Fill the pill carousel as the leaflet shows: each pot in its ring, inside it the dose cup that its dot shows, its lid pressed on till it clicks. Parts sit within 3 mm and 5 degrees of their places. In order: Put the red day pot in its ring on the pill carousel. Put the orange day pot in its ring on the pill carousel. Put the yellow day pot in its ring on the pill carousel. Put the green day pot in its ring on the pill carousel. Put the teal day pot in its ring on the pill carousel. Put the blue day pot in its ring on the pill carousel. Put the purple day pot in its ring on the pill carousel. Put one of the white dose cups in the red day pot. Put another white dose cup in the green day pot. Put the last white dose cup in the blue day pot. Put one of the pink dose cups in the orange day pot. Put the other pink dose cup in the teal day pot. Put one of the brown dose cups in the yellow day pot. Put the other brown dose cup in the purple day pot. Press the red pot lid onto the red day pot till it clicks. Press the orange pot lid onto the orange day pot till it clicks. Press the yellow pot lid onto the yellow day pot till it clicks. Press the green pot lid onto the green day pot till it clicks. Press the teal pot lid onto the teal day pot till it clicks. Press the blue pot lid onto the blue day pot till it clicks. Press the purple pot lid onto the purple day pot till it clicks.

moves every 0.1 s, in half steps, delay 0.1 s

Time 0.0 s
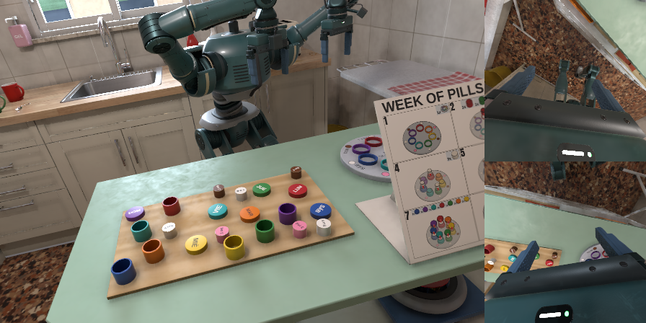C529 R516564484500600501580499559110e442522475 L578567536500600500420500440110e605525605

hold
B501499504
B504497514
B508495529
B512492544
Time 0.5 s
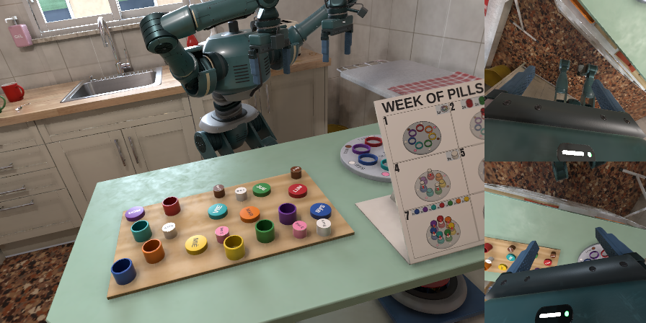C529 R520564484501600501578499563110e446522471 L579567538500600500422500437110e604525608

B515490556
B518488564
B520487571
B521486576
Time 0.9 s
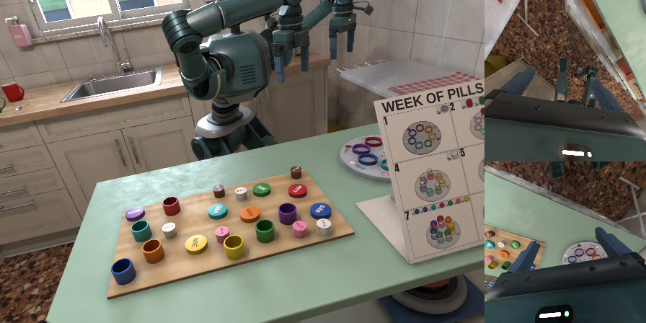C529 R538564483500600501565499576110e468522457 L587567547500600500435500424110e599525620

B521487576
B520487572
B518488567
B516489558
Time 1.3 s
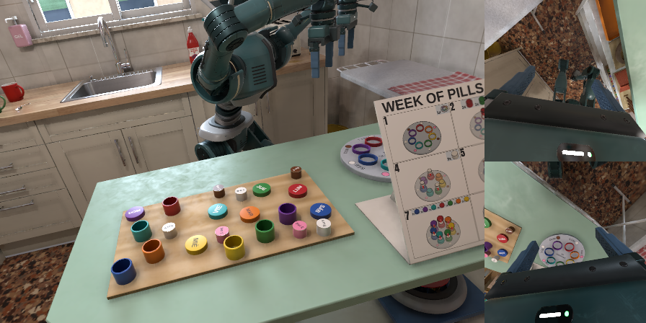C529 R559564486500600501548499588110e496522446 L593567559500600500453500412110e589525634

B513492546
B509494534
B505497520
hold
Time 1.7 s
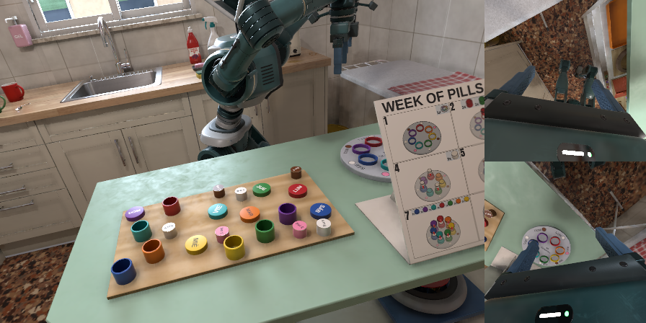C529 R570564490500600501538499592110e511522443 L596567566500600500462500407110e584525640

hold
hold
hold
hold
hold
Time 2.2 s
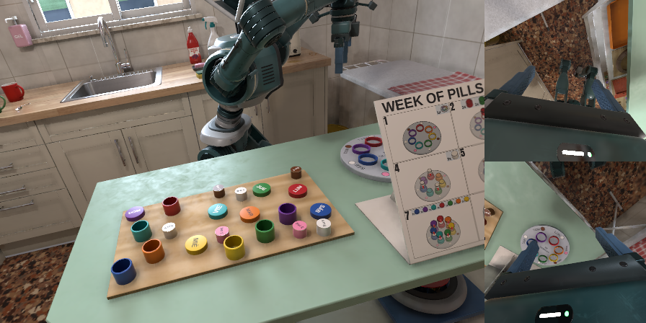C529 R570564490500600501538499592110e511522444 L596567566500600500462500407110e584525640

R500500496502502499500
R500500489502506499500
R498502481504512500500
R497502473508518499500e485524476
R494504463510522498500e479536468
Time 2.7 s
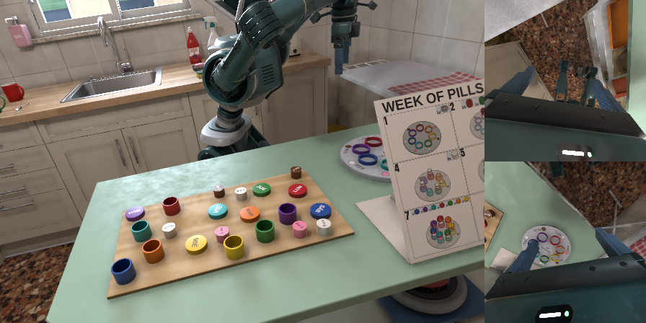C529 R569564487500600503544497590110e508524441 L596567566500600500462500407110e584525640

R492506453512526497500e471540465
R489508446513532499500e464542464
R485512439514538498500e457548463
R479516430515544500500e448554462
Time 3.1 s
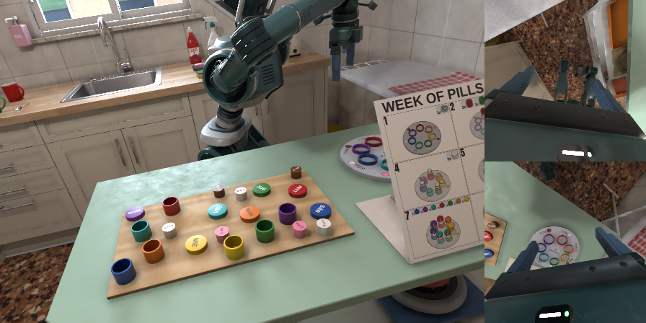C529 R568566477504599512561488578110e501534433 L596567566500600500462500407110e584525640

R473520422515550500500e440556465
R466524415516554502500e433560469
R456528408517558503500e424564473
R446532404515562504500e417564481
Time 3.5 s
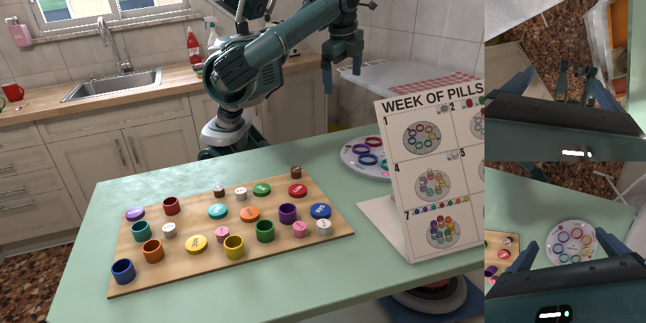C529 R562570460510597522585481549110e487546426 L596567566500600500462500407110e584525640

R436536402514566507500e409564488
R422540401514570507500
R410542403513572509500
R399544407512574512500
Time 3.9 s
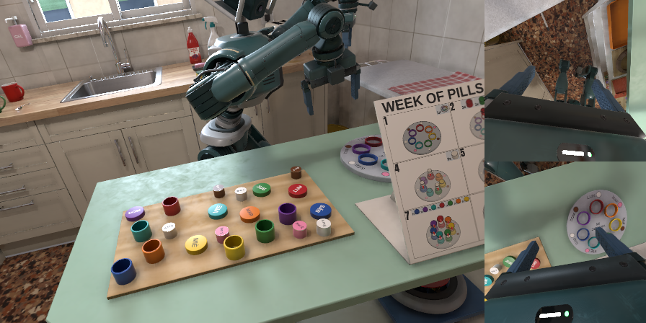C529 R547578439517595526598482500110e466559425 L596567566500600500462500407110e584525640

R391542415508574514500
R380538425507576516500e398532537 Le500500500
R370534431506576517500e401524547
R364528441504576518500e400514556
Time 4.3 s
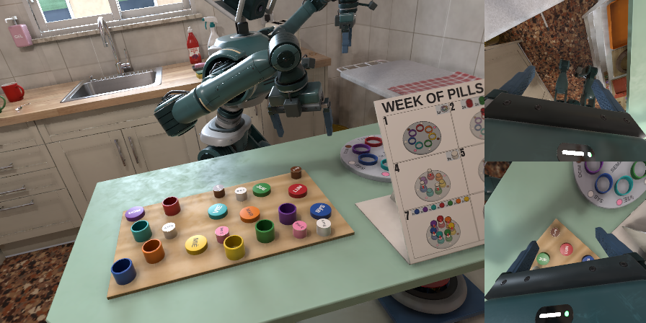C529 R524586421521595522585494448110e445566433 L596567566500600500462500407110e584525640

R362522453502574519500e405508563
R361516464500570520500e417496564
R363508474500566520500e425492567
R370502484497564519500e434486567
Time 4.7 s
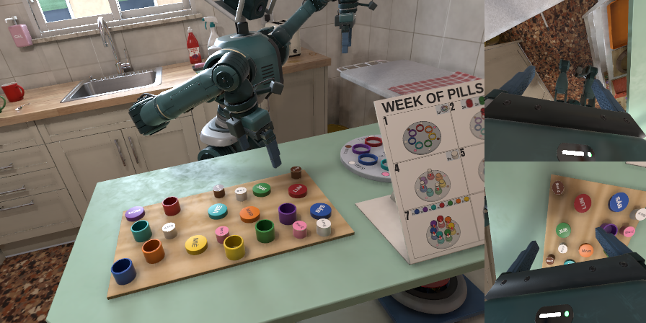C529 R495591412518598514547504412110e427566447 L596567566500600500462500407110e584525640

R380496491497560517500e444484569
R390490499497552517500e452482563
R396486503495548518500e459482560
R409486508494542516500e467480554
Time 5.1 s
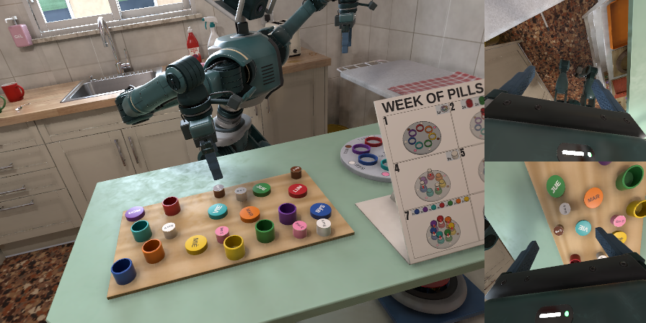C529 R470590410510599506506505400110e416562460 L596567566500600500462500407110e584525640

R425486510495536513500e475482546
R441486509496530511500e481484540
R455486507497522508500e488486527
R468490506498516505500e490490522
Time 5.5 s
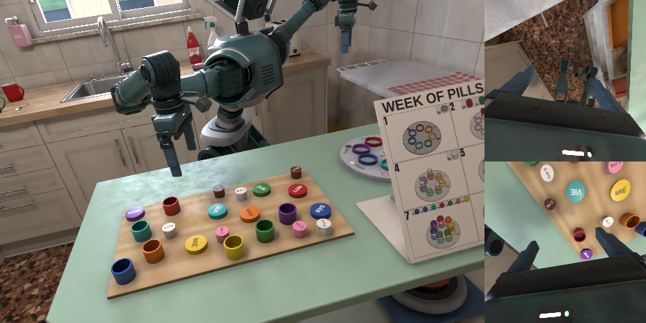C529 R455587412502600501481501402110e412559468 L596567566500600500462500407110e584525640

R482496504499508503500e495492513
Re498496505
R500500500
hold
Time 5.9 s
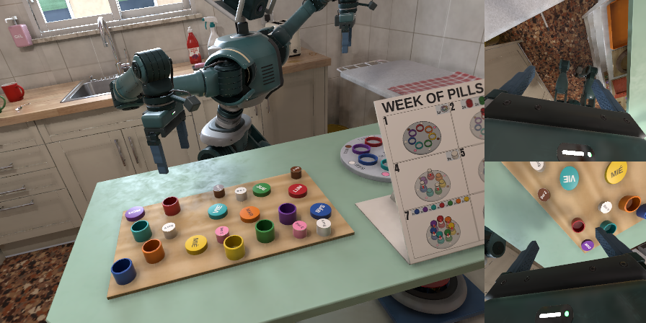C529 R452586412500600500476500403110e411558470 L596567566500600500462500407110e584525640

hold
R490524493500500500460e495490513
R478550486500500500460e492488521
R468568482500500500460e494500516
R467572480500500500460e495518509
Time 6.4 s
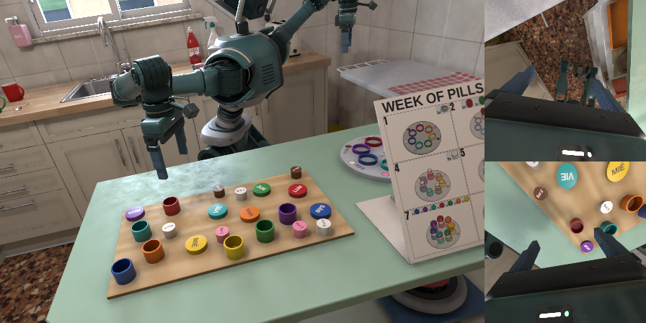C529 R449592410500600500476500403096e410557473 L596567566500600500462500407110e584525640

R473562484500500500461
R482544489
R490522493
R497508497
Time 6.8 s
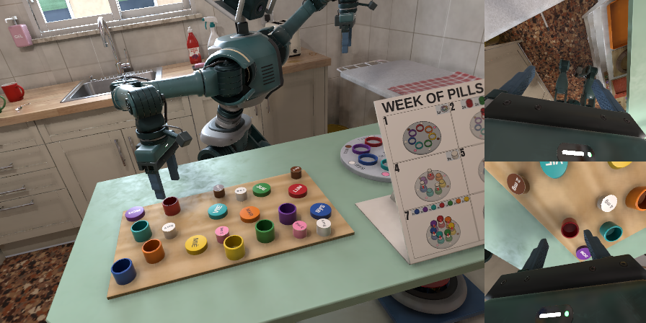C529 R443604407500600500475500403060e409560474 L596567566500600500462500407110e584525640

hold
hold
R501506493
R502512486
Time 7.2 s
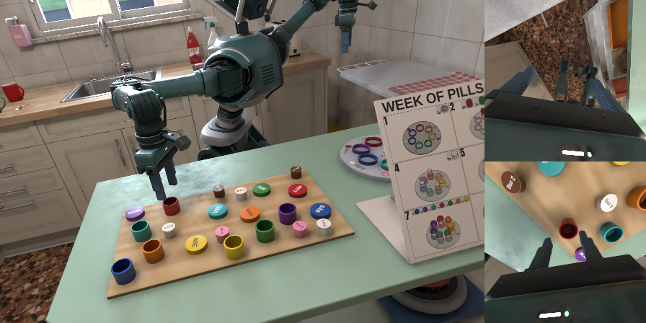C529 R443605407500600500475500403053e410560473 L596567566500600500462500407110e584525640

R502520486
R502526495
R500534500
R500540500
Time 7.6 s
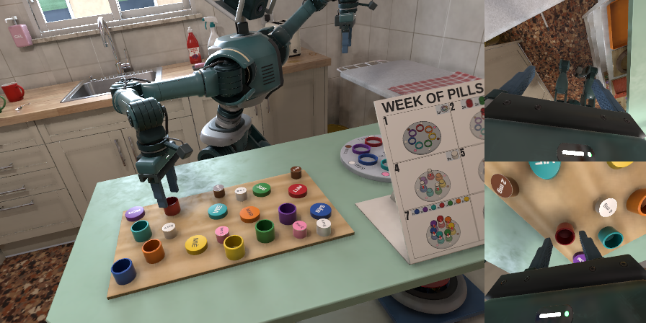C529 R444610405500600500476500403053e410561472 L596567566500600500462500407110e584525640

R500528500
hold
hold
R500498500500500500477
R500500500
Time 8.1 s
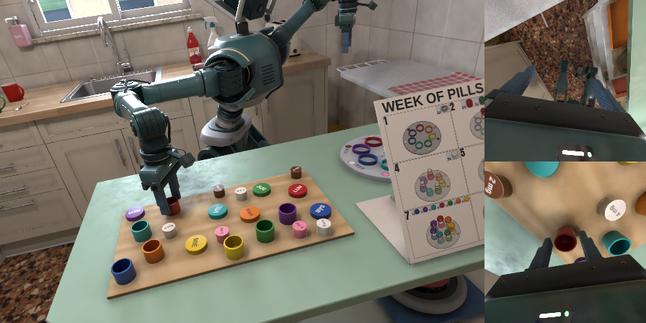C529 R444614405500600500475500403053e410562472 L596567566500600500462500407110e584525640

hold
hold
hold
hold
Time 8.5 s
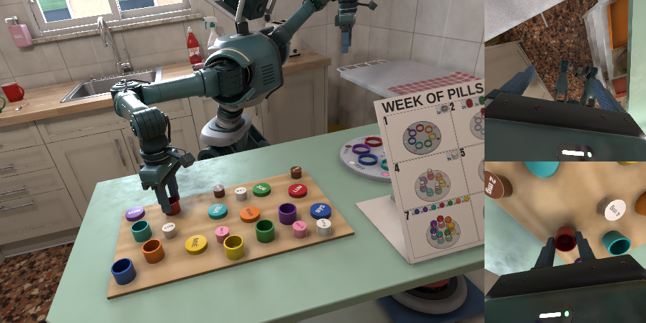C529 R444614405500600500475500403039e410562472 L596567566500600500462500407110e584525640

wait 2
R513474505e501500497
R534450511e502494495
R565448523e508490483
R590464534e510490478
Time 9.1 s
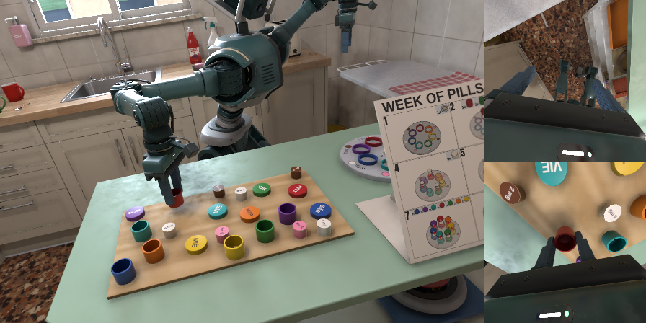C529 R451606407500600500475500403039e411561471 L596567566500600500462500407110e584525640

R605480538e516492467
R605492538500500500500e519494460
R610498540e526498451
R610500540e534500443
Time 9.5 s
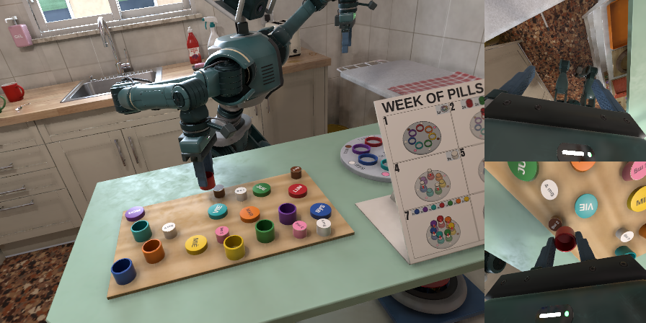C529 R473604416499600500476500403039e415559463 L596567566500600500462500407110e584525639

R608500539499500498500e539500441
R607500537e549500434
R608500539e558502430
R610500538e569506425
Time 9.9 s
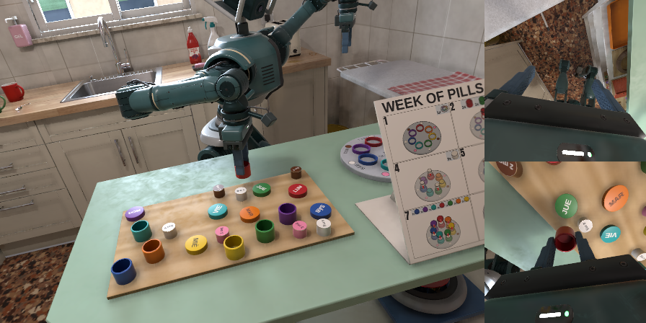C529 R496603425499600500476500403039e425559449 L596567566500600500462500407110e583525639

R608502539
R608500539
R608502539
R610500538499500498500
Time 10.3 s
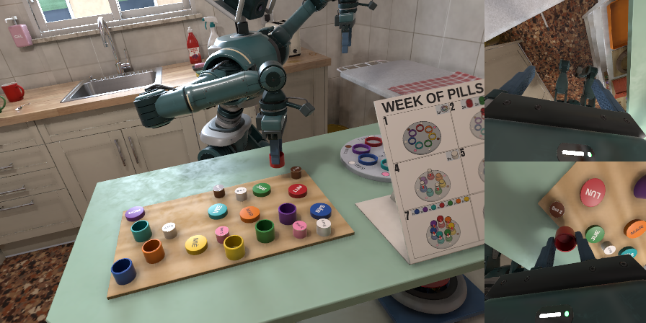C529 R518604433499600500476500403039e444561433 L596567566500600500462500407110e584525640

R610500538
R610500538
R608500539
R610500540
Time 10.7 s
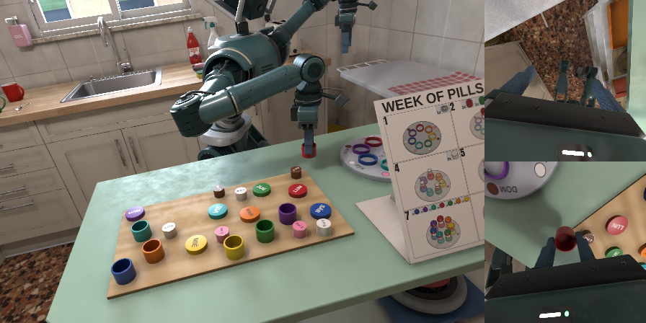C529 R541604442499600500476500403039e470566425 L596567566500600500462500407110e584525640

R608498539
R610500540e617506502
R609500541
R608500539499500498500
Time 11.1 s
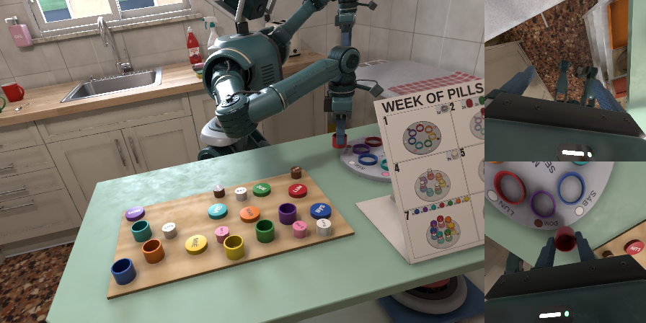C529 R564604451499600500476500403039e496568425 L596567566500600500462500407110e584525639

R602502537e597492526 Le500500500
R597502535501500497500e588480528
R576502527
R555504519
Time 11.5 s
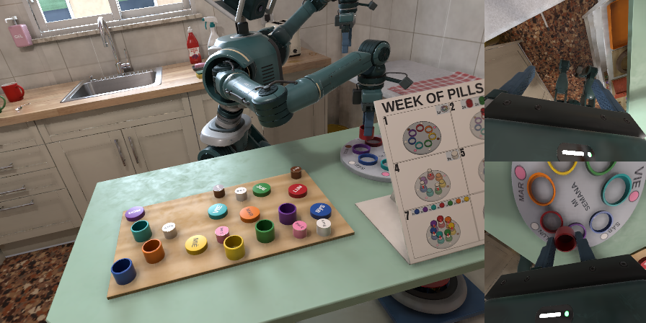C529 R584604458499600500475500403039e515566431 L596567566500600500462500407110e583525639

R528504509
hold
hold
hold
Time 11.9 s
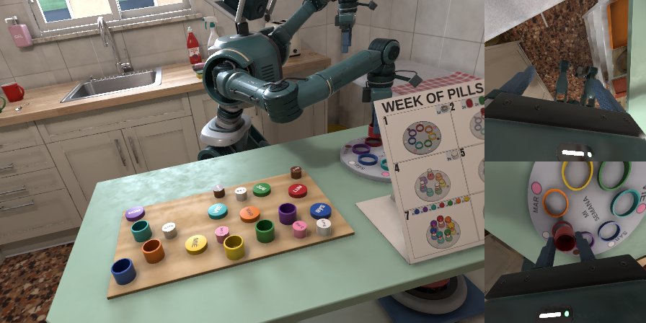C529 R587604459500600500475500403039e518566433 L596567566500600500462500407110e583525639

hold
R499508507
R499516512
R498520510
R500520504
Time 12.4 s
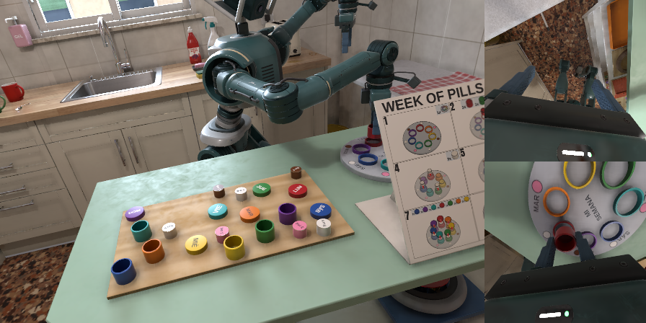C529 R587607461500600500475500403039e518567433 L596567566500600500462500407110e583525639

R500520500
R500522500
R500518500
R500514500
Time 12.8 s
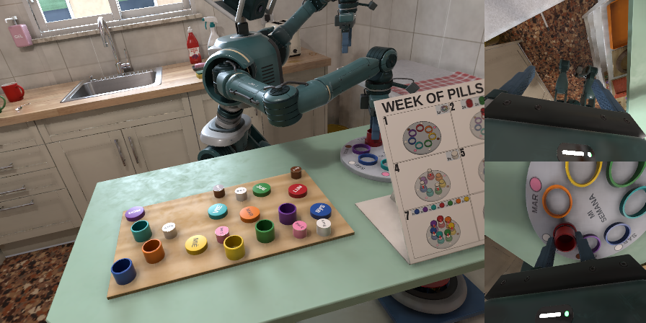C529 R587611461500600500475500403039e518569433 L596567566500600500462500407110e583525639

hold
hold
hold
R500504500500500500513
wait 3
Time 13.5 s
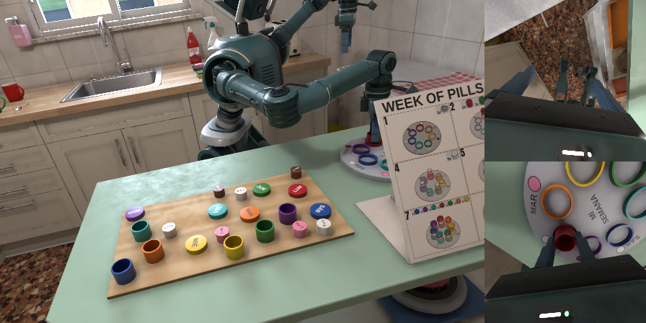C529 R587612461500600500475500403039e518569433 L596567566500600500462500407110e584525639

hold
hold
hold
hold
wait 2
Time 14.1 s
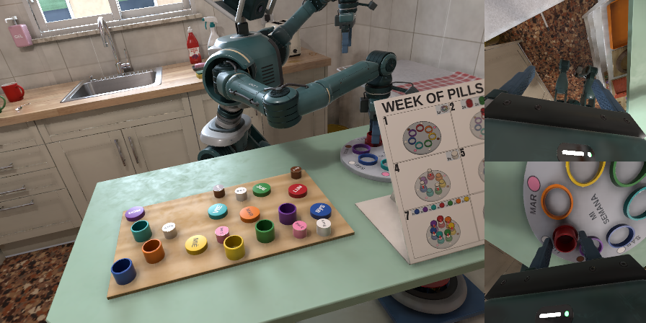C529 R587612461500600500476500403052e518569433 L596567566500600500462500407110e583525639

R499468498
R494438496
R470428483
R442440465e443458475
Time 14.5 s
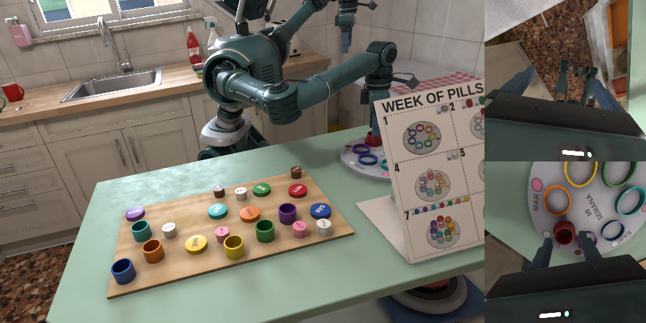C529 R585602460500600500476500403052e516565432 L596567566500600500462500407110e583525639

R421464448e420468468
R411486444e405488469
R406498442e398502474
R406500442
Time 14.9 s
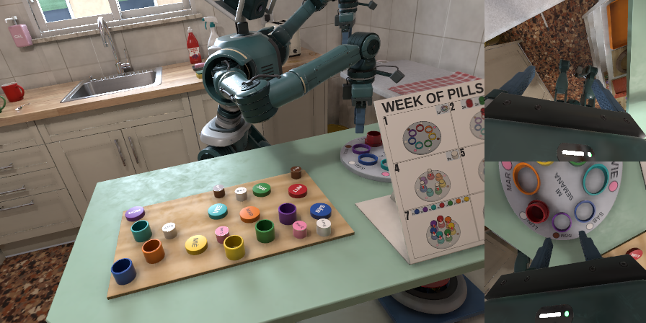C529 R567598448500600500476500403052e497561425 L596567566500600500462500407110e584525640

R407500441
R408500443
R406502442
R406500442
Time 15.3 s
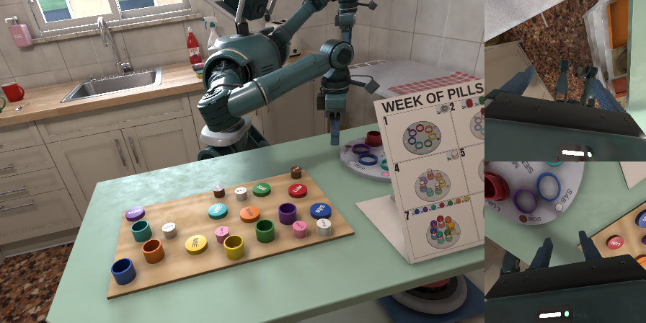C529 R547598436501600500476501403052e475563424 L596567566500600500462500407110e583525639

R406500442
R406500442499500503500
R407500441
R405500440
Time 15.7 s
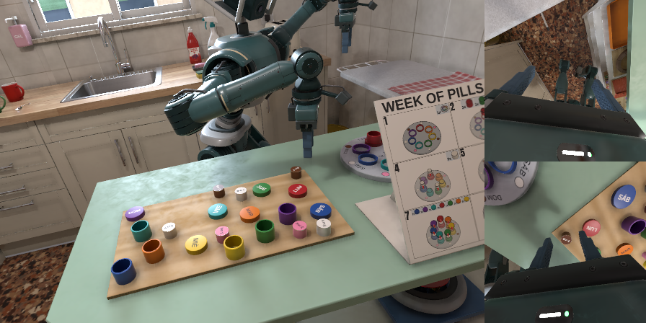C529 R528598423500600500476500403052e455564428 L596567566500600500462500407110e583525639

R406500442
R406500442
R406498442501500502500
R408500443
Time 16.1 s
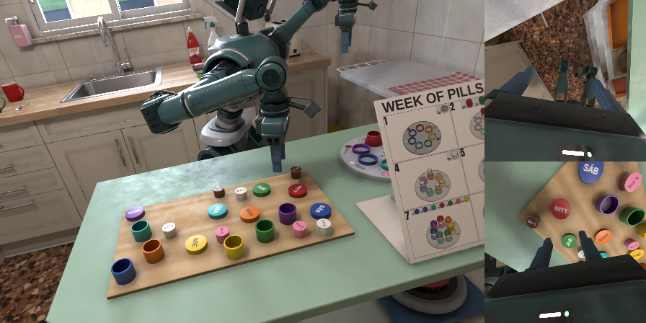C529 R508598410500600500476500403052e440564436 L596567566500600500462500407110e583525639

R406500442e452488535
R408500443e454470538
R407498441e461464535
R407498441
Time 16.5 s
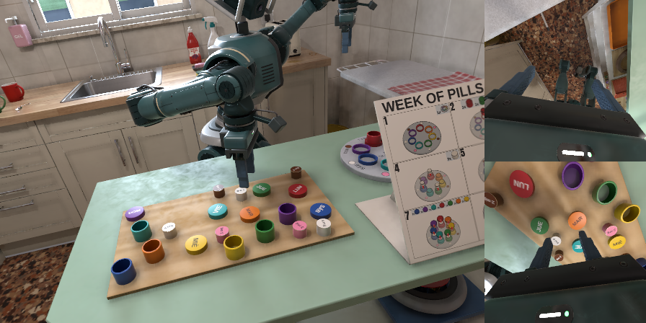C529 R488598398500600500476500403052e431559443 L596567566500600500462500407110e584525640

R407498441500500500500
R406500444
R406500442
R407500441
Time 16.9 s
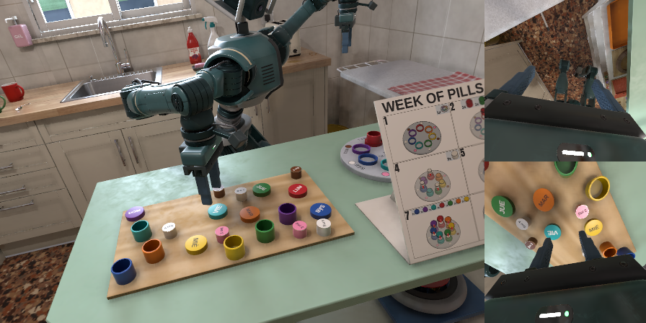C529 R469597385500600500476500403052e427557447 L596567566500600500462500407110e584525640

R407502441e506504493
R407502441500500500500
R414508445
R422516450
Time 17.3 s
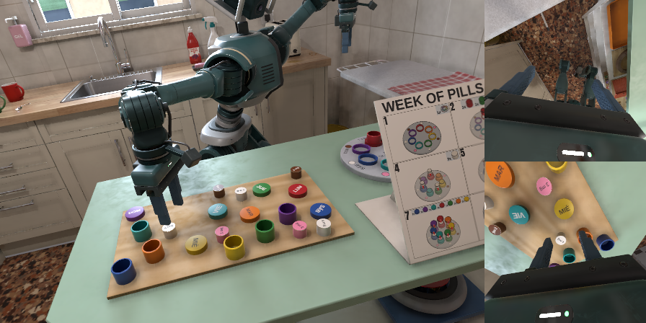C529 R450598373501600500476501403052e430557444 L596567566500600500462500407110e584525640

R444526464
R469532479
R489524490
hold
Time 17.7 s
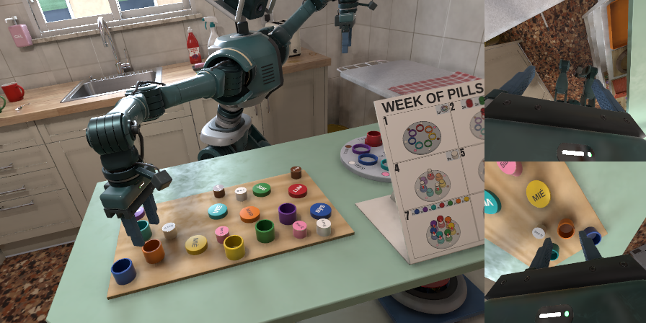C529 R441603367500600500476500403052e432558442 L596567566500600500462500407110e584525640

hold
R500500500
R499504498
R500522500
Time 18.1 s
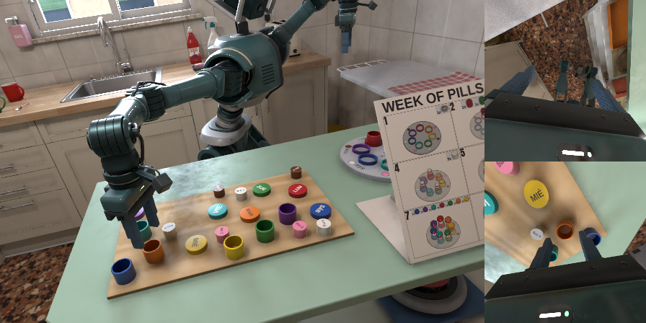C529 R441604367500600500476500403052e432558442 L596567566500600500462500407110e584525640

R502540499
R502548499
R502546499
R501528502
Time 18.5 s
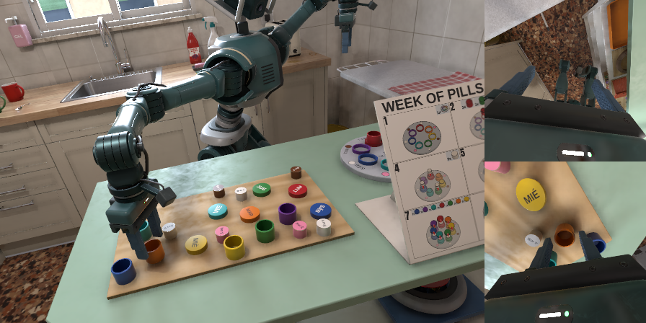C529 R442613367500600500476500403052e432560442 L596567566500600500462500407110e584525640

hold
R500500500
R500500500500500500477
hold
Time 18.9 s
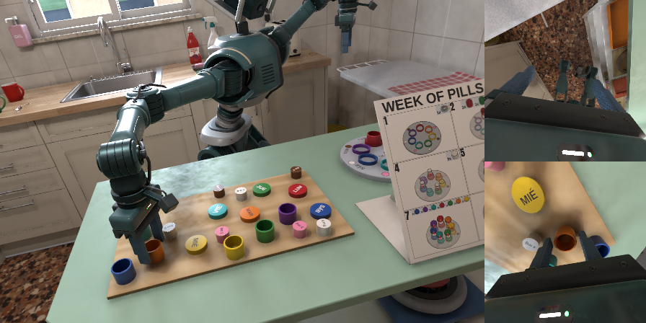C529 R441614367500600500476500403050e432560442 L596567566500600500462500407110e584525640

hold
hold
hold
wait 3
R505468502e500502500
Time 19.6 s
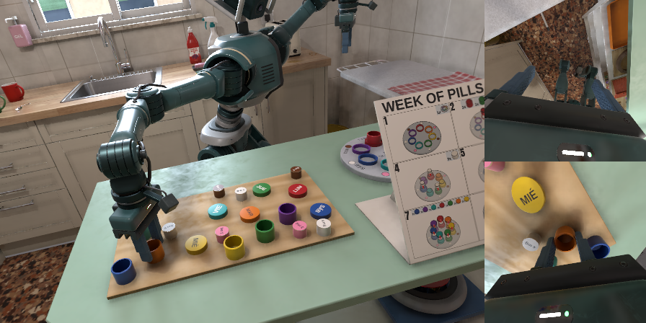C529 R441614367500600500476500403039e431560442 L596567566500600500462500407110e584525640

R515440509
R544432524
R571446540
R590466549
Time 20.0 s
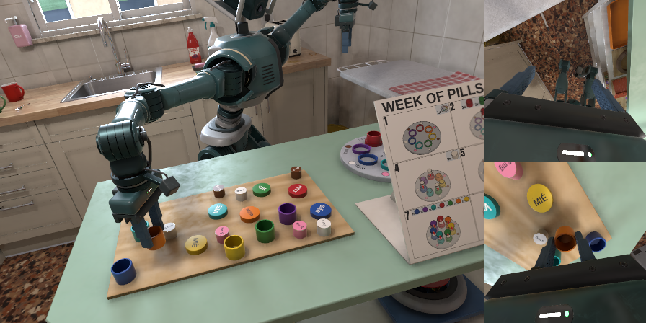C529 R448603371500600499476499403039e430558444 L596567566500600500462500407110e584525639

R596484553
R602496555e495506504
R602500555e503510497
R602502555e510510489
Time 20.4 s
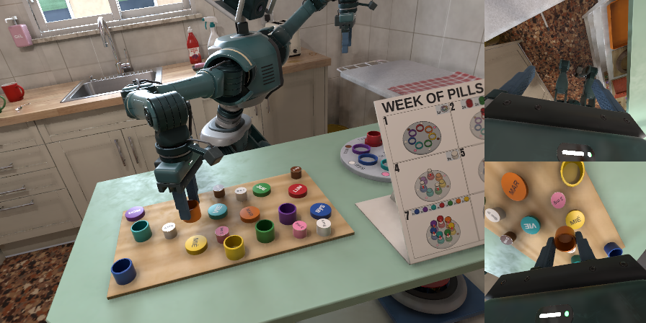C529 R468600382500600500476499403039e429558445 L596567566500600500462500407110e584525639

R602502555500500500500
R602500555
R602500555
R602500555
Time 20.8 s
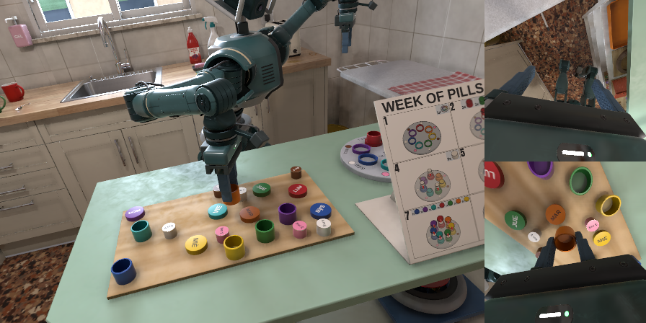C529 R489600394499600500476499403039e433559441 L596567566500600500462500407110e584525640

R601502553
R601502553
R599500554
R600500556499500498500
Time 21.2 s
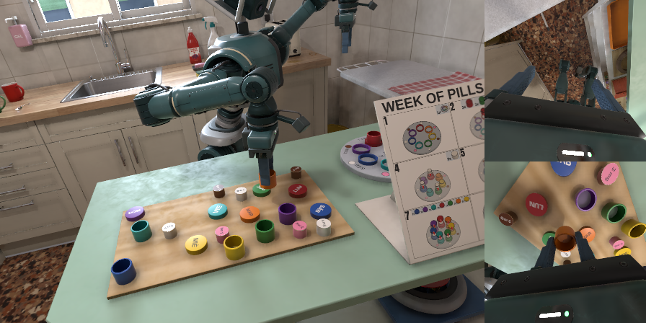C529 R510600406499600500476500403039e444561434 L596567566500600500462500407110e584525640

R602500555
R601500553
R602500555
R601500553
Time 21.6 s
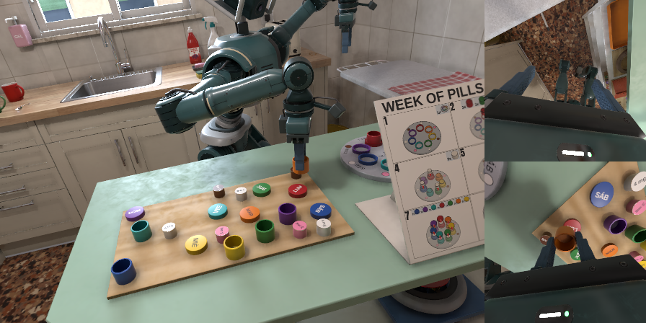C529 R531600418499600500476500403039e461564426 L596567566500600500462500407110e584525640

R601500553
R599500554e602510487
R599500554e603504495
R602500555
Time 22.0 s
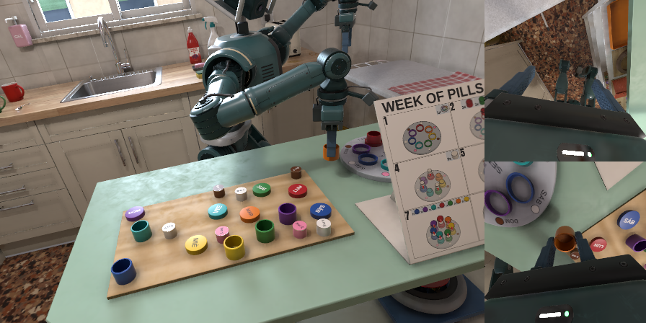C529 R552600429499600500476500403039e483567424 L596567566500600500462500407110e584525639

R602502555e605498509
R602500555e597488515
R602500555e598478522
R600500556e595476530 Le499498503
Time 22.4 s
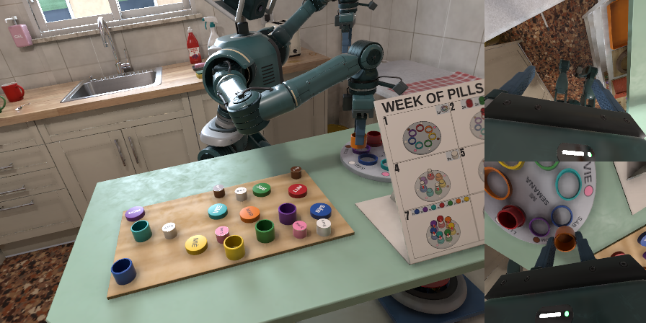C529 R573600441499600500476500403039e505565427 L596567566500600500462500407110e584525639

R600502556e592482538
R596506553
R589510547
R567518536
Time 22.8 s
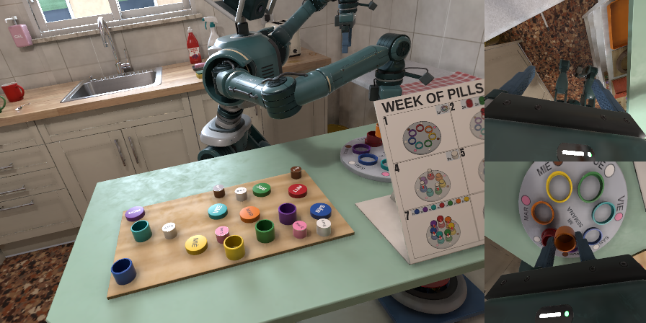C529 R591601452499600500476500403039e520563434 L596567566500600500462500407110e583525639

R544524524
R520518511
hold
hold
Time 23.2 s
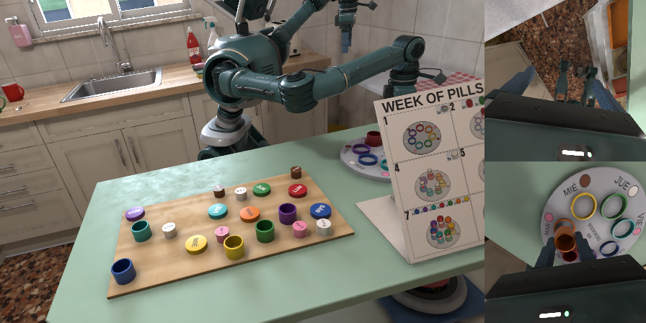C529 R601604457499600500476500403039e530563440 L596567566500600500462500407110e583525639

hold
hold
R499516498
R501532497
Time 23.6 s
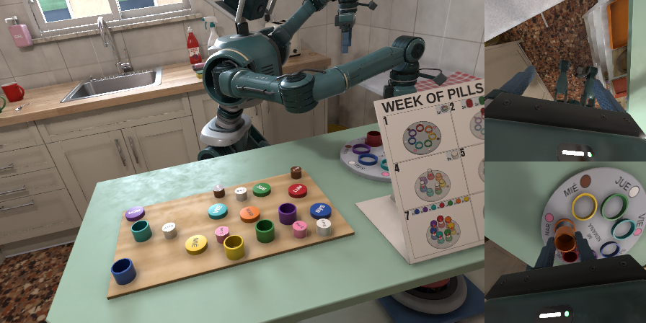C529 R601605457499600500475500403039e529564440 L596567566500600500462500407110e583525639

R502534499
R500526500
R500518500
R500514500
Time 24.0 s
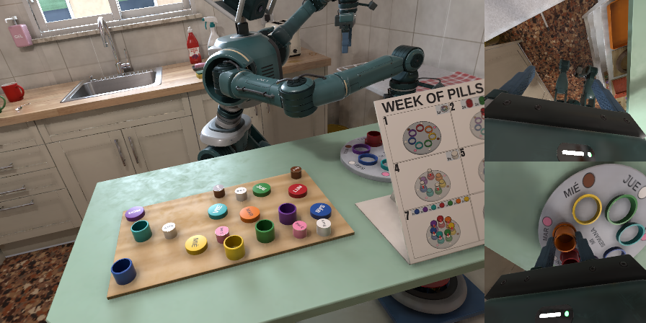C529 R602611457500600500475500403039e529567440 L596567566500600500462500407110e583525639

R500508500
hold
hold
R500502500500500500514
hold
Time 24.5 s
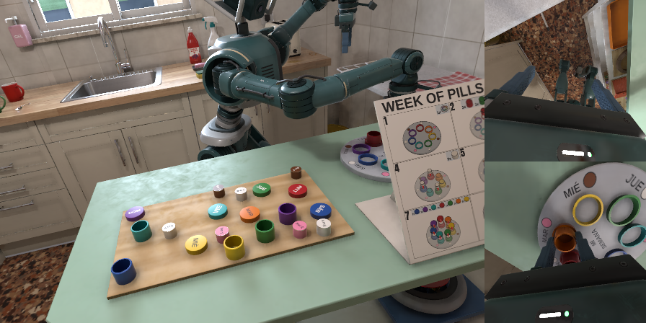C529 R602612457499600500475500403041e529567440 L596567566500600500462500407110e583525639

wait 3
R500500500
hold
hold
R500470500
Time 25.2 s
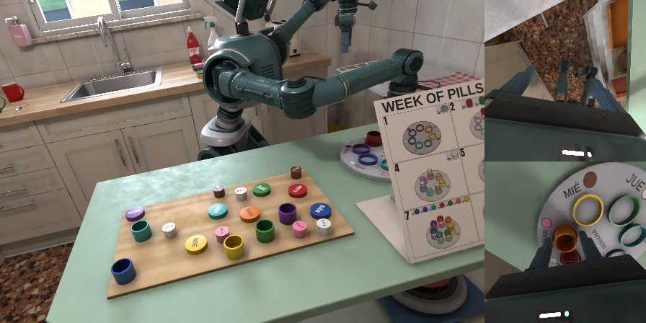C529 R602612457500600500475500403053e529567439 L596567566500600500462500407110e583525639

R494438496
R472428482
R443440462
R421464446500502500500
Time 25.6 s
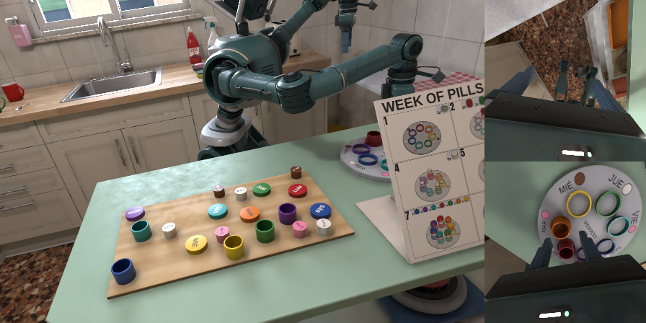C529 R596600453500600500476500403053e524562436 L596567566500600500462500407110e583525639

R412484441
R408498438
R408500436
R406502437501502502500
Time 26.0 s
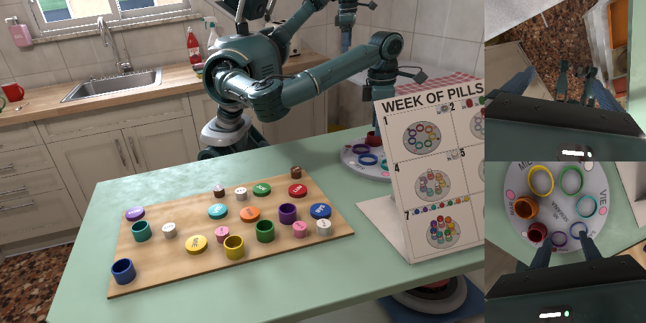C529 R577598440500600500475500403053e505563427 L596567566500600500462500407110e583525639

R407500439
R407500439
R408500438500502500500
R406500437
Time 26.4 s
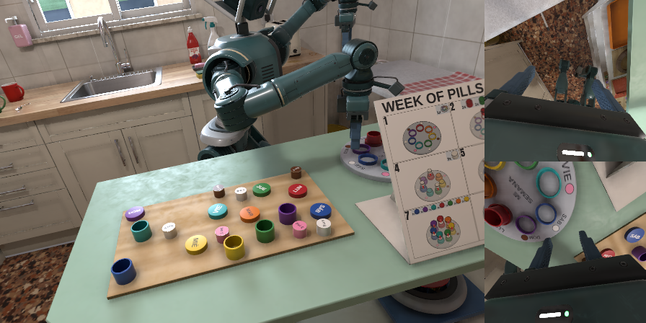C529 R558598427500600500473500404053e485564424 L596567566500600500462500407110e583525639

R408500438501502502500
R410500437
R412500437
R410500433
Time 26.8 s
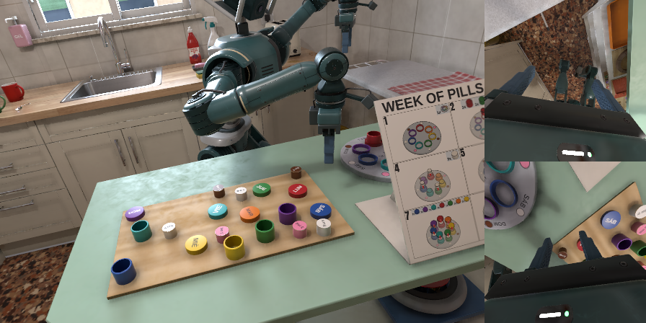C529 R539598413500600500473500404053e467564425 L596567566500600500462500407110e583525639

R411500430500502500500
R415500429
R416500426
R416500426499502503500
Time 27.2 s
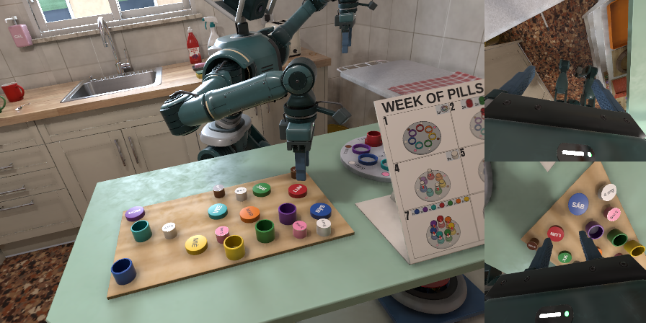C529 R521598398501600500472501404053e455564429 L596567566500600500462500407110e583525639

R419500427
R419500427500502500500
R418500425500502500500
R416500426
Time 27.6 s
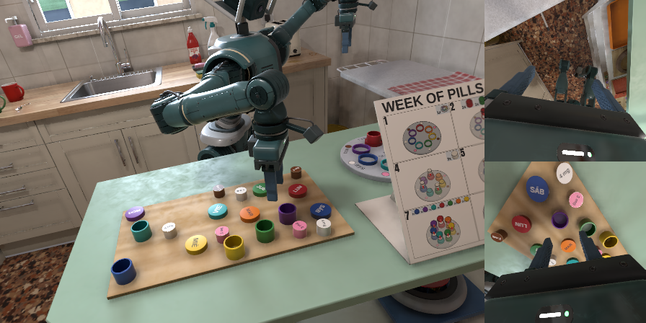C529 R503598382500600501470501404053e449563431 L596567566500600500462500407110e583525639

R419502427
R422508430500502500500
R432516437
R451528454
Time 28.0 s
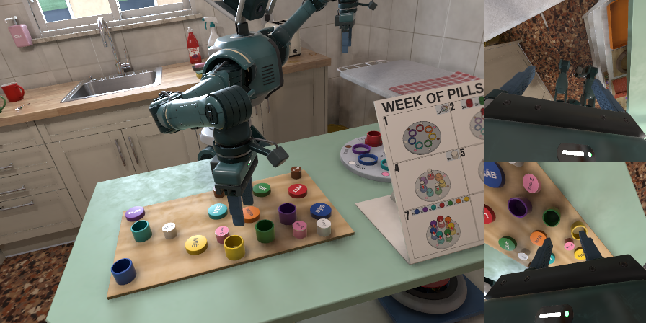C529 R487599368501600501469501405053e450563430 L596567566500600500462500407110e583525639

R472532473
R490522487
R498508496498502501500
hold
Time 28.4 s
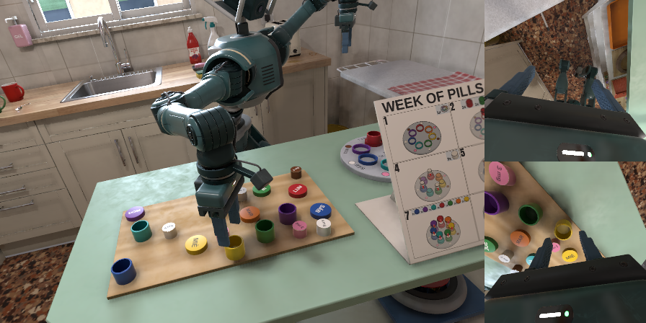C529 R484604364500600500469500405053e451563430 L596567566500600500462500407110e583525639

hold
R503520503
R504540505
R502548504
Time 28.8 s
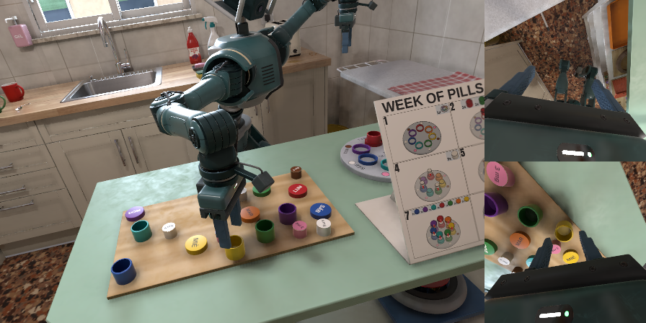C529 R484608364500600500469500405053e449563431 L596567566500600500462500407110e583525639

R501544502
R501528502
hold
hold
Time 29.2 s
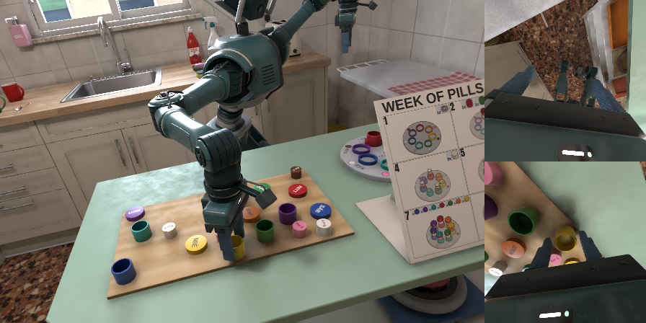C529 R484614365500600500468500405053e448563431 L596567566500600500462500407110e583525639

R500498500500500500477
hold
hold
hold
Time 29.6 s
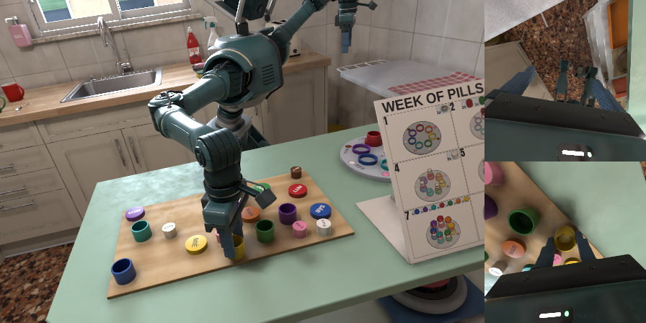C529 R484614365500600500468500405039e448563431 L596567566500600500462500407110e583525639

hold
hold
R500468500
R507438506
R530430528
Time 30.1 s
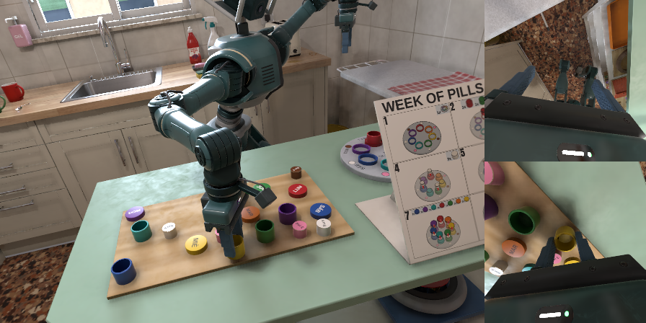C529 R484610365500600500469500405038e449563431 L596567566500600500462500407110e583525639

R559446552
R574470567
R585488576
R587498577
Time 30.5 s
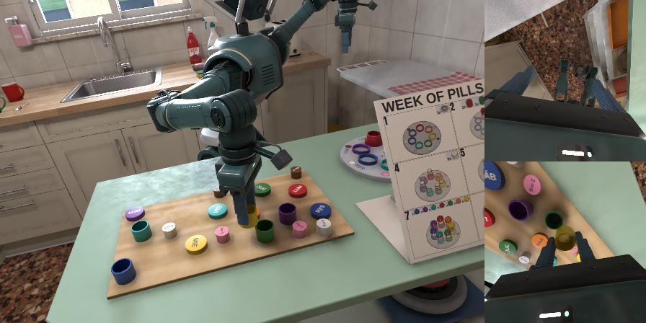C529 R497600376500600500469499405038e448562431 L596567566500600500462500407110e583525639

R588502579
R589502580
R588500579500500500500
R588500579
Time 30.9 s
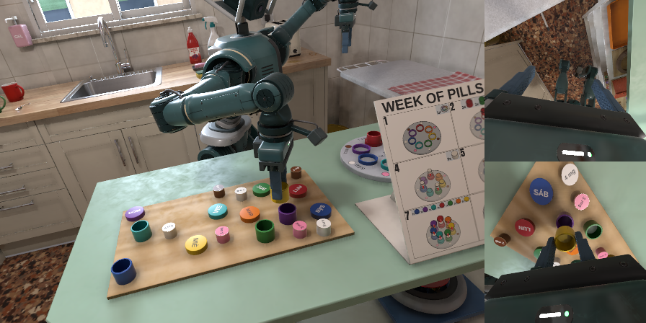C529 R515600393499600500469500405038e453563429 L596567566500600500462500407110e583525639

R590502578
R590502573
R593500570
R599500563499500498500e578506484 Le500500500
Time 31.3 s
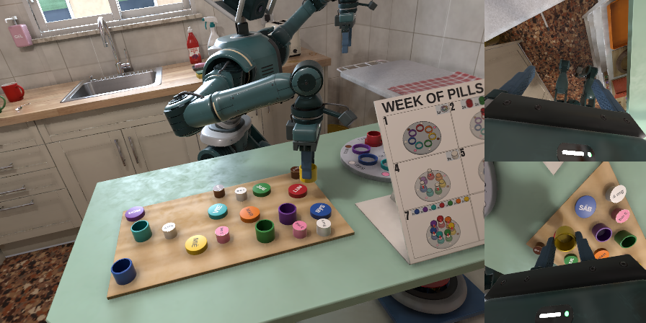C529 R533600409499600500469500405038e465566425 L596567566500600500462500407110e583525639

R603500557
R606498551
R607502546
R608500544
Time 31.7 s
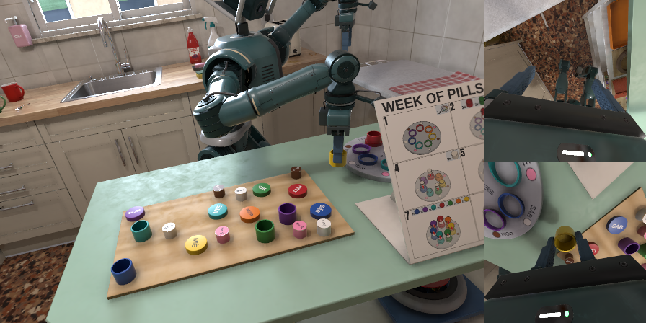C529 R555600421499600500469500405038e486567424 L596567566500600500462500407110e583525639

R606500544
R608500545e601492520
R610502545e602480526
R609500543e600478536 Le499496503
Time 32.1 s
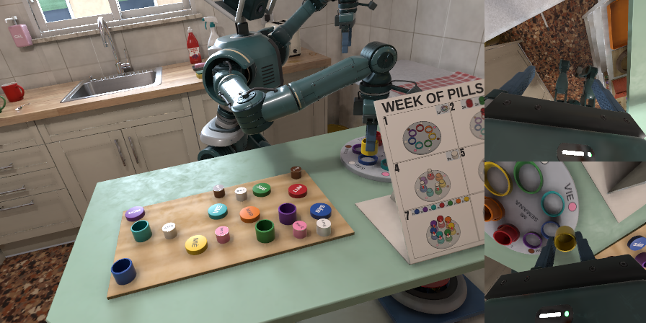C529 R578600431499600500469500405038e508565428 L596567566500600500462500407110e583525639

R607500542
R602504542
R594510539
R572520529
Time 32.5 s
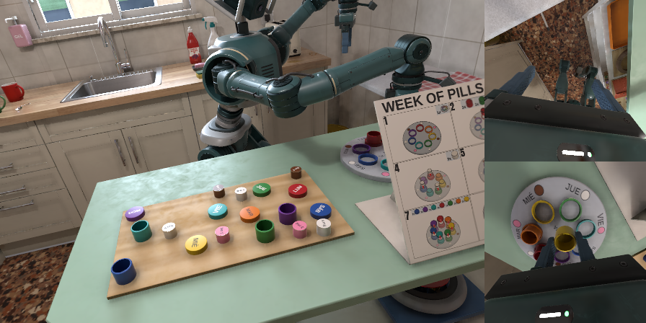C529 R599601440499600500468500405038e528563439 L596567566500600500462500407110e583524640

R545526517
R520518506
R507508501
hold
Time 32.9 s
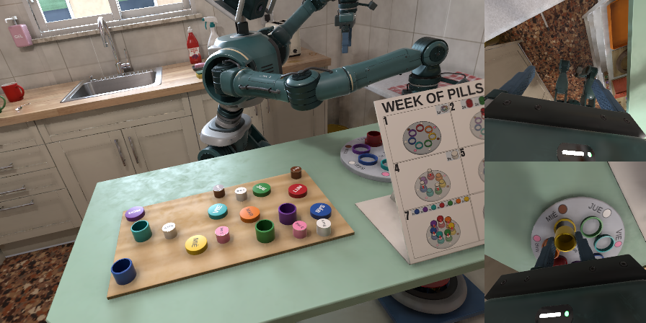C529 R608604443499600500468499405038e534563443 L596567566500600500462500407110e583524640

R499500498502498499500
hold
hold
R500516500
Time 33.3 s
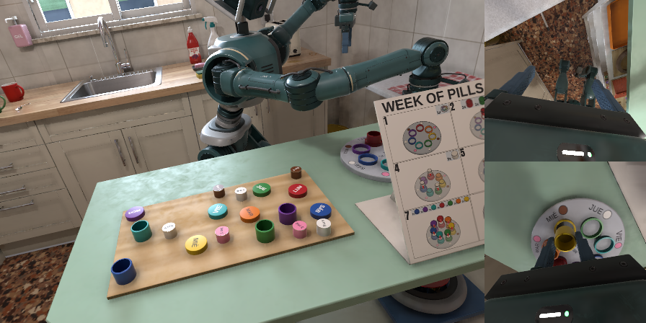C529 R608604443500600500469500405038e533563443 L596567566500600500462500407110e583524640

R500530500
R500534500
R500524500
R500518500
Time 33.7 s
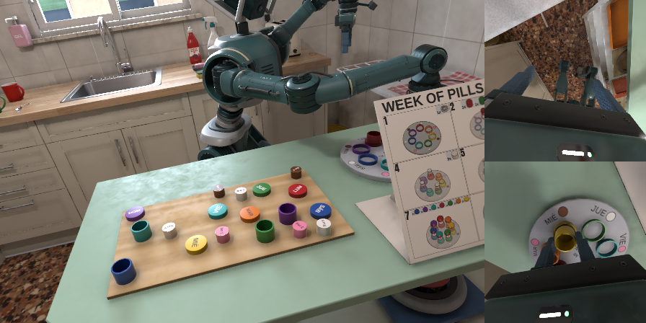C529 R608610443500600500469500405038e533566443 L596567566500600500462500407110e583524640

R500514500
hold
hold
R500502500500500500514
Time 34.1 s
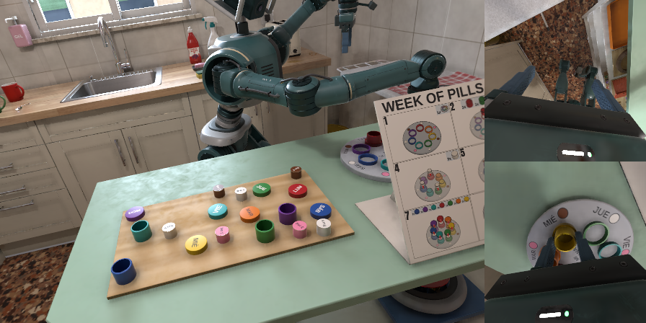C529 R608612443500600500469500405038e533567443 L596567566500600500462500407110e583524640

hold
hold
hold
R500500500
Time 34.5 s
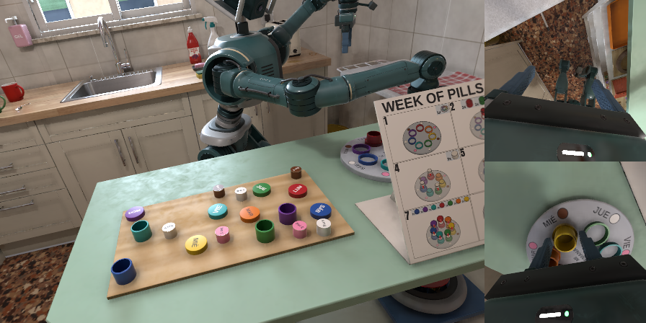C529 R608612443500600500469500405052e533567443 L596567566500600500462500407110e583524640

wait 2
R500468500
R493438499
R466426487
R433442473
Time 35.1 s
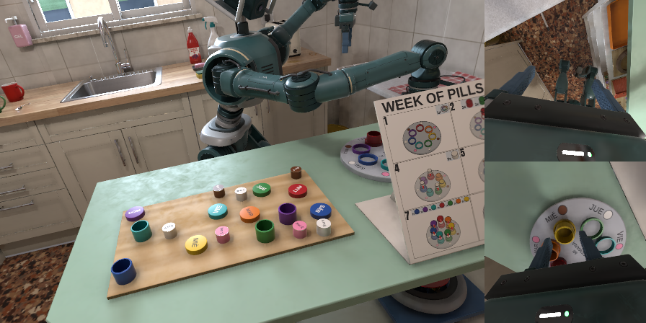C529 R605602442500600500469500405052e531563441 L596567566500600500462500407110e583524640

R408466462
R396486459
R393498458
R391500459
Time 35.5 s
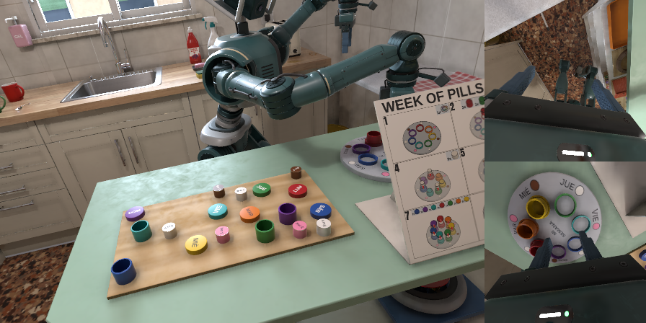C529 R585597434501600500469500405052e512563430 L596567566500600500462500407110e583524640

R391502459
R391502459
R393502458
R391500459
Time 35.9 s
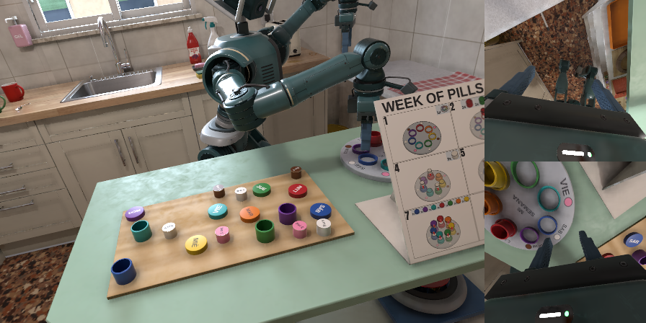C529 R563598425501600500469500405052e490565424 L596567566500600500462500407110e583524640

R392500456
R395500453
R399500447
R405500440
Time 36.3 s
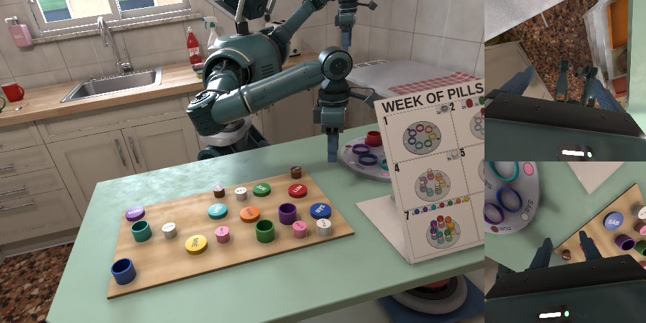C529 R541598415501600500469501405052e469564425 L596567566500600500462500407110e583524640

R410500433
R415500424499502503500
R419500418
R423500416501500502500
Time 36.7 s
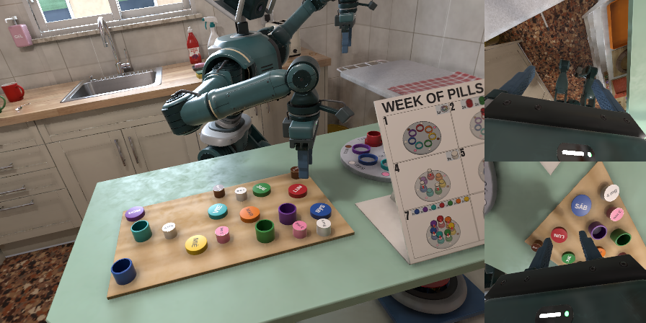C529 R523598399500600500469500405052e456563428 L596567566500600500462500407110e583524640

R423500418
R424502420
R425508422e488504503
R433516429e494506501
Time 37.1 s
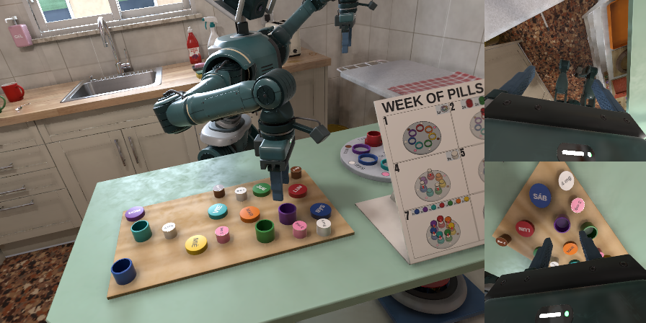C529 R509598384500600501469501405052e453563429 L596567566500600500462500407110e583524640

R453528449
R473532470
R490524487
R498508496
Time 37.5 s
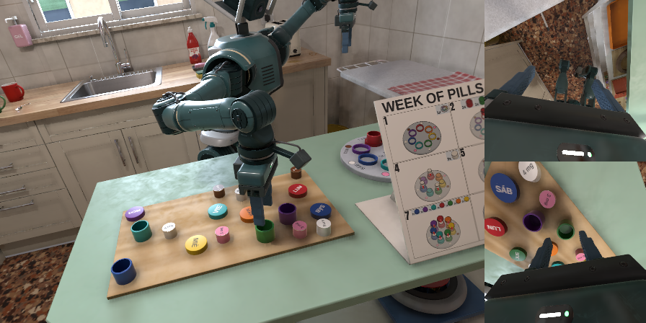C529 R500604374500600500469500405052e451564430 L596567566500600500462500407110e583525639

hold
hold
hold
R501520502
R501540502
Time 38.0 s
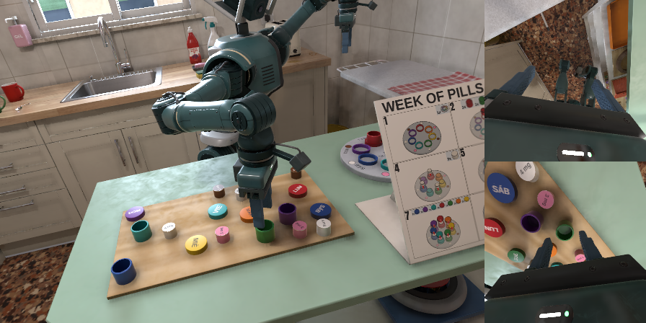C529 R500605374500600500469500405052e451564430 L596567566500600500462500407110e583525639

R501548502
R500544500
R500528500
hold
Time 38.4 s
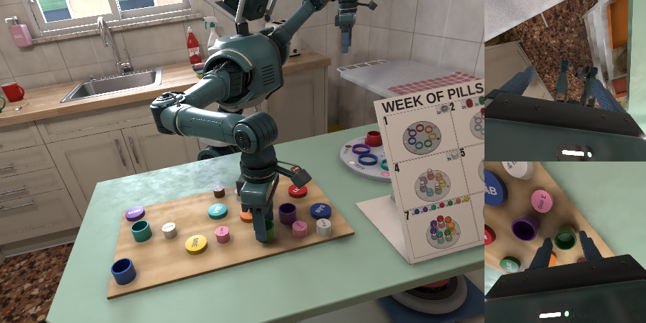C529 R500614374500600500469500405052e450564431 L596567566500600500462500407110e583525639

hold
R500500500500500500477
hold
hold
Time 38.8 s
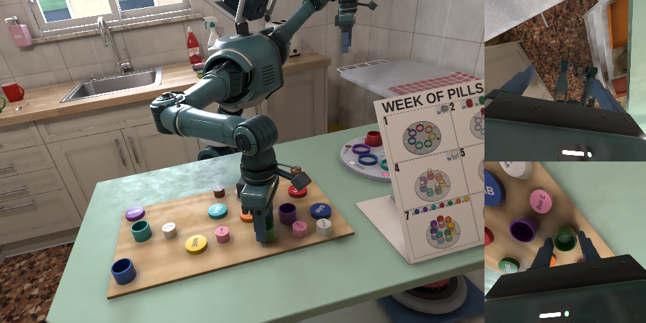C529 R500614374500600500469500405040e450564431 L596567566500600500462500407110e583525639

hold
hold
hold
R501468502
R505438506
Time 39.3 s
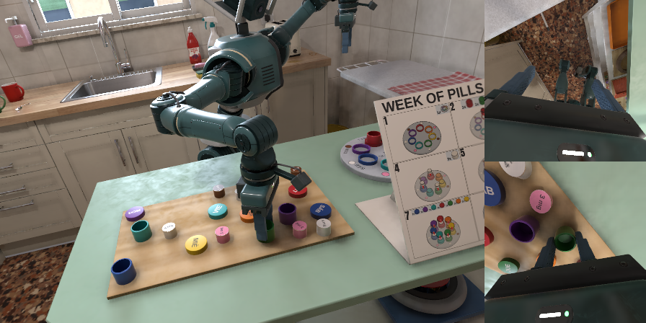C529 R500614374500600500469500405039e450564431 L596567566500600500462500407110e583525639

R527432530500494500500
R553446553500488500500
R570468572500486500500
R576486580500486500500
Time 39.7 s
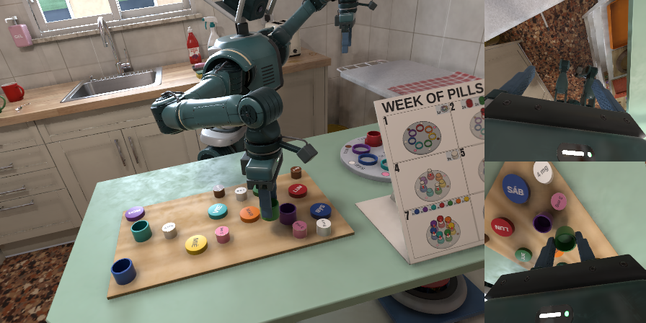C529 R508601382500600499474500403039e452563430 L596567566500600500462500407110e583525639

R577500582503486501500
R578502581502486499500
R580500580502486499500
R580500580500486500500
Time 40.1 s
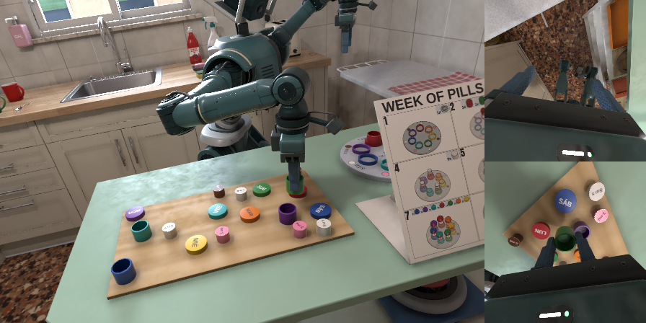C529 R524600400500600500484500401039e457564428 L596567566500600500462500407110e583525639

R584500574500486500500e556500483 Le500498500
R589500565500486500500
R597498555502486499500
R601502544502486499500
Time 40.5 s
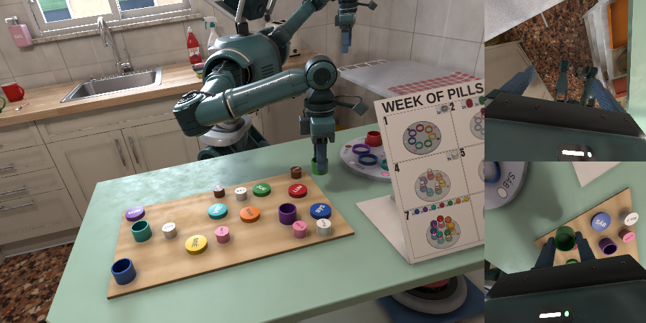C529 R542600415499600500494500400039e472565424 L596567566500600500462500407110e583525639

R607502533499488498500
R611500527499486498500
R609500523500486500500
R608500521500486500500
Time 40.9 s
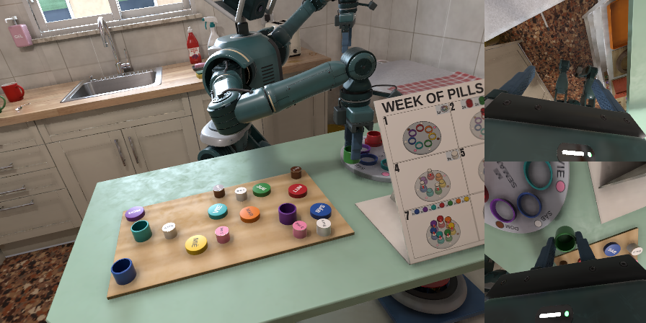C529 R564600422499600500504500400039e494565425 L596567566500600500462500407110e583525639

R611500522499486498500
R611502522499486498500
R608504521499486498500
R596508518499486498500
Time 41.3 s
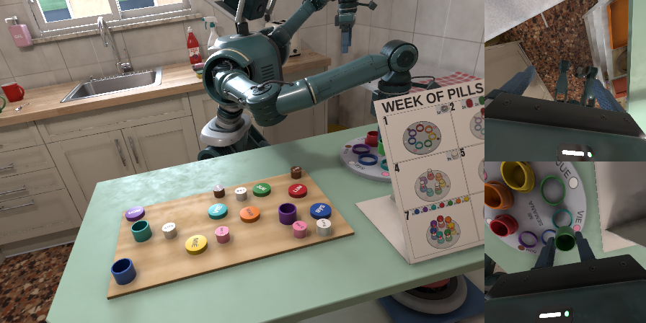C529 R587600427499600500514501401039e517564432 L596567566500600500462500407110e583525639

R569518513499486498500
R545526508499488498500
R521520502500492500500
hold
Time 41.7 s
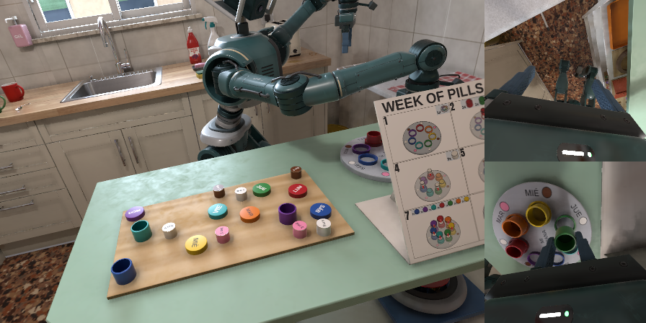C529 R600604430500600500523500403039e527564438 L596567566500600500462500407110e583525639

hold
hold
hold
R501514497
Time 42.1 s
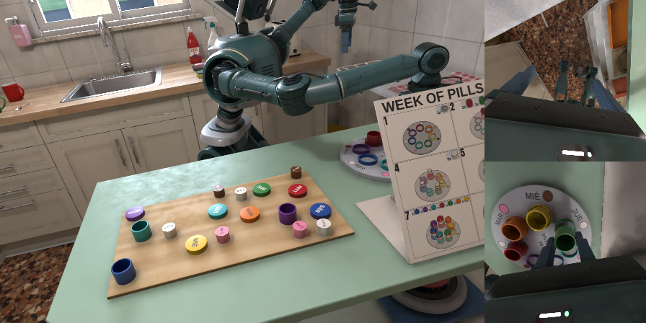C529 R601604430499600500524500403039e527564438 L596567566500600500462500407110e583525640

R501528497
R499534498
R500526500
R500520500
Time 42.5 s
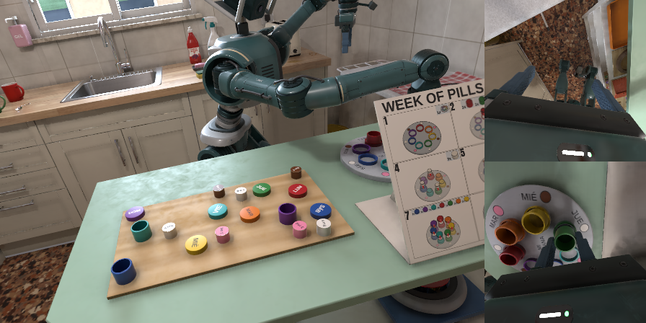C529 R601610429499600500524500403039e527567438 L596567566500600500462500407110e583525640

R500512500
R500506500
hold
hold
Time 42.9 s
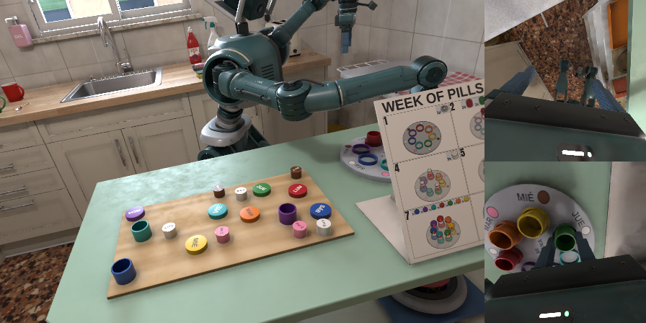C529 R601612430500600500524500403039e527567438 L596567566500600500462500407110e583525640

R500502500500500500513
hold
hold
hold
hold
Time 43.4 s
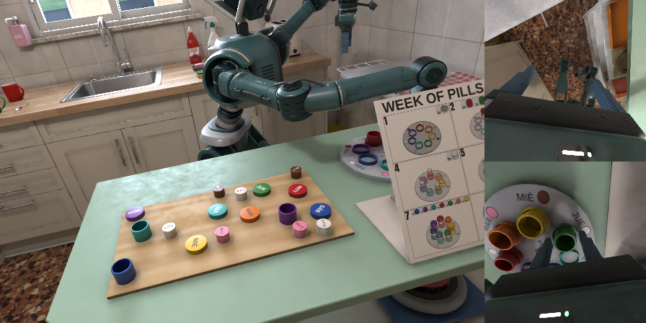C529 R601612430500600500524500403052e527568438 L596567566500600500462500407110e583525640

hold
R481476497
R459456492
R427456485499504498500
R403472480500510500500
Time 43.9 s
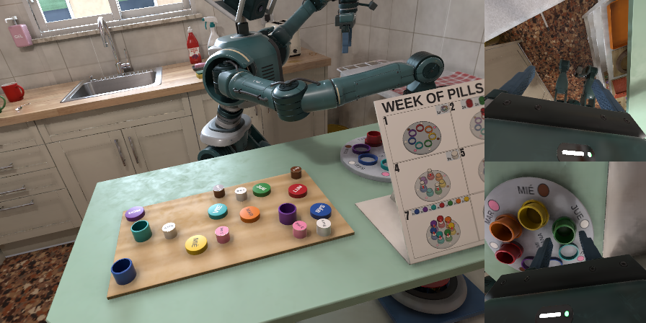C529 R595606429500600500524500403052e519566433 L596567566500600500462500407110e583525640

R391488477500512500500
R389494478501512502500e389498463
R387498479501512502500
R386500477501512502500
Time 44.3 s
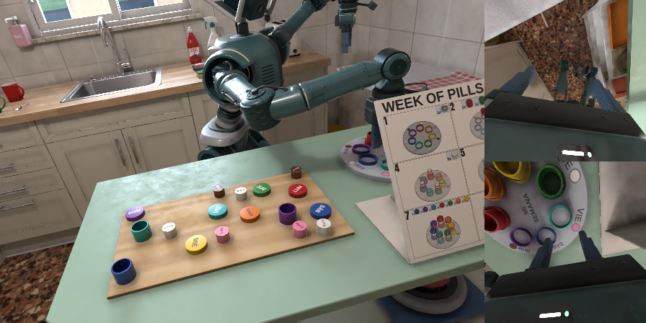C529 R573604424500600499516499401052e496566425 L596567566500600500462500407110e583525639

R385502475501512502500
R388500476503512501500
R385500475503512501500
R389500473500510500500
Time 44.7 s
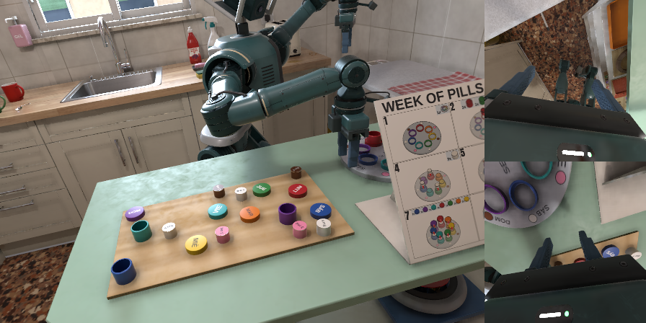C529 R549604418500600500507500400052e473566424 L596567566500600500462500407110e583525639

R391500473500510500500
R390500471501512502500
R388500472501512502500
R390500471501512502500
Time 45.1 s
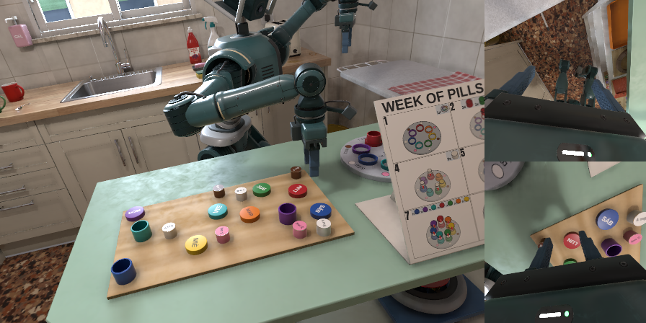C529 R526604412500600500499500400052e451564430 L596567566500600500462500407110e583525639

R392500470501512502500
R392500470501512502500e422498546
R392500470500510500500
R392500470500510500500
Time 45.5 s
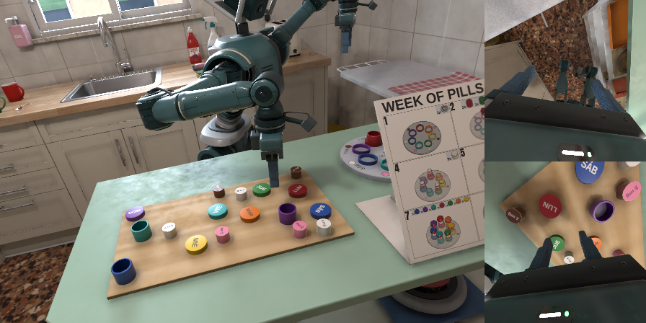C529 R503604406500600500491500400052e435562440 L596567566500600500462500407110e583525639

R388500472501512502500
R393500472501512502500
R390500471500512500500e457500546
R389500469500512500500e463500543
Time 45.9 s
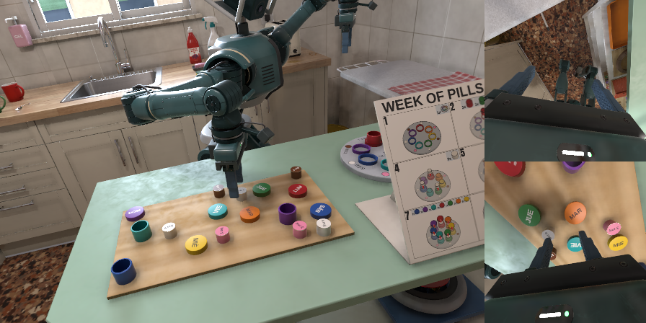C529 R480604399500600501482501402052e424561450 L596567566500600500462500407110e583525640

R390500471500512500500e469500538
R392500470501512502500e475498533
R392500470501512502500e480500529
R393500472499510503500e487496519
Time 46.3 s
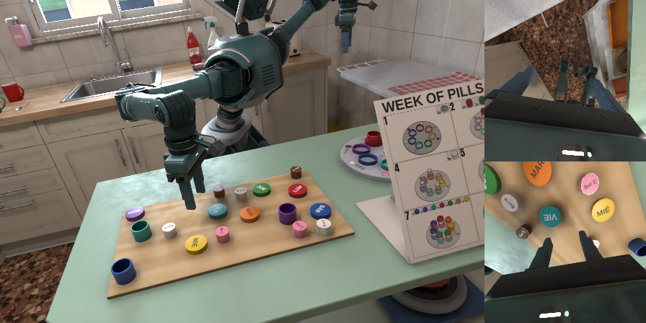C529 R457604392500600501474501403052e418561457 L596567566500600500462500407110e583525639

R395500471498510501500e491500513
R403498474500512500500
R425500479500512500500
R447500485499510503500
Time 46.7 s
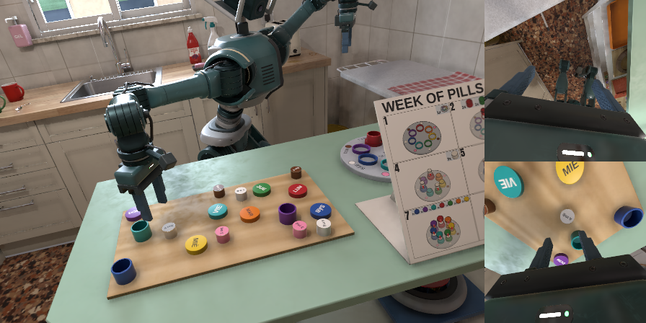C529 R436604387501600501466501406052e417561459 L596567566500600500462500407110e583524640

R472500491499506503500
hold
hold
R502500499500500500500
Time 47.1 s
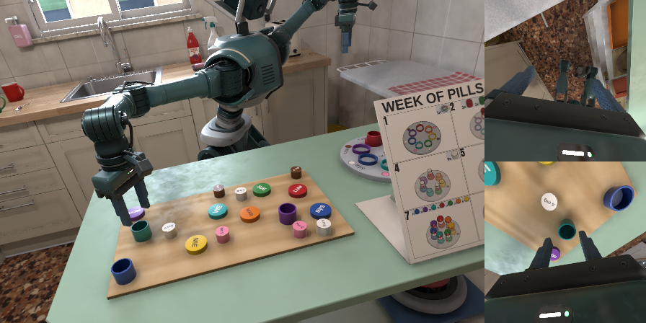C529 R431604385500600500463500407052e417560458 L596567566500600500462500407110e583524640

hold
hold
R499520498
R498540495
R498550495
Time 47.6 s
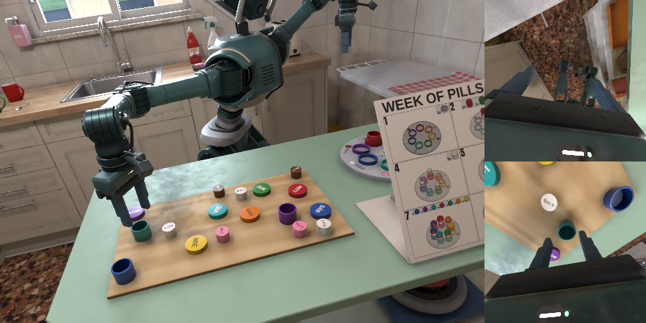C529 R431606385500600500463500407052e417561458 L596567566500600500462500407110e583524640

R499546498
R500528500
hold
R500500500
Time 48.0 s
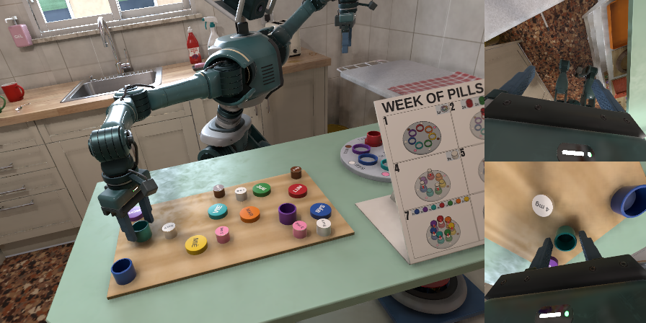C529 R430614384500600500462500407052e417563458 L596567566500600500462500407110e583524640

R500500500500500500477
hold
hold
hold
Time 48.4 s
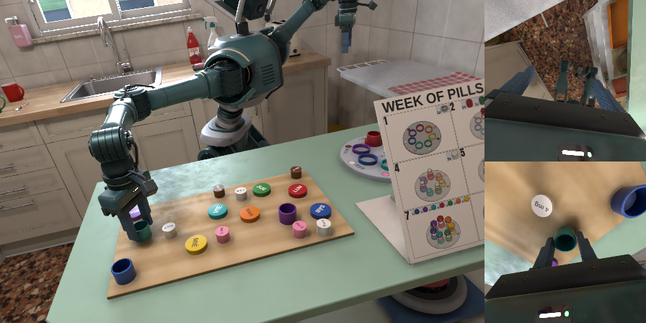C529 R430614384500600500462500407039e417563458 L596567566500600500462500407110e583524640

hold
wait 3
R505468502e501498497
R518438505
R550434514
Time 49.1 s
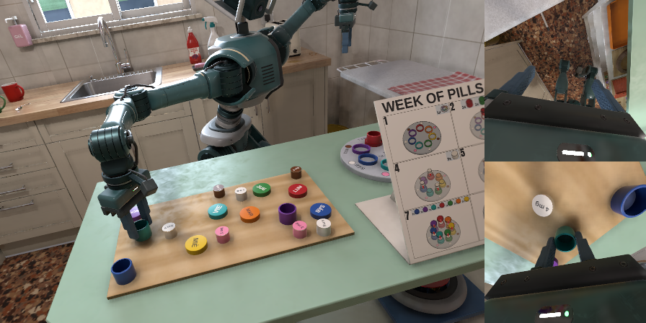C529 R431610384500600500462500407038e417562458 L596567566500600500462500407110e583524640

R581448523e503470501
R600468527500500500500e505470498
R608484530e510482489
R611494531e512498483
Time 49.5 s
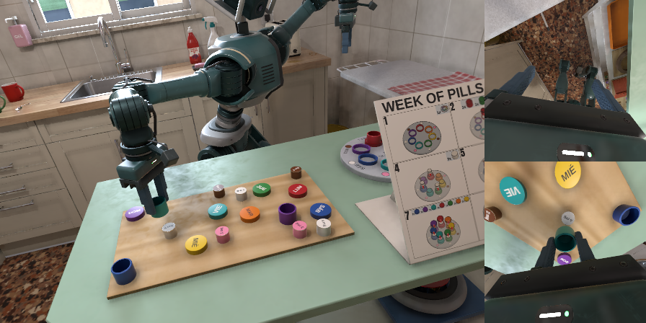C529 R448600389499600500463500407038e418557457 L596567566500600500462500407110e583525639

R613500530e516502477
R613500530e525504467
R611500531e529506463
R610500529
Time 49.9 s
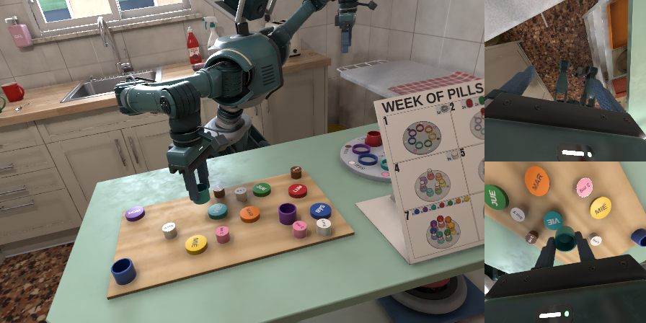C529 R472600396500600500462500407038e423557451 L596567566500600500462500407110e583525639

R613502530
R611502531
R611500531497500499500
R613500530
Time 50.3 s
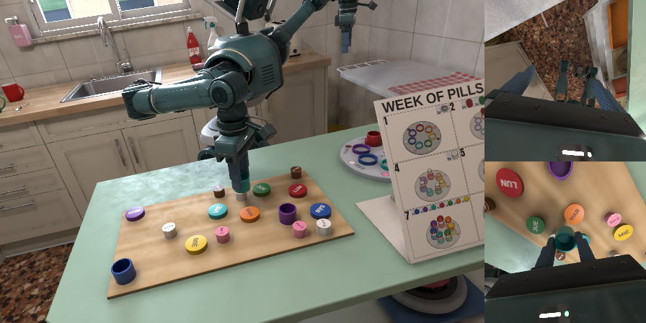C529 R495600403500600501462500407038e434558441 L596567566500600500462500407110e583525639

R610500529
R613500530
R613500530
R613500530
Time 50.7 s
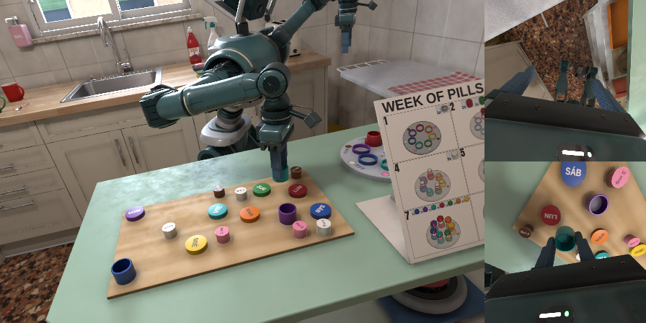C529 R518600410499600500462500407038e451562430 L596567566500600500462500407110e583525639

R613500530
R614500529e606518472 Le500500500
R614500529499500498500
R613500526
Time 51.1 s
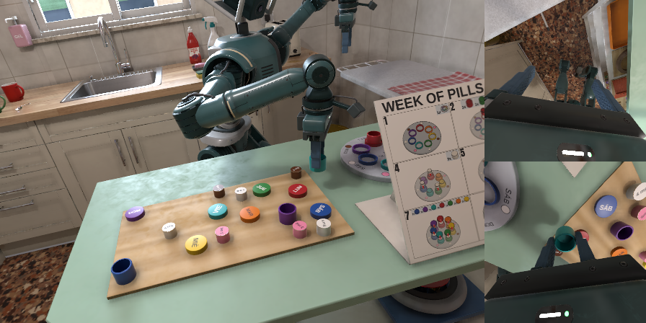C529 R542600416499600500463500407038e473566424 L596567566500600500462500407110e583525639

R611502527
R613500526
R613502526
R607506524e599490519
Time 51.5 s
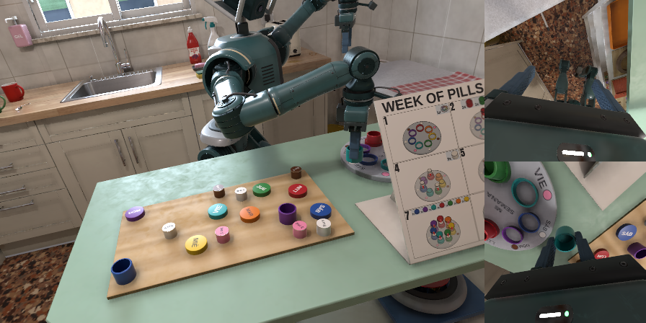C529 R566600422499600500462500407038e497568425 L596567566500600500462500407110e583525639

R598512522
R573516515
R549524511
R523518503
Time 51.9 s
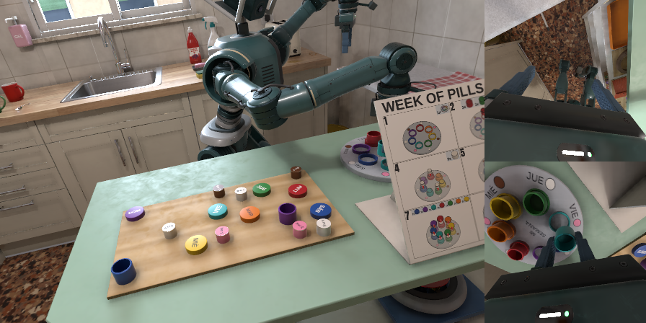C529 R584603427499600500462500407038e512567430 L596567566500600500462500407110e583525639

hold
hold
hold
R500500500
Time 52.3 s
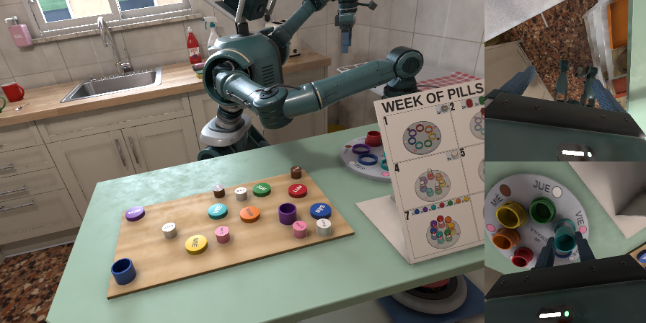C529 R586604427500600500462500407038e512567430 L596567566500600500462500407110e583525639

hold
R500508500
R502524499
R502532499
R500530500
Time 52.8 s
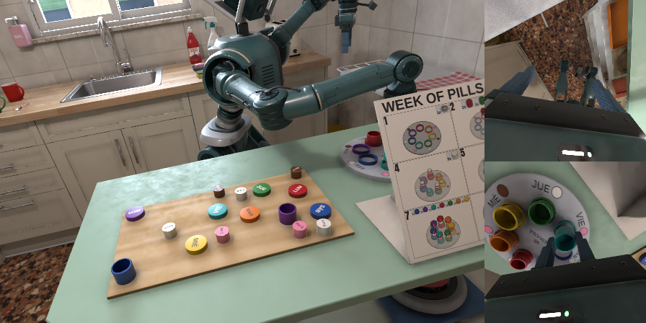C529 R586608427500600500462500407038e512569430 L596567566500600500462500407110e583525639

R500522500
R500516500
R500510500
hold
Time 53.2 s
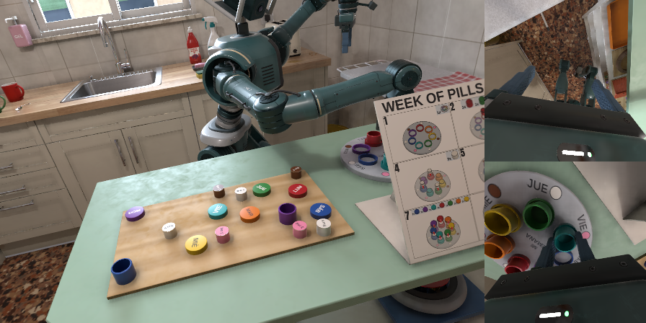C529 R586612427500600500462500407038e512571430 L596567566500600500462500407110e583525639

hold
R500500500500500500514
hold
hold
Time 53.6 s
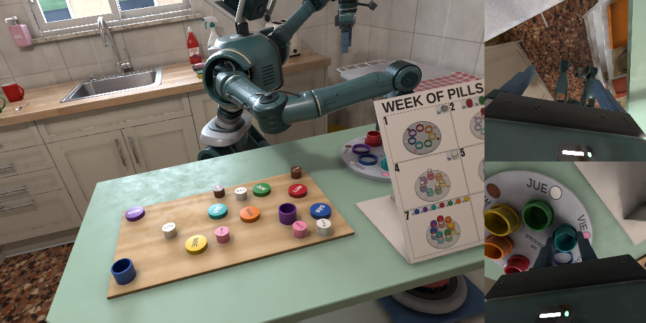C529 R586612427500600500462500407051e512571430 L596567566500600500462500407110e583525639

R500500500
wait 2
R500470500
R493440499
R466428493
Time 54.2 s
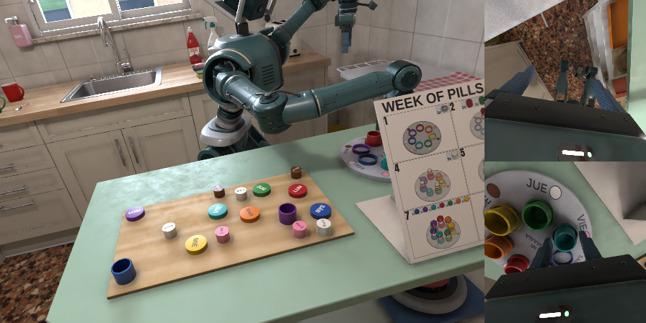C529 R586608427500600500462500407052e512568430 L596567566500600500462500407110e583525639

R432440487e440468479 Le500500500
R408464480e413476473
R395484477
R393498478
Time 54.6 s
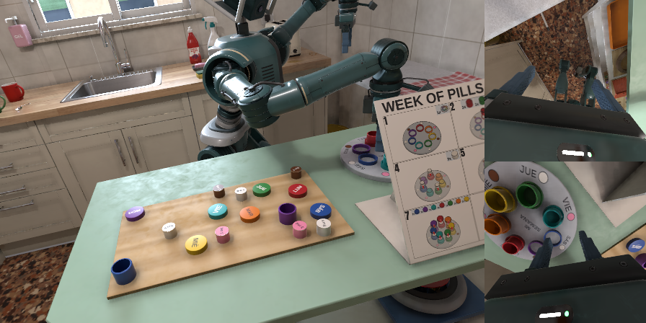C529 R571598424500600499462500407052e496564425 L596567566500600500462500407110e583525639

R390500475
R392500474
R392500470
R394502465
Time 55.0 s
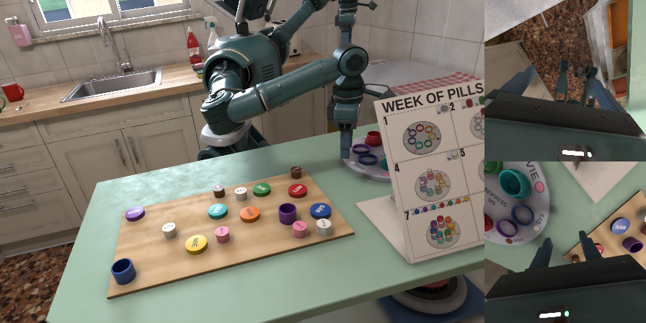C529 R549597418500600500462500407052e473565424 L596567566500600500462500407110e583525640

R400500458
R403500450
R405500444
R405500440501500502500
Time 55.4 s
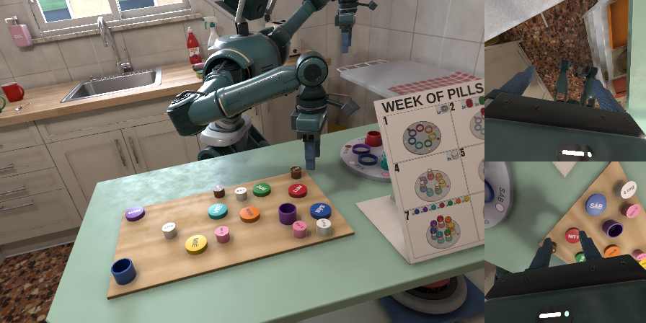C529 R528598408501600500463500407052e455564428 L596567566500600500462500407110e583525640

R407500441
R407500441501500502500
R409500440
R407500439
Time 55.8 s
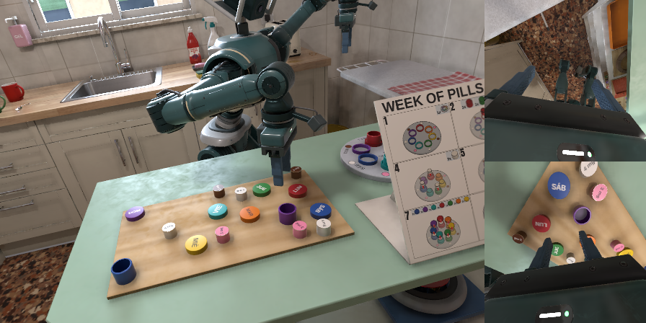C529 R508598396500600500463500407052e444562433 L596567566500600500462500407110e583525640

R407500441
R410500442e479502512
R409500440
R407500439
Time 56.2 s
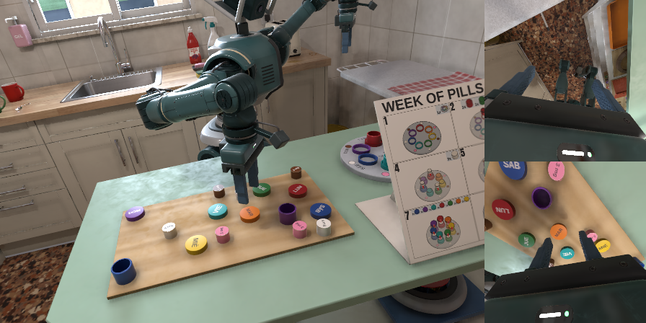C529 R489598383500600500463500407052e439562437 L596567566500600500462500407110e583525640

R407498439501500502500
R409500440
R412502441500500500500
R415508442
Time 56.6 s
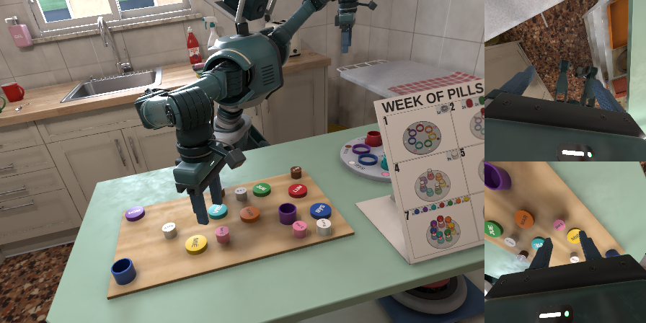C529 R470598370500600501462501407052e440561436 L596567566500600500462500407110e583525639

R424516449
R445528461
R468534477
R489522490
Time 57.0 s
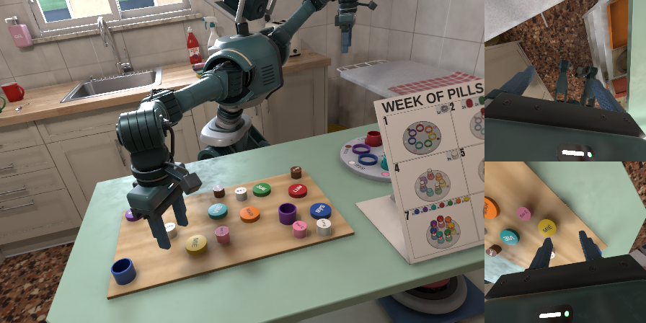C529 R455602360500600501462501407052e445562433 L596567566500600500462500407110e583525639

R497508497
hold
hold
B499500500
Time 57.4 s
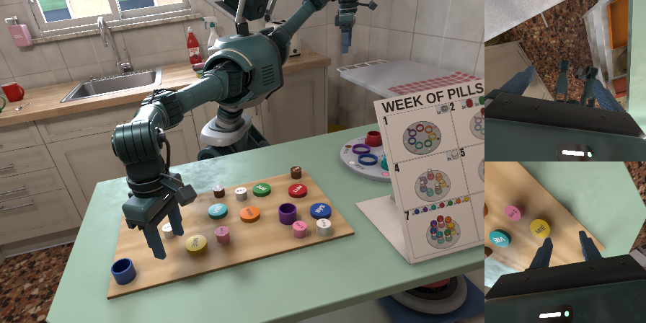C529 R454604360500600500462500407052e444562433 L596567566500600500462500407110e583525639

B492495500
B479487500
B465478500
B458474500
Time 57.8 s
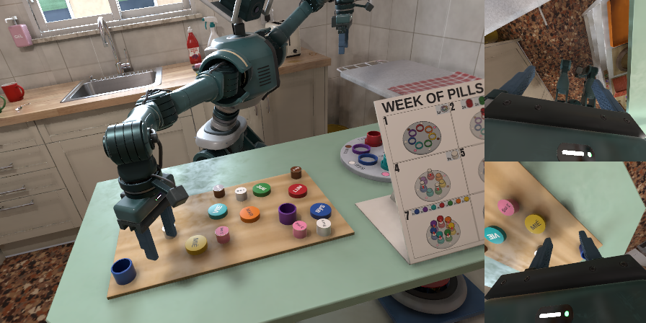C529 R446604358500600500462500407052e435562432 L587567565500600500462500407110e574525638

B459474500
B468480500
B482488500
R504498500
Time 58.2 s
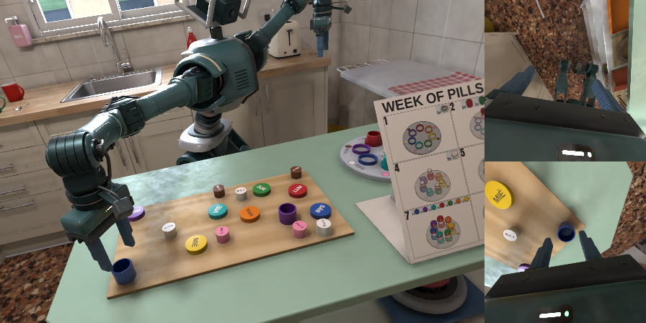C529 R429604355500600500462500407052e419562429 L570567562501600500462500407110e558525635

hold
hold
hold
hold
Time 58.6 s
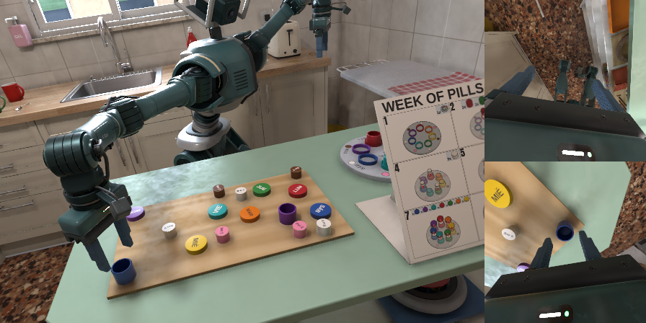C529 R430604355500600500462500407052e420562429 L571567562500600500462500407110e558525635

hold
hold
R499520503
R499540503
R499550503
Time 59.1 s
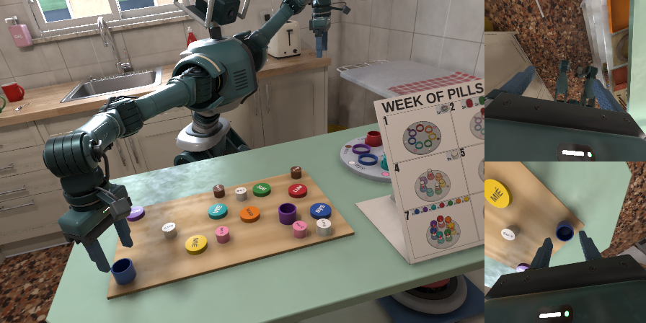C529 R430607356500600500462500407052e418562430 L571567562500600500462500407110e558525635

R498546501
R498528501
hold
hold
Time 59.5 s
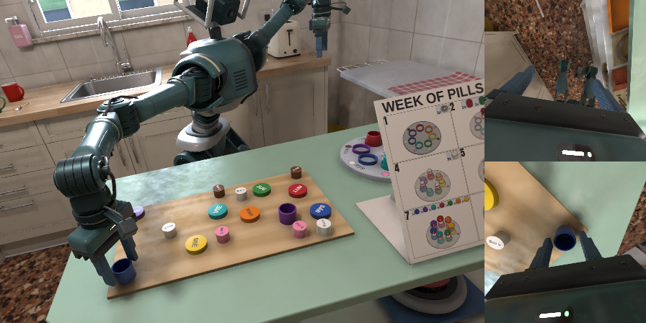C529 R429614356500600500462500407052e417562430 L571567562500600500462500407110e558525635

R500500500500500500477
hold
hold
hold
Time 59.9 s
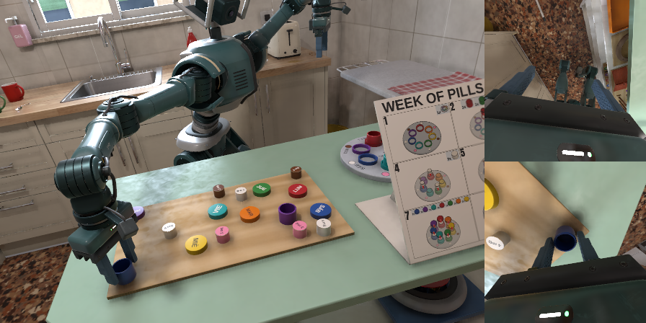C529 R429614356500600500462500407040e417562430 L571567562500600500462500407110e558525635

hold
hold
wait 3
R505470502
R517440508
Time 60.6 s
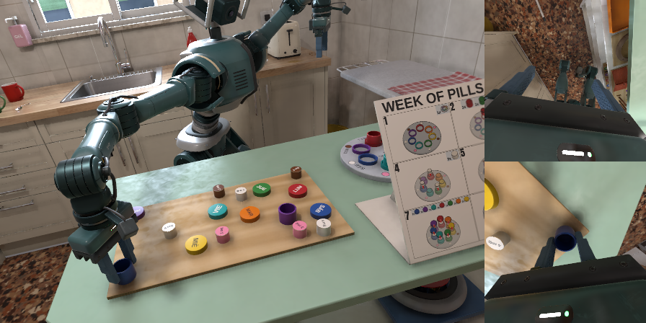C529 R430612356500600500462500407039e417562430 L571567562500600500462500407110e558525635

R541432523
R567446538
R588466548
R594482552500500500500e490506507
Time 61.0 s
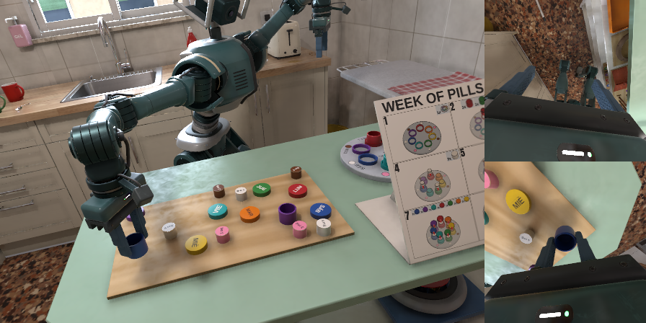C529 R442601363500600500462500407039e415560432 L571567562500600500462500407110e558525635

R599494554
R599500554
R599502554
R599502554
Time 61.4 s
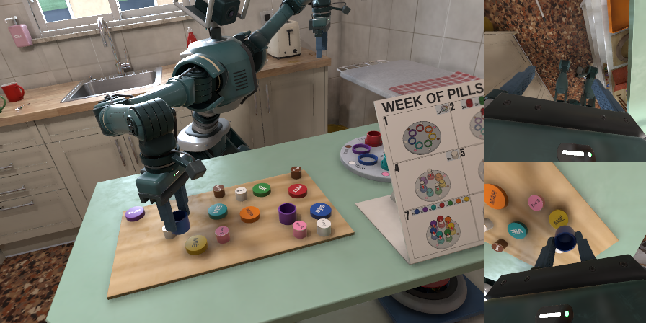C529 R463600374500600500462499407039e416561431 L571567562500600500462500407110e558525635

R599500554
R599500554
R598500552
R596502553
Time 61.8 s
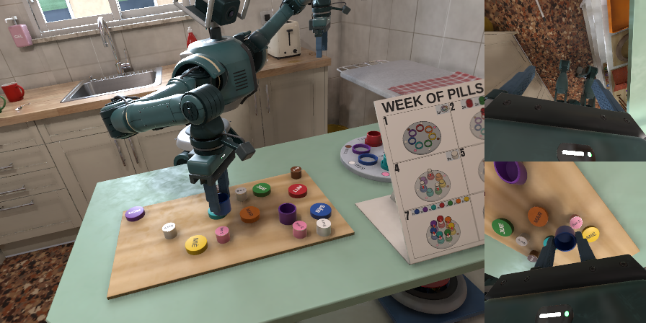C529 R483600386500600500462500407039e423562427 L571567562500600500462500407110e558525635

R599500554
R598500552499500498500
R597500550
R596500551
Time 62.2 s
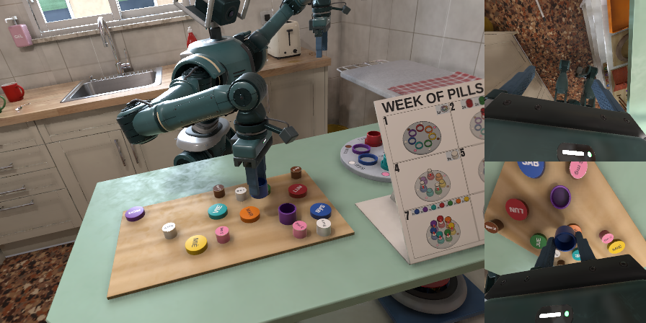C529 R504600397500600500462500407039e435565422 L571567562500600500462500407110e558525635

R596500553e577508481
R596500553e578504484
R598500552
R599500554
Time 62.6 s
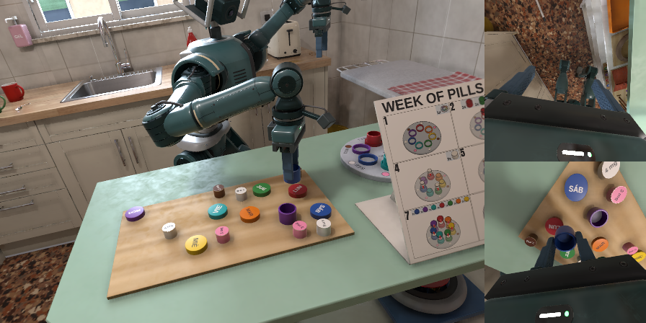C529 R524600409500600500462500407039e452567419 L571567562500600500462500407110e558525635

R599500554
R598500552
R599502554
R599502554499498498500e591482516
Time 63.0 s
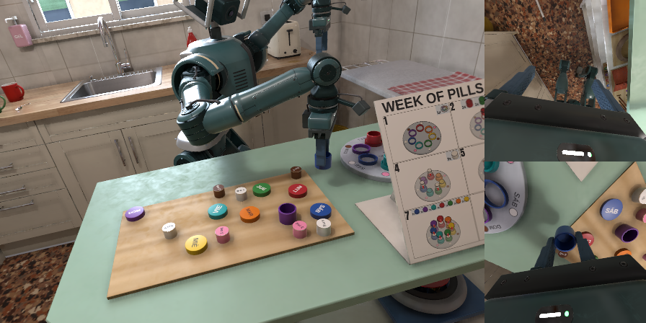C529 R545600420499600501463500407039e473568421 L571567562500600500462500407110e558525635

R596500553
R596500551
R592506548
R584512545
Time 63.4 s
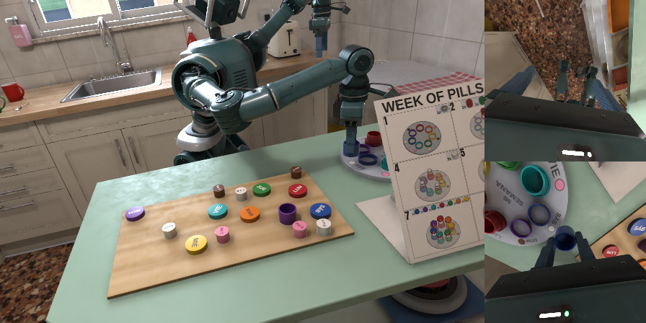C529 R562600430500600500463500407039e487565425 L571567562500600500462500407110e558525635

R564518535
R541522523
R520516511
R506506504
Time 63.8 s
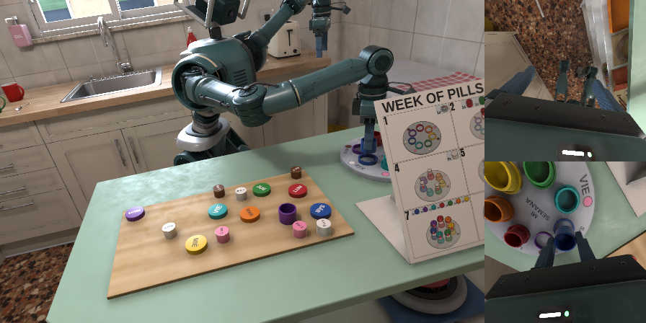C529 R575604437500600500463500407039e501566433 L571567562500600500462500407110e558525635

hold
hold
R497516499
R496530500
R497534499
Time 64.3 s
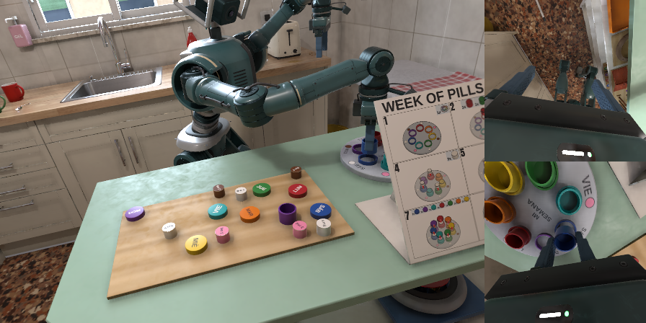C529 R574606437500600500463500407039e500567432 L571567562500600500462500407110e558525635

R500526500
R500518500
R500512500
R500506500
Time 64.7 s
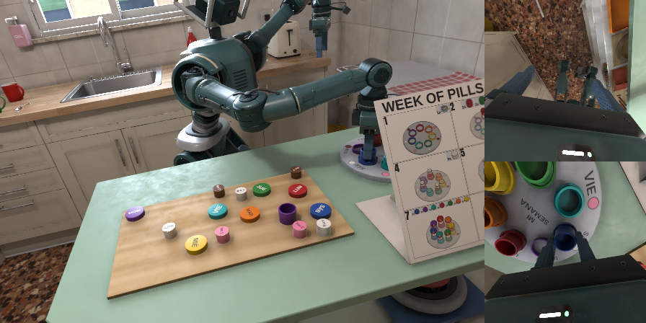C529 R574611437500600500463500407039e500569432 L571567562500600500462500407110e558525635

hold
hold
R500502500500500500513
hold
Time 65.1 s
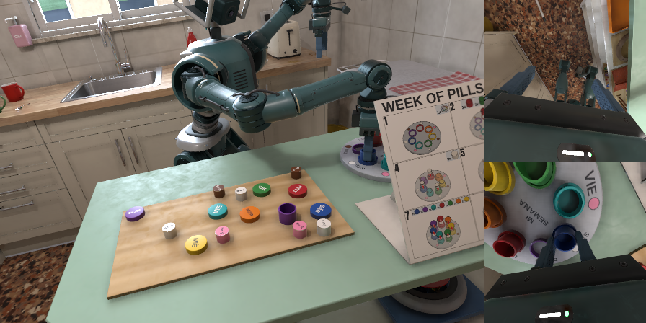C529 R574612437500600500463500407045e500569432 L571567562500600500462500407110e558525635

hold
hold
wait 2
R498468501
R495438498
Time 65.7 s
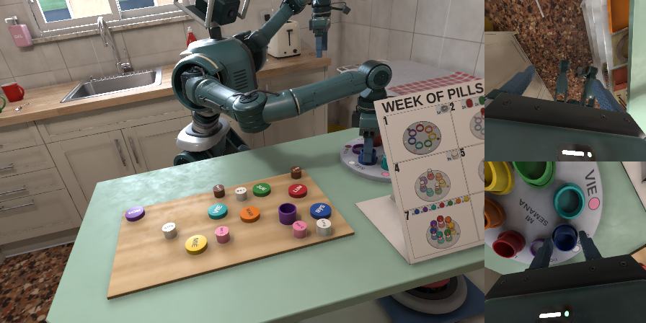C529 R574610437500600500463500407052e500569432 L571567562500600500462500407110e558525635

R472426482
R441442463e452466471
R420466449e423474460
R410486442e409488460
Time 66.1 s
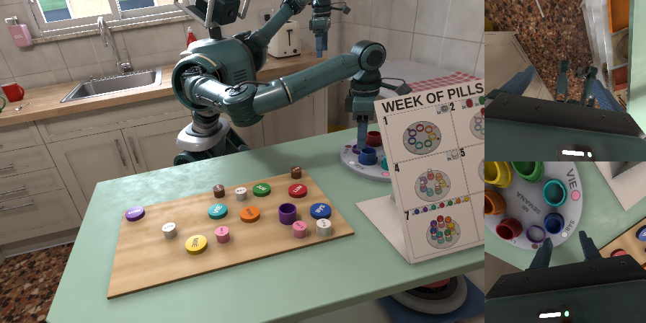C529 R564598430501600500463500407052e490562427 L571567562500600500462500407110e558525635

R407498439501500502500
R407500441
R407500439
R409500436
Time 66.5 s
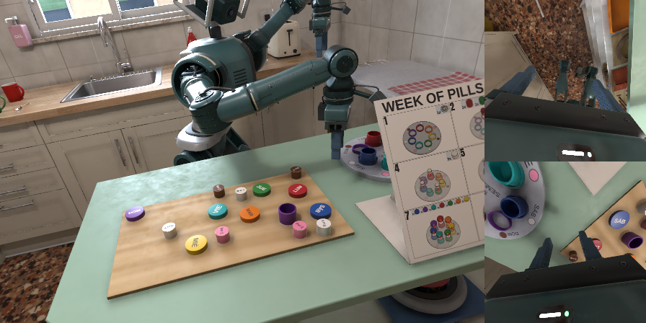C529 R544598417500600500463500407052e471563421 L571567562500600500462500407110e558524635

R414500431
R417500428
R421500424
R426502419
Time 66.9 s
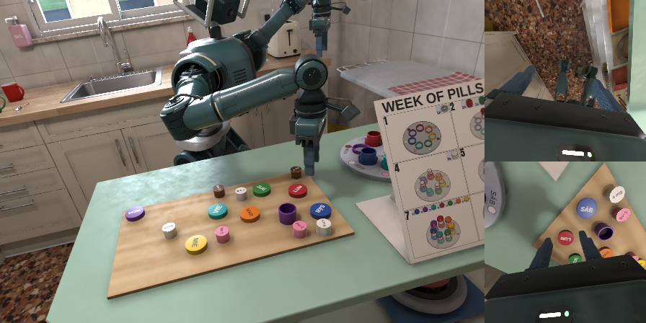C529 R527597402500600500463500407052e456563419 L571567562500600500462500407110e558524635

R431508421
R438518427
R455528450
R474532472
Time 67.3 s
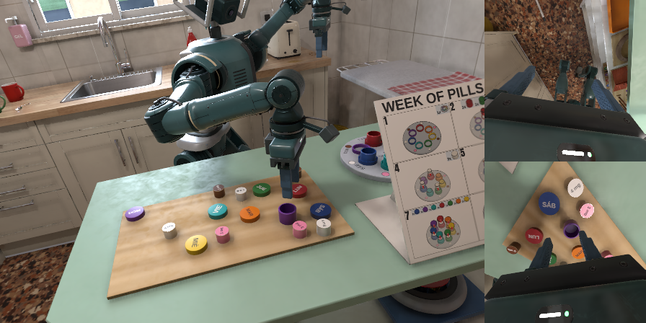C529 R514601387500600500463500407052e448564420 L571567562500600500462500407110e558524635

R490522487
hold
hold
hold
hold
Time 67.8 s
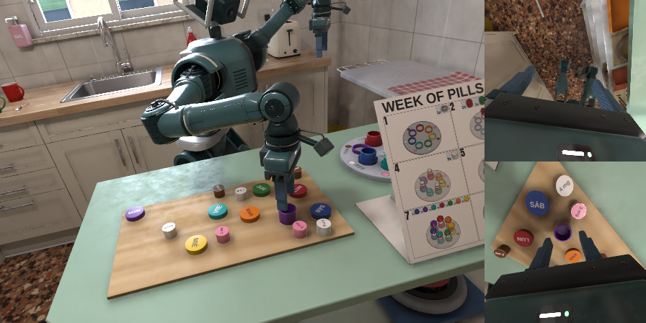C529 R513604386500600500463500407052e447565420 L571567562500600500462500407110e558524635

hold
R503500501
hold
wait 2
R500520504
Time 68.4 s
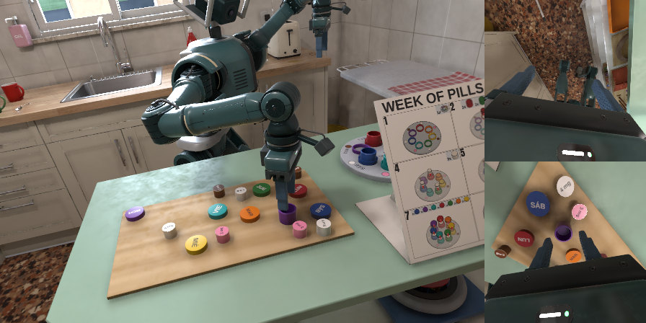C529 R514604386500600500463500407052e448565420 L571567562500600500462500407110e558524635

R500540509
R499550507
R501544502
R500528500
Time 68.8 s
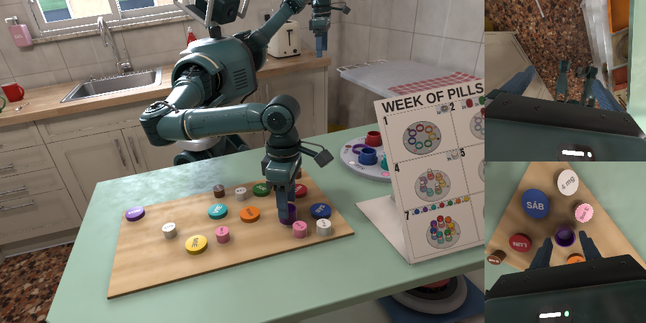C529 R513612387500600500463500407052e446566420 L571567562500600500462500407110e558524635

R500510500
hold
R500498500500500500477
hold
R500500500
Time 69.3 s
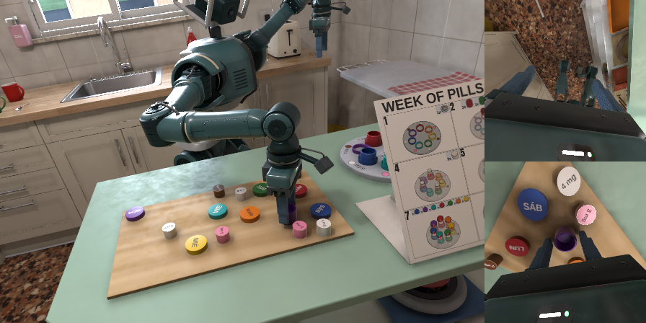C529 R513614387500600500463500407046e446566420 L571567562500600500462500407110e558524635

hold
hold
hold
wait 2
R503472503
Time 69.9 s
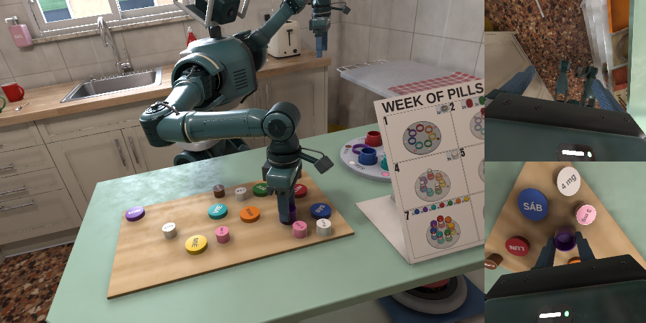C529 R513614387500600500463500407038e446566420 L571567562500600500462500407110e558524635

R509444509500498500500
R525432530500488500500
R544442553501476502500
R560464569501468502500
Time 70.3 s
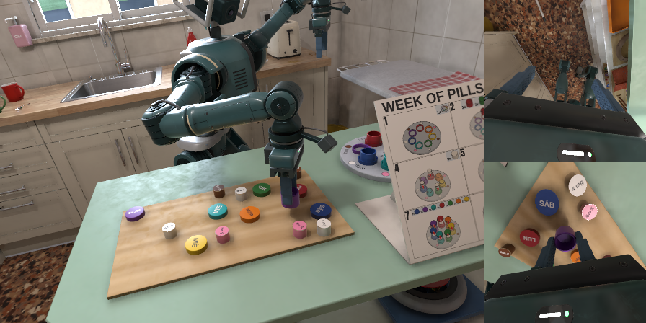C529 R518602393500600500471500404038e450565420 L571567562500600500462500407110e558524635

R565486576500468500500e543492498 Le498500501
R569498579500468500500
R570498578502468499500
R575500578502468499500
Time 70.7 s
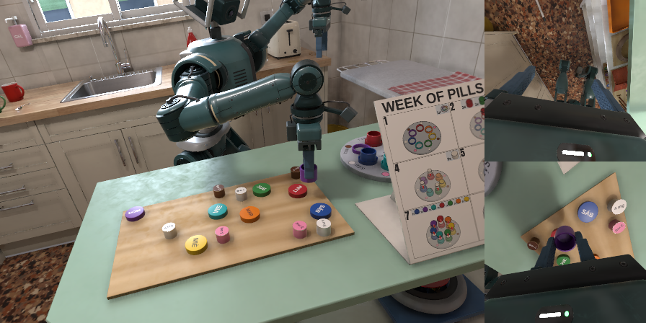C529 R532600409500600500495500400038e460564419 L571567562500600500462500407110e558524635

R573502574500468500500
R575502574500468500500
R575500574500468500500
R577500573502470499500
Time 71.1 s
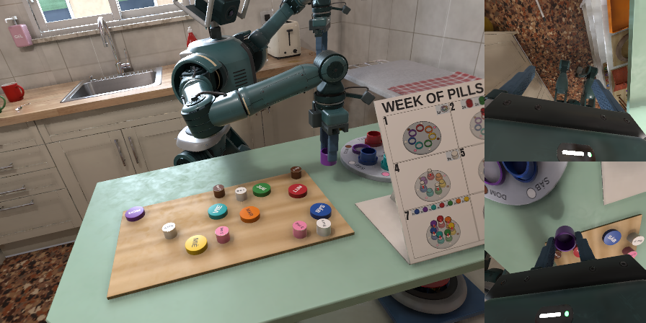C529 R548600425499600500518500402038e475564421 L571567562500600500462500407110e558524635

R577500573502468499500
R575500574500468500500e577490529
R574502572499468498500
R573506570499468498500
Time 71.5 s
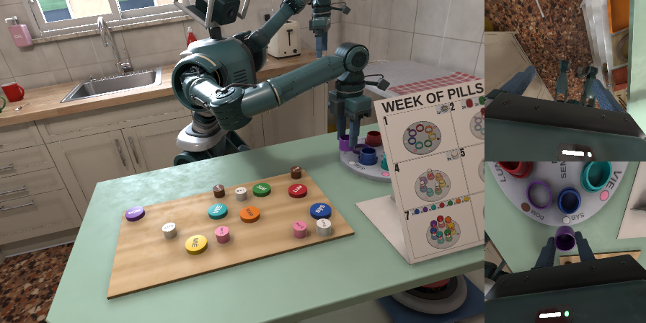C529 R562600439499600500537500407038e487563426 L571567562500600500462500407110e558525635

R566512562500468500500
R551518549500468500500
R532522532502472499500
R515516513502482499500
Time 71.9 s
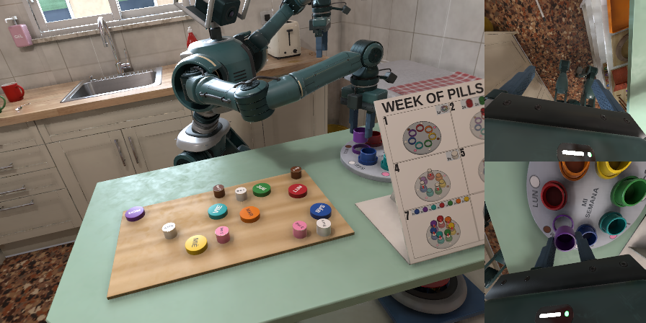C529 R574603452500600500560500420038e502563434 L571567562500600500462500407110e558525635

hold
hold
R500498500
R500502500
R500514500
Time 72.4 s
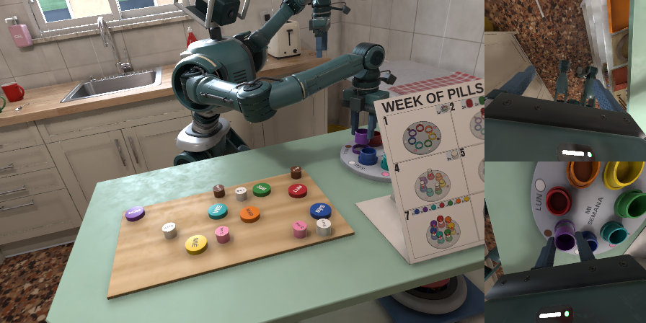C529 R575604452500600500562500422038e503564434 L571567562500600500462500407110e558525635

R497528499
R497532499
R497526499
R500518500
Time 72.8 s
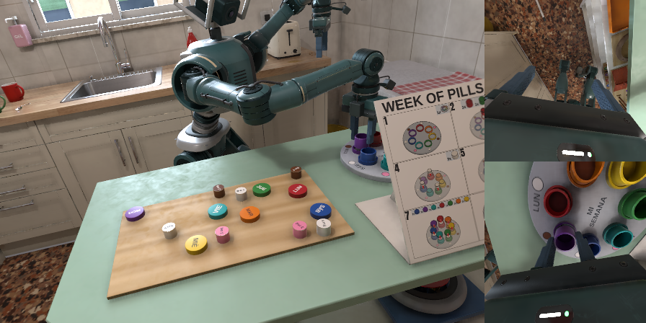C529 R575609452500600500562500422038e502566434 L571567562500600500462500407110e558525635

R500514500
hold
R500502500
hold
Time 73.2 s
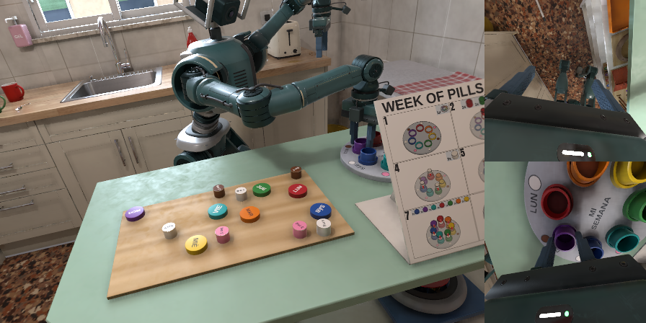C529 R575612452500600500562500422038e502567434 L571567562500600500462500407110e558525635

hold
R500500500500500500514
hold
hold
hold
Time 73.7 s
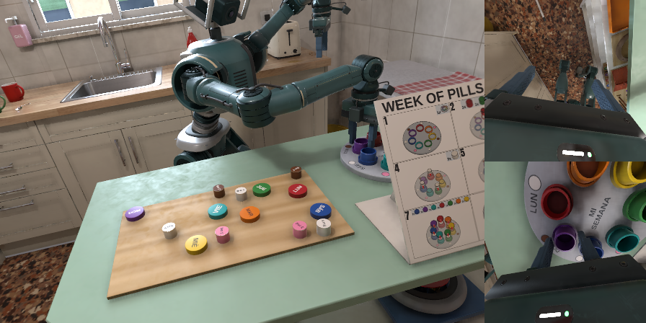C529 R575612452500600500562500422052e502567434 L571567562500600500462500407110e558525635

hold
hold
R500468500
R494438496500502500500
R469428479499512498500
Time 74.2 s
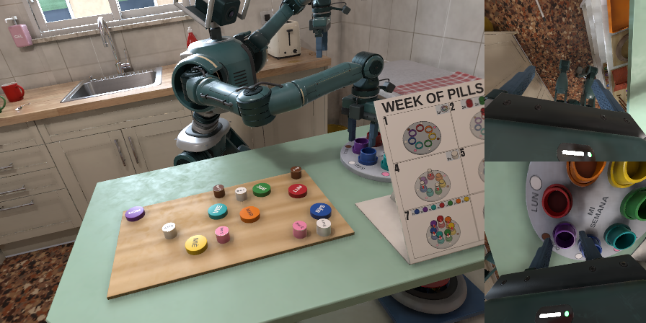C529 R574605452500600500562500421052e502564434 L571567562500600500462500407110e558525635

R436444456500526500489
R416466441500532500500
R408488438500532500500
R404498434500532500500
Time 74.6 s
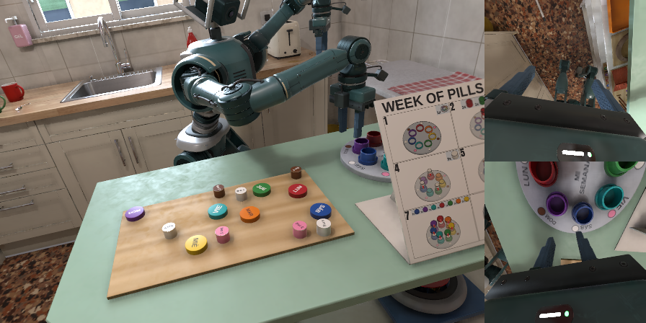C529 R559597441501600500545499410041e487562425 L571567562500600500462500407110e558525635

R404500434501534502500
R404500434501532502500
R404500434499532503500
R405500435498532501500
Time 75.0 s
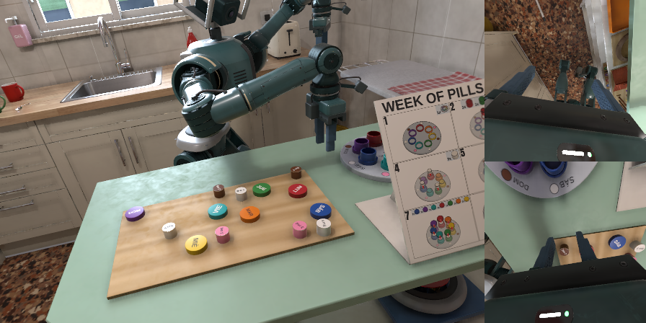C529 R539597427500600500522500403041e466564420 L571567562500600500462500407110e558525635

R406500433500534500500
R415500424500532500500
R433500414501532502500
R466500401501532502500
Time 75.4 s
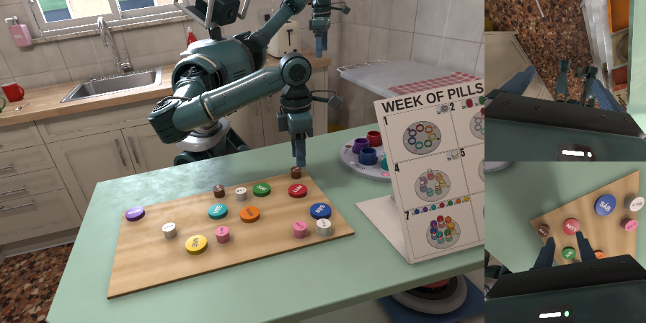C529 R522597410500600500498500400041e450564420 L571567562500600500462500407110e558525635

R497500392500532500500e522492499
R523502391500532500500e556486497
R537502393498532501500e576488498
R544512399498532501500
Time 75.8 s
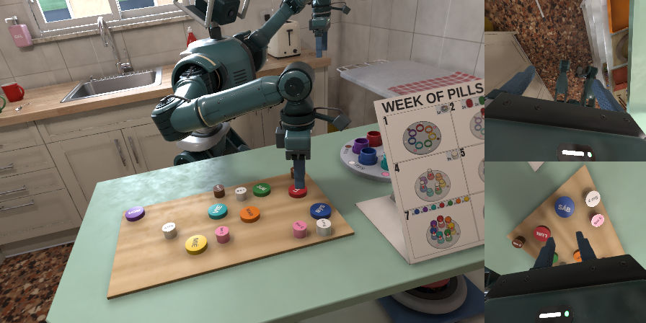C529 R524597388500600501475501403041e459563419 L571567562500600500462500407110e558524635

R539524412498532501500
R527536439498532501500
R516538467497530499500
R507528486497520499500
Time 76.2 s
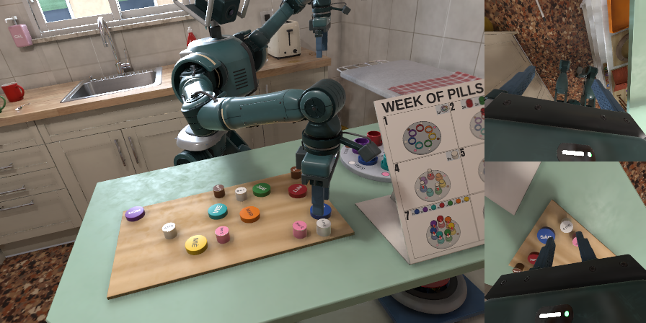C529 R530604374500600501453501412041e473563421 L571567562500600500462500407110e558524635

hold
hold
R503500501
hold
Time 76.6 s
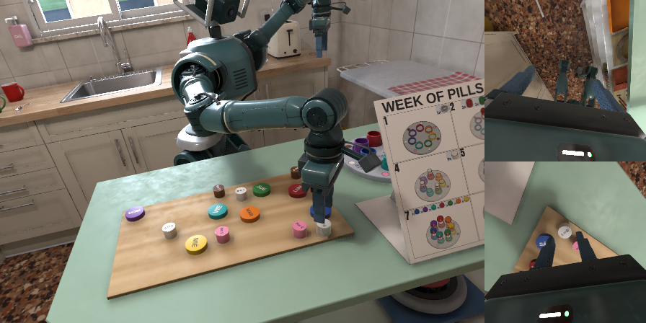C529 R530605374500600500450500413041e473563421 L571567562500600500462500407110e558524635

hold
R501520502
R501538502
R500540500
R500528500
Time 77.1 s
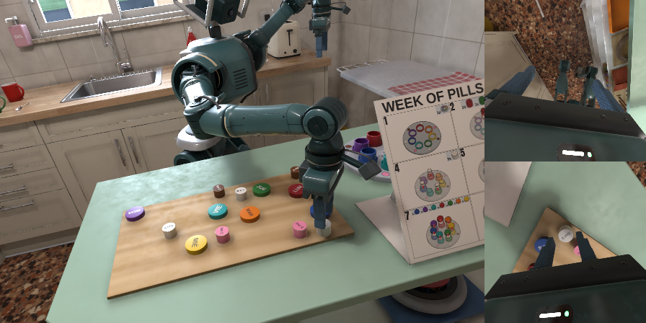C529 R531611374500600500450500413041e472566421 L571567562500600500462500407110e558524635

R500514500
hold
R500500500
R500500500500500500478
hold
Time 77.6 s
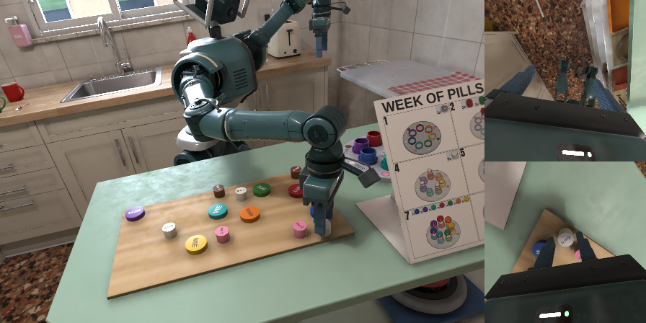C529 R531613374500600500450500413041e472566421 L571567562500600500462500407110e558524635

hold
hold
hold
hold
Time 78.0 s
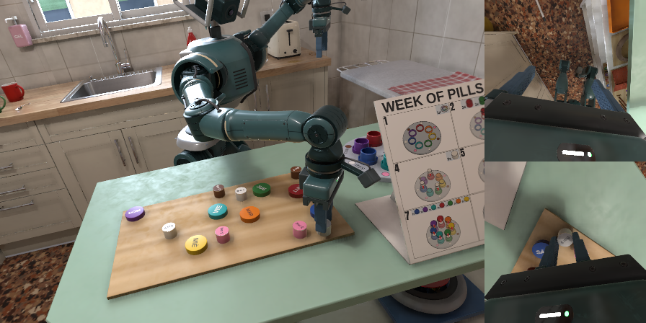C529 R530613374500600500450500413028e472566421 L571567562500600500462500407110e558524635

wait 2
R498470505
R496442515
R487432543500498500500
R478444572500496500500
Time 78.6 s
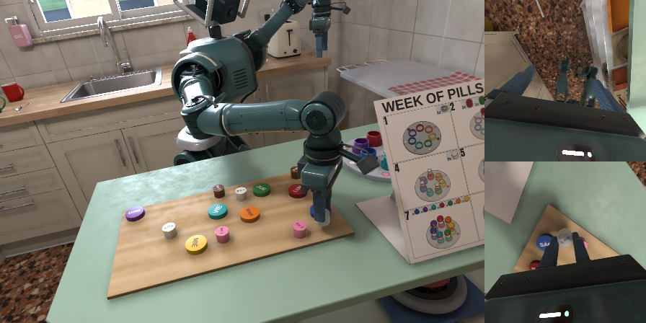C529 R529604378500600500451500413028e468564420 L571567562500600500462500407110e558524635

R470466593500494500500
R469482602501494502500
R481494608501494502500
R493498611
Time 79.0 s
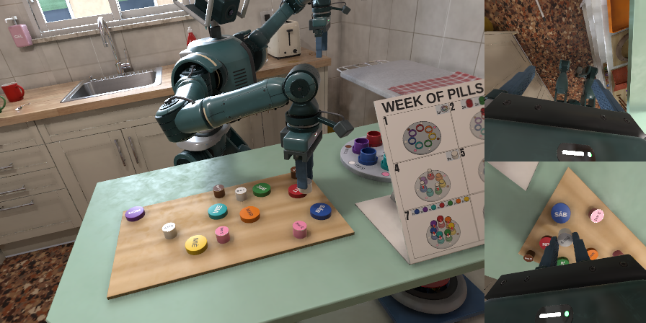C529 R524598398500600499455499411028e454564419 L571567562500600500462500407110e558524635

R516500609503496501500
R539500601502494499500
R563502590502494499500
R578502579502494499500e575494501 Le498500501
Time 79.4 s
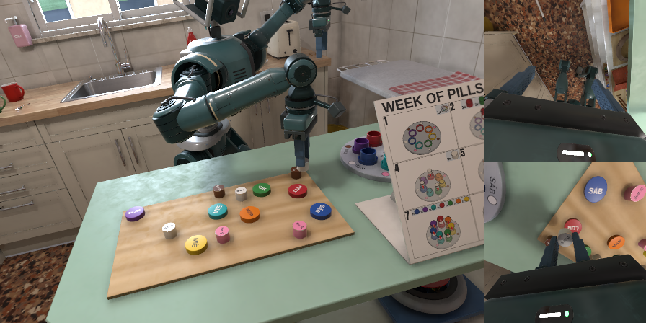C529 R531598419500600499458499409028e458565419 L571567562500600500462500407110e558524635

R585500571502494499500
R589498565500494500500
R592500564500496500500
R592500562500496500500
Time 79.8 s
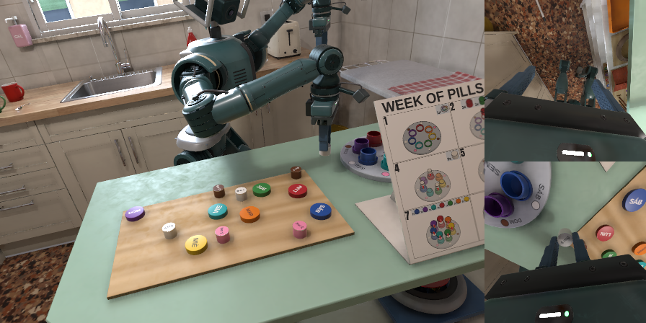C529 R549598434499600500461500408028e477564422 L571567562500600500462500407110e558524635

R590500563499494498500
R590498563499494498500
R592498564499494498500
R592500564502494499500
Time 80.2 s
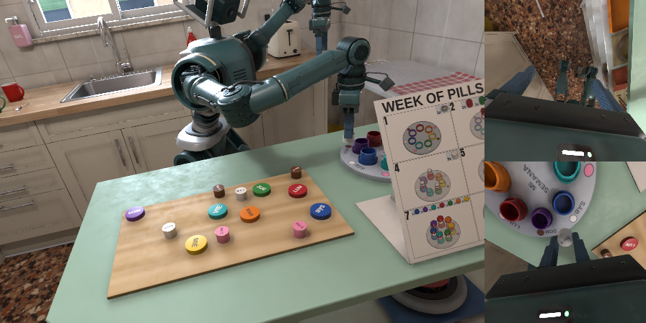C529 R568598447499600500465500406028e497562430 L571567562500600500462500407110e558524635

R586500560
R579500554499496498500
R564498544499494498500
R547500531499494498500
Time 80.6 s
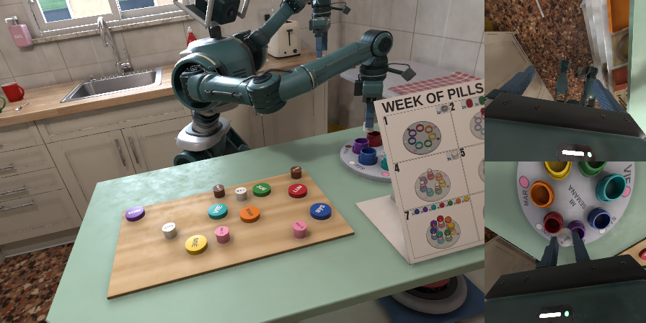C529 R584598459499600500469500405028e513561443 L571567562500600500462500407110e558524635

R524500515
hold
hold
hold
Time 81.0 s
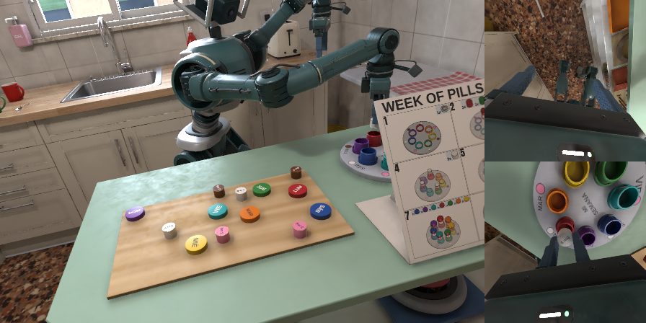C529 R587598461500600500470500405028e515560446 L571567562500600500462500407110e558524635

hold
R498514501
R496530502
R498538501
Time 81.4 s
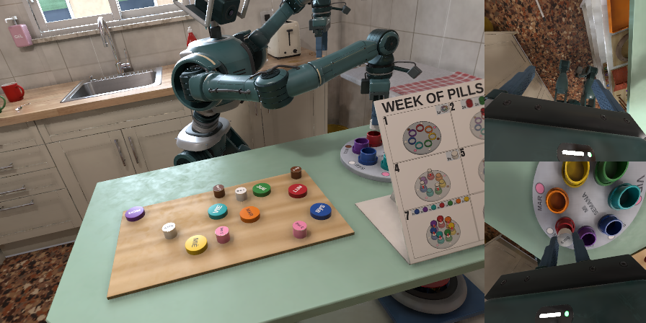C529 R587601461500600500470500405028e515562445 L571567562500600500462500407110e558524635

R500536500
R500528500
R498522501
R500512500
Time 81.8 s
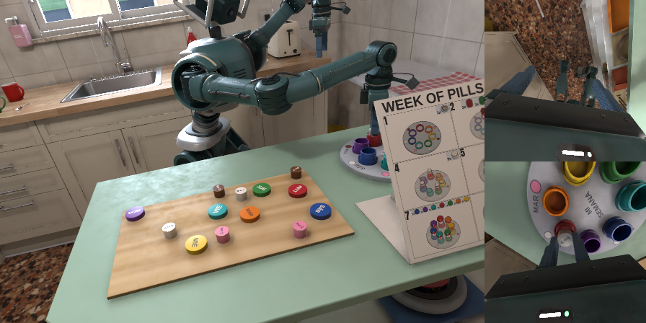C529 R587607461500600500470500405028e514565444 L571567562500600500462500407110e558524635

hold
hold
hold
R500498500500500500514
hold
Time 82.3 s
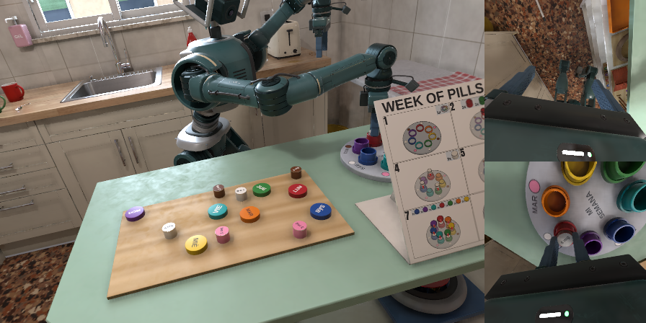C529 R587608461500600500470500405028e514565444 L571567562500600500462500407110e558524635

R500500500
hold
hold
hold
R481480491
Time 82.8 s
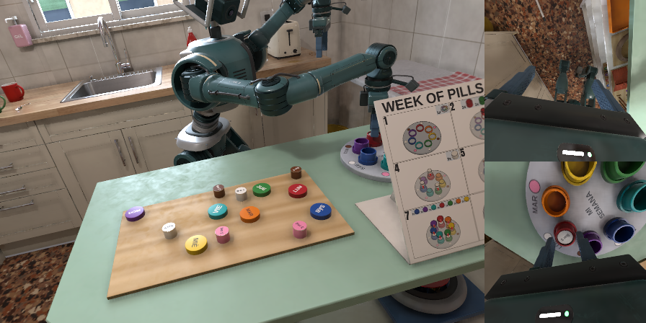C529 R587608461500600500470500405042e514565444 L571567562500600500462500407110e558524635

R459462481
R434462466
R415478457
R403492452
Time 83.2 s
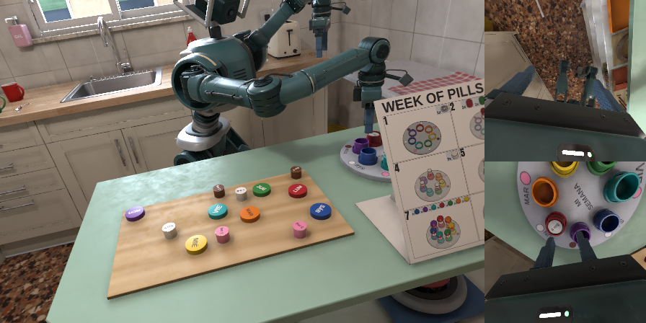C529 R577601456501600500470500405042e503563434 L571567562500600500462500407110e558524635

R402498452
R402500452
R402500452
R399502451
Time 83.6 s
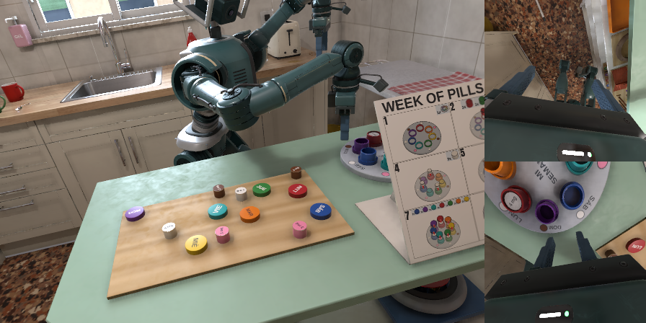C529 R556601446501600500470500405042e483565424 L571567562500600500462500407110e558524635

R402502452
R400500453
R402500452
R401500451
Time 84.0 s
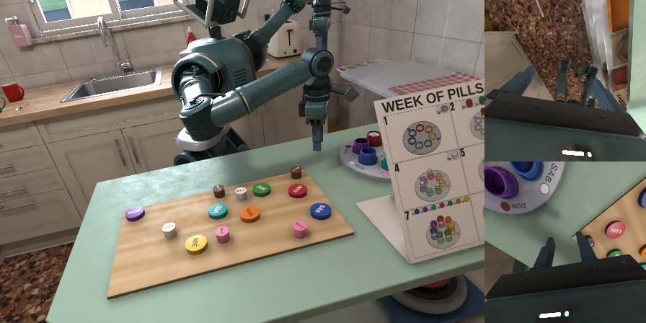C529 R536601436501600500470500405042e461565419 L571567562500600500462500407110e558524635

R402500452
R402500452
R400500453
R402502452
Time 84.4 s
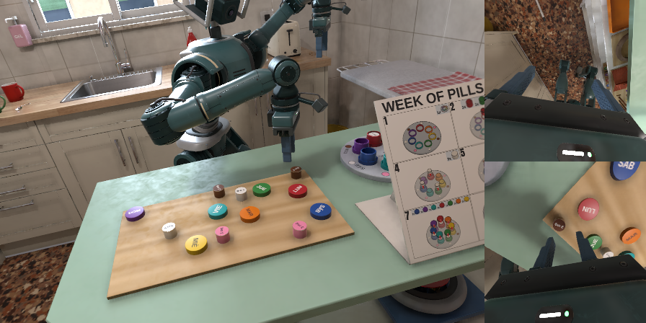C529 R515601425501600500470500405042e438564422 L571567562500600500462500407110e558524635

R404502453499500503500e409496528
R405506455e416500532
R414510460501500502500
R435518468
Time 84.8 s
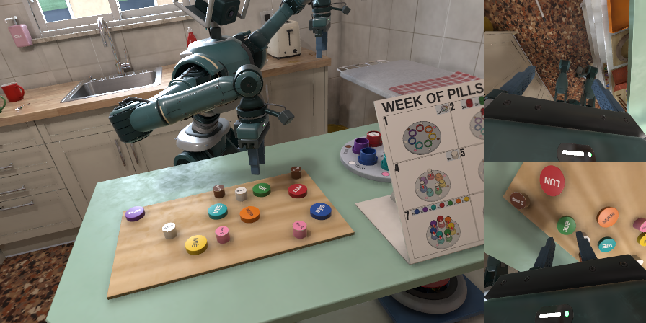C529 R495602416500600500470500405042e421564428 L571567562500600500462500407110e558524635

R458524480
R480518489
hold
hold
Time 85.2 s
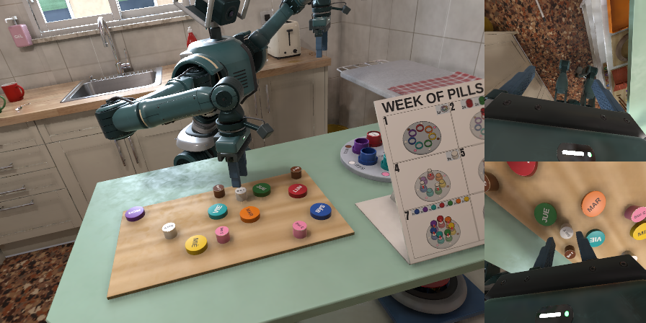C529 R488605412500600500470500405042e416563431 L571567562500600500462500407110e558524635

hold
R500520500
R497538499
R497540499
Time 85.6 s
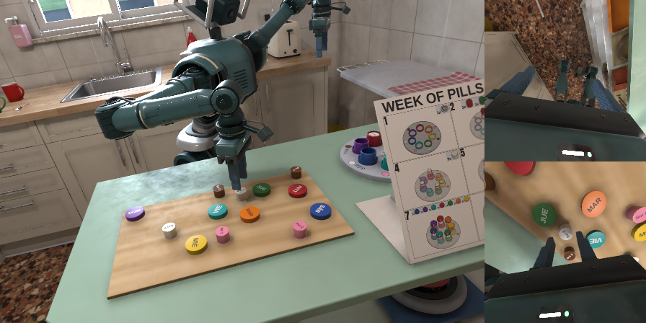C529 R487609412500600500469500405042e415563432 L571567562500600500462500407110e558524635

R500528500
R500516500
R500506500
hold
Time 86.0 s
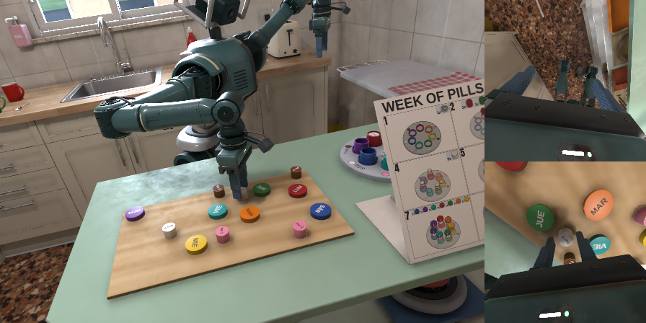C529 R487613411500600500469500405042e415563432 L571567562500600500462500407110e558524635

R500498500500498500478
hold
R500500500500500500500
hold
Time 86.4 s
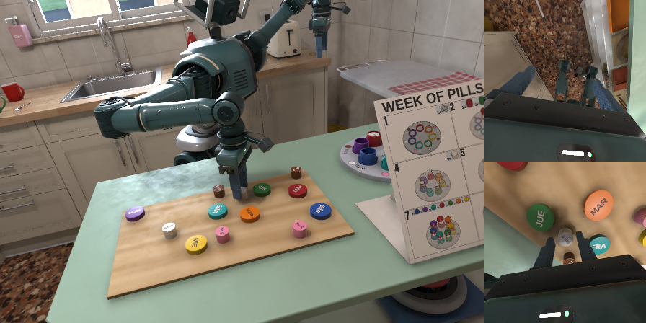C529 R487613411500600500470500405042e415563432 L571567562500600500462500407110e558524635

hold
hold
hold
hold
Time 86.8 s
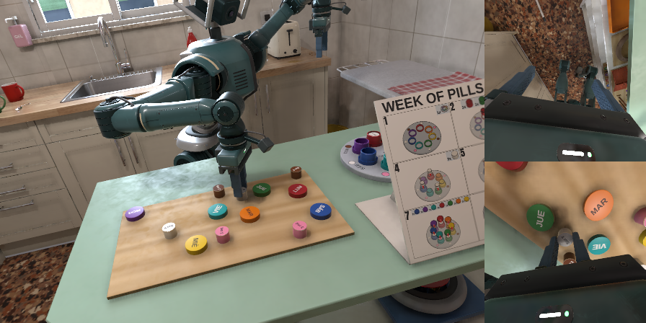C529 R487613412500600500470500405028e415563432 L571567562500600500462500407110e558524635

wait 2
R507468501
R519440503
R551434506500504500500
R583448509500506500500
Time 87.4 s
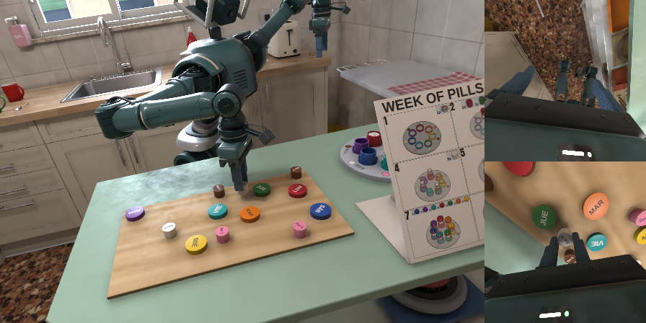C529 R490605412500600500470500405028e420563429 L571567562500600500462500407110e558524635

R607466513500508500500
R614482514500508500500
R614494514500508500500e611504469
R615498516499506498500e612498480 Le499496503
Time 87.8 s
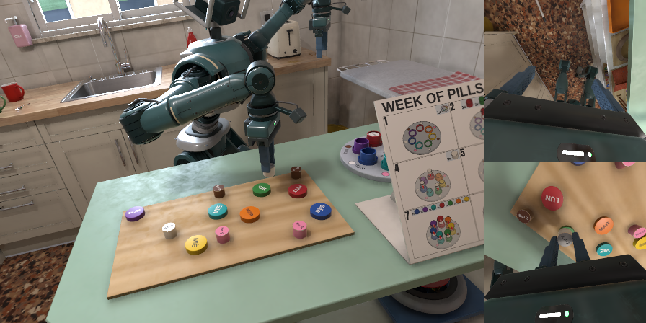C529 R512599415500600500465500406028e443565421 L571567562500600500462500407110e558524635

R615500516499506498500e610496490 Le502506499
R617498515499508498500
R616498513499508498500
R614498514499506498500
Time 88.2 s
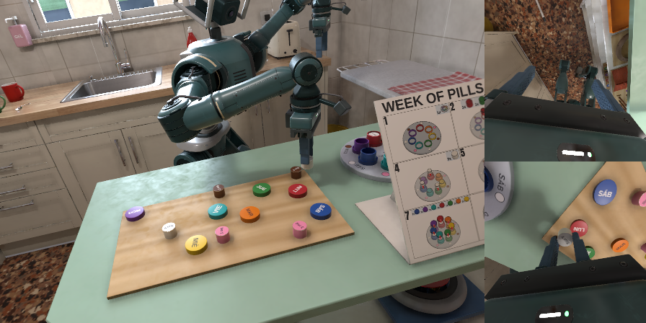C529 R536598418500600500460500409028e467564420 L571567562500600500462500407110e558525635

R612498515499506498500
R614498514499506498500
R609500512497508499500
R602500513499508498500
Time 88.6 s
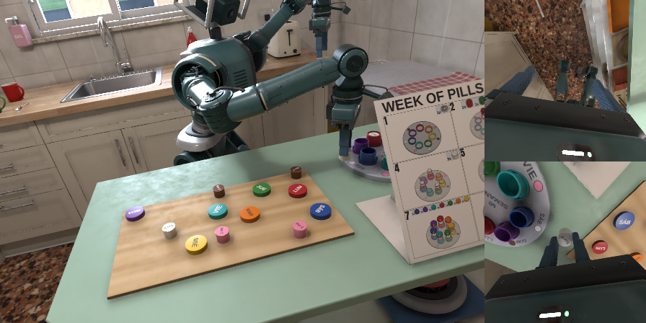C529 R560598422500600501455500411028e490562427 L571567562500600500462500407110e558525635

R583500509499506498500
R558500507500506500500
R531498501
hold
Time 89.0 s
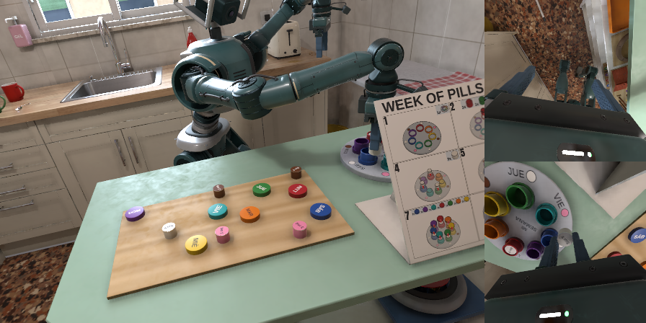C529 R575598424499600501451500413028e503560435 L571567562500600500462500407110e558525635

hold
hold
hold
B501501500
B507505500
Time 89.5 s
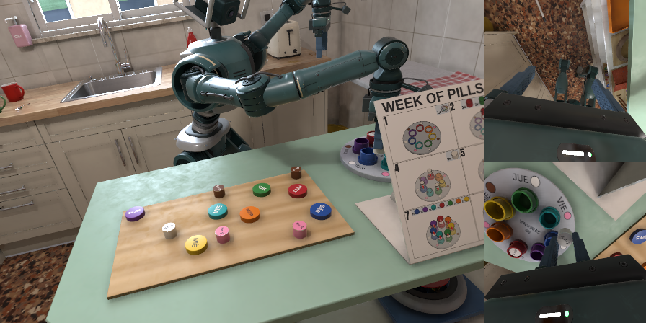C529 R576598424500600500451500413028e504560435 L571567562500600500462500407110e558525635

B518513500
B529521500
B537527500
B538528500
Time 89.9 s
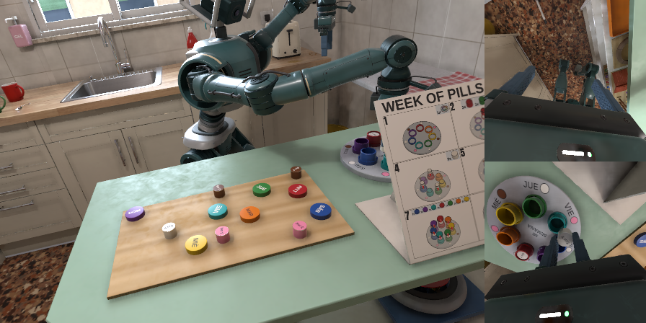C529 R586598426500600500451500413028e516560438 L581567564500600500462500407110e571525638

B534525500
B524518500
B511508500
hold
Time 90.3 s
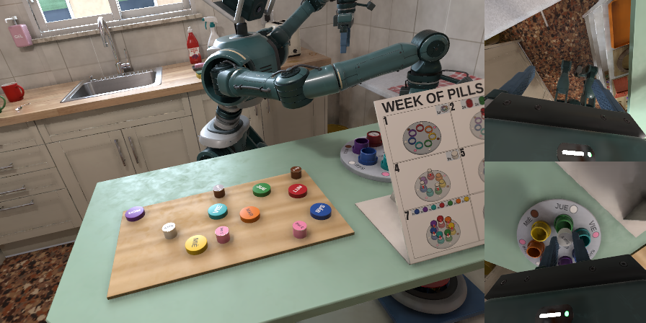C529 R602598430499600500451500413028e529560441 L597567568500600500462500407110e584525641

R496498500499500498500
hold
R503502501
hold
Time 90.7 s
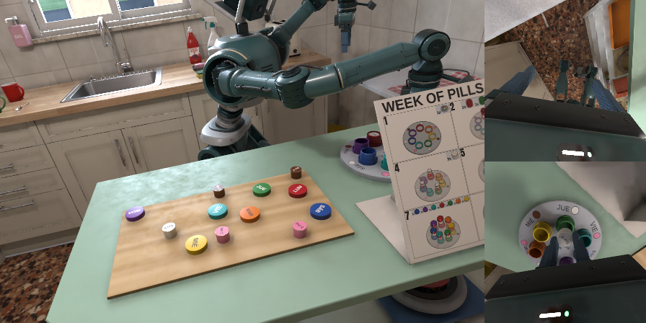C529 R601598430500600500451500413028e528560441 L596567568500600500462500407110e583525641

hold
hold
R499516498
R498530496
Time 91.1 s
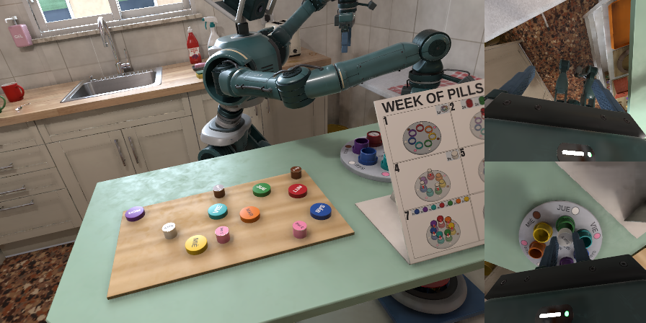C529 R601599430500600500451500413028e528561441 L596567568500600500462500407110e583525641

R498540496
R499536498
R500530500
R500520500
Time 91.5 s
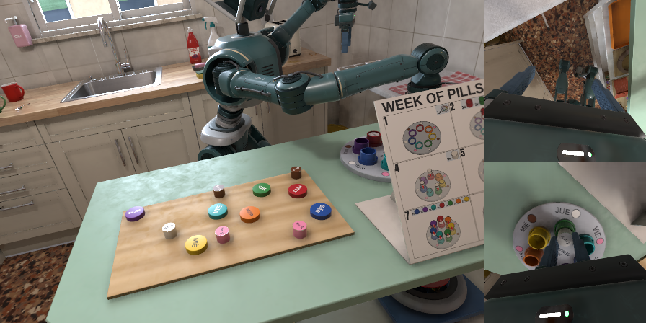C529 R601606430500600500451500413028e527564440 L596567568500600500462500407110e583525641

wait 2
R501500502
hold
R500500500
hold
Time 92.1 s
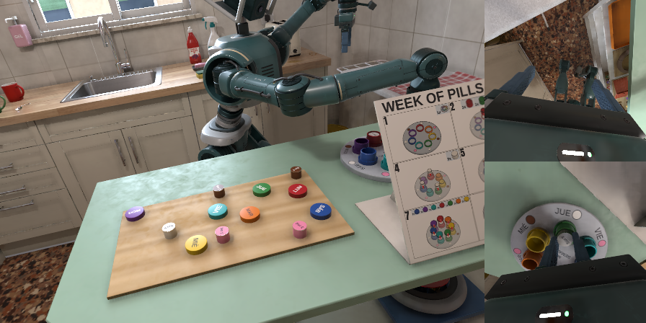C529 R601607430500600500451500413028e527565440 L596567568500600500462500407110e583525641

hold
R497500499
hold
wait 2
R500500500500500500513
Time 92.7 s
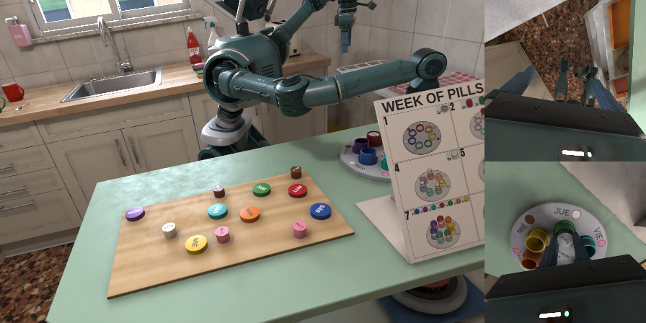C529 R600607430500600500451500413028e526565439 L596567568500600500462500407110e583525641

hold
hold
hold
hold
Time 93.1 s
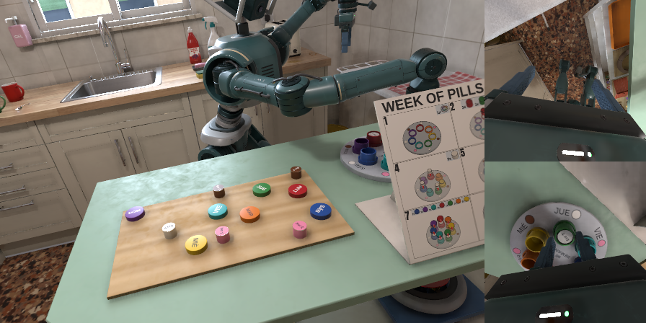C529 R600607430500600500451500413041e526565439 L596567568500600500462500407110e583525641

hold
R479480496
R454462490
R425462484
R404478482500502500500
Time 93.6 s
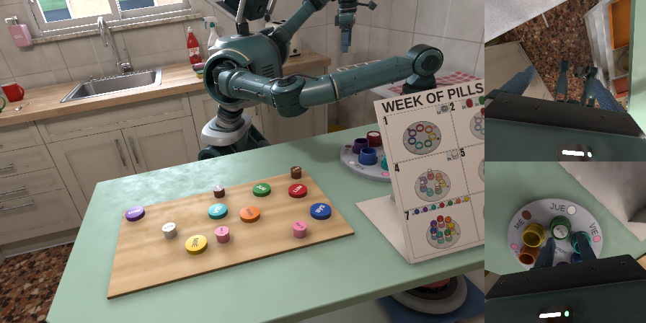C529 R594602428500600500451500413041e518564434 L596567568500600500462500407110e583525641

R390492480
R387498479501504502500
R387500479
R390500480501502502500
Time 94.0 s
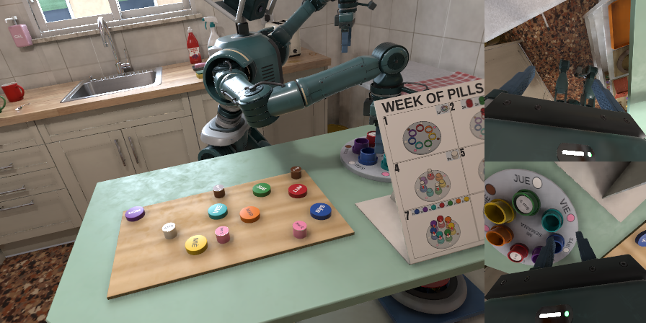C529 R572601424500600499449500414041e496565427 L596567568500600500462500407110e583525641

R387500479501502502500
R388502476501504502500
R391502473
R390500471
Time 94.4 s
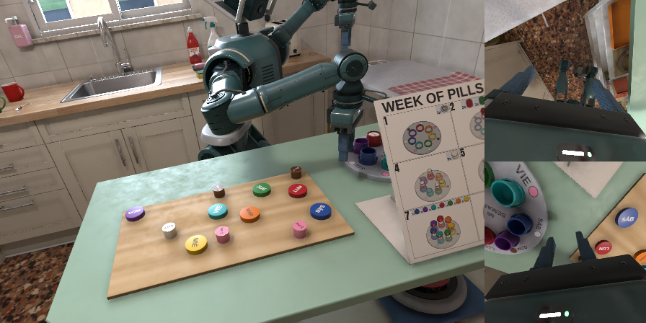C529 R549601419500600499447499415041e473565426 L596567568500600500462500407110e583525641

R392500470503502501500
R393500467500504500500
R392500465500504500500
R394500465
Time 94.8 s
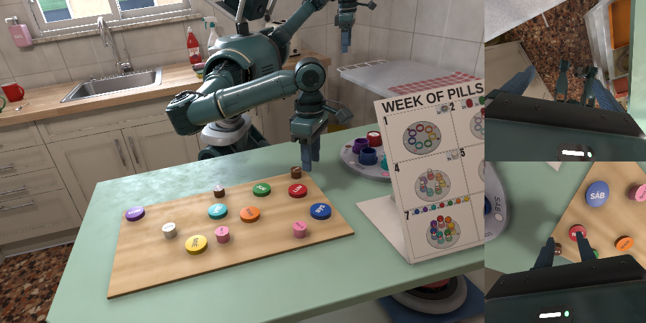C529 R526601412501600499446500416041e453564431 L596567568500600500462500407110e583525641

R394500465501502502500
R394500465501504502500e431502538
R396500464e440506538
R396500464e446498540
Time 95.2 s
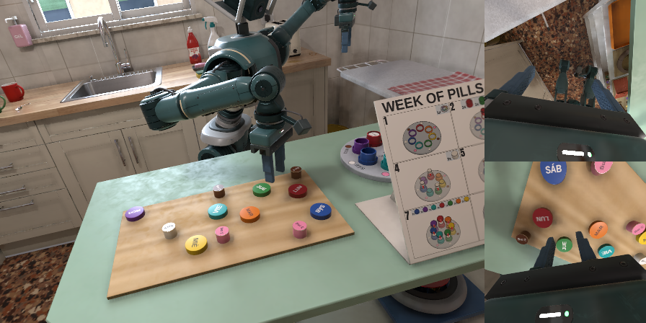C529 R504601404500600500444500417041e437564440 L596567568500600500462500407110e583525641

R394500465501502502500
R395500466501504502500e456480539
R393498463500504500500
R393498463
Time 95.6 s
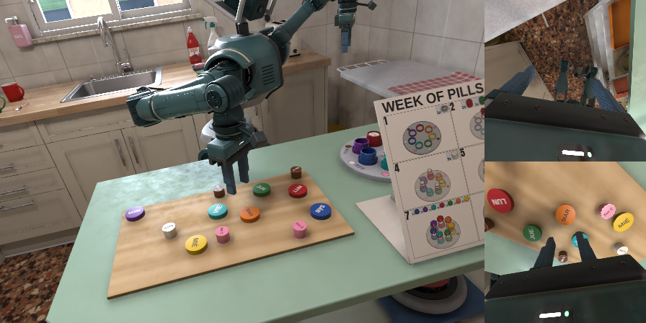C529 R482601396500600500442500418041e427561448 L596567568500600500462500407110e583525641

R394500465500502500500
R397502466501504502500
R401506466
R412512470500502500500e489504514
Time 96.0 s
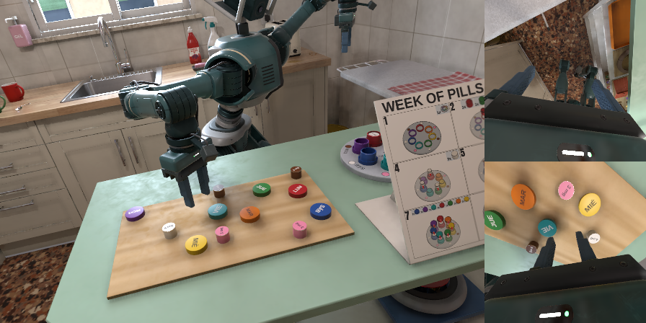C529 R460601388500600500441500419041e423559453 L596567568500600500462500407110e583525641

R430520477498502501500e494508505
R456526485498502501500
R479518492
R495506498500502500500
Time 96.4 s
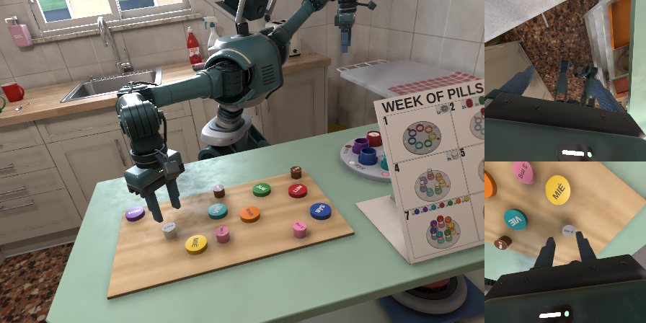C529 R447605384500600500440500420041e422560455 L596567568500600500462500407110e583525641

hold
hold
hold
hold
R503500501
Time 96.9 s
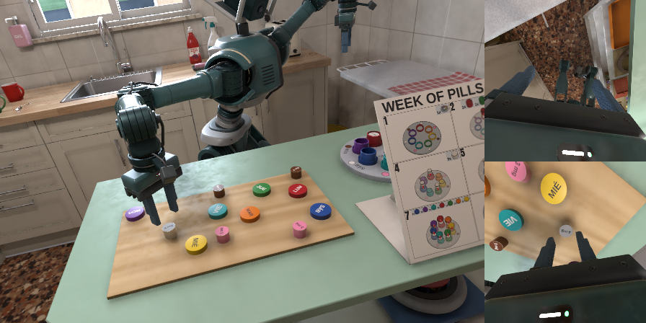C529 R447605384500600500439500421041e422560455 L596567568500600500462500407110e583525641

hold
hold
hold
R498520496
R499540492
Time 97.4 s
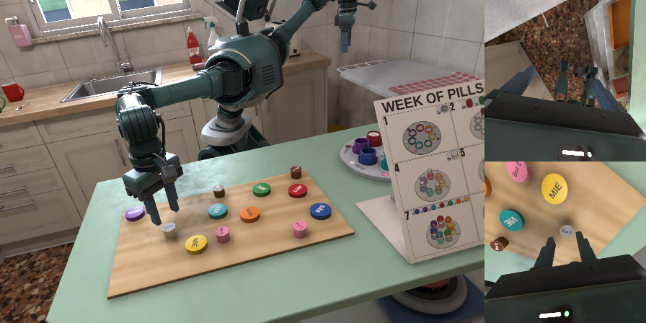C529 R447606384500600500439500421041e422560454 L596567568500600500462500407110e583525641

R499540494
R501528497
R500514500
hold
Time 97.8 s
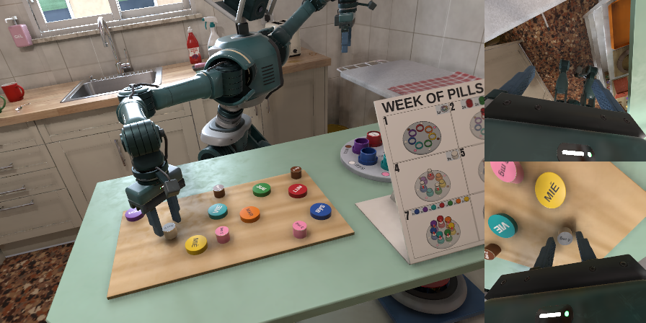C529 R447613383500600500439500421041e422562454 L596567568500600500462500407110e583525641

hold
R500500500500500500478
hold
hold
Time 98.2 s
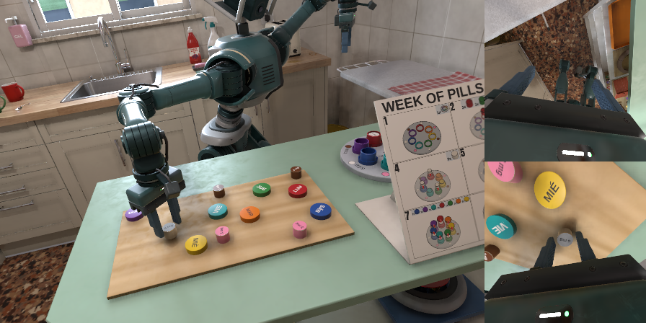C529 R447613383500600500439500421031e422562454 L596567568500600500462500407110e583525641

hold
hold
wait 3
R506468504
R519438507e503490497
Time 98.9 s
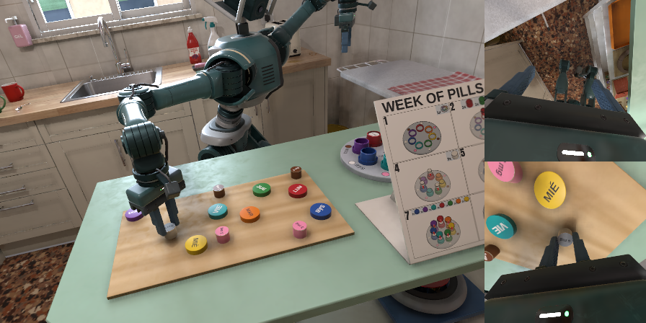C529 R447613383500600500439500421028e422561454 L596567568500600500462500407110e583525641

R547432521e506492493
R578446531e506482495
R597468540e508478494
R606482544500500500500
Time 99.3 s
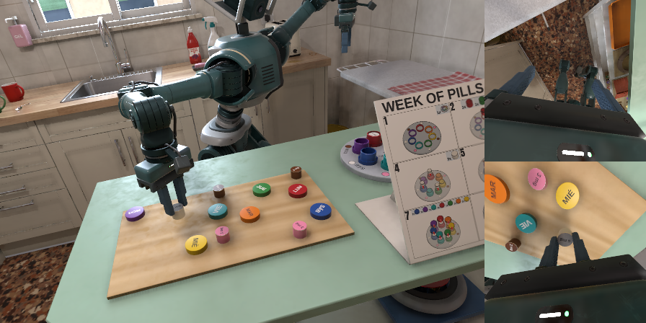C529 R459600388500600500439500421028e423557453 L596567568500600500462500407110e583525641

R608496544
R609498543
R609500543
R608500544500500500500
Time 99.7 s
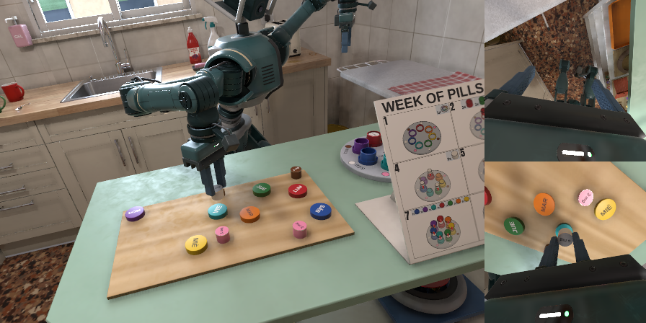C529 R481599397500600500439500421028e428557448 L596567568500600500462500407110e583525641

R606500544
R608500545
R608500544
R608498544499500498500
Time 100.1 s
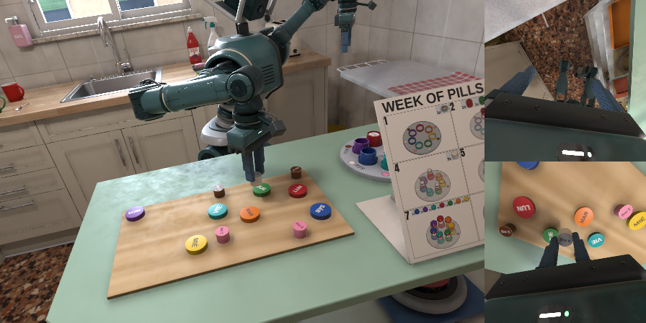C529 R504599407499600500439500421028e439559439 L596567568500600500462500407110e583525641

R605498543
R607500542
R609500543
R608500544
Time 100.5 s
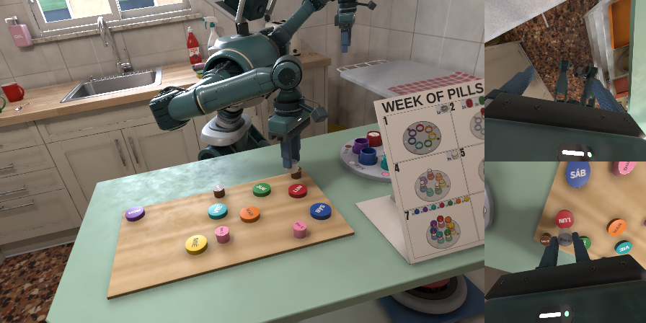C529 R526599416500600500439500421028e457564430 L596567568500600500462500407110e583525641

R608498544e603518475 Le500500500
R608500544e604510482
R608498544499500498500
R608500544
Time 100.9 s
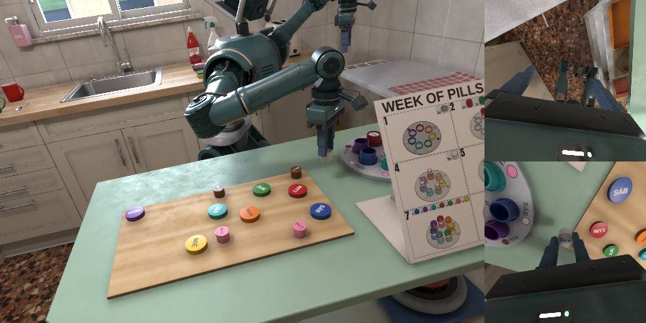C529 R548598426499600500439500420028e480568426 L596567568500600500462500407110e583525641

R603500543e600492503
R594500539e587482509
R575498530e569486511
R554500522e549488511 Le500498500
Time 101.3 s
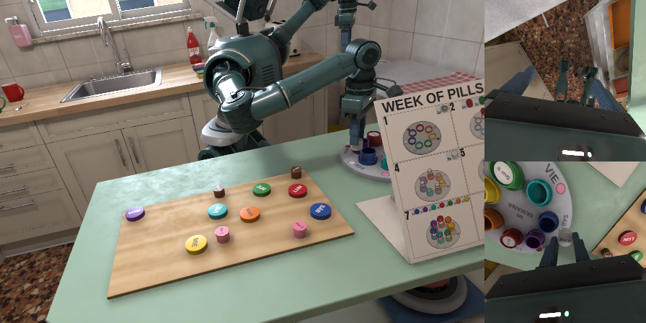C529 R569598435499600500439499421028e499566427 L596567568500600500462500407110e583525641

R530500513
hold
R500500500
hold
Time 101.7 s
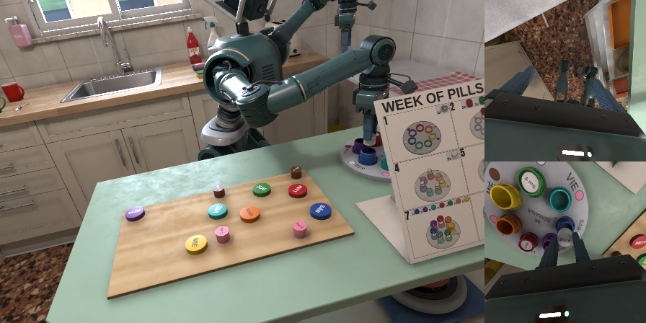C529 R574598437500600500439500421028e503565428 L596567568500600500462500407110e583525641

hold
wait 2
R497500499
hold
hold
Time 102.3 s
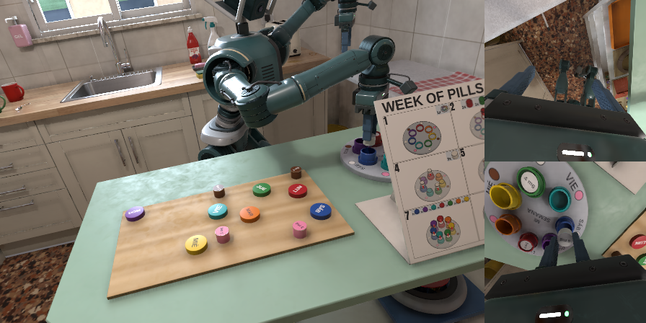C529 R574598437500600500439500421028e502565428 L596567568500600500462500407110e583525641

hold
R500514500
R500530500
R500538500
R500536500
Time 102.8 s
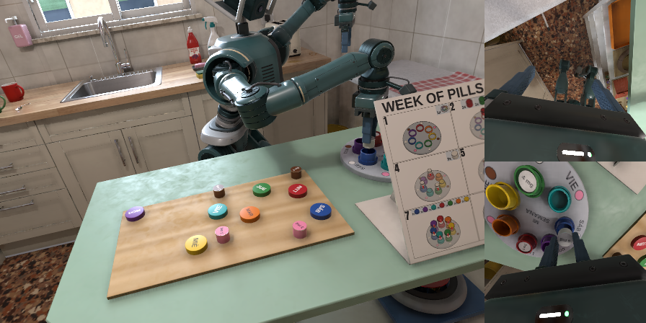C529 R574602437500600500439500421028e501566428 L596567568500600500462500407110e583525641

R500528500
R500520500
R500510500
hold
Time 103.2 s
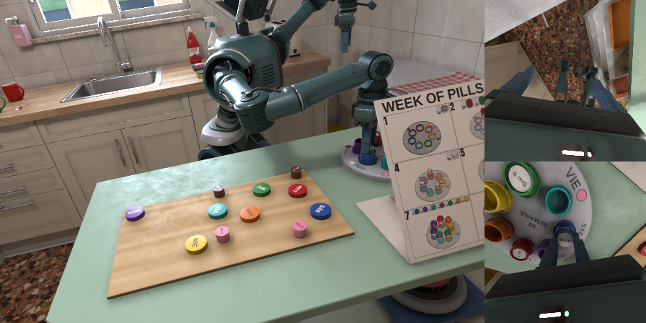C529 R574607437500600500439500421028e501568428 L596567568500600500462500407110e583525641

hold
hold
R500500500500500500513
hold
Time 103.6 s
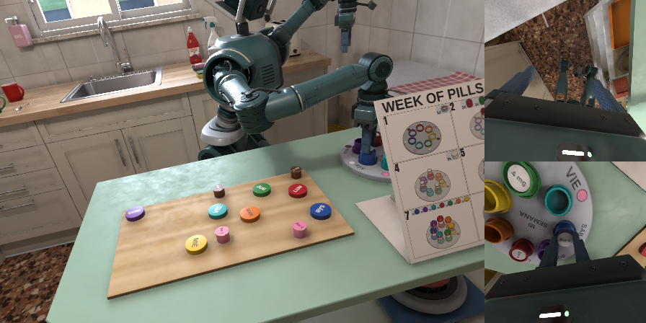C529 R574608437500600500439500421034e501568428 L596567568500600500462500407110e583525641

hold
hold
hold
hold
R485478491
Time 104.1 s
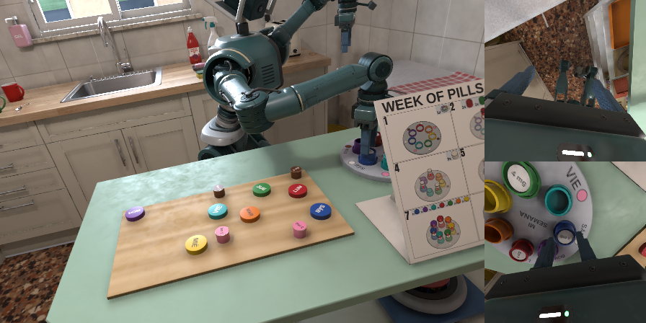C529 R574608437500600500439500421041e501568428 L596567568500600500462500407110e583525641

R464458479
R435462463
R412482452
R400494444
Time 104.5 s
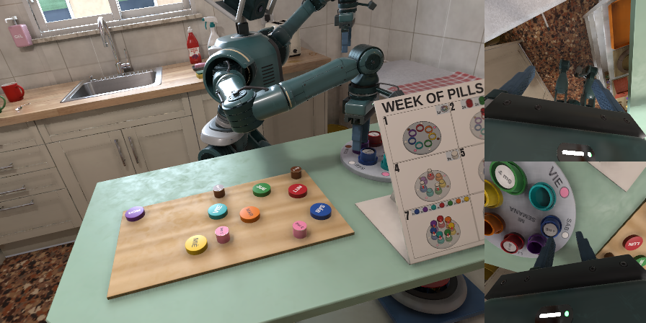C529 R562601430500600500439500421041e489566426 L596567568500600500462500407110e583525641

R400498444
R401500446
R399500442
R406500437
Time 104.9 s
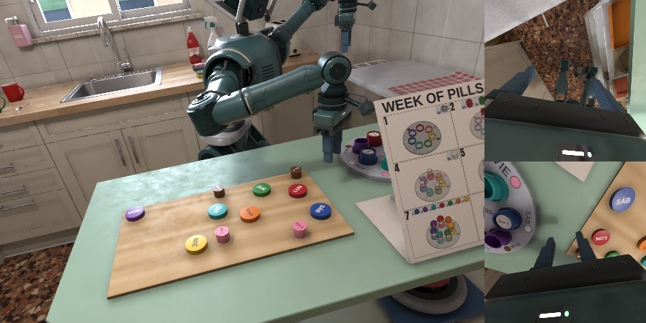C529 R541601418500600500439500421041e468565427 L596567568500600500462500407110e583525641

R413500430501500502500
R430500418
R444500405
R455500395
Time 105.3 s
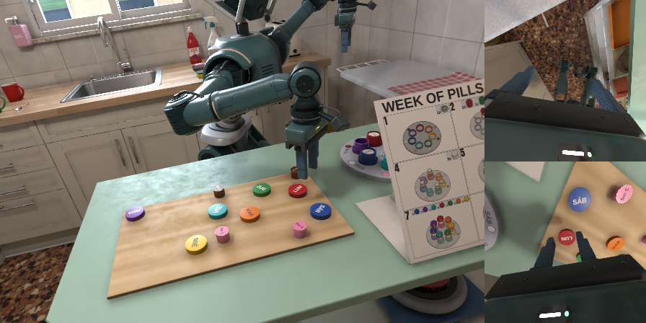C529 R526601400500600500439500420041e458564429 L596567568500600500462500407110e583525641

R465502393
R471504397
R475510406500500500500
R481520429
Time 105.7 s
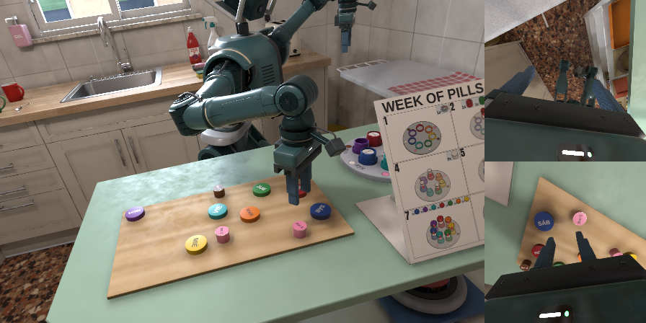C529 R519602379500600501439501421041e464565428 L596567568500600500462500407110e583525641

R491526456
R497520479
hold
hold
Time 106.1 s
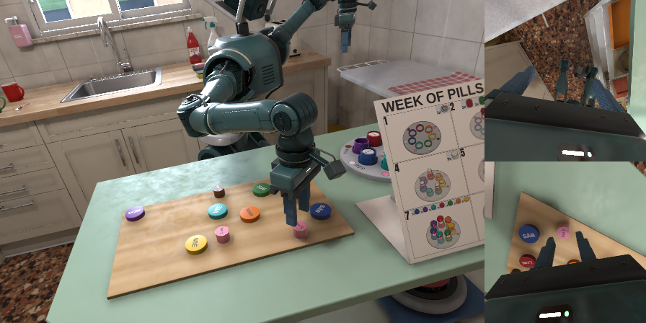C529 R518606373500600500439500420041e467566427 L596567568500600500462500407110e583525641

hold
hold
hold
R502520504
R503540507
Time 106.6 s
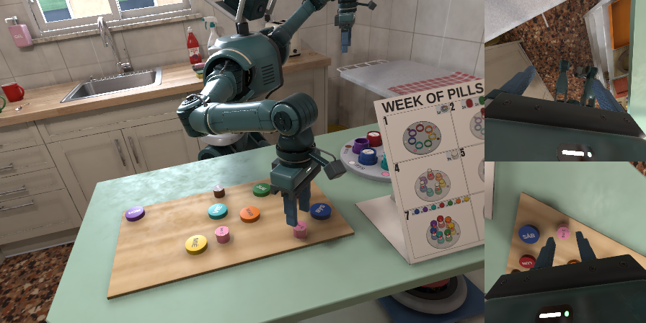C529 R518607373500600500439500421041e466566427 L596567568500600500462500407110e583525641

R502540505
R501528502
R500514500
hold
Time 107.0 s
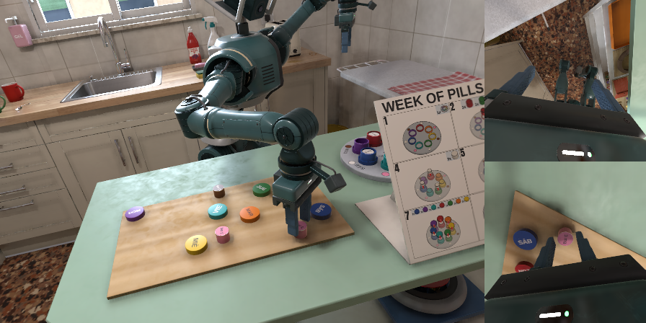C529 R518613374500600500439500421041e465567427 L596567568500600500462500407110e583525641

hold
R500500500500500500478
hold
hold
hold
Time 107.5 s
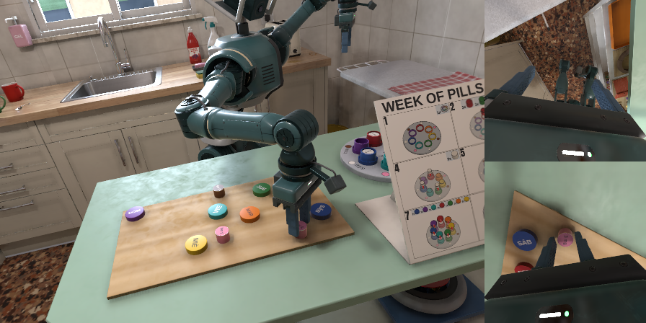C529 R518614374500600500439500421029e465567427 L596567568500600500462500407110e583525641

hold
hold
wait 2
R502468505
R506440517
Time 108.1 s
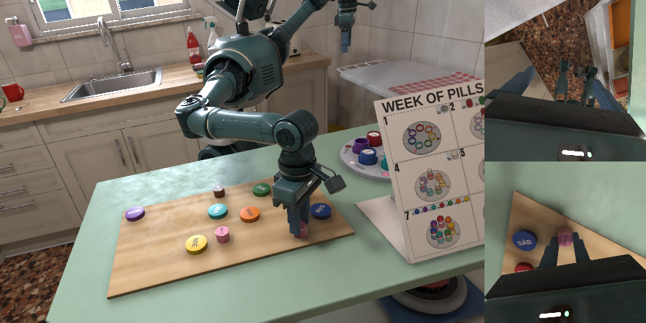C529 R518612374500600500439500421028e465566427 L596567568500600500462500407110e583525641

R514432546500498500500
R519444577
R527466598500496500500
R533482606500496500500
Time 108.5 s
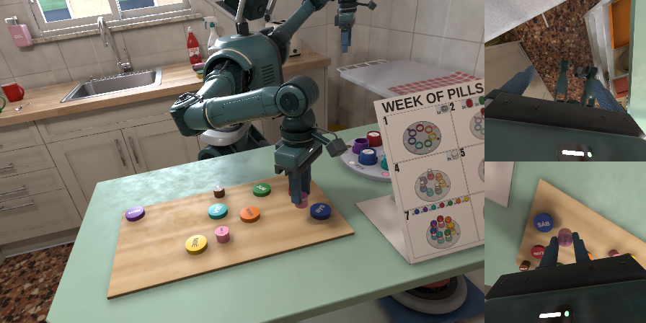C529 R522600388500600499441500420028e461565429 L596567568500600500462500407110e583525641

R540494607
R550498605503496501500
R560502598
R573502592502496499500e545500488 Le500502500
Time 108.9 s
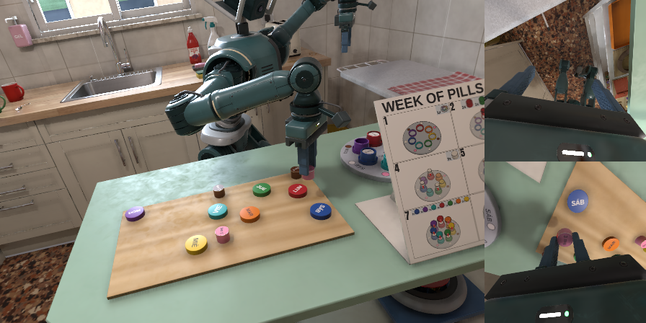C529 R532599410500600500443500418028e461565428 L596567568500600500462500407110e583525641

R583500581500496500500
R589496570499496498500
R593502565502496499500
R598500561
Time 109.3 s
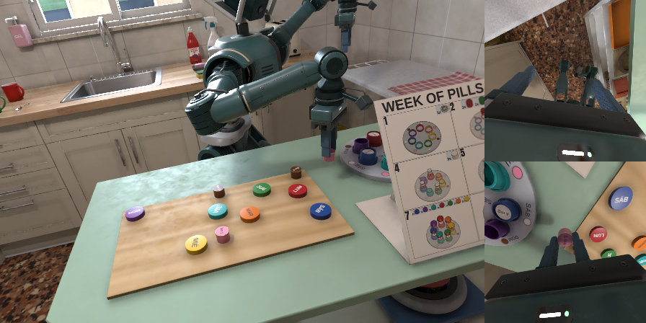C529 R550599426500600500445500416028e477565426 L596567568500600500462500407110e583525641

R599500558500496500500
R598498557499496498500
R598500557499496498500
R598500557e598486522 Le500500500
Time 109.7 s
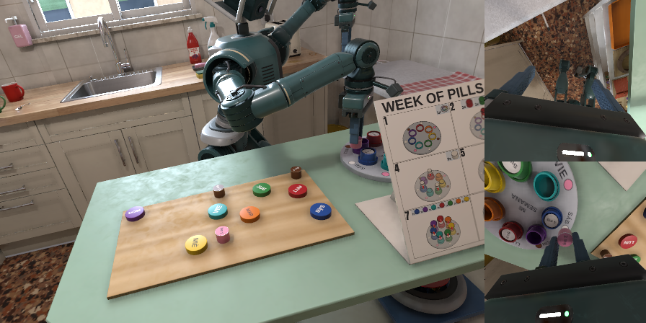C529 R570598438500600500447500415028e499565427 L596567568500600500462500407110e583525641

R599500558500496500500e595474530
R598498557
R595498554501496497500
R588500550501496497500
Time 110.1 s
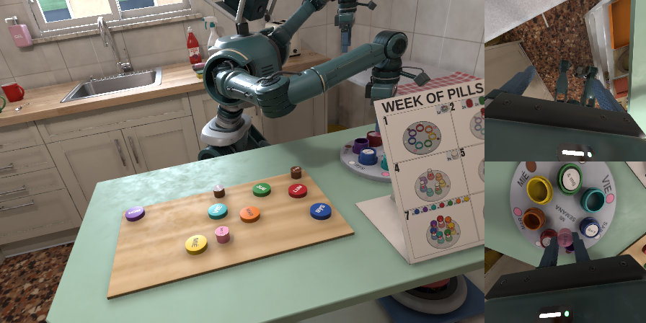C529 R591598451499600500449500414028e519561435 L596567568500600500462500407110e583525641

R568500539499496498500
R551500530
R526498514
R509500505500498500500
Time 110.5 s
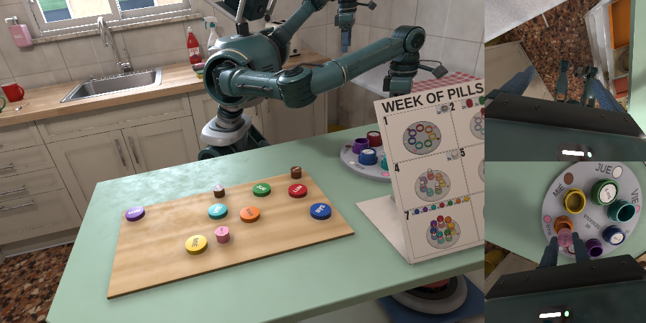C529 R602598457500600500451500413028e530560442 L596567568500600500462500407110e583525641

hold
hold
R497514499
R495528498
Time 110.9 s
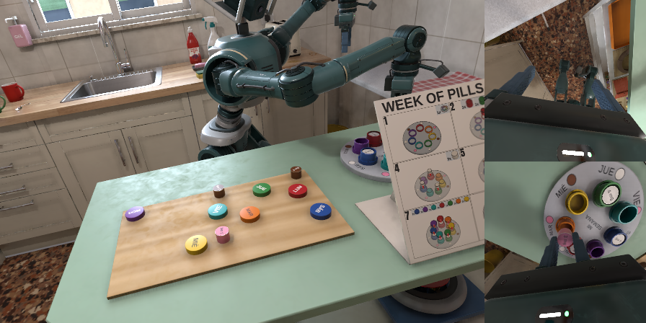C529 R602599457500600500451500413028e530561442 L596567568500600500462500407110e583525641

R497538497
R500536500
R500530500
R500520500
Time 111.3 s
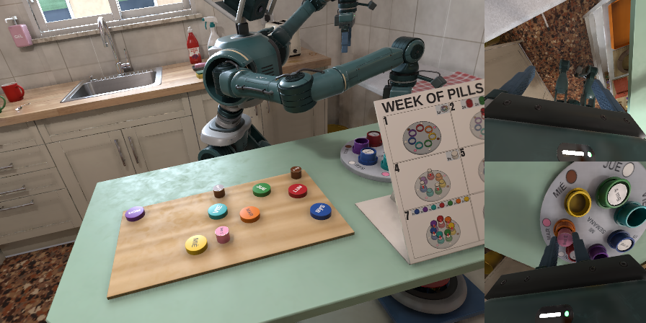C529 R601606457500600500451499413028e529564441 L596567568500600500462500407110e583525641

R500510500
hold
hold
R500500500500500500514
hold
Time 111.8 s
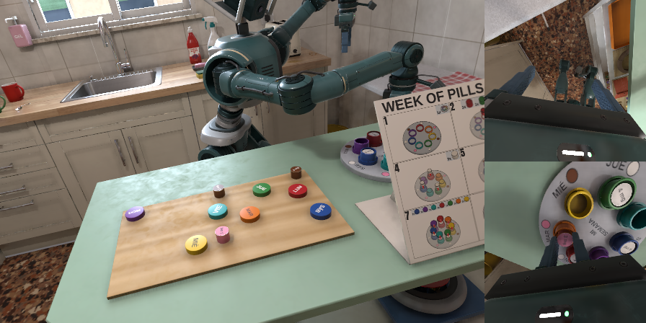C529 R601608457500600500451500413028e529565441 L596567568500600500462500407110e583525641

hold
hold
hold
hold
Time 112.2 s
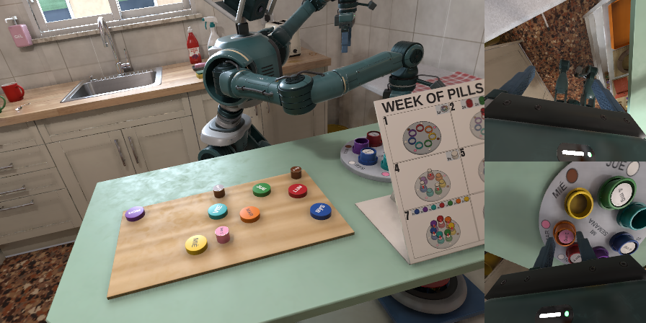C529 R601608457500600500451499413042e529565441 L596567568500600500462500407110e583525641

R484478490
R466458478
R439462462
R417480448
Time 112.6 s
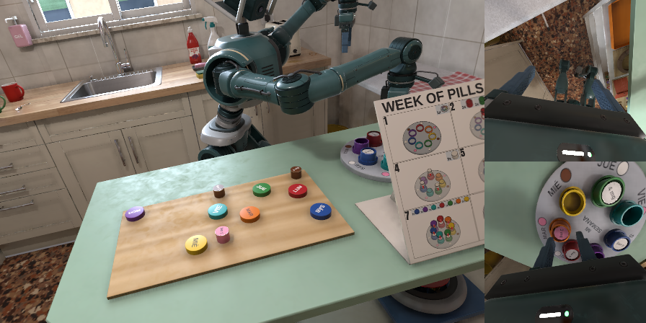C529 R597602454500600500451500413042e522563437 L596567568500600500462500407110e583525641

R407494439
R405498440
R405500440
R405500440
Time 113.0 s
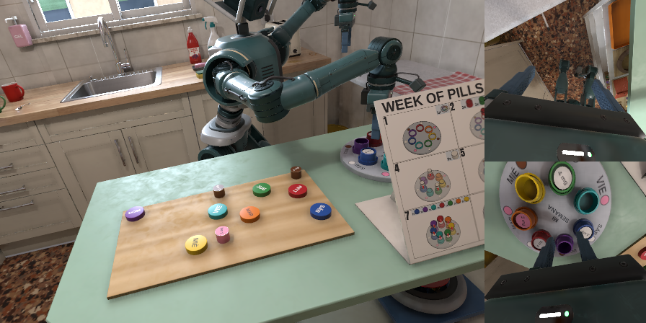C529 R577601441500600499451500413042e502564428 L596567568500600500462500407110e583525641

R405500440
R406500442
R405500440
R407500439
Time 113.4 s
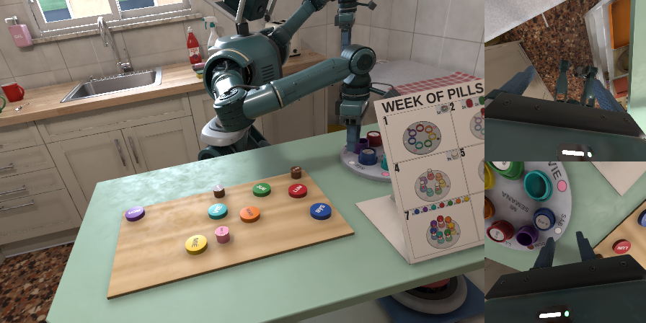C529 R557601429500600500451500413042e482565425 L596567568500600500462500407110e583525641

R407500439
R406500442
R406500442
R405500440
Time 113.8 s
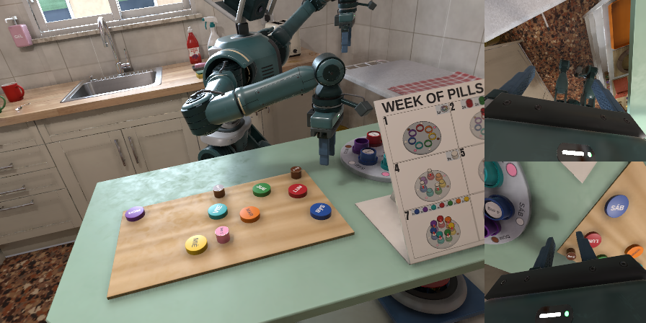C529 R538601416501600500451500413042e463565428 L596567568500600500462500407110e583525641

R405500440501500502500
R407500441
R407500441
R405500440
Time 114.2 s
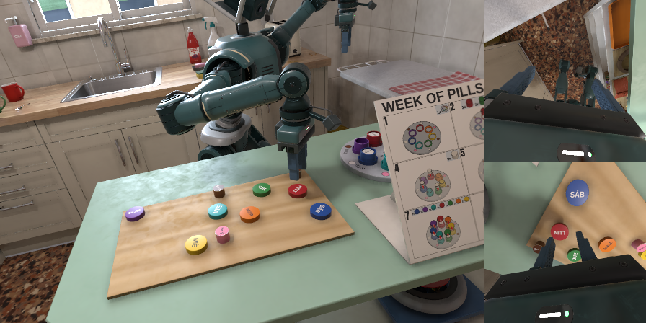C529 R521601405500600500452500413042e452564431 L596567568500600500462500407110e583525641

R405500440e455502522
R406500442e464504518
R406500442e470504516
R407500441
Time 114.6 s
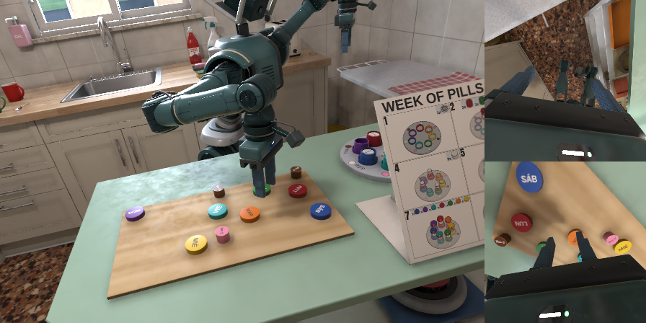C529 R498601390500600500451500413042e441564437 L596567568500600500462500407110e583525641

R410504442
R420510449501500502500
R439520462
R465528476
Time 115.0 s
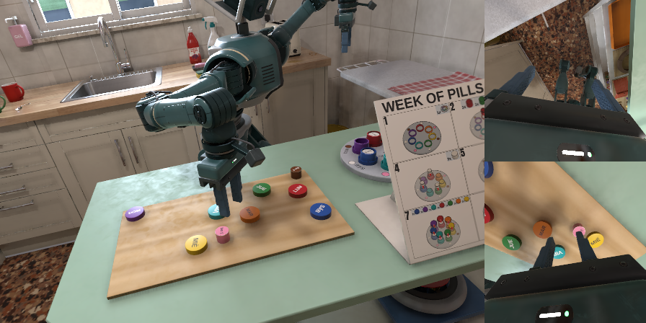C529 R480602378500600500451500413042e438564439 L596567568500600500462500407110e583525641

R484520490
hold
R500500500
hold
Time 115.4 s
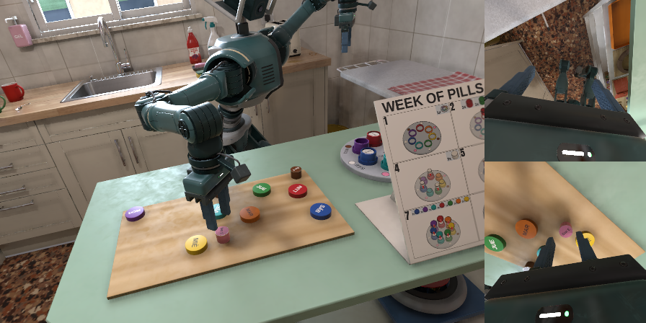C529 R477606376500600500451500413042e438564439 L596567568500600500462500407110e583525641

R502504499
R501520497
R502536495
R500538496
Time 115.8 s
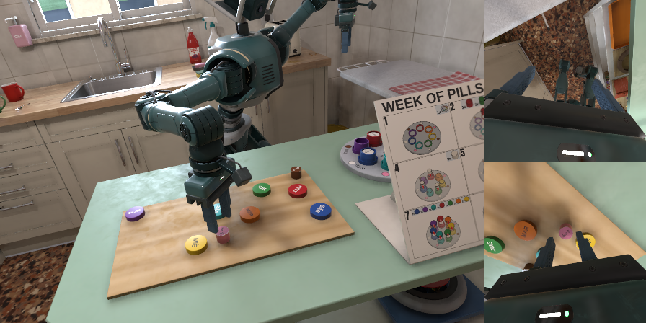C529 R477609376500600500451500413042e438564439 L596567568500600500462500407110e583525641

R502530499
hold
R500504500
hold
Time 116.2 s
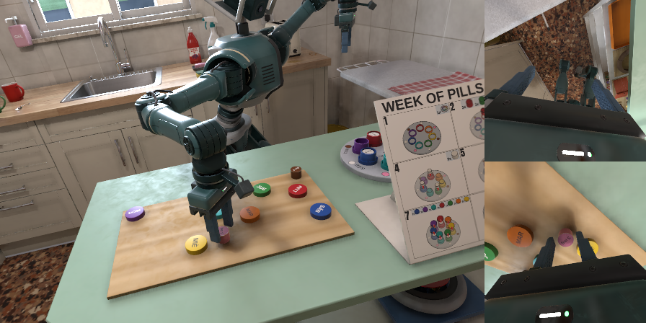C529 R477613375500600500451500413042e438564440 L596567568500600500462500407110e583525641

R498500501500500500478
hold
R500500500
hold
hold
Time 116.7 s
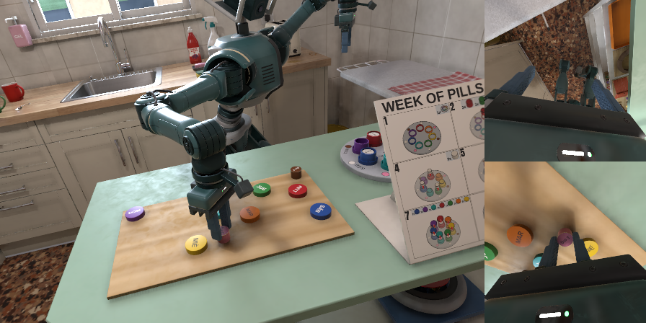C529 R477613376500600500451500413028e437564440 L596567568500600500462500407110e583525641

hold
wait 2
R505470502
R515442509e506504495
R540434526e510506493
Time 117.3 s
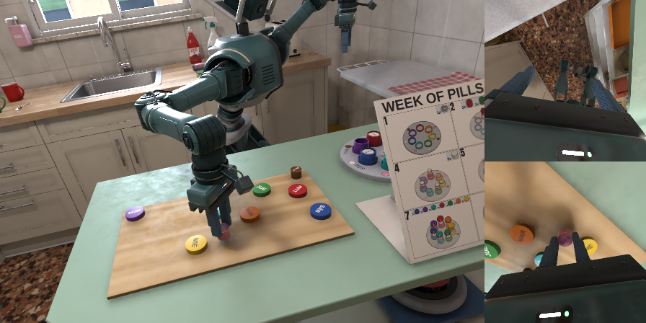C529 R479608376500600500451500413028e438564439 L596567568500600500462500407110e583525641

R565446543
R584464554500498500500
R590482558
R593494559
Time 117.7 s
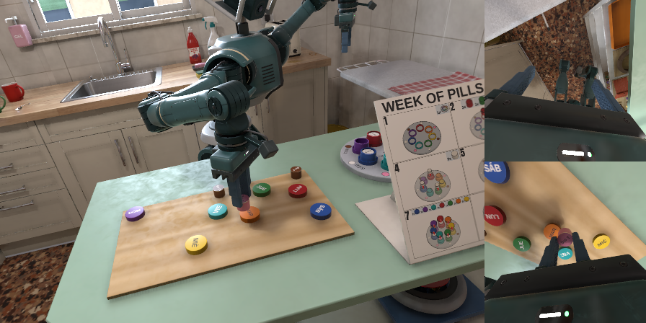C529 R495599387500600499452499412028e441564437 L596567568500600500462500407110e583525641

R594500558
R595500560500498500500
R595498560
R595498560501498497500
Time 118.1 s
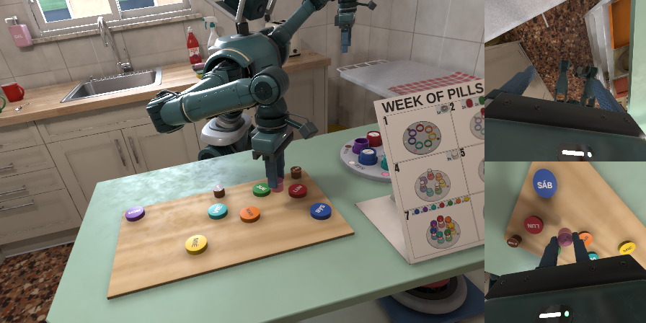C529 R514599400499600499453499412028e449564433 L596567568500600500462500407110e583525641

R594500558501498497500
R595500556500498500500
R598500552500498500500
R602500546
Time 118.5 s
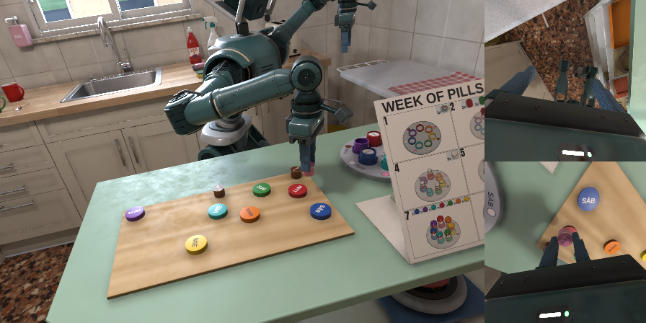C529 R534599412499600500454499411028e464564428 L596567568500600500462500407110e583525641

R604500541499498498500
R605498538e596494489 Le500502500
R607498533500498500500e599490497
R610496529
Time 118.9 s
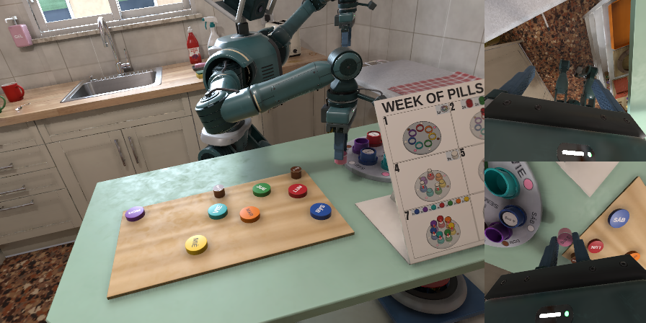C529 R556598420499600500455499411028e484564426 L596567568500600500462500407110e583525641

R611500527501498497500
R605500523499498498500
R597498520499498498500
R577498516499498498500
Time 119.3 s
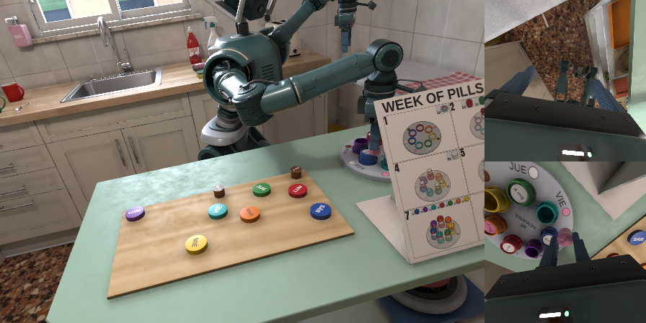C529 R578598426499600500456500410028e505563429 L596567568500600500462500407110e583525641

R555500510499498498500
R528500505
hold
hold
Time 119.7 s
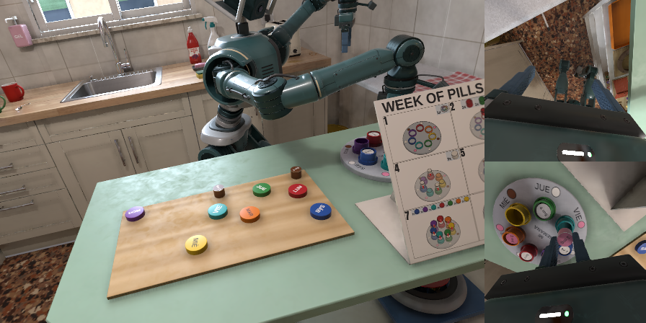C529 R586598427500600500457500410028e513562432 L596567568500600500462500407110e583525641

hold
R500514500
R501530497
R501538497
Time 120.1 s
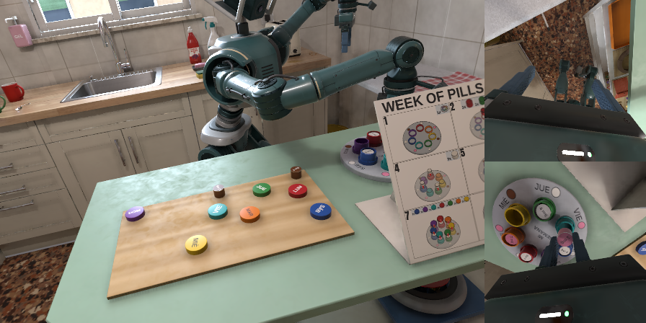C529 R586601427500600500457500410028e512563432 L596567568500600500462500407110e583525641

R499536498
R500528500
R500520500
hold
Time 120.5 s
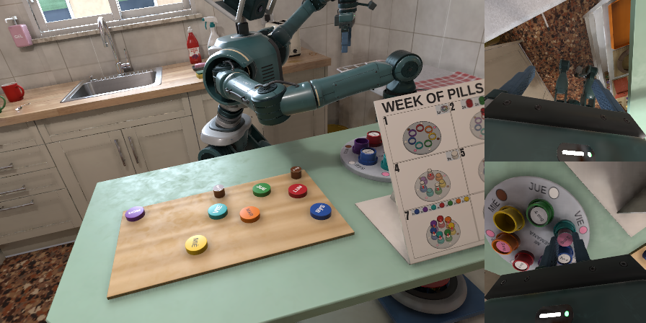C529 R586607427500600500457500410028e511566431 L596567568500600500462500407110e583525641

hold
hold
R500500500500500500513
hold
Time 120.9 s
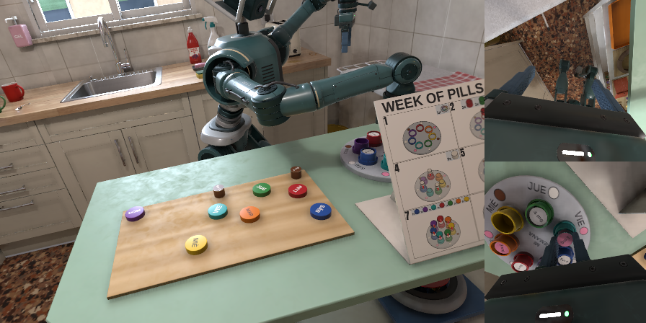C529 R586607427500600500457500410033e511566431 L596567568500600500462500407110e583525641

hold
hold
hold
hold
R477488502
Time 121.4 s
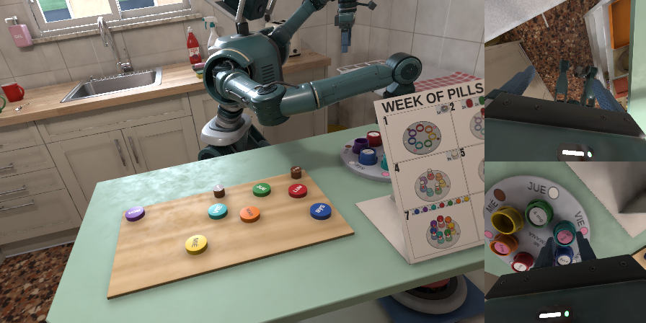C529 R586607427500600500457500410041e511566431 L596567568500600500462500407110e583525641

R451478503
R424480502500500500500
R409490502
R403496504
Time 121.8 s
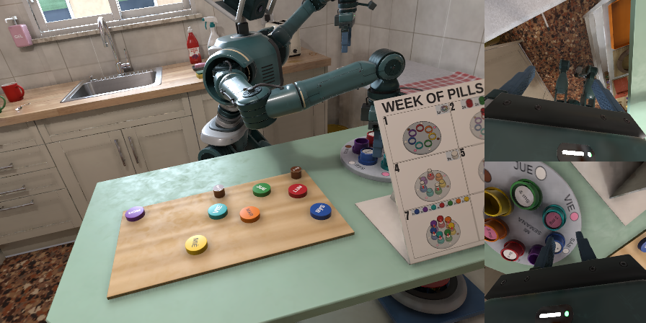C529 R572604427500600499457500410041e498566427 L596567568500600500462500407110e583525641

R401496505
R399498504
R399500504
R401502505
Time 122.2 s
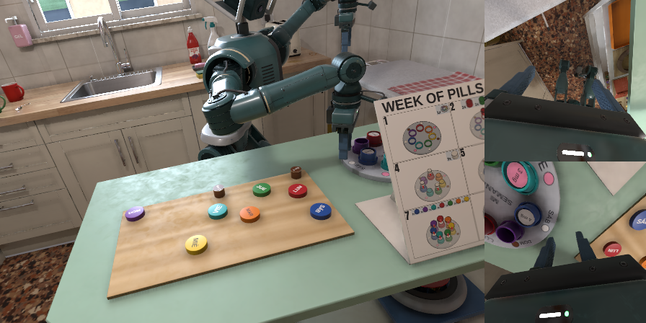C529 R551604428500600500457500410041e477566426 L596567568500600500462500407110e583525641

R403502504
R407504503
R414504504
R429508504
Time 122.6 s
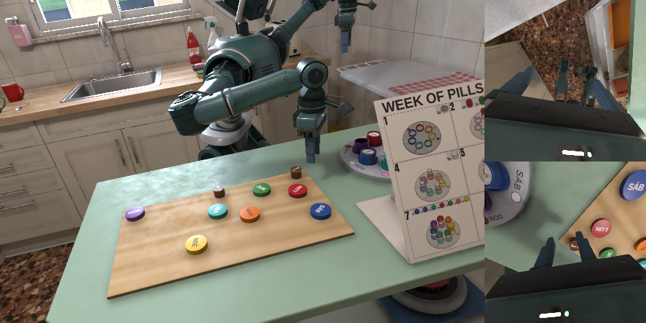C529 R531604429500600500457500410041e457564430 L596567568500600500462500407110e583525641

R452510502
R476508500
hold
hold
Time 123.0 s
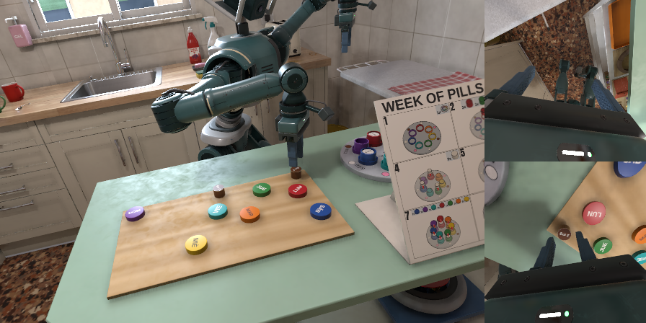C529 R525606429500600500457500410041e450564432 L596567568500600500462500407110e583525641

hold
R498520505
R497538508
R496540506
R498528501
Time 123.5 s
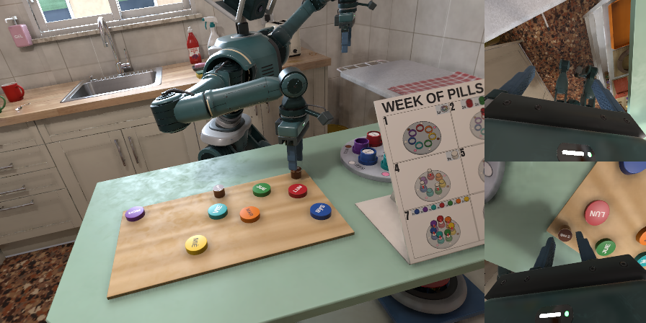C529 R524611430500600500457500410041e449563433 L596567568500600500462500407110e583525641

R500514500
hold
hold
R500500500500500500478
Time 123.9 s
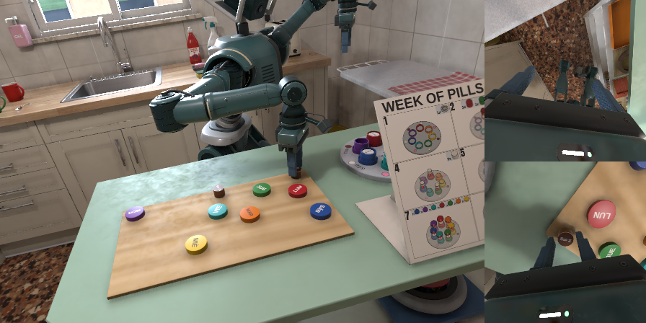C529 R524613430500600500457500410041e449563433 L596567568500600500462500407110e583525641

hold
hold
hold
hold
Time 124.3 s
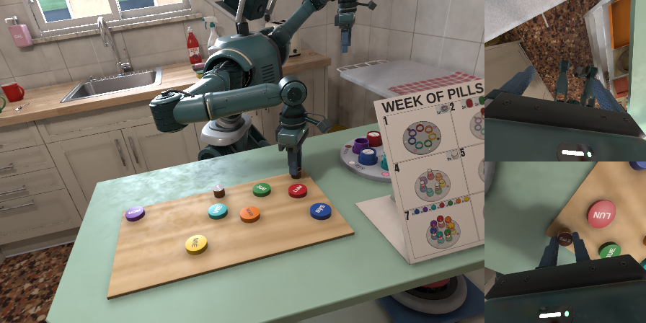C529 R524613430500600500457500410028e449563433 L596567568500600500462500407110e583525641

hold
R506470499
R516442502
R545434506
R576444512
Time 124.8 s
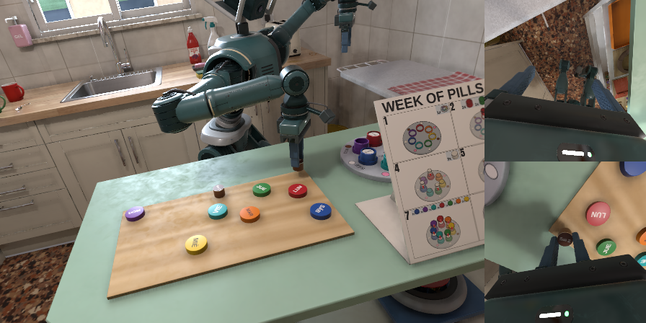C529 R528604430500600500457500410028e454564431 L596567568500600500462500407110e583525641

R599464515
R609480517e615500477 Le500502500
R609492517e612494486
R608494515
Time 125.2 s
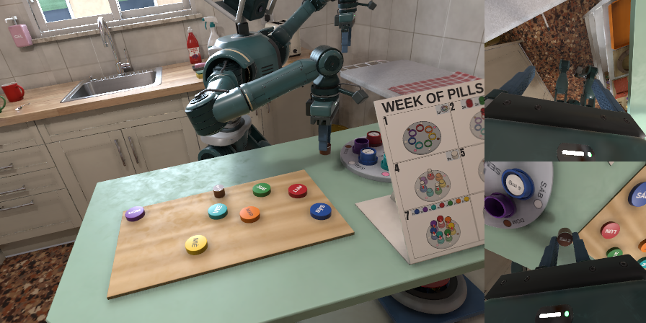C529 R550598434499600500457500410028e478564426 L596567568500600500462500407110e583525641

R609500517
R609500517
R610500516
R610500516
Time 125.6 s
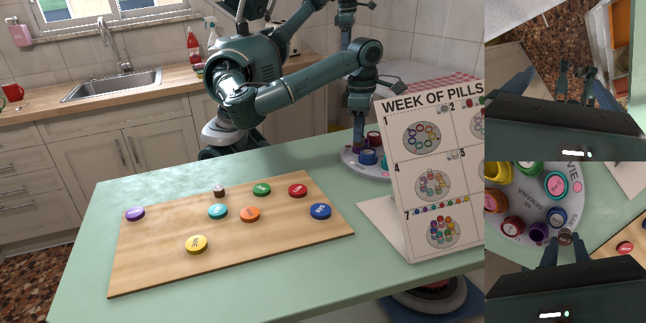C529 R573598438499600500457500410028e501564428 L596567568500600500462500407110e583525641

R608500515
R610500516
R606500516
R598500513
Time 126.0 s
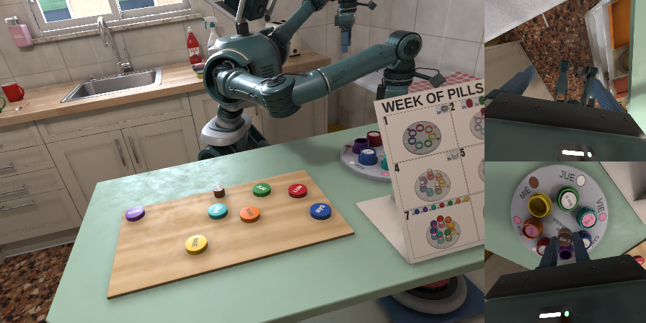C529 R593598441499600500457500410028e518563434 L596567568500600500462500407110e583525641

R577500509
R555500506
R529500502
hold
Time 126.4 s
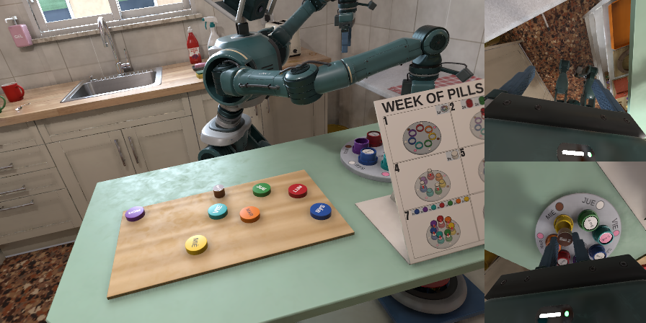C529 R608598443500600500457500410028e534560446 L596567568500600500462500407110e583525641

hold
hold
R498518501
R498532501
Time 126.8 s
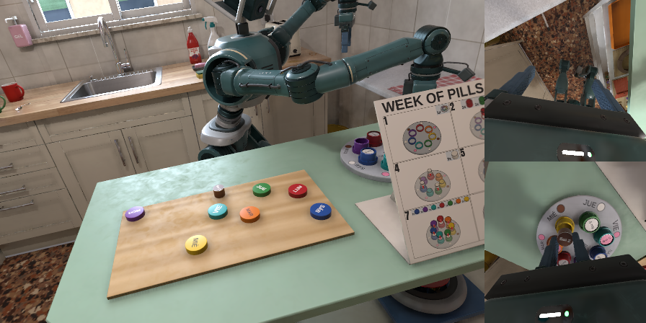C529 R608599443500600500457500410028e534561446 L596567568500600500462500407110e583525641

R497540499
R499536498
R500530500
R500520500
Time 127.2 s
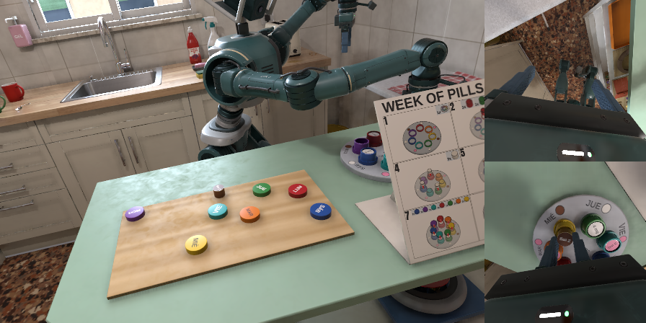C529 R608606443500600500457500410028e533564445 L596567568500600500462500407110e583525641

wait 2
R500500500
hold
R500500500500500500513
hold
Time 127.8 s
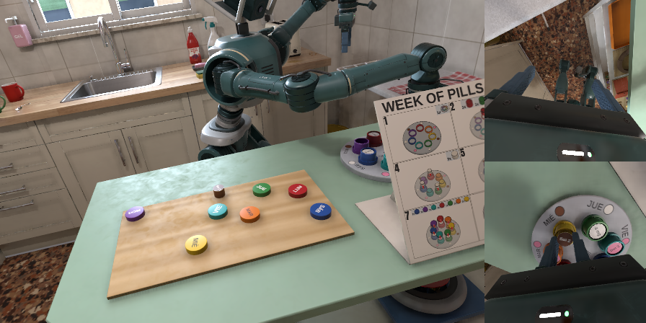C529 R607608443500600500457500410028e533565444 L596567568500600500462500407110e583525641

hold
hold
hold
hold
R479480496
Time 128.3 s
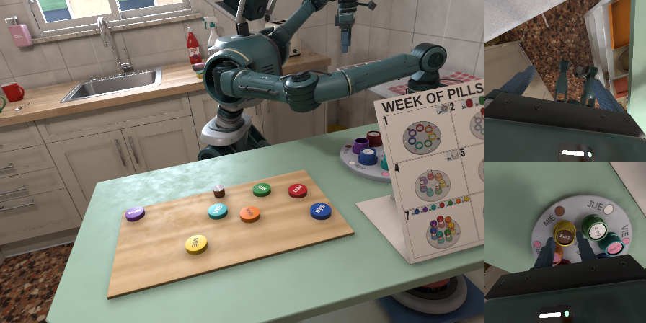C529 R607608443500600500457500410041e533565444 L596567568500600500462500407110e583525641

R455462492
R425462485
R404478482
R392490479
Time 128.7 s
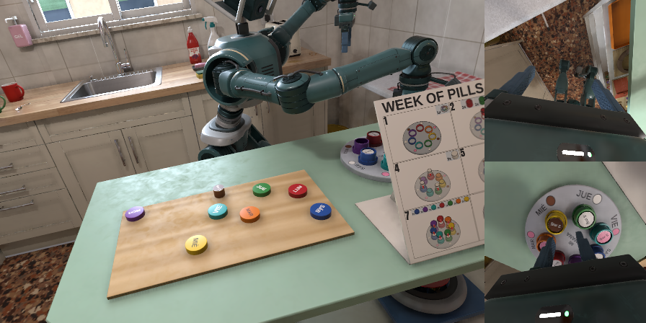C529 R596601441500600499457500410041e520564435 L596567568500600500462500407110e583525641

R388498480
R388500480
R388500480
R390500480e391498481
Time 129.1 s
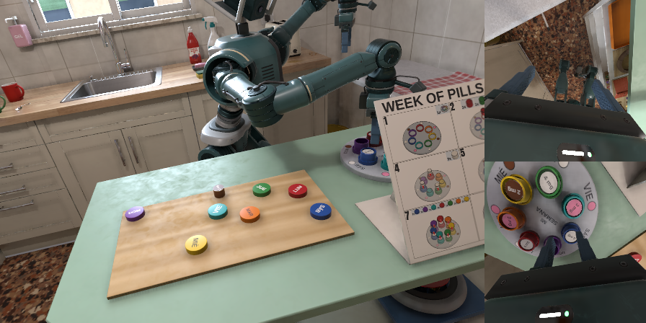C529 R573601437501600499457500410041e498566427 L596567568500600500462500407110e583525641

R387502479e385496488
R388502480
R388500480
R388500480
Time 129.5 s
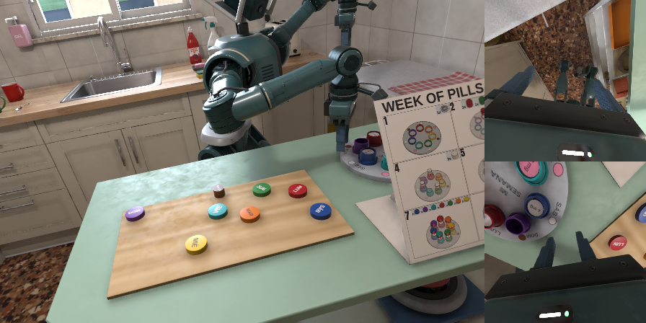C529 R550601432500600500457500410041e474565426 L596567568500600500462500407110e583525641

R388500480
R390500480
R390500480
R390500480
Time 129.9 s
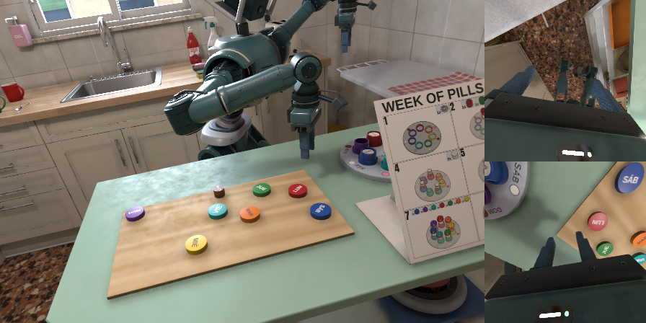C529 R527601428501600500457500410041e450564432 L596567568500600500462500407110e583525641

R390500480e404498554
R391500481e409504561
R389502482501500502500e413492570
R391502481e420474576
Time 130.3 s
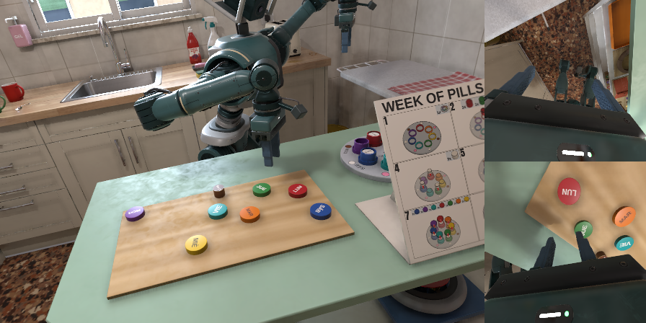C529 R504601423501600500457500410041e430563445 L596567568500600500462500407110e583525641

R388500480e429464581
R398504483
R405512484
R431522487
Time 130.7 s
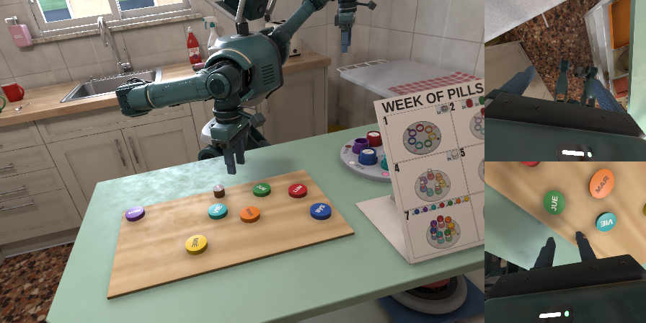C529 R481602419500600500457500410041e417558461 L596567568500600500462500407110e583525641

R455526492
R478518495
hold
R500500500
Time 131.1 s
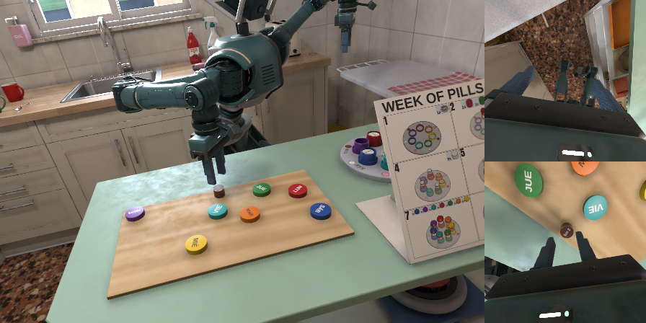C529 R473606417500600500457500410041e414559466 L596567568500600500462500407110e583525641

hold
hold
hold
R501520497
R500538496
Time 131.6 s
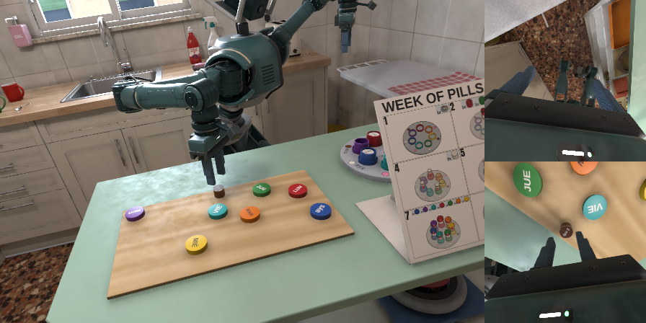C529 R473606417500600499457500410041e414559465 L596567568500600500462500407110e583525641

R500538496
R499526498e503508497
R500514500
hold
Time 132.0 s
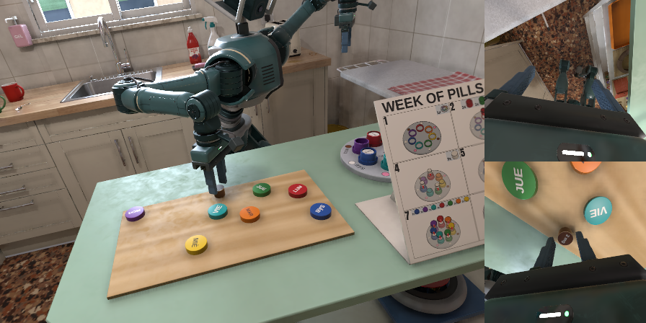C529 R473613417500600500457500410041e415560465 L596567568500600500462500407110e583525641

hold
R500498500500500500478
hold
hold
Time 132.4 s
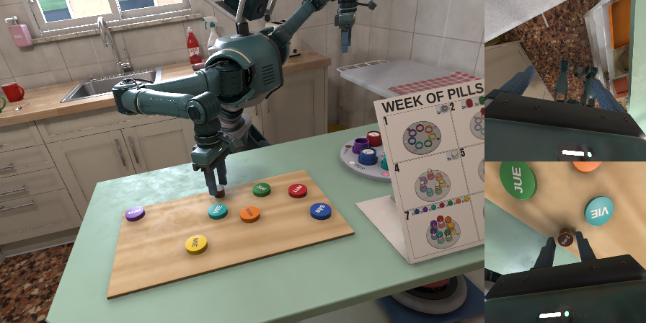C529 R473613417500600500457500410031e414560465 L596567568500600500462500407110e583525641

hold
hold
hold
R504472500
R515442504500498500500
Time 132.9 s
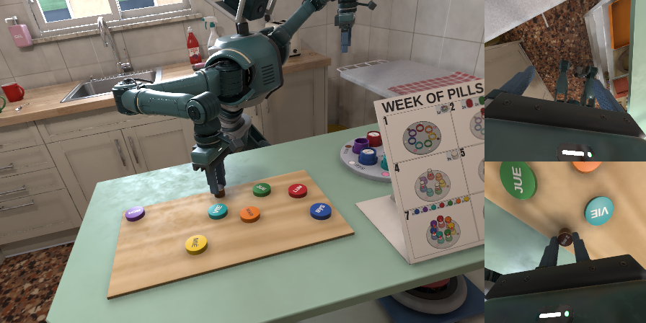C529 R473613417500600500457500410028e415559465 L596567568500600500462500407110e583525641

R544434515500496500500
R574444523500492500500
R595464530501490502500e543478441
R603482533500490500500
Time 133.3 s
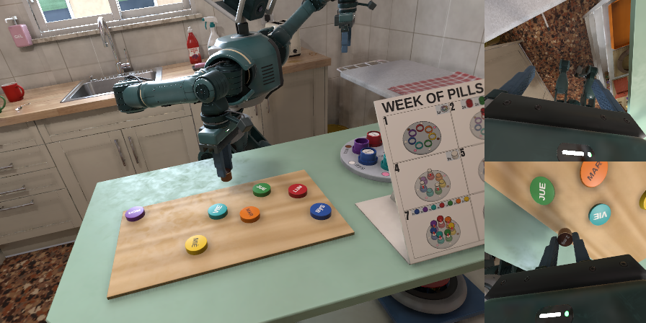C529 R484600420500600499461499408028e421556456 L596567568500600500462500407110e583525641

R603494534500492500500
R603498534499492498500
R606500535502490499500
R608500535501490497500
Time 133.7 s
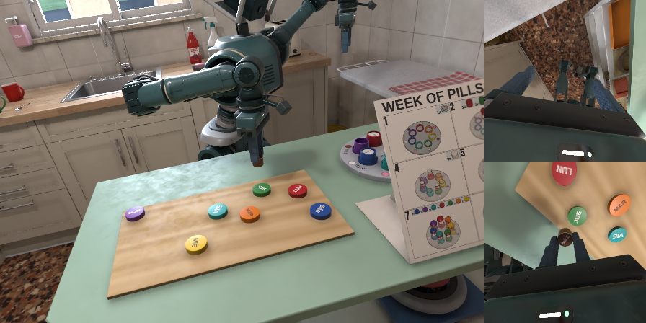C529 R505599428500600499467499406028e435557442 L596567568500600500462500407110e583525641

R605500534499490498500
R606500535499490498500
R606500535500490500500
R605498534500492500500e621532463 Le500498500
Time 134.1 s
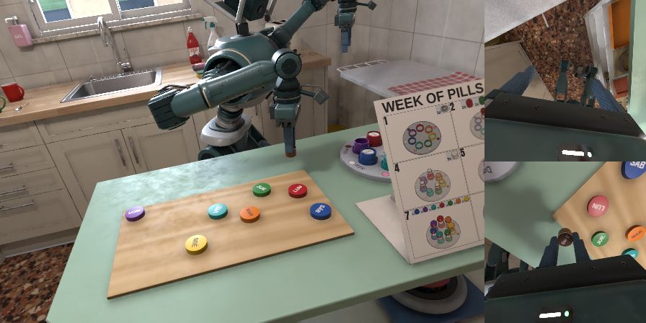C529 R528598436500600500474500403028e459565429 L596567568500600500462500407110e583525641

R605498534499492498500
R605498534499490498500
R606500535500490500500e613510493
R603500534500490500500e604490501
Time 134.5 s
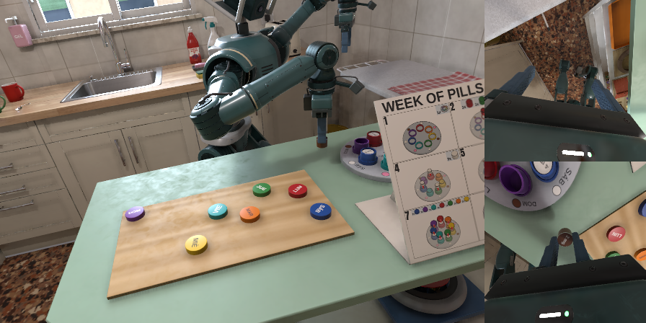C529 R550598443500600500480500402028e484569426 L596567568500600500462500407110e583525641

R599498534499490498500e595476507
R594500532501490497500e585472514 Le500500500
R574500523501490497500e566474514 Le500502500
R554500517499490498500e545480512
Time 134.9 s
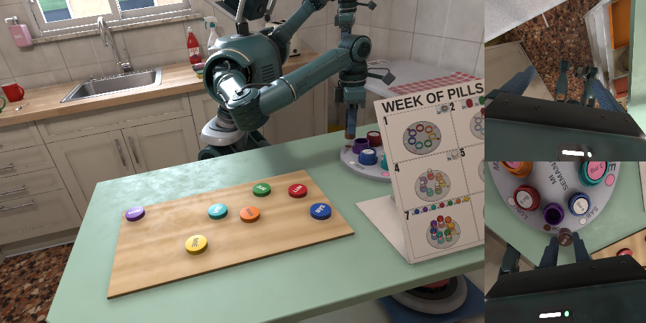C529 R570598450499600500487500401028e502564428 L596567568500600500462500407110e583525641

R528500509e523490507
Re510502502
hold
hold
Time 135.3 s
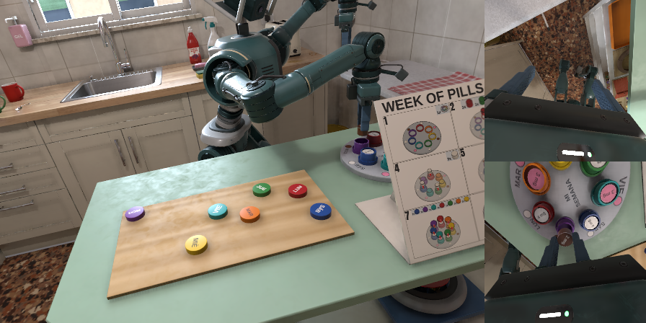C529 R575598452500600499491499400028e506563429 L596567568500600500462500407110e583524641

R497516499
R497530499
R497538497
R499536498
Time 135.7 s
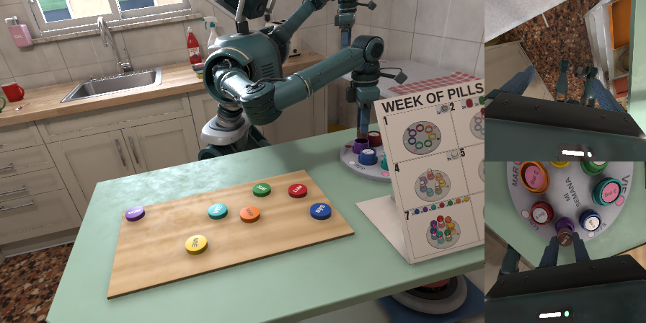C529 R575602452500600499491499400028e504565429 L596567568500600500462500407110e583524641

R498530501
R500520500
R500510500
hold
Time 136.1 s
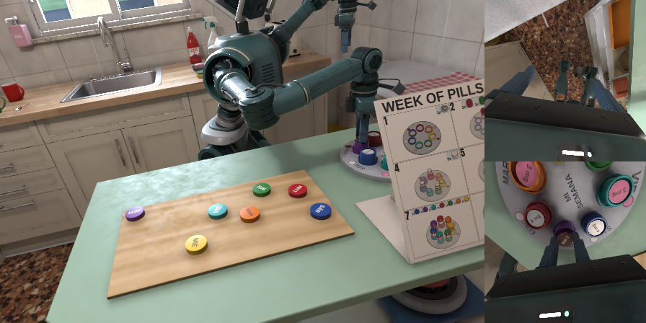C529 R574607452500600499491499400028e504567429 L596567568500600500462500407110e583524641

hold
hold
R500500500500500500513
hold
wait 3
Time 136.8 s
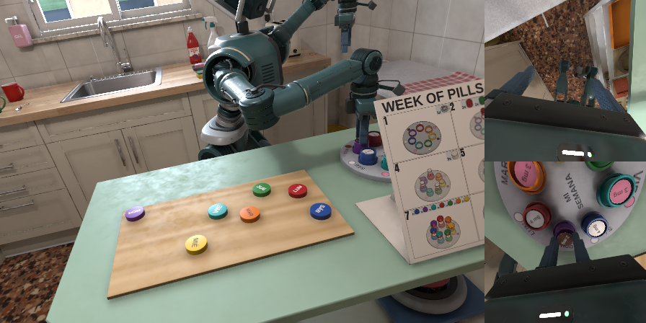C529 R574608452500600499491499400033e504567429 L596567568500600500462500407110e583524641

hold
hold
hold
R483478486
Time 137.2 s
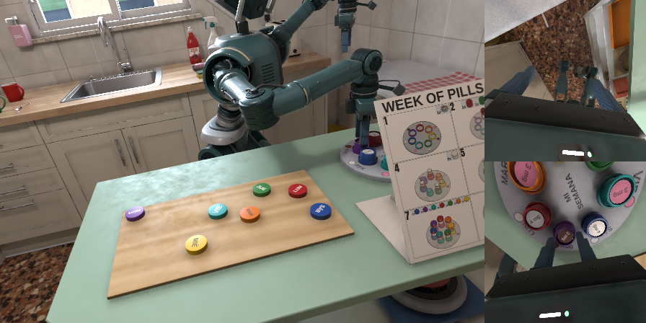C529 R574608452500600499491499400041e504567429 L596567568500600500462500407110e583524641

R463460471500500500516
R438462451
R420480440
R411492430501500502500
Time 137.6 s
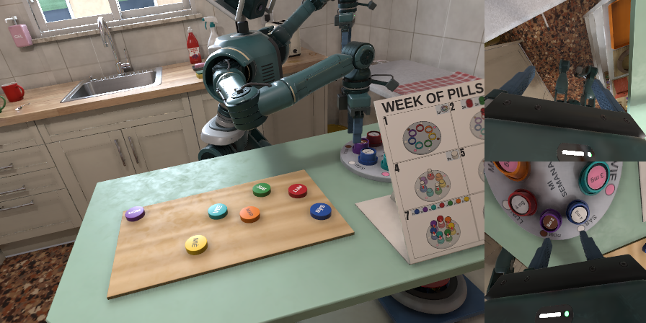C529 R565601444501600499491499400057e496565427 L596567568500600500462500407110e583524641

R409498429
R409498429
R409500429
R410502431
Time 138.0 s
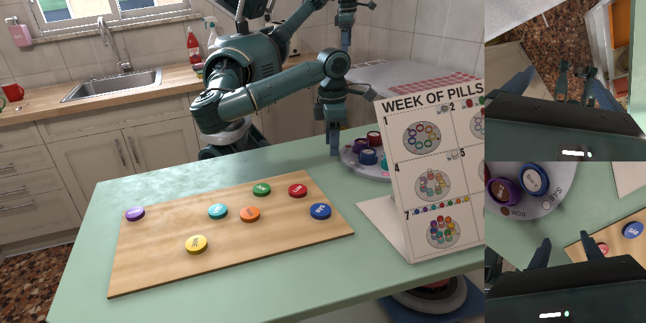C529 R544601427501600500491500400057e470564426 L596567568500600500462500407110e583524641

R411504430
R416514435501500502500
R425524442
R446534459
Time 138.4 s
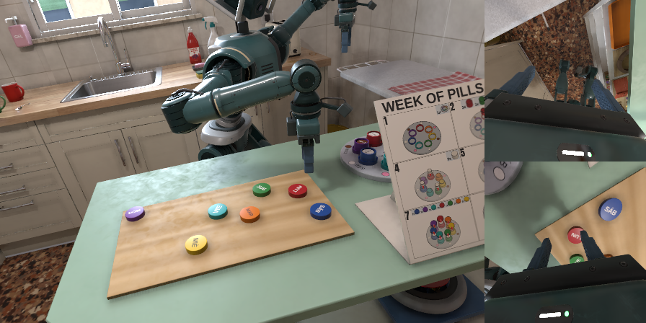C529 R526604413500600500491500400057e454563431 L596567568500600500462500407110e583524641

R470536476
R489526490
hold
hold
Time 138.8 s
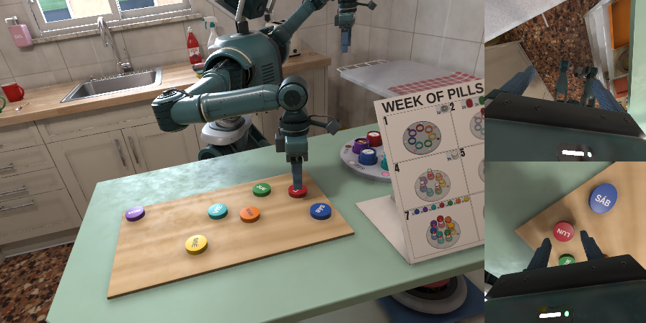C529 R522609410500600500491500400057e451563432 L596567568500600500462500407110e583524641

hold
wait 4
R502520504
R503540507
R501542506
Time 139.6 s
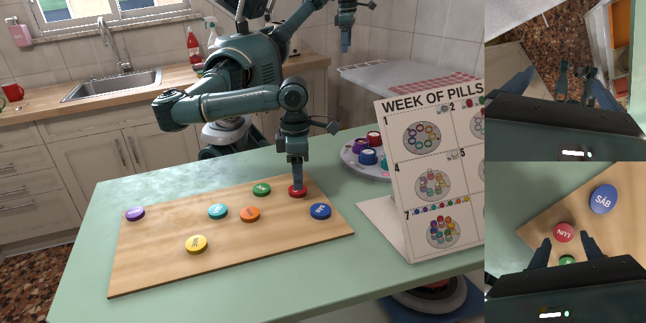C529 R523611411500600500491500400057e450563432 L596567568500600500462500407110e583524641

R499530503
R499516498
hold
R500502500
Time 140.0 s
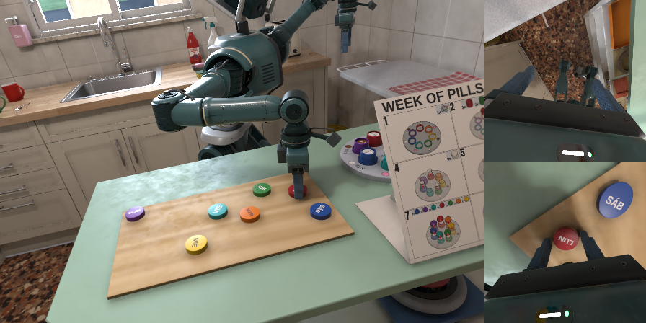C529 R523617411500600500491500400057e450563432 L596567568500600500462500407110e583524641

R500500500500500500477
hold
hold
hold
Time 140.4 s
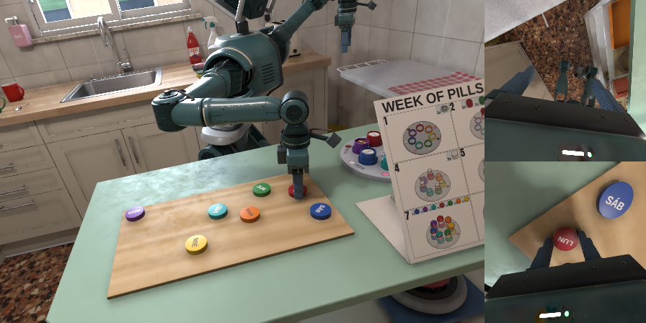C529 R523617411500600500491500400046e450563432 L596567568500600500462500407110e583524641

hold
hold
R503470503
R511442510
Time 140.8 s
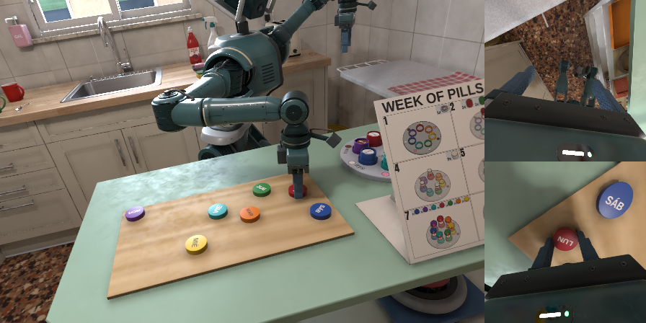C529 R523615411500600500491500400046e450563432 L596567568500600500462500407110e583524641

R534434526
R557444544
R573462555
R583476561
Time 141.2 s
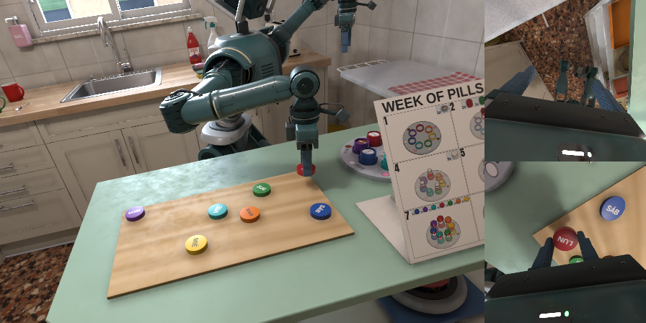C529 R533603419500600500491500400046e460564429 L596567568500600500462500407110e583524641

R584488565e581500481 Le500500500
R584492565499500498500
R586494564
R586498564
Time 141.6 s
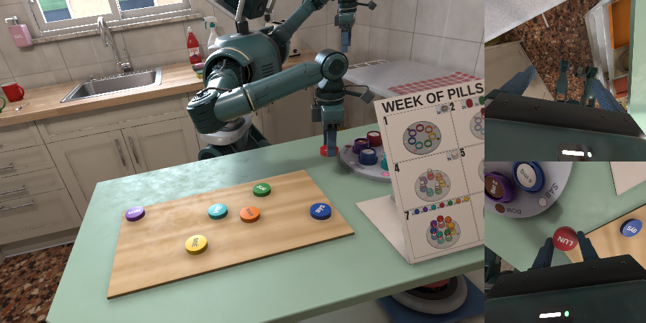C529 R551601433500600499491499400046e478564426 L596567568500600500462500407110e583524641

R586496564
R586494564
R584494565
R583496563
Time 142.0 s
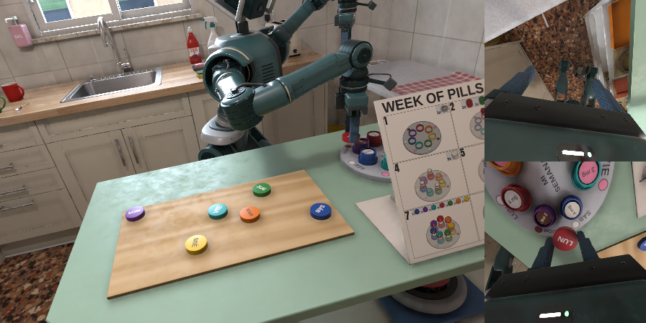C529 R569600447500600500491500400046e499564427 L596567568500600500462500407110e583524641

R581496562
R575496558e579488530
R560498545e560480526
R543498533e540478519
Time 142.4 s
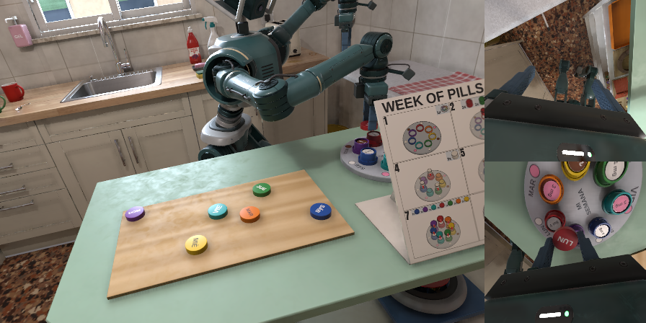C529 R584599459499600499491499400046e516562433 L596567568500600500462500407110e583524641

R523498518e520484511
hold
hold
hold
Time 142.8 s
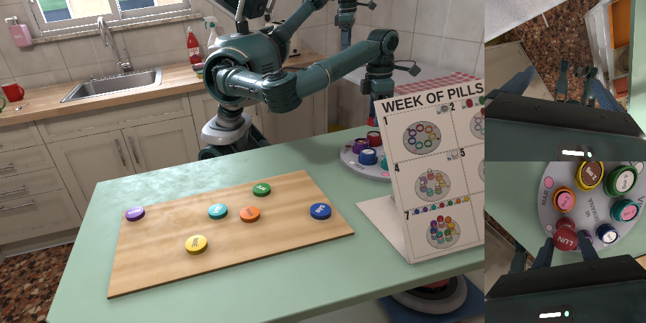C529 R587599461500600500491500400046e518560435 L596567568500600500462500407110e583524641

hold
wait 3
R499526498
R499548498
R497550499
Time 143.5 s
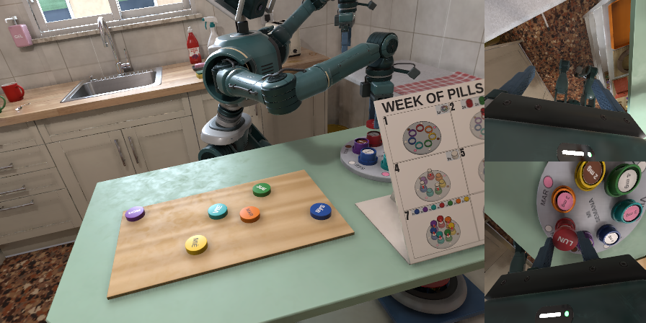C529 R587604461500600500491500400046e518562434 L596567568500600500462500407110e583524641

R500534500
R500526500
R500524500
R499524498
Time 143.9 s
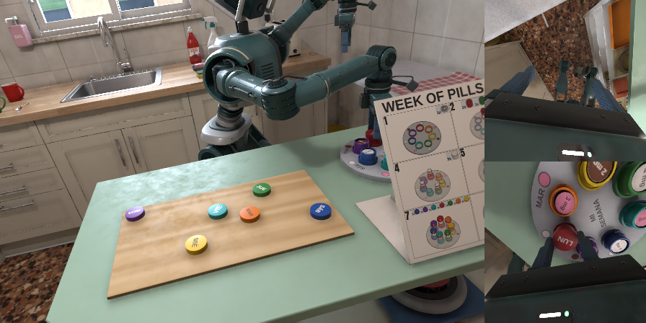C529 R587609461500600500491500400046e517565434 L596567568500600500462500407110e583524641

R497530499
R497530499
hold
hold
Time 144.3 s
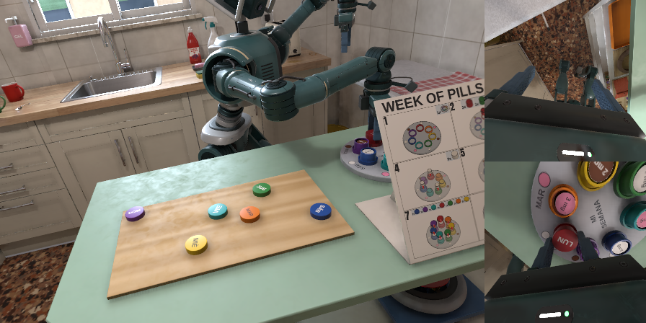C529 R587610461501600500491500400046e517565434 L596567568500600500462500407110e583524641

hold
R497512499
R497502499501500502511
hold
R498500501
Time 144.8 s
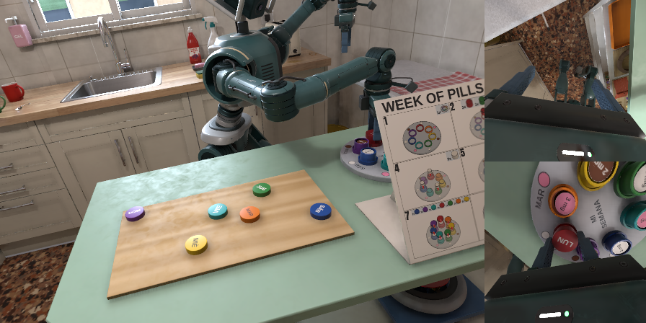C529 R587610461501600500491500400053e516565434 L596567568500600500462500407110e583524641

hold
hold
hold
R499468498
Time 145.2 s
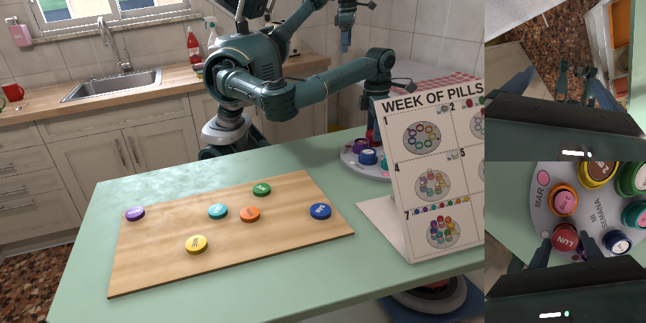C529 R587610461500600500491500400057e516565434 L596567568500600500462500407110e583524641

R493438494
R464430474500504500500
R433450454501506502500
R415472438501508502500
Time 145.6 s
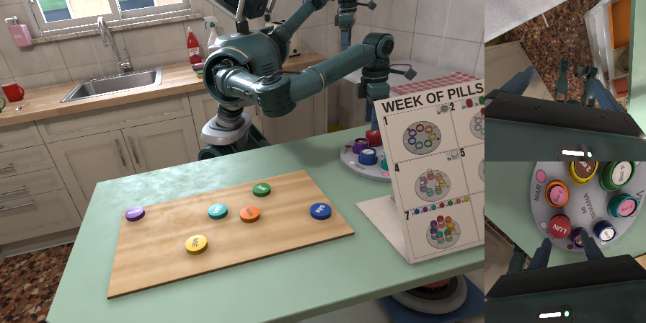C529 R580598456500600500489500401057e510561431 L596567568500600500462500407110e583524641

R407488435500506500500
R404498434500506500500
R404502434501506502500
R407502435499508503500
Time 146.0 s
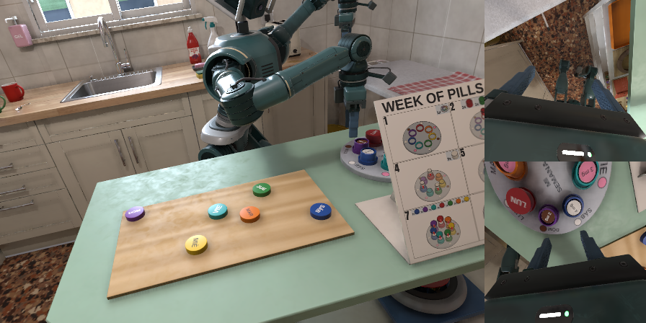C529 R560597442501600500484500401057e489562426 L596567568500600500462500407110e583524641

R404500434499508503500
R403500432500508500500
R403500432500506500500
R407500435501506502500
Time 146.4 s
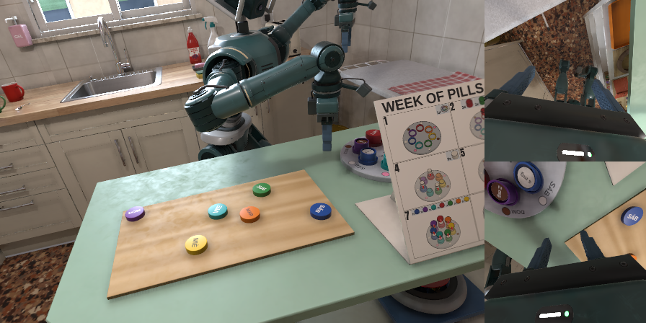C529 R540597428501600500479500402057e467563427 L596567568500600500462500407110e583524641

R407500435501508502500
R406500433501508502500
R403500432498506501500
R404500434498506501500e435506527
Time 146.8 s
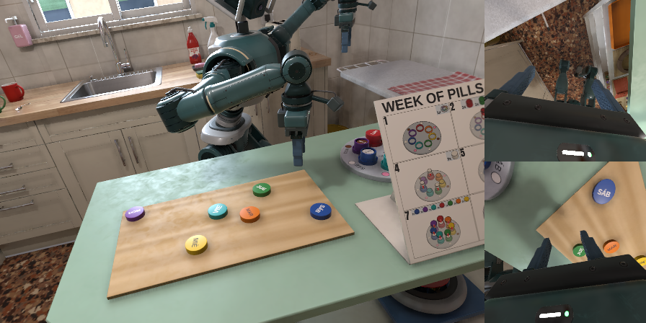C529 R521597413500600500474500403057e450563432 L596567568500600500462500407110e583524641

R405500435500508500500e444508527
R408502436501508502500e452508524
R407508435501508502500e459504525
R419528442500506500500
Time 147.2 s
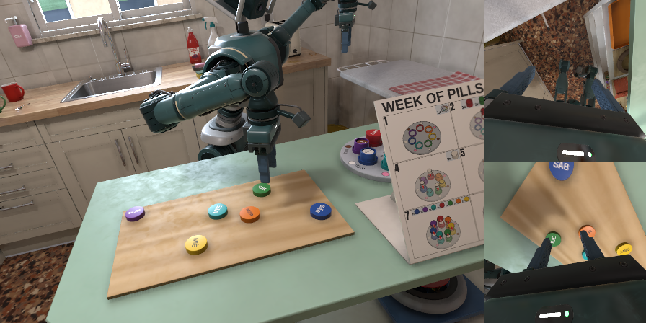C529 R501597399500600500469500405057e440564438 L596567568500600500462500407110e583524641

R436546455498506501500
R464554474498506501500
R487550491500506500500
R500530500500504500500
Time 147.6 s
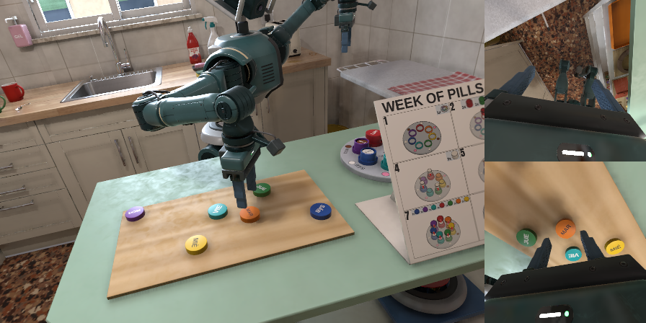C529 R492608393500600500465500406057e435564441 L596567568500600500462500407110e583524641

hold
hold
R500500500
R500504500
R501520497
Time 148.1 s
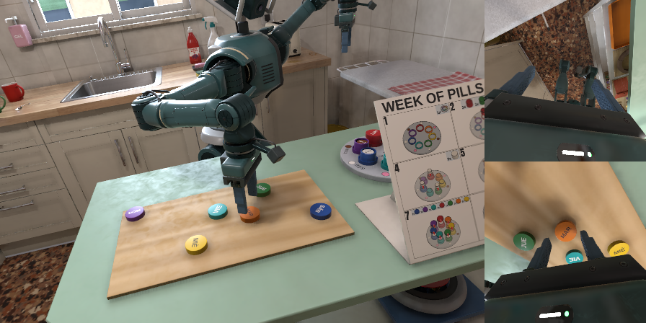C529 R492609393500600500464500407057e435564442 L596567568500600500462500407110e583524641

R501536497
R499538498
R500530500
R500516500
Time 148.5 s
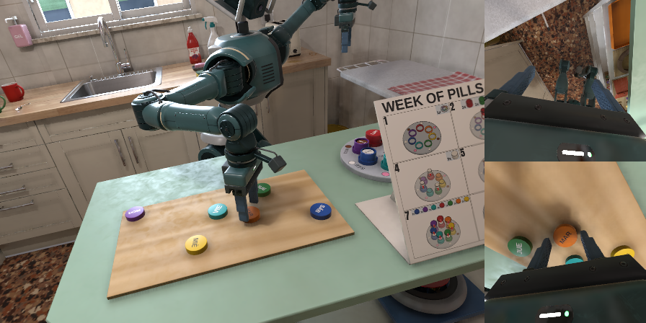C529 R492616392500600500464500407057e435564442 L596567568500600500462500407110e583524641

hold
hold
R500500500500500500477
hold
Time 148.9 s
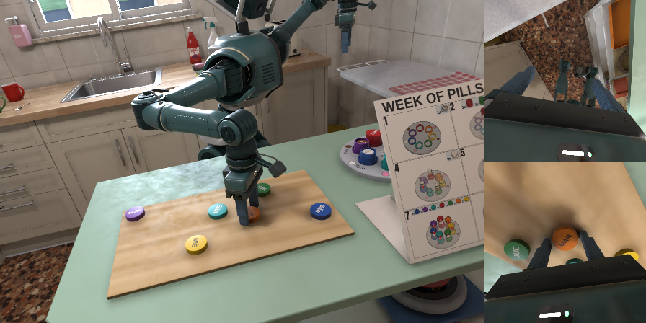C529 R492617392500600500464500407055e434564442 L596567568500600500462500407110e583524641

hold
hold
hold
hold
R505468502e503506497
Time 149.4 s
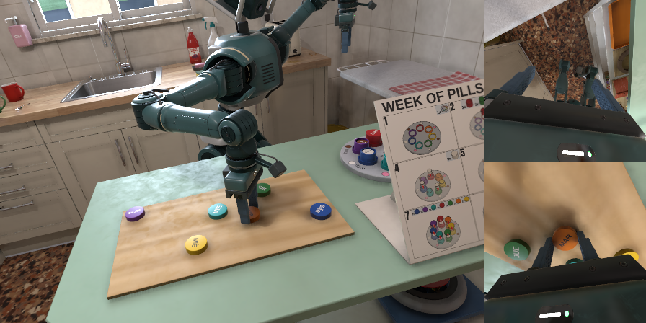C529 R492617392500600500464500407046e435564442 L596567568500600500462500407110e583524641

R515438509e510506493
R542430525e521504484
R571442540
R591462551
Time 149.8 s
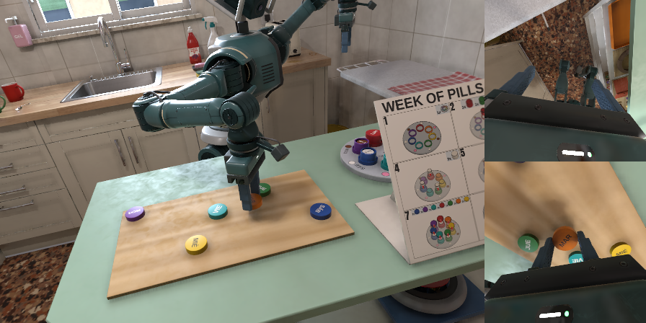C529 R498605396500600500464500407046e439565439 L596567568500600500462500407110e583524641

R598480557
R601492558
R601498558500500500500
R603498557
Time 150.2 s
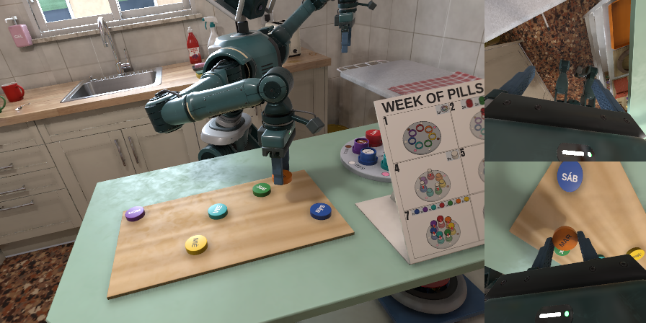C529 R519601408500600500464500407046e451564432 L596567568500600500462500407110e583524641

R601498558499500498500
R601498558
R602498559
R603498559
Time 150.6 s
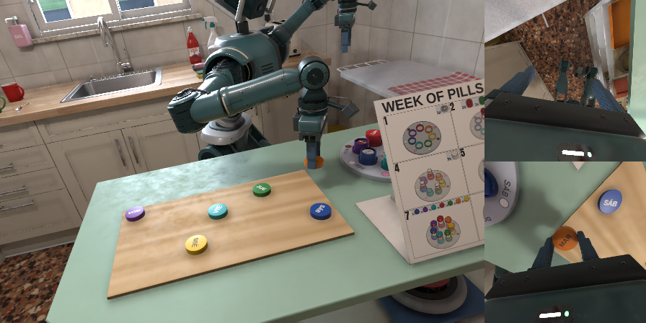C529 R540601421500600500464500407046e469563427 L596567568500600500462500407110e583524641

R603498557e600492492
R601498558e600486498
R603496559e601488505
R601496558e604498512
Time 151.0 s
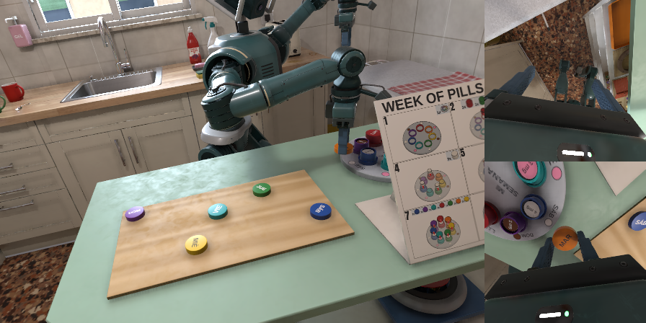C529 R558601432499600500464500407046e485562426 L596567568500600500462500407110e583524641

R603498559e606498520
R601498558e603492528
R602498559
R595496556
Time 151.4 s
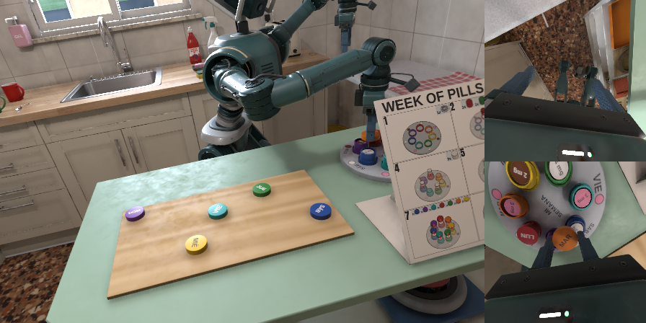C529 R582600446499600500464500407046e513560432 L596567568500600500462500407110e583524641

R588498550
R571498540
R551498530
R526498514
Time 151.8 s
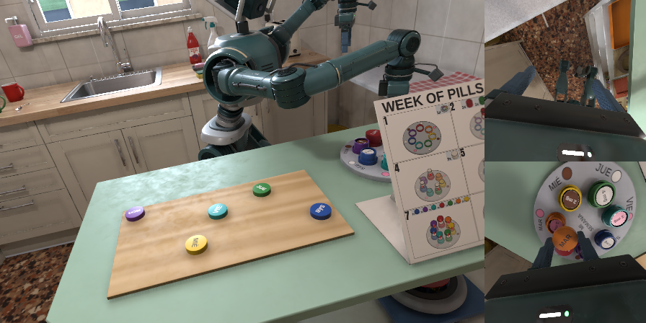C529 R599599456499600500464500407046e528559441 L596567568500600500462500407110e583524641

R511500504
hold
hold
R500524500
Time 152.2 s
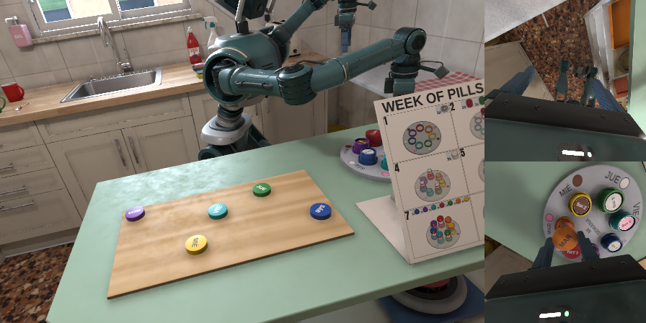C529 R601599457500600500464500407046e529559442 L596567568500600500462500407110e583524641

R500546500
R500548500
R500534500
R498526501
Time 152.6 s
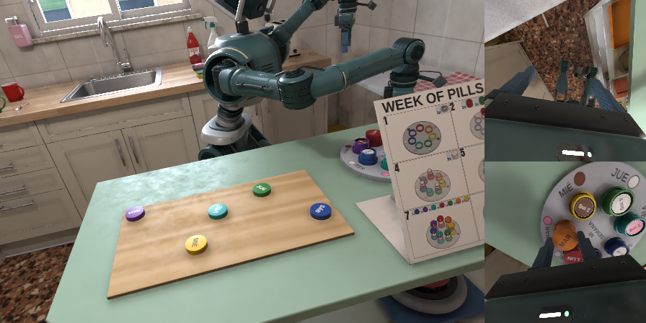C529 R602607457500600500464500407046e528563441 L596567568500600500462500407110e583524641

R500524500
R500524500
R500530500
R500532500
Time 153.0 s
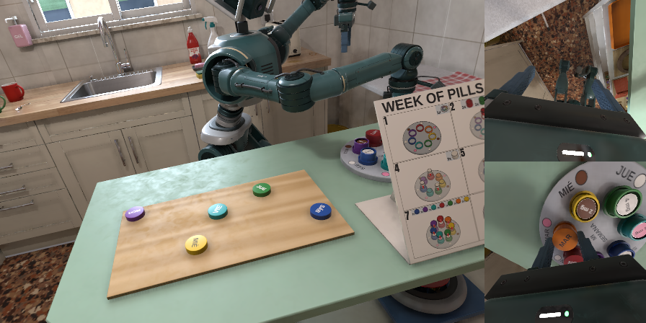C529 R602609457501600500464500407046e528564441 L596567568500600500462500407110e583524641

hold
hold
hold
R498512501
R501502502
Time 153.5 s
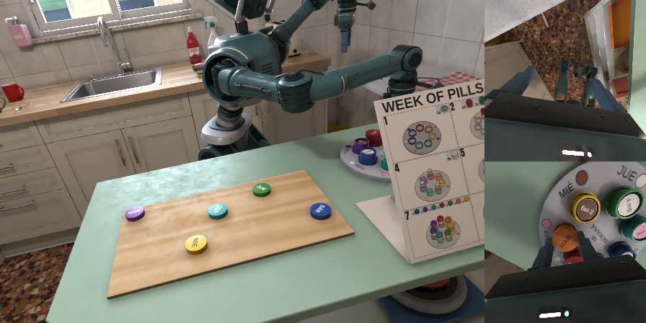C529 R602610457501600499464500407046e528564441 L596567568500600500462500407110e583524641

R501500502
R501500502500500500513
hold
hold
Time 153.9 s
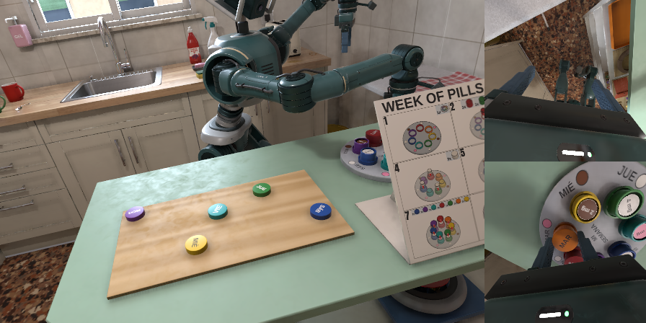C529 R602610457500600500464500407046e528564441 L596567568500600500462500407110e583524641

hold
hold
hold
hold
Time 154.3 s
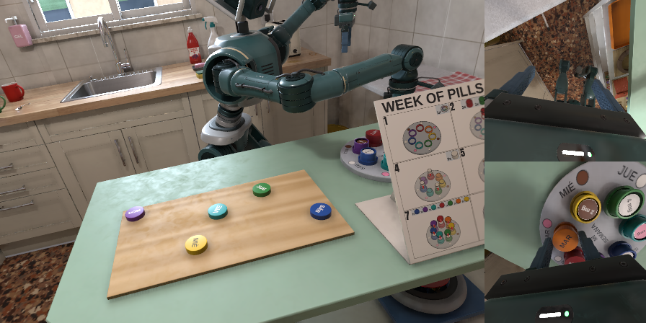C529 R602610457500600500464500407059e528564441 L596567568500600500462500407110e583524641

hold
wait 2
R494472496
R482446489
R453446473500506500500
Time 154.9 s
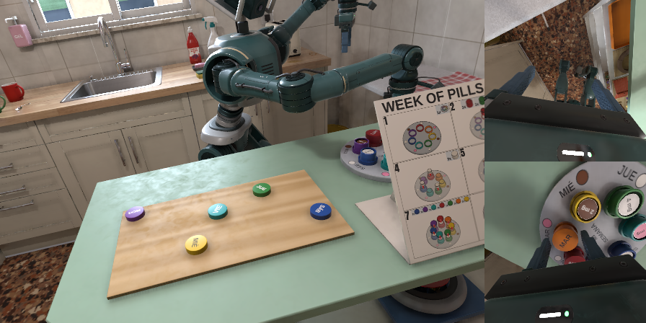C529 R601606457500600500464500407059e527561440 L596567568500600500462500407110e583524641

R425466455500512500500
R409486445500516500500
R406496444501516502500
R402500443501516502500
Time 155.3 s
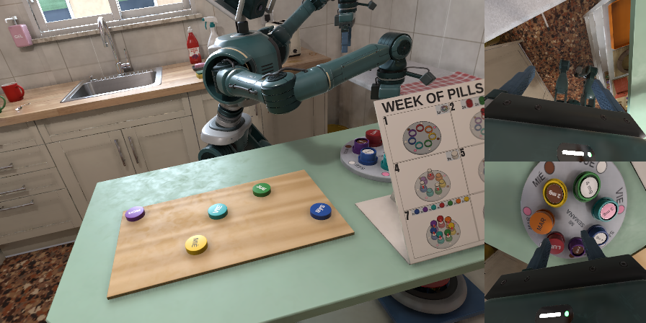C529 R585600447501600499456500410059e510561431 L596567568500600500462500407110e583524641

R405500444500514500500
R403500441500516500500
R406502442501516502500
R405502444501514502500
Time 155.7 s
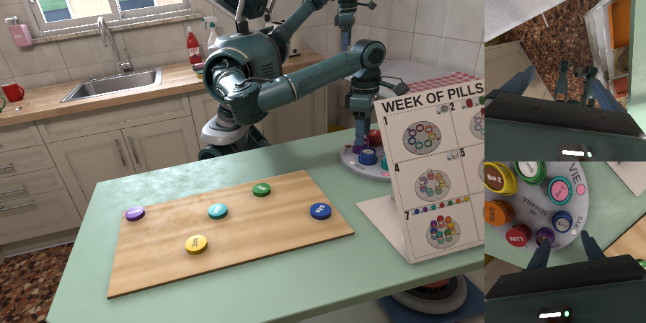C529 R566600435501600499446500416059e490562426 L596567568500600500462500407110e583524641

R405500444501514502500
R405500444501516502500
R406500444501516502500
R404500443500516500500
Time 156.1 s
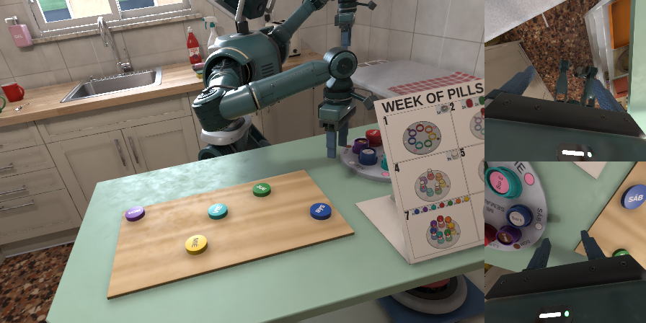C529 R546600423500600500437500422059e470563426 L596567568500600500462500407110e583524641

R404500443500514500500
R404500443500514500500
R406500444499516503500
R406500444499516503500
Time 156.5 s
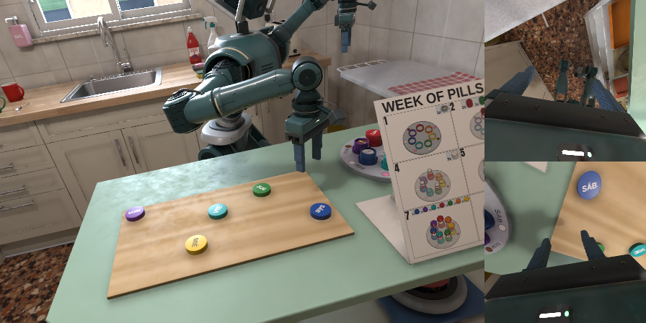C529 R526600411501600500429501429059e453563431 L596567568500600500462500407110e583524641

R404500443500516500500e441504525
R407500445500514500500e450508525
R406500444500514500500e455506522
R406500444500516500500e462504524
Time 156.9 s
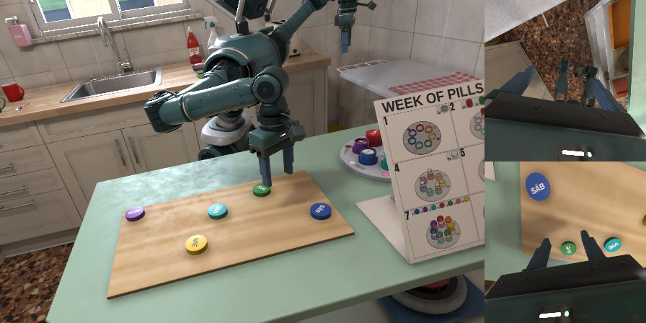C529 R506600399500600500422500438059e442564437 L596567568500600500462500407110e583524641

R405500444500516500500e466502522
R405500444499516503500e475502518
R406500444499516503500e482502513
R406500444500516500500
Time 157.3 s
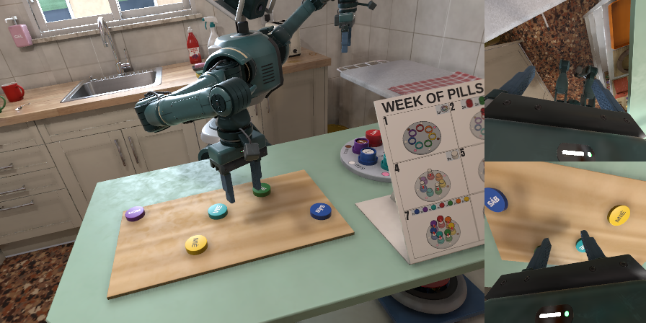C529 R486600386500600500415500447059e436565440 L596567568500600500462500407110e583524641

R406502444500514500500
R413514447500514500500
R427528456498514501500
R455540472499516503500
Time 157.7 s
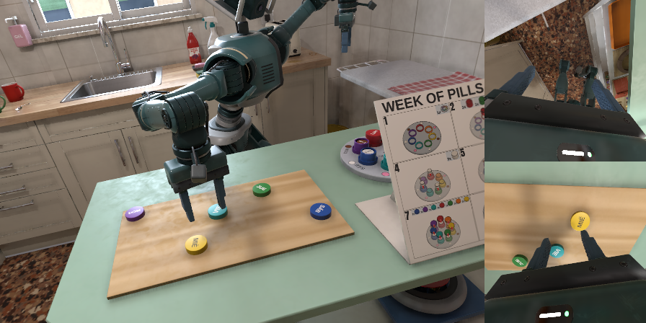C529 R467602375501600501410501457059e435564441 L596567568500600500462500407110e583524641

R479542488499514503500
R497528497498510501500
R500510500
R500502500500500500500
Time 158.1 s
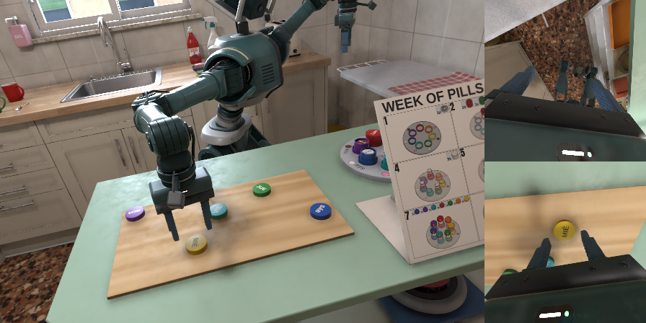C529 R463609372500600500406500465059e435564442 L596567568500600500462500407110e583524641

R500500500
hold
hold
hold
R502522499
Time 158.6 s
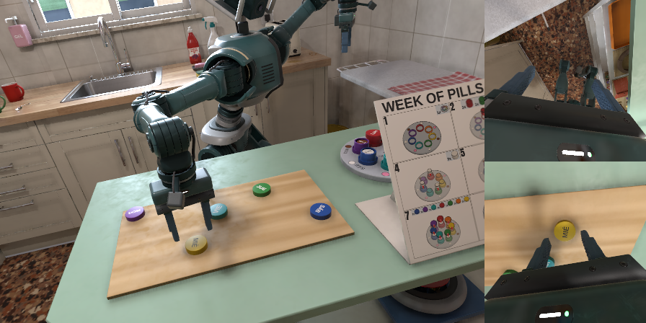C529 R463609372500600500407500465059e435564442 L596567568500600500462500407110e583524641

R501540497e498510501 Le500498500
R499542498
R500530500
R500516500
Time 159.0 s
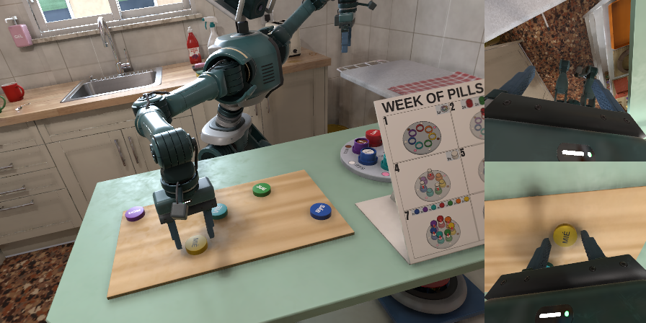C529 R463615372500600500407500465059e435565442 L596567568500600500462500407110e583524641

R502506499
hold
R500500500500500500475
hold
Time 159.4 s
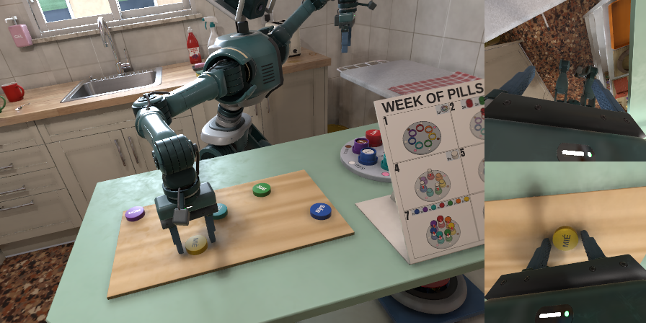C529 R463617372500600500406500465059e435565442 L596567568500600500462500407110e583524641

hold
hold
hold
hold
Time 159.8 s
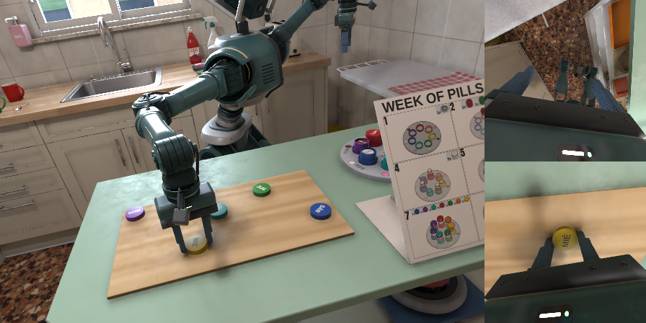C529 R463617372500600500406500465046e435565442 L596567568500600500462500407110e583524641

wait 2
R503468503
R512438508
R540430521
R570442539
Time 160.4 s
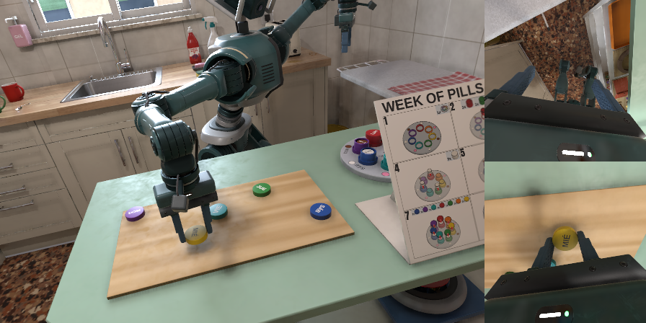C529 R467607374500600500406500465046e435564441 L596567568500600500462500407110e583524641

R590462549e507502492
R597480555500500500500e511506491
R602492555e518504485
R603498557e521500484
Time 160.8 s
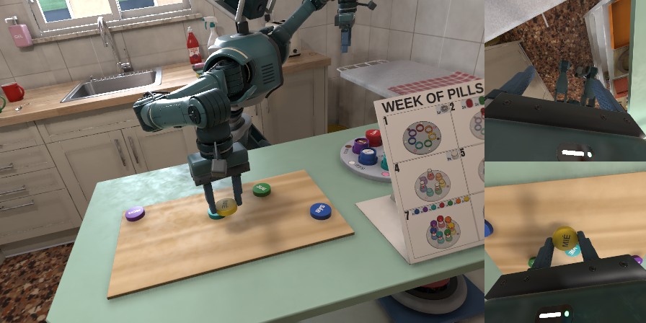C529 R486602385499600499407499464046e437565440 L596567568500600500462500407110e583524641

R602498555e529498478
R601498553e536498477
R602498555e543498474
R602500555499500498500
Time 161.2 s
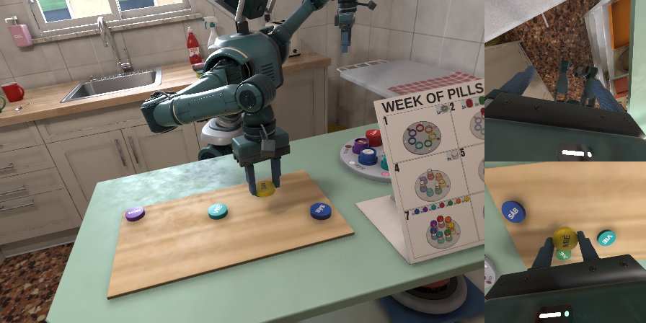C529 R508601397499600500406499465046e445564435 L596567568500600500462500407110e583524641

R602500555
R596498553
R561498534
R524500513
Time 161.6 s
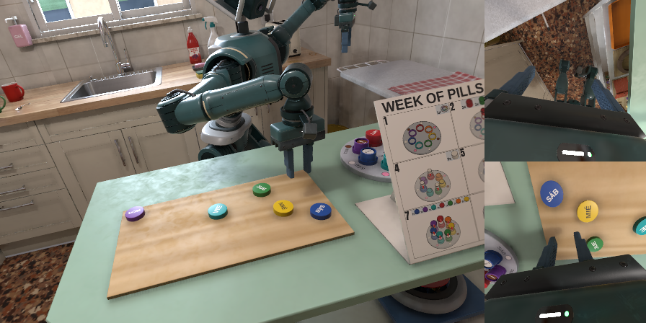C529 R526601408500600500407499464034e456563430 L596567568500600500462500407110e583524641

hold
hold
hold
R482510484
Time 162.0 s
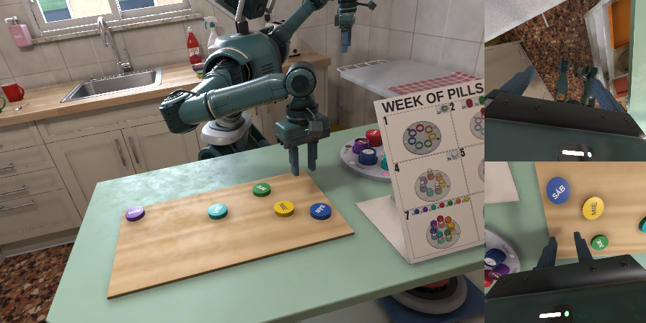C529 R526601408500600500406500465034e456563430 L596567568500600500462500407110e583524641

R463522466500500500523
R446530454
R445530450
R453526460
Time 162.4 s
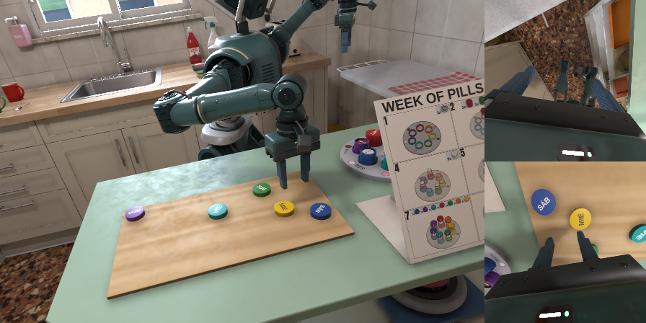C529 R517606399500600500406500465054e450564432 L596567568500600500462500407110e583524641

R466520469500498500500
R482510484
hold
hold
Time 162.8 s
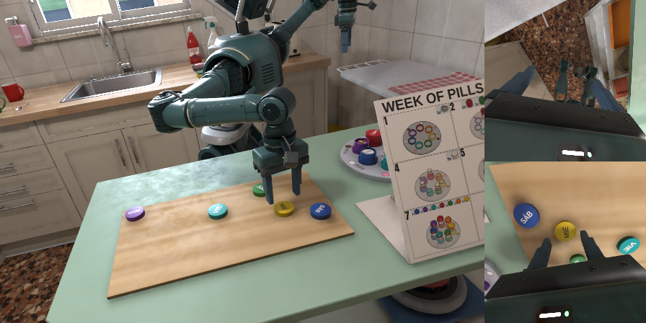C529 R512609395500600500407500464057e448564434 L596567568500600500462500407110e583524641

hold
hold
hold
R502498499
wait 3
R500520500
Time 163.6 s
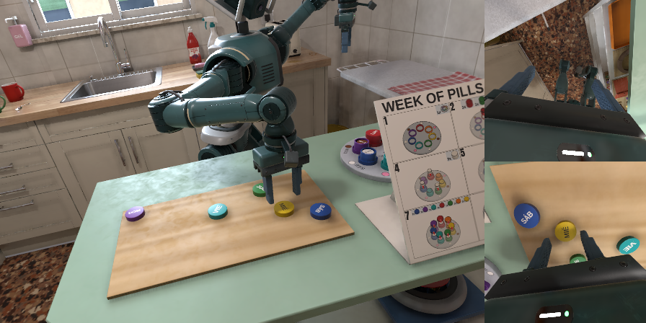C529 R513609395500600500407500464057e448564433 L596567568500600500462500407110e583524641

R500540500
R499542498
R499532498
R500516500
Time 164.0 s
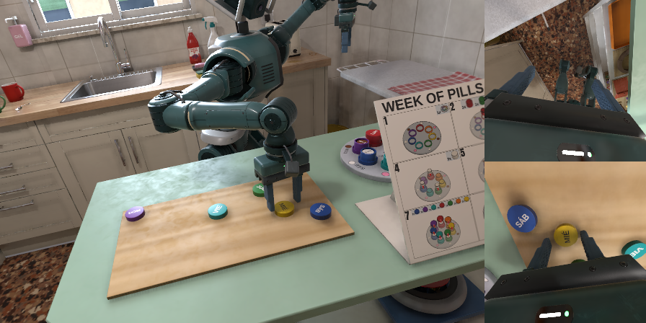C529 R513616395500600500407500464057e448564434 L596567568500600500462500407110e583524641

hold
hold
R498500501500500500477
hold
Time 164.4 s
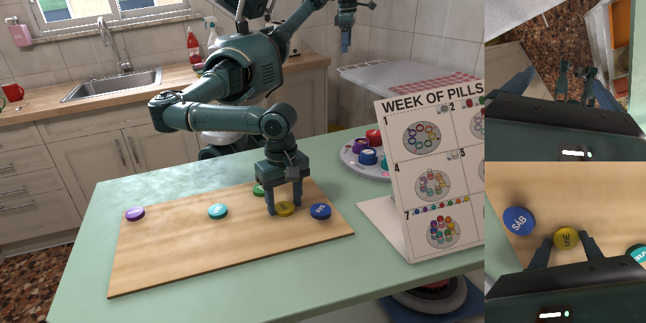C529 R513617395500600500407500464052e447564434 L596567568500600500462500407110e583524641

hold
hold
hold
hold
R503468501
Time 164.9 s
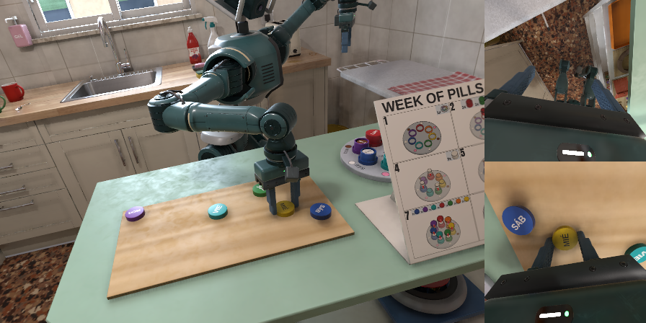C529 R512617395500600500407500464046e447564434 L596567568500600500462500407110e583524641

R510440507
R535428524
R558438542
R578460555
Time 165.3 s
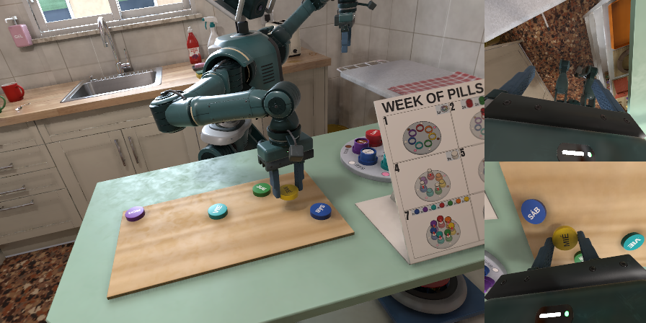C529 R519604400500600500407500464046e452563432 L596567568500600500462500407110e583524641

R587478562
R592492562
R595496560
R598498557e580494483 Le500500500
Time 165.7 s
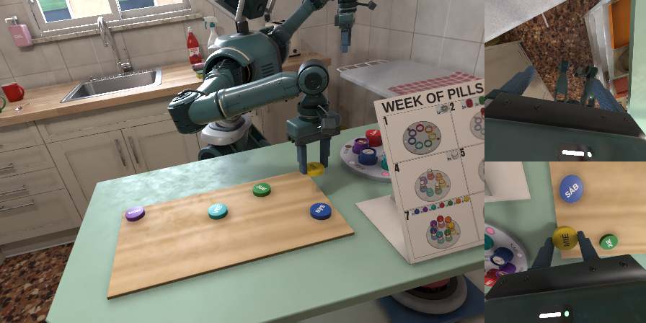C529 R538601413500600500407500464046e466564427 L596567568500600500462500407110e583524641

R597498550
R600496547
R602498546
R603498543
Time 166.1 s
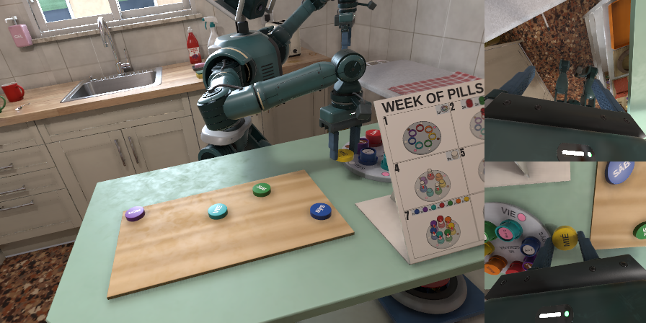C529 R558600423499600500407499464046e485562426 L596567568500600500462500407110e583524641

R604498541499500498500
R603498539
R604498541
R604498541
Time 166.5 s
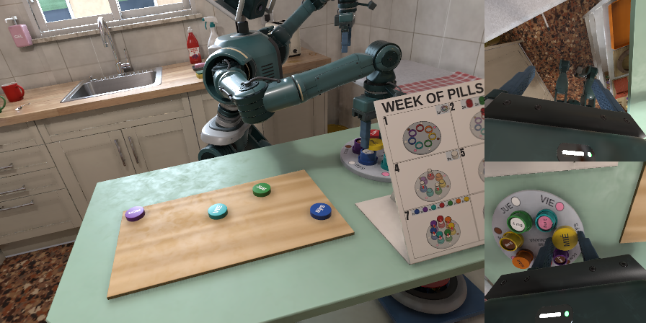C529 R580600432499600500407500464046e507562430 L596567568500600500462500407110e583524641

R601498540
R599498539
R593498535
R574498528
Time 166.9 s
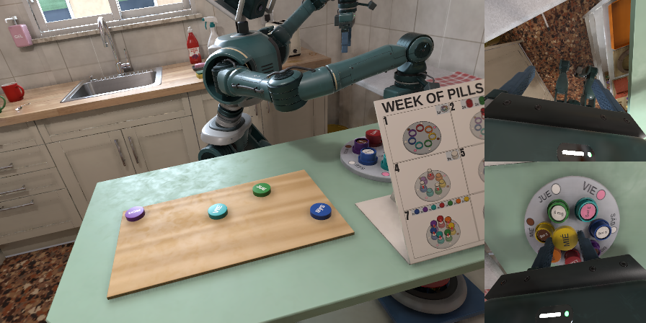C529 R601600441499600500407499464046e527560440 L596567568500600500462500407110e583524641

R553498520
R528498509
R510500502
hold
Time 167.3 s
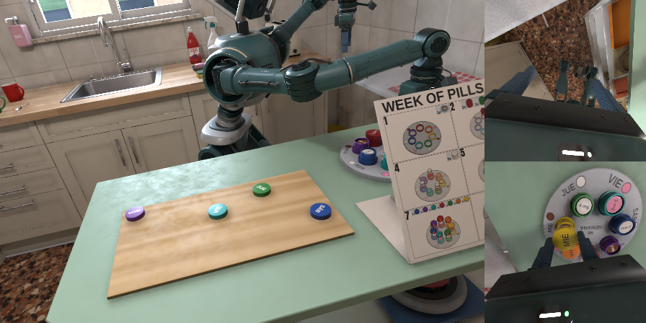C529 R608599443500600500407500464046e534559446 L596567568500600500462500407110e583524641

hold
hold
R498524501
R496546502
R498548501
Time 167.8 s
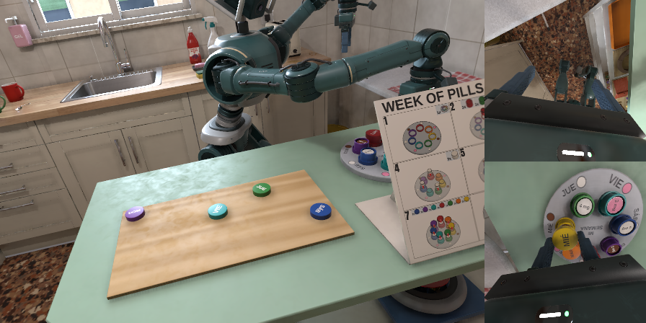C529 R608602444500600500407500464046e533561445 L596567568500600500462500407110e583524641

R500534500
R501526502
R501524502
R500524500
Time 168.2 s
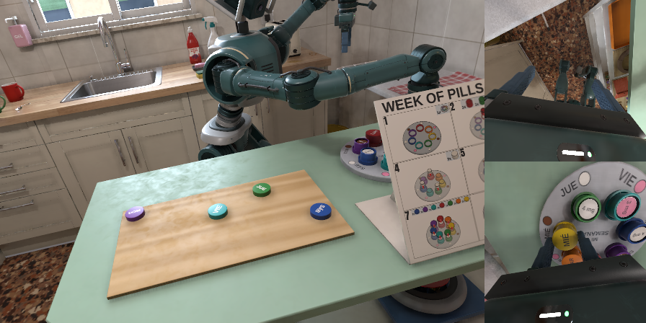C529 R608609444500600500407500464046e533564444 L596567568500600500462500407110e583524641

R500530500
R500530500
hold
hold
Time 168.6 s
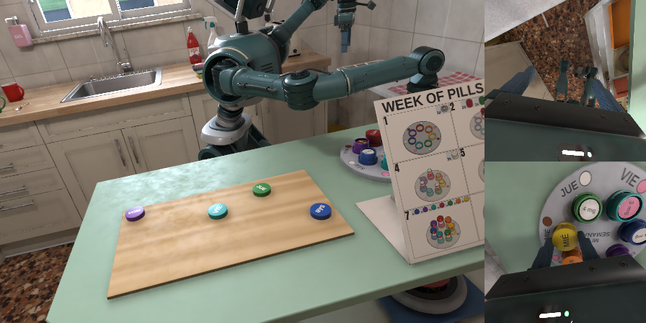C529 R608610444501600499407501464046e532564444 L596567568500600500462500407110e583524641

hold
R498512501
R498502501502500504511
R498500501
hold
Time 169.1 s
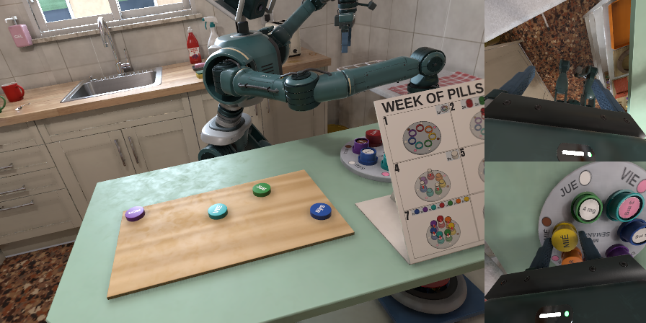C529 R608610444499600500407499464057e533564444 L596567568500600500462500407110e583524641

hold
hold
hold
R500470500
R492440497
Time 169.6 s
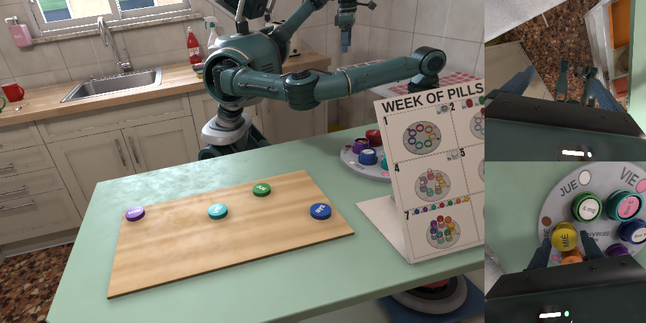C529 R607609444499600500407499464057e533563444 L596567568500600500462500407110e583524641

R461432491499492498500
R426448481500486500500
R403472474500482500500
R396490475500480500500
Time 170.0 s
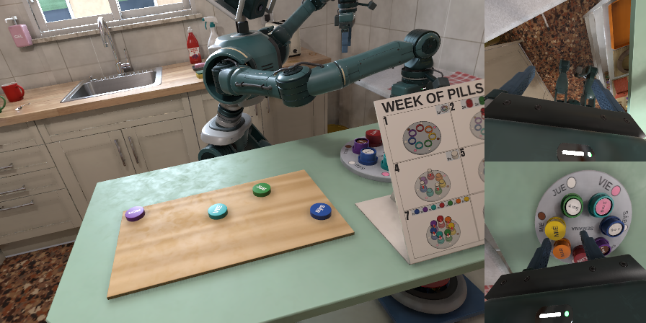C529 R597597441500600500409500458057e521559436 L596567568500600500462500407110e583524641

R392498474501480502500
R391500473501482502500e392502461
R391502473501482502500
R392502474501480502500
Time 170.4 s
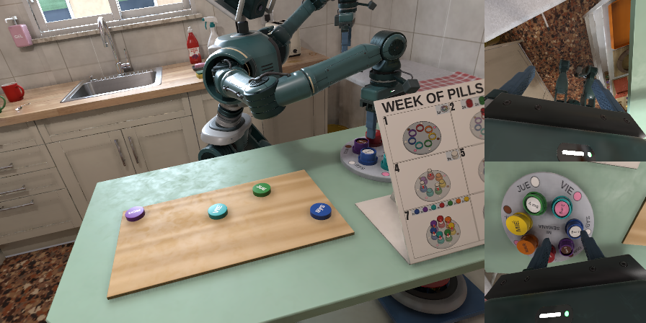C529 R575596435501600499416500446057e499560427 L596567568500600500462500407110e583524641

R392502474501480502500
R391502473501480502500
R389502473501480502500
R392500474501482502500
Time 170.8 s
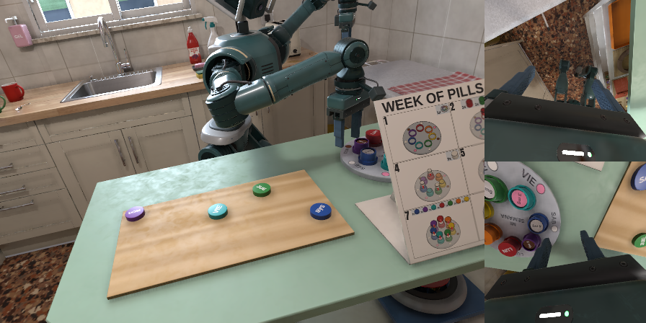C529 R555596430500600499424500435057e482562426 L596567568500600500462500407110e583524641

R392500474501482502500
R389500473501482502500
R392500474501480502500
R392502474501480502500
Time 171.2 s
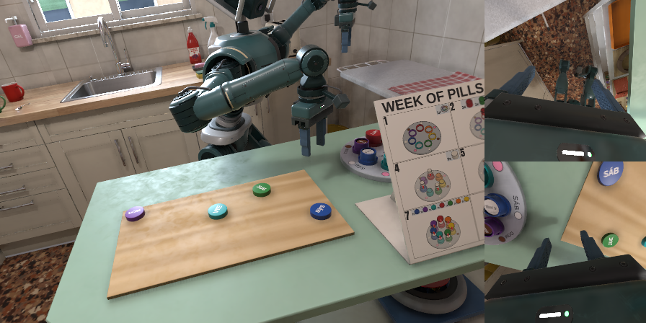C529 R530596424501600499434500425057e455563430 L596567568500600500462500407110e583524641

R392504474501480502500e409508541
R396508475501482502500e418510546
R410528477501482502500e427510546
R431548483501482502500e440504542
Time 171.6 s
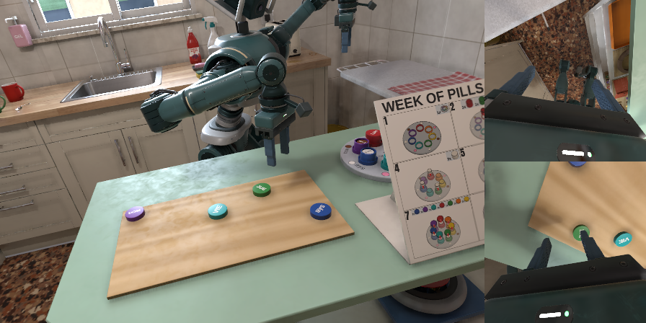C529 R508598418500600500446500416057e437565440 L596567568500600500462500407110e583524641

R459554492501480502500e460504529
R483548497500482500500
R499528498500488500500
R502510499
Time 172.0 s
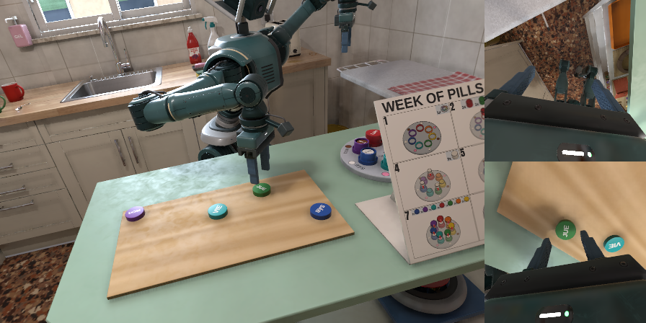C529 R501608416500600500457500410057e431565444 L596567568500600500462500407110e583525641

hold
hold
R498520501
R498540501
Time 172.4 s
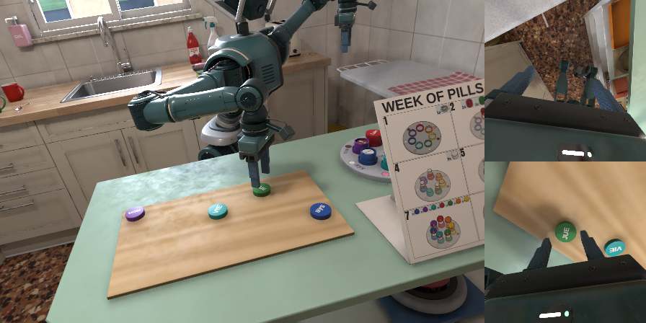C529 R501610416500600500458500409057e431565444 L596567568500600500462500407110e583524641

R497542499
R498530501
R500516500
R500506500
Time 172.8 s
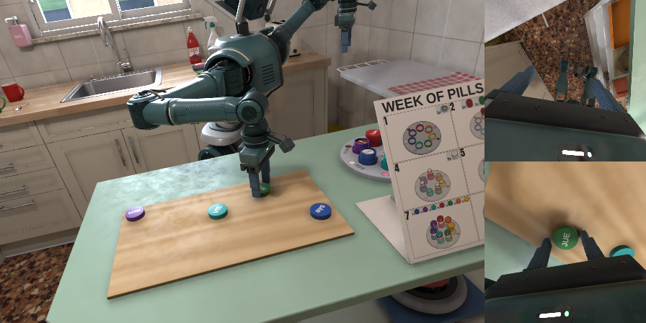C529 R500617416500600500458500409057e430564445 L596567568500600500462500407110e583524641

hold
R500500500500500500477
hold
hold
hold
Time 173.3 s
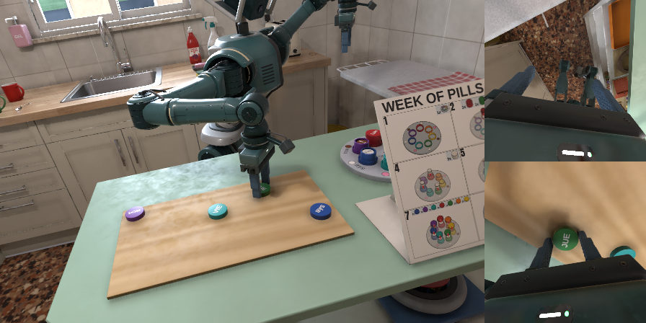C529 R500617416500600500458500409047e430564445 L596567568500600500462500407110e583525641

hold
hold
R504468500
R514438502500498500500
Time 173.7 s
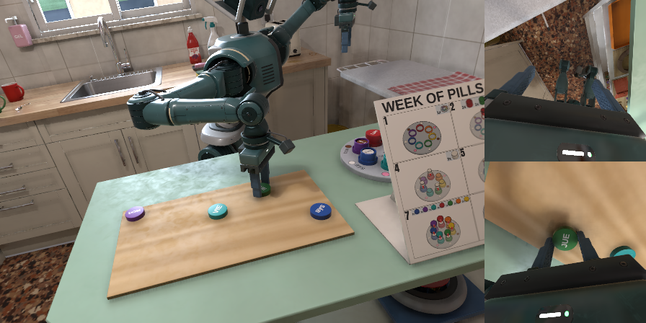C529 R500617416500600500458500409046e430564445 L596567568500600500462500407110e583525641

R546428505500492500500
R579440510500482500500
R602460513501476502500
R611478513500476500500
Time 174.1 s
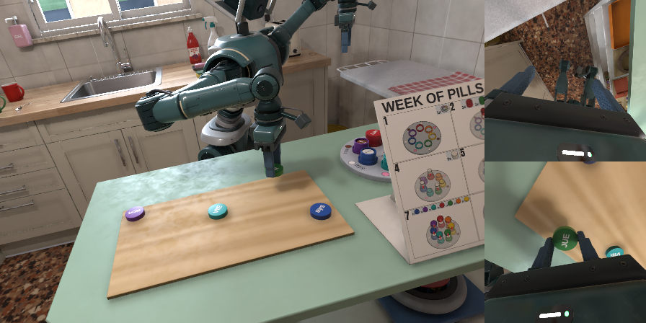C529 R515602418500600500468500405046e443564436 L596567568500600500462500407110e583524641

R618492513500478500500
R618496514500478500500e608496462
R616498513499476498500e606492472
R616496513499476498500e606490478 Le499496503
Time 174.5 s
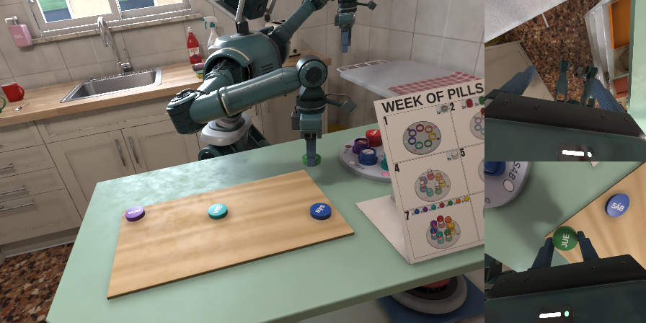C529 R539601422499600500484500401046e466563427 L596567568500600500462500407110e583524641

R614498514499476498500e611492487
R617496515499476498500
R616498513500478500500
R616498513500478500500
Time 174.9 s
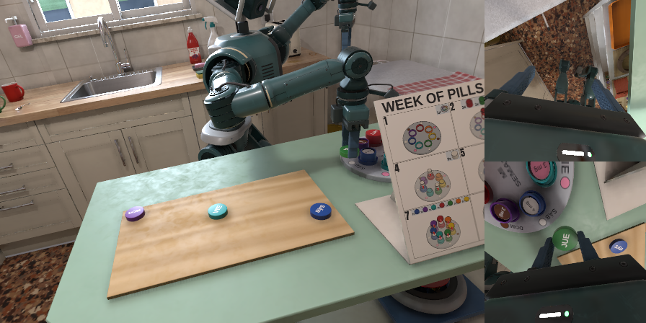C529 R564600425499600500501500400046e490562426 L596567568500600500462500407110e583524641

R616498513499476498500
R614498514499476498500
R609496512499476498500
R604498512499476498500
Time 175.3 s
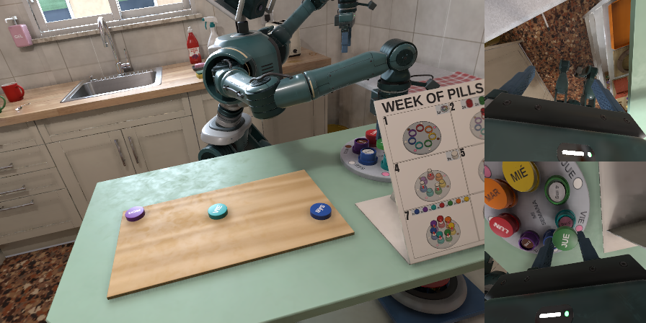C529 R587600428499600500518500402046e514560432 L596567568500600500462500407110e583524641

R583498509499476498500
R560500506499478498500
R531500501
R511500500500496500500
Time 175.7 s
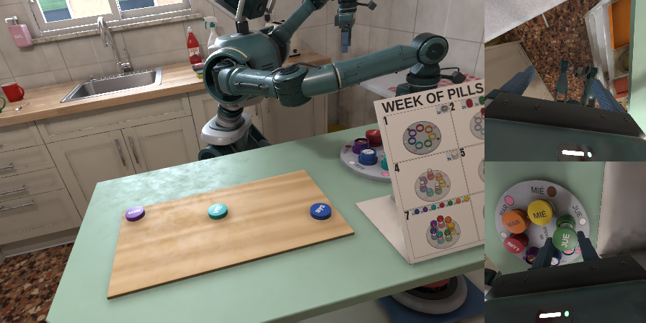C529 R601599430500600500532500405046e527559440 L596567568500600500462500407110e583524641

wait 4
R499500498
hold
hold
hold
R499524498
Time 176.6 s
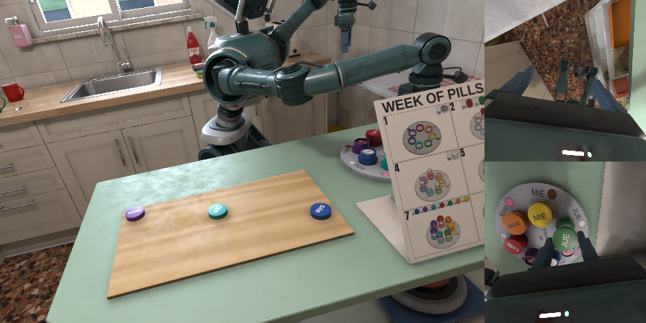C529 R601599430500600500532500405046e527559440 L596567568500600500462500407110e583524641

R498546496
R498550496
R500534500
R501526502
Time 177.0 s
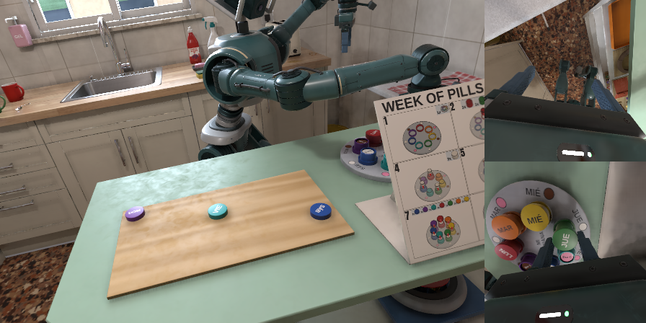C529 R601607429500600500532500405046e526562439 L596567568500600500462500407110e583524641

R500524500
R500524500
R500530500
R499530498
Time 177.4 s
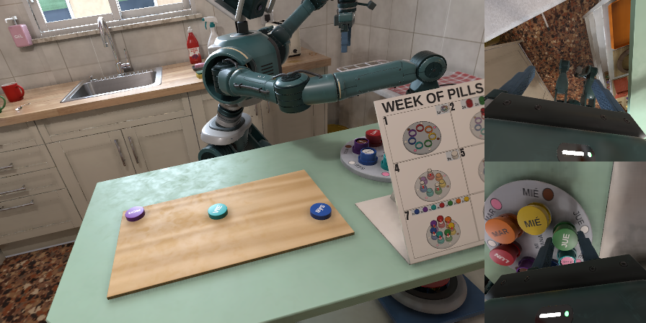C529 R601609429501600499532499405046e526563439 L596567568500600500462500407110e583524641

hold
hold
R499514498
R499504498501500502511
R499502498
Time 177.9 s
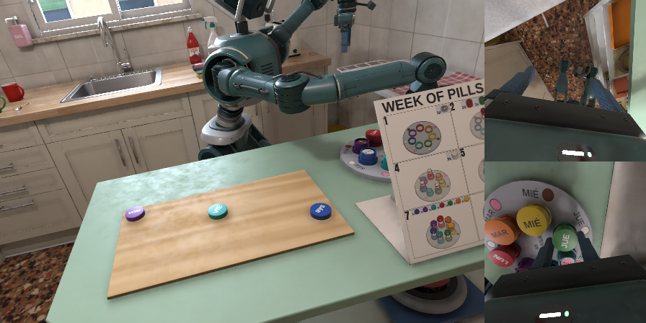C529 R601610429500600500532500405046e526563439 L596567568500600500462500407110e583524641

hold
hold
hold
R500498500
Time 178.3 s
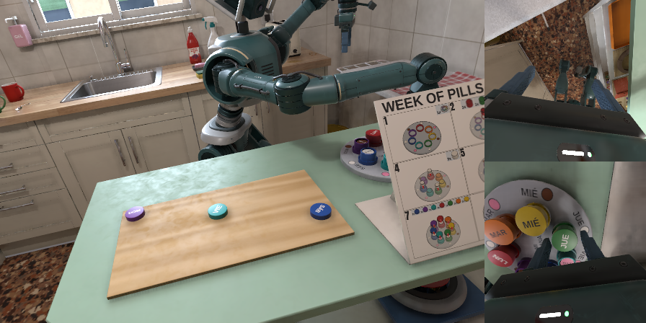C529 R601610429500600500532500405057e526564439 L596567568500600500462500407110e583524641

hold
hold
hold
R478480495
R450462492
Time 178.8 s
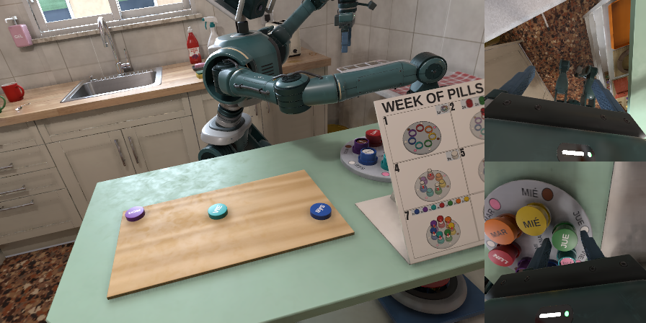C529 R599608429500600500532500405057e525563438 L596567568500600500462500407110e583524641

R419462486500508500500
R397478481500514500500
R384490478500518500500
R383498478500520500500e384500467
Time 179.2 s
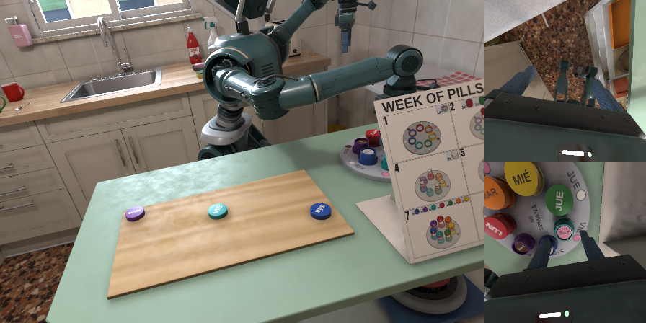C529 R579603425501600500525499403057e505562429 L596567568500600500462500407110e583524641

R384500478501520502500
R384500478501520502500
R384500478501520502500
R382502477503520501500
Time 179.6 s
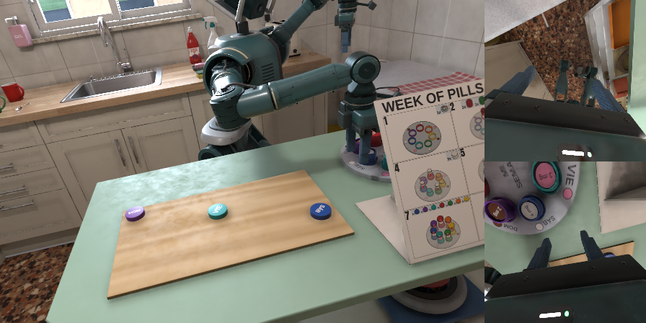C529 R555603420500600499510499401057e481563426 L596567568500600500462500407110e583524641

R381502475503520501500
R383500474501518502500
R387500474500518500500
R386500472500520500500
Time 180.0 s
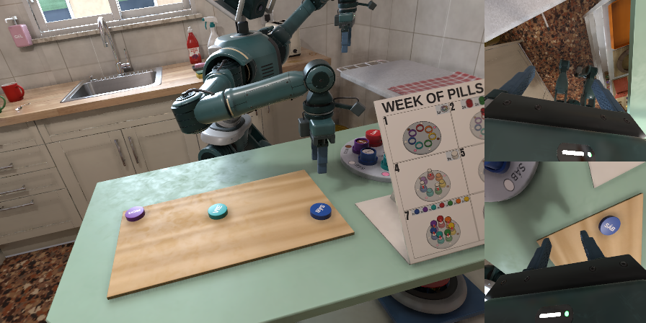C529 R531603414501600500497500400057e458564429 L596567568500600500462500407110e583524641

R384500471501520502500
R386500471501518502500
R386500471501518502500e419506545
R387500470501520502500e428508546
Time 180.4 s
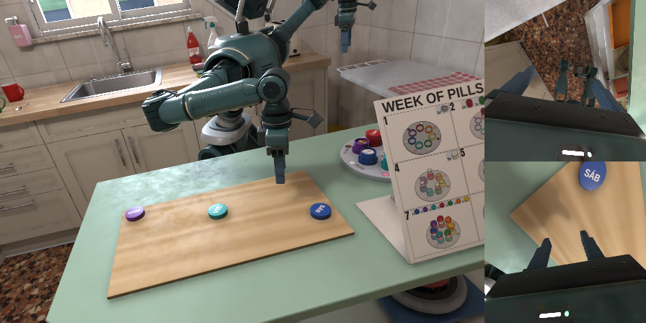C529 R507603408500600500483500401057e440564438 L596567568500600500462500407110e583524641

R386502471500520500500e433506550
R388504472500518500500e439492554
R391508473501520502500e448488550
R401514475501520502500
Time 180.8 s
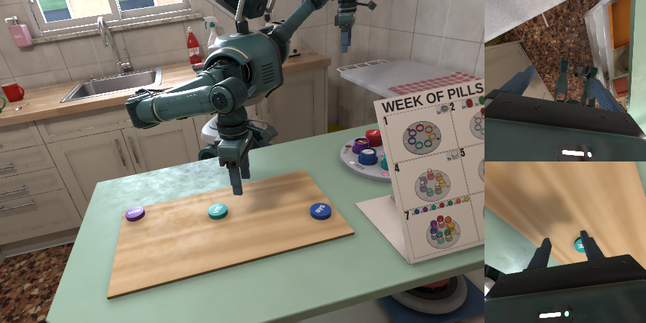C529 R484604402500600500469501405057e427563449 L596567568500600500462500407110e583523641

R426526481498520501500
R453530488498518501500
R480522496
hold
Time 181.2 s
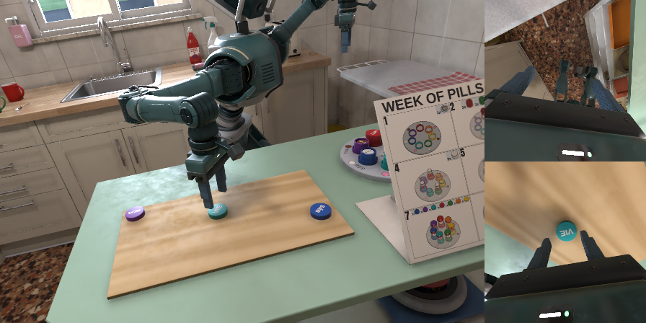C529 R473609399500600500458500409057e422563454 L596567568500600500462500407110e583524641

hold
hold
hold
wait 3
R502520499
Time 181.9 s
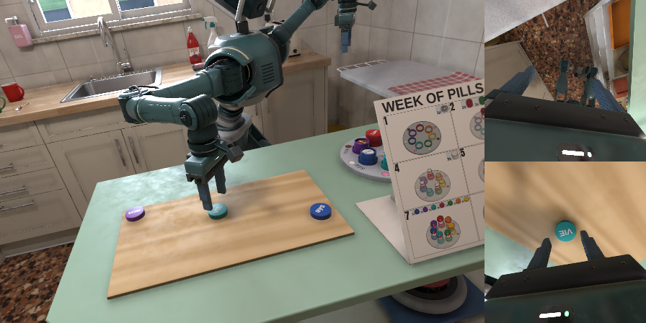C529 R473609399500600500458500409057e422563454 L596567568500600500462500407110e583524641

R501538497
R501540497
R500530500
R501518502
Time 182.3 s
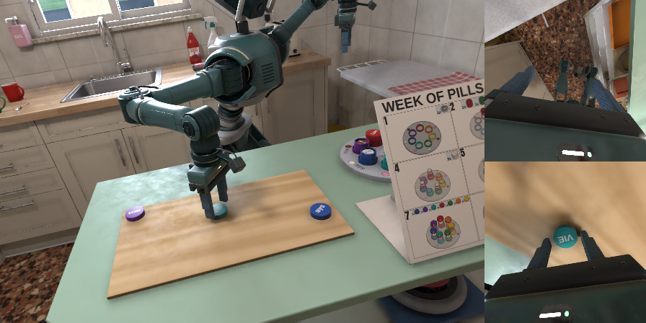C529 R473616398500600500458500409057e422563454 L596567568500600500462500407110e583524641

R500506500
hold
R500498500500500500477
hold
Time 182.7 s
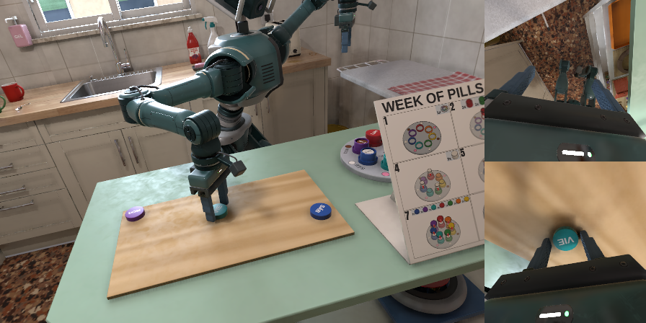C529 R473617398500600500458500409055e422563454 L596567568500600500462500407110e583524641

R500500500
hold
hold
hold
R503470501e503506497
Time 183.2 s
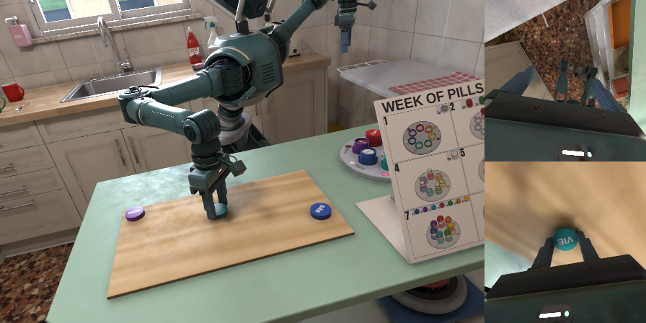C529 R473617398500600500458500409046e422563454 L596567568500600500462500407110e583524641

R510442502
R539432509
R567440518
R591458522e537482461
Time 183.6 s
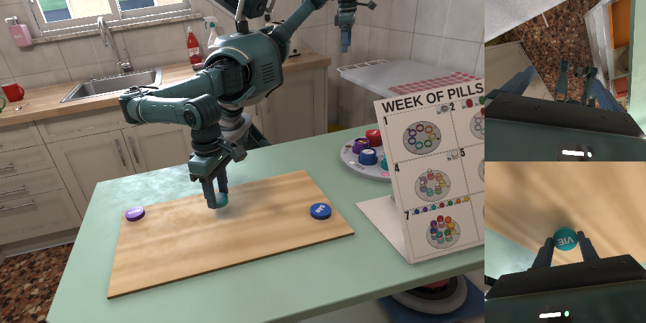C529 R478606400500600500458500409046e425562450 L596567568500600500462500407110e583523641

R601478524
R605492527
R607496528499502498500
R606498526
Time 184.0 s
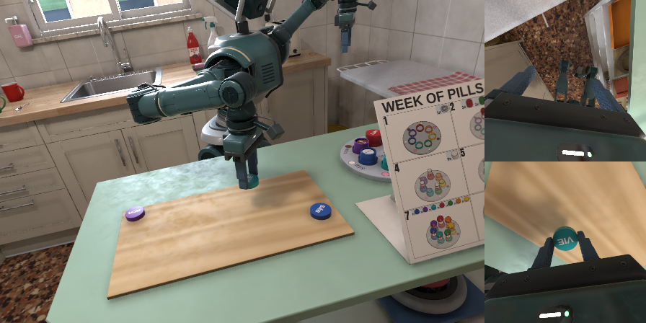C529 R499601406499600500458500409046e436561441 L596567568500600500462500407110e583524641

R606498526
R604498525
R606498526
R604498525
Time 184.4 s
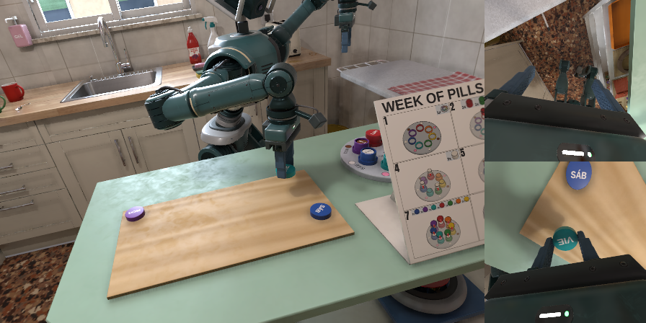C529 R521601411500600500457500410046e453563431 L596567568500600500462500407110e583524641

R606498526
R606498526
R607498524e600502483 Le500502500
R607498524
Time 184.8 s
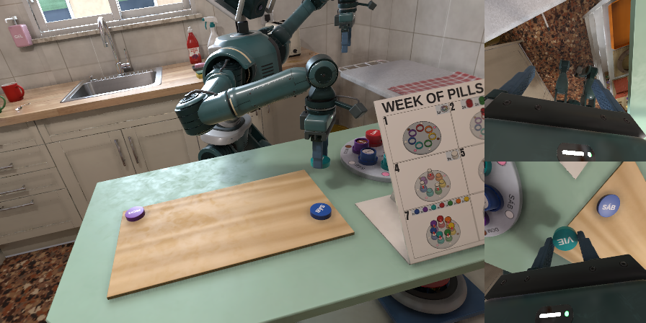C529 R544600417499600501457500410046e474565426 L596567568500600500462500407110e583524641

R605496523
R607498524
R607496522
R604496521
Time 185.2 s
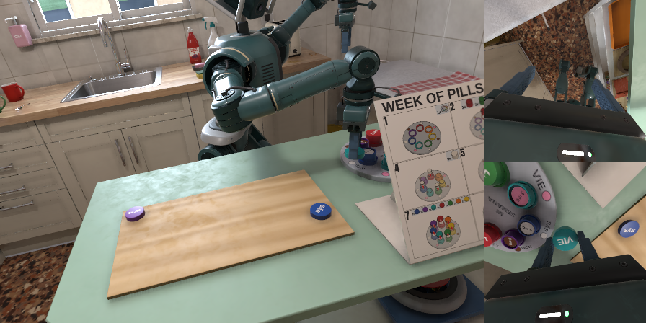C529 R566600422499600501457500410046e496565427 L596567568500600500462500407110e583524641

R593496517
R577498516
R553498511
R528498505
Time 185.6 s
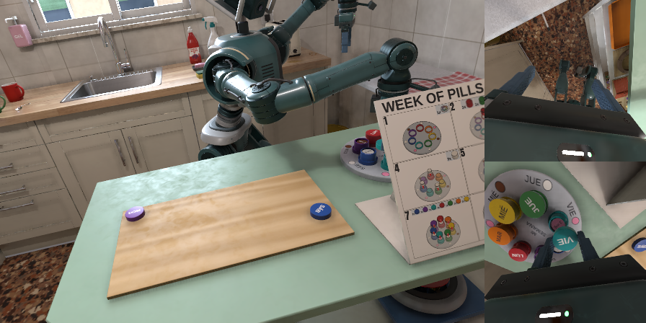C529 R583599426499600500457500410046e510564431 L596567568500600500462500407110e583524641

R509500500
hold
hold
R500500500
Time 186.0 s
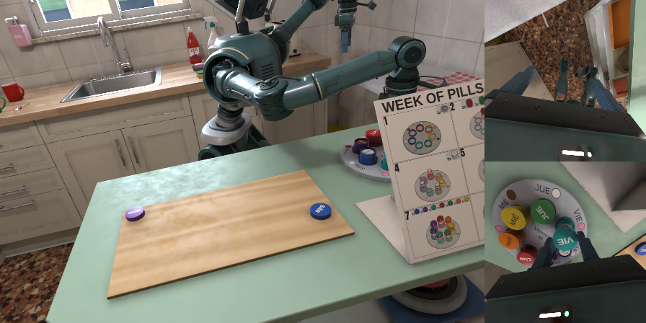C529 R586599427500600500457500409046e513563432 L596567568500600500462500407110e583524641

hold
R500512500
R500536500
R499548498
R500540500
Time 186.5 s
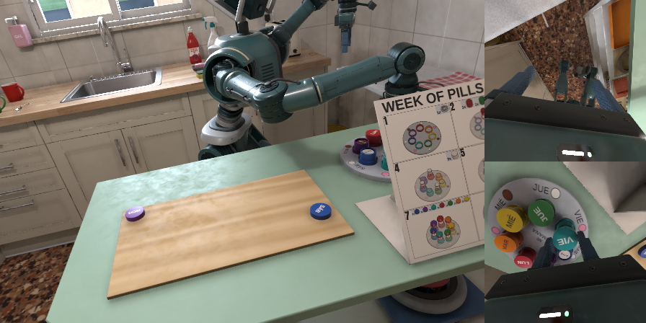C529 R586605427499600500457500410046e513566432 L596567568500600500462500407110e583524641

R500530500
R500526500
R500524500
R500526500
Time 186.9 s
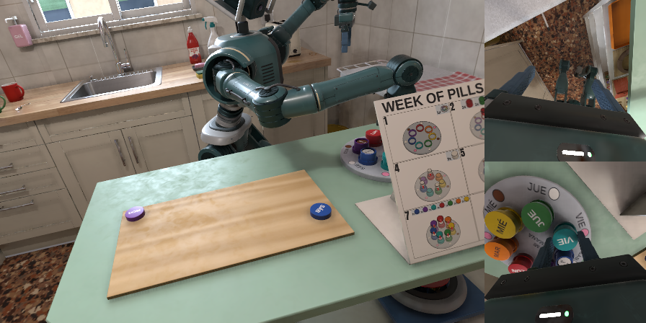C529 R586609427500600500457500410046e512568432 L596567568500600500462500407110e583524641

R500530500
hold
R500526500501498502500
hold
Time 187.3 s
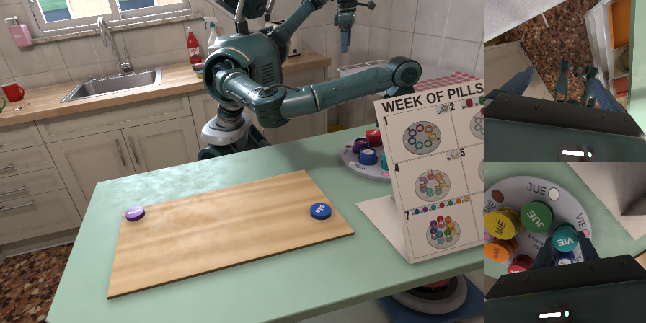C529 R586610427501600500457500410046e512568431 L596567568500600500462500407110e583524641

hold
R500512500
R500502500501500502511
R498500501
hold
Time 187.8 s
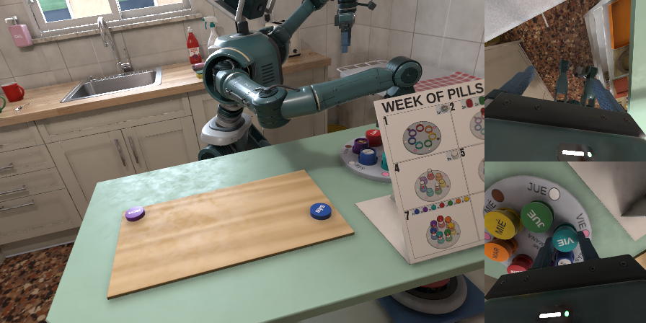C529 R586610427500600500458500409055e512568431 L596567568500600500462500407110e583524641

hold
hold
hold
R493470499
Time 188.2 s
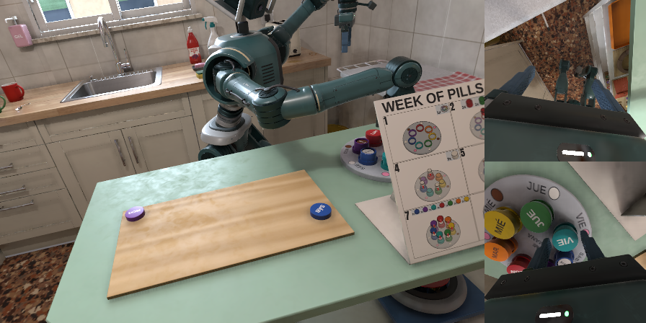C529 R586610427500600500458500409057e512568431 L596567568500600500462500407110e583524641

R479444498
R444444497500506500500
R407468494500512500500
R387486492500514500500
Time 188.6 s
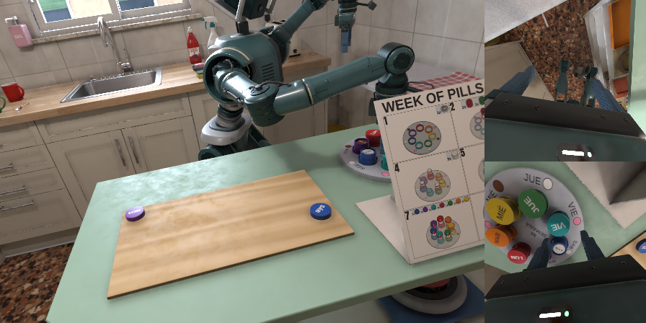C529 R575600426500600500454500411057e502565428 L596567568500600500462500407110e583524641

R383496494501514502500
R381500495501516502500
R382502492501516502500
R382502487500514500500
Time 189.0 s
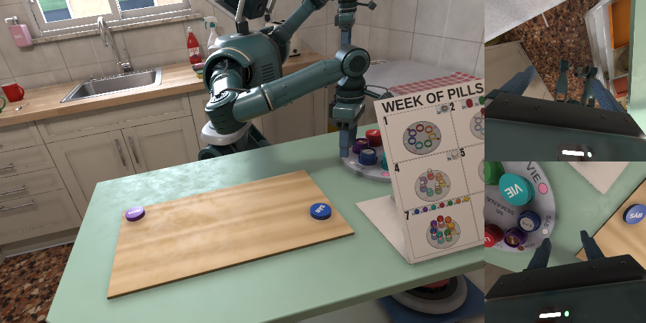C529 R551599424500600499445500417057e478565426 L596567568500600500462500407110e583524641

R392502479503514501500
R413500449503514501500
R442500416501514502500
R470502395501514502500
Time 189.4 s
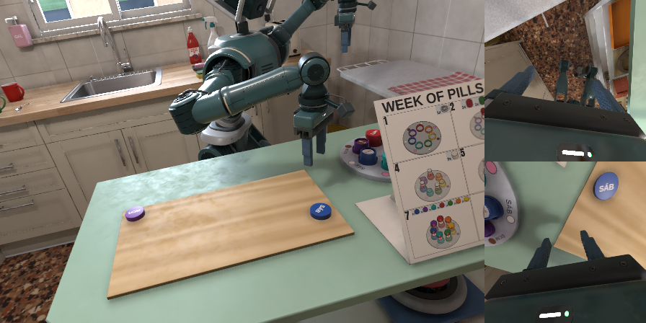C529 R533599414500600500437500423057e461564428 L596567568500600500462500407110e583524641

R492504390500514500500
R502516394500514500500
R504530406498514501500
R503542439498514501500
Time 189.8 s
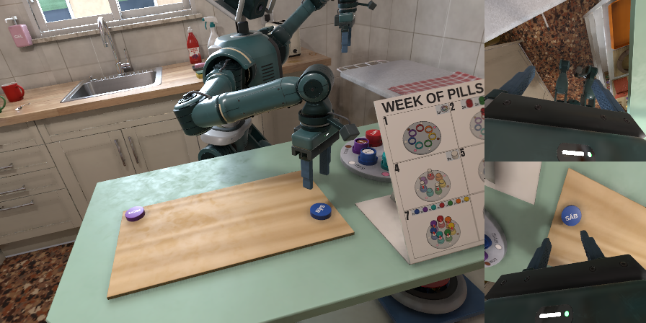C529 R532603392500600501429501430057e467565427 L596567568500600500462500407110e583524641

R502544475498514501500
R502530495
hold
hold
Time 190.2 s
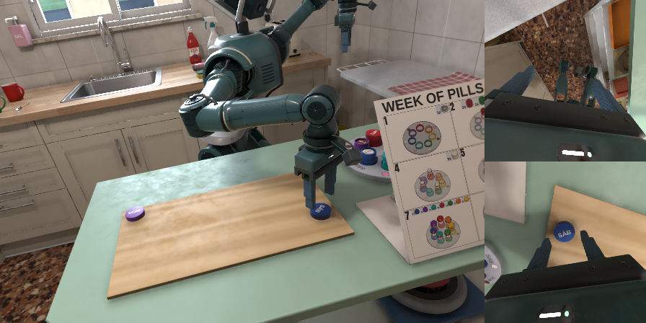C529 R532609389500600500425500434057e468566427 L596567568500600500462500407110e583524641

R500500500
R500504500
R501520502
R502538504
R501540502
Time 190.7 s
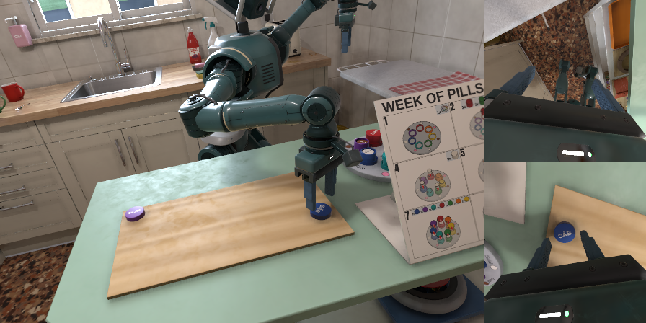C529 R532611389500600500425500434057e467567427 L596567568500600500462500407110e583524641

R500532500
R500518500
hold
hold
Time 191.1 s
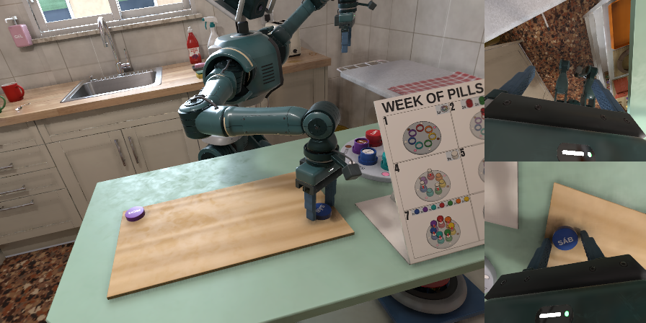C529 R532617389500600500425500434057e467567427 L596567568500600500462500407110e583524641

R500498500500500500477
hold
hold
hold
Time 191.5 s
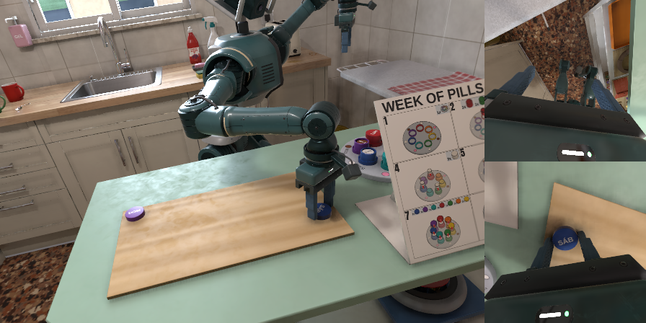C529 R532617389500600500425500434046e467567427 L596567568500600500462500407110e583524641

hold
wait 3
R501470502
R500440509
R499424531
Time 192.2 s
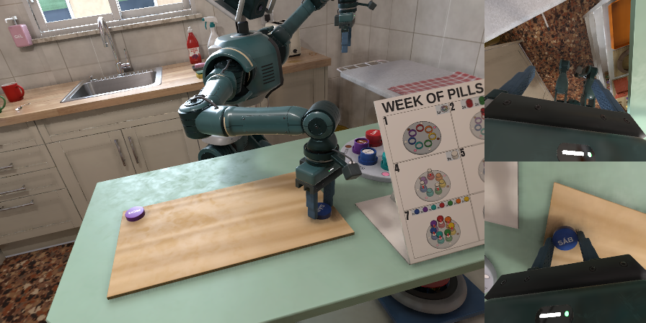C529 R532613390500600500425500434046e467566427 L596567568500600500462500407110e583524641

R498432558
R507454583500498500500
R521478594
R544494592500496500500e517496494
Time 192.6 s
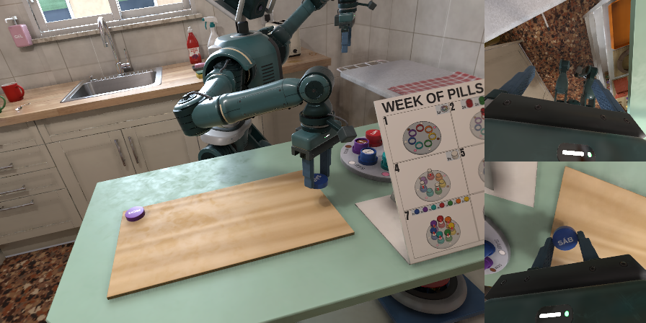C529 R533601403500600499425500433046e464565428 L596567568500600500462500407110e583524641

R567496584e546496490 Le499496503
R583498572502496499500
R590498563
R595498560502498499500
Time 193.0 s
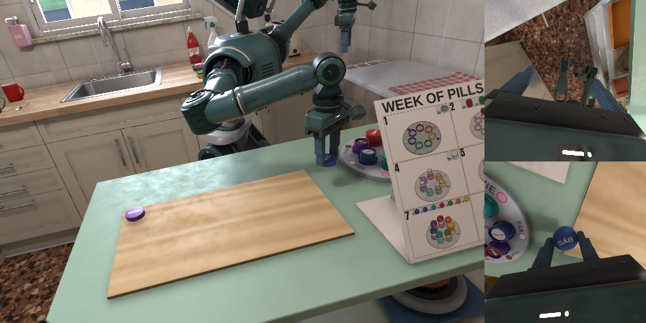C529 R547600420500600500427500432046e476565426 L596567568500600500462500407110e583523641

R594496556500498500500
R592498553500496500500
R583498548e583494509
R566498540
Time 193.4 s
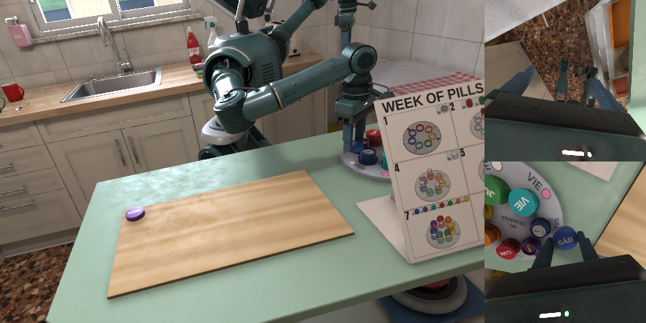C529 R566599431499600500428500430046e496565427 L596567568500600500462500407110e583523641

R548498529499498498500
R526500514
hold
hold
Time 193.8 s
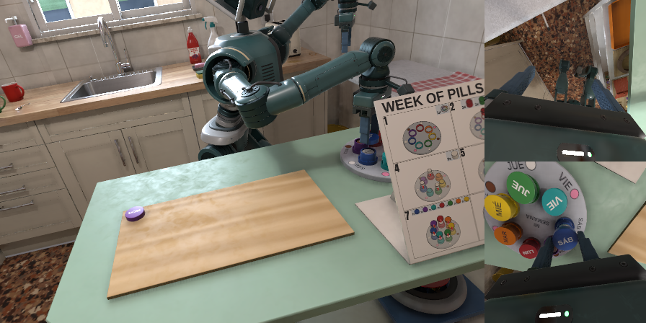C529 R575599437500600500429500430046e502565428 L596567568500600500462500407110e583524641

hold
hold
hold
R498524501
R498546501
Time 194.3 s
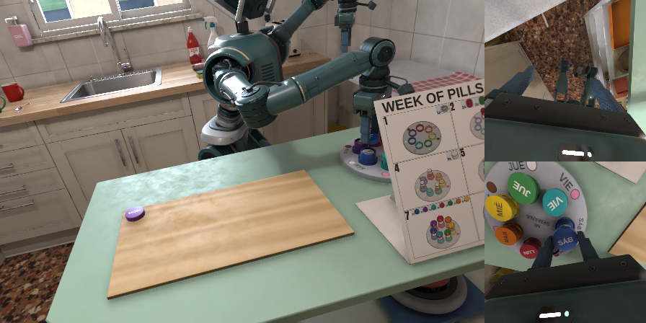C529 R575599437500600500429500430046e502565428 L596567568500600500462500407110e583524641

R498548501
R500536500
R500528500
R500524500
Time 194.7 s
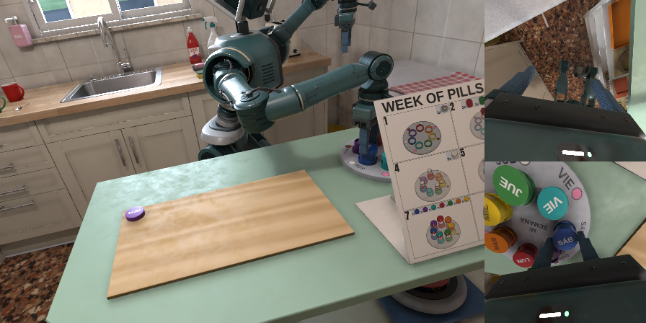C529 R574608437500600500429500430046e501568428 L596567568500600500462500407110e583524641

R500524500
R500528500
R500528500
hold
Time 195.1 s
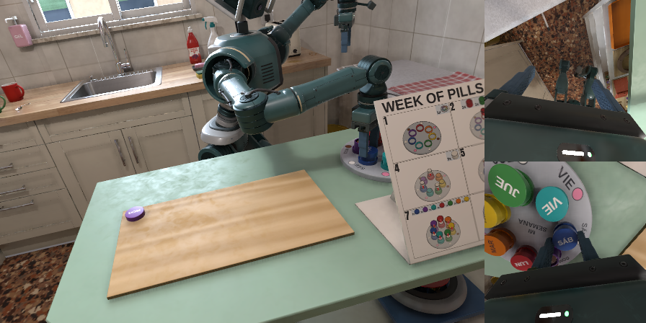C529 R574609437501600499429500430046e500569428 L596567568500600500462500407110e583523641

R498524501
hold
R498522501
R498512501
R498502501502498504511
R498500501
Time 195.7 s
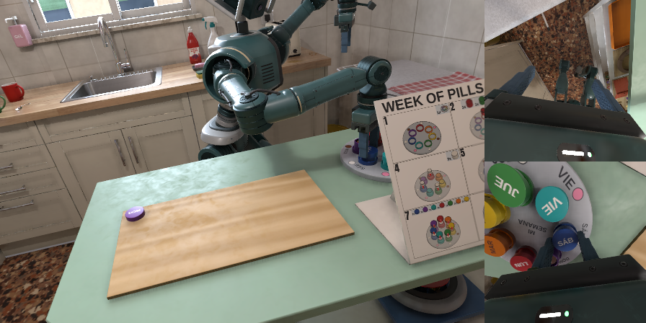C529 R574610437501600499429500430046e500569428 L596567568500600500462500407110e583524641

hold
hold
hold
hold
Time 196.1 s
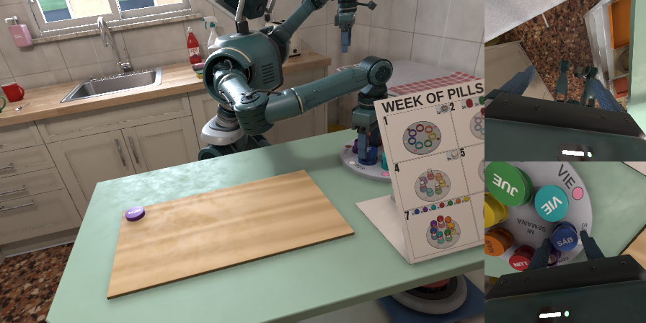C529 R574610437500600500429500429057e500569428 L596567568500600500462500407110e583524641

R500470500
R493440499
R461434491
R425450485
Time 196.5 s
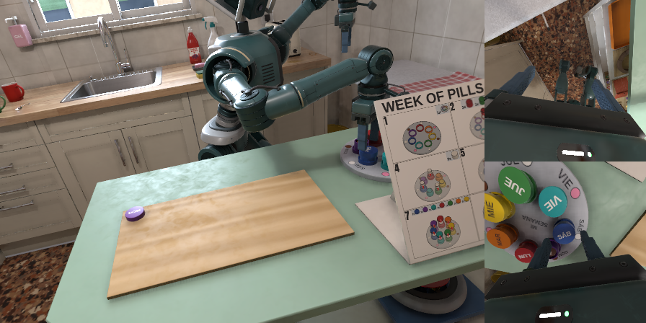C529 R571600436500600500430500429057e499566427 L596567568500600500462500407110e583524641

R401470479
R394488480
R390500480
R388502480
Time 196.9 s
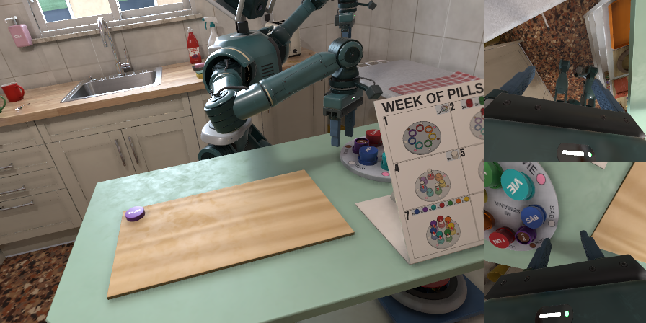C529 R550596432500600500429500429057e478565426 L596567568500600500462500407110e583524641

R387500479
R390500480
R392500479
R392500479
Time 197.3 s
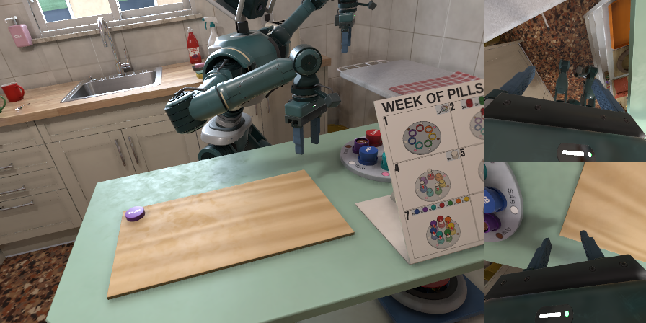C529 R527596427500600500430500429057e454563431 L596567568500600500462500407110e583524641

R392500479e399498548
R390502480e407498557
R392502481e411490565
R391500481501500502500e415470574
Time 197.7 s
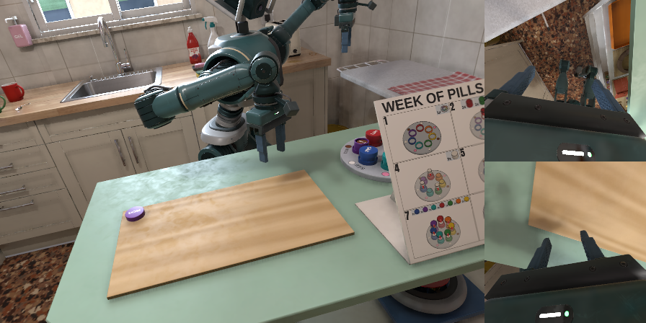C529 R504597422501600500429500429057e433561443 L596567568500600500462500407110e583524641

R392498481e424450580
R392498479e434452582
R392498479
R390500480
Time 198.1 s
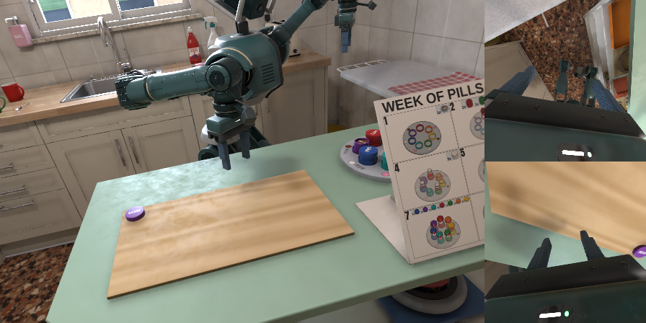C529 R481596418500600500430500429057e419553459 L596567568500600500462500407110e583524641

R390500480501500502500
R392500479
R393500478e477508546
R392500479e480510542
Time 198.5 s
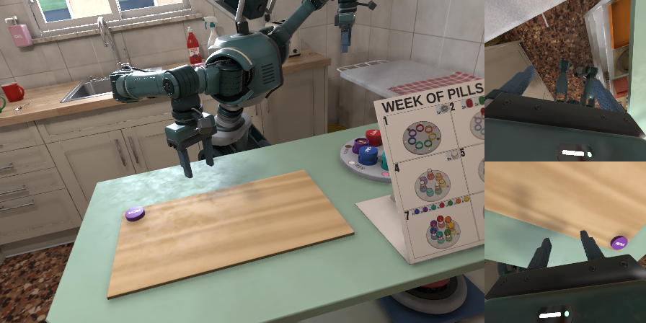C529 R458596413500600500430500429057e412553472 L596567568500600500462500407110e583524641

R392500481e485504535
R392500481e489502529
R392504479500500500500e492504521
R394510480e494506516
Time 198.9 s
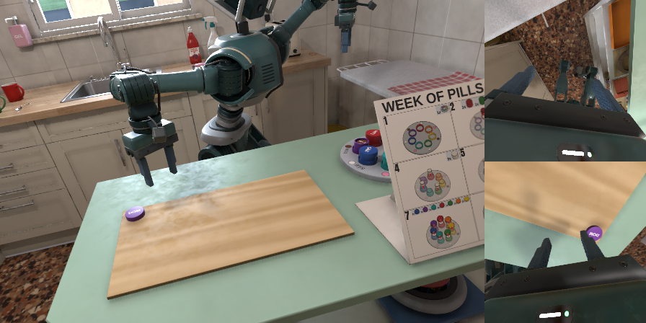C529 R436597408500600500430500429057e409554478 L596567568500600500462500407110e583524641

R408528482e495512509
R432548487501500502500e496520506
R461556491
R488550497
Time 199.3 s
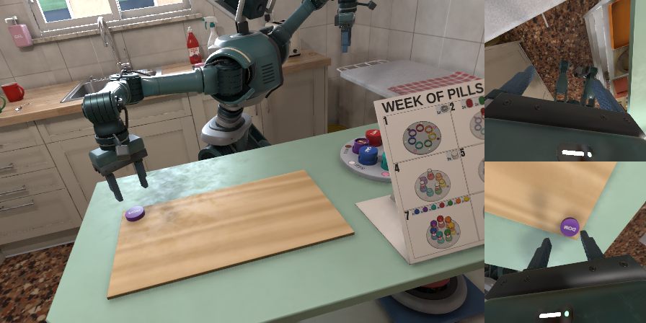C529 R420605405500600500429500429057e408558480 L596567568500600500462500407110e583524641

R500528500
hold
hold
hold
R498510495
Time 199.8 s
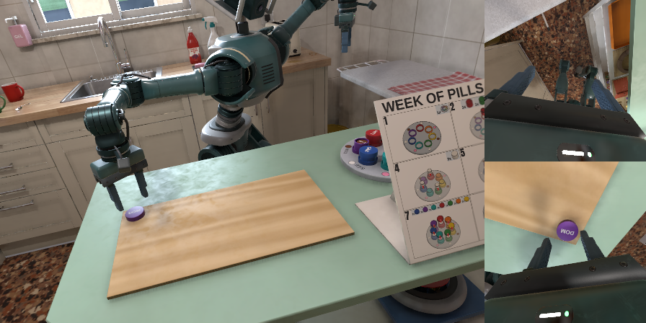C529 R420609405500600500430500429057e408559480 L596567568500600500462500407110e583524641

R494520492
R497526493
R499526498
R500526500
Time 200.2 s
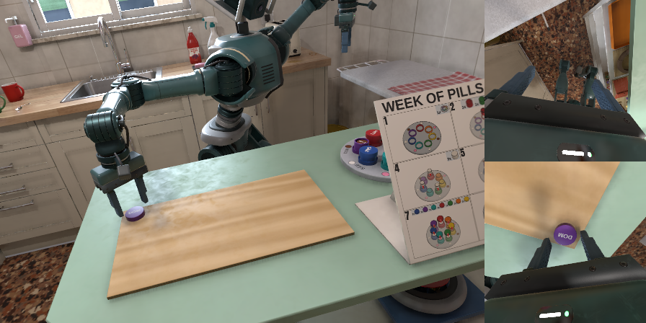C529 R420614404500600500430500429057e408561479 L596567568500600500462500407110e583524641

R500524500
R500516500
R500506500
hold
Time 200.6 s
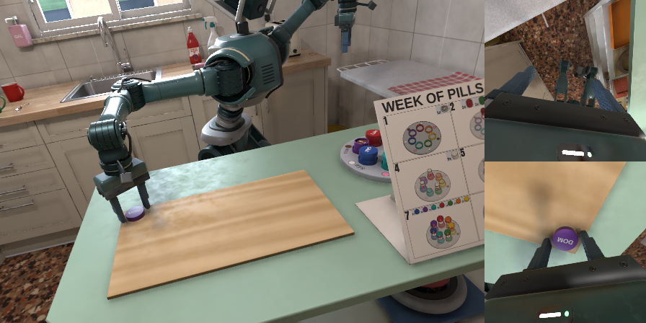C529 R420617404500600500429500429057e408562479 L596567568500600500462500407110e583524641

R500500500500500500477
hold
hold
hold
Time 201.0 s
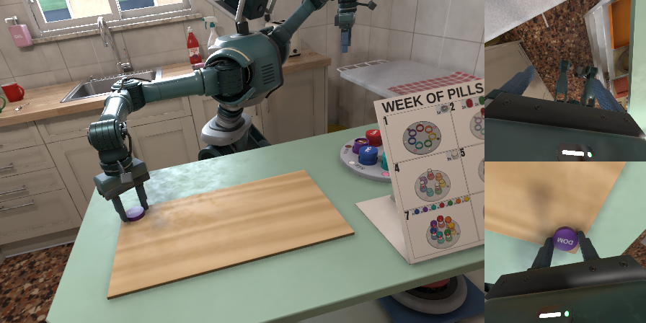C529 R420617404500600500429500429046e408562479 L596567568500600500462500407110e583524641

hold
hold
R503468503e500494500
R513438505500498500500e500482504
R543428513500488500500e501478502
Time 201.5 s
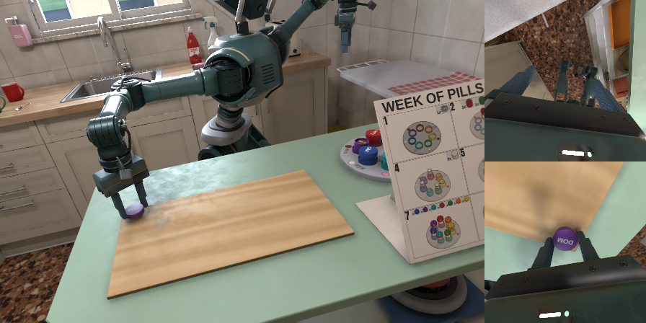C529 R421611405500600500430500429046e408560479 L596567568500600500462500407110e583524641

R576440523500476500500
R599460530500470500500
R606480531502468499500
R611492531502468499500
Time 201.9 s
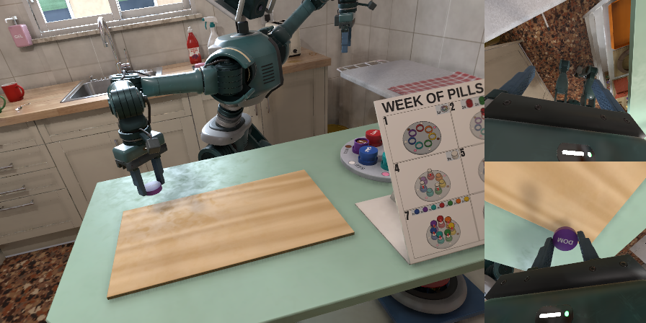C529 R439602410499600500445499416046e409556479 L596567568500600500462500407110e583524641

R613498532502468499500e509504472
R612500533501470497500e514508463
R613500532499470498500e518504457
R611498531500470500500e524498447
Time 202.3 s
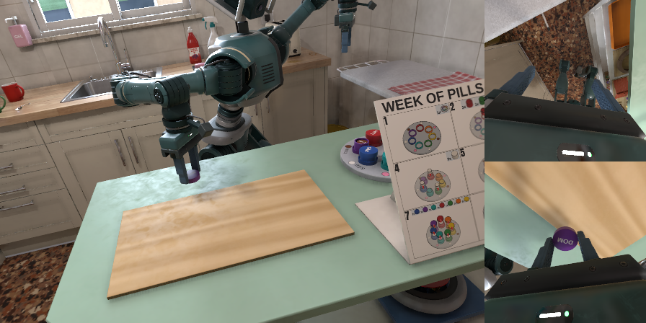C529 R463601418500600500465500406046e411557472 L596567568500600500462500407110e583524641

R612498533500468500500e530498440
R612498533501468497500e539504432
R611500531501468497500
R613498532500468500500
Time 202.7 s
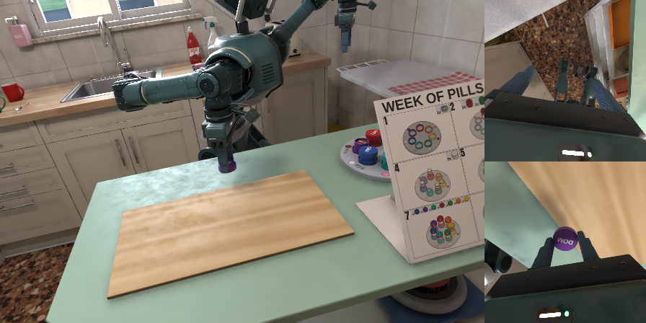C529 R486601425500600500488500401046e419557458 L596567568500600500462500407110e583523641

R613500532500468500500
R611498531500470500500
R613498532501470497500
R613498532501468497500
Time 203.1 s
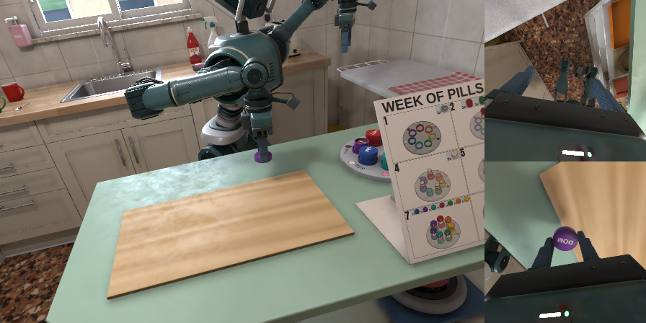C529 R510600432499600500510500401046e436558441 L596567568500600500462500407110e583523641

R613498532500468500500
R613498532500468500500
R613500532500468500500
R612498533499470498500
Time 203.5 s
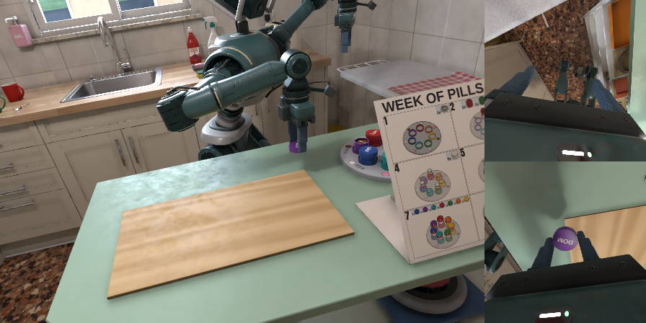C529 R533600439499600500533500406046e461564428 L596567568500600500462500407110e583523641

R612498533499470498500
R613498532499468498500e622514489
R612500533500468500500e618506499
R606498531502470499500e609492508
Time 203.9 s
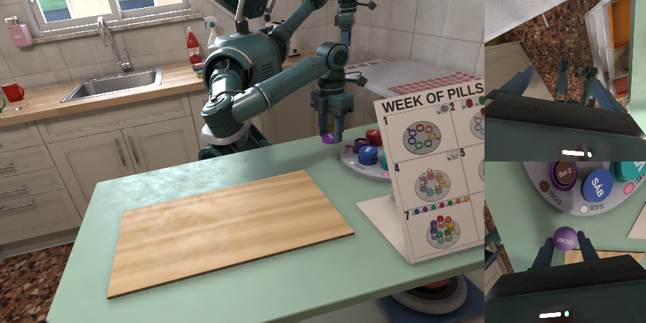C529 R557600446499600500554500416046e488567426 L596567568500600500462500407110e583523641

R599498530502468499500e594484513
R581498523499468498500e574478513
R556498516499470498500e551486512
R530500508499482498500e525494506
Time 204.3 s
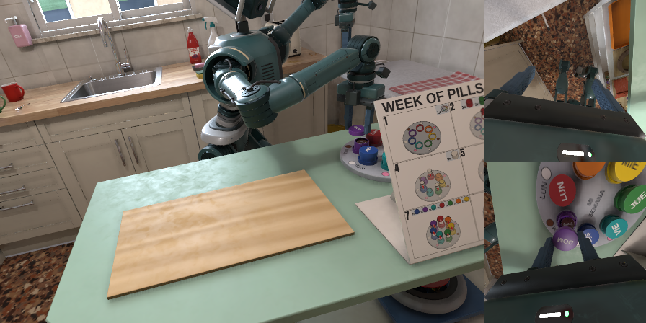C529 R574599452500600500571500430046e505564429 L596567568500600500462500407110e583523641

Re510498502
hold
hold
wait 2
R497500499
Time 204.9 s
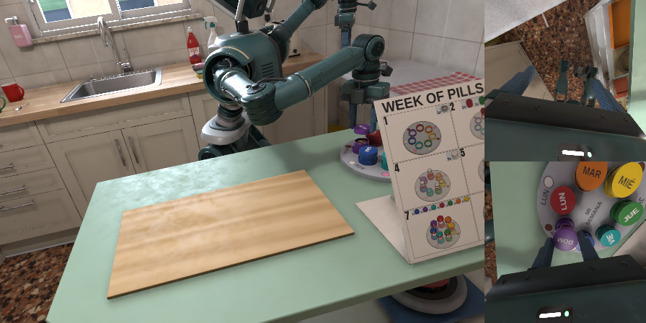C529 R575599452500600500573500432046e506564429 L596567568500600500462500407110e583523642

hold
hold
hold
R500524500
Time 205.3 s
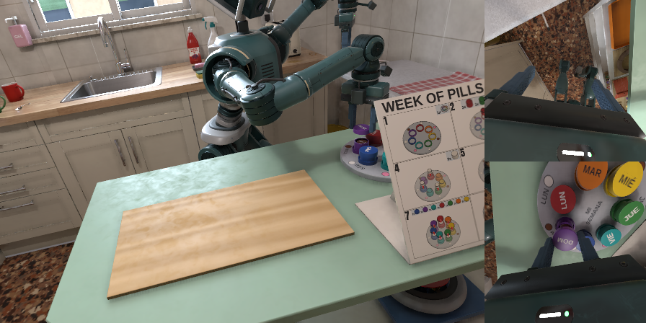C529 R575599452500600500573500432046e505564429 L596567568500600500462500407110e583523642

R501546502
R501548502
R500534500
R500526500
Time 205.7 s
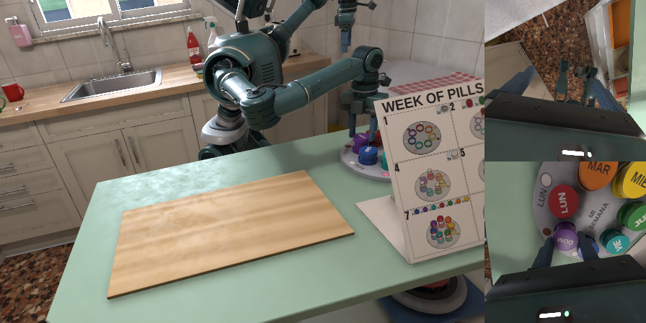C529 R575608452500600500573500432046e504567429 L596567568500600500462500407110e583523642

R500524500
R500522500
R500530500
hold
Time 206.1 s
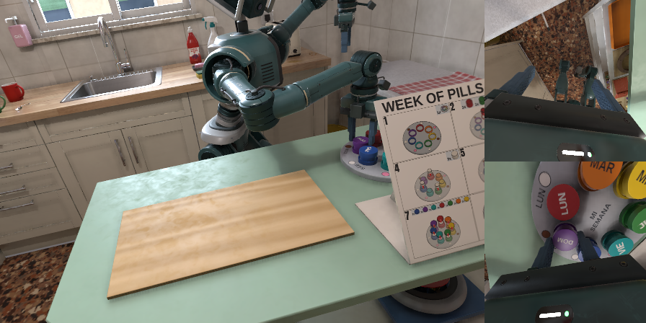C529 R575610452501600499573499431047e504568429 L596567568500600500462500407110e583523642

hold
hold
R498512501
R496502502
R496500502
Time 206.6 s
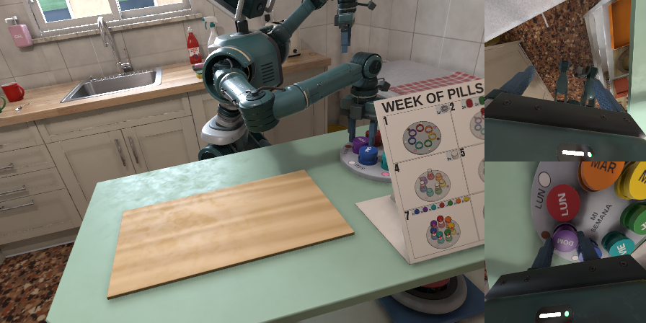C529 R575610452501600499573499432046e504568429 L596567568500600500462500407110e583523642

R496500502501500502513
hold
hold
hold
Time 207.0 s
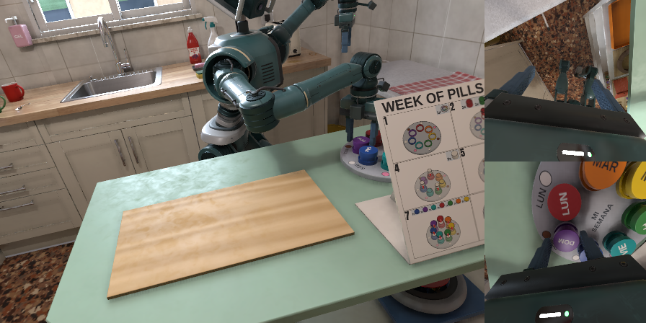C529 R574610453500600500573500432059e504568429 L596567568500600500462500407110e583523642

hold
hold
R502468499
R500436500500500500531
R494408505e503454501 Le498500501
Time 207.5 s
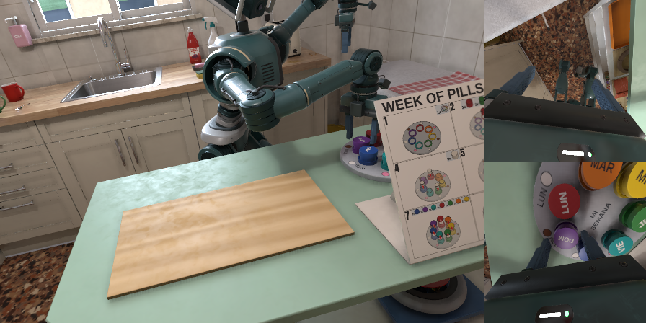C529 R574604452500600500573500432060e505566429 L596567568500600500462500407110e583523641

R481400511e494434501 Le502508499
R463402521e476422500
R446412531e462428499
R437426535e456440500
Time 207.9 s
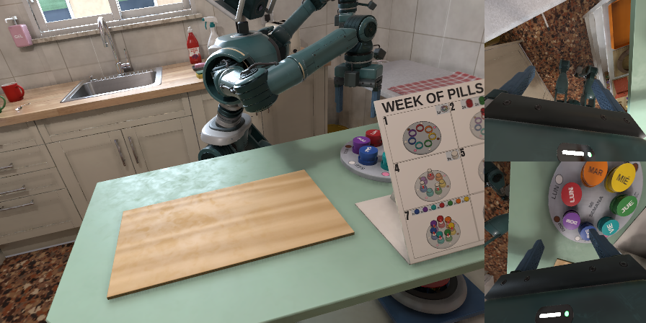C529 R567584456500600499573499432090e501551429 L596567568500600500462500407110e583524641

R433438537e454452501
R443454530e462472499
R460468523e478486499
R479486512e489492500
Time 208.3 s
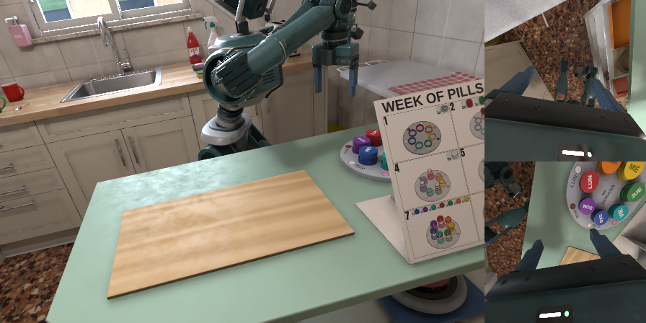C529 R556573463500600499573499432090e493544429 L596567568500600500462500407110e583524641

Re496498500
hold
hold
hold
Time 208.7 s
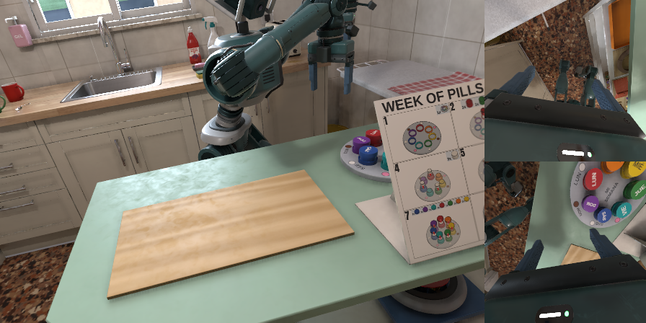C529 R555572463500600500573500432090e493544429 L596567568500600500462500407110e583524641

hold
hold
hold
hold
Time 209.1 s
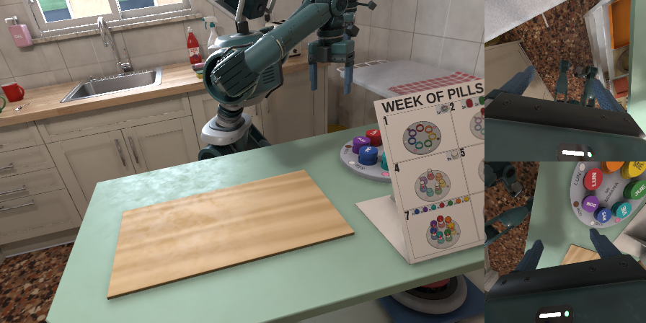C529 R555572463500600500573500432090e493544429 L596567568500600500462500407110e583524641

hold
hold
hold
hold
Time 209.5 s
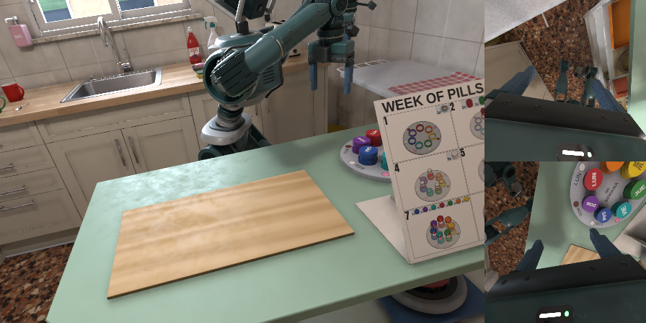C529 R555572463500600500573500432090e493544429 L596567568500600500462500407110e583524641

done
